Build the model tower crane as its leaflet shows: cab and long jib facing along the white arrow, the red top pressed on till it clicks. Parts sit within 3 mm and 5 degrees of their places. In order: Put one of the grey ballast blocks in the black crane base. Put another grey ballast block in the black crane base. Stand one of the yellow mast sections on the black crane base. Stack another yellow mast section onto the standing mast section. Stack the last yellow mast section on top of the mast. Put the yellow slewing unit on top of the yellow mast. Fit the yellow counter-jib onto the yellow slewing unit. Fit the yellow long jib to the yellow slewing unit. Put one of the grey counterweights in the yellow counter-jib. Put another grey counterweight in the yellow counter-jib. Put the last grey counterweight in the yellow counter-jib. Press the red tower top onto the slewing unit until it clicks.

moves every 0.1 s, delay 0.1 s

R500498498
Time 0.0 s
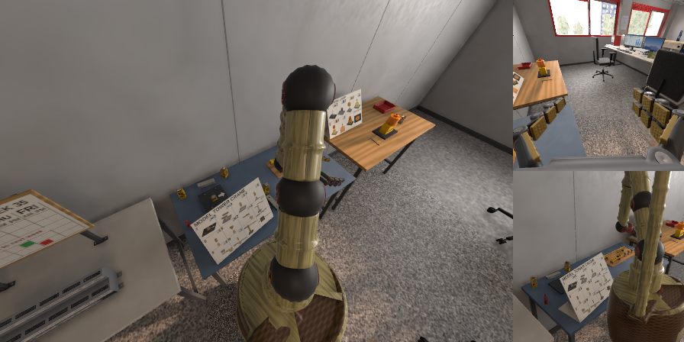C551 R599669389594531509512493401132e533550345

B499497500
B496488500
R501499499 B491477500
B487468500
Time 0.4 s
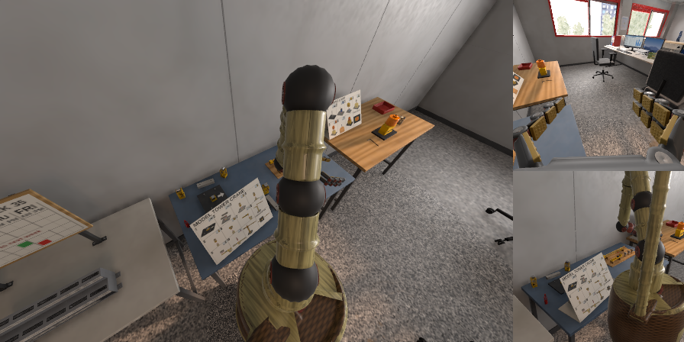C551 R600668389595531509512493401132e534549345

B486463500
B486462500
B487466500
B490474500
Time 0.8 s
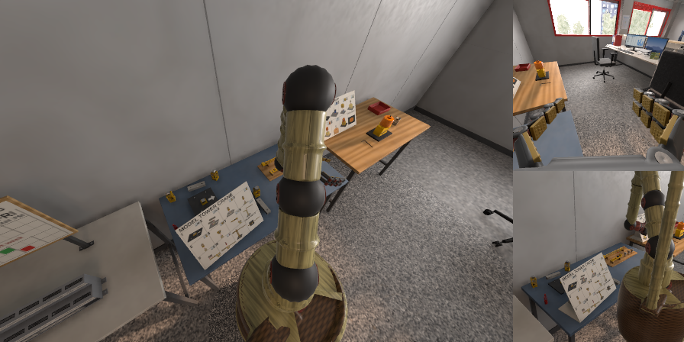C551 R599669389594532509512492401132e530550344

B494485500
hold
hold
hold
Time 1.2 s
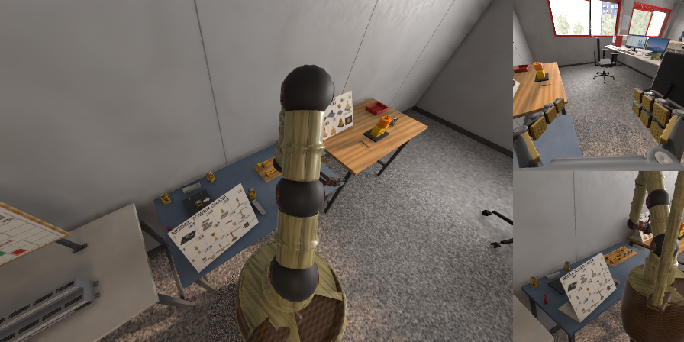C551 R597669388594531509512493401132e531549344

hold
R501500500
R491502503500498502500
R478505506499495503500
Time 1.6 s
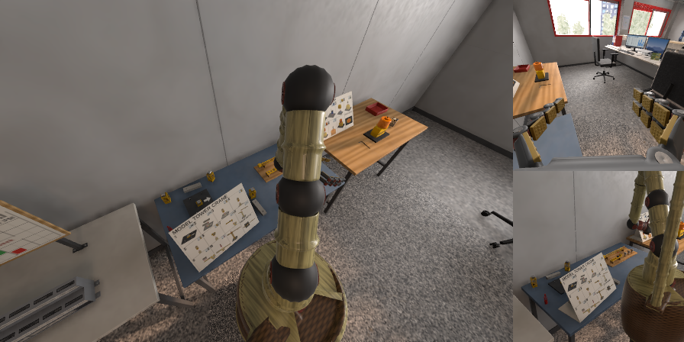C551 R598669389594532509512493401132e532550344

R462509511499492504500
R451513516498490506500
R443516520497488508500
R440517521497486508500
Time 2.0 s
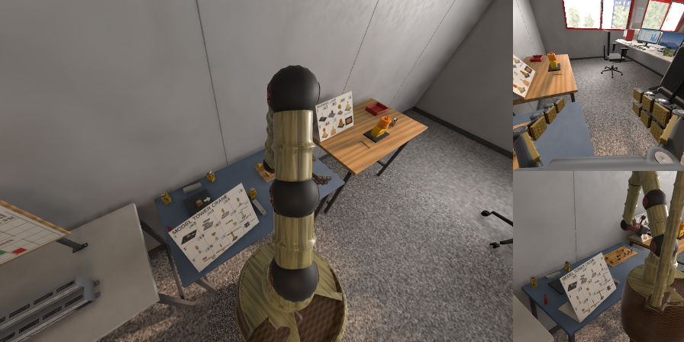C551 R585673394591537518522492403132e525550345

R438517521497485508500
R437518520497485509500
R437518520496485509500
R436518520495484509500
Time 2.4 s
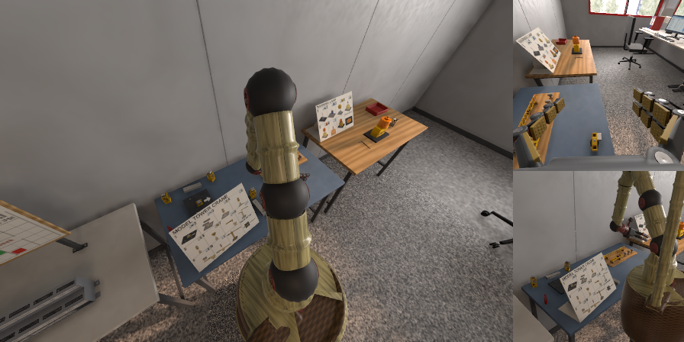C551 R556681404580549535544491411132e513550343

R436518520495484508500
R436518519495484508500
R435518518495483508500
R435517518495483507500
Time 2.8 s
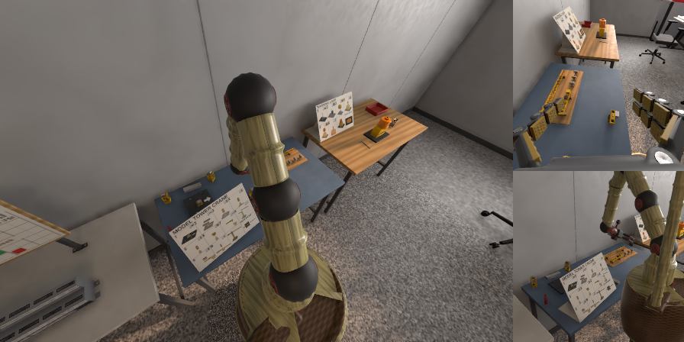C551 R530689412566559547563490423132e503552342

R435518518495483507500
R435518518494483507500
R435518517494482507500
R435518516494482506500
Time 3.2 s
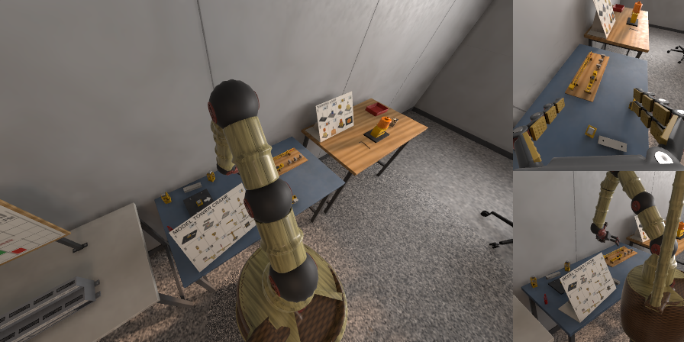C551 R504697420549568555580491441132e494556342

R435519515494481506500
R435521515493481505500
R436523513493482505500
R436525512494482505500
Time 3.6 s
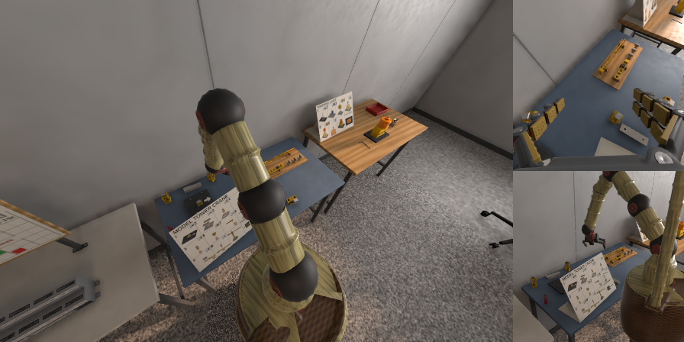C551 R477706426530575559593491464132e486561344

R437527510494482504500
R438528509494482504500
R438529508494482504500
R439531507495482504500
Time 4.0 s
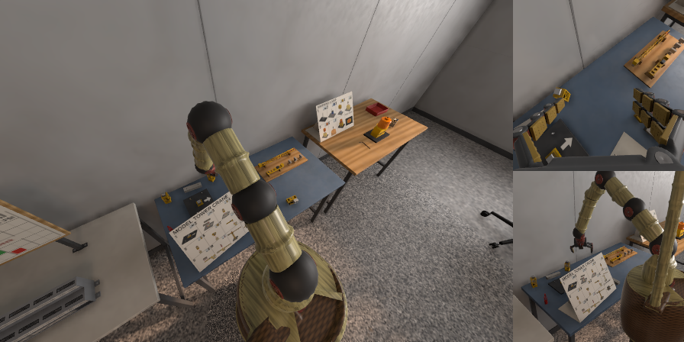C551 R451718430513581557599493487132e477571347

R440533506495482503500
R441535504495482503500
R443535503495482503500
R445536501496483502500
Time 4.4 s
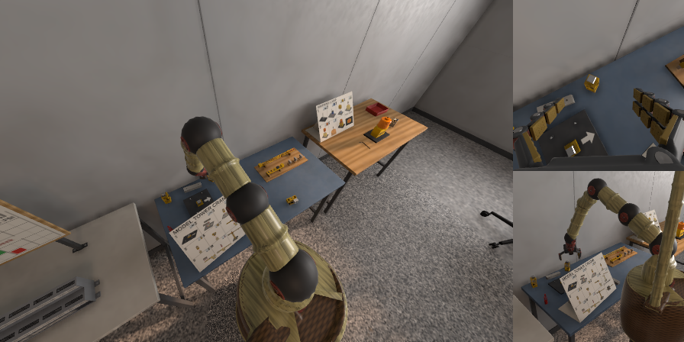C551 R426732432497586552599496512132e468584350

R449535500497484502500
R454534499497485502500
R462528499497487502500
R470523499498490502500
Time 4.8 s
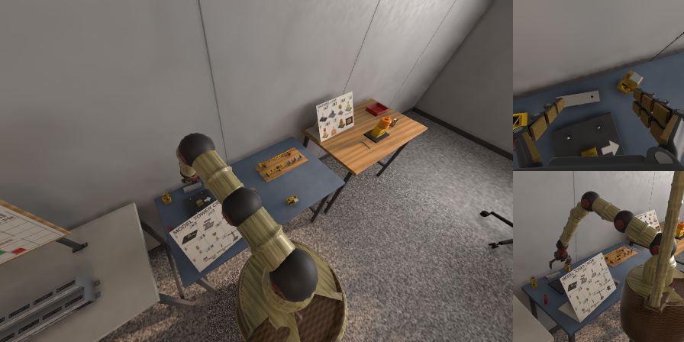C551 R406747432486588545594498533132e461601353

R479516499499493502500
R487511498499495501500
R494504499
hold
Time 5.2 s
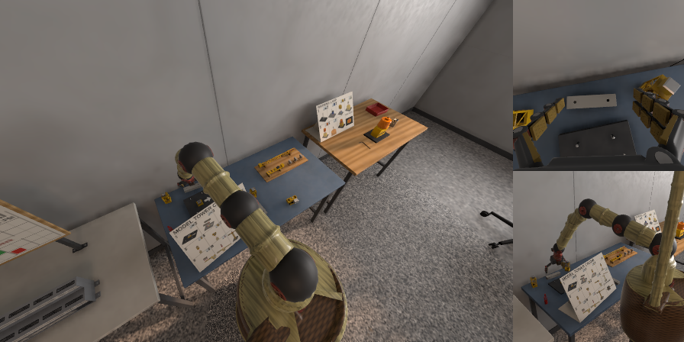C551 R398754431482589542591499541132e457611354

hold
hold
hold
hold
R504498498
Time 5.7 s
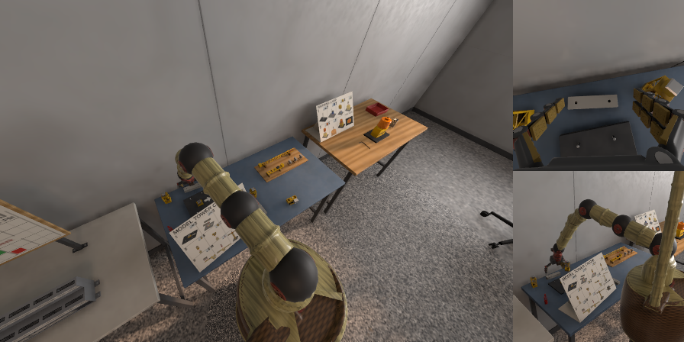C551 R397754432481589541591500542132e457612354

R504497497
R504497498
hold
hold
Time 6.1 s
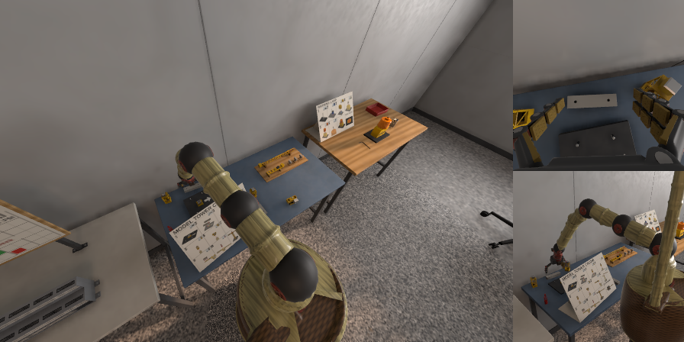C551 R398754431481589541591500542132e457611354

hold
R496503493501499501500
R490508488
R491518490
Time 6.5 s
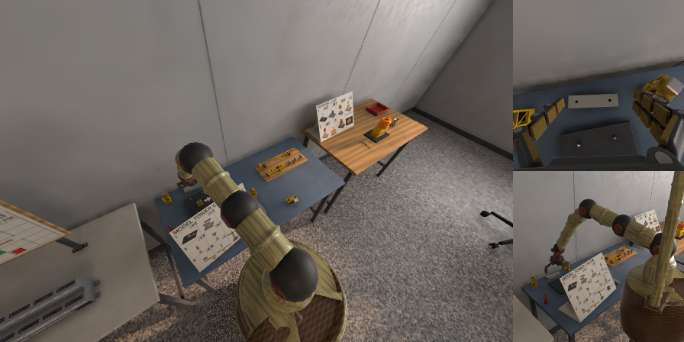C551 R396755430480589542590500543132e457611354

R496524499
R501524502
R502515502
R502505500
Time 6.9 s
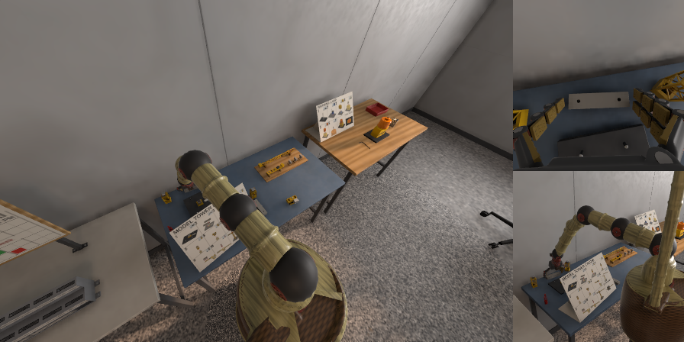C551 R394764430480589542590500543132e455620353

hold
R502498498
R502499498500500500477
hold
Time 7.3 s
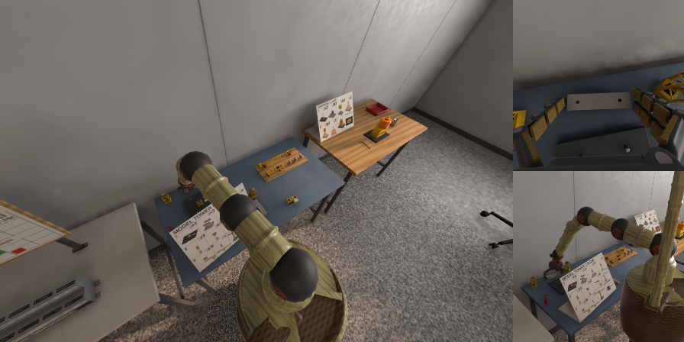C551 R394765430480589542590500543132e454622354

hold
hold
R503498498
hold
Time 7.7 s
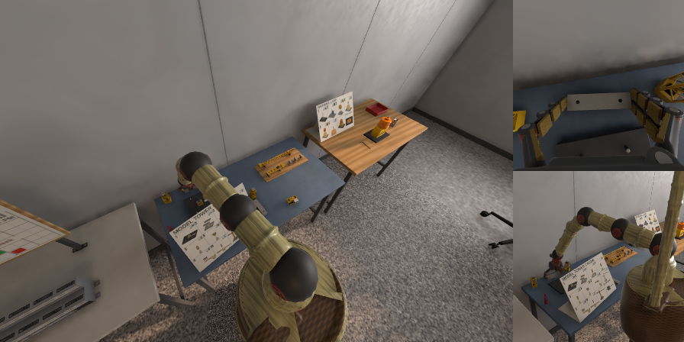C551 R394765430480589542590500543120e454622354

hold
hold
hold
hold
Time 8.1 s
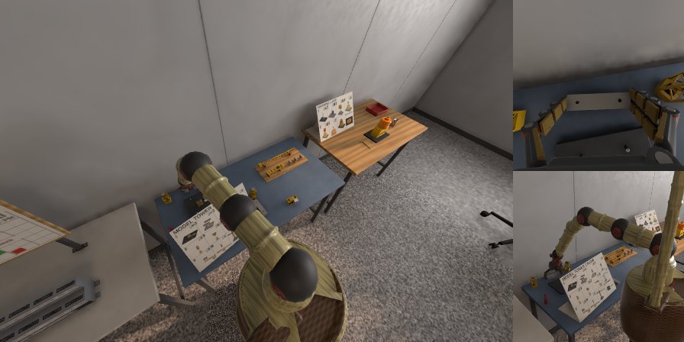C551 R394765430480589542590500543119e454622354

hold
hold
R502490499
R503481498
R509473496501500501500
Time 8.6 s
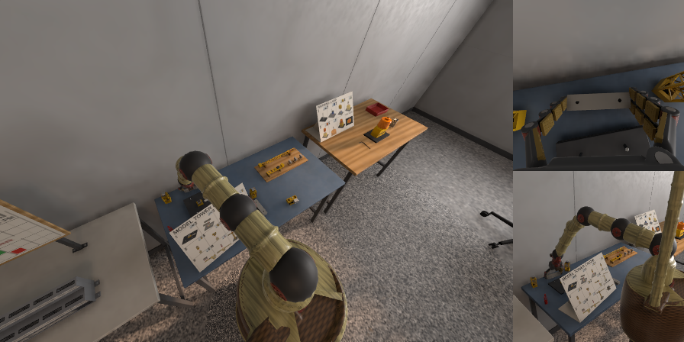C551 R394763430480589542590500543119e455621354

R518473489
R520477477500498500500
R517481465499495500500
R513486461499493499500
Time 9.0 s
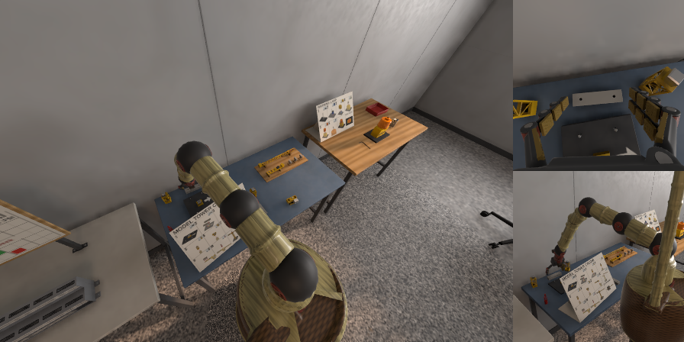C551 R398754424479588542589500545119e457609352

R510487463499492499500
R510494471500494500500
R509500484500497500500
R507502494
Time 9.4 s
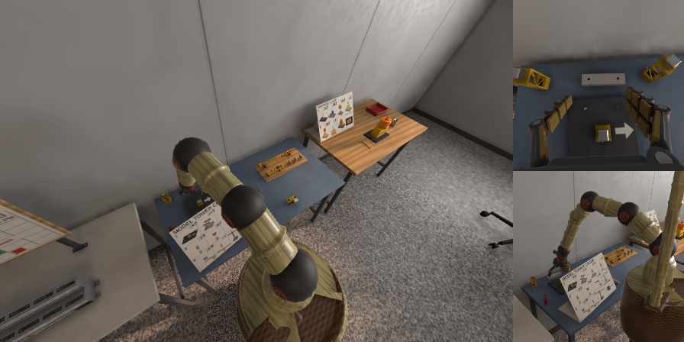C551 R402750413476588540585500553109e459600347

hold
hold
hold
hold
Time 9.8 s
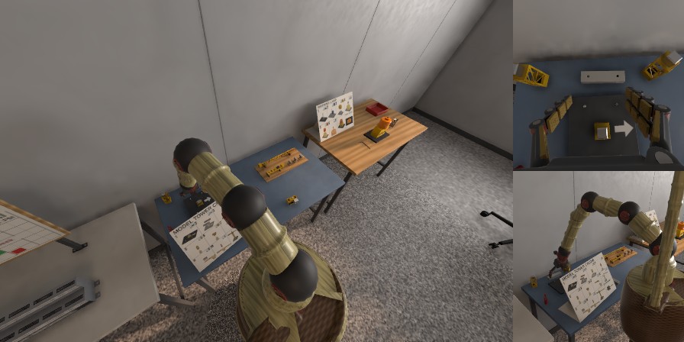C551 R402751412476589539585500553109e459600346

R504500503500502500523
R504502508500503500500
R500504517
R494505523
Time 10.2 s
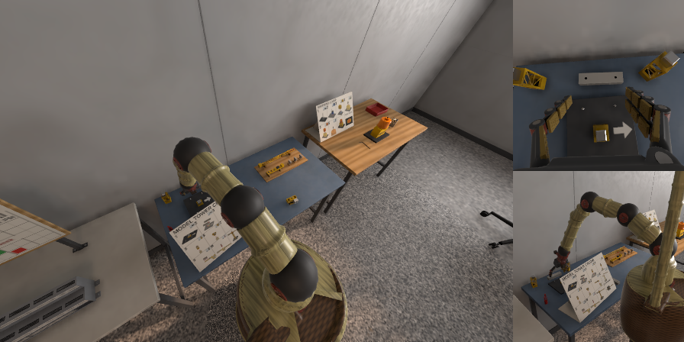C551 R402751415477589540586500551109e458600348

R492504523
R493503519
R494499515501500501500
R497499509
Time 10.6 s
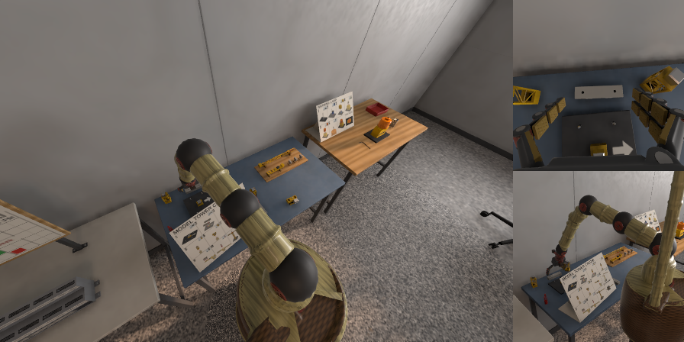C551 R399753424477589539586500551132e458606352

R499499503
hold
hold
hold
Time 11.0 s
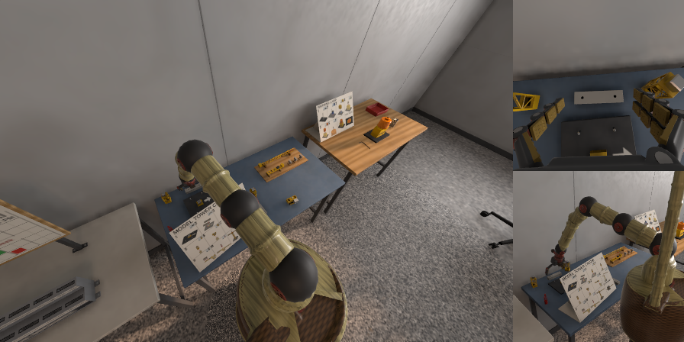C551 R397753426477589540586500551132e458608353

R501507500
R500516502
R500523502
R499523503
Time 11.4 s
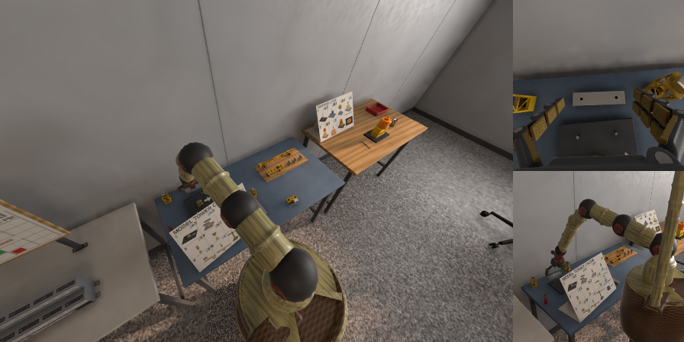C551 R397757427477589540586500551132e457611354

R500518502
R501512501
R501504500501500501500
hold
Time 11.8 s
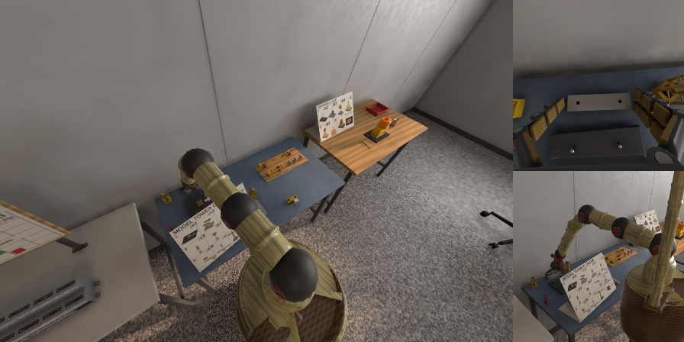C551 R396765429477589540586500551132e456619355

hold
R503498497500500501477
hold
hold
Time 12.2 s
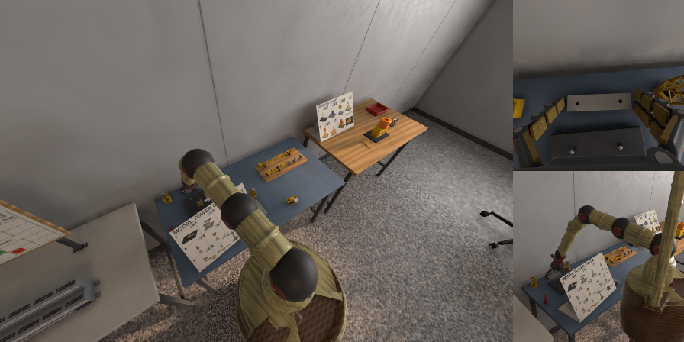C551 R396765429476589540586501551132e456620355

hold
hold
hold
hold
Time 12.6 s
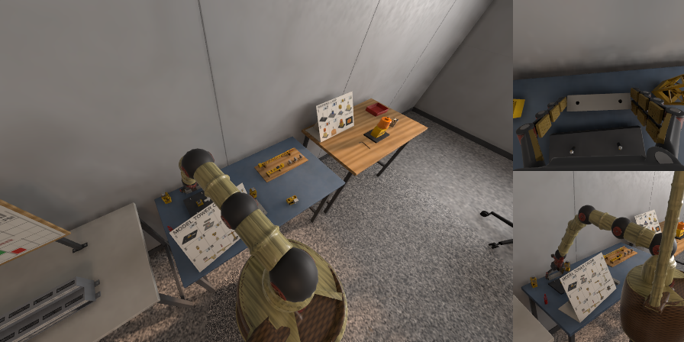C551 R396765429476589540586501551124e456620355

hold
hold
hold
hold
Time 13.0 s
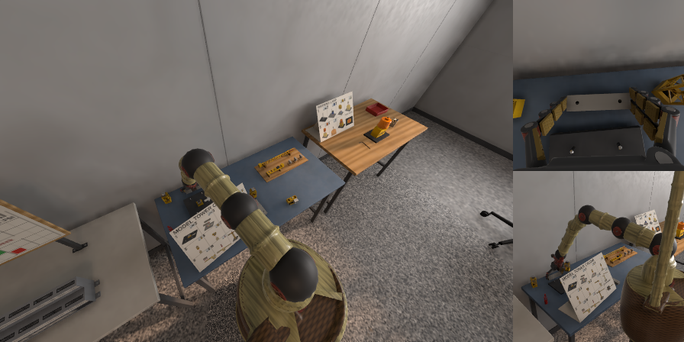C551 R396765429476589540586501551119e456620355

hold
hold
hold
R502499496
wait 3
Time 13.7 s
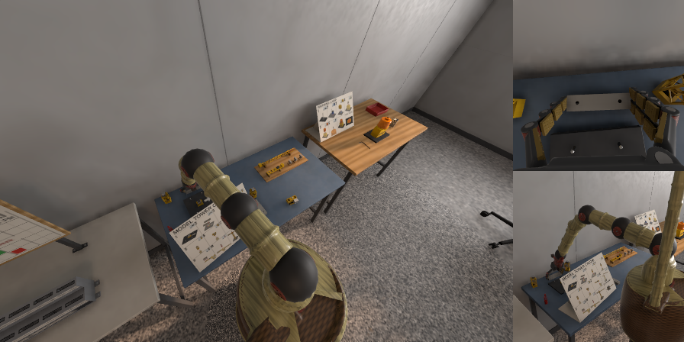C551 R395765428476589540586501551119e456620355

R503490497
R504481497
R509472494501501500500
R517472487500502499500
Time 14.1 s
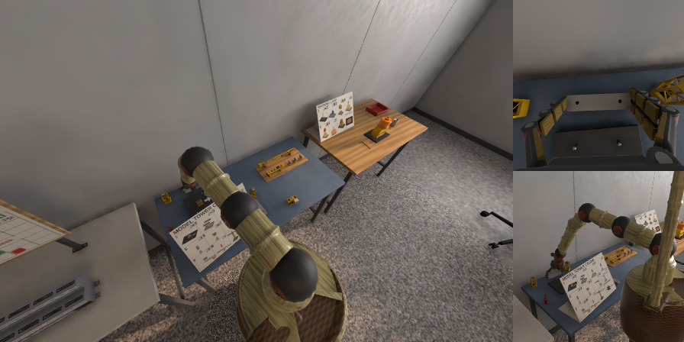C551 R396761428476588540586501551119e457617354

R522476475499504499500
R523481464499504499500
R516485460500500499500
R509489465500495499500
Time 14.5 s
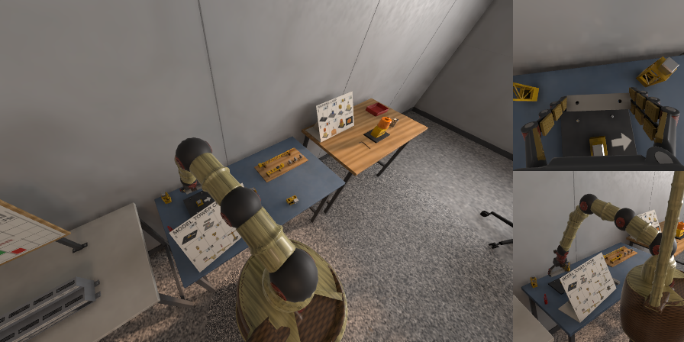C551 R402753420478589540588500547119e458604351

R506501476500493500500e499499495
R505512488501493501500e498510504
R505517495e497515507
R503512499
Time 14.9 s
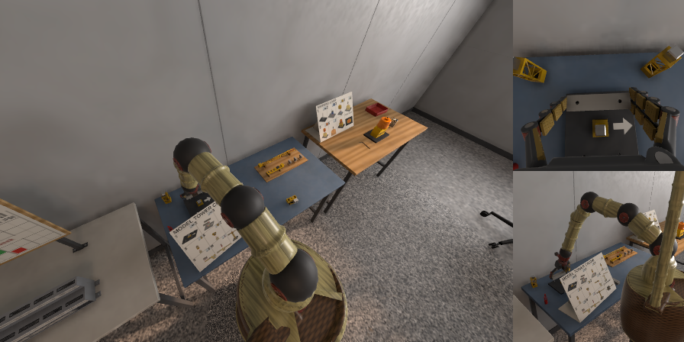C551 R404754411475589539584499555119e458601348

R502504499
hold
hold
hold
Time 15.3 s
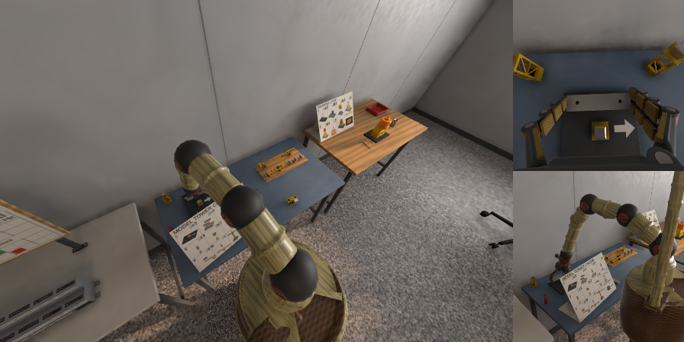C551 R404756411475589539584499555119e458603348

R503499499
hold
hold
hold
hold
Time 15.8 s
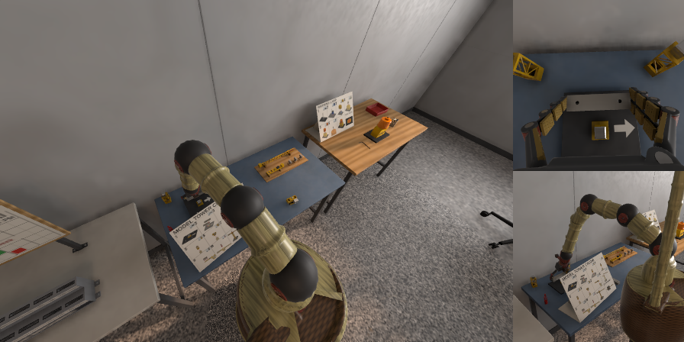C551 R404757411475589539584499555119e458603348

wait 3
R503498500
R503498501
hold
hold
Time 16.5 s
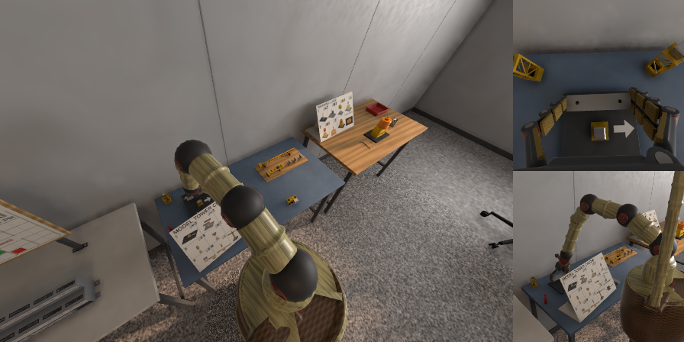C551 R404756411475589539584499555119e458603348

hold
hold
R502501498500499501500
R502503498
R503504499
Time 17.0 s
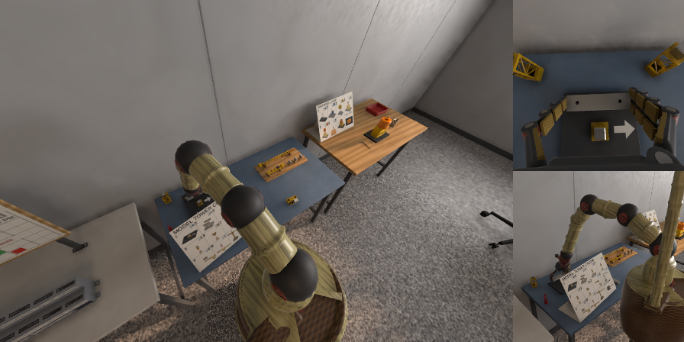C551 R404757411475588539583499555119e458604348

R503503500
R503504499
R502503499
R502504499
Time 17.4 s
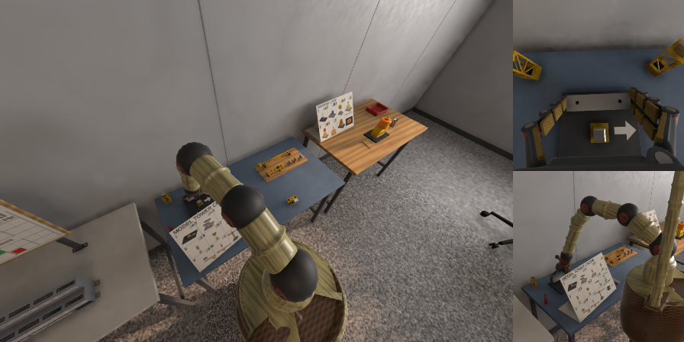C551 R404759411474588539583500555119e459606348

R503504499
R503503499
R502503499
R502503499
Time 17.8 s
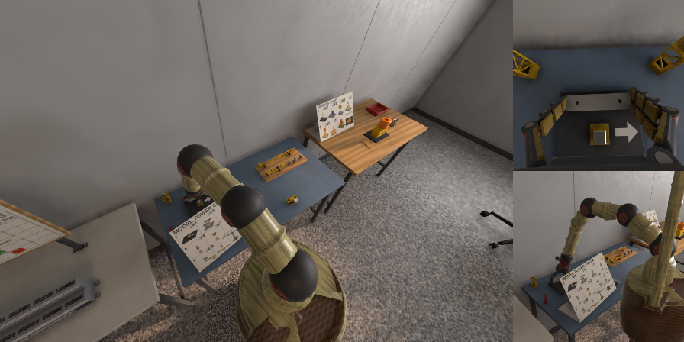C551 R404761411474588539583500555119e459608348

R503503499
R503503499
hold
hold
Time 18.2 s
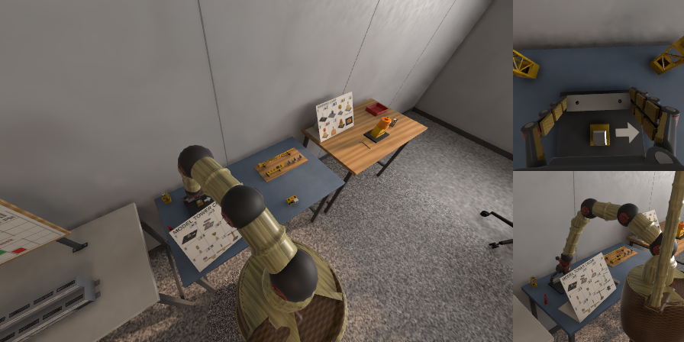C551 R403762412474588539583500555119e458609349

R502499499500500500500
hold
hold
hold
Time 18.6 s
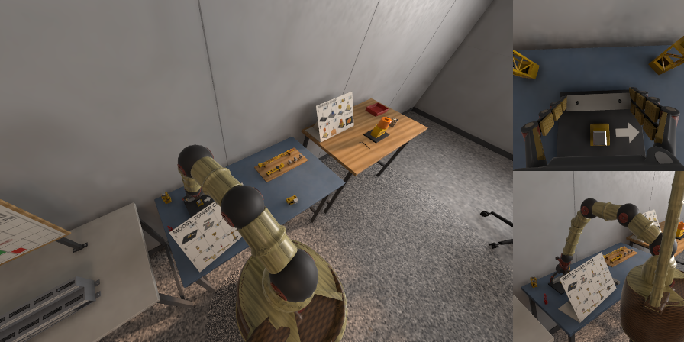C551 R404762411474589538583500555119e458609349

R502498499
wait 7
R502498499500500500510
R502498499500500500509
hold
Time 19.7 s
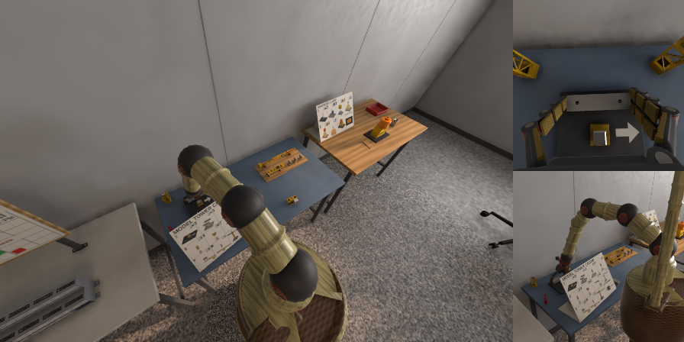C551 R404762411474589538583500555119e458609349

hold
hold
hold
hold
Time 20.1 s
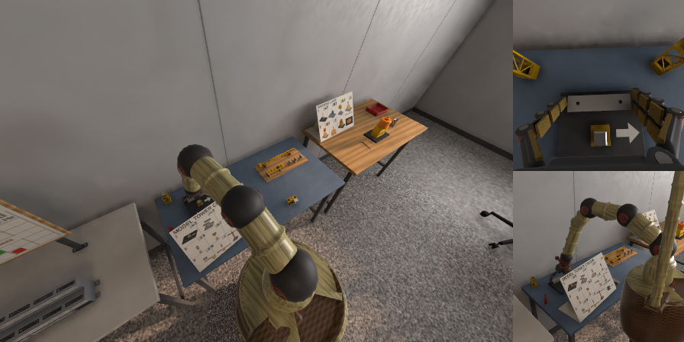C551 R403762411474589538583500555125e458609349

hold
R504491498
R505481497
R505468499501500501500
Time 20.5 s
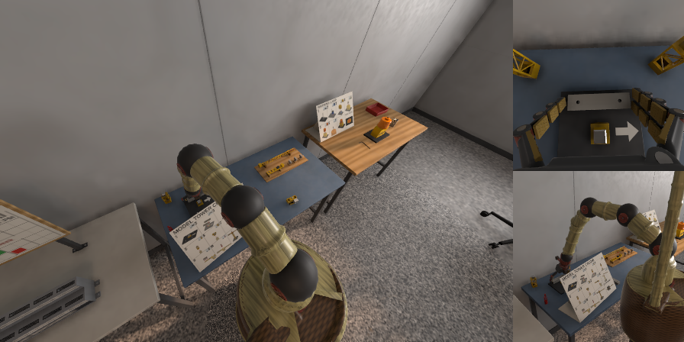C551 R404760411474589538583500555128e459608348

R506461502501500501460
R506452511502501501460
R507445520503501502460
R507440526504501502500
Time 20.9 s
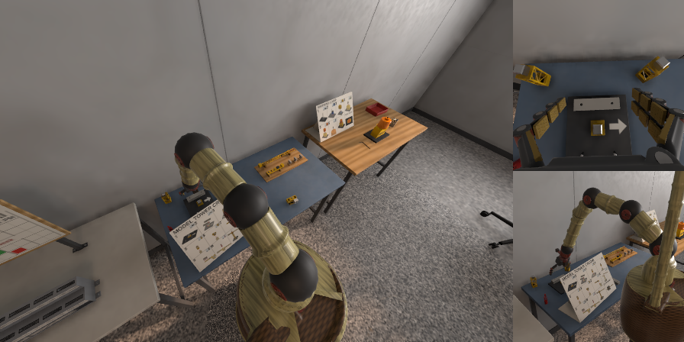C551 R405743414473587541584500555127e462595347

R508438527504501502460
R509436525503500503460
R513437521503499503460
R520443512503497502460
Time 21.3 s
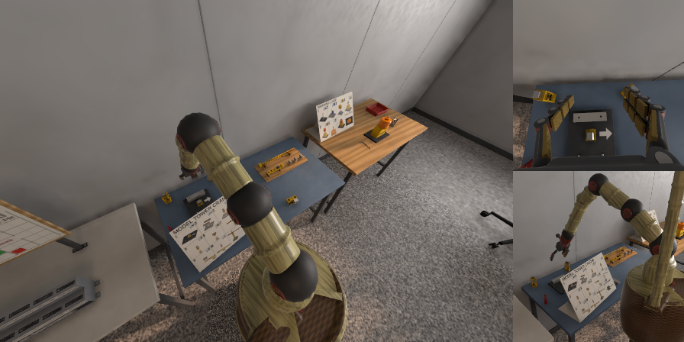C551 R407717425470584545584500555097e469578345

R526451501502495501460
R527461496501495501467
R522474494501495501500
R517489491501496500500
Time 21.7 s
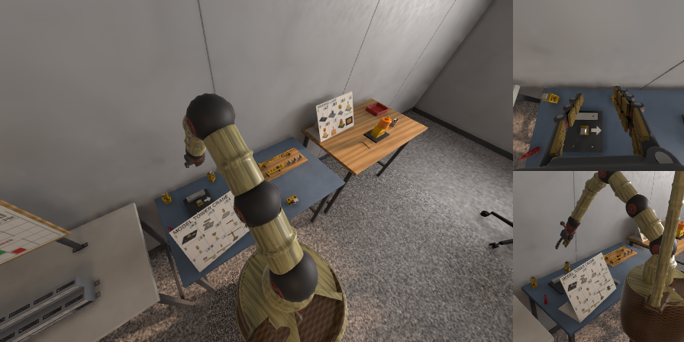C551 R415697427466582546580500560060e480563341

R515494491501496500500
R515492491500497501500
R515490491500497501500
R515491491500497500500
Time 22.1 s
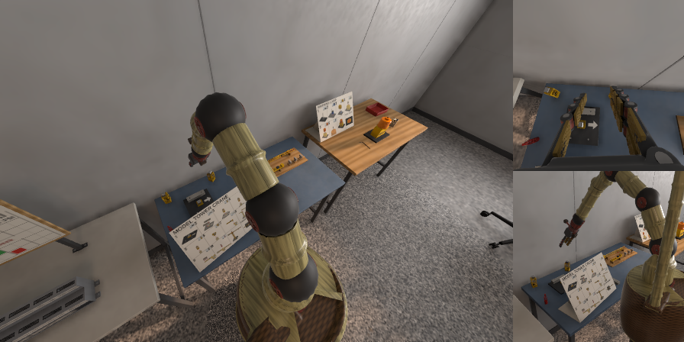C551 R420693424463582544577500564050e487560337

R514492492500496500500
R520488488500495500500
R535482477499490499500
R549477466499486499500
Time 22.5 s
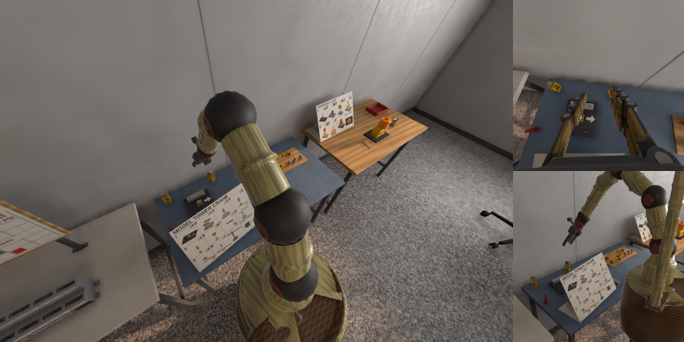C551 R426690421461581543574500568050e493557332

R556478460499485499500
R557484457498485499500
R556491458498485498500
R556499460498487498500
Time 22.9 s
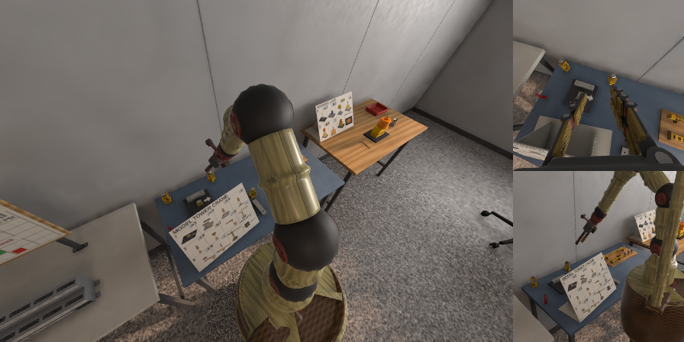C551 R448681405453582533557500582050e508548321

R557509463498490498500
R557518465497493498500
R556529470498497498500
R553538476498501498500
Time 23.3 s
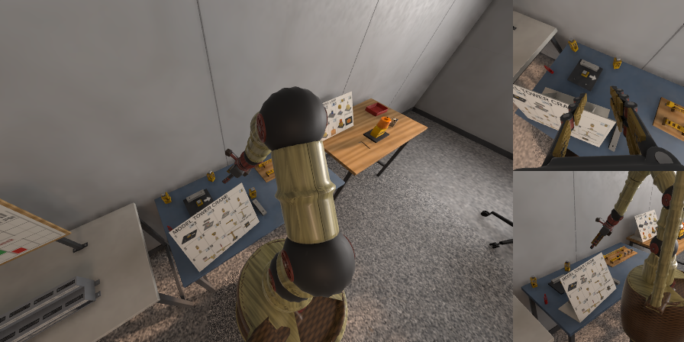C551 R469685393451583526546500589050e520545313

R549547482499505498500
R544551488499507499500
R540556492499510499500
R536558495500512499500
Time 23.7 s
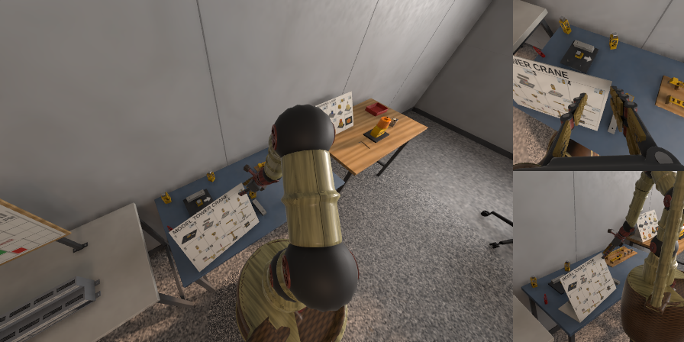C551 R490705386453584527552501586050e526554316

R533560498500513498500
R529559500500514498500
R526557502500514499500
R522552502501514499500
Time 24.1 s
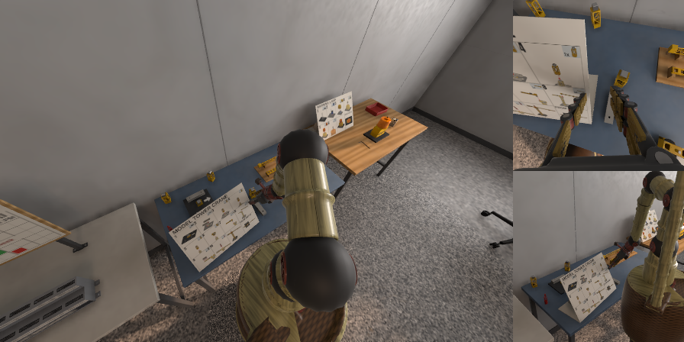C551 R502727386458585533564501577050e531573322

R518546503501512498500e502540513
R513533504501510498500e501527518
R509523502500507499500e501516519
R506514500501505499500e500512511
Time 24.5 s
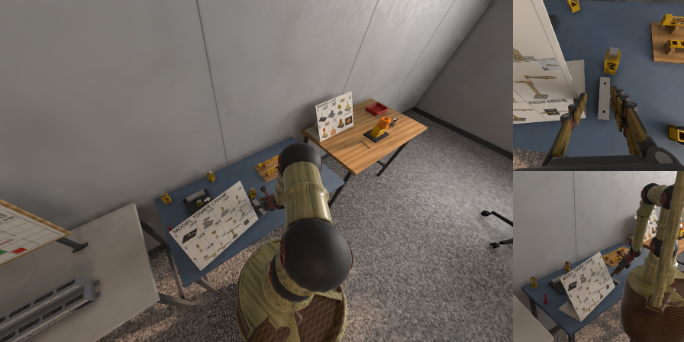C551 R510747387465585540576501565050e533588328

Re499506505
R501500498
R500498499500500500500
hold
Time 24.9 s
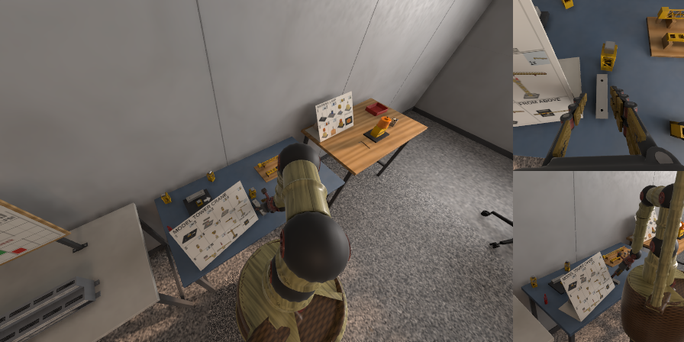C551 R511750387467584542578500563050e533591331

R500499500
hold
hold
hold
R498498498
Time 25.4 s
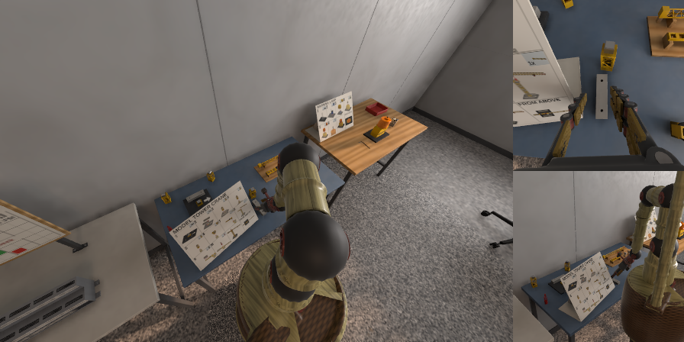C551 R511750388466585541578500563050e533591332

hold
R498498499
hold
R500498499
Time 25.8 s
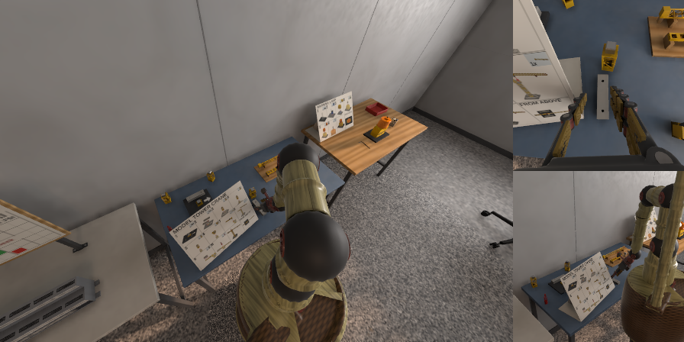C551 R510750387466585541578500563050e533591332

hold
R501502500
R503509504
R504517507500499499500
R502523506e501521518
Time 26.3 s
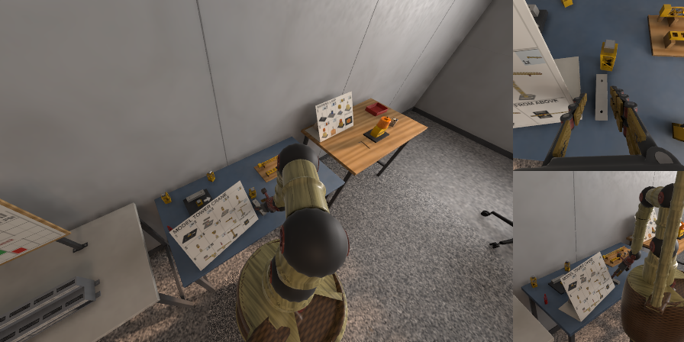C551 R511753389466585541578500563050e533593333

R499523504500500500495
R498517502
R499509501501500500500
hold
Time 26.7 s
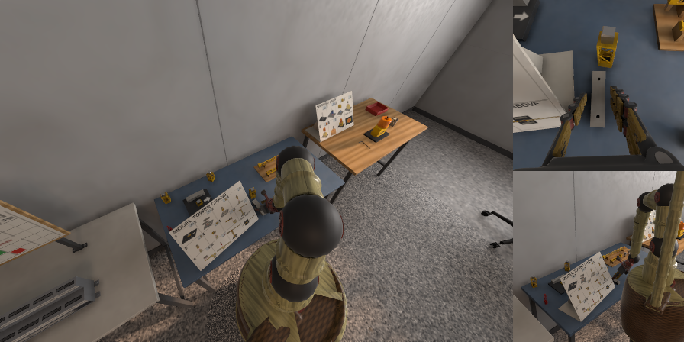C551 R511761391466585541577500563049e533601338

hold
R500498499
R500499499500500500474
hold
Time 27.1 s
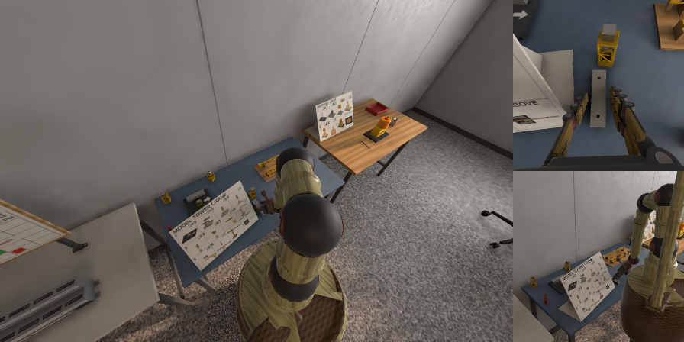C551 R511762391466585541577500563044e533602339

hold
hold
hold
hold
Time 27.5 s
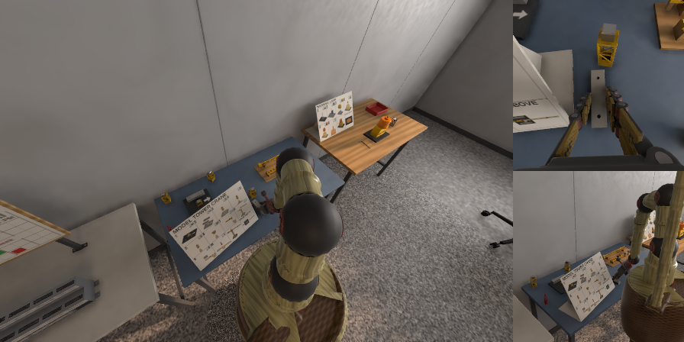C551 R511762391466585541577500563029e533602339

hold
hold
hold
hold
R500488499
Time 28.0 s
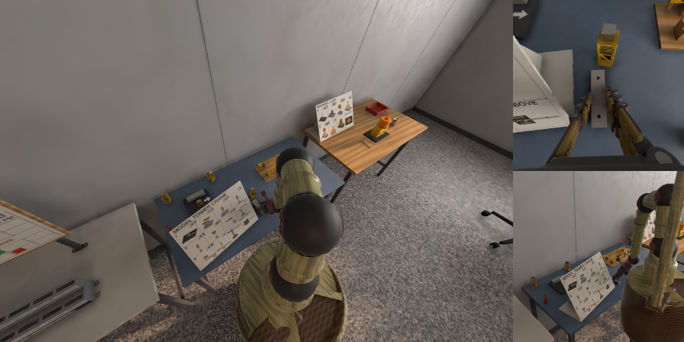C551 R511762391466585541577500563029e533602339

R500476499
R503464500501499500500
R506457499501497501500
R511448499502494502500
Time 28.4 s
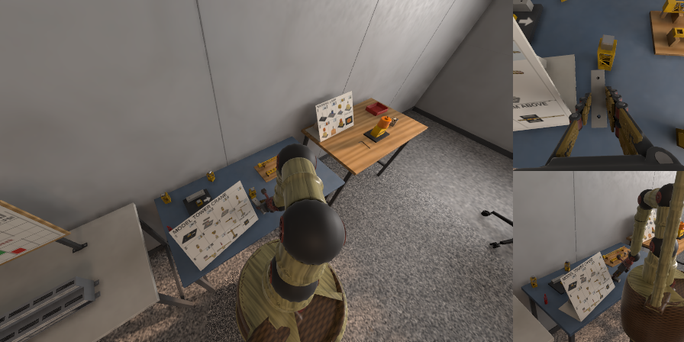C551 R511754390466585541577500564029e534595336

R515441499502491502500e514456477
R518436499502490503500
R518434499502490503500
R514434499502489503500
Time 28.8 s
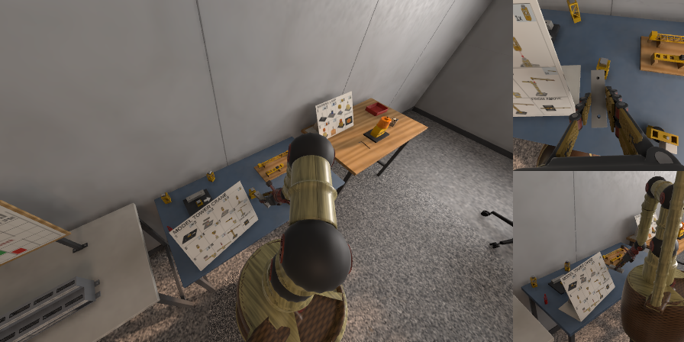C551 R517732390460582540570499571029e539577327

R508434501502487503500
R495435503501483503500
R480438504500480502500
R464446507500477501500
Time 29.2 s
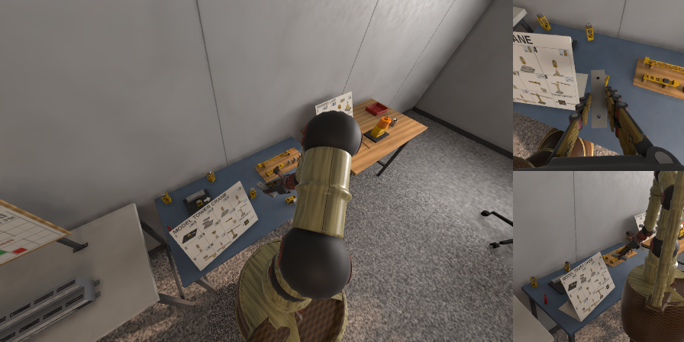C551 R520709391452580536560499580029e542558320

R452456508500476501500
R443467509500475501500
R439475510499476500500
R436482510500477500500
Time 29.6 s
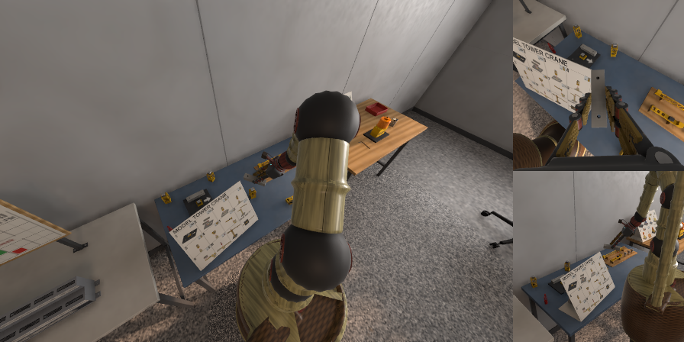C551 R502688394443580517527499596029e535549320

R435487509500478499500
R434493507500478499500
R434499505500478499500
R435509503501479500500
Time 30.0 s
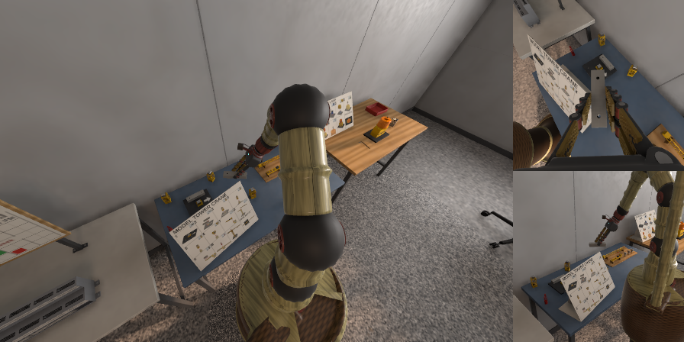C551 R476683398443582497496500600029e524551328

R437517501501481500500
R442528497501483500500
R448537494501485500500
R456546490501487500500
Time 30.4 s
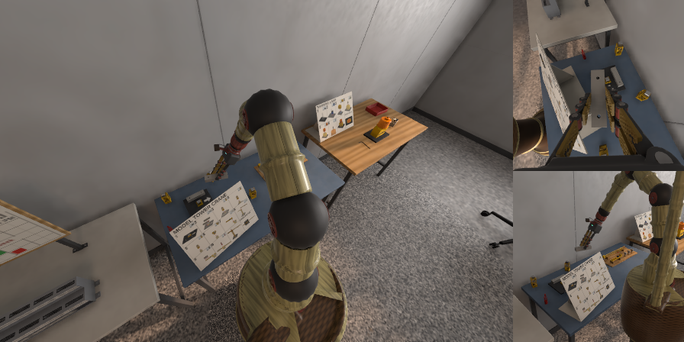C551 R451691399447583482468501595029e511560339

R463552488501490500500
R470557486502493500500
R474558485502494500500
R477559485501495500500
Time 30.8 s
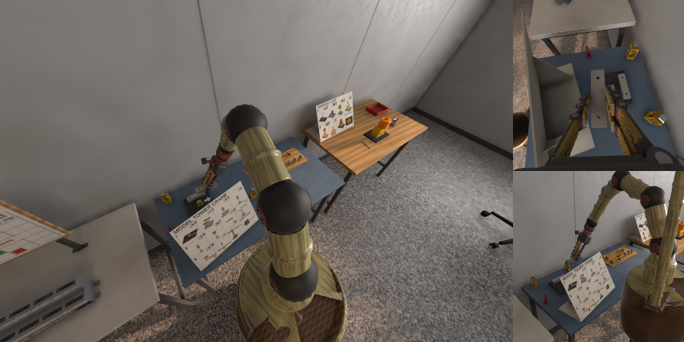C551 R435712394452584474454501589029e498575348

R478558486501495500500
R482554488501496500500
R484548489501496500500
R488540491
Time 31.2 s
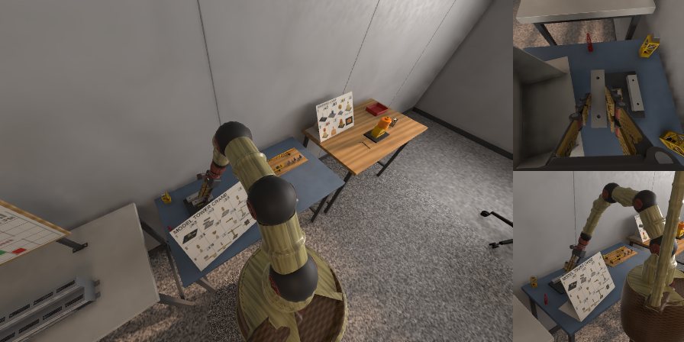C551 R426736389455584471447500585029e488593354

R491533493501498500500
R496524496
R499516498
R500507499
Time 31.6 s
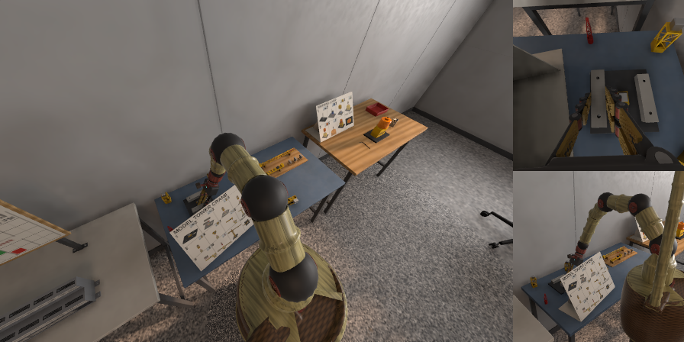C551 R423750387456585470445500583029e484605357

hold
hold
hold
hold
hold
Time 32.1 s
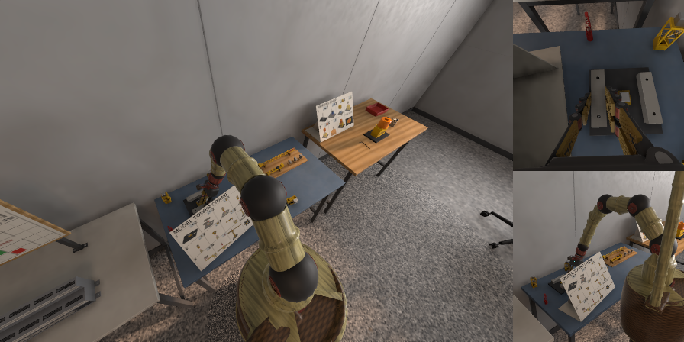C551 R422753387456585471445500583029e483606357

hold
hold
hold
R501498500
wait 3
R501499499
R501501499
R501503499500499501500
R500503500
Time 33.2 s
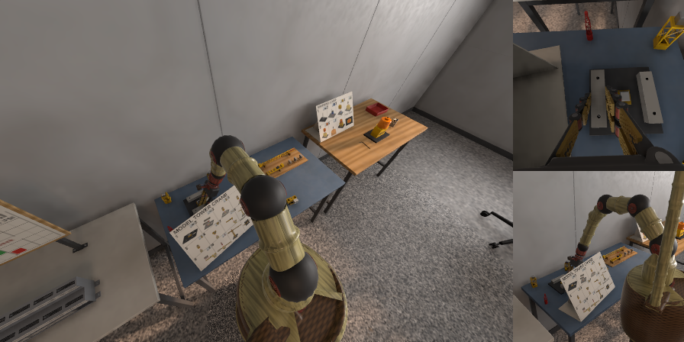C551 R423753387456585471445500583029e483607357

R501503500
R501503500501500500500
R501503499
R500503499
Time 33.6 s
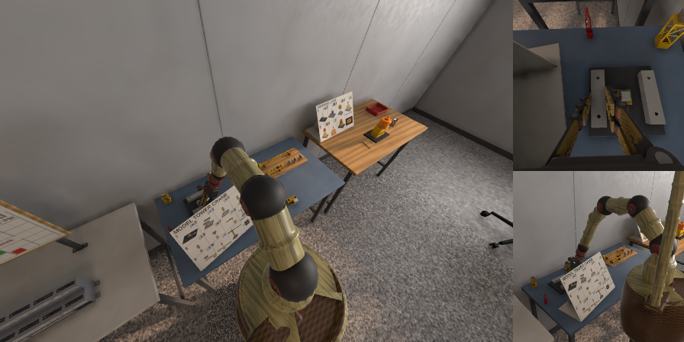C551 R423755387455584470444500583029e483609358

R500505499
R500507499
R501508500
R501504500
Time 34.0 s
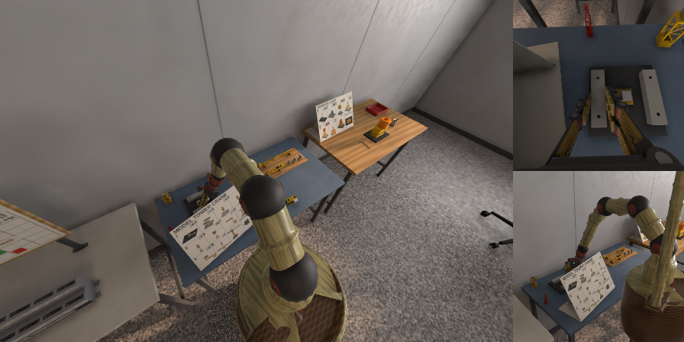C551 R422757387456585471444499583029e482611359

R501501500
hold
hold
R501498500500500500500
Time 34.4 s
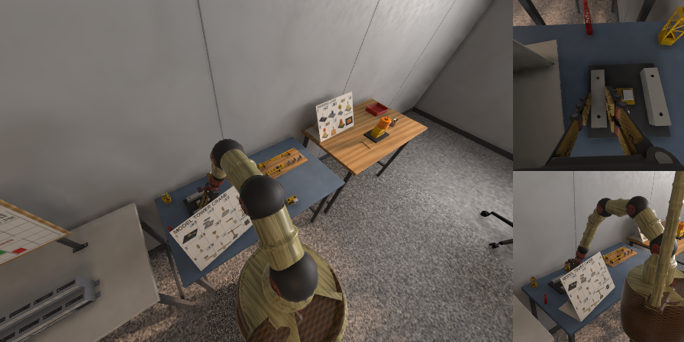C551 R422759388456585471444499583029e482612359

hold
hold
hold
R501498499
R501498499500500500500
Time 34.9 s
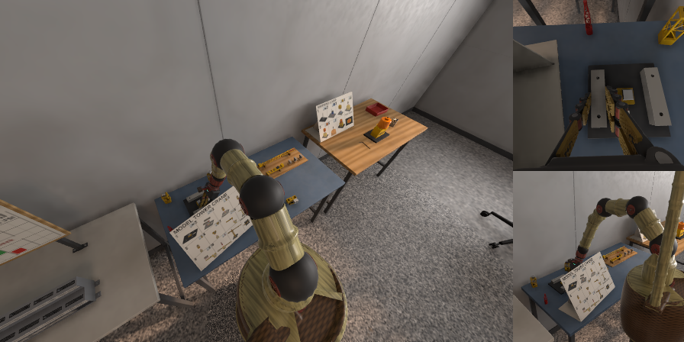C551 R423759387456585471444500583029e483612359

hold
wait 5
R501498499500500500515
hold
hold
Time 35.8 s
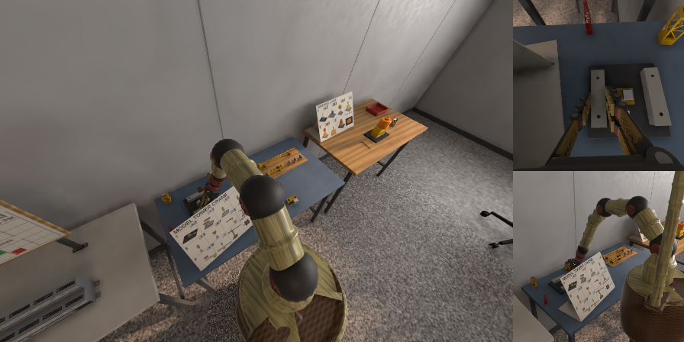C551 R423759387456585470444500583029e483612359

hold
hold
hold
hold
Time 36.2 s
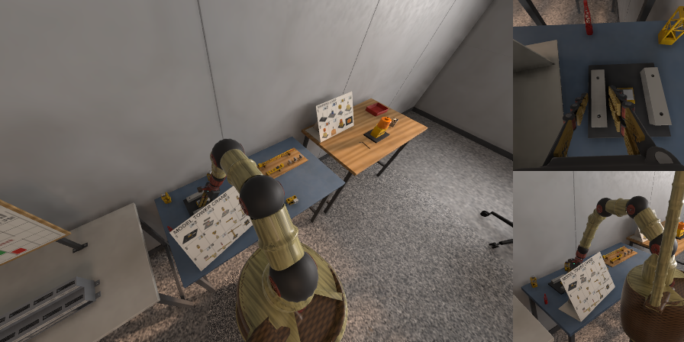C551 R423759387456585470444500583044e482612359

hold
R501490500
R503481502
R504472507501502500500
R505469513501505500518
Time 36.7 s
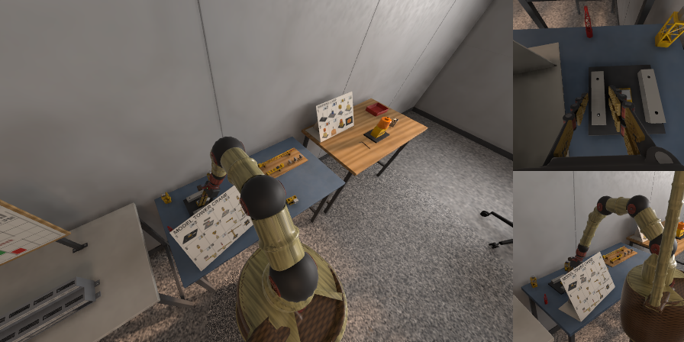C551 R423754388456585471444500583044e483609358

R504471526501511499500
R504476539501518498500
R504480547501523497500
R504482548501525497500
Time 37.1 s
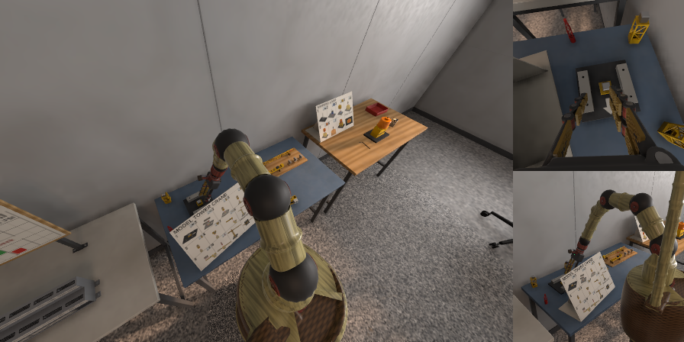C551 R424744398453586479458499591047e487601358

R504483547501526498500
R504485545501526498500
R504487546501526498500
R504489547501525498500
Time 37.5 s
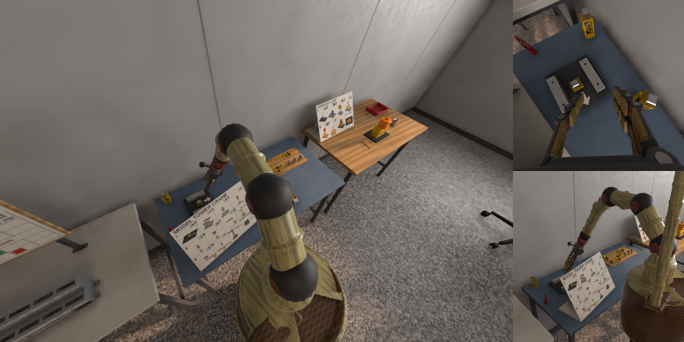C551 R426738417452587496492500600062e490597359

R504492546501523498500
R503493543501521499500
R502494536501518499500
R502495529501514499500
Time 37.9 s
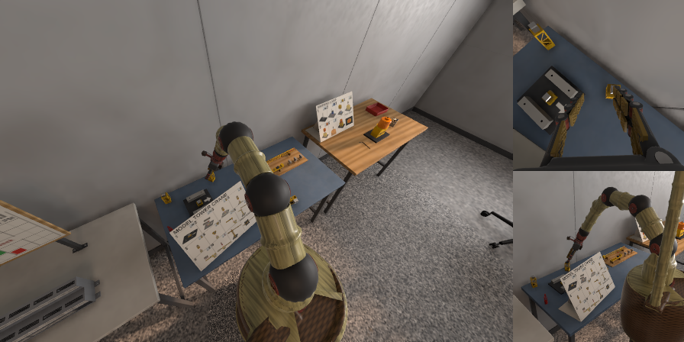C551 R427735439455589513529500596062e490598362

R501496521501510500500
R501497513501507500500
R500497506
hold
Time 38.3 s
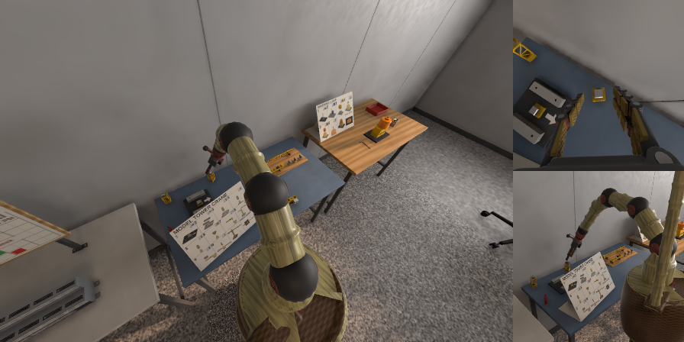C551 R428734447458589519541500591062e490600365

R500498498
R501499498500500500500
hold
hold
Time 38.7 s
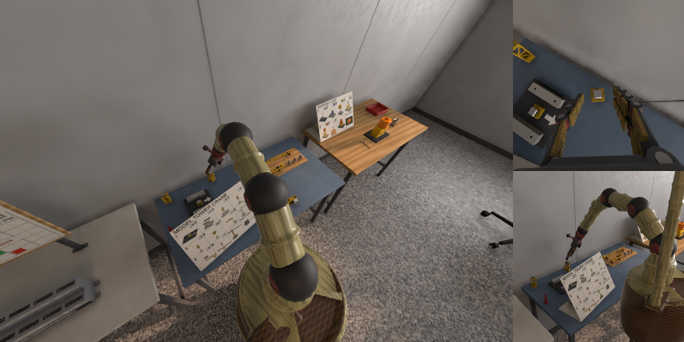C551 R428734447458589520541499591062e490600365

R500498498
hold
R499498497
hold
hold
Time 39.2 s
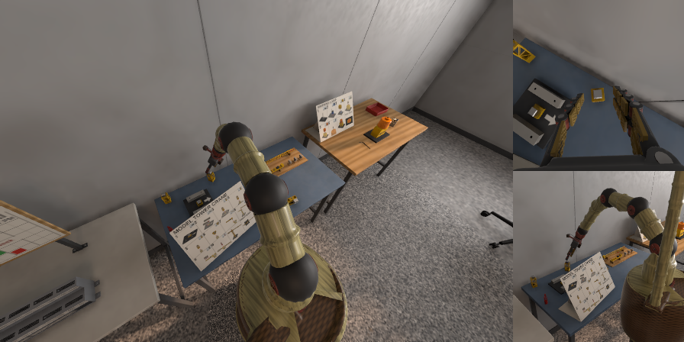C551 R428734447458589519541499591062e489600365

hold
R499506498
R497515499500499500500
R495525499500498500500
R493527500500497500500
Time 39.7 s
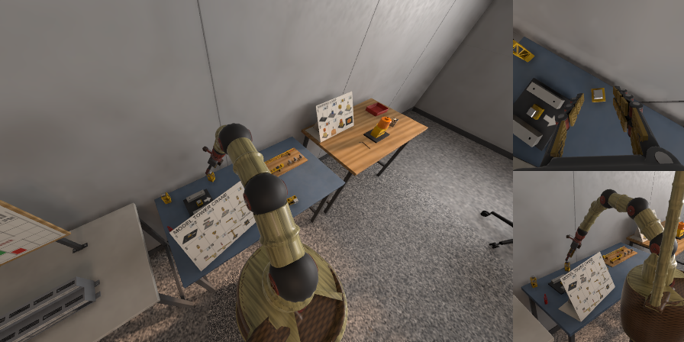C551 R427737447458589519541500591062e489602366

R494527499
R495523499500498501490
R497517499
R499511499501499500500
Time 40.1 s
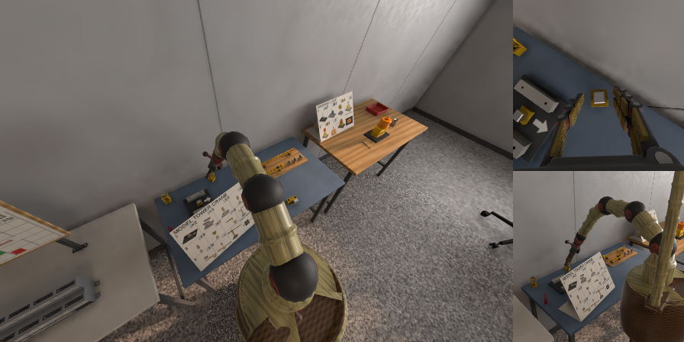C551 R424749447458589517538500593062e487613368

R499505499
hold
hold
R501498498500500500473
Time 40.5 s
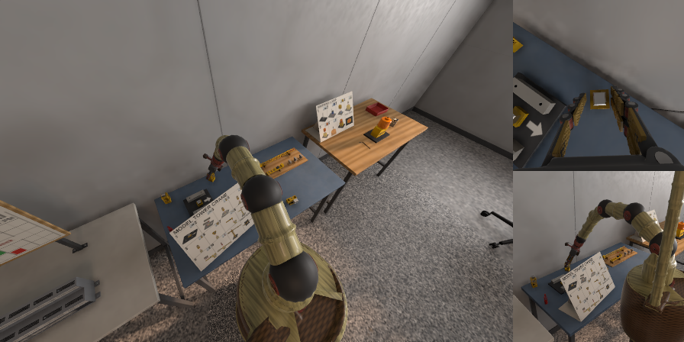C551 R424753447457589517537500593052e486616369

R501498498
hold
hold
hold
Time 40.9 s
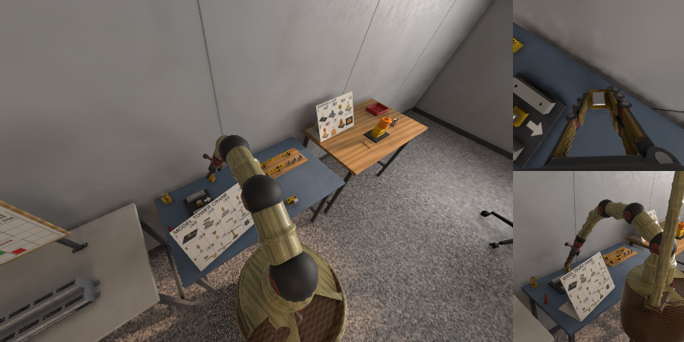C551 R424752447457589517537500593035e486616369

hold
hold
hold
hold
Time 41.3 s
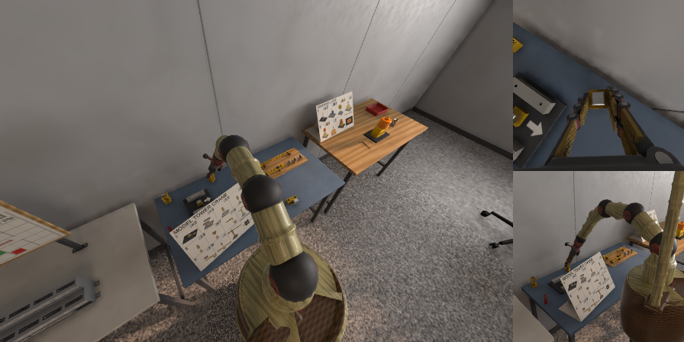C551 R424752448457589517537500593035e486616369

hold
R500488498
R499477496500499500500
R497469487501493501500
R495471473500486500500
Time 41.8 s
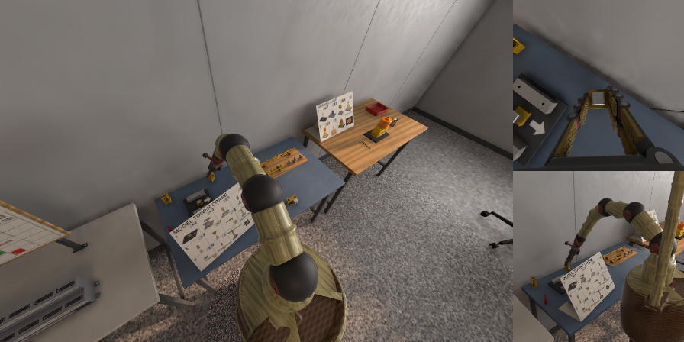C551 R424749447457589517536500593035e487613367

R492474461500479500500
R489476455499474500500
R488481452499472501500
R489483451499471500500
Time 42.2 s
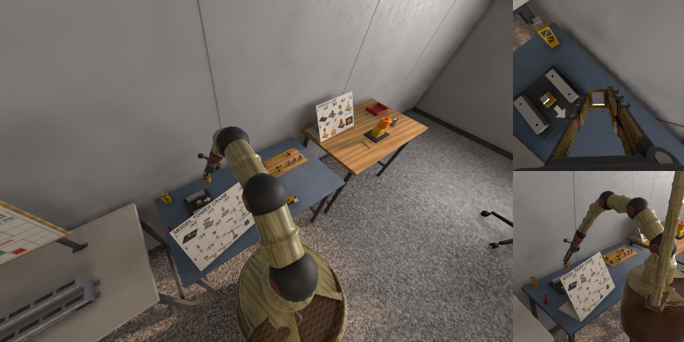C551 R421738434454589506511499599035e487602363

R489486450499471500500
R489487450499472500500
R489492452499474500500
R491497456499477500500
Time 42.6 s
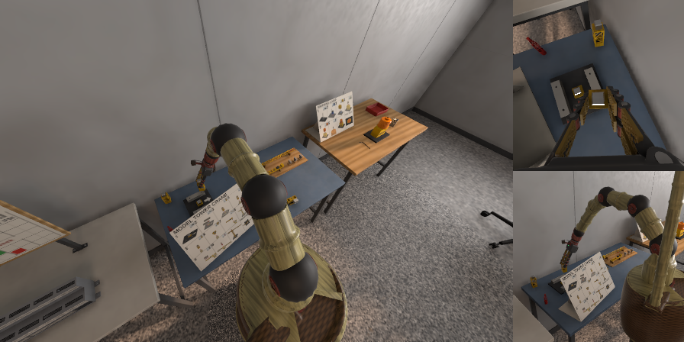C551 R416733414455589488472499596035e484596359

R493507464499481500500
R495514473499486500500
R497517485499492500500
R499513494500497500500
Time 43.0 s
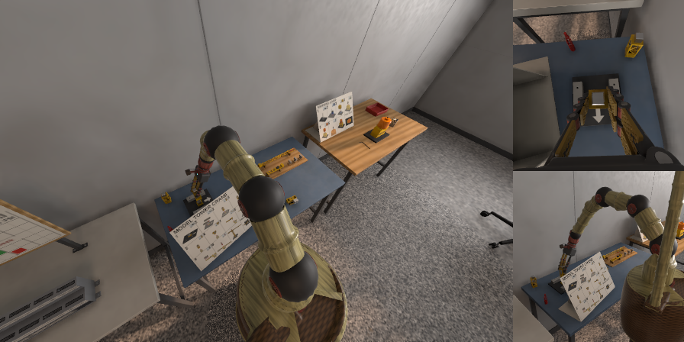C551 R413736400461589476447500585035e480597357

R501507498
hold
hold
hold
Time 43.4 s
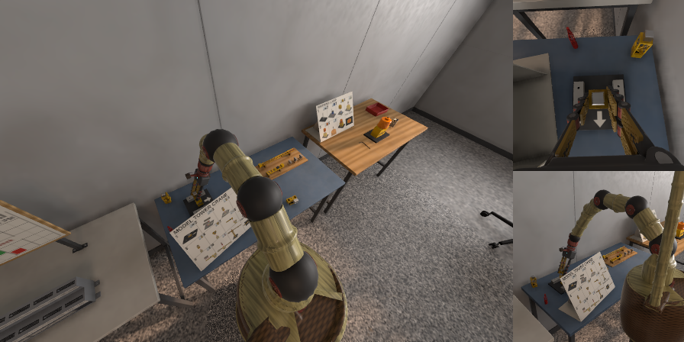C551 R413740398462589475445500583035e479600356

hold
hold
R501498501
hold
hold
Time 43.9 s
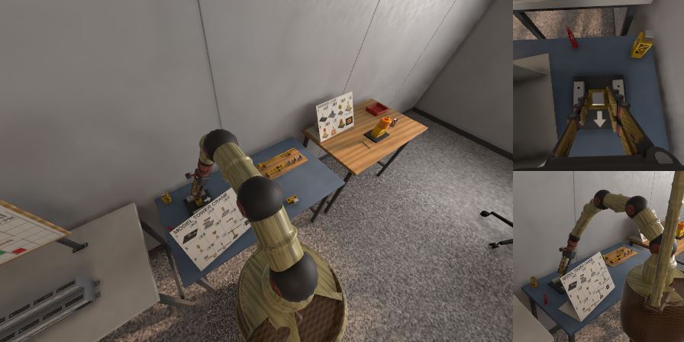C551 R413740398462589475445500583035e478600357

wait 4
R501500499
R500501499
R500503498
R500503498
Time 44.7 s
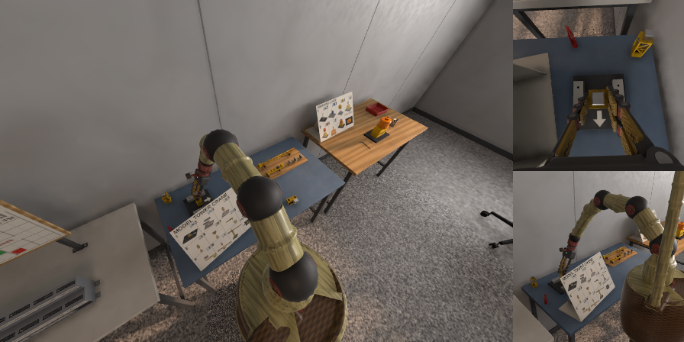C551 R413740399462589475445500583035e478601357

R501504498
R501503499
R501503499
R500503499
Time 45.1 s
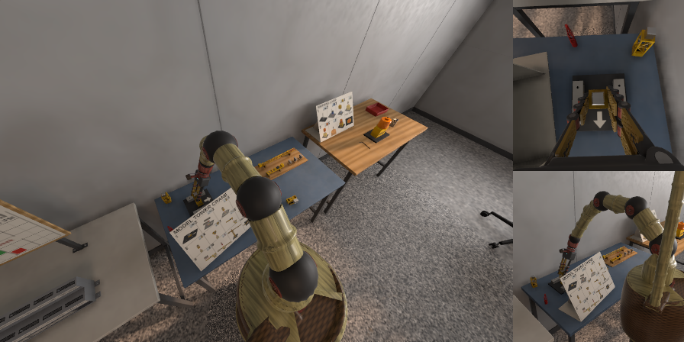C551 R413743398462589475445500583035e478602357

R500504499
R500505499
R500504499
R500503499
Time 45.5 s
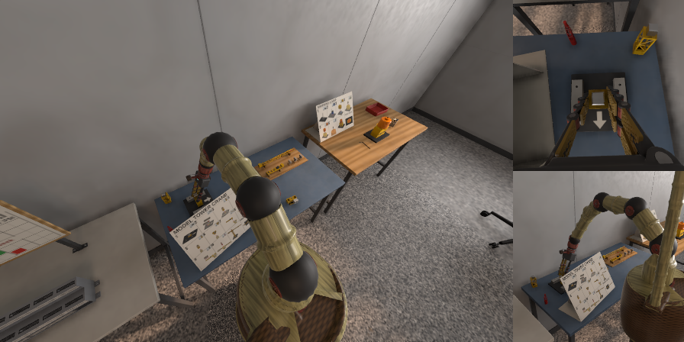C551 R412745398462589475445500583035e477604358

R500503499
R500503499
R500503499
hold
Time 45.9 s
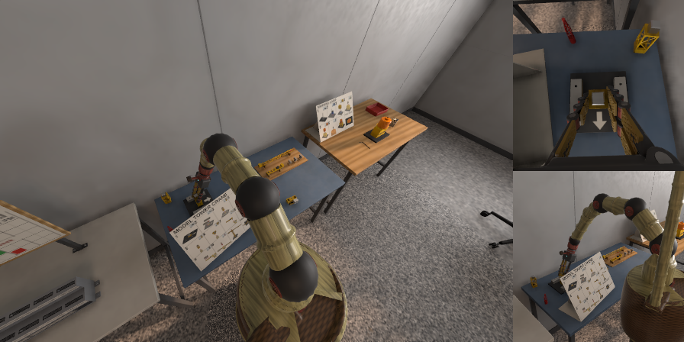C551 R412747398462589475445500583035e477606358

hold
R500498499500500500500
hold
hold
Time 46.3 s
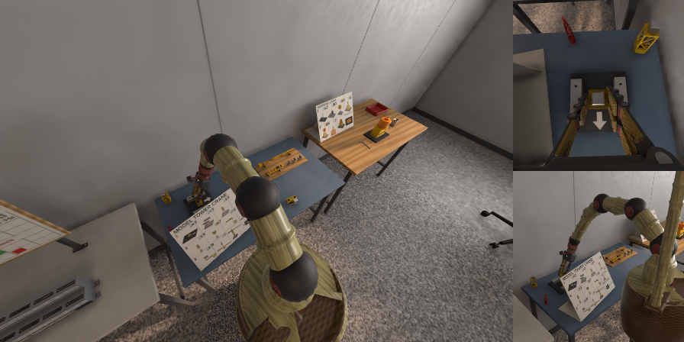C551 R412747399462589475445500583035e477606359

hold
R501498499
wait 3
R501498499500500500515
hold
hold
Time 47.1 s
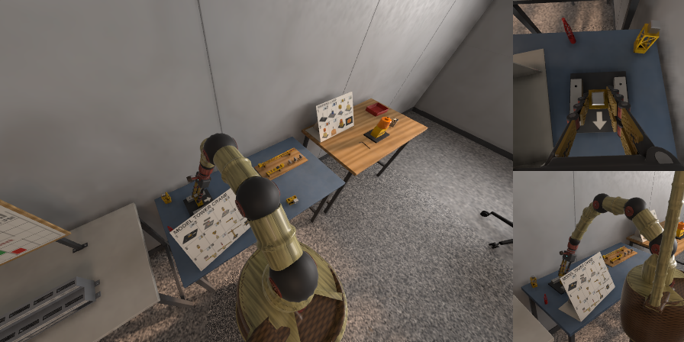C551 R413747398462589475445500583035e477605358

hold
hold
hold
hold
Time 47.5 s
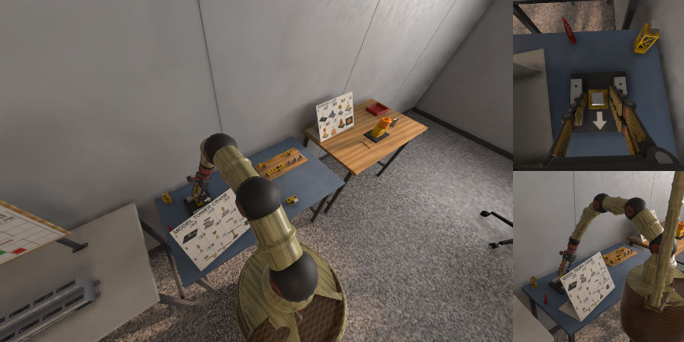C551 R413746398462589475445500583050e477605358

hold
R501490500
R502481500
R503471502
R501467501500500501500
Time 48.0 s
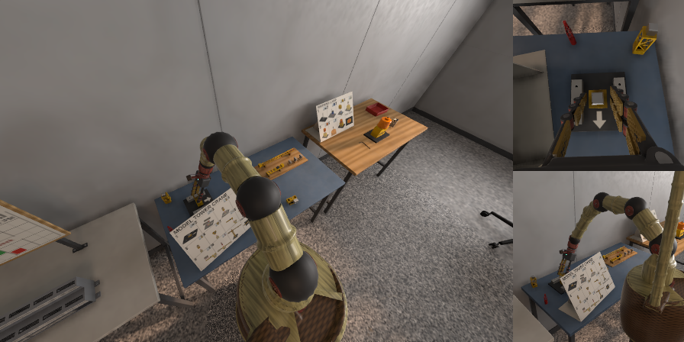C551 R413743398462589475445500583050e478603357

R490468503499502502500
R477474504498503503512
R459486507497505504500
R446497509496506506500
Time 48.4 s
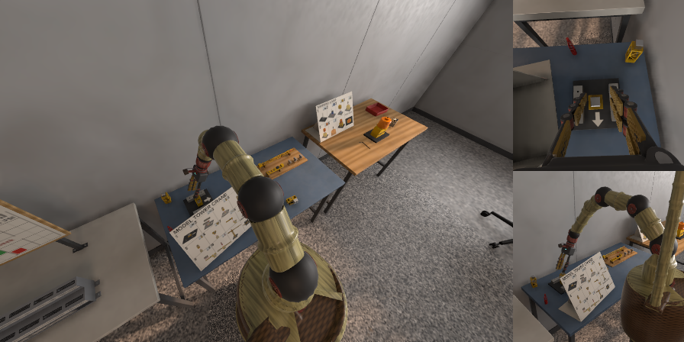C551 R409732400459588475447499585050e478596356

R439505508496507506500
R439505509497507506500
R444504509498507507500
R451504508498507507500
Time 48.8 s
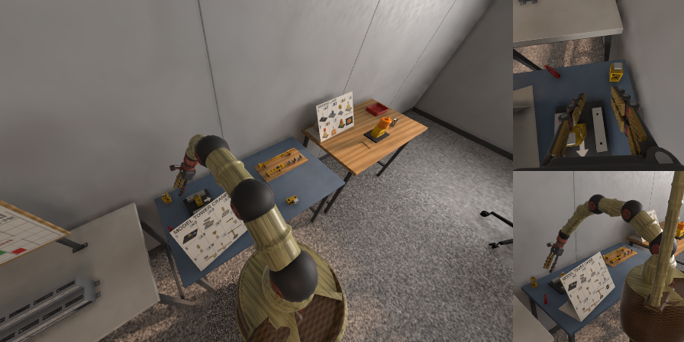C551 R386732404451583474454501589058e470608356

R459503506498506507500
R467502505498505507500
R477502504499504506500
R485501502499503505500
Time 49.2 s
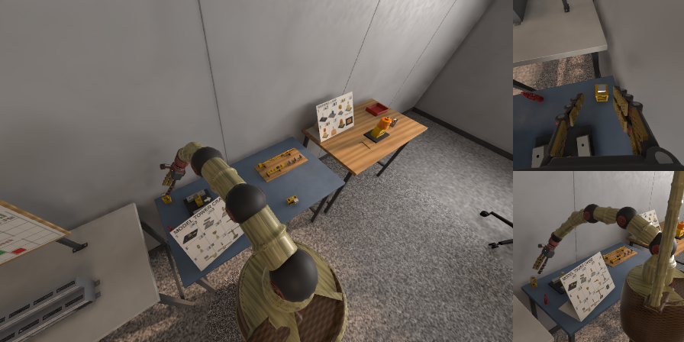C551 R368734407443578475461501592062e464620357

R493500501
R499499500
hold
hold
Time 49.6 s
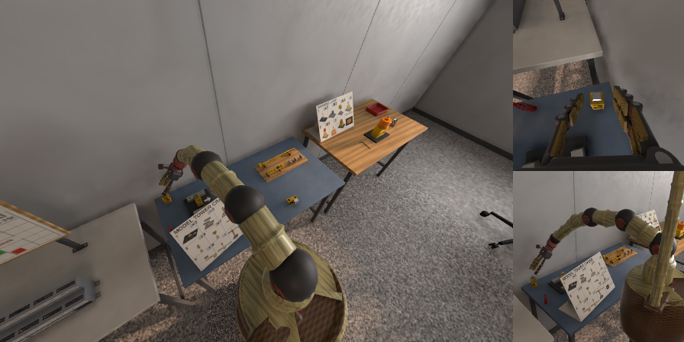C551 R363735407439575476463500593062e463624357

hold
hold
hold
R502498499
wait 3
R500505496501499501500
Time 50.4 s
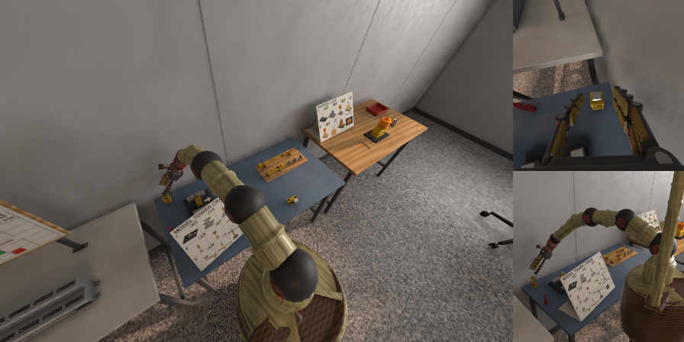C551 R363735407439575476464500593062e463624357

R498514493501497501500
R496523491500497500500
R494527494500498500500
R494526496
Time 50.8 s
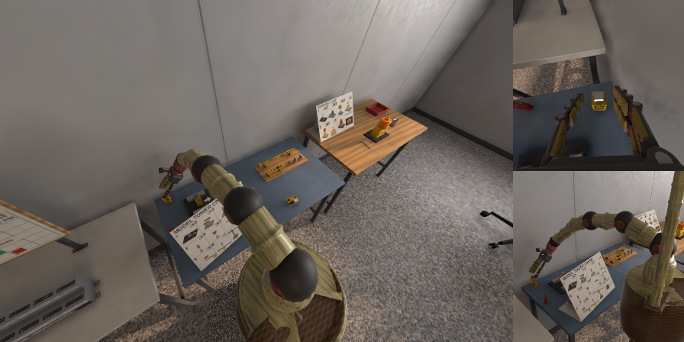C551 R361742405440575474460500592062e462630357

R495523496500500501490
R497516497
R499511497
R500504498
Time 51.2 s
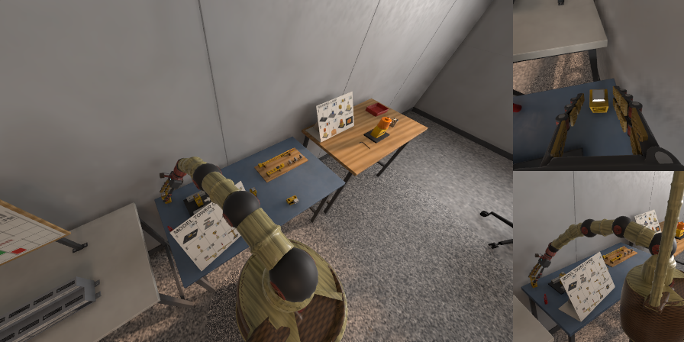C551 R359752404439575474460500592058e460641356

hold
hold
R502498499500500500473
hold
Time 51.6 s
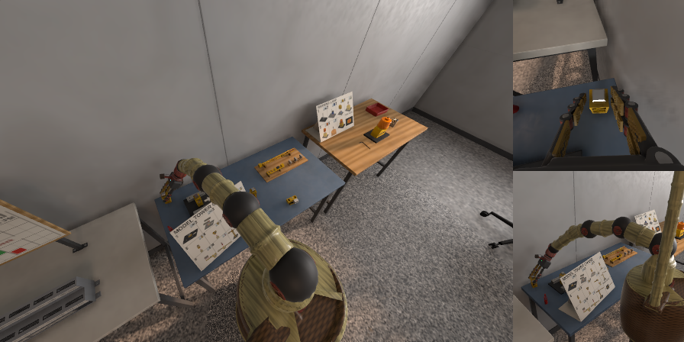C551 R359753404439575474460499592051e460642356

hold
hold
hold
hold
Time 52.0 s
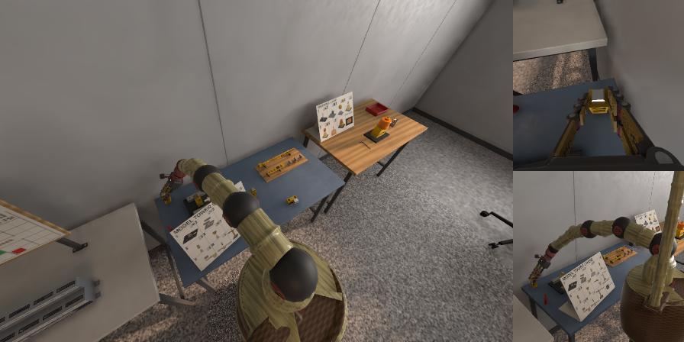C551 R359753404439575474460499592035e460642356

hold
hold
hold
hold
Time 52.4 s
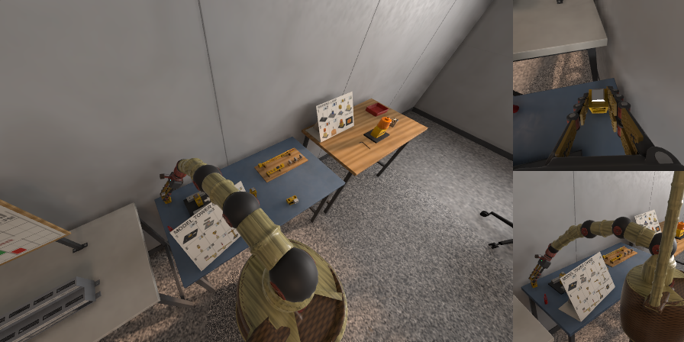C551 R359753404439575474460499592035e460642356

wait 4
R502487498
R504477498
R513467498500499500500
R526465496500497500500
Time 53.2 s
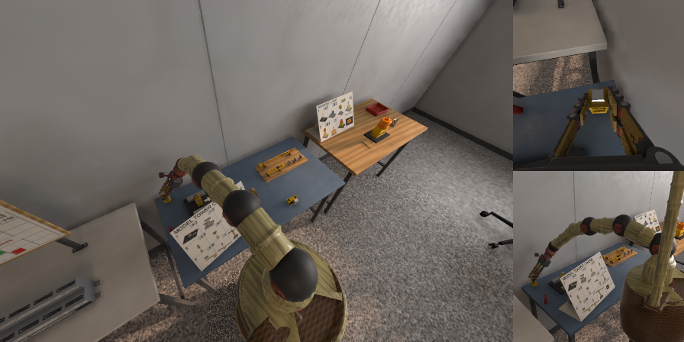C551 R360747404439575474460499592035e461638356

R540463494499496500500
R549461493499495501500
R554461492498495502500
R555461492497495502500
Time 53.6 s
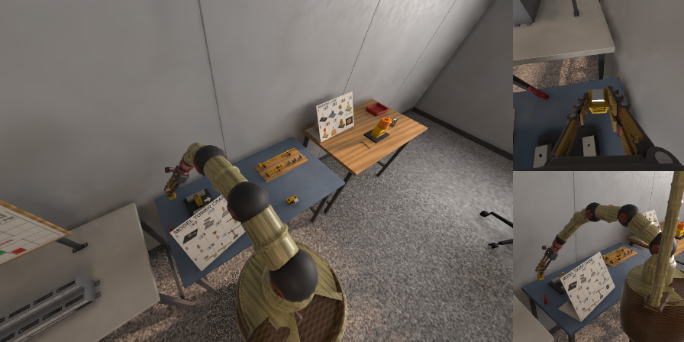C551 R376733401439574472456498590035e467617357

R555463493497495502500
R555465494498494501500
R553471495499494499500
R549479496500494497500
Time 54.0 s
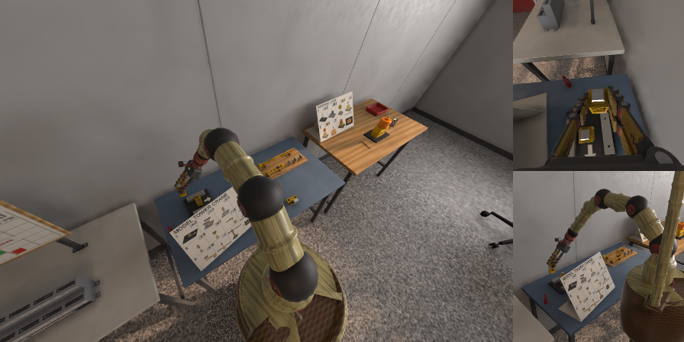C551 R398720399439572467451499587035e479599357

R540492497501494496500
R530504498501495497500
R517511499
R507512499
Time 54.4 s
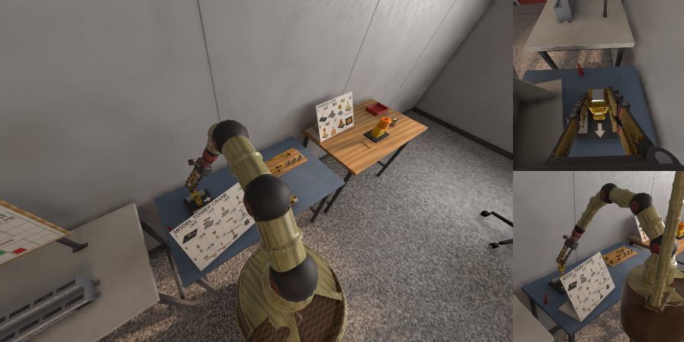C551 R412718398444575464445500584035e486592357

R502507499
hold
R501497499501500500500
R501497499
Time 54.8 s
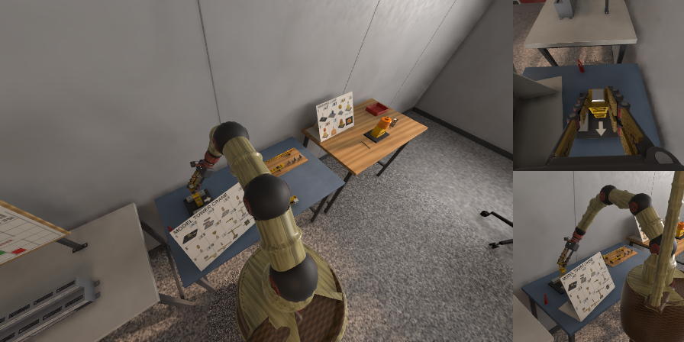C551 R413721398444575463445500583035e487594358

hold
hold
hold
hold
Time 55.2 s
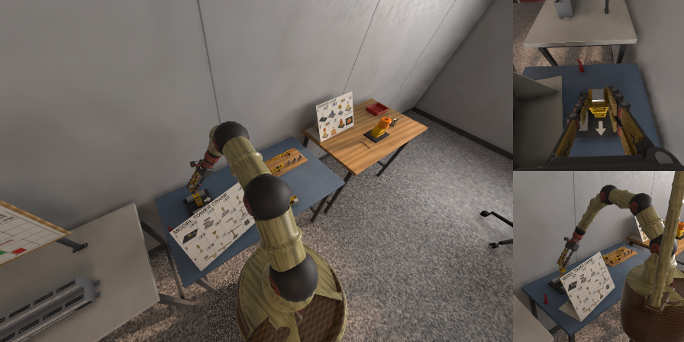C551 R413721398445575464445500583035e487594358

hold
hold
hold
R500498499
R499498499
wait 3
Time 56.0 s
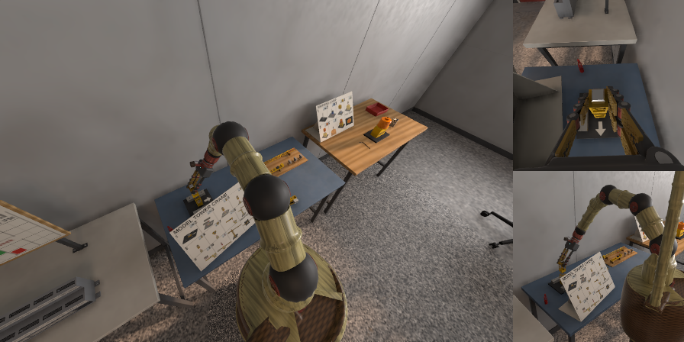C551 R413721398445575464445500583035e487594358

R501499499
R500501499
R499503500
R499504500
R500503499
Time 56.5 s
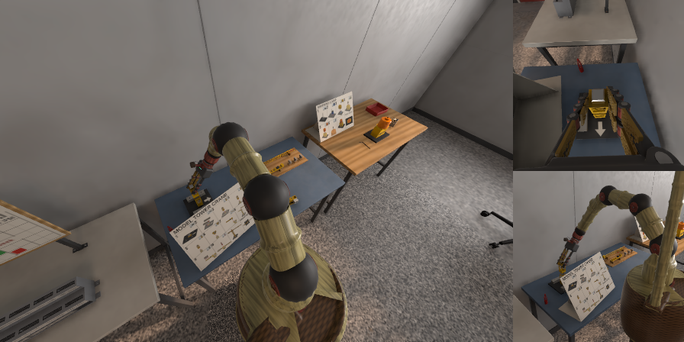C551 R412722398445575464445500583035e486595359

R501503499
R501503499
R500503499
R500503499
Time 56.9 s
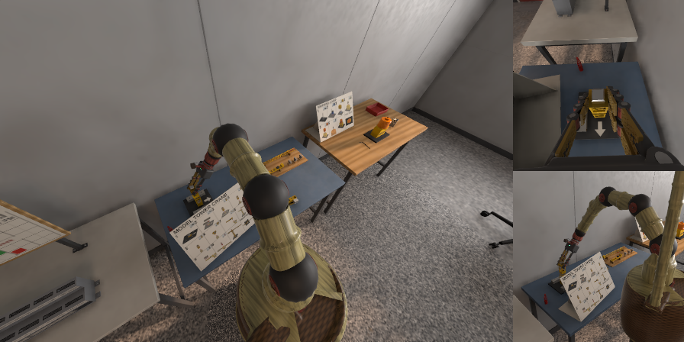C551 R412724398445575464445500583035e486597359

R500504499
R500506498500500500500
R500507498
R500503499
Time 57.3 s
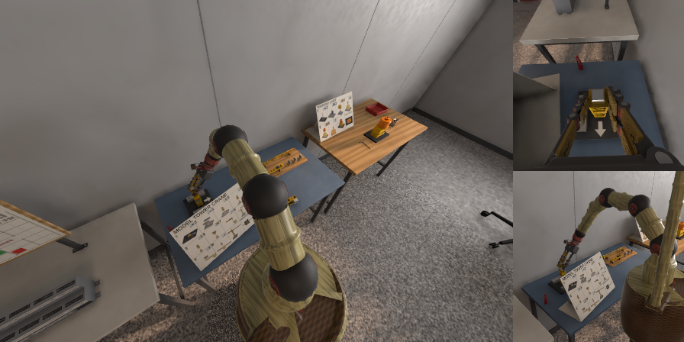C551 R412727398445575463445500583035e485598360

R501502499
R501502498
hold
hold
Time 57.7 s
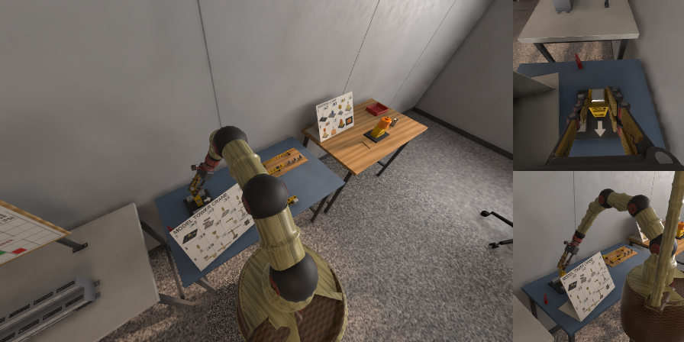C551 R412728398445575464445500583035e485600360

R500499499500500500515
hold
hold
hold
hold
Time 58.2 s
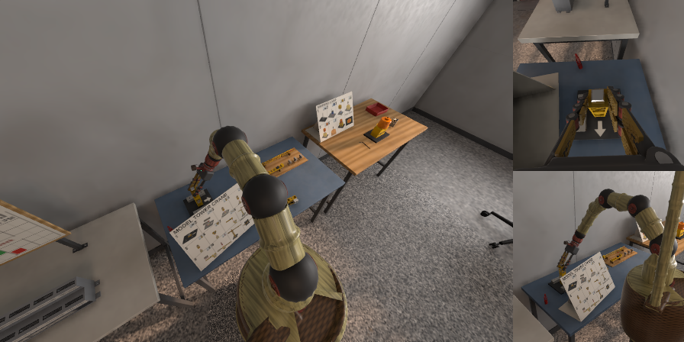C551 R412728398445575464445500583039e485600360

hold
hold
hold
R502489500
R504478501
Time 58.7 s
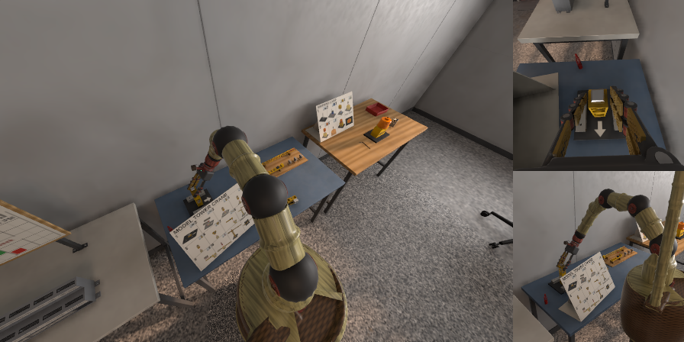C551 R412728398445575464445500583050e485600360

R506468503
R510466504
R520473507
R531484510500499499512
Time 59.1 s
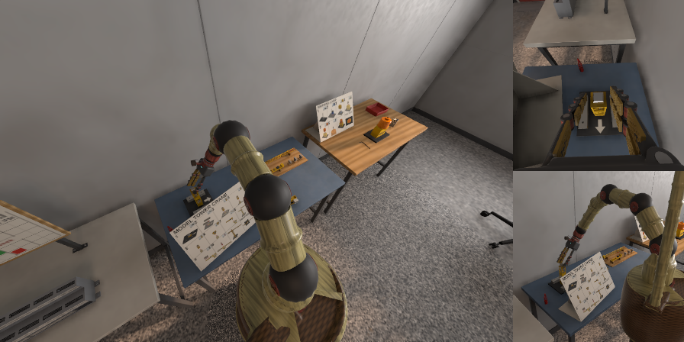C551 R415718400445575464445499584050e488592358

R544499514
R553511517
R559518518
R560518519500501499500
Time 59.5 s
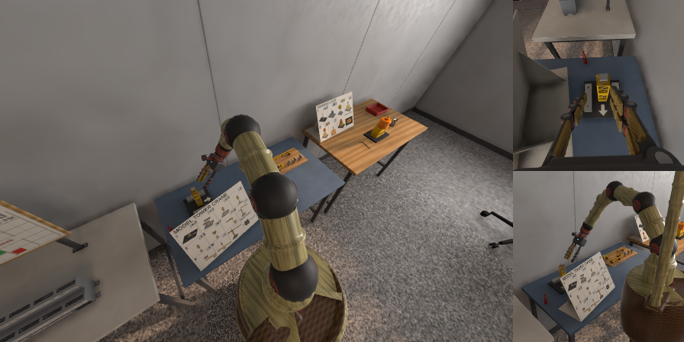C551 R431717406445576464445500583050e497590361

R560516518500502499500
R559515516501502499500
R560515513501503500500
R561514510500503500500
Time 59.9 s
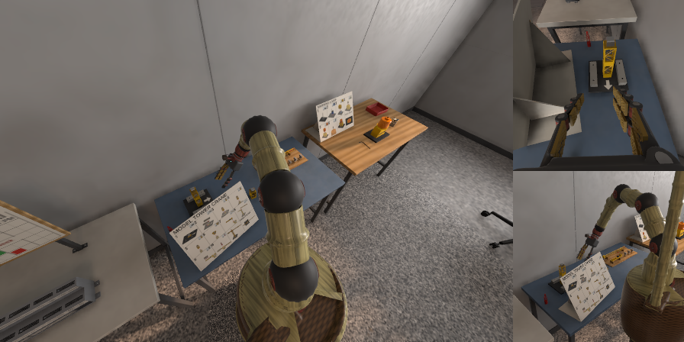C551 R455724413445576465447500584062e510595367

R562513506500504500500
R561512504500503499500
R557510501500503499500
R551509500500503500500
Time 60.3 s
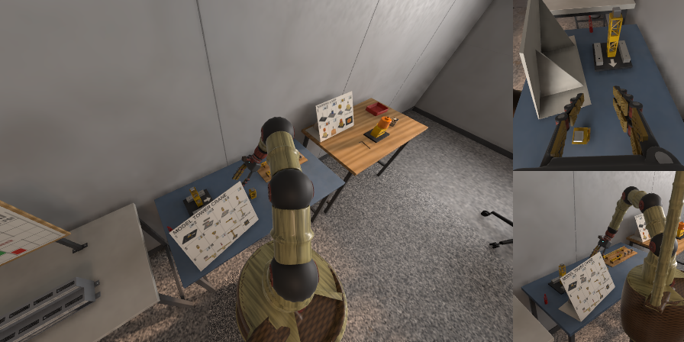C551 R480731417443575468451500587062e525599370

R542507499500503500500
R534506499
R524503499500501499500
R516502498
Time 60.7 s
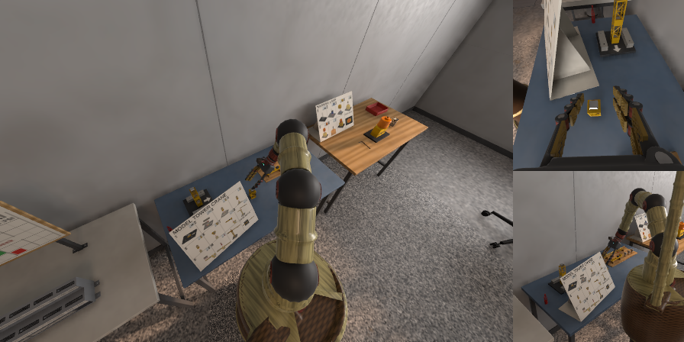C551 R498734418441575470454499589062e536602371

R508500499
hold
hold
hold
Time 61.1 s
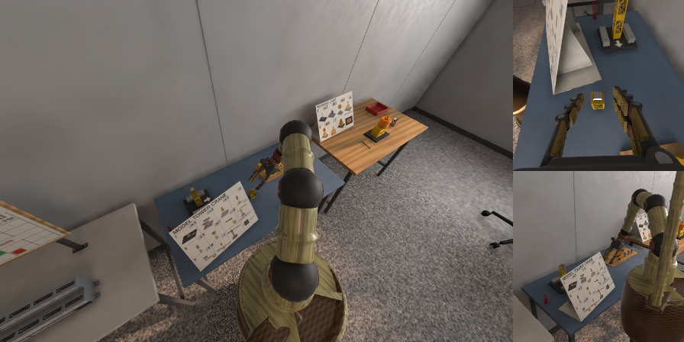C551 R503735418441575470455500589062e539603371

hold
R498506497
R496515495
R493523493
R492526494
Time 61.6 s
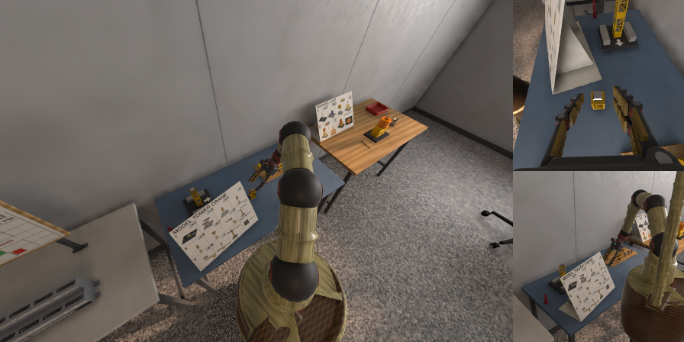C551 R502738417441575470455500589062e538605372

R492526493
R493523493500501500490
R495517495
R497511496
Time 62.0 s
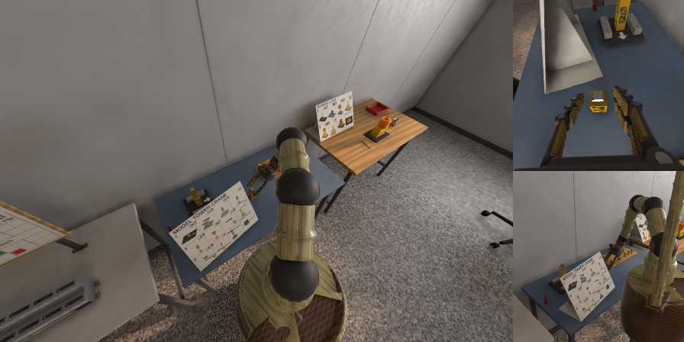C551 R499749415441575470455501589062e537613374

R499505497
R500501498501500500500
hold
R500498499500500500472
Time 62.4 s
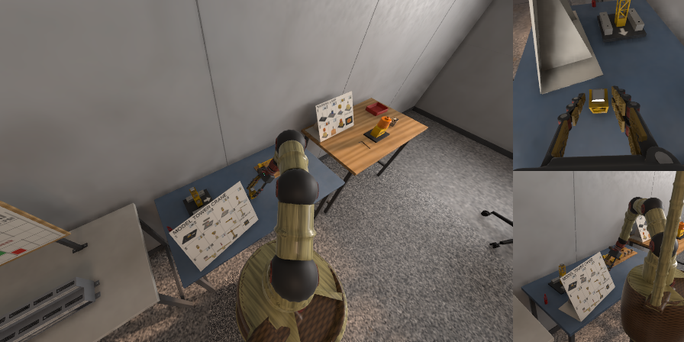C551 R498753414441575470455500589052e536615374

hold
hold
hold
hold
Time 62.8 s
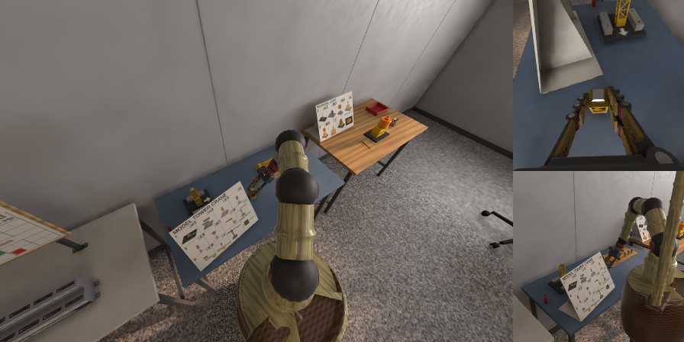C551 R498753414441575470455500589035e536615374

hold
hold
hold
hold
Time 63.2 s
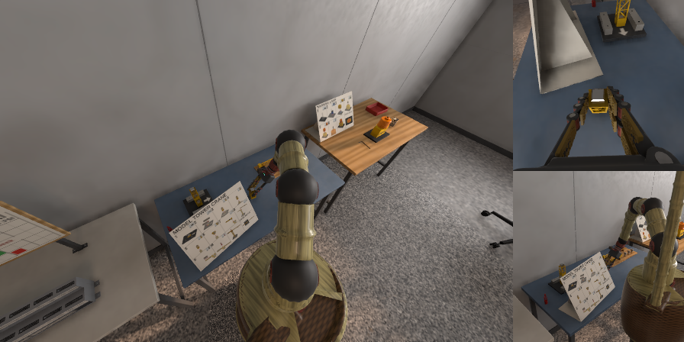C551 R498753414441575470455500589035e536615374

hold
R499488499
R497477499
R488469500501498501500
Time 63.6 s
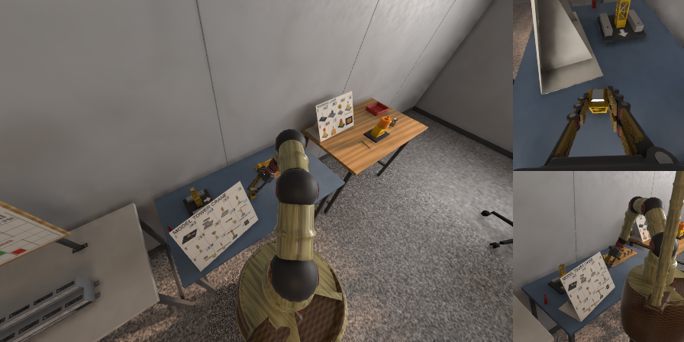C551 R498752414441575470455500589035e536614374

R477467500500495501500
R462465501499493501500
R452463501499492501500
R448463498500493501500
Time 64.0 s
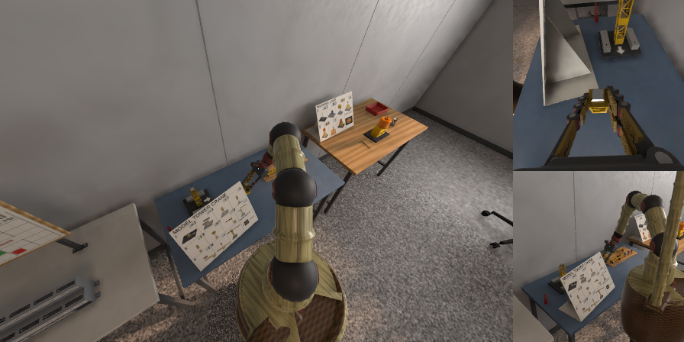C551 R489740415442575467451500587035e530605372

R448462495500494501500
R448461493500495501500
R448461491500496500500
R448462491500497500500
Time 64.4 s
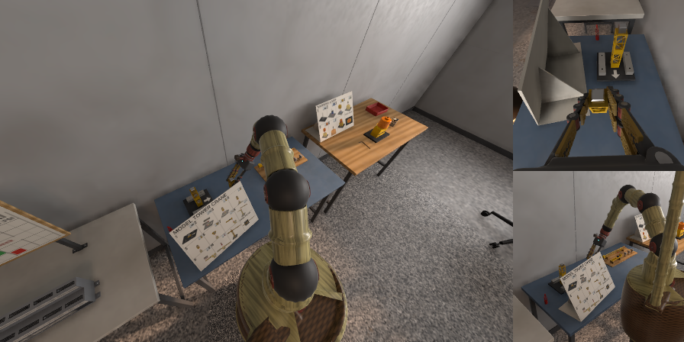C551 R465723413446575462442500582035e517596369

R447462489500497500500
R446465487
R446467486
R445470484500501501500
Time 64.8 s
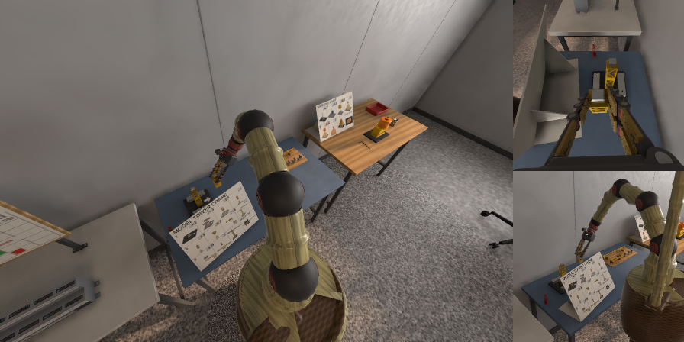C551 R444709408448575460439500579035e505587362

R445473482501503501500
R448479481501504500500
R454484482500504500500
R463494485500503501500
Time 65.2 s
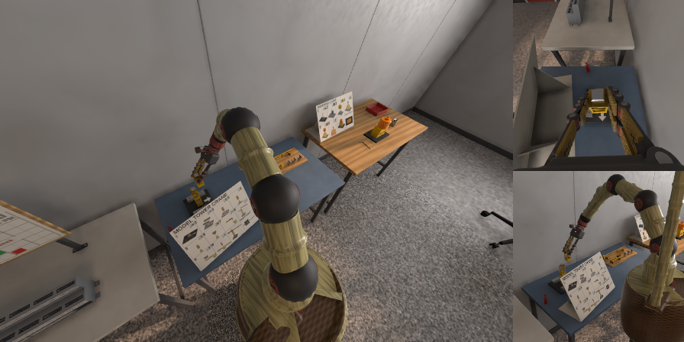C551 R422699402447576463442500582035e495580355

R471502488500502501500
R484509493500502501500
R494510497
R501506499
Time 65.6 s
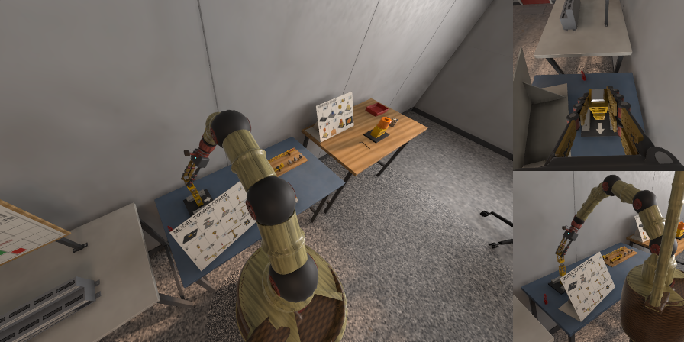C551 R412701398445575464445500583035e489581352

R502501499
hold
hold
hold
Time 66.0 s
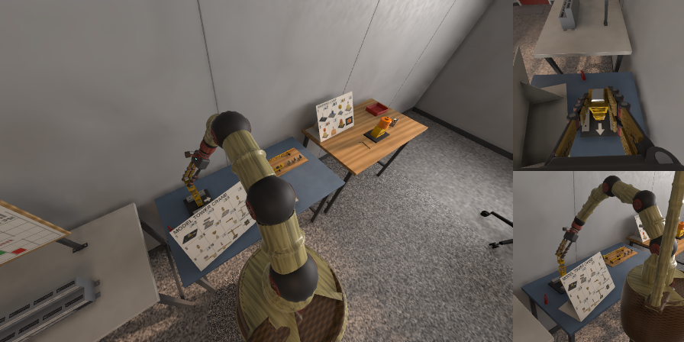C551 R412703398445575464445499583035e489582353

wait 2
R501499500
R503500500
R503501500499499500500
R503503500
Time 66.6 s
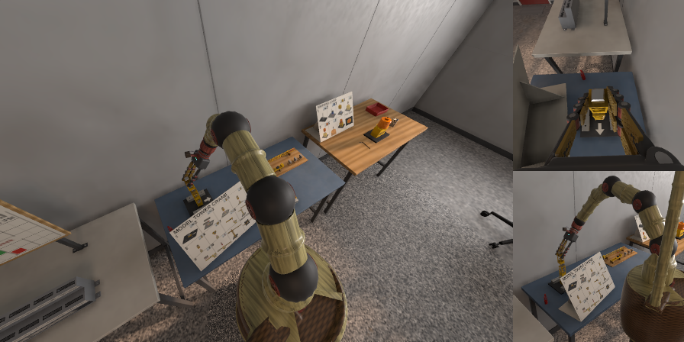C551 R412703398445575464445499583035e489582353

R502504500
R501504499
R501503499
R501503499
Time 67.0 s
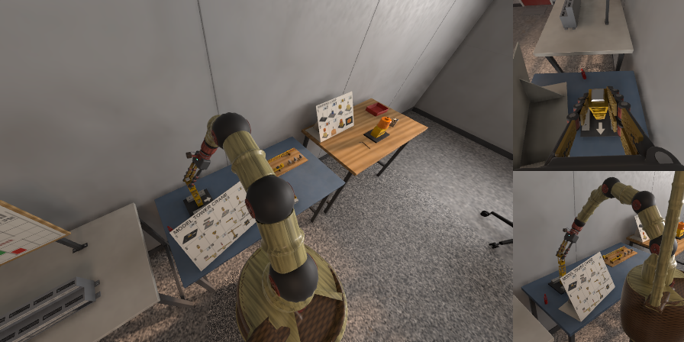C551 R412705398445575463444500583035e489584354

R501503499
R500503499
R500503499
R500503499
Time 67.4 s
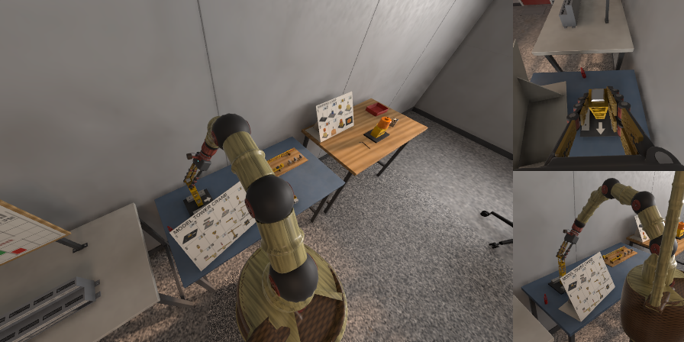C551 R412707398445575463444500583035e488585355

R501504499
R501504499
R501502499
R500500499
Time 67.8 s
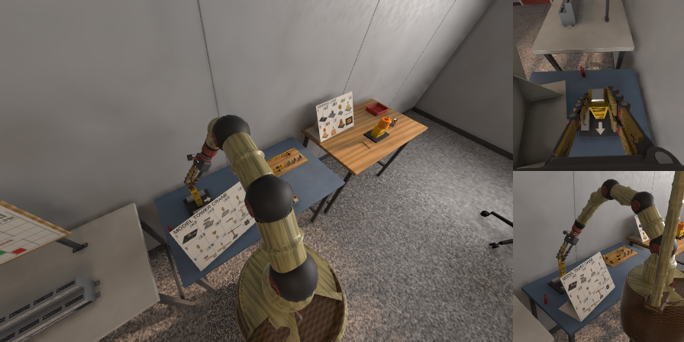C551 R413709398445575463444500583035e488587356

hold
hold
R500498499
hold
hold
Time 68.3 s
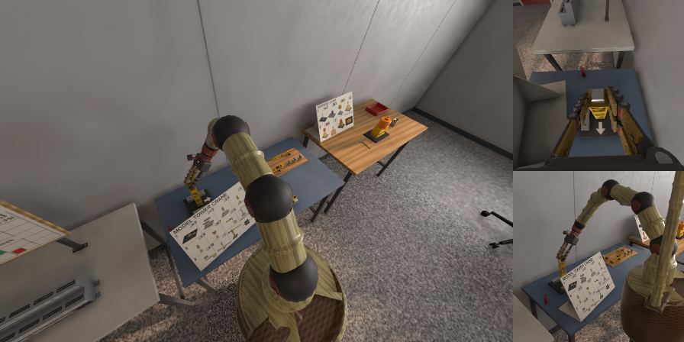C551 R412709399445575463444501583035e488587356

hold
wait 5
R501498499500500500515
hold
hold
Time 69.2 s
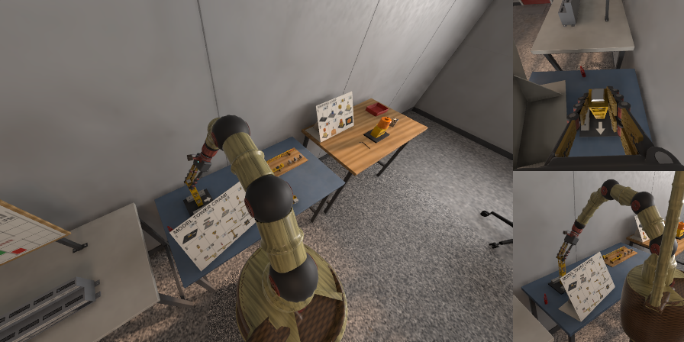C551 R412709399445575463444500583035e488587356

hold
hold
hold
hold
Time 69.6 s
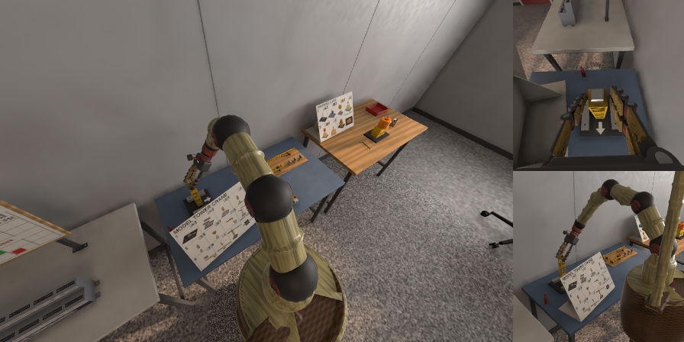C551 R413709399445575463444500583050e488587356

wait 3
R502489500
R504479501
R506469502501501500500
R510466501
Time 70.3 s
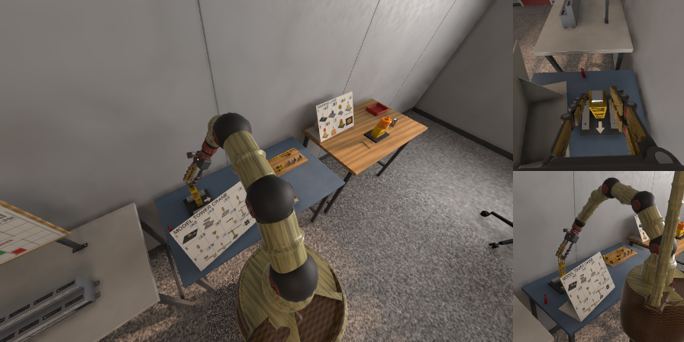C551 R414704399445575463444500583050e489584354

R518466501500504500500
R529471501500507499540
R544478499500512499540
R556482497500515499540
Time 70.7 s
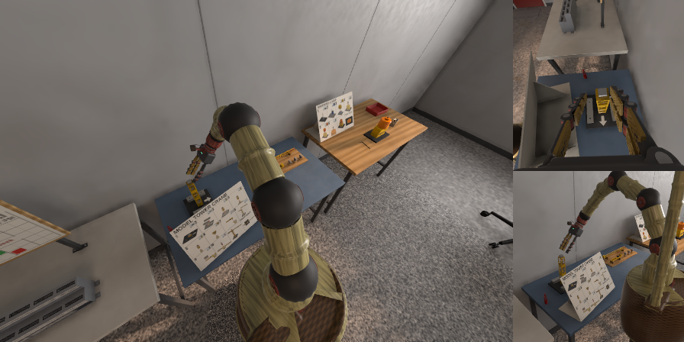C551 R420693400443575467449500586050e495574350

R564487495500518499540
R566489495500519498540
R566495495500519497537
R565500496500519497500
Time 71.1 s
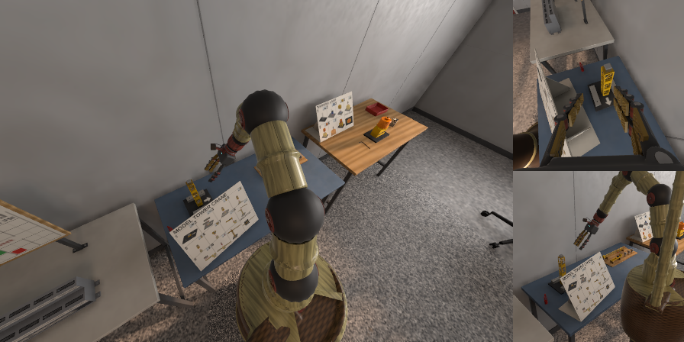C551 R448687399437576484476500597068e510561341

R565506496500520497500
R565510496500520496500
R564514495500520496500
R563517496500520496500
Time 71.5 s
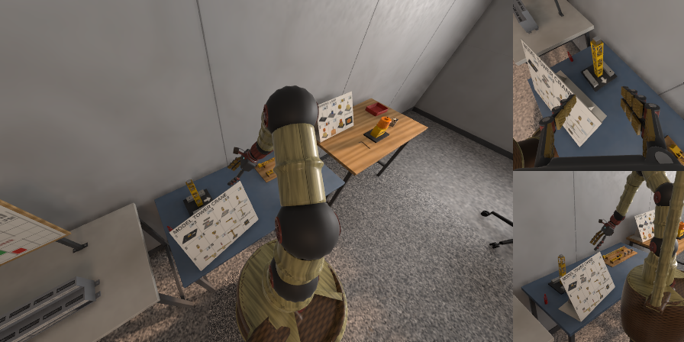C551 R474690398438579503504500600093e523554333

R563521496499521496500
R562524497499521496500
R561527498499520497500
R559529499499520497500
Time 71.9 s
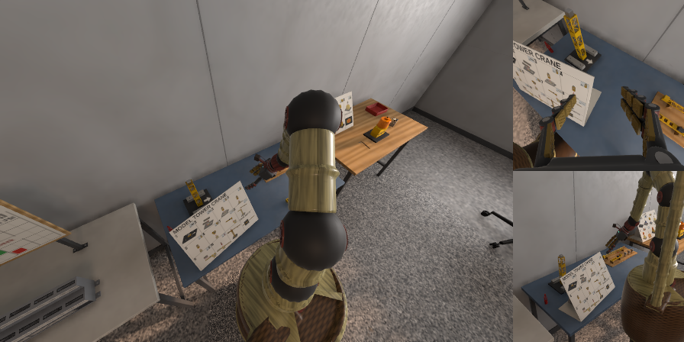C551 R500700398444581519533500594093e533555329

R558532499499520498500
R557534500500520498500
R557536501501520499500
R556537501501520499500
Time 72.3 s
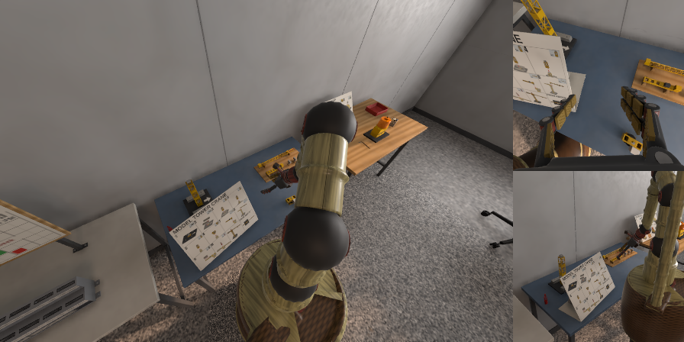C551 R521711398451582531555501584093e544562331

R554538501500520499500
R552538502501519499500
R548536502501518499500
R543534502501516499500
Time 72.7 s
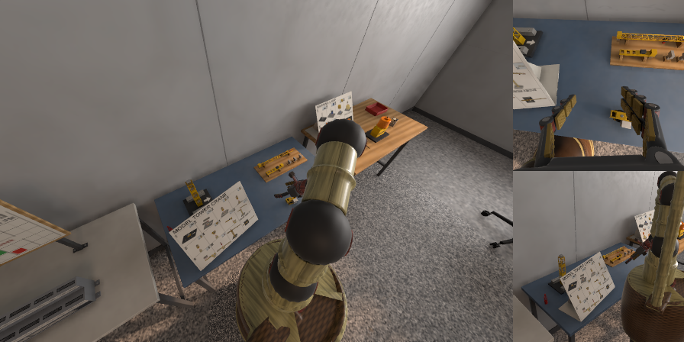C551 R545729399462581545577501563093e555574333

R536528502502514499500
R529523501502512499500
R521516501501509499500
R514510501501505499500
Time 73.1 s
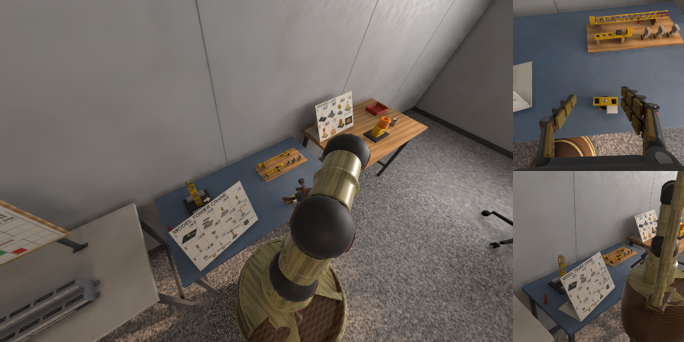C551 R559741400471580552588501548093e563586334

R507505501501503499500
hold
hold
hold
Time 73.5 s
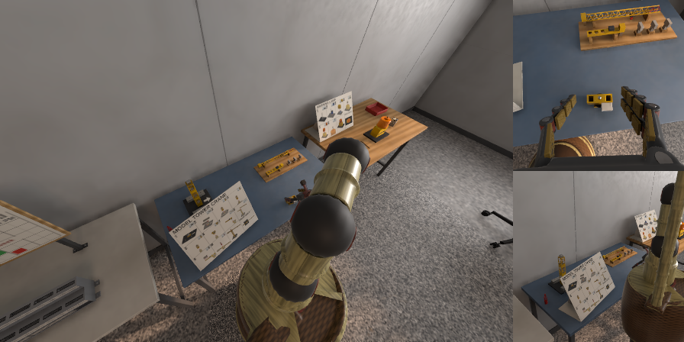C551 R562743400473580553589500545093e564589334

hold
hold
R500506500
R499514502
R497523503
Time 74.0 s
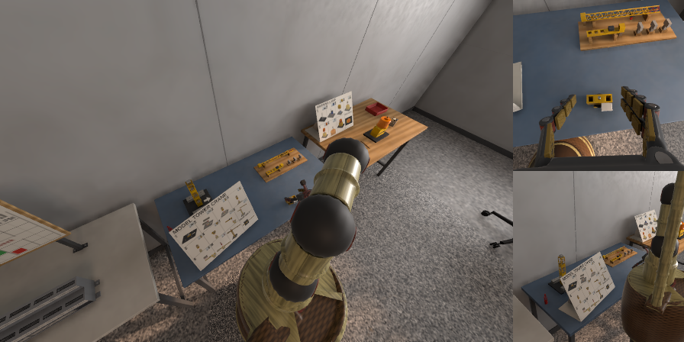C551 R562743400473580554589500545093e564590334

R498525505500500500500
R498525504
R499521503500500500490
R498516501
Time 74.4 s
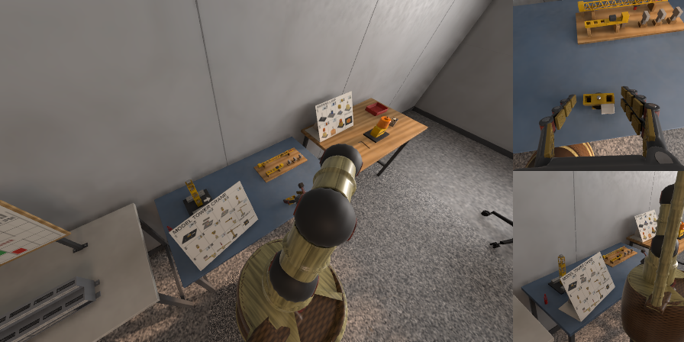C551 R561753402473580553589500545093e565599338

R499510501
R499504500
hold
hold
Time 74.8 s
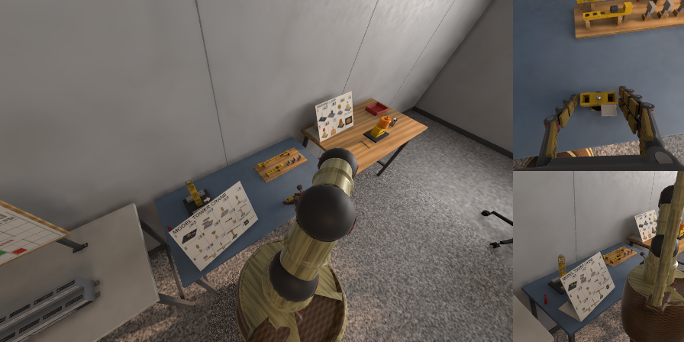C551 R561760403473580553589500545083e566604340

R500498499500500500474
R500498499
hold
hold
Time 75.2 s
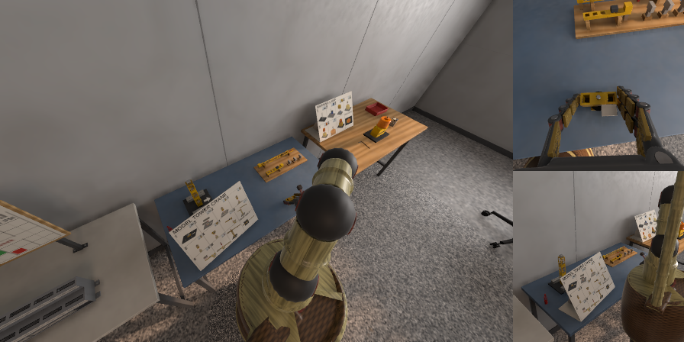C551 R561760404473580553589500545073e566604340

hold
hold
hold
hold
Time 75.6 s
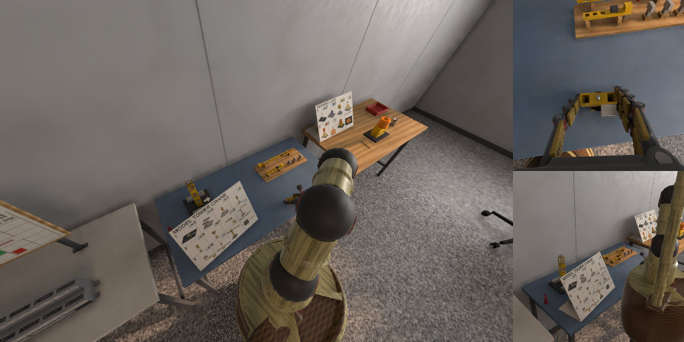C551 R561760404473580553589500545067e566604340

hold
hold
R500487499
R498475499
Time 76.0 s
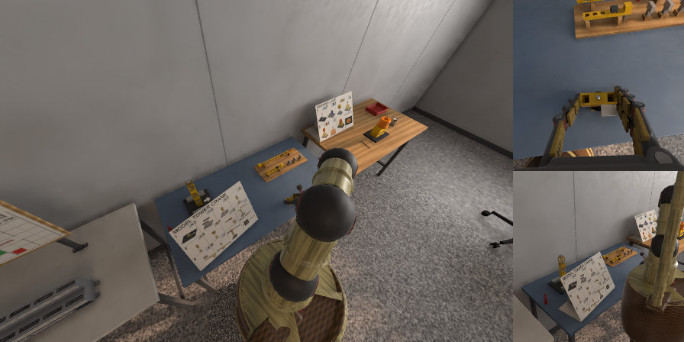C551 R561760403473581553589501545067e566604340

R491463500501500500500
R481458499501499500500
R471451499502499501500
R464445499502498502500
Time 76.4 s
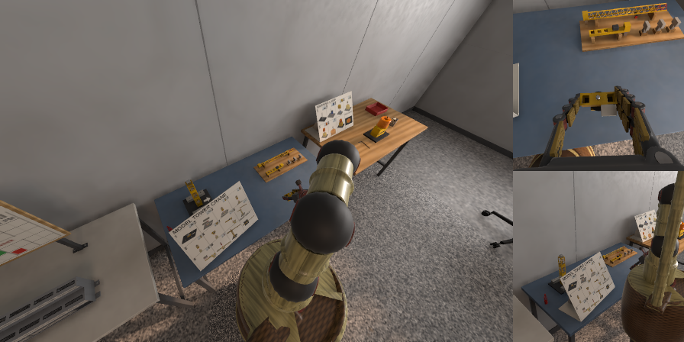C551 R555745404473580554589499545067e561593336

R460442499502497502500
R460442500502497502500
R459443500502498502500
R458444499502498502500
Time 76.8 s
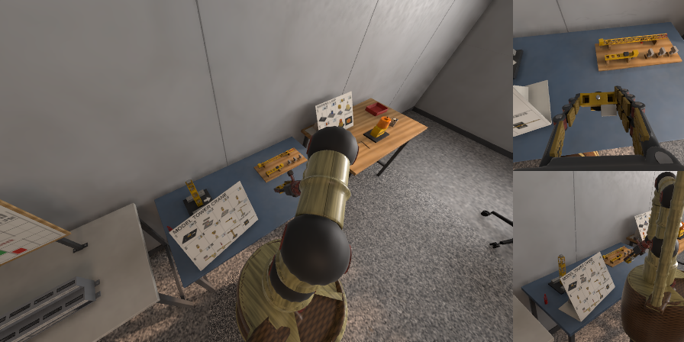C551 R540722404471578556588499547067e549575327

R454447499502498502500
R451450499502497502500
R448453499
R445456499
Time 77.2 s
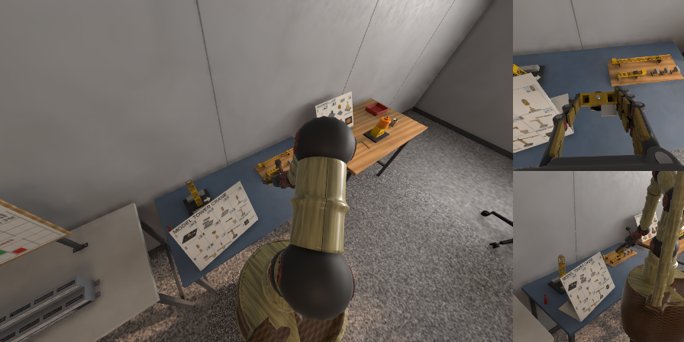C551 R524704404469576557588499548067e537559315

R441462499500498501500
R438467498
R436472498500498501500
R435475498500498500500
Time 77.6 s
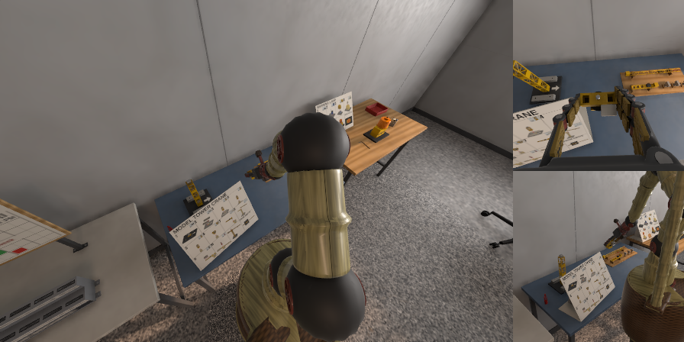C551 R501688403468576556587499550067e528550305

R434480498
R433483498499498500500
R432486498
R432489498499498500500
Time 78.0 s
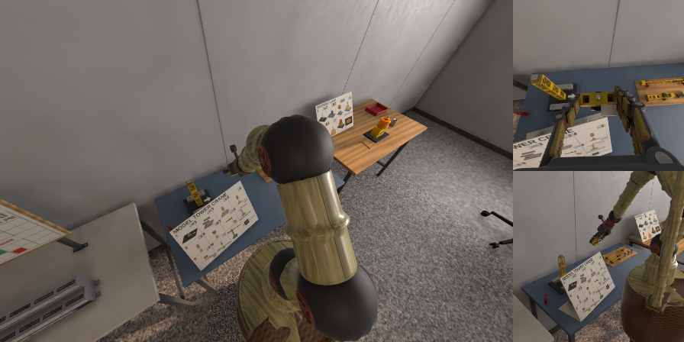C551 R474680403468577555586499551067e520549300

R432494496499498500500
R432497496499498500500
R433503495499498500500
R434507496499498500500
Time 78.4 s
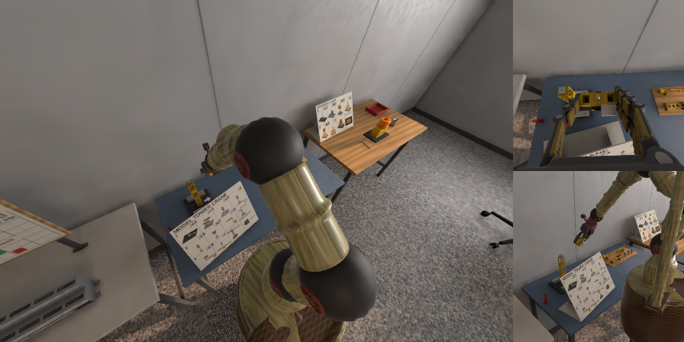C551 R446678402468578553585499552067e511551303

R439511496499498500500
R446514496499498500500
R458517496499498500500
R469518497
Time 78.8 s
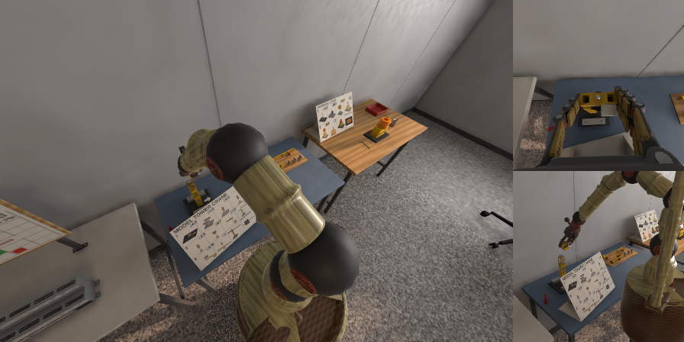C551 R418683400468580551584499554067e498558308

R484516498
R495513499
R501507500e495511504
R502502501e496506504
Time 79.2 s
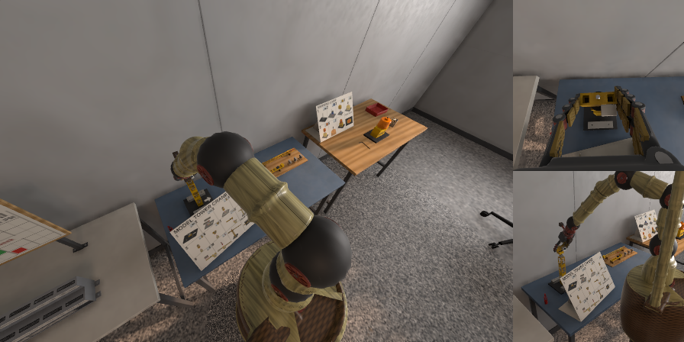C551 R411690399468580550583499555067e492565311

R502499500499500500500e496503504
R502499500
hold
hold
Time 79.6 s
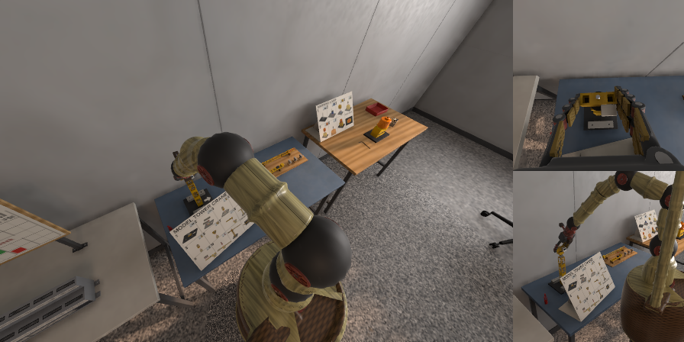C551 R411690399468581550583500555067e492565311

hold
hold
R502498500
hold
hold
R502498500
hold
R502498500
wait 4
R502499499
R503500498
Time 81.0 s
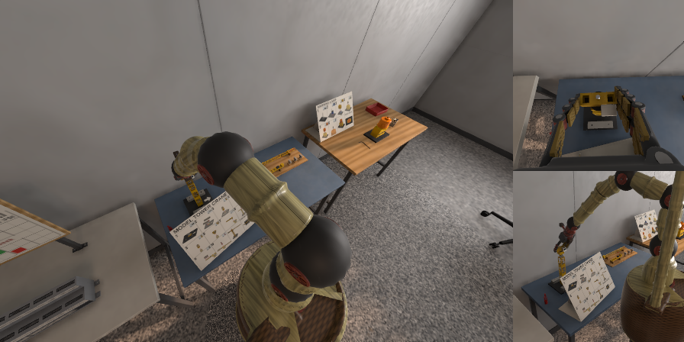C551 R411690399468581550583500555067e492565311

R503502497
R503502497
R502503498500499500500
R502503500
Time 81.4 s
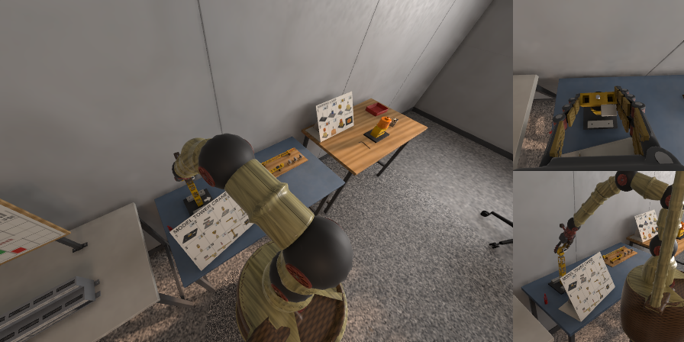C551 R412692398468581550583500555067e492566311

R502503500
R502503500
R501503500
R501503499
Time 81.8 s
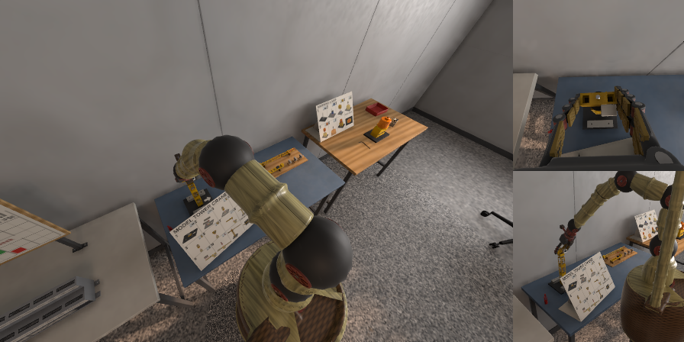C551 R412693398467581549583500556067e492568311

R502504499
R502503500
R502503500
R502504500
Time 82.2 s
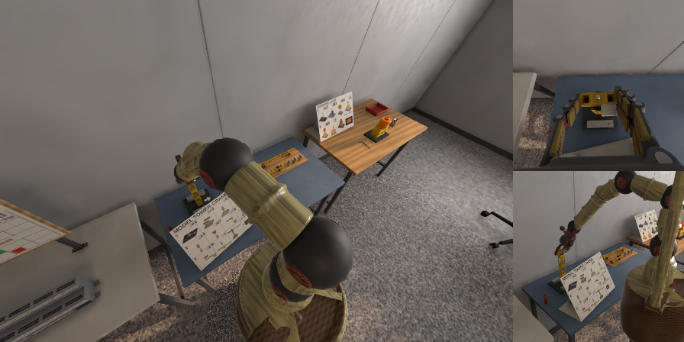C551 R412696398467581549583500556067e492569311

R501503499
hold
hold
R502501500
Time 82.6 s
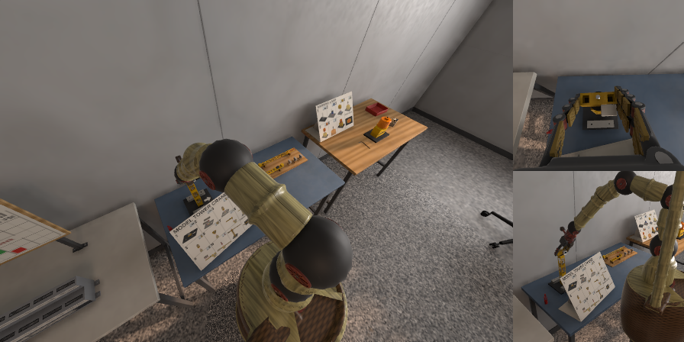C551 R411697399467581549583500556067e491570312

hold
R501498500
hold
hold
hold
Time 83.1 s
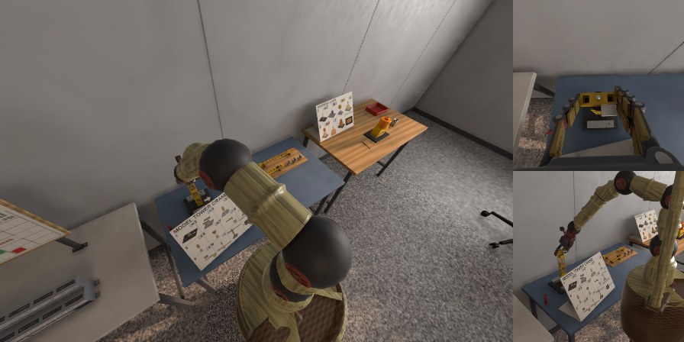C551 R411696398467581549583500556067e491570312

hold
R502499500500500501515
hold
R502499500500500500500
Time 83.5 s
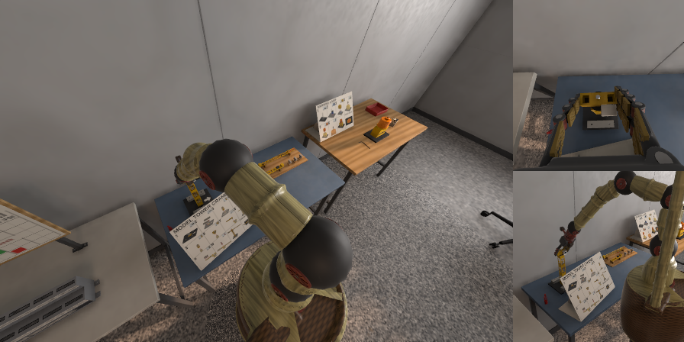C551 R412697398467580549583500556067e492570312

hold
hold
hold
hold
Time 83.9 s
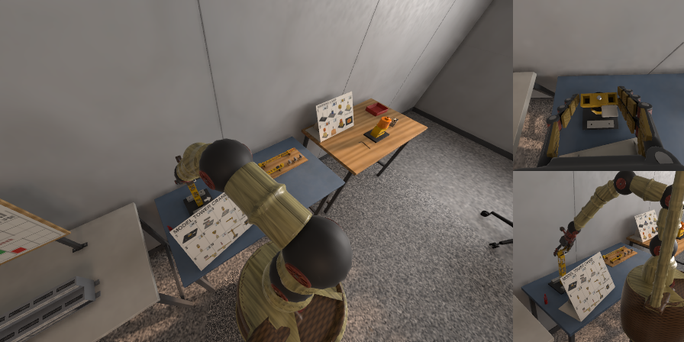C551 R412697398467581549583500556082e492570312

hold
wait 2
R503489498
R504479497
R506469496501501500500
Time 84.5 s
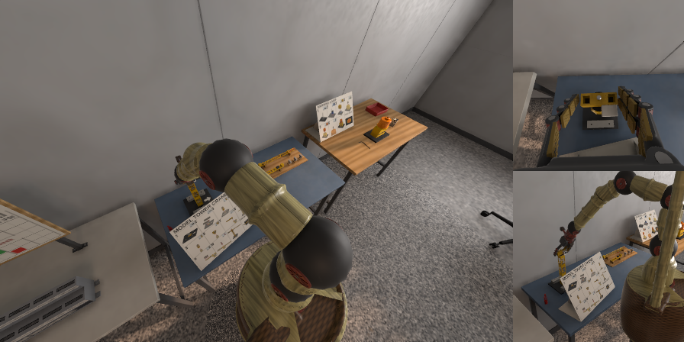C551 R412696398467581549583500556082e492569311

R511467497500502500500
R522469503500506500500
R534476511500511500467
R547490520500516500500
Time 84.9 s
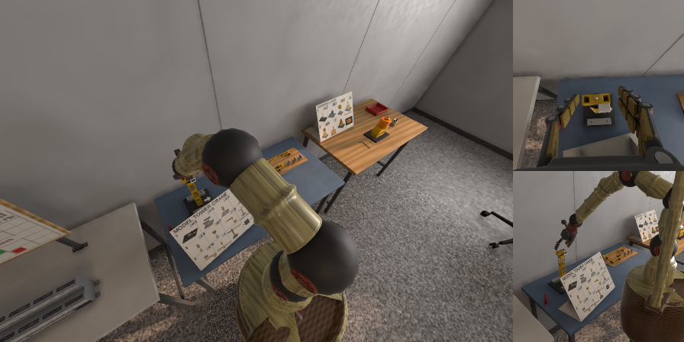C551 R416683398469580551585500553082e497560308

R557501526499520500500
R560513529499521499500
R558519531500521499500
R556524531500521499500
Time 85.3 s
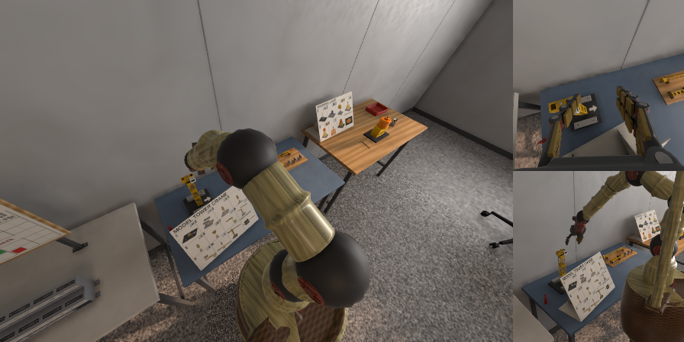C551 R437683407482581556595501530072e502561308

R556527530501521499500
R555528529501520499500
R554529529500520499500
R553530530500520500500
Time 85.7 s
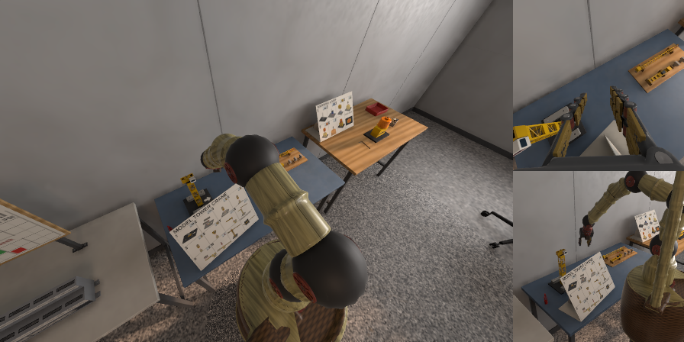C551 R459694420499581558600500502049e504570314

R553532530501520500500
R553532529501520499500
R553530529501520499500
R553531528501520499500
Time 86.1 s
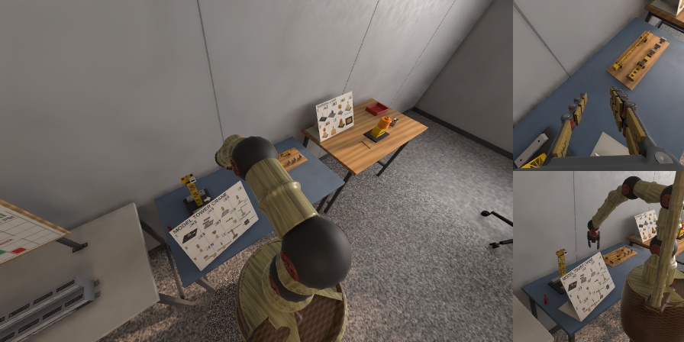C551 R480707432515582556597500474049e505580325

R553531528501520499500
R552531528501520499500
R552531529502519499500
R551532528502519499500
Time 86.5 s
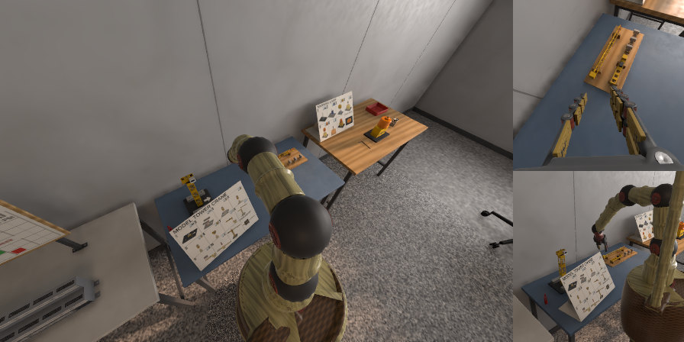C551 R501720444530582549586499448049e507592339

R550531527502519499500
R546528525501518499500
R542525522501516499500
R536521519502514499500
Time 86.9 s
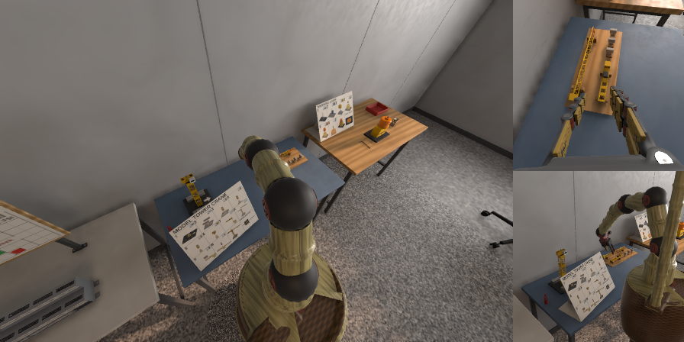C551 R521734456543581540569499428049e511607352

R530517515502511499500
R520512510501508500500
R513507506501505500500
R506502502
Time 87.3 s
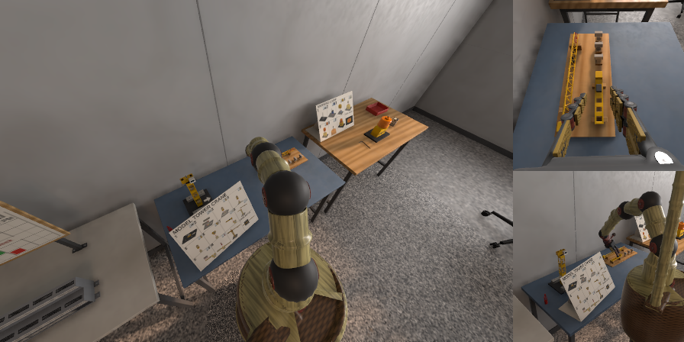C551 R533742462550581532556499417049e514618360

R503500499
Re500516496
Re499516496
hold
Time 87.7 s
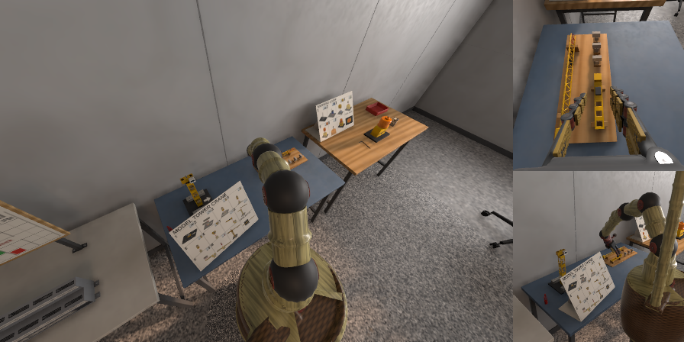C551 R535743463550580532554500416049e515620361

Re499512499
hold
hold
R499497498
R498496498
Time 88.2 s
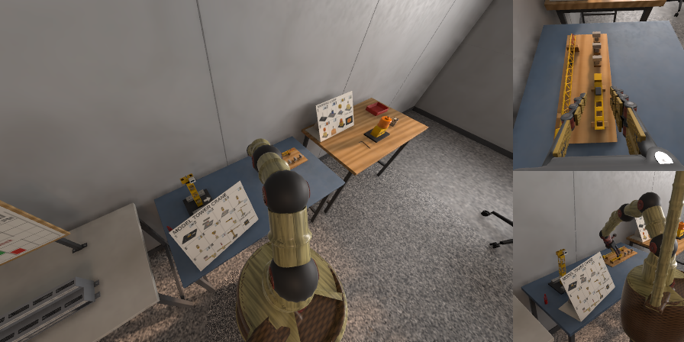C551 R535743464550580532554500416049e515621361

hold
Re498511500
hold
hold
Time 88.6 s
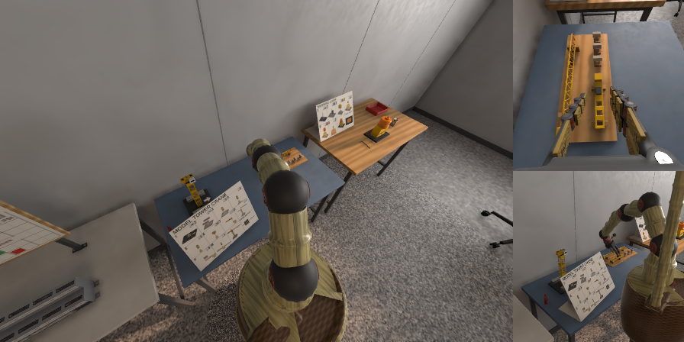C551 R535742464550580532554500416049e515621360

R504505500
R508512503
R510520504500501500500
R509523505
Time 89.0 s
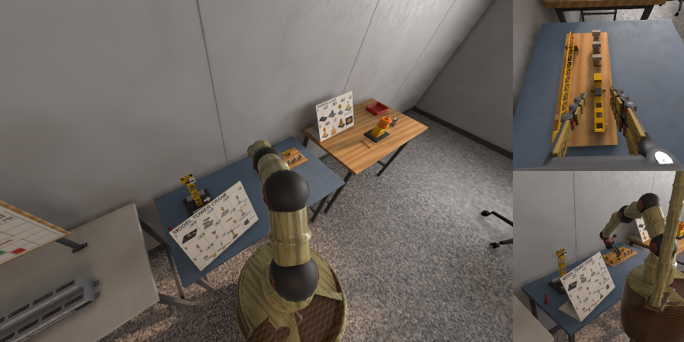C551 R537746465550580532554499416049e516624361

R507524503
R505521502501499500490
R504515500
R503510499
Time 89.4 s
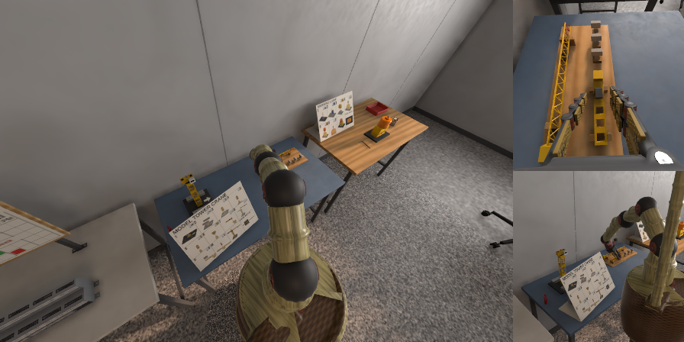C551 R539757466551580531554499416049e517633364

R501503500
hold
hold
R500497499500500500471
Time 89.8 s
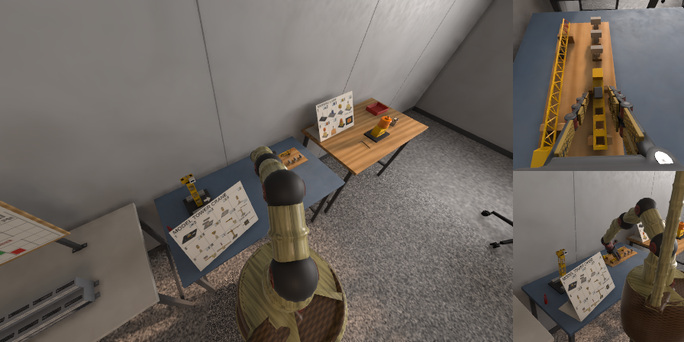C551 R540759467550580532554500416039e517635365

hold
hold
hold
R500498498
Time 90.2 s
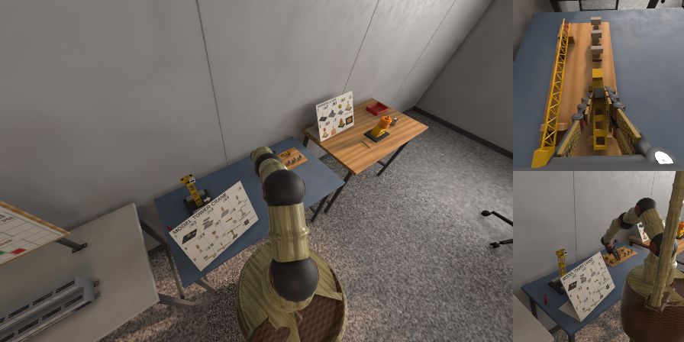C551 R540758467550580532554500416022e517635365

hold
hold
hold
hold
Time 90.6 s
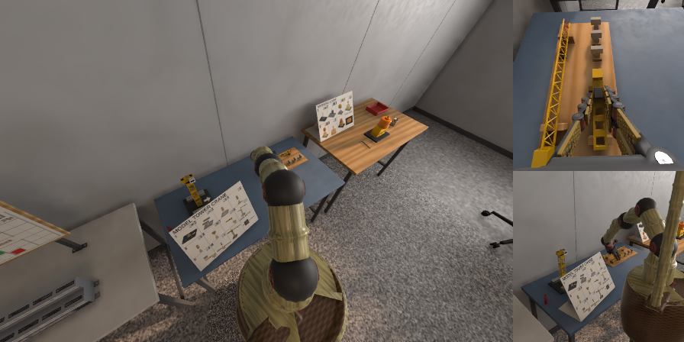C551 R540758467550580532554500416022e517635365

hold
R500488498e500501497
R499477498
R493466496
R485464490500501500500
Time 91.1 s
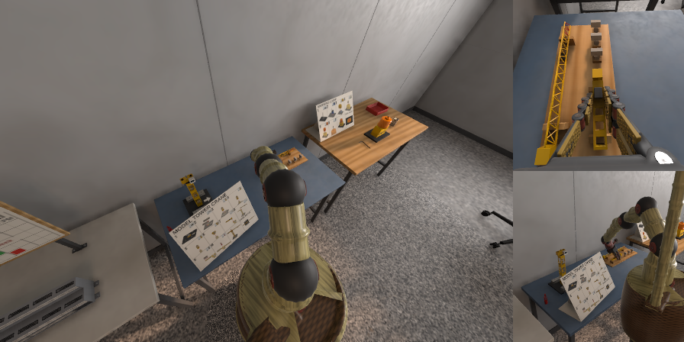C551 R540757466550580532554500416022e518633362

R472464482
R460465476499502500500
R452465472499502501500
R450465471499502501500
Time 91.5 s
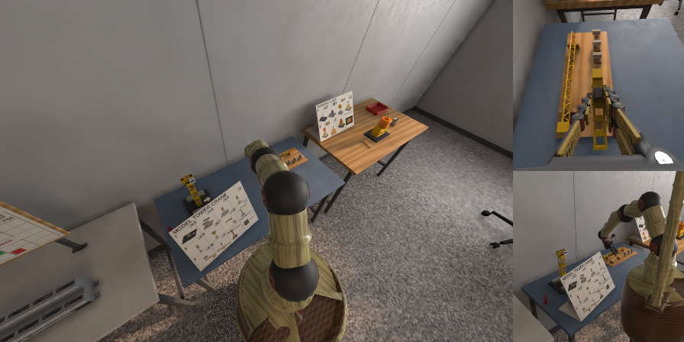C551 R529741460550580532553501416022e512620358

R450464471e476477482
R450465470
R449465470
R449465471499501500500
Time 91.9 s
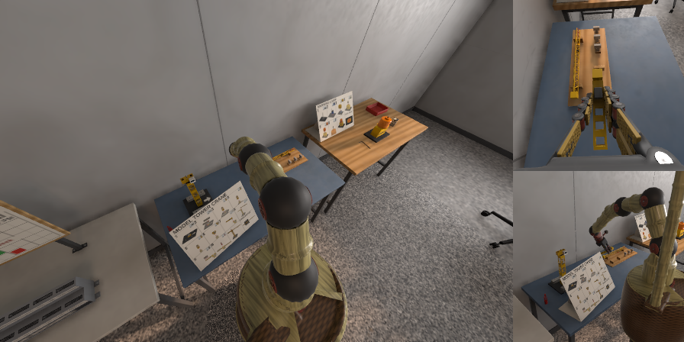C551 R509728449550581531552501415022e504608349

R449465471
R449466471
R449466470
R448466471499500500500e478487484
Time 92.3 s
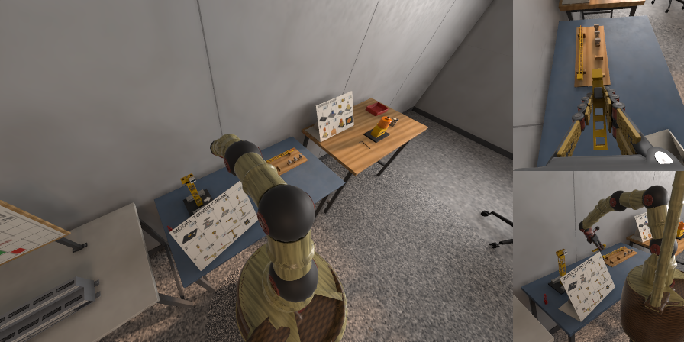C551 R489714438550581531552501415022e495597340

R448465471e478489483
R448466471e478492484
R448466471500500500500
R448467471
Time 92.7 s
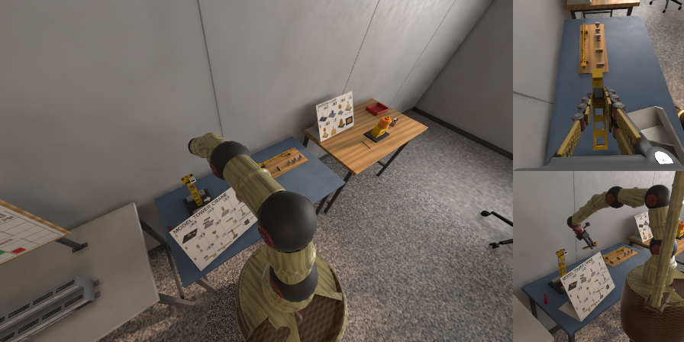C551 R468701426550581531552501415022e488591332

R448467471500499500500
R448468471
R447470471
R446472471500499499500
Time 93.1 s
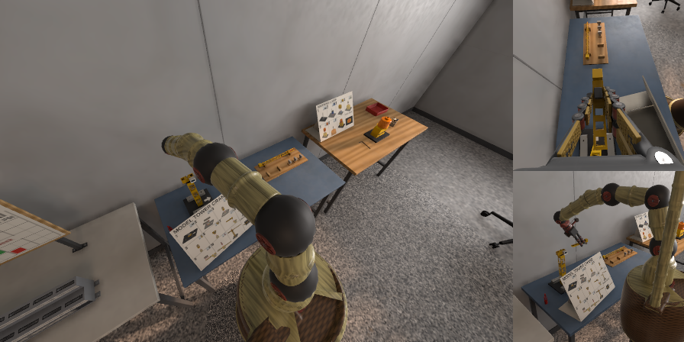C551 R447688414549581532553501415022e480586326

R446475470
R445477470
R445482470
R445488471500499500500
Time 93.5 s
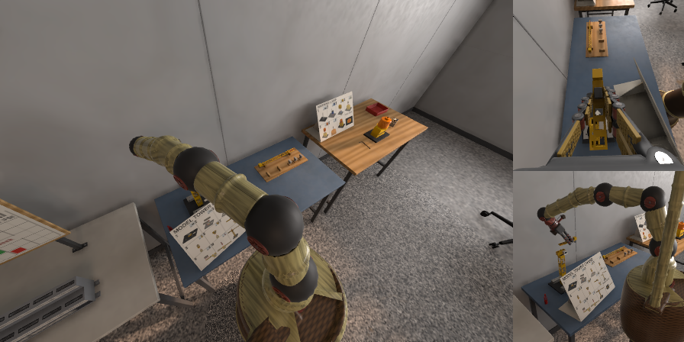C551 R425678402550580532554500416022e469585321

R448497472
R453504475
R464512481
R475516486
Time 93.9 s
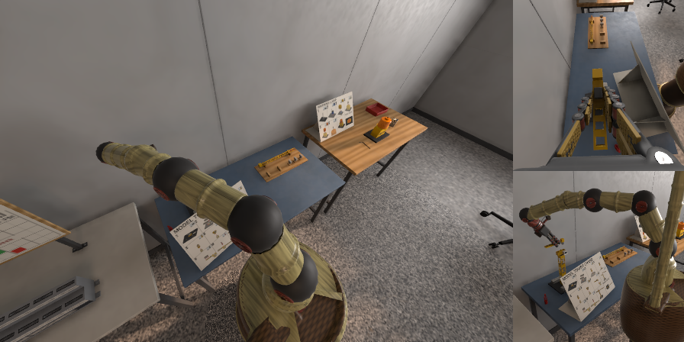C551 R403676391550580533555500416022e457592318

R488516492
R496512497
R501506500
hold
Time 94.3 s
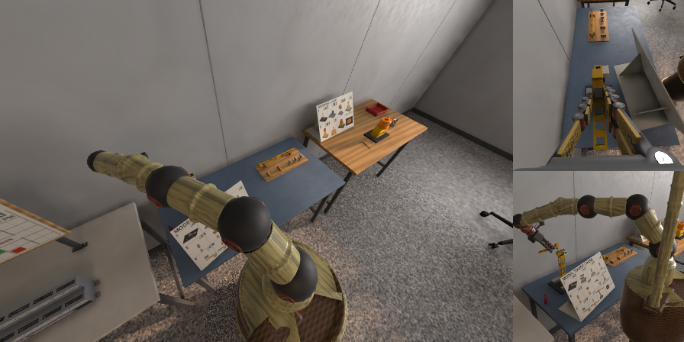C551 R396683387550580533555500416022e452598317

hold
hold
hold
Re498515500
R504499500
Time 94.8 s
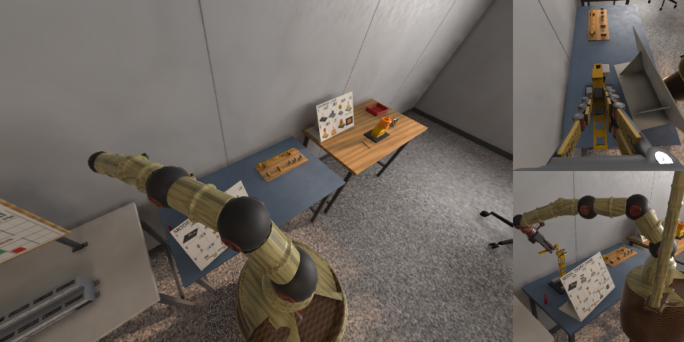C551 R395684387550580533555500416022e451598318

hold
hold
R502498500
Re497511501
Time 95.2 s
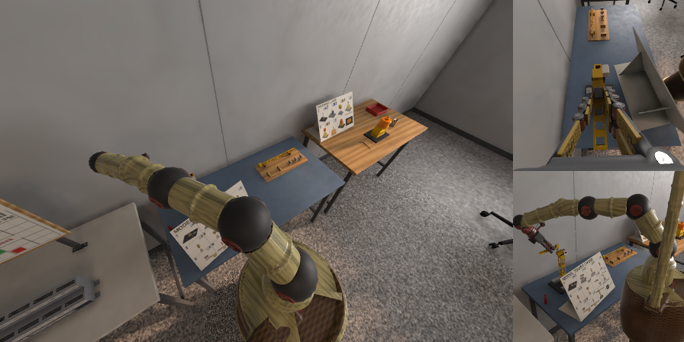C551 R396684387550580533555500416022e452599317

hold
hold
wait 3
R503499500
R504501500500499500500
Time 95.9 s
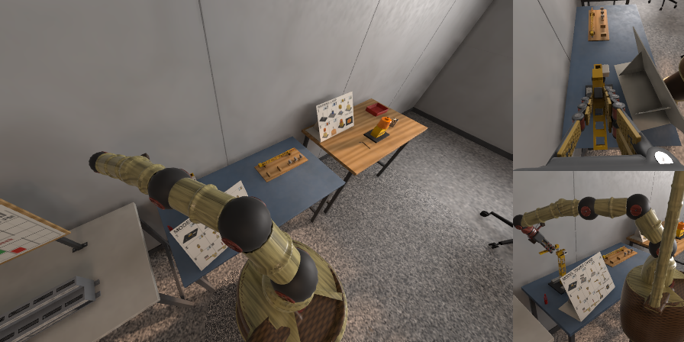C551 R396684387550580533555500416022e452600317

R504503500
R504503499
R503503499
R502503500
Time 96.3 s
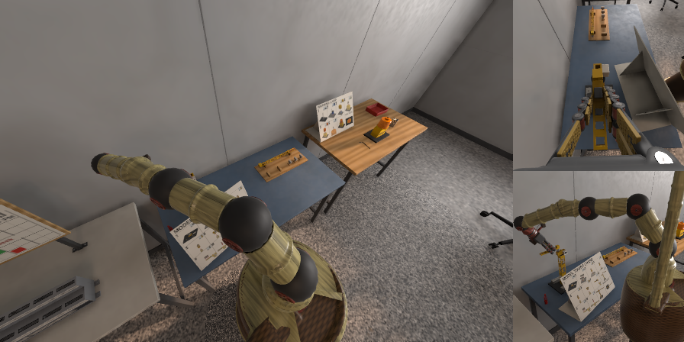C551 R397686387550580533556500417022e452600317

R501503500
R502504500
R502504499
R502504499
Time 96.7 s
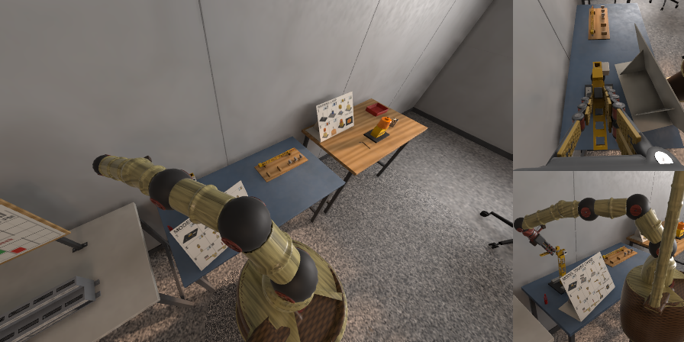C551 R397688387550580533556500417022e452601317

R502503500
R502504500
R502504500
R502504500
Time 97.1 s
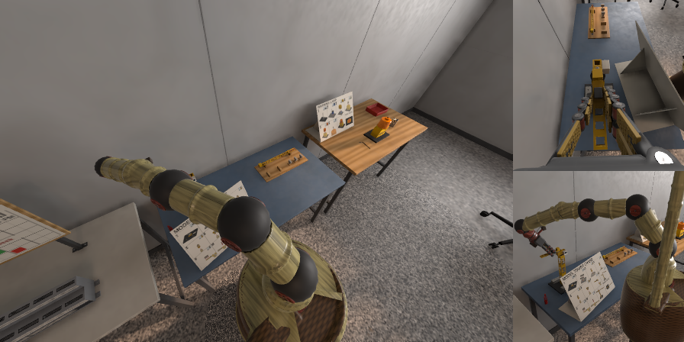C551 R397691388550580533556500417022e452602318

R502502500
hold
hold
R502498499500500500515
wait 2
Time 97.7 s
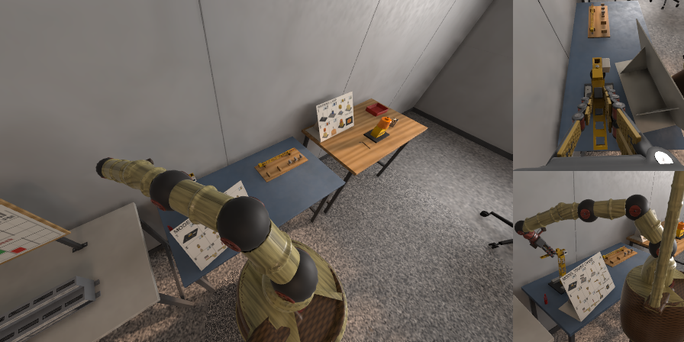C551 R397692388550580533556500417022e451603318

hold
hold
R502498500
hold
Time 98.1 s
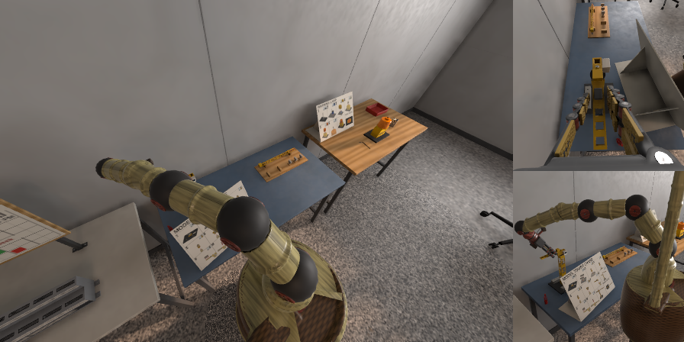C551 R397692387550580533556500417037e451603318

hold
R500488499e496505501
R499476498e497500500
R500466498e498493499
R505465501e501491501
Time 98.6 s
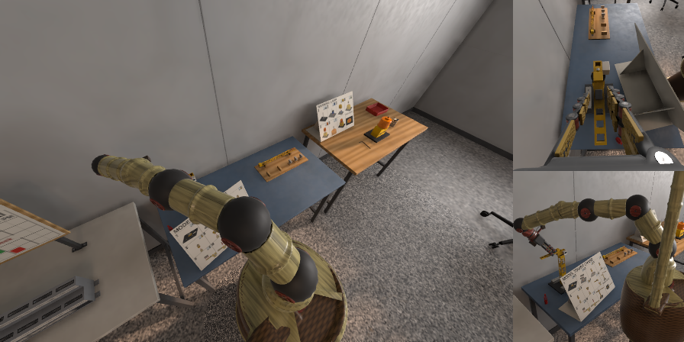C551 R396686387550580533556500417037e452601317

R520472511e510488505
R537483522499500501510e519486509
R550493531499501501500e526486513
R556499534499501501500e527489515
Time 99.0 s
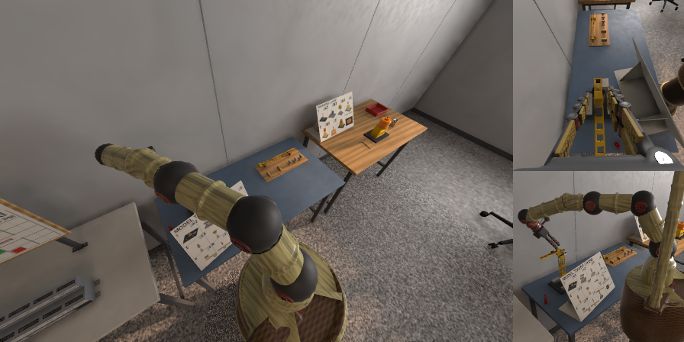C551 R406677393549581533556500417037e458594318

R556509535499501501500e525495517
R554515536e521500518
R551522536e519505521
R550526536500500501500e517509521
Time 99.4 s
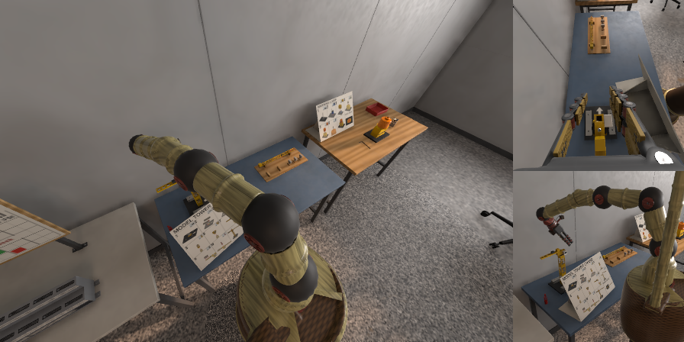C551 R427682408548582531555500416047e469589323

R549528536
R550530536500500501500
R548530536
R547533535500501501500
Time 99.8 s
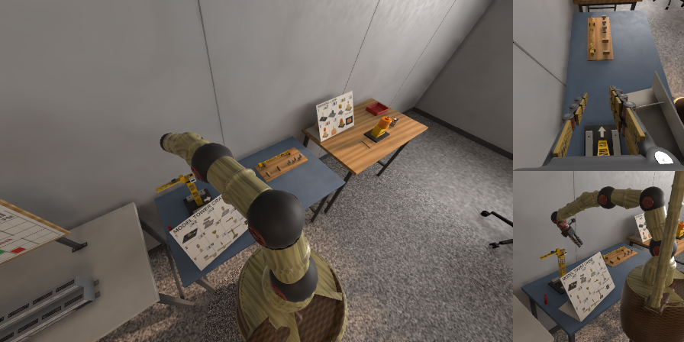C551 R447694423547583531554500416047e478591331

R547533535
R547533536500500501500
R546532536
R546532536
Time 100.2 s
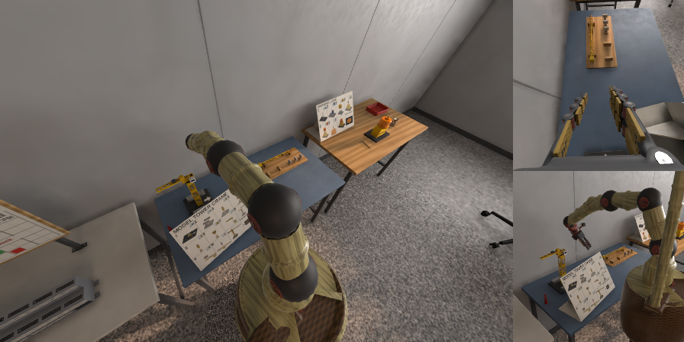C551 R465708438547583529554500416047e484597341

R545533536500499501500
R545533536
R545532535
R544531535501500501500
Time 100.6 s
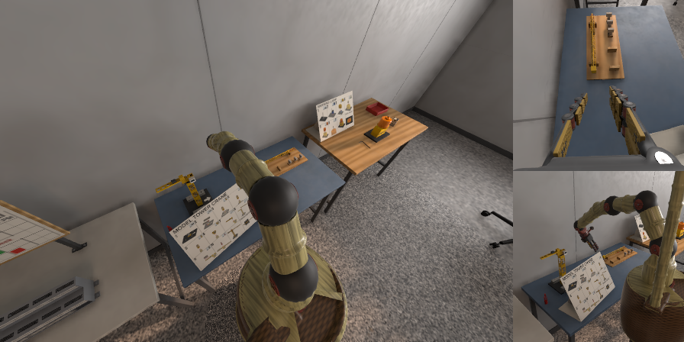C551 R484722453546584528554499416047e491607352

R541529533
R537526530501499501500
R531522524
R525517519
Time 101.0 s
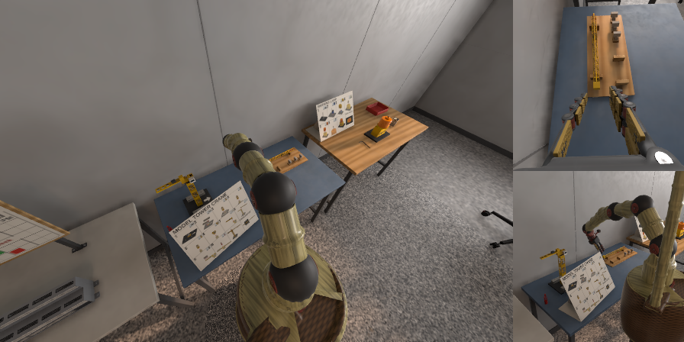C551 R500734466545585528554499416047e499618361

R517511514
R511507509
R505503504
R502500500500500500500
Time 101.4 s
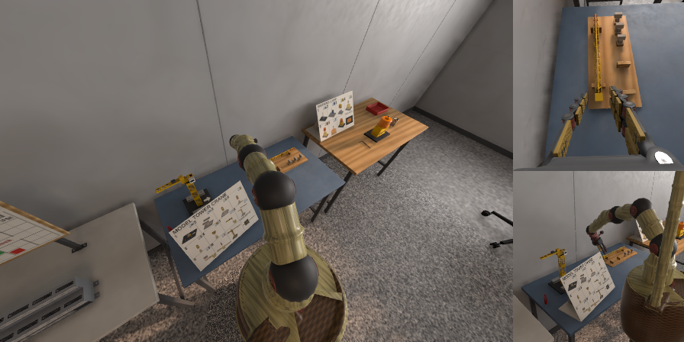C551 R506739471545585529554500416047e502625366

R500497499
hold
Re500515496
hold
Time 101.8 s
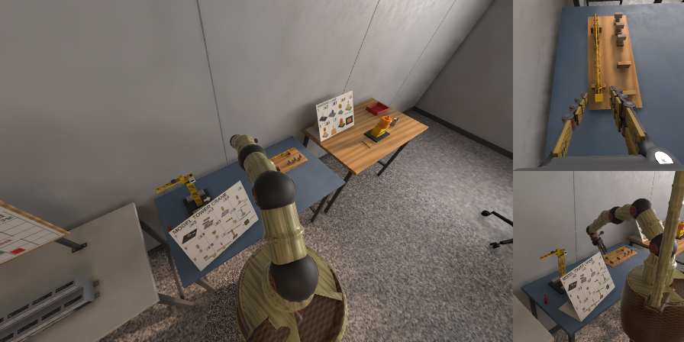C551 R507740472545585529554500416047e503626366

R501503499
R502512499
R503521500
R503525500
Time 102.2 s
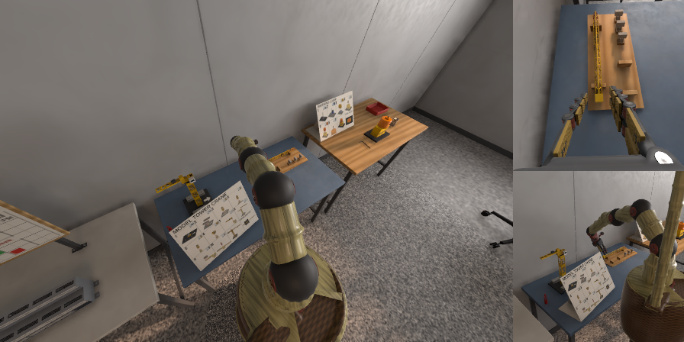C551 R507743473545585528554500416047e503629366

R503522501501499501490
R503517499
R502508499
hold
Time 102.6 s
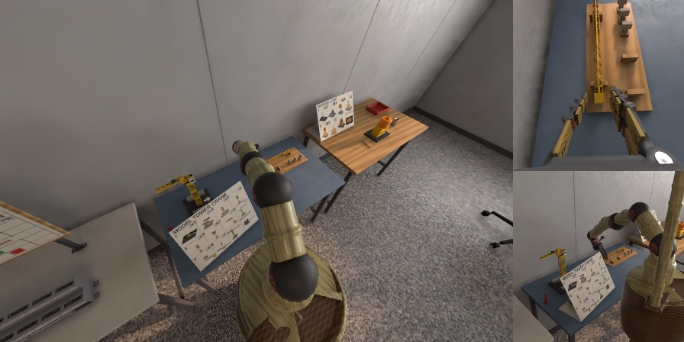C551 R509752473544585529554500416046e504636367

R500498499
R500498499500500500472
R500498499
hold
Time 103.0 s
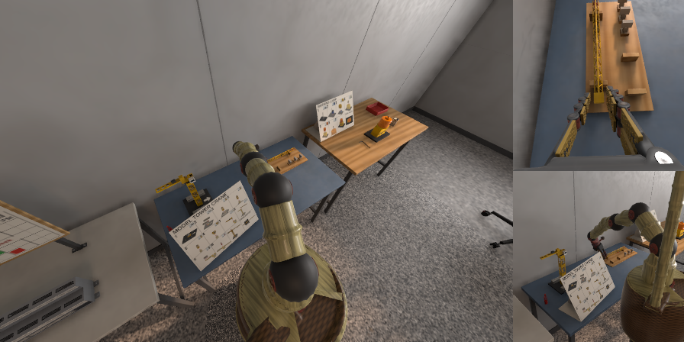C551 R509753473544585529554500416030e504637368

hold
hold
hold
hold
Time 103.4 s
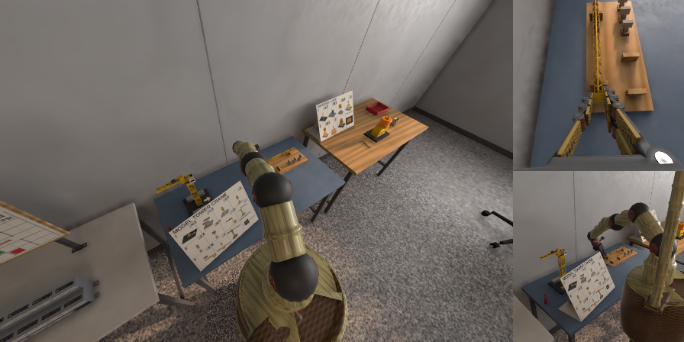C551 R509753473544585529554500416020e504637368

hold
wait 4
R499497497
R498497497
hold
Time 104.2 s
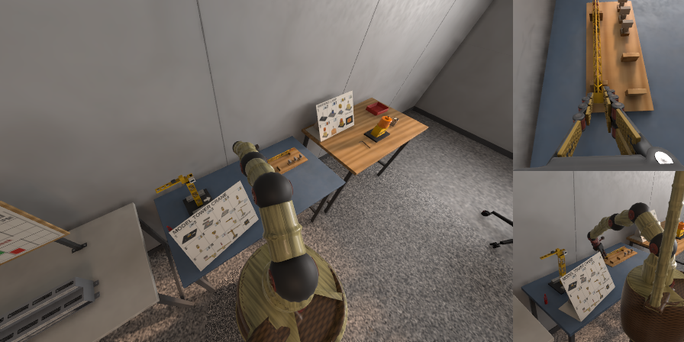C551 R509753473544585529554500416020e504637368

hold
hold
R500486498e500504498
R499475497
R493465493
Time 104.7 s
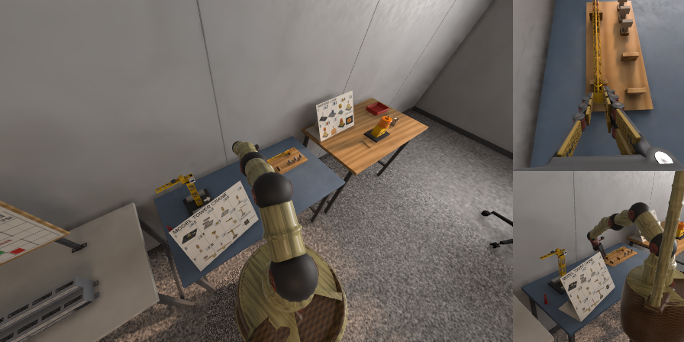C551 R508752472544585529555500416020e504637367

R486464486
R473463477499500500500
R462463469498500501500
R455462464e480471480
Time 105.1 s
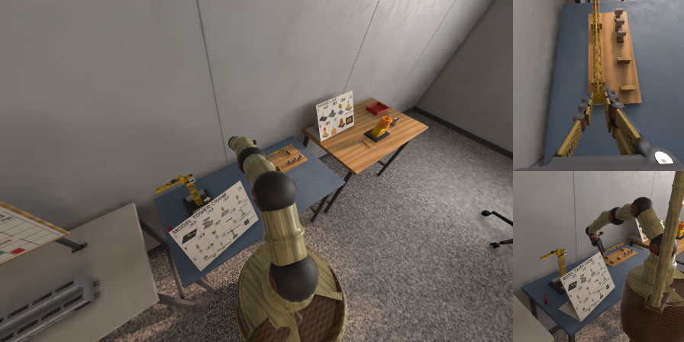C551 R504740469544585530555501416020e501624362

R454462463498500501500
R454462462498500502500
R454462462
R454462462498501501500
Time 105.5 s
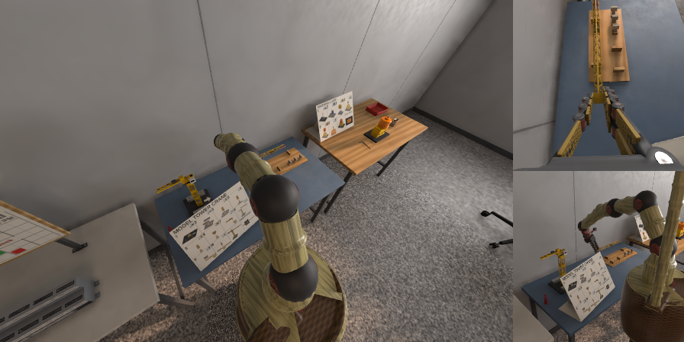C551 R486726456542586529555501417020e495610353

R453462463497500501500e482479480
R453462463497500502500e483483480
R454462463
R454461462498500501500
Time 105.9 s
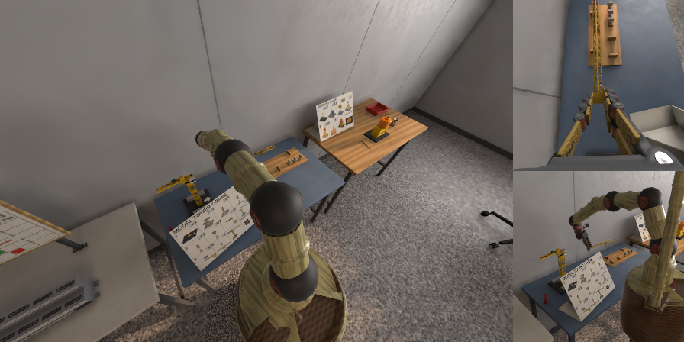C551 R465709439539588526556500417020e488598342

R454463462498500501500
R454462463498500502500
R454462463498500502500
R454462463498500502500
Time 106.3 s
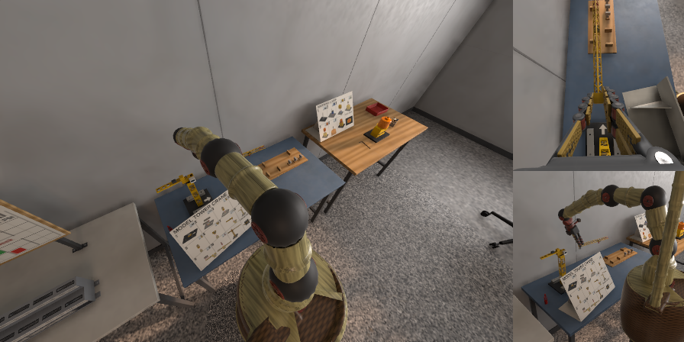C551 R446694424537589525556500417020e483589333

R454463463498500501500e481494486
R457465466498500501500e480496487
R461471468498499501500e481498490
R466479473e482500493
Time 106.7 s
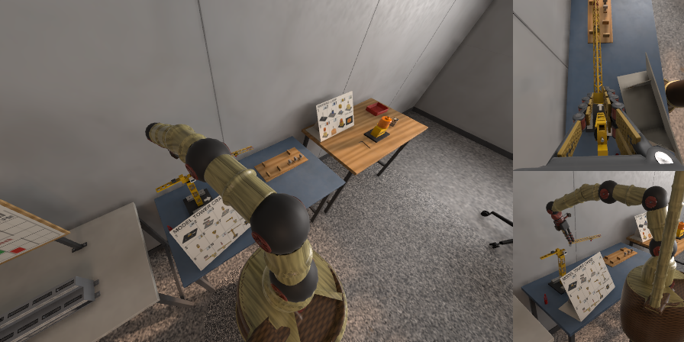C551 R428679410535591523556500417020e477582326

R473491477498500501500e483506496
R484502487e487509500
R493508495e490510503
R501508498e494509503
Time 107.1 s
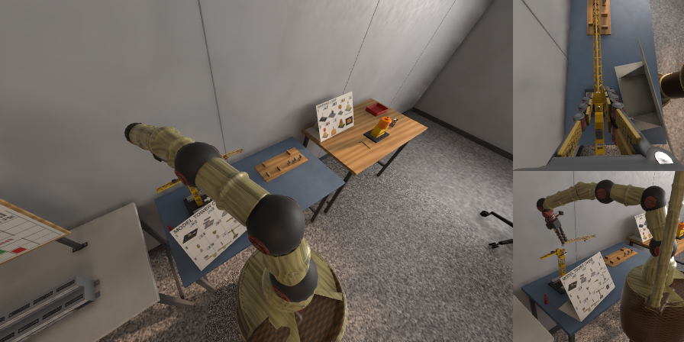C551 R416675401534592522557499418020e472582323

hold
hold
hold
hold
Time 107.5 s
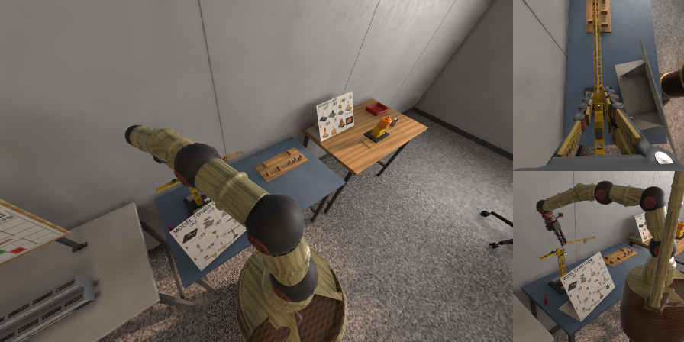C551 R416677400533592521556499417020e472583322

hold
R502499501
R503500502
hold
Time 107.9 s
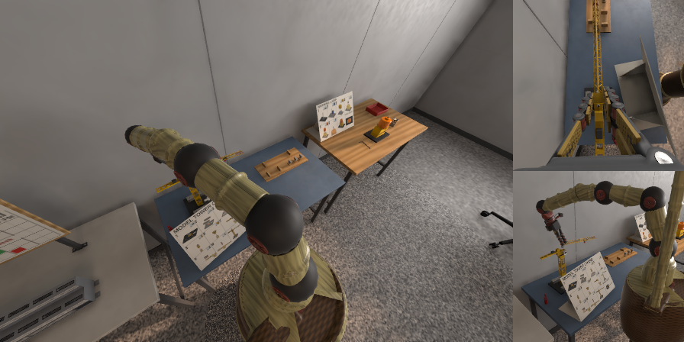C551 R416677400534592521556499417020e472583323

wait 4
R502498500
hold
hold
hold
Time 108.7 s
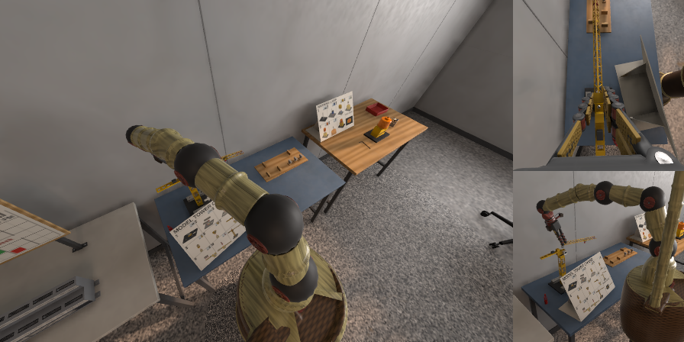C551 R416678401534592521556499417020e472583323

hold
R502497499
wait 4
R502500500
R502502500
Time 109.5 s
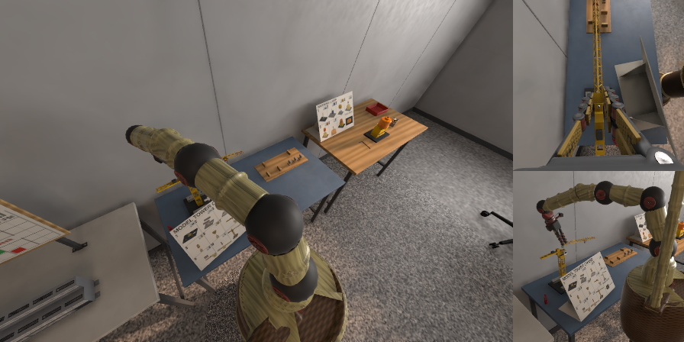C551 R416677401534592521556499417020e472583323

R502503500
R502504500
R502504499
R502504499
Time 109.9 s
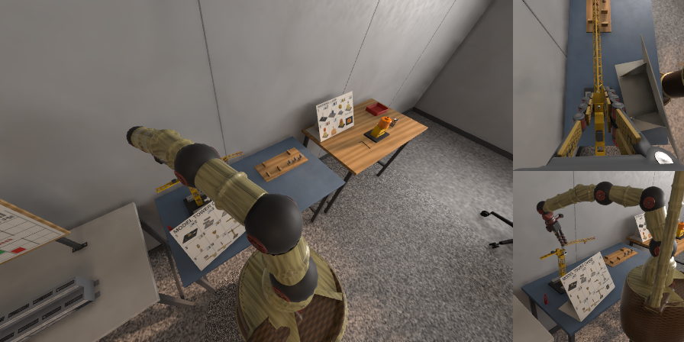C551 R416679401534592521556499417020e472584323

R502503499501500501500
R502503500
R502503500
R501504500
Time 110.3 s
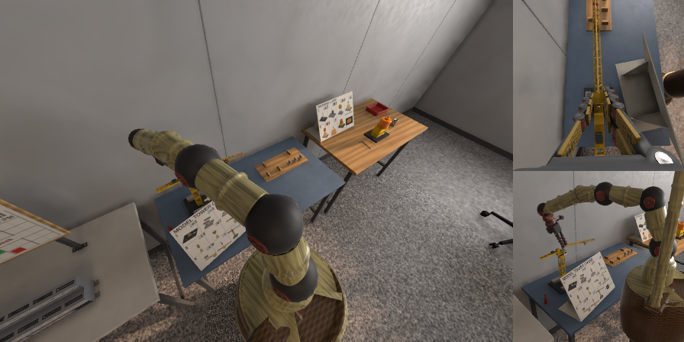C551 R416682401533592522556500417020e472584323

R501506500
R502508500
R501499500
hold
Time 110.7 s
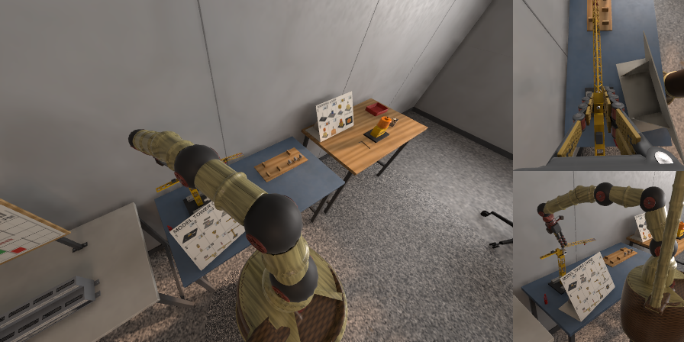C551 R415682402533592523556500417020e471585324

R502499500
hold
hold
hold
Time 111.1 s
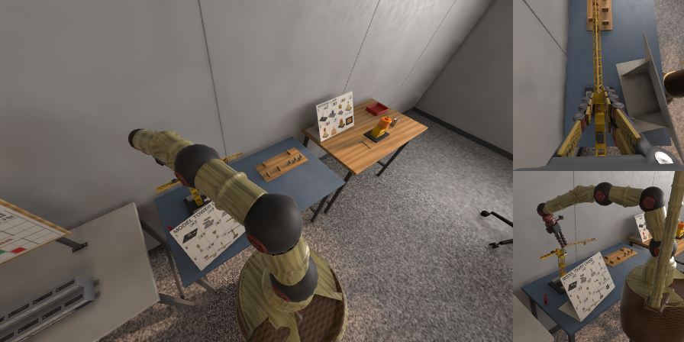C551 R416682401533592522556500417020e472584323

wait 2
R502501499
R503503499
R503505499499500499500
R503506499
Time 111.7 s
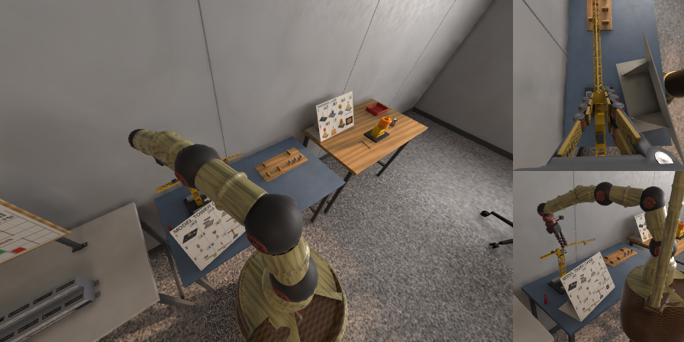C551 R416682401533592522556500417020e471584323

R502508499
R503510499
R503512498
R504514498
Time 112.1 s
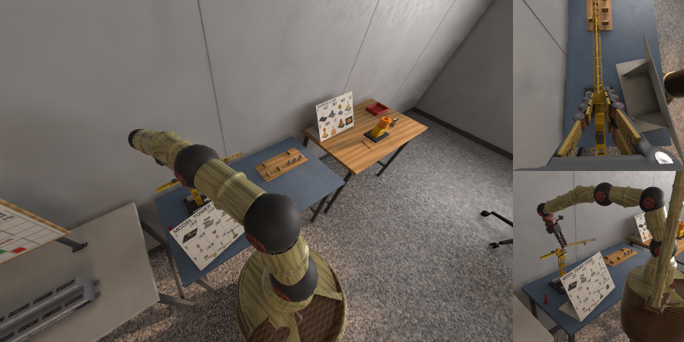C551 R415682402533592522556500417020e470585324

R502499499
hold
hold
hold
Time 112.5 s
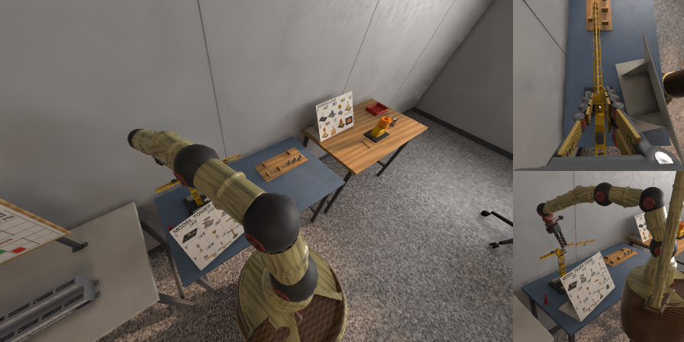C551 R415682401533592522556499417020e470585324

hold
R503499499
hold
R502499499
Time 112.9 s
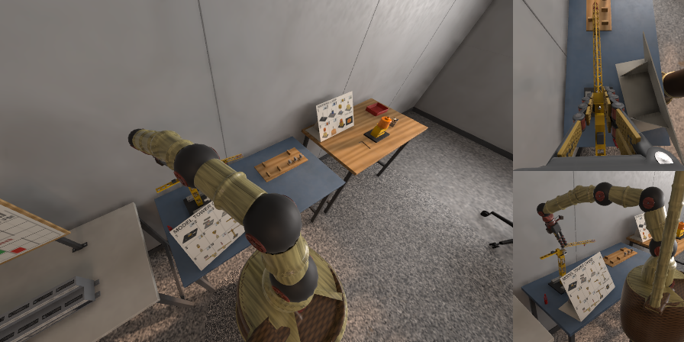C551 R416682401533592521556499417020e471585324

R503501499
R503503498
R503505499
R503507499499499500500
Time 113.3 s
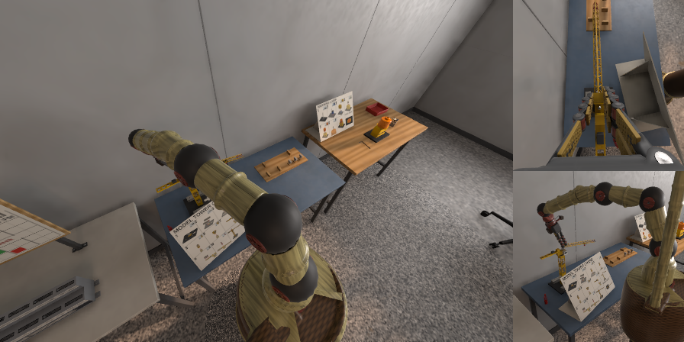C551 R416682401533592522556499417020e471584324

R503509499
R503510498499500500500
R503512498
R501499500500500500500
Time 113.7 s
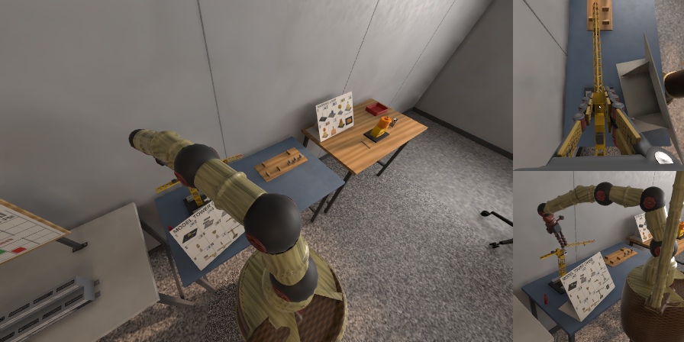C551 R415682402532592522557500418020e470585324

hold
R502499500
hold
hold
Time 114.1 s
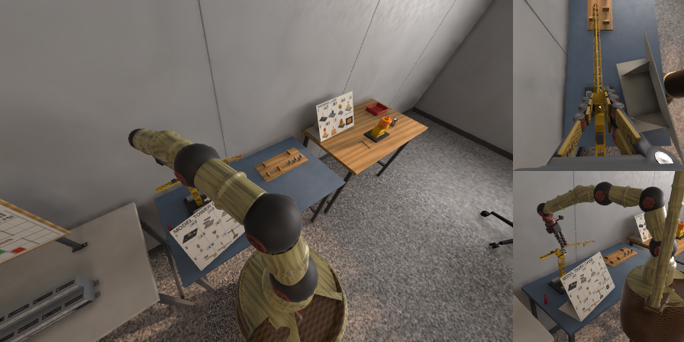C551 R416682401533592522557500418020e471584323

hold
R502499499
R502499499499500499500
R502499498500500498500
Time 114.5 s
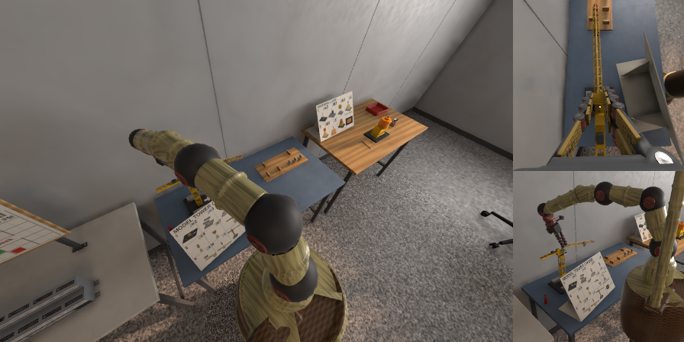C551 R416682401532592522557500418020e471584323

hold
R502499499501500497500
R502499499501500497500
R501499499502500497500
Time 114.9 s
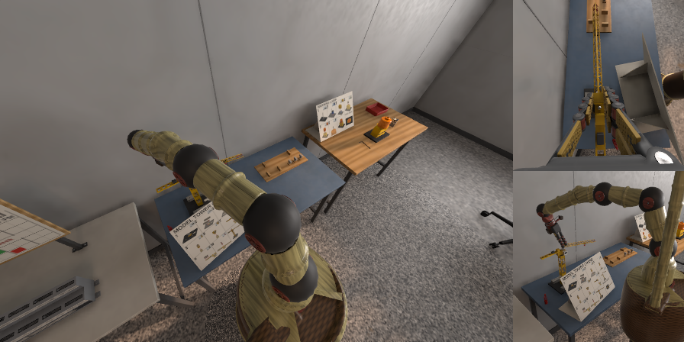C551 R416682401536591523557498418020e470585323

R501499499502500497500
R502499499502501497500
R502499500502501497500
R502499500501500497500
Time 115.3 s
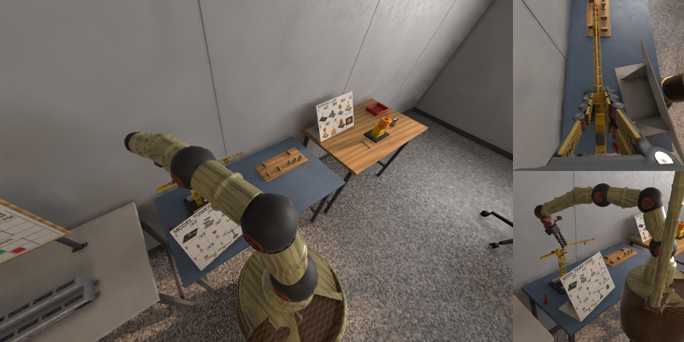C551 R416682401539589525556498417020e469586323

R502499499501500497500
R502499499502500497500
R502499499502500497500
R502499499502500497500
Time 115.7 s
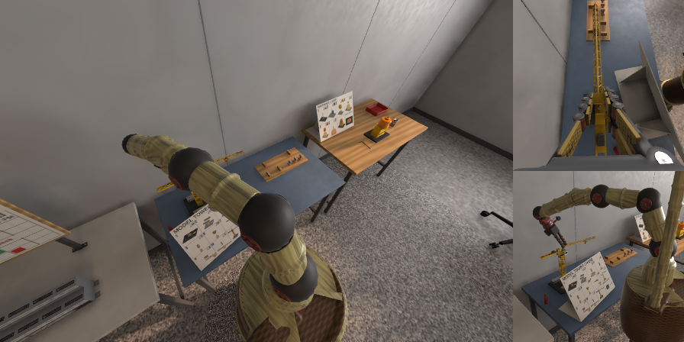C551 R416682400543586527556498417020e467587323

R501499500501500497500
R501499500501500497500
R502499500501500497500
R502499499
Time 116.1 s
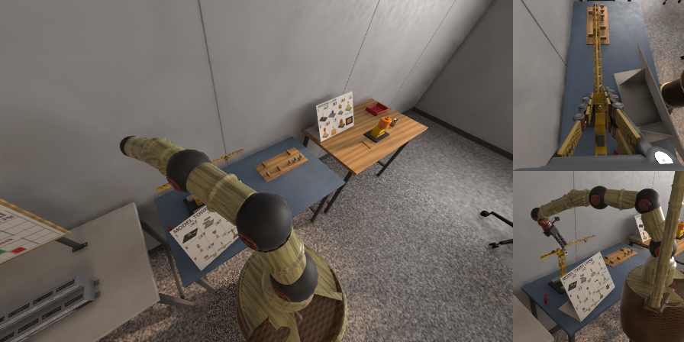C551 R416682401546584528556497417020e465589323

hold
hold
hold
R502495500
R502492500
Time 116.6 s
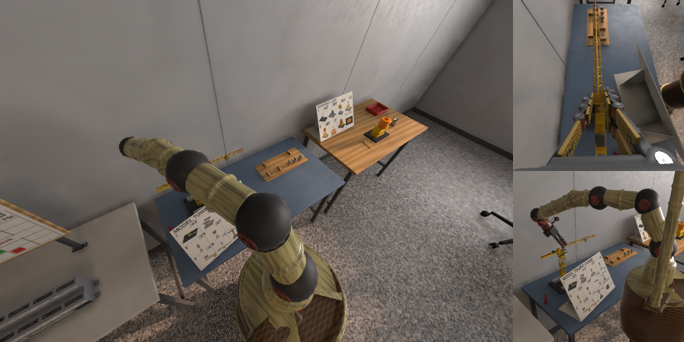C551 R416682400547584528556497417020e465589323

R502491500
hold
hold
R502498499501500500500
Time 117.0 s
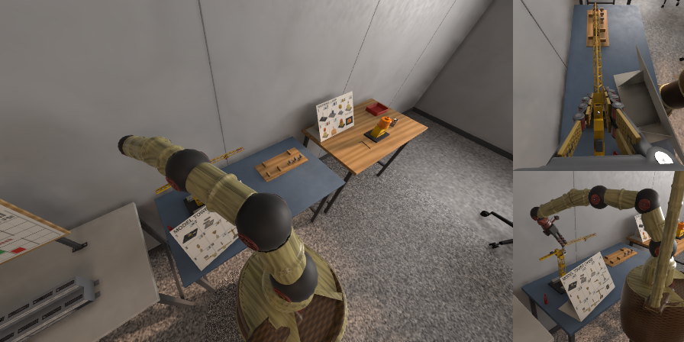C551 R416680400547584528556497417020e465588323

hold
hold
hold
hold
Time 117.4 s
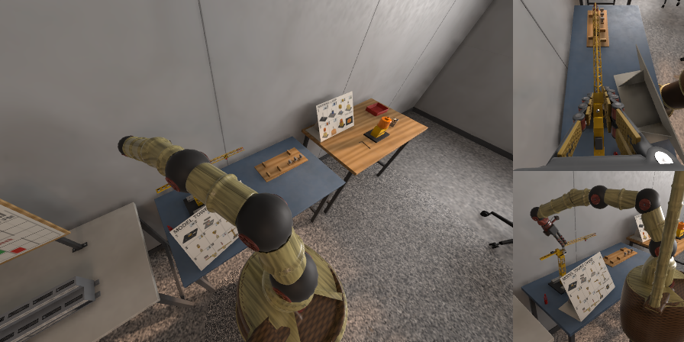C551 R416680400547584529556497417020e465588322

hold
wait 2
R501499500
R500501501
R500503501
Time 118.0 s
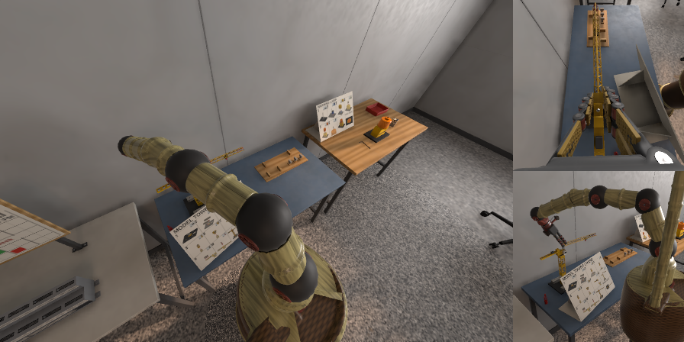C551 R416680400547584529556497417020e465588322

R501504501
R502505500501500500500
R502504500
R502504499
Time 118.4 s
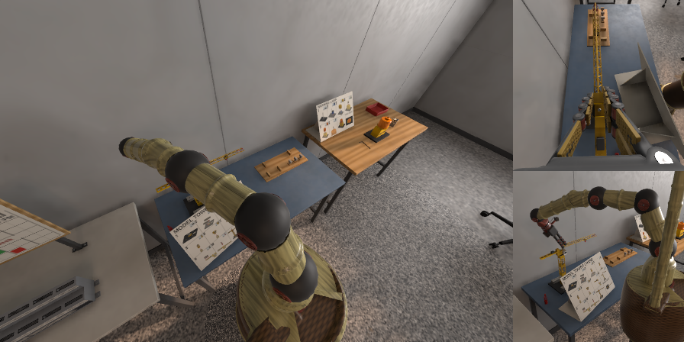C551 R416683401547583529555498417020e465589323

R502504500
R502504500
R502504500
R501503500
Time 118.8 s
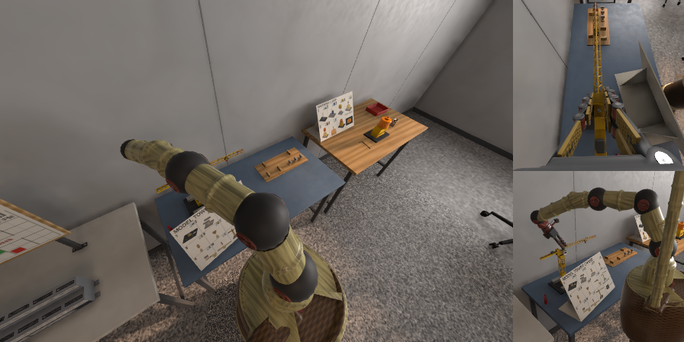C551 R416685401547583529555498417020e464590323

R501503500
R501503500
R502504499
R502504499
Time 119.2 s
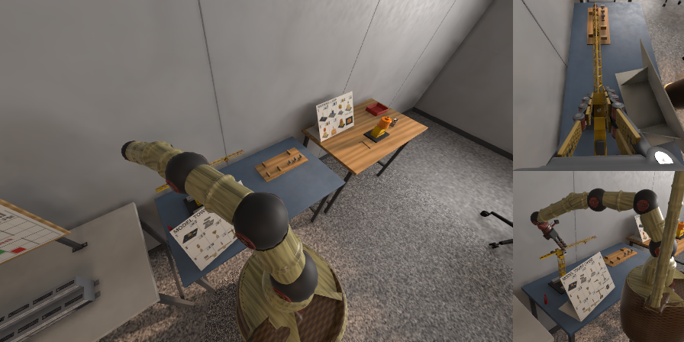C551 R415687401547583529555498417020e464591323

hold
hold
R501499500500500500500
hold
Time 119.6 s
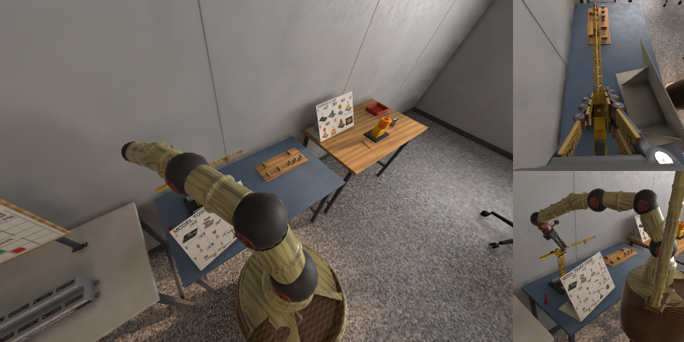C551 R415687401547583530556499417020e463592324

R502499500
hold
R502498499
hold
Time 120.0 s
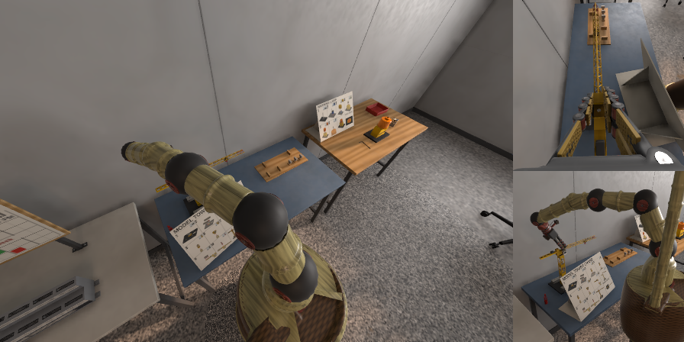C551 R415687401547583530556499417020e463592323

hold
R502498500
hold
R502498500500500500515
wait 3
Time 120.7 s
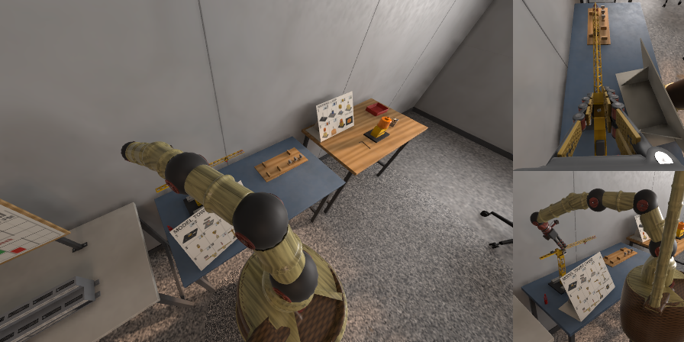C551 R415687401547583530555498417020e463592323

hold
hold
hold
hold
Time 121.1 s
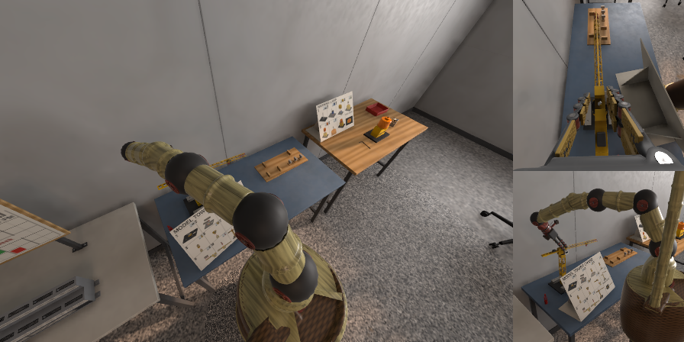C551 R415687401547583530556498417035e463592323

hold
hold
hold
hold
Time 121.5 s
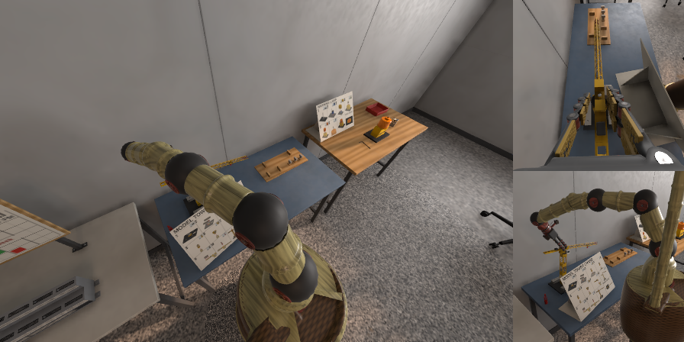C551 R415687401547583530556498417035e463592323

R501490499499500501500
R501481498
R506472499
R515471501500500500515
R534479507501500499500
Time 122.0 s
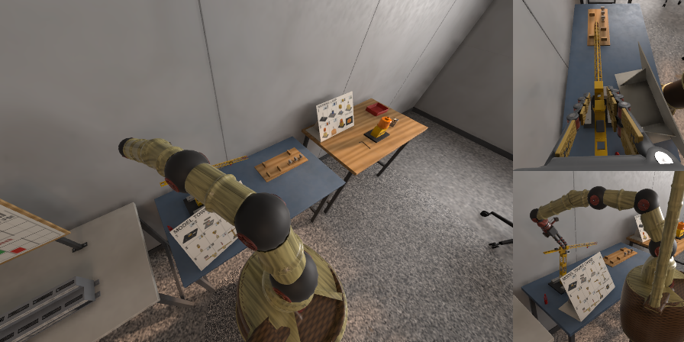C551 R416681400547584529556498417035e465588322

R552491512501500498500
R563499515501501498500
R566499517501501498500
R566501517
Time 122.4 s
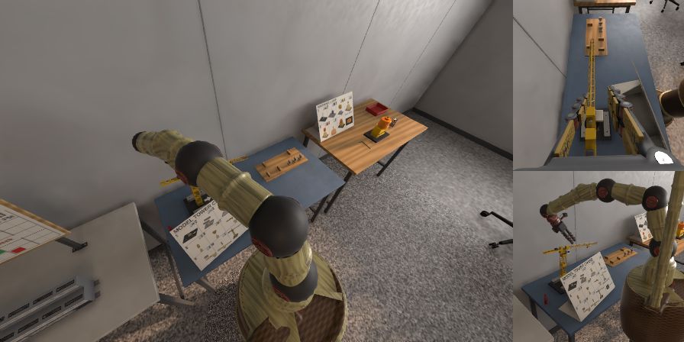C551 R433676405548582531556499417043e476579322

R565504518501500498500
R564507520
R564510522501501498500
R563512523
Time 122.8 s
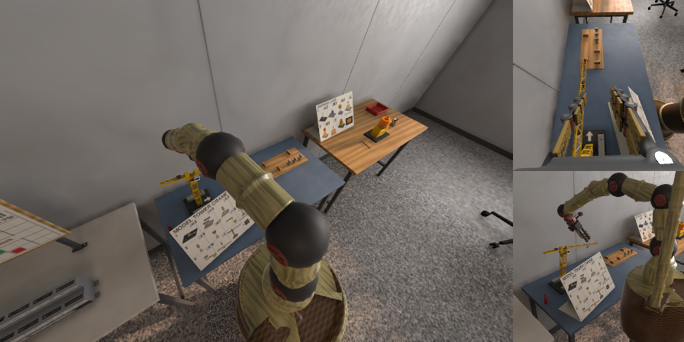C551 R459679413550581531555498417050e488574322

R562515524501501499500
R560517526
R558521526501501500500
R557524527501502500500
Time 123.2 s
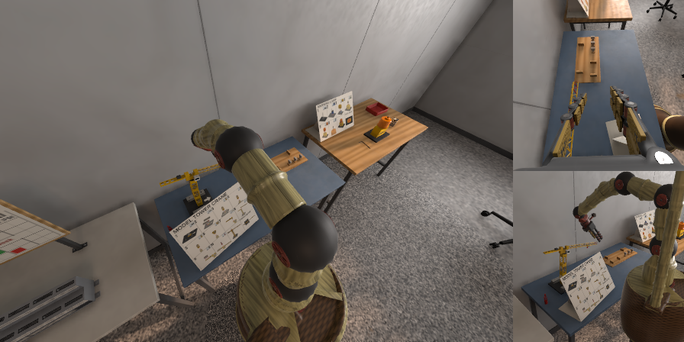C551 R481684421551580531554499416050e498574326

R555526529
R552528532
R550530532501500499500
R548531533502500498500
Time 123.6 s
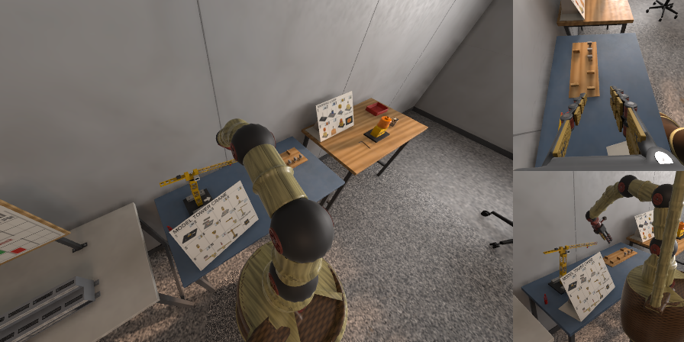C551 R506696435551580530552499415050e505579336

R547533533
R545534534
R544534535502499499500
R543535535
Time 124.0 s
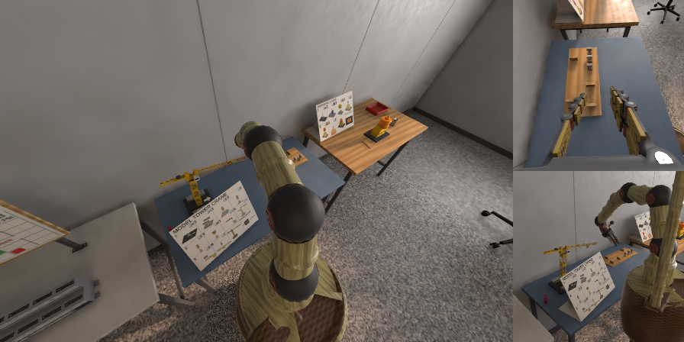C551 R526710449553579530552498414050e511590348

R542536535503499498500
R541536535
R540536535503499498500
R538534534
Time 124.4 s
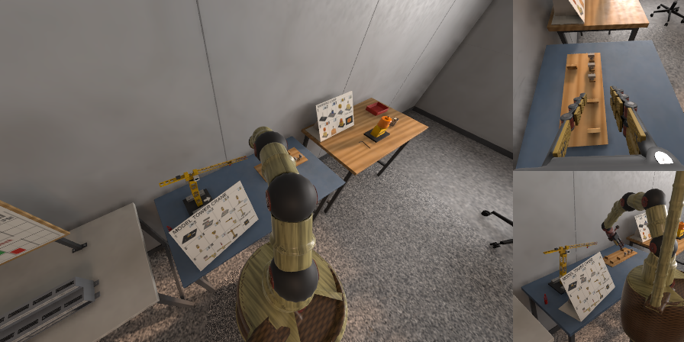C551 R543725463554578532552499415050e518606360

R534532531502498499500
R528525526502498499500
R522520520
R514513514503499499500
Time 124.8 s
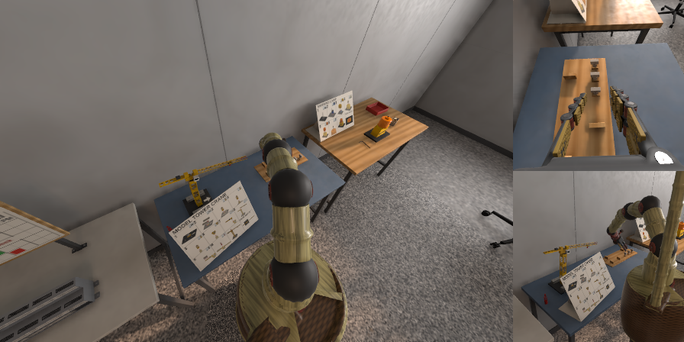C551 R558739476555577533553498415050e525623369

R509509509
R504503504
hold
hold
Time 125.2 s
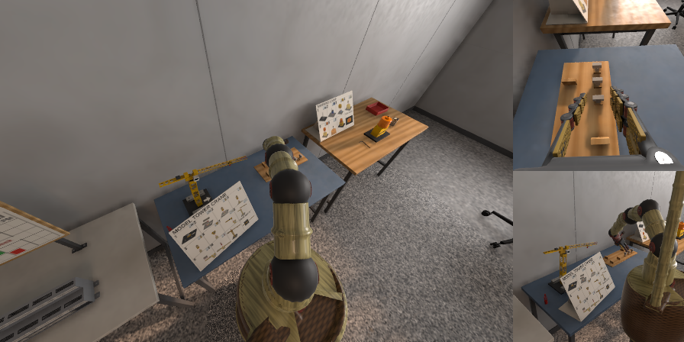C551 R562744481556576535553500415050e527630371

hold
Re499519496
Re499519496
hold
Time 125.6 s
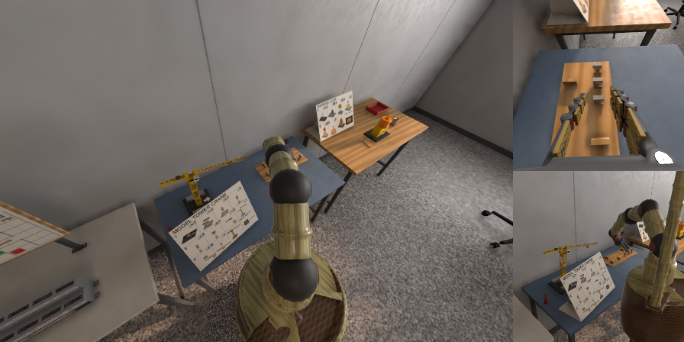C551 R562744481556575535554500416050e527630371

hold
R502507500
R504516502
R506525502
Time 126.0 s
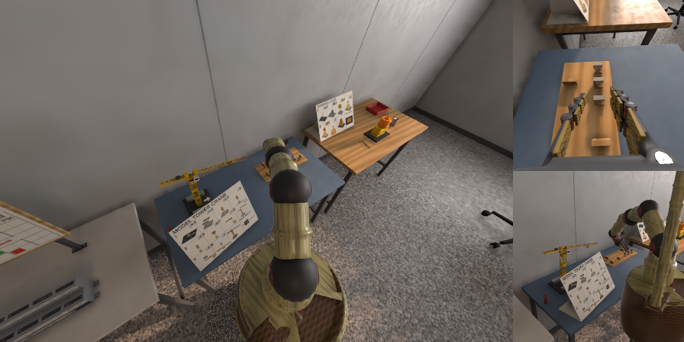C551 R563746482556575535554500416050e528632371

R506524503500500500496
R505520501
R503511501
R502504499
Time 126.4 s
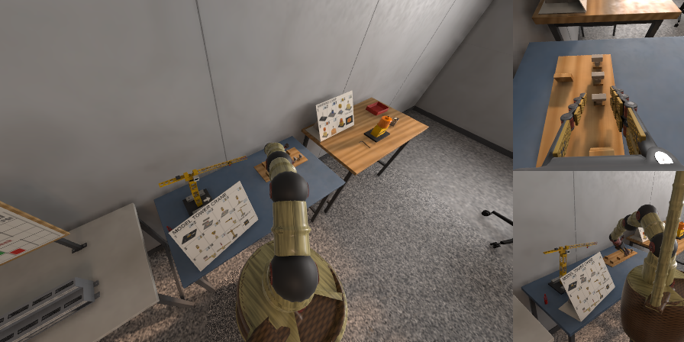C551 R565756483556576534553499415050e529642373

hold
hold
R500497499500500500473
hold
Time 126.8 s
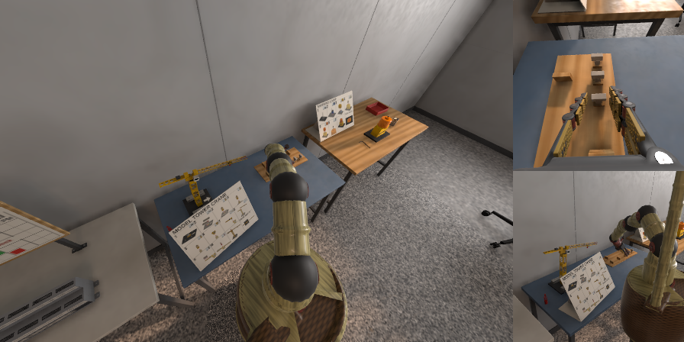C551 R565757483556575535554500416045e529643373

hold
hold
hold
Re500515494
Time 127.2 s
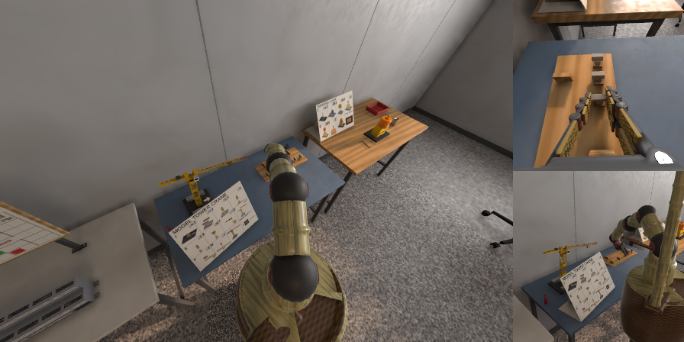C551 R565757483556576535553499416029e529643373

R500498498e500515495
hold
hold
hold
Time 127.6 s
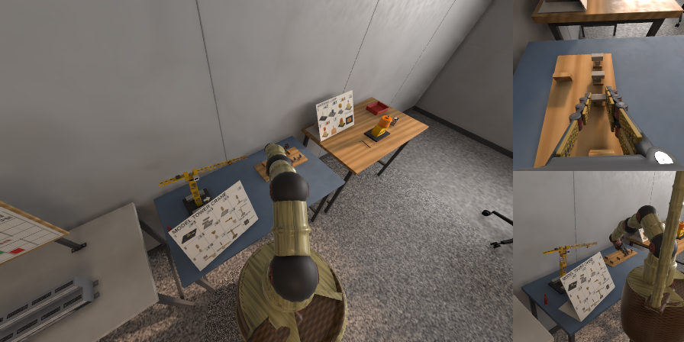C551 R565756483556576535554500416028e529645372

hold
hold
R499498498
R498498497
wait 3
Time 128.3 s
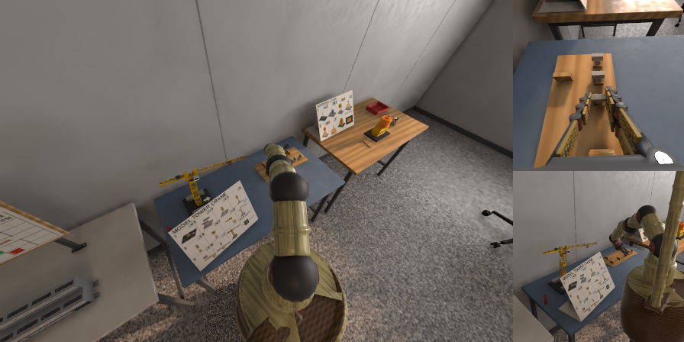C551 R565756483556575535553500415028e529645372

R500487498
R498476497
R492465494
R484463487500499500500
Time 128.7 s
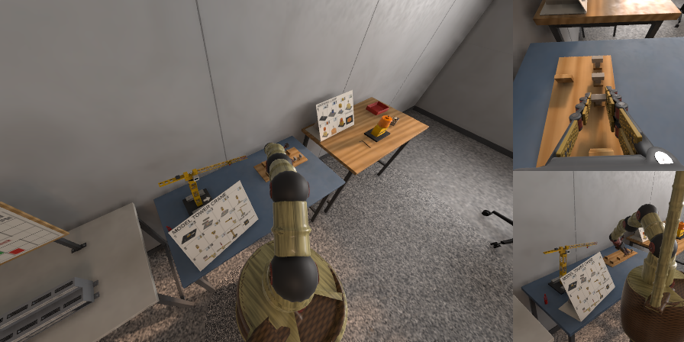C551 R564752482556575535554500416028e528641371

R473460480499499501500
R464457473
R459455470498500501500
R457456469498499502500e480460478
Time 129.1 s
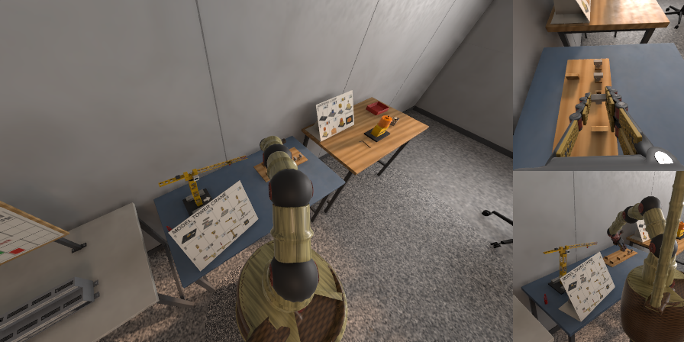C551 R554737476554576536555500417028e524623365

R456457469
R456458469498500502500
R455460469498500501500
R453461470498500501500
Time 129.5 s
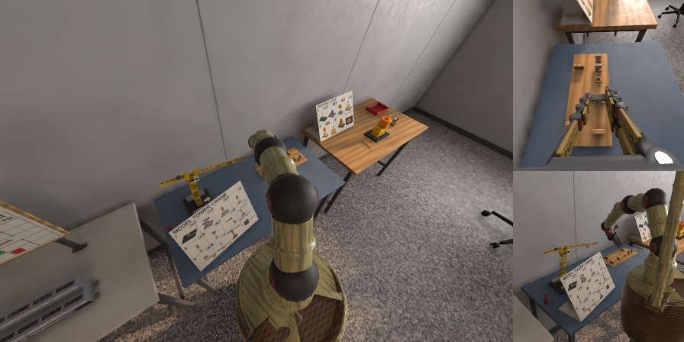C551 R537721463552578536557501418028e516606355

R451462470498500501500
R450464469498500502500
R449466469
R449467469498500501500
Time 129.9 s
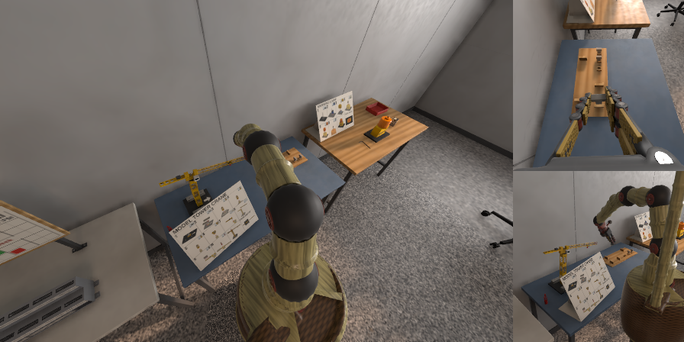C551 R517707451550579535557501418028e509591345

R447468470498500501500e480484482
R446469471e479486481
R446471470499500501500e480489483
R445471470499500502500e479490484
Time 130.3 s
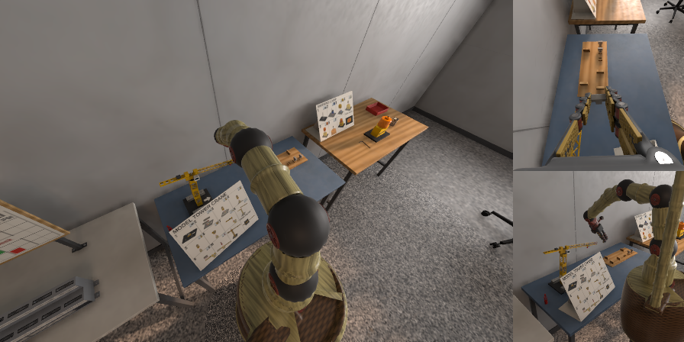C551 R496694439549580535558500418028e501582335

R445473470
R444474471499500501500
R444475471498500501500
R443475471
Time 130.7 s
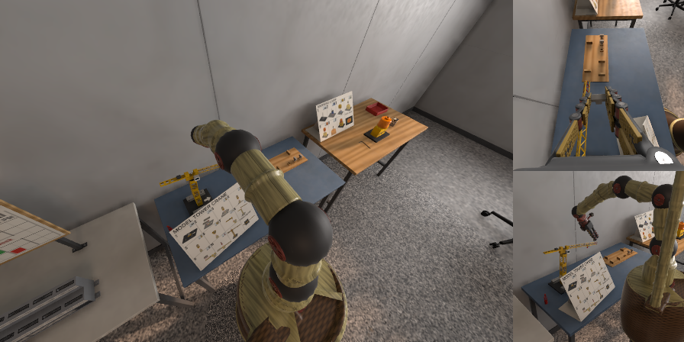C551 R474684428547581534558501419028e494578328

R443476471499500501500
R443477470499500501500
R443479470499500502500
R443479470
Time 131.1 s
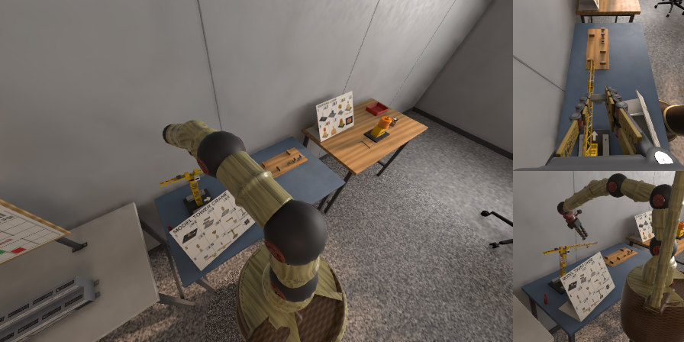C551 R451675416546582533558500419028e485575323

R443482470499501501500
R442485471
R441490471499501501500
R442495471500501501500
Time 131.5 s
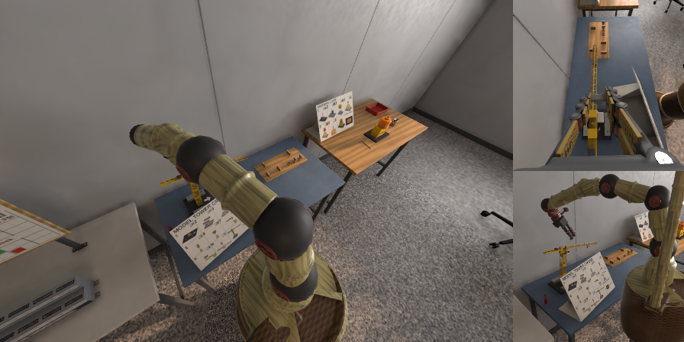C551 R428668404546583532558500418028e474576320

R447500472500501501500
R453505475500501501500
R463510481
R473514486
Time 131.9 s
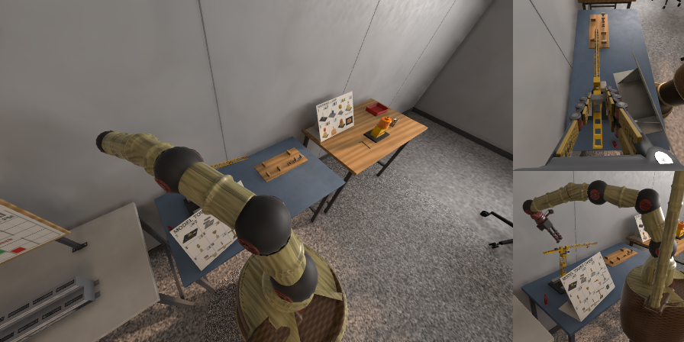C551 R406668392546583531556500417028e462583318

R485514491
R494512495
R500506498e493519503
hold
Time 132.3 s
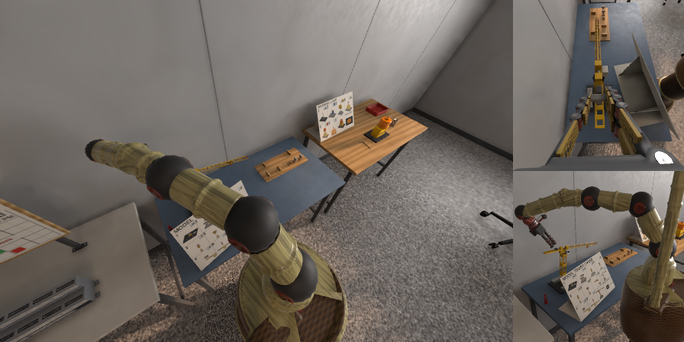C551 R398674388546583531556500417028e456588317

R501498500
hold
hold
hold
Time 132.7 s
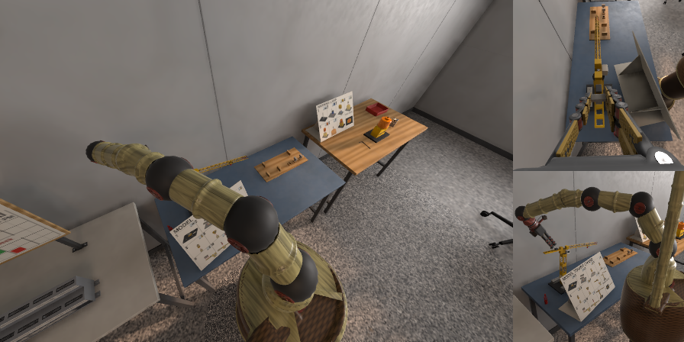C551 R397674388545584531556500417028e455589318

Re496516503
hold
hold
hold
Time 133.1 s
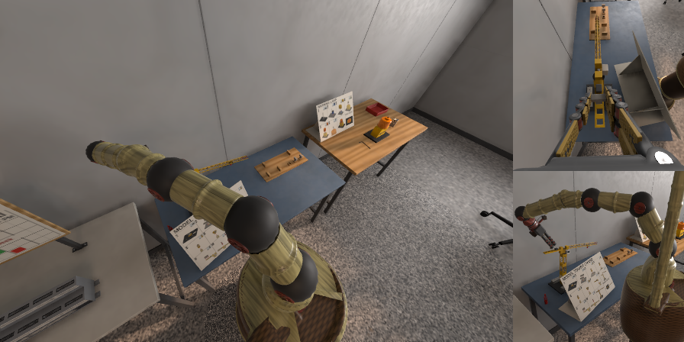C551 R397674388545584531556500417028e456590317

hold
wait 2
R503498500
R504498501
R504498501
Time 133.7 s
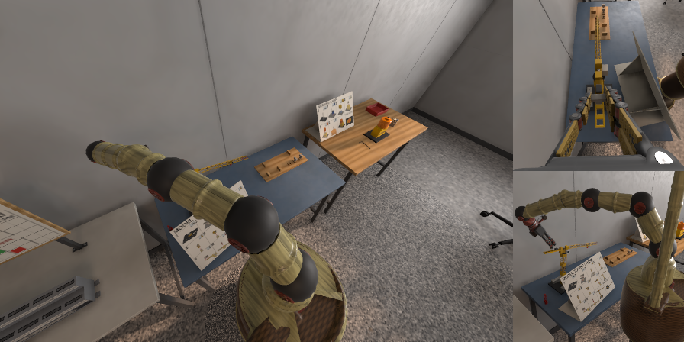C551 R397674388545584531556500417028e456590317

hold
hold
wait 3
R502503499500501500500
R501508498
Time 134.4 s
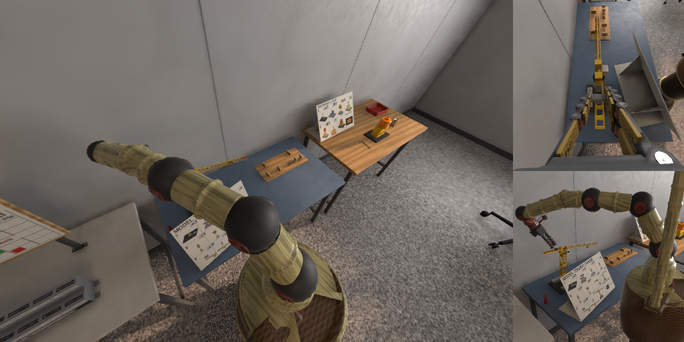C551 R398674389545584531556500417028e456590317

R501510498500501499500
R500508498
R500508498501500499500
R500508498
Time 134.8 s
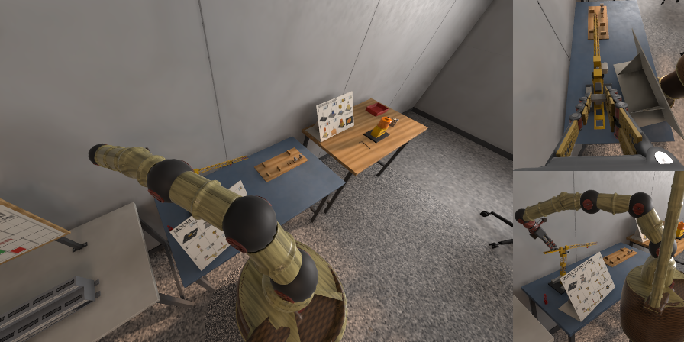C551 R397678388547583530555500417028e455592318

R500508498501500499500
R500508499
R500508499501500499500
R501507499
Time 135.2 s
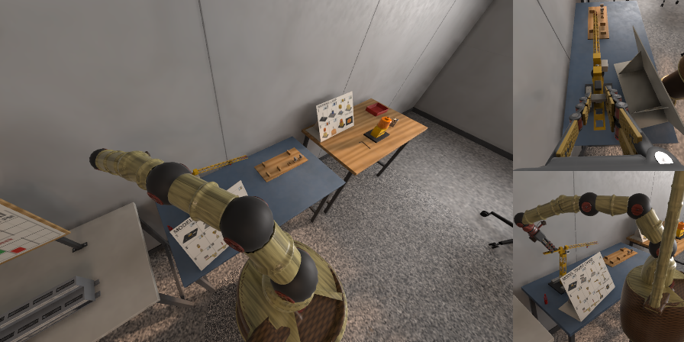C551 R396683387548582531555500417028e453595318

R501503499
Re495513503
hold
hold
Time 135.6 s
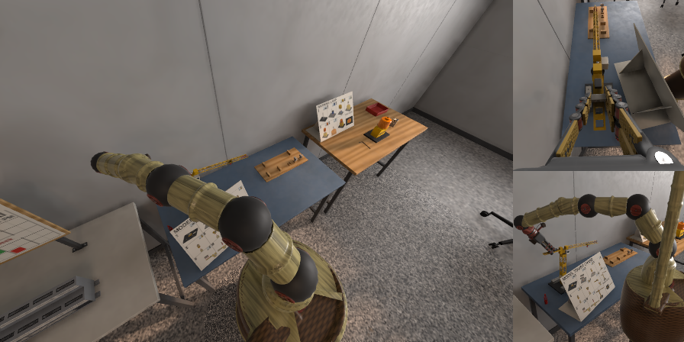C551 R396685387548581532555500417028e452597318

hold
R502498499500500500511
hold
hold
R502498500
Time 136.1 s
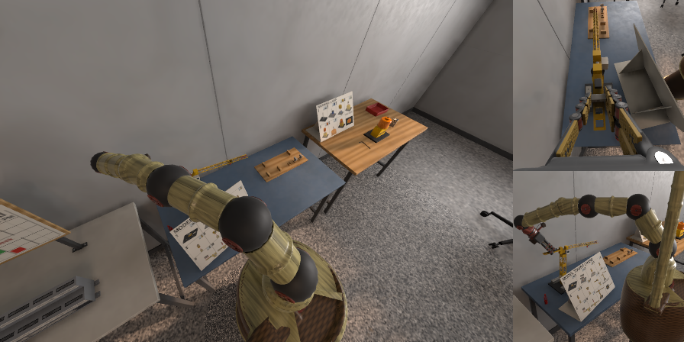C551 R396685387548581532555500417028e452597318

hold
hold
hold
hold
R500488499
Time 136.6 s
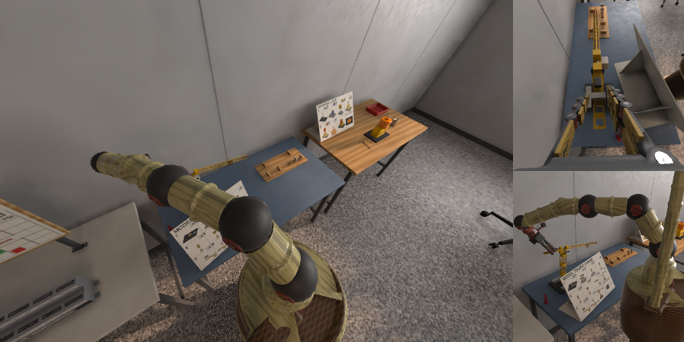C551 R396685387548581532555500417039e452597318

R500477498
R504468499
R513469502500500500510
R532477509
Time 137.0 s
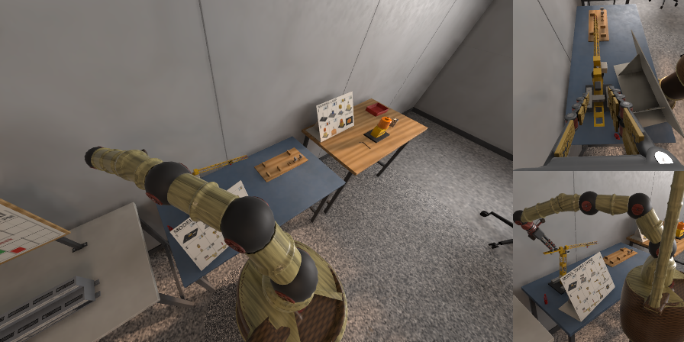C551 R397676387548581532555500417039e453593317

R549488515
R561495519
R564496521
R564497521500501499500
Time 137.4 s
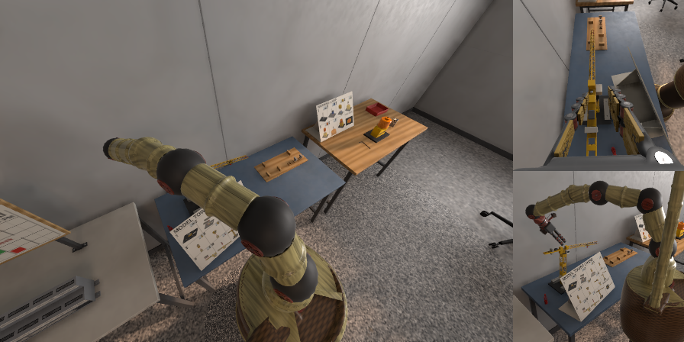C551 R416672393548581532555500417043e465582317

R563498522
R563500523
R563502525
R563504526
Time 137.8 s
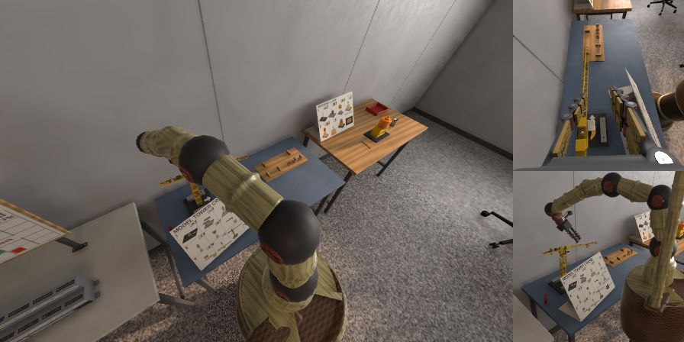C551 R441672403549581532555500416049e479573318

R562506527
R561508529
R560510529
R559511530
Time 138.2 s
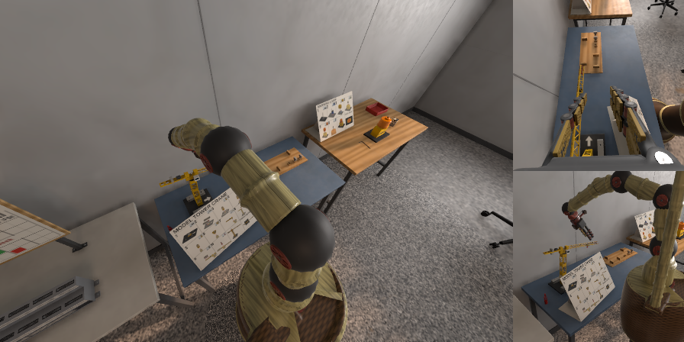C551 R466676414549581532555500416049e490570321

R558511531501501499500
R558513532
R557515533
R555518533
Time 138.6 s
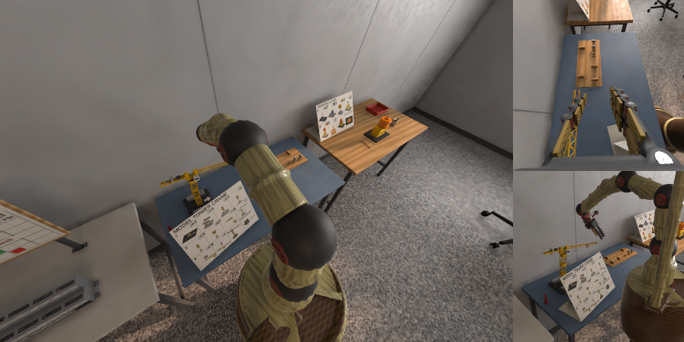C551 R489681427550581531554500416049e499570327

R554520533
R553523533501500499500
R552524533
R550527533
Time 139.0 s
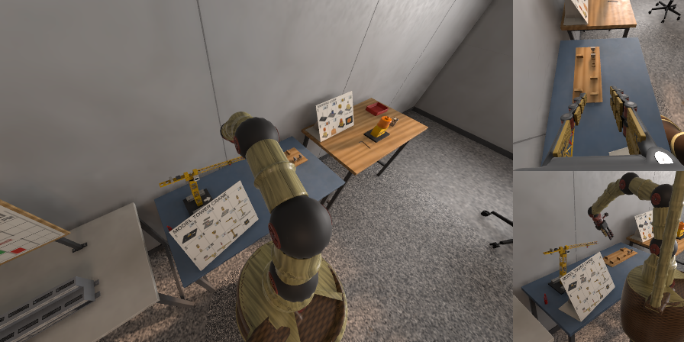C551 R508689439550581531553499416049e506575337

R548528533502500499500
R547531533502500498500
R546532533
R546534533502499499500
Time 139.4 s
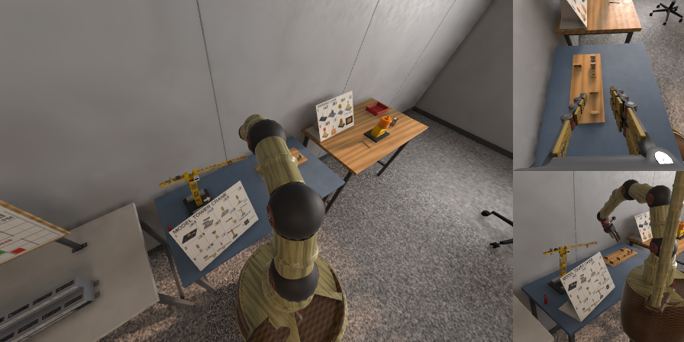C551 R531703455552579531553499415049e513585348

R545535532502499499500
R544536532502499498500
R542537532503500498500
R541538531
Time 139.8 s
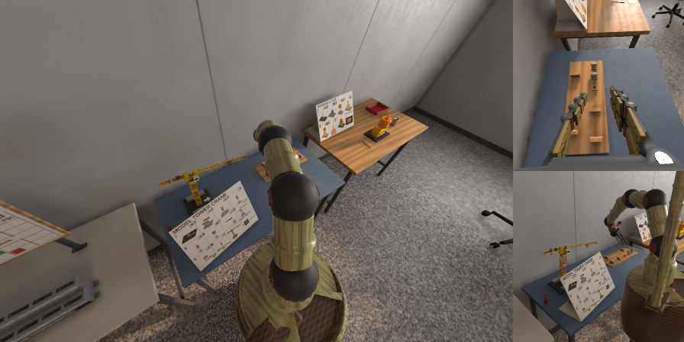C551 R549718469553578532553499415049e520600360

R540537530502499498500
R537535529502499498500
R533534526
R527528522503499499500
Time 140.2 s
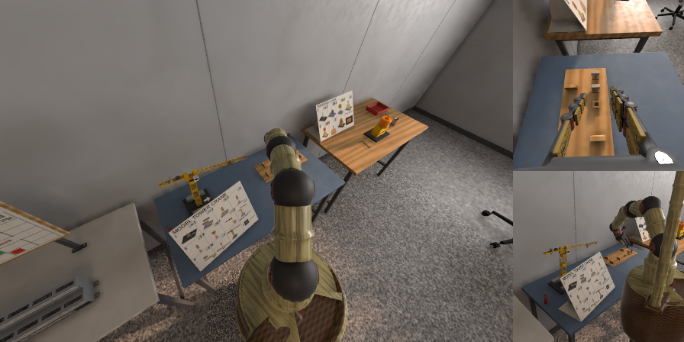C551 R565734481555577533553499415049e528619370

R522522517
R515515512502499499500
R510509507
R504504503
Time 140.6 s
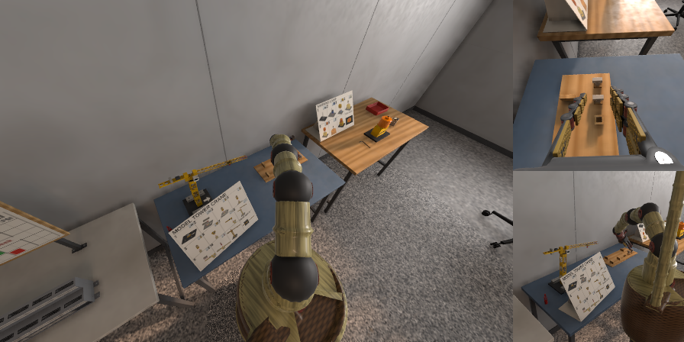C551 R573743488555576534553499415049e533633375

R501500500
hold
hold
hold
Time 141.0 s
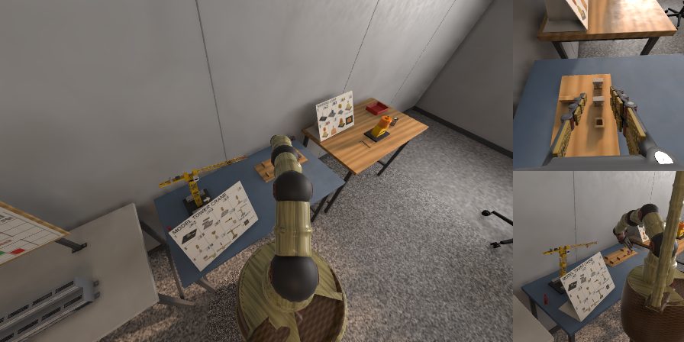C551 R574744489556576535553500415049e534635375

hold
R498497498
R497497498
hold
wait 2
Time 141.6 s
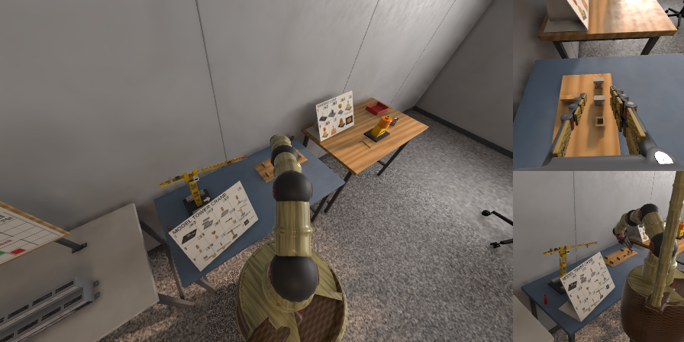C551 R573744489555575535554500416049e533635375

R503507499
R505516500
R506525500
R505524501501500500496
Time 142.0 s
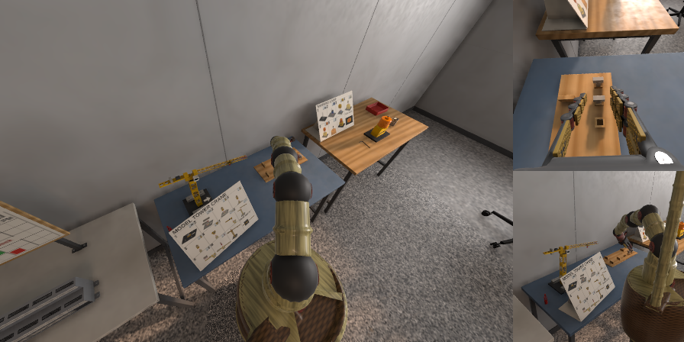C551 R574747489556576535553500415049e534638376

R504519501
R503512500
R502504499
hold
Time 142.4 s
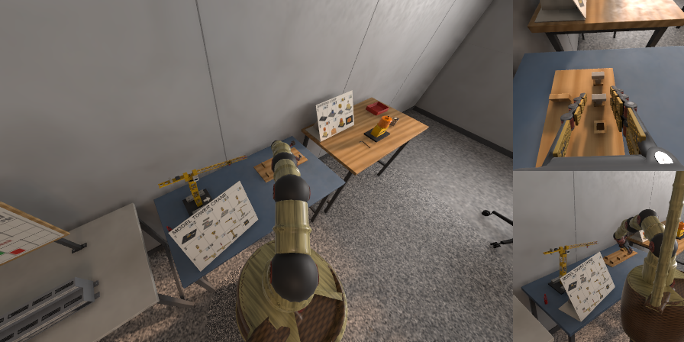C551 R576756490556575535553500415049e535647376

hold
R500498498500500500473
hold
hold
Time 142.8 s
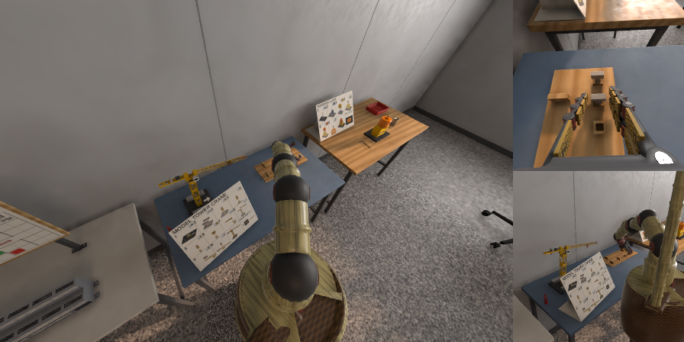C551 R576757490556575535553500415042e535648377

hold
hold
hold
hold
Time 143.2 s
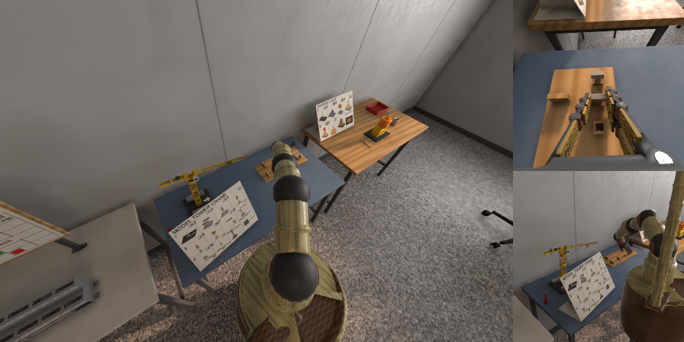C551 R576757490556575535553500415029e535648377

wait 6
R500497498
hold
hold
R500486497
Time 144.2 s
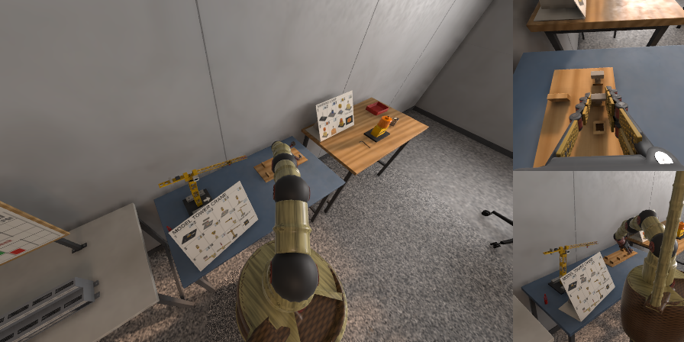C551 R576757490556575535553500415028e535648377

R498475496
R491466491
R482466483500499500500
R470465473
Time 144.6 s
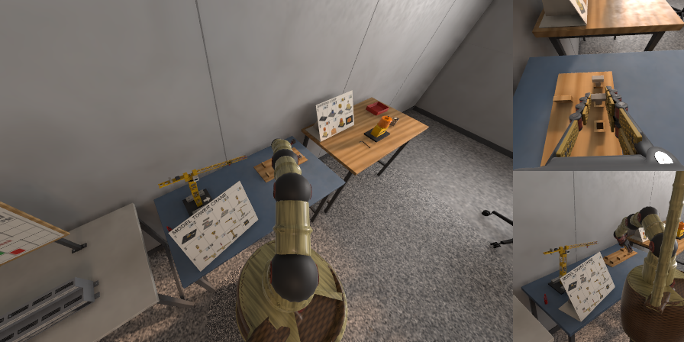C551 R575750488555575536554501416028e534639375

R461464466499499500500
R457464461
R456464461498500501500
R455465461498500501500
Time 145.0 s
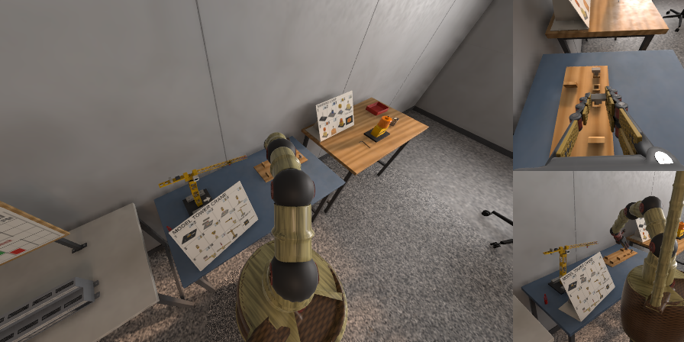C551 R561736477555575538556501417028e527619368

R454465462
R452467462498500501500
R451468463
R450469464498500501500
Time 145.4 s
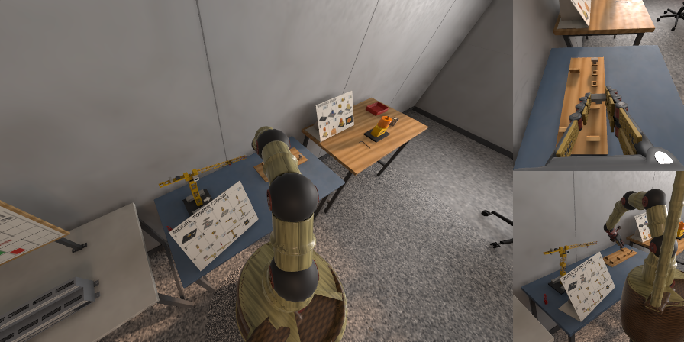C551 R542723461553576537557501418028e518600358

R448471465
R447471467
R446473467499500501500
R446473467
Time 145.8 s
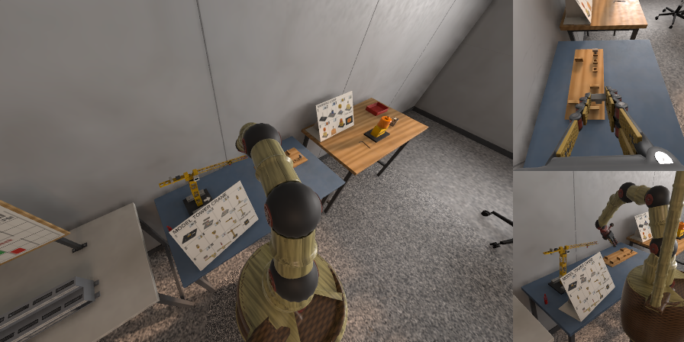C551 R521711448552577537557501418028e508588348

R445473467498501501500
R445473468498501501500
R444474468498501502500
R444475468
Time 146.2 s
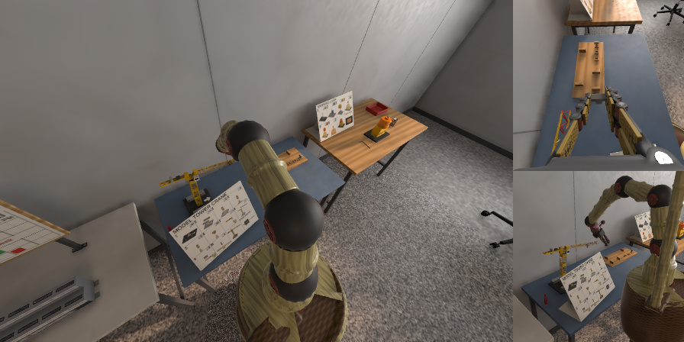C551 R499701435551578536557501418028e500579338

R443475469498501501500
R443476469498501501500
R442476470
R443476470499501502500
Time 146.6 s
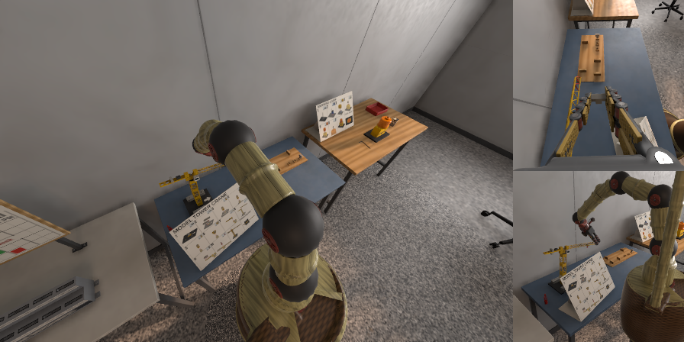C551 R477691423550579535557500418028e491573330

R442476470
R443477470498501502500
R442477470
R442477471
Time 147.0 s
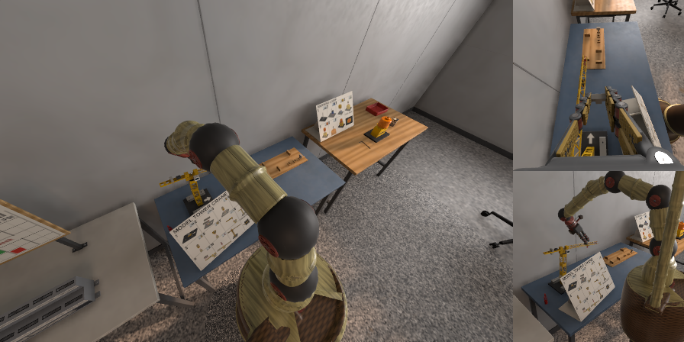C551 R456683412549580534556501417028e482570324

R442478471499500502500
R442479471
R442479472499501502500
R442480473
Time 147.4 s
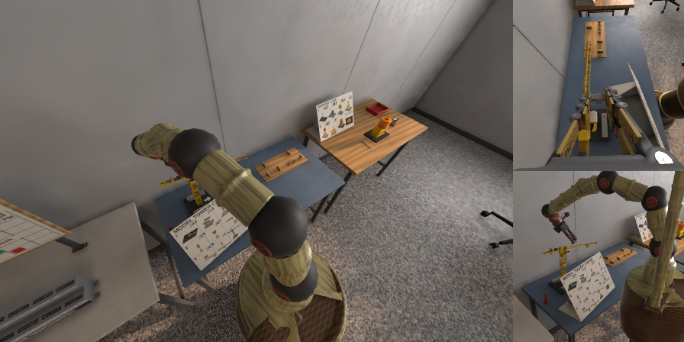C551 R430673399547582533556501417028e473570319

R442482475498500502500
R444488478
R449496483
R460508489
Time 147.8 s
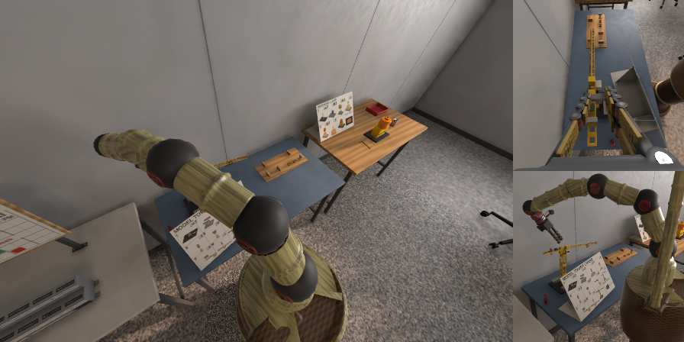C551 R409667389547583531555500417028e461575317

R472516494
R486518496
R495514498
R500506499
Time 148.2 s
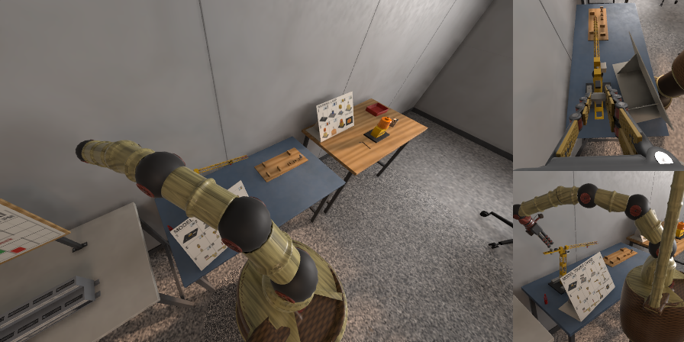C551 R393672385547583530555499417028e452585317

R502501499
hold
hold
hold
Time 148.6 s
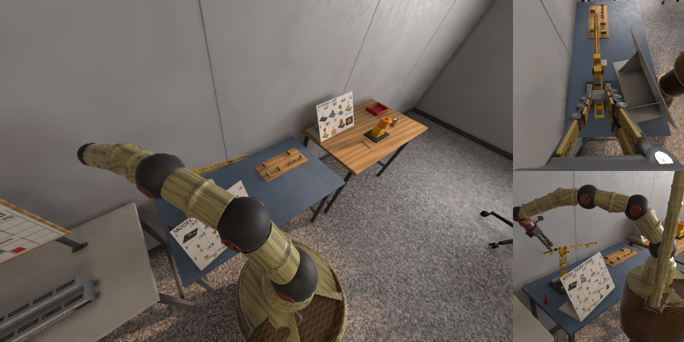C551 R393674385546583531555500417028e451586317

hold
R502498501
R503499501
R504499501
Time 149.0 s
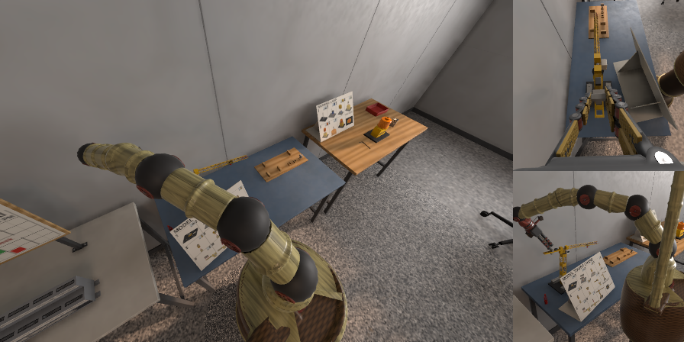C551 R393674385546583531555500417028e451586317

hold
hold
hold
hold
hold
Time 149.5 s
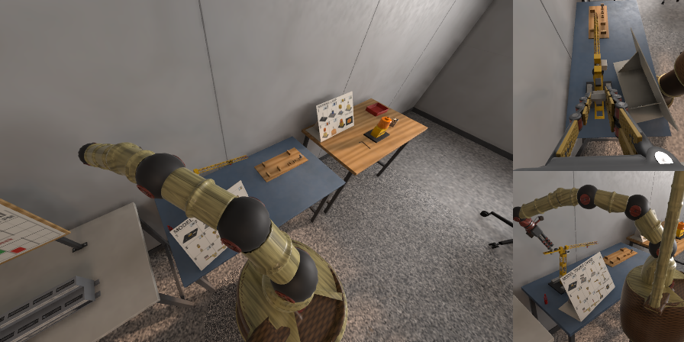C551 R393674385546583531555500417028e451586317

Re497511501
hold
hold
R502498500
R501499500
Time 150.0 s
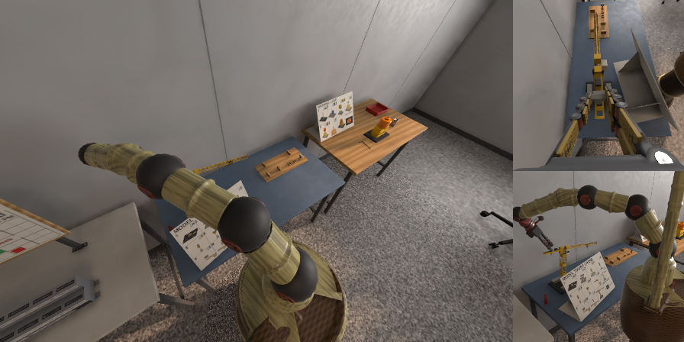C551 R393674385546583531555500417028e451586317

R500503499
R499507497500499500500
R499509497
R500508498
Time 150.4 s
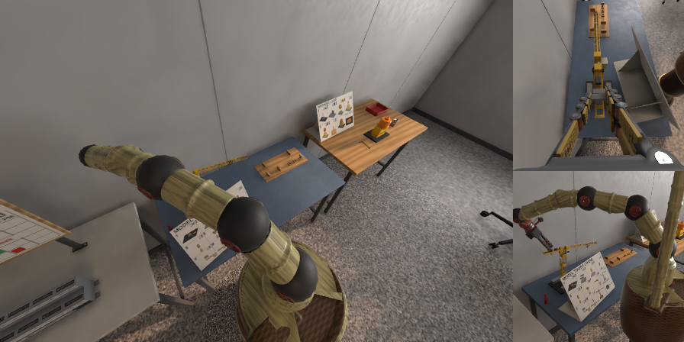C551 R392677385546583531556500417028e451588317

R500508499501500499500
R500508499
R500509498501500499500
R500508498
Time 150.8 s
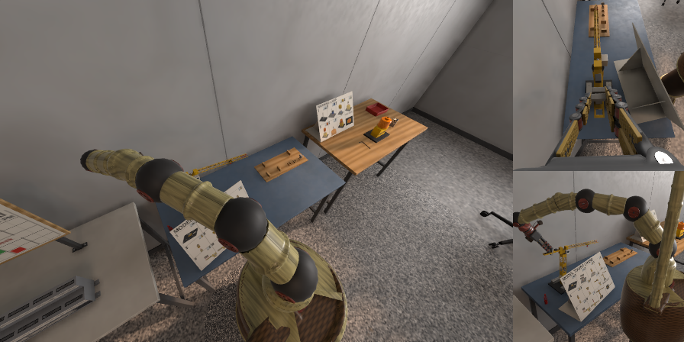C551 R391681384547582532556500417028e449590317

R500508498501500499500
R500507499
R501504499
hold
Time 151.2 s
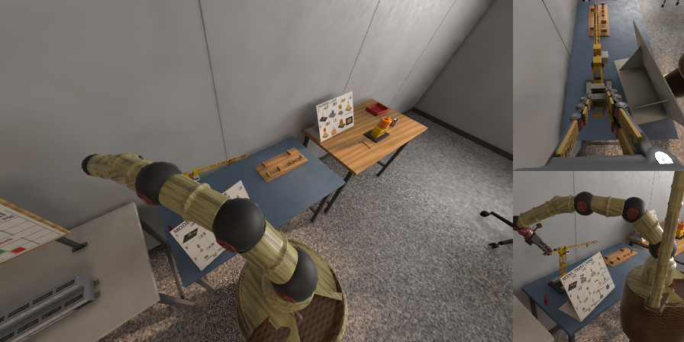C551 R391685384548581532556500417028e447593317

hold
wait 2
R502498500500500500511
hold
hold
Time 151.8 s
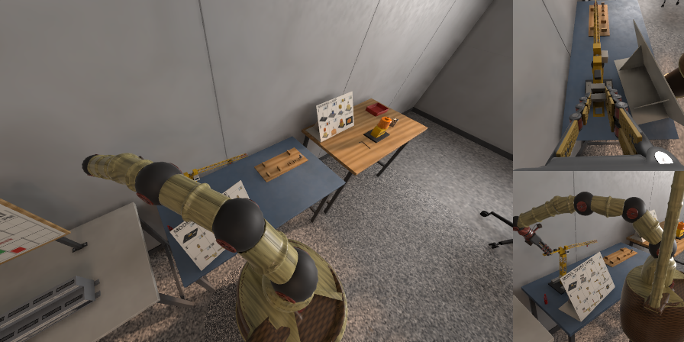C551 R391685384548581532556500417028e447594317

hold
hold
hold
hold
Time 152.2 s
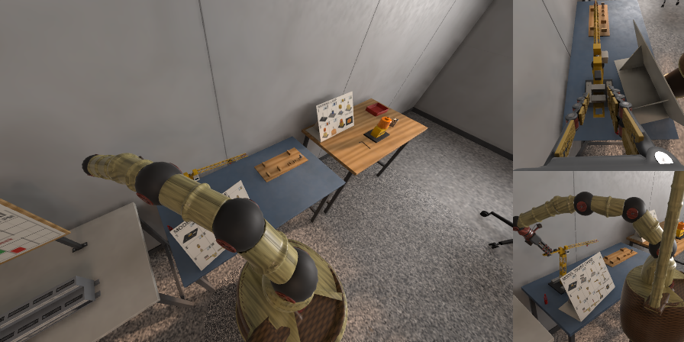C551 R391685384548581532556500417039e447593317

hold
hold
hold
hold
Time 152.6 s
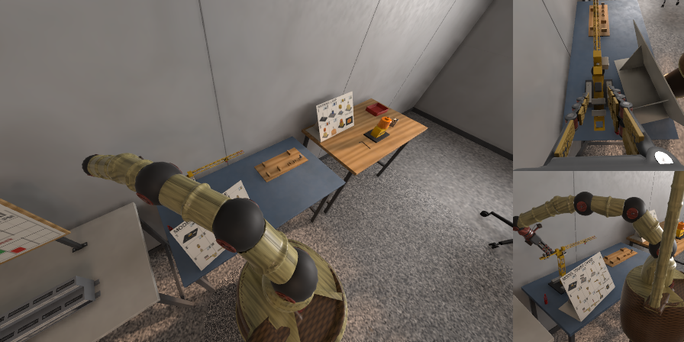C551 R391685384548581532556500417039e447594317

hold
hold
hold
hold
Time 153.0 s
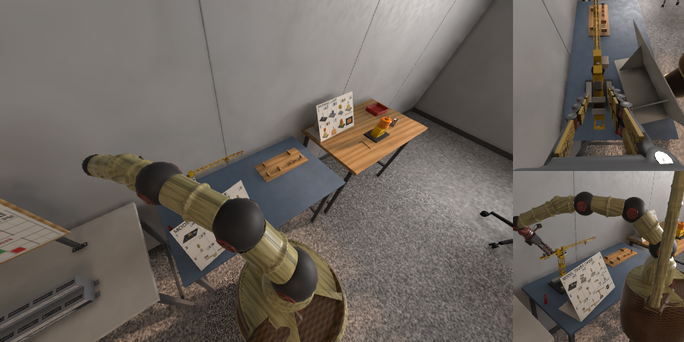C551 R391685384548581532556500417039e447594317

hold
hold
R500488499
R499477498
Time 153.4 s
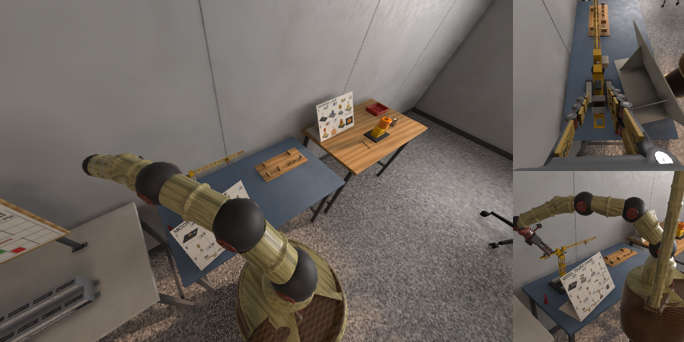C551 R391685384548581532556500417039e447593317

R503467500
R513468505500500500510
R530475516
R546485526500501499500
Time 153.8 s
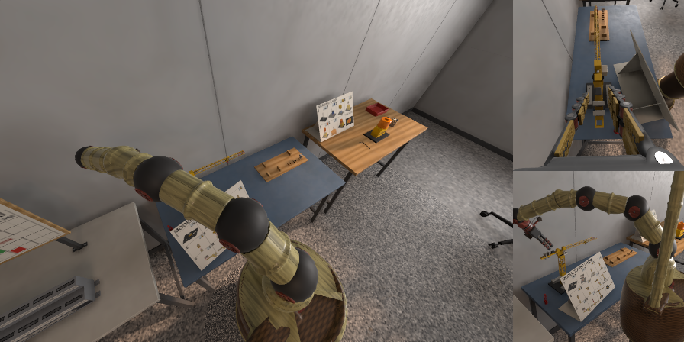C551 R393673385548581533556500417039e450587317

R557492532
R559493534
R559493533500501500500
R559494533501502499500
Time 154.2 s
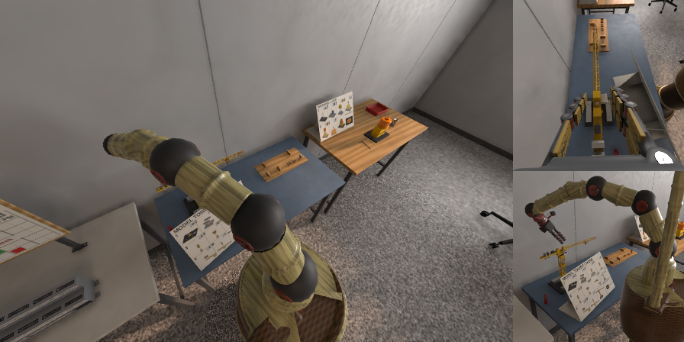C551 R415670398549581532555500417049e462577320

R559497533
R560500533
R560501533500501499500
R560503533
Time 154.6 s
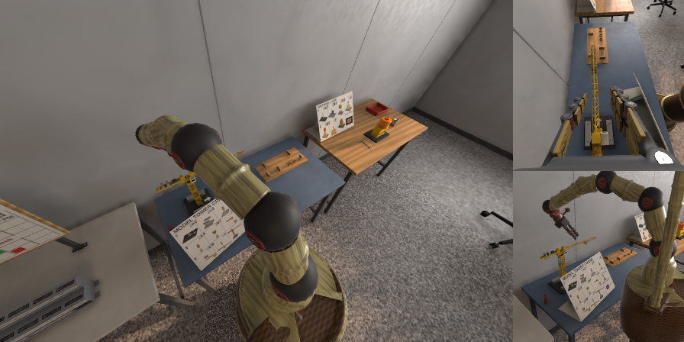C551 R439670412550580532554500416049e474571325

R560506534501501499500
R560508533501501499500
R560510533501501498500
R559510533501501498500
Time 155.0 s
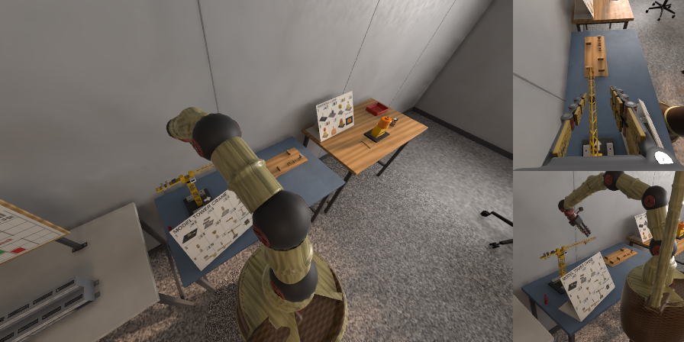C551 R462673425551580531552500415049e484568331

R558512533501501499500
R558513532501501499500
R558516531501501499500
R557517531502501499500
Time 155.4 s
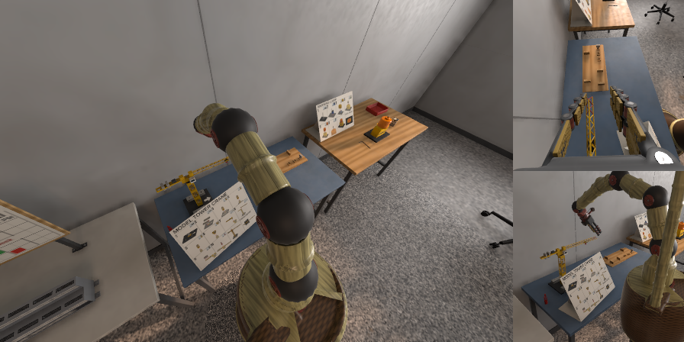C551 R486679439553579531551499414049e493570338

R556519531
R556521531501500498500
R555524530
R554526530
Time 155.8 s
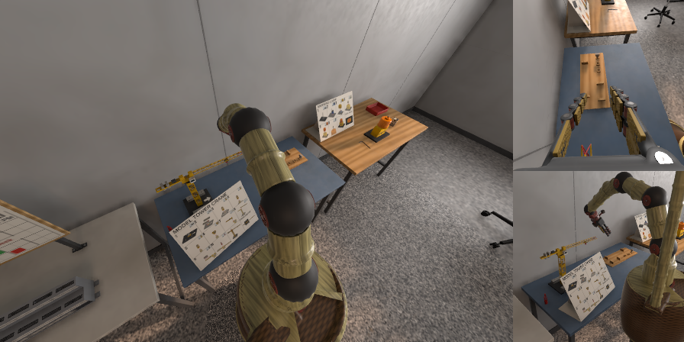C551 R509688453555578531550499413049e502576347

R553527529502499499500
R552528529
R551530528
R550532528
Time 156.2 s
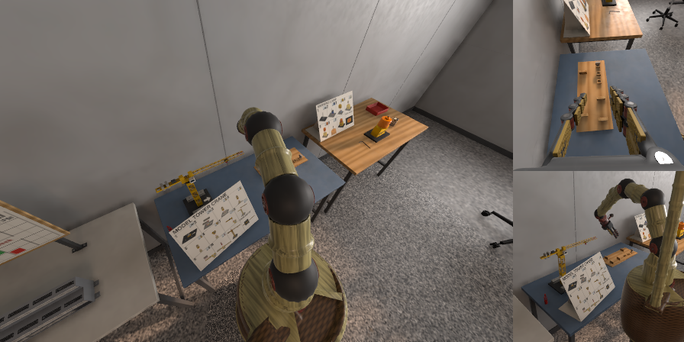C551 R531700465555577531550499413049e511585357

R550534527502499499500
R549535527
R549536526502498499500
R548536526
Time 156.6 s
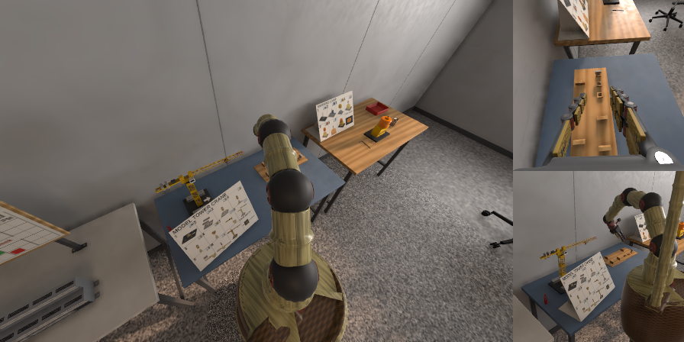C551 R551714476556576532550499414049e520599367

R547537525501498499500
R545537524
R542537522501498500500
R538533521502498500500
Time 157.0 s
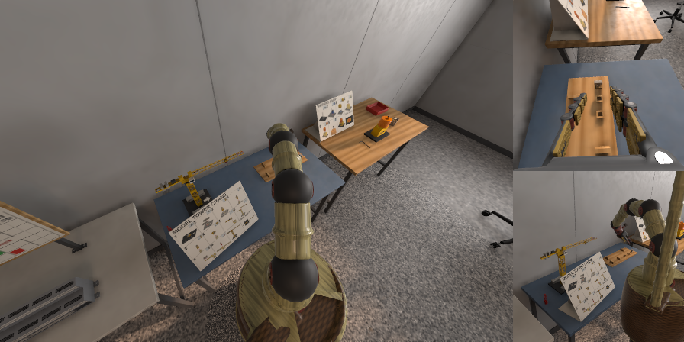C551 R570730487556576533552499414049e530617375

R532528517
R525522513502498499500
R518515509
R511509506
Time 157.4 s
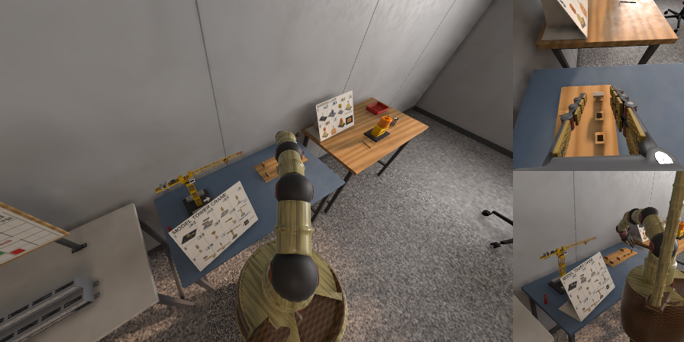C551 R583742494555576534553499415049e538634379

R505503502
R501500499
hold
hold
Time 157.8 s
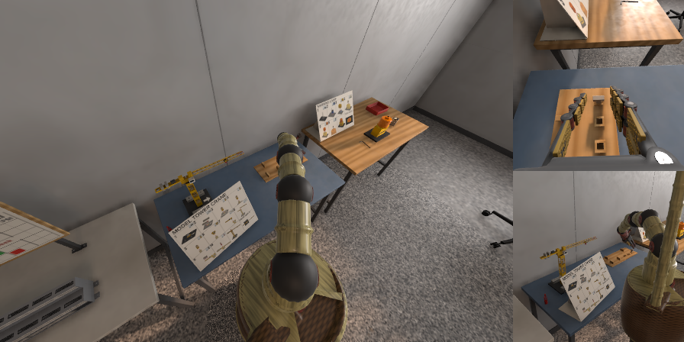C551 R585744495555575535554500416049e539639380

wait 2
R499497498
R498497497
R498497497
hold
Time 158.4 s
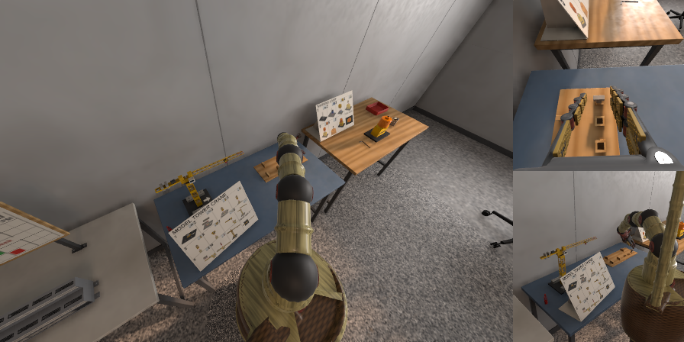C551 R585744495555575535554500416049e539638380

hold
R502507499500499500500
R505516501
R507525501500499500500
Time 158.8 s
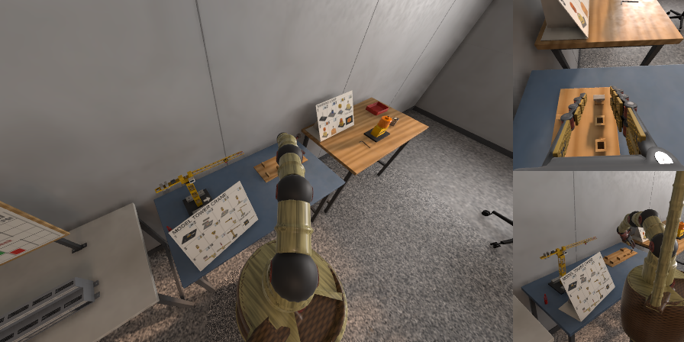C551 R585745496555575536554500416049e539639380

R507524502500499500496
R505519501500498500500e502543495
R503512500
hold
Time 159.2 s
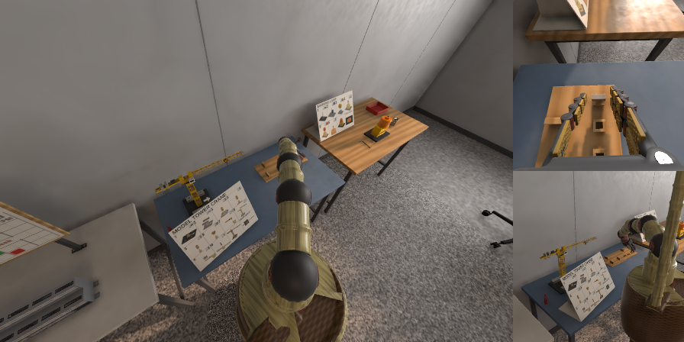C552 R587755497555576536556499417049e541653379

R500499498
R500497498501500500500
R500498497501500500473
hold
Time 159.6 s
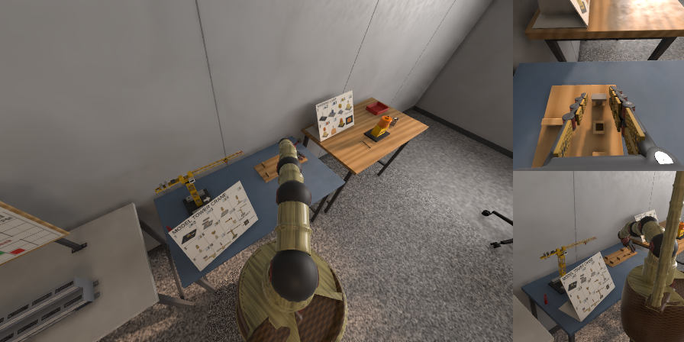C551 R588757498554576536556499417045e541656379

hold
hold
hold
hold
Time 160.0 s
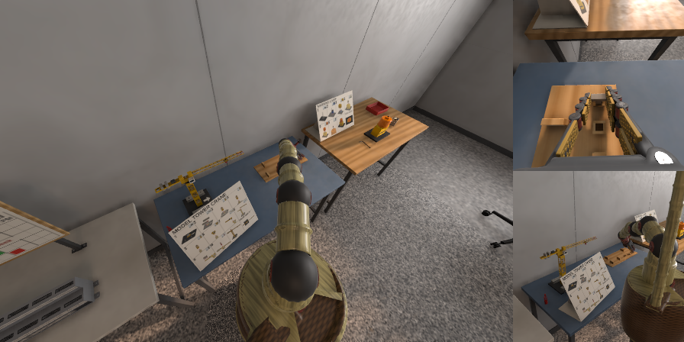C551 R588757497554575537556500417029e541656379

hold
hold
hold
hold
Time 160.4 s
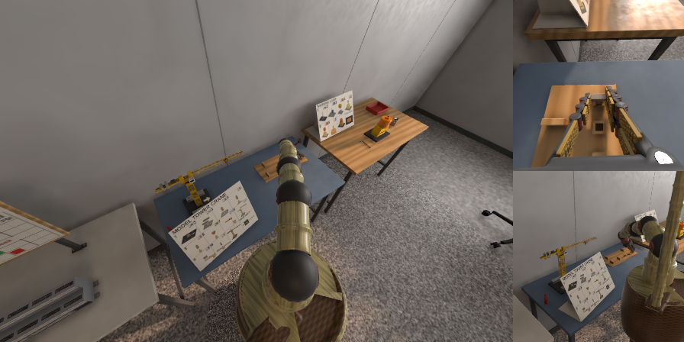C551 R588757497554575537556500417028e541656379

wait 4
R499486497
R498475496
R491464491
R482464481499501501500
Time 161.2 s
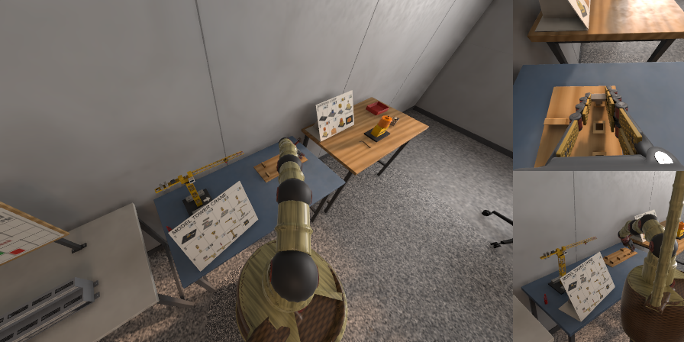C552 R587753497555575538556500417028e541650378

R471463474
R463463468499502500500
R459462463499503500500
R457461462498503501500
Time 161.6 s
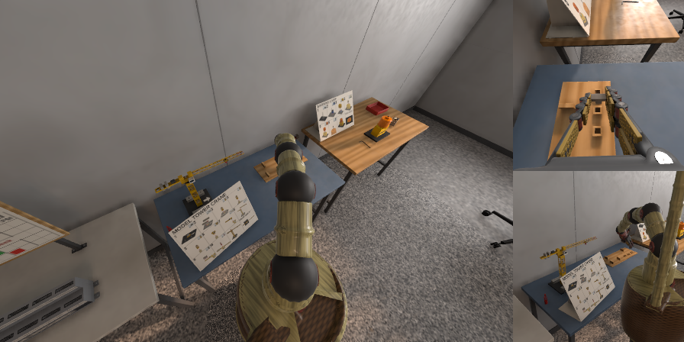C551 R577739488554575537556501417028e535628374

R456461462498503501500
R456462462
R455463462499502500500
R454463462499502501500
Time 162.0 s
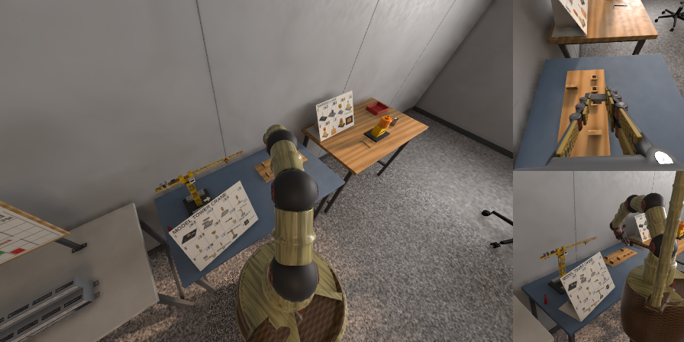C551 R562726475555576535554501416028e526607365

R452466462
R450468463498502500500
R449470464
R447471465499502500500
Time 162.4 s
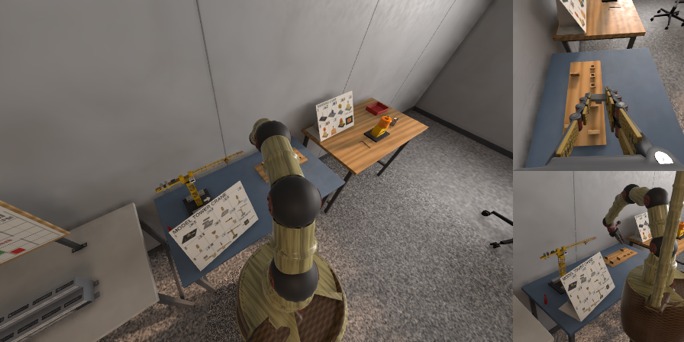C551 R540710458555576534552501415028e516591355

R447473464
R446474464500501499500
R445476465
R444477466
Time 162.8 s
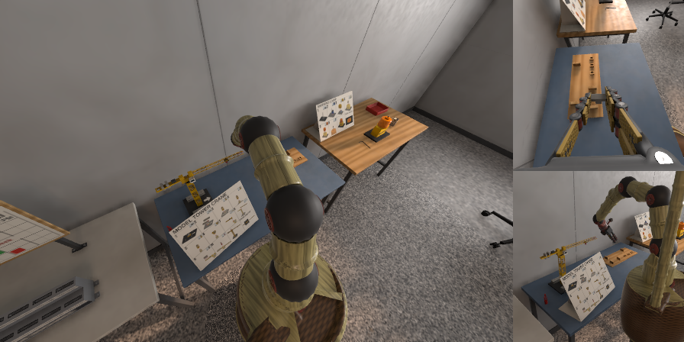C551 R519700444556576534551501414028e507580344

R444478466500501499500
R443478466
R442480466
R442480466500500499500
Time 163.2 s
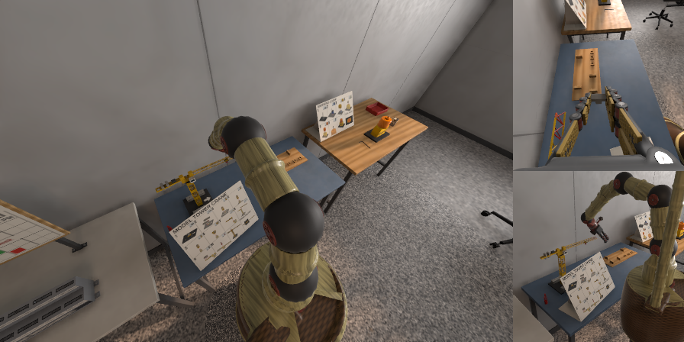C551 R499692432557575534551500414028e497574335

R442482466
R442482467500500499500
R441482468500500499500
R441483468500500499500
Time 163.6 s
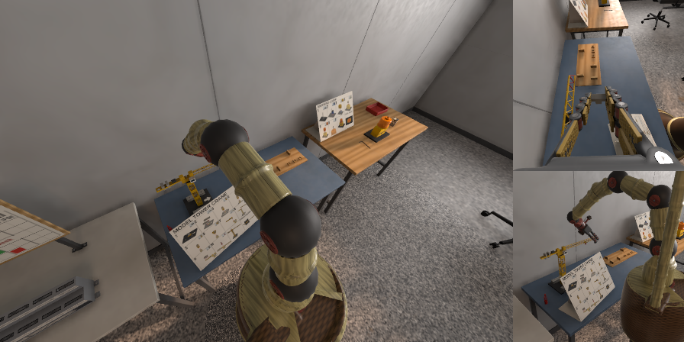C551 R473684417558574535552500414028e487571328

R441484468500500499500
R441485468501500499500
R441485468
R441485469500500499500
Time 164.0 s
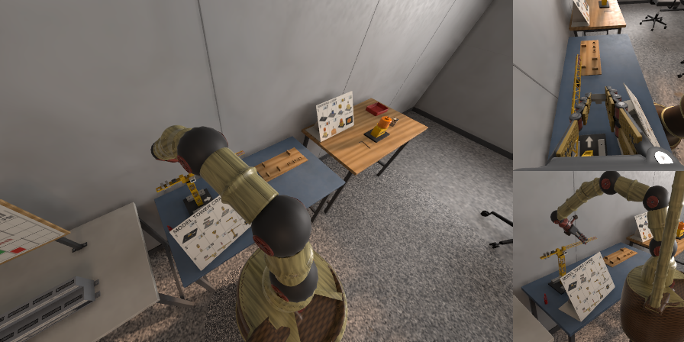C551 R449678404559572536552500415028e476572322

R441485470500499499500
R441487470
R440488470
R440489471500500500500
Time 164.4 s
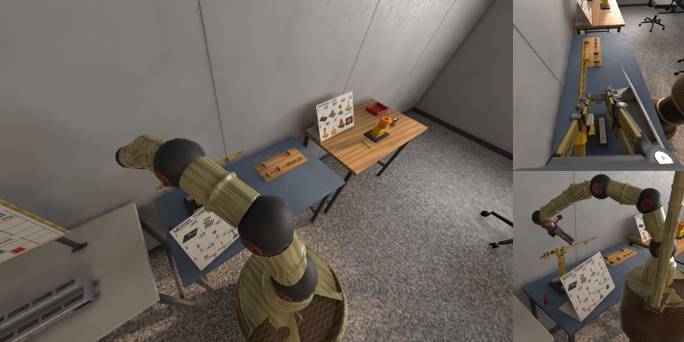C551 R428673393560571537553500415028e464576317

R439491473500499500500
R439494474
R442501480500498501500
R447508486499498502500
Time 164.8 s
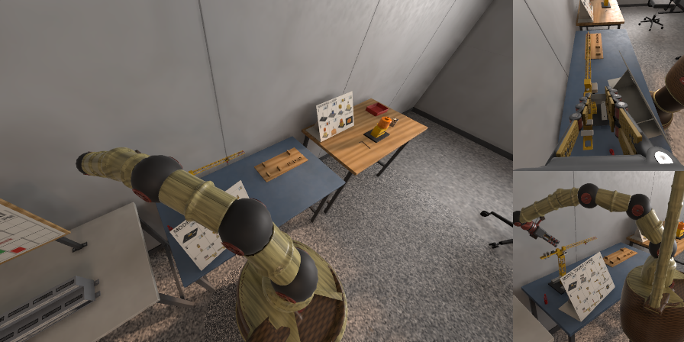C551 R400669381560571537553499415028e449586313

R459516492499498502500
R471520495499499502500
R485520497500499502500
R495515498
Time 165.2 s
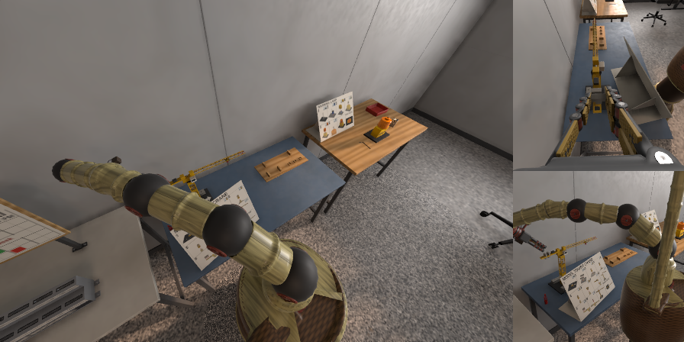C551 R382675376558572537555499416028e438601313

R501508499
hold
hold
hold
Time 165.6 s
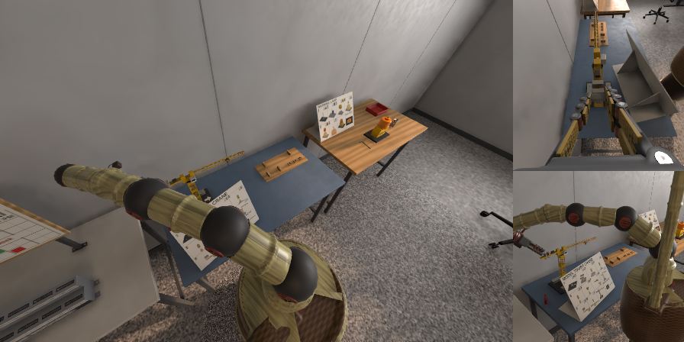C551 R380679376557573538555500417028e437604313

R502499500
R503499500
R504499501
R505499502
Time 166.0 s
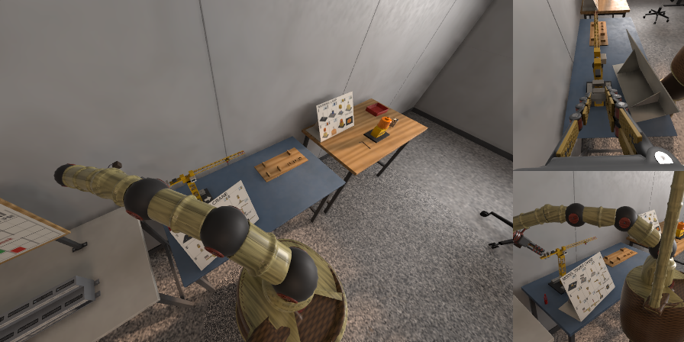C551 R380680376557573538555500417028e437605313

hold
hold
hold
hold
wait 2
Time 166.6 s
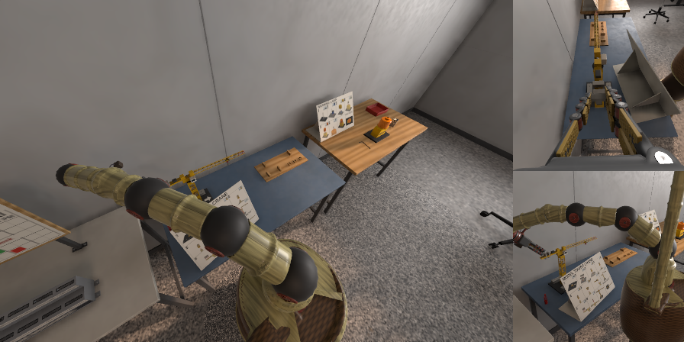C551 R380680377557573538555500417028e437604313

hold
hold
hold
R502497499
hold
hold
R503498500
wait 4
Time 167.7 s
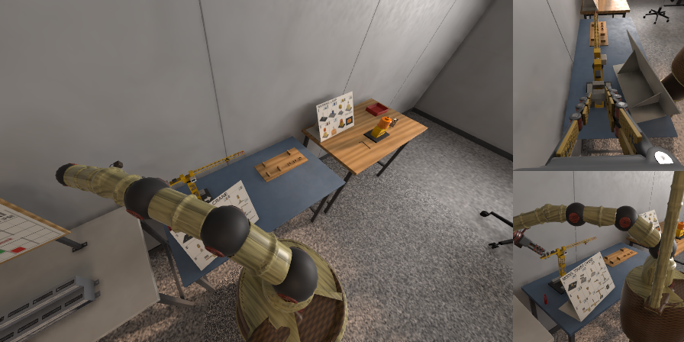C551 R380680377557573538555500417028e437604313

R503502499
R503506499
R503509500
R502508500
R503507500
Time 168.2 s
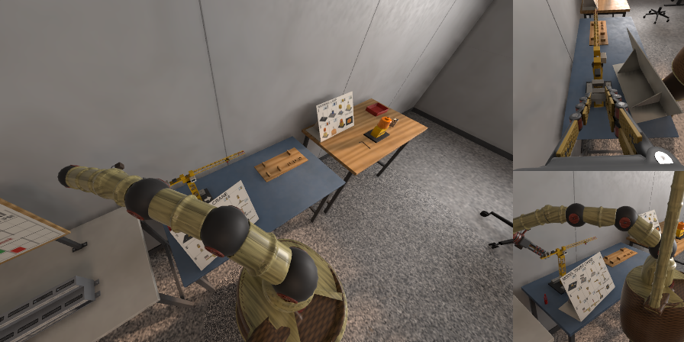C551 R380682377557573538555500417028e437605313

R503507500
R503507500
R502507500
R502507499
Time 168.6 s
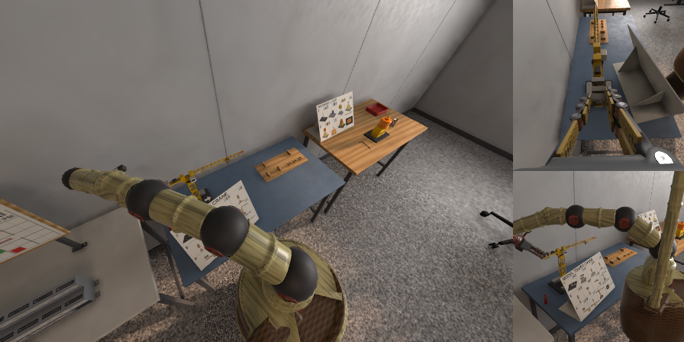C551 R381686377557573538555500417028e436607313

R502506499
hold
hold
hold
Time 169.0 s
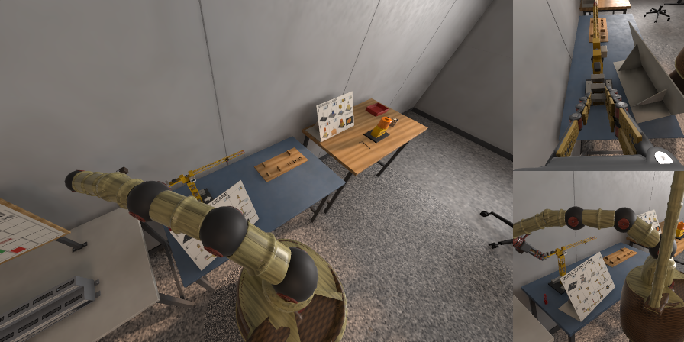C551 R381689377557573538555500417028e436609313

R503498500499500500511
hold
hold
hold
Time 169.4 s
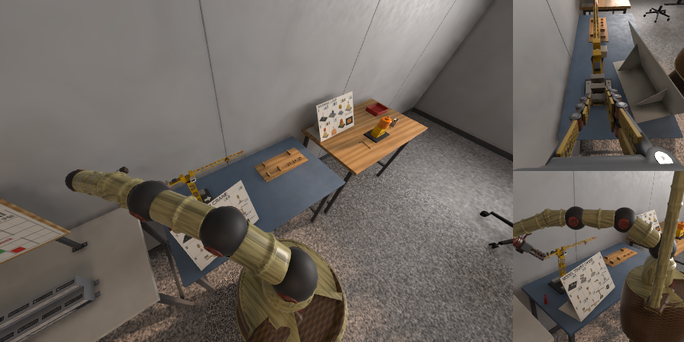C551 R381689377557573537555499417028e436609314

hold
hold
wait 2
R500488498
R498479496
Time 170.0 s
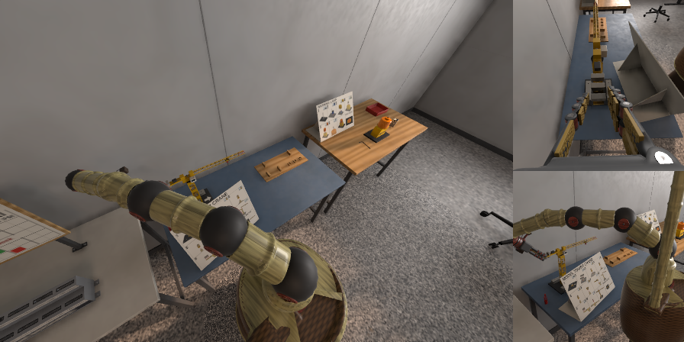C551 R381689377557573537555499417039e436609314

R496478491500499501500
R496490486500498501500
R496515480500497501500
R497540477499497501510
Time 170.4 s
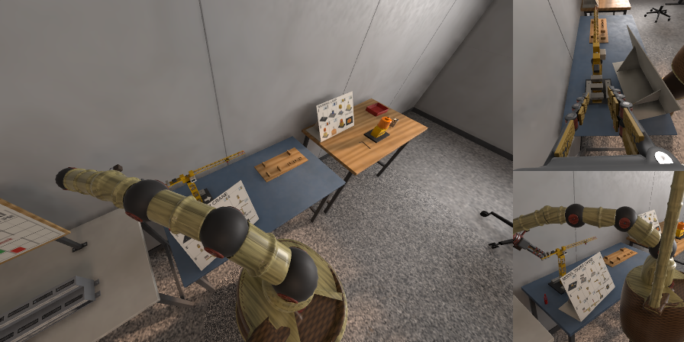C551 R378683373556574538556500417039e436605311

R498556474499497501500
R499558473500497501500
R501558472500496500500
R502556472500496500500
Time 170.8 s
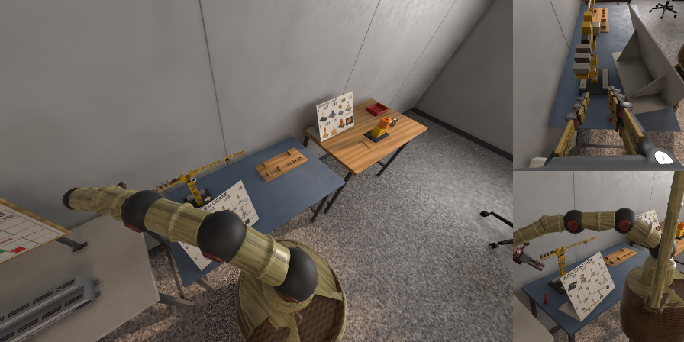C551 R377703363554574540560500420041e434612307

R502552475500497501500
R501547477499497502500
R502539482
R502531485499498501500
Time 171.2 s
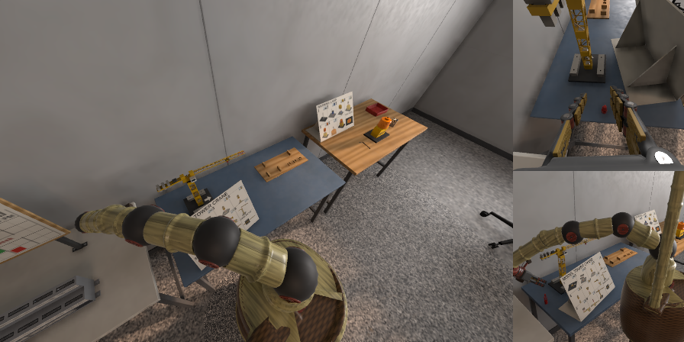C551 R376725353552574542563500423049e431623302

R501521489
R501513492499499501500
R502505496
Re503515498
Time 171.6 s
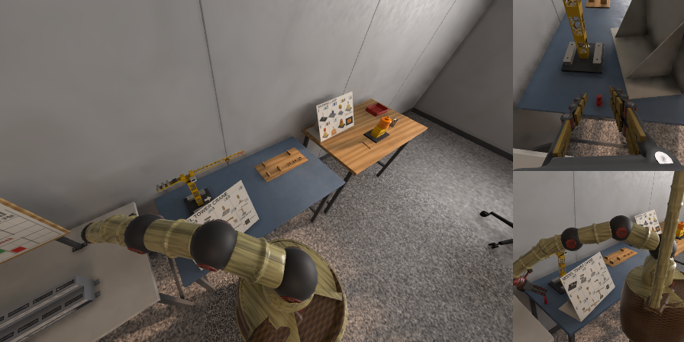C551 R376736348551575543565499424049e430629299

R502498500
hold
Re500512499
hold
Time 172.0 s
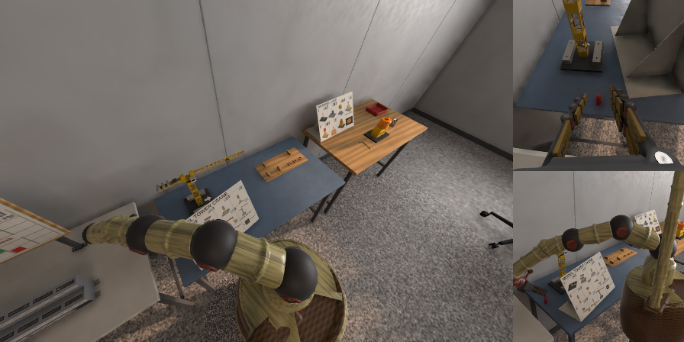C551 R376737348550575542565499424049e430630299

hold
R503506501
R505515503501502500500
R508524505501503500500
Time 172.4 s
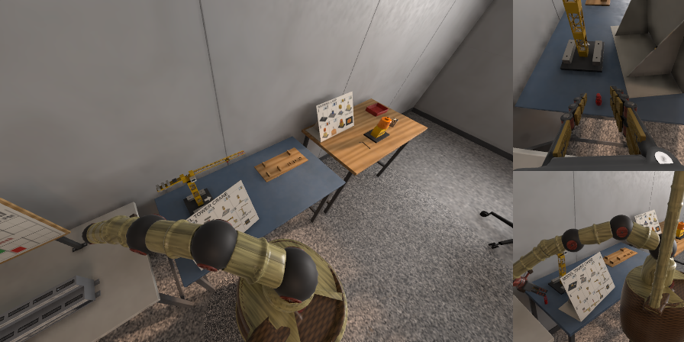C551 R376738348550575542565499424049e430631299

R508526506501503501500
R508526506500503501500
R507523505500502501482
R506517503500502500500
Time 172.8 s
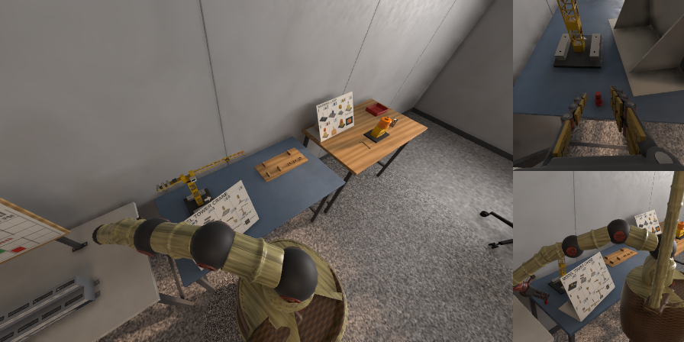C551 R379749350552575541561500421049e430640301

R504511502
hold
R503500500
R502497500500500501500
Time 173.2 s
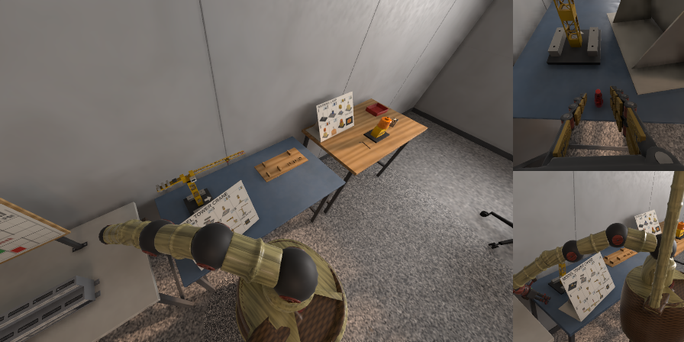C551 R380755351553575540560500420048e430646302

R502498499500500501465
R502498500e501514500
Re501515500
hold
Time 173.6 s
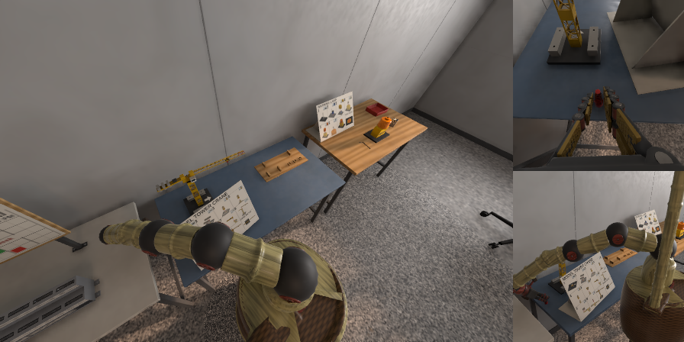C551 R380755351552575540560500420021e430646302

hold
hold
hold
hold
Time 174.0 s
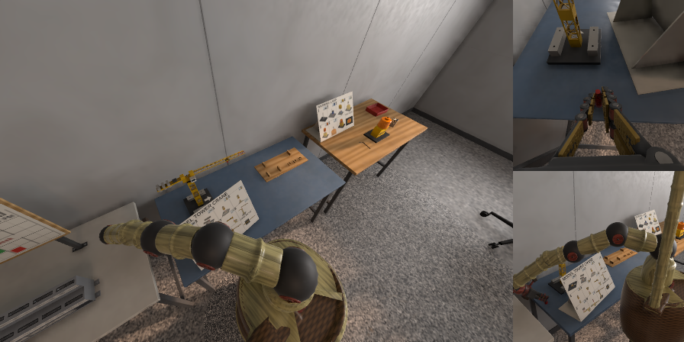C551 R380755352553575540560500420014e431647302

R502487500
R503475500500499500500
R507463503500495500500
R513459506499490500500
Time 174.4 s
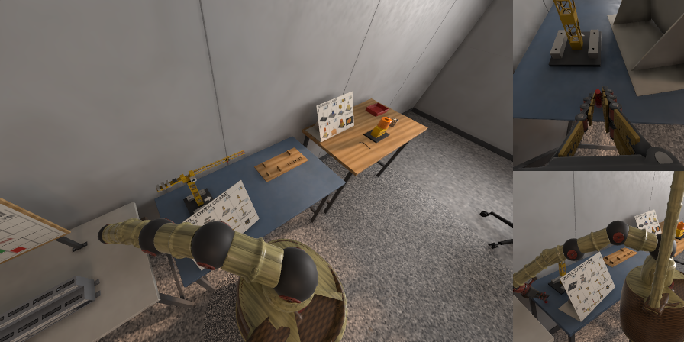C551 R380751352552575540560501420014e431642302

R518453510499485501500
R521449513499482501500
R524446514499479500500
R525445515499478499500
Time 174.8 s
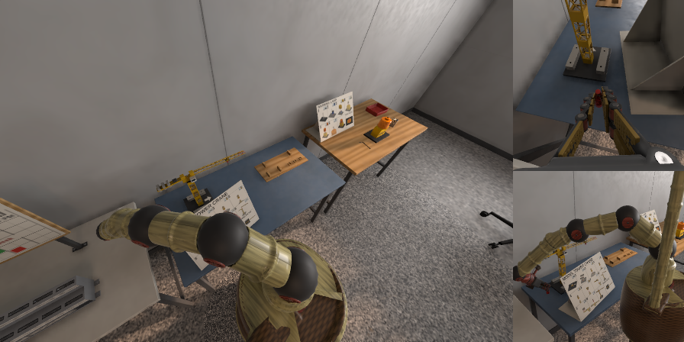C551 R386733355542576549575501434014e438615301

R526443517499478499500
R527441519500477499500
R528439521500476499500
R529439521501475499500
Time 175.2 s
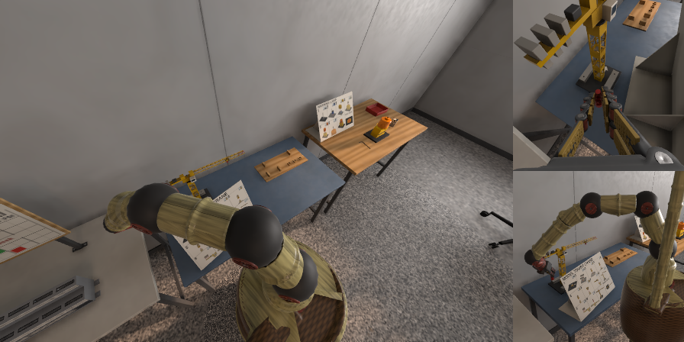C551 R396711362524577559592501462014e455587299

R529439523501475499500
R527442526502474499500
R524445530501473499500
R520452534501473499500
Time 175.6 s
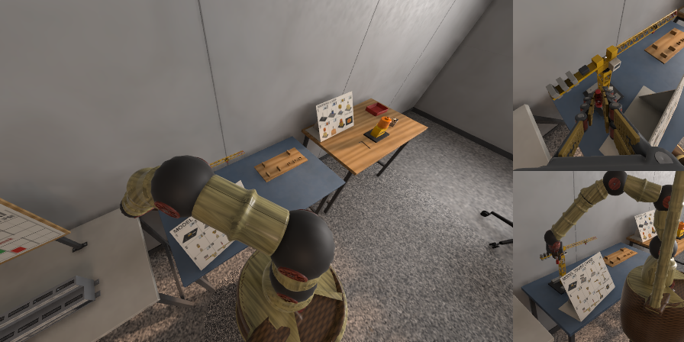C551 R406687372501576566600501498014e478564297

R515459537500473500500
R510471538500475500500
R505481537500477500500
R503493532500481500500
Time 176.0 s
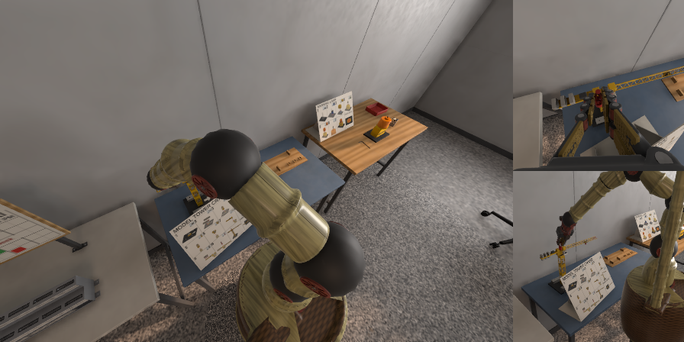C551 R412670387476575562593500536014e495552299

R502501524500486500500
R503508513500492500500
R503509504
R503505499
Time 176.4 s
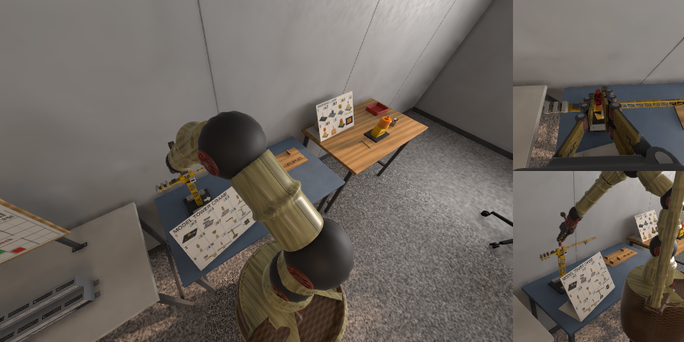C551 R413671397464576555584500555014e497550305

R502500499
R502499500500500500500
R501499501
hold
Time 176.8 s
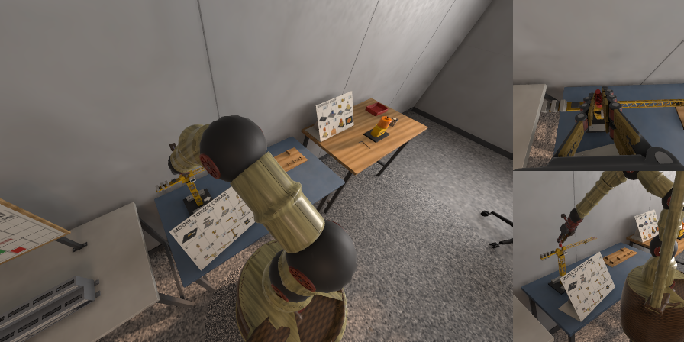C551 R413672397464575555584500555014e497552306

hold
hold
hold
hold
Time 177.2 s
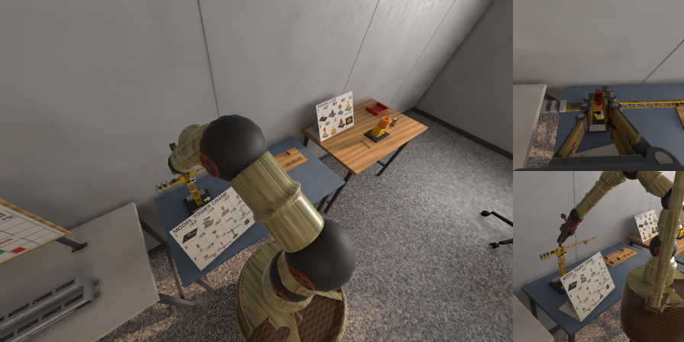C551 R413673397464575555584500555014e497552306

hold
hold
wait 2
R501499499
hold
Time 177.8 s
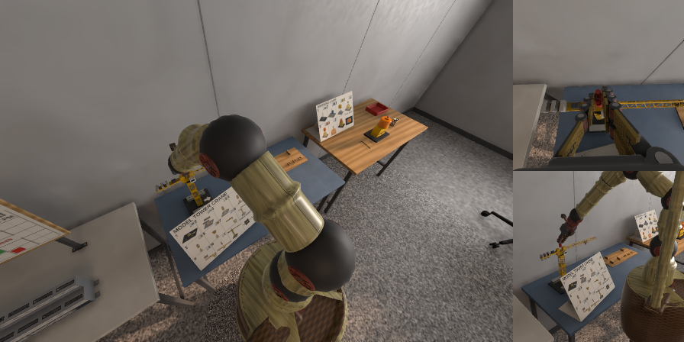C551 R413673397464575555584500555014e497552306

hold
R502498500500499501500
hold
R502499500
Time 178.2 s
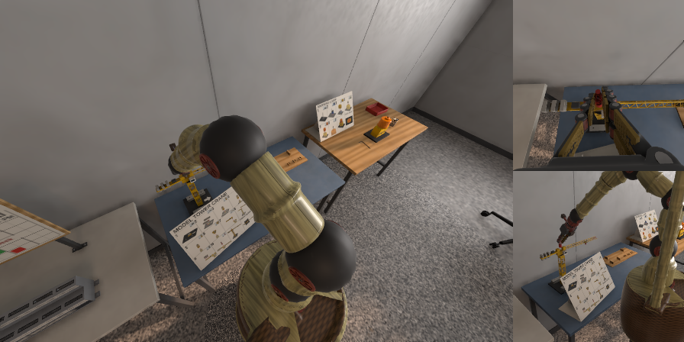C551 R413673397463575555583500556014e497552306

R502500501
R502503501
R502504501
R502504500
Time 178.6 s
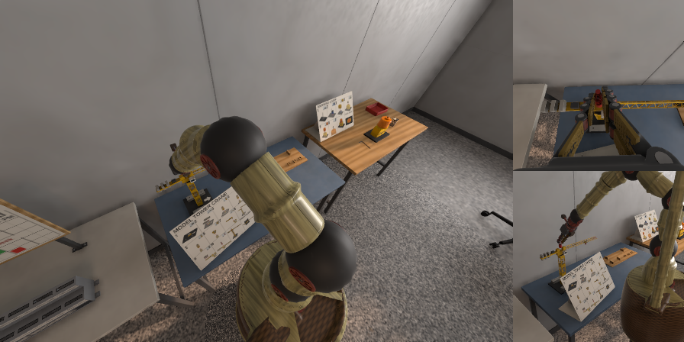C551 R413674397463575555583500556014e497553306

R502503500
R502502499
R502501500
hold
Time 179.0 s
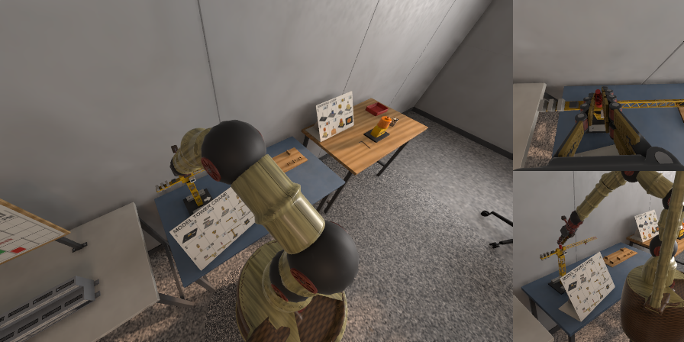C551 R413676397463575555583500556014e497555306

hold
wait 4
R502499499
R502501499501501500500
R502502499
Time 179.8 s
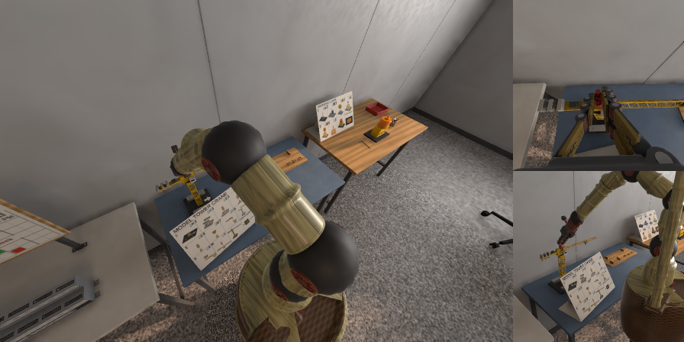C551 R413676397463575555583500556014e497555306

R501501499
R501500500
R502501500
R502502500
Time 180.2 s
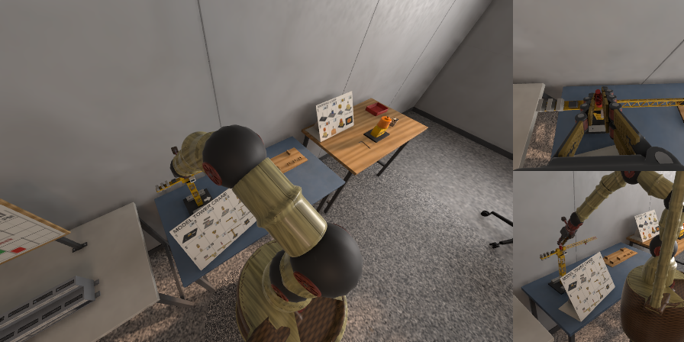C551 R413677397464575556584500555014e497557306

R502502500
R501501500
R501501500
hold
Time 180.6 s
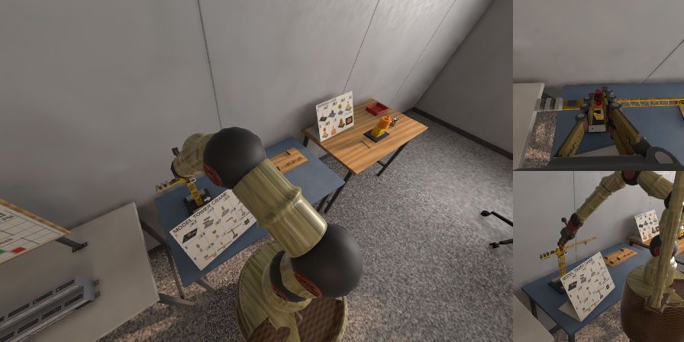C551 R413679397464575556584500555014e497558306

R502500499
hold
hold
R502499500
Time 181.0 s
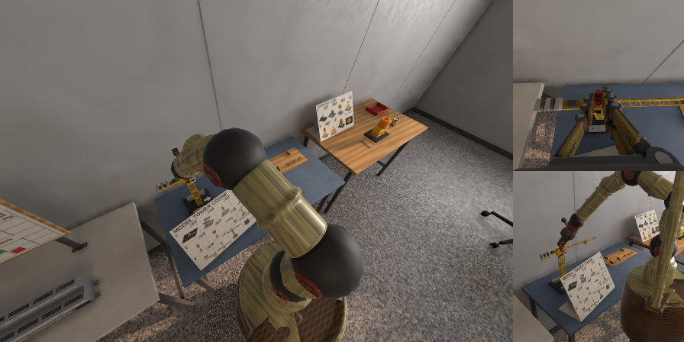C551 R413679397464575556584500555014e497559306

R502500500
R502501500
R502502500
R502503500
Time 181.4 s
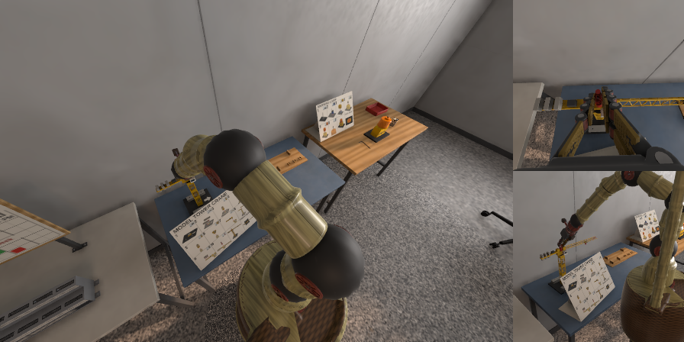C551 R413680397464575556583500555014e497559306

R502505500
R502506499
R502508499
R502510499
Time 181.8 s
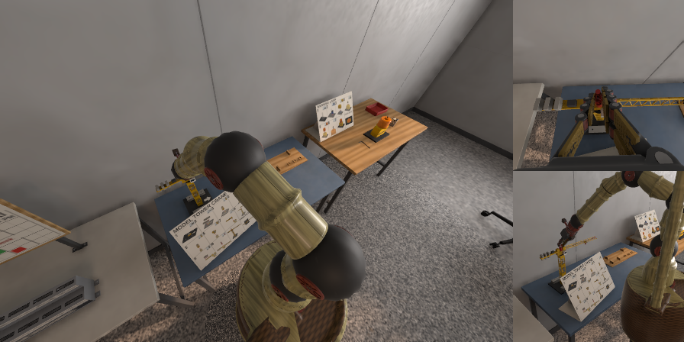C551 R412680398463574556584500555014e497560306

R502511499
R503512499
R503514499
R501499500500500500500
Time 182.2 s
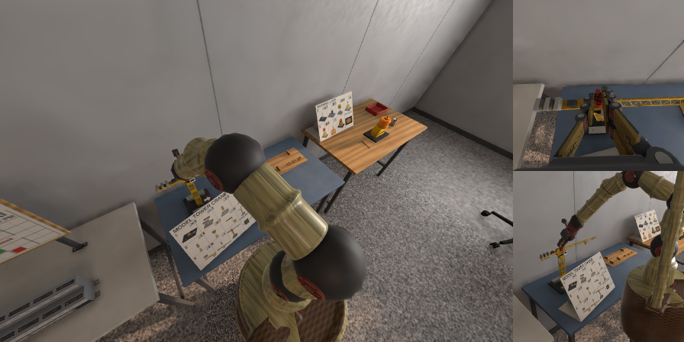C551 R412680398463574557584500555014e496561306

R502499500499500499500
hold
hold
hold
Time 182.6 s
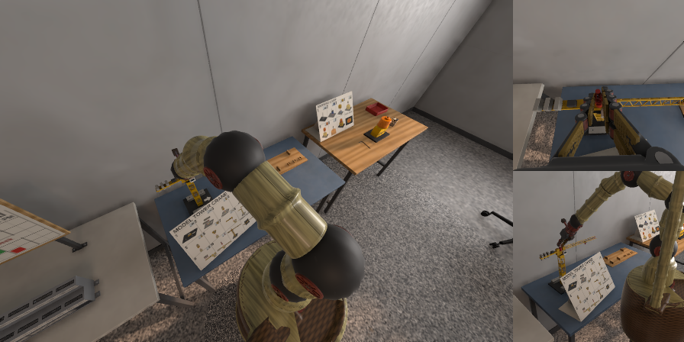C551 R412680398463574556584500555014e497560306

hold
hold
R503497499499500499500
R503496499
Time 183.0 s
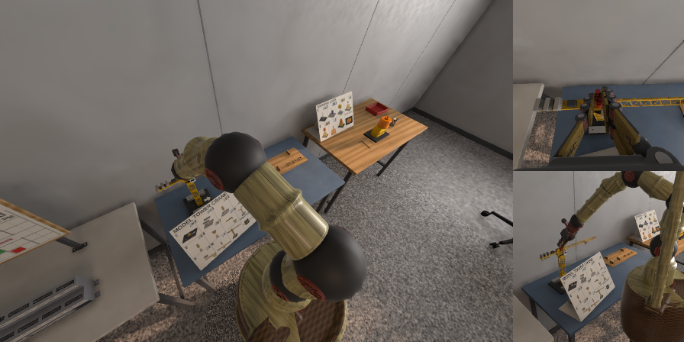C551 R412680398463574556584500555014e497561305

hold
R502496500
hold
hold
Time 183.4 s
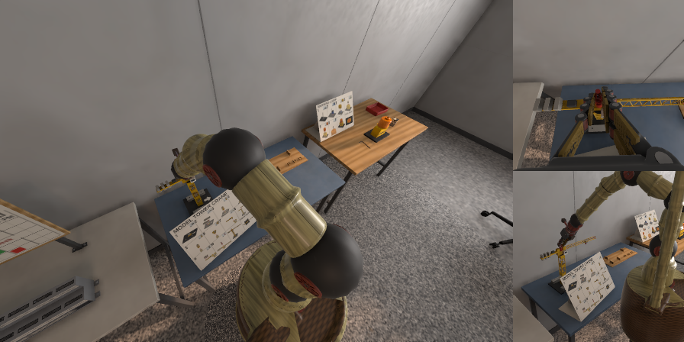C551 R413680397464575555584500555014e497559306

hold
hold
R501499500
R501501500500500500522
hold
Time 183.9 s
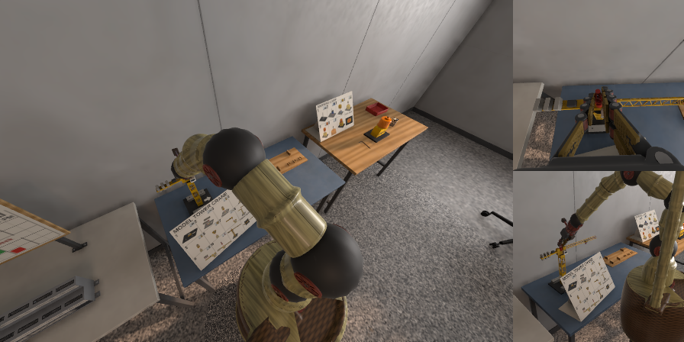C551 R413679397464575556584500555014e497559306

hold
hold
hold
hold
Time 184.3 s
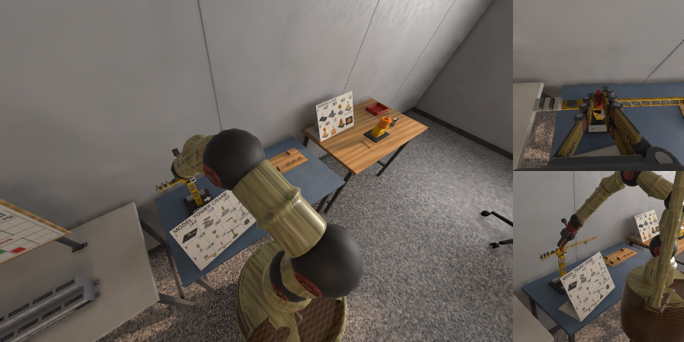C551 R413680397464575556584500555020e497559306

hold
hold
hold
hold
R503488498
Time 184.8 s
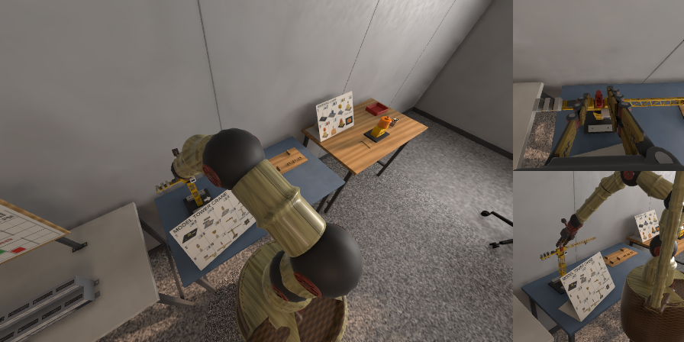C551 R413680397464575556584499555036e497559306

R504477496
R506468494
R508466491
R513467485
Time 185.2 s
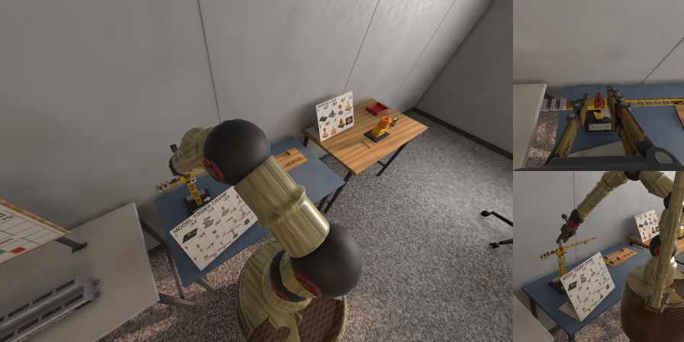C551 R414673396464575556584500555036e499553304

R520471478500500500540
R530477467500500500540
R538482458499500500540
R540486455499500500540
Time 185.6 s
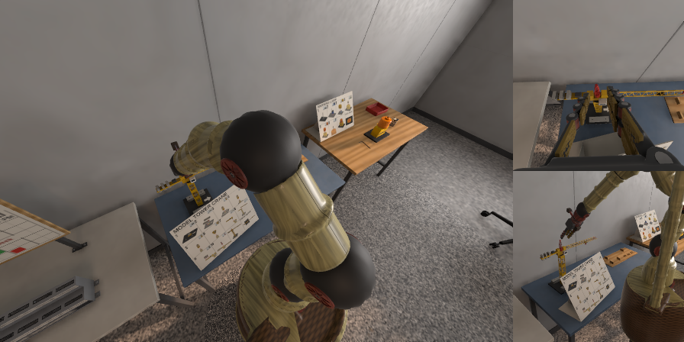C551 R423660385463574556584500555036e508543295

R537488459500500499540
R531491466500500499539
R525494473
R518497481
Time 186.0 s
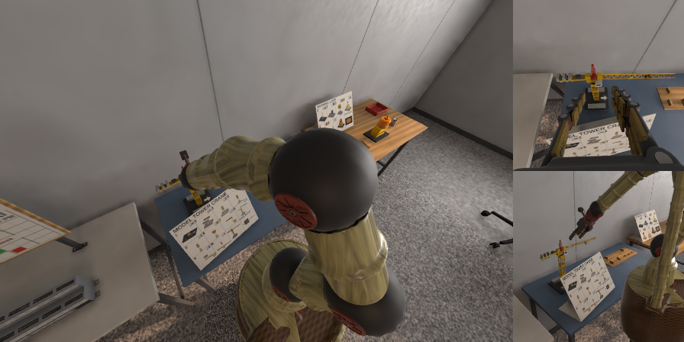C551 R436656370463574556583499555061e523539281

R513499487
R507499493
R504499497
hold
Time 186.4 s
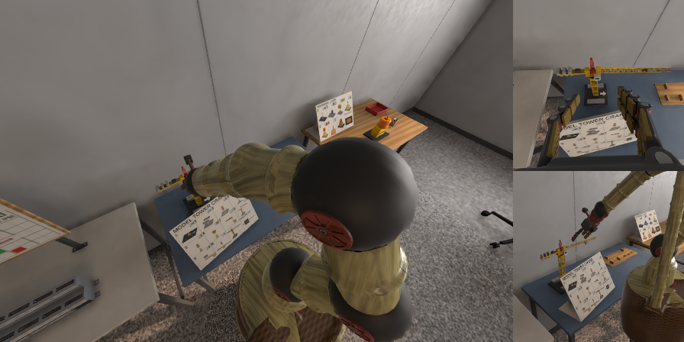C551 R440655365464574556584499555079e529538276

hold
hold
hold
hold
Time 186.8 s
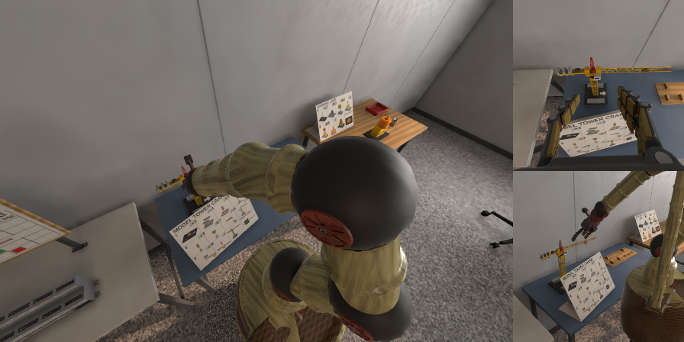C551 R441655365464575556584499555079e529538276

hold
hold
hold
hold
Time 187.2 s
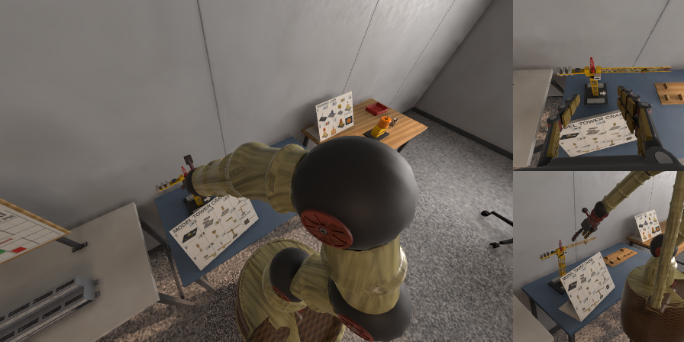C551 R441655365464575556584499555079e529538276

hold
hold
hold
hold
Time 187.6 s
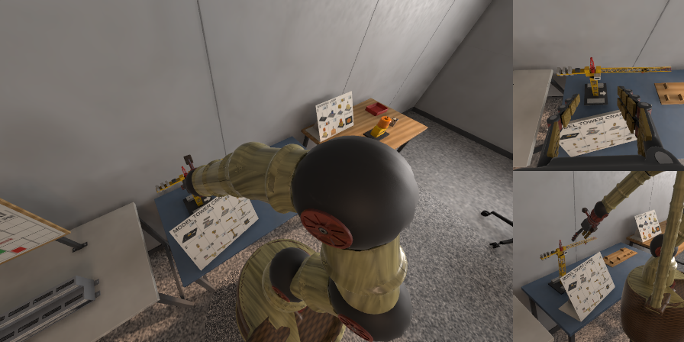C551 R441655365464575556584499555079e529538276

done
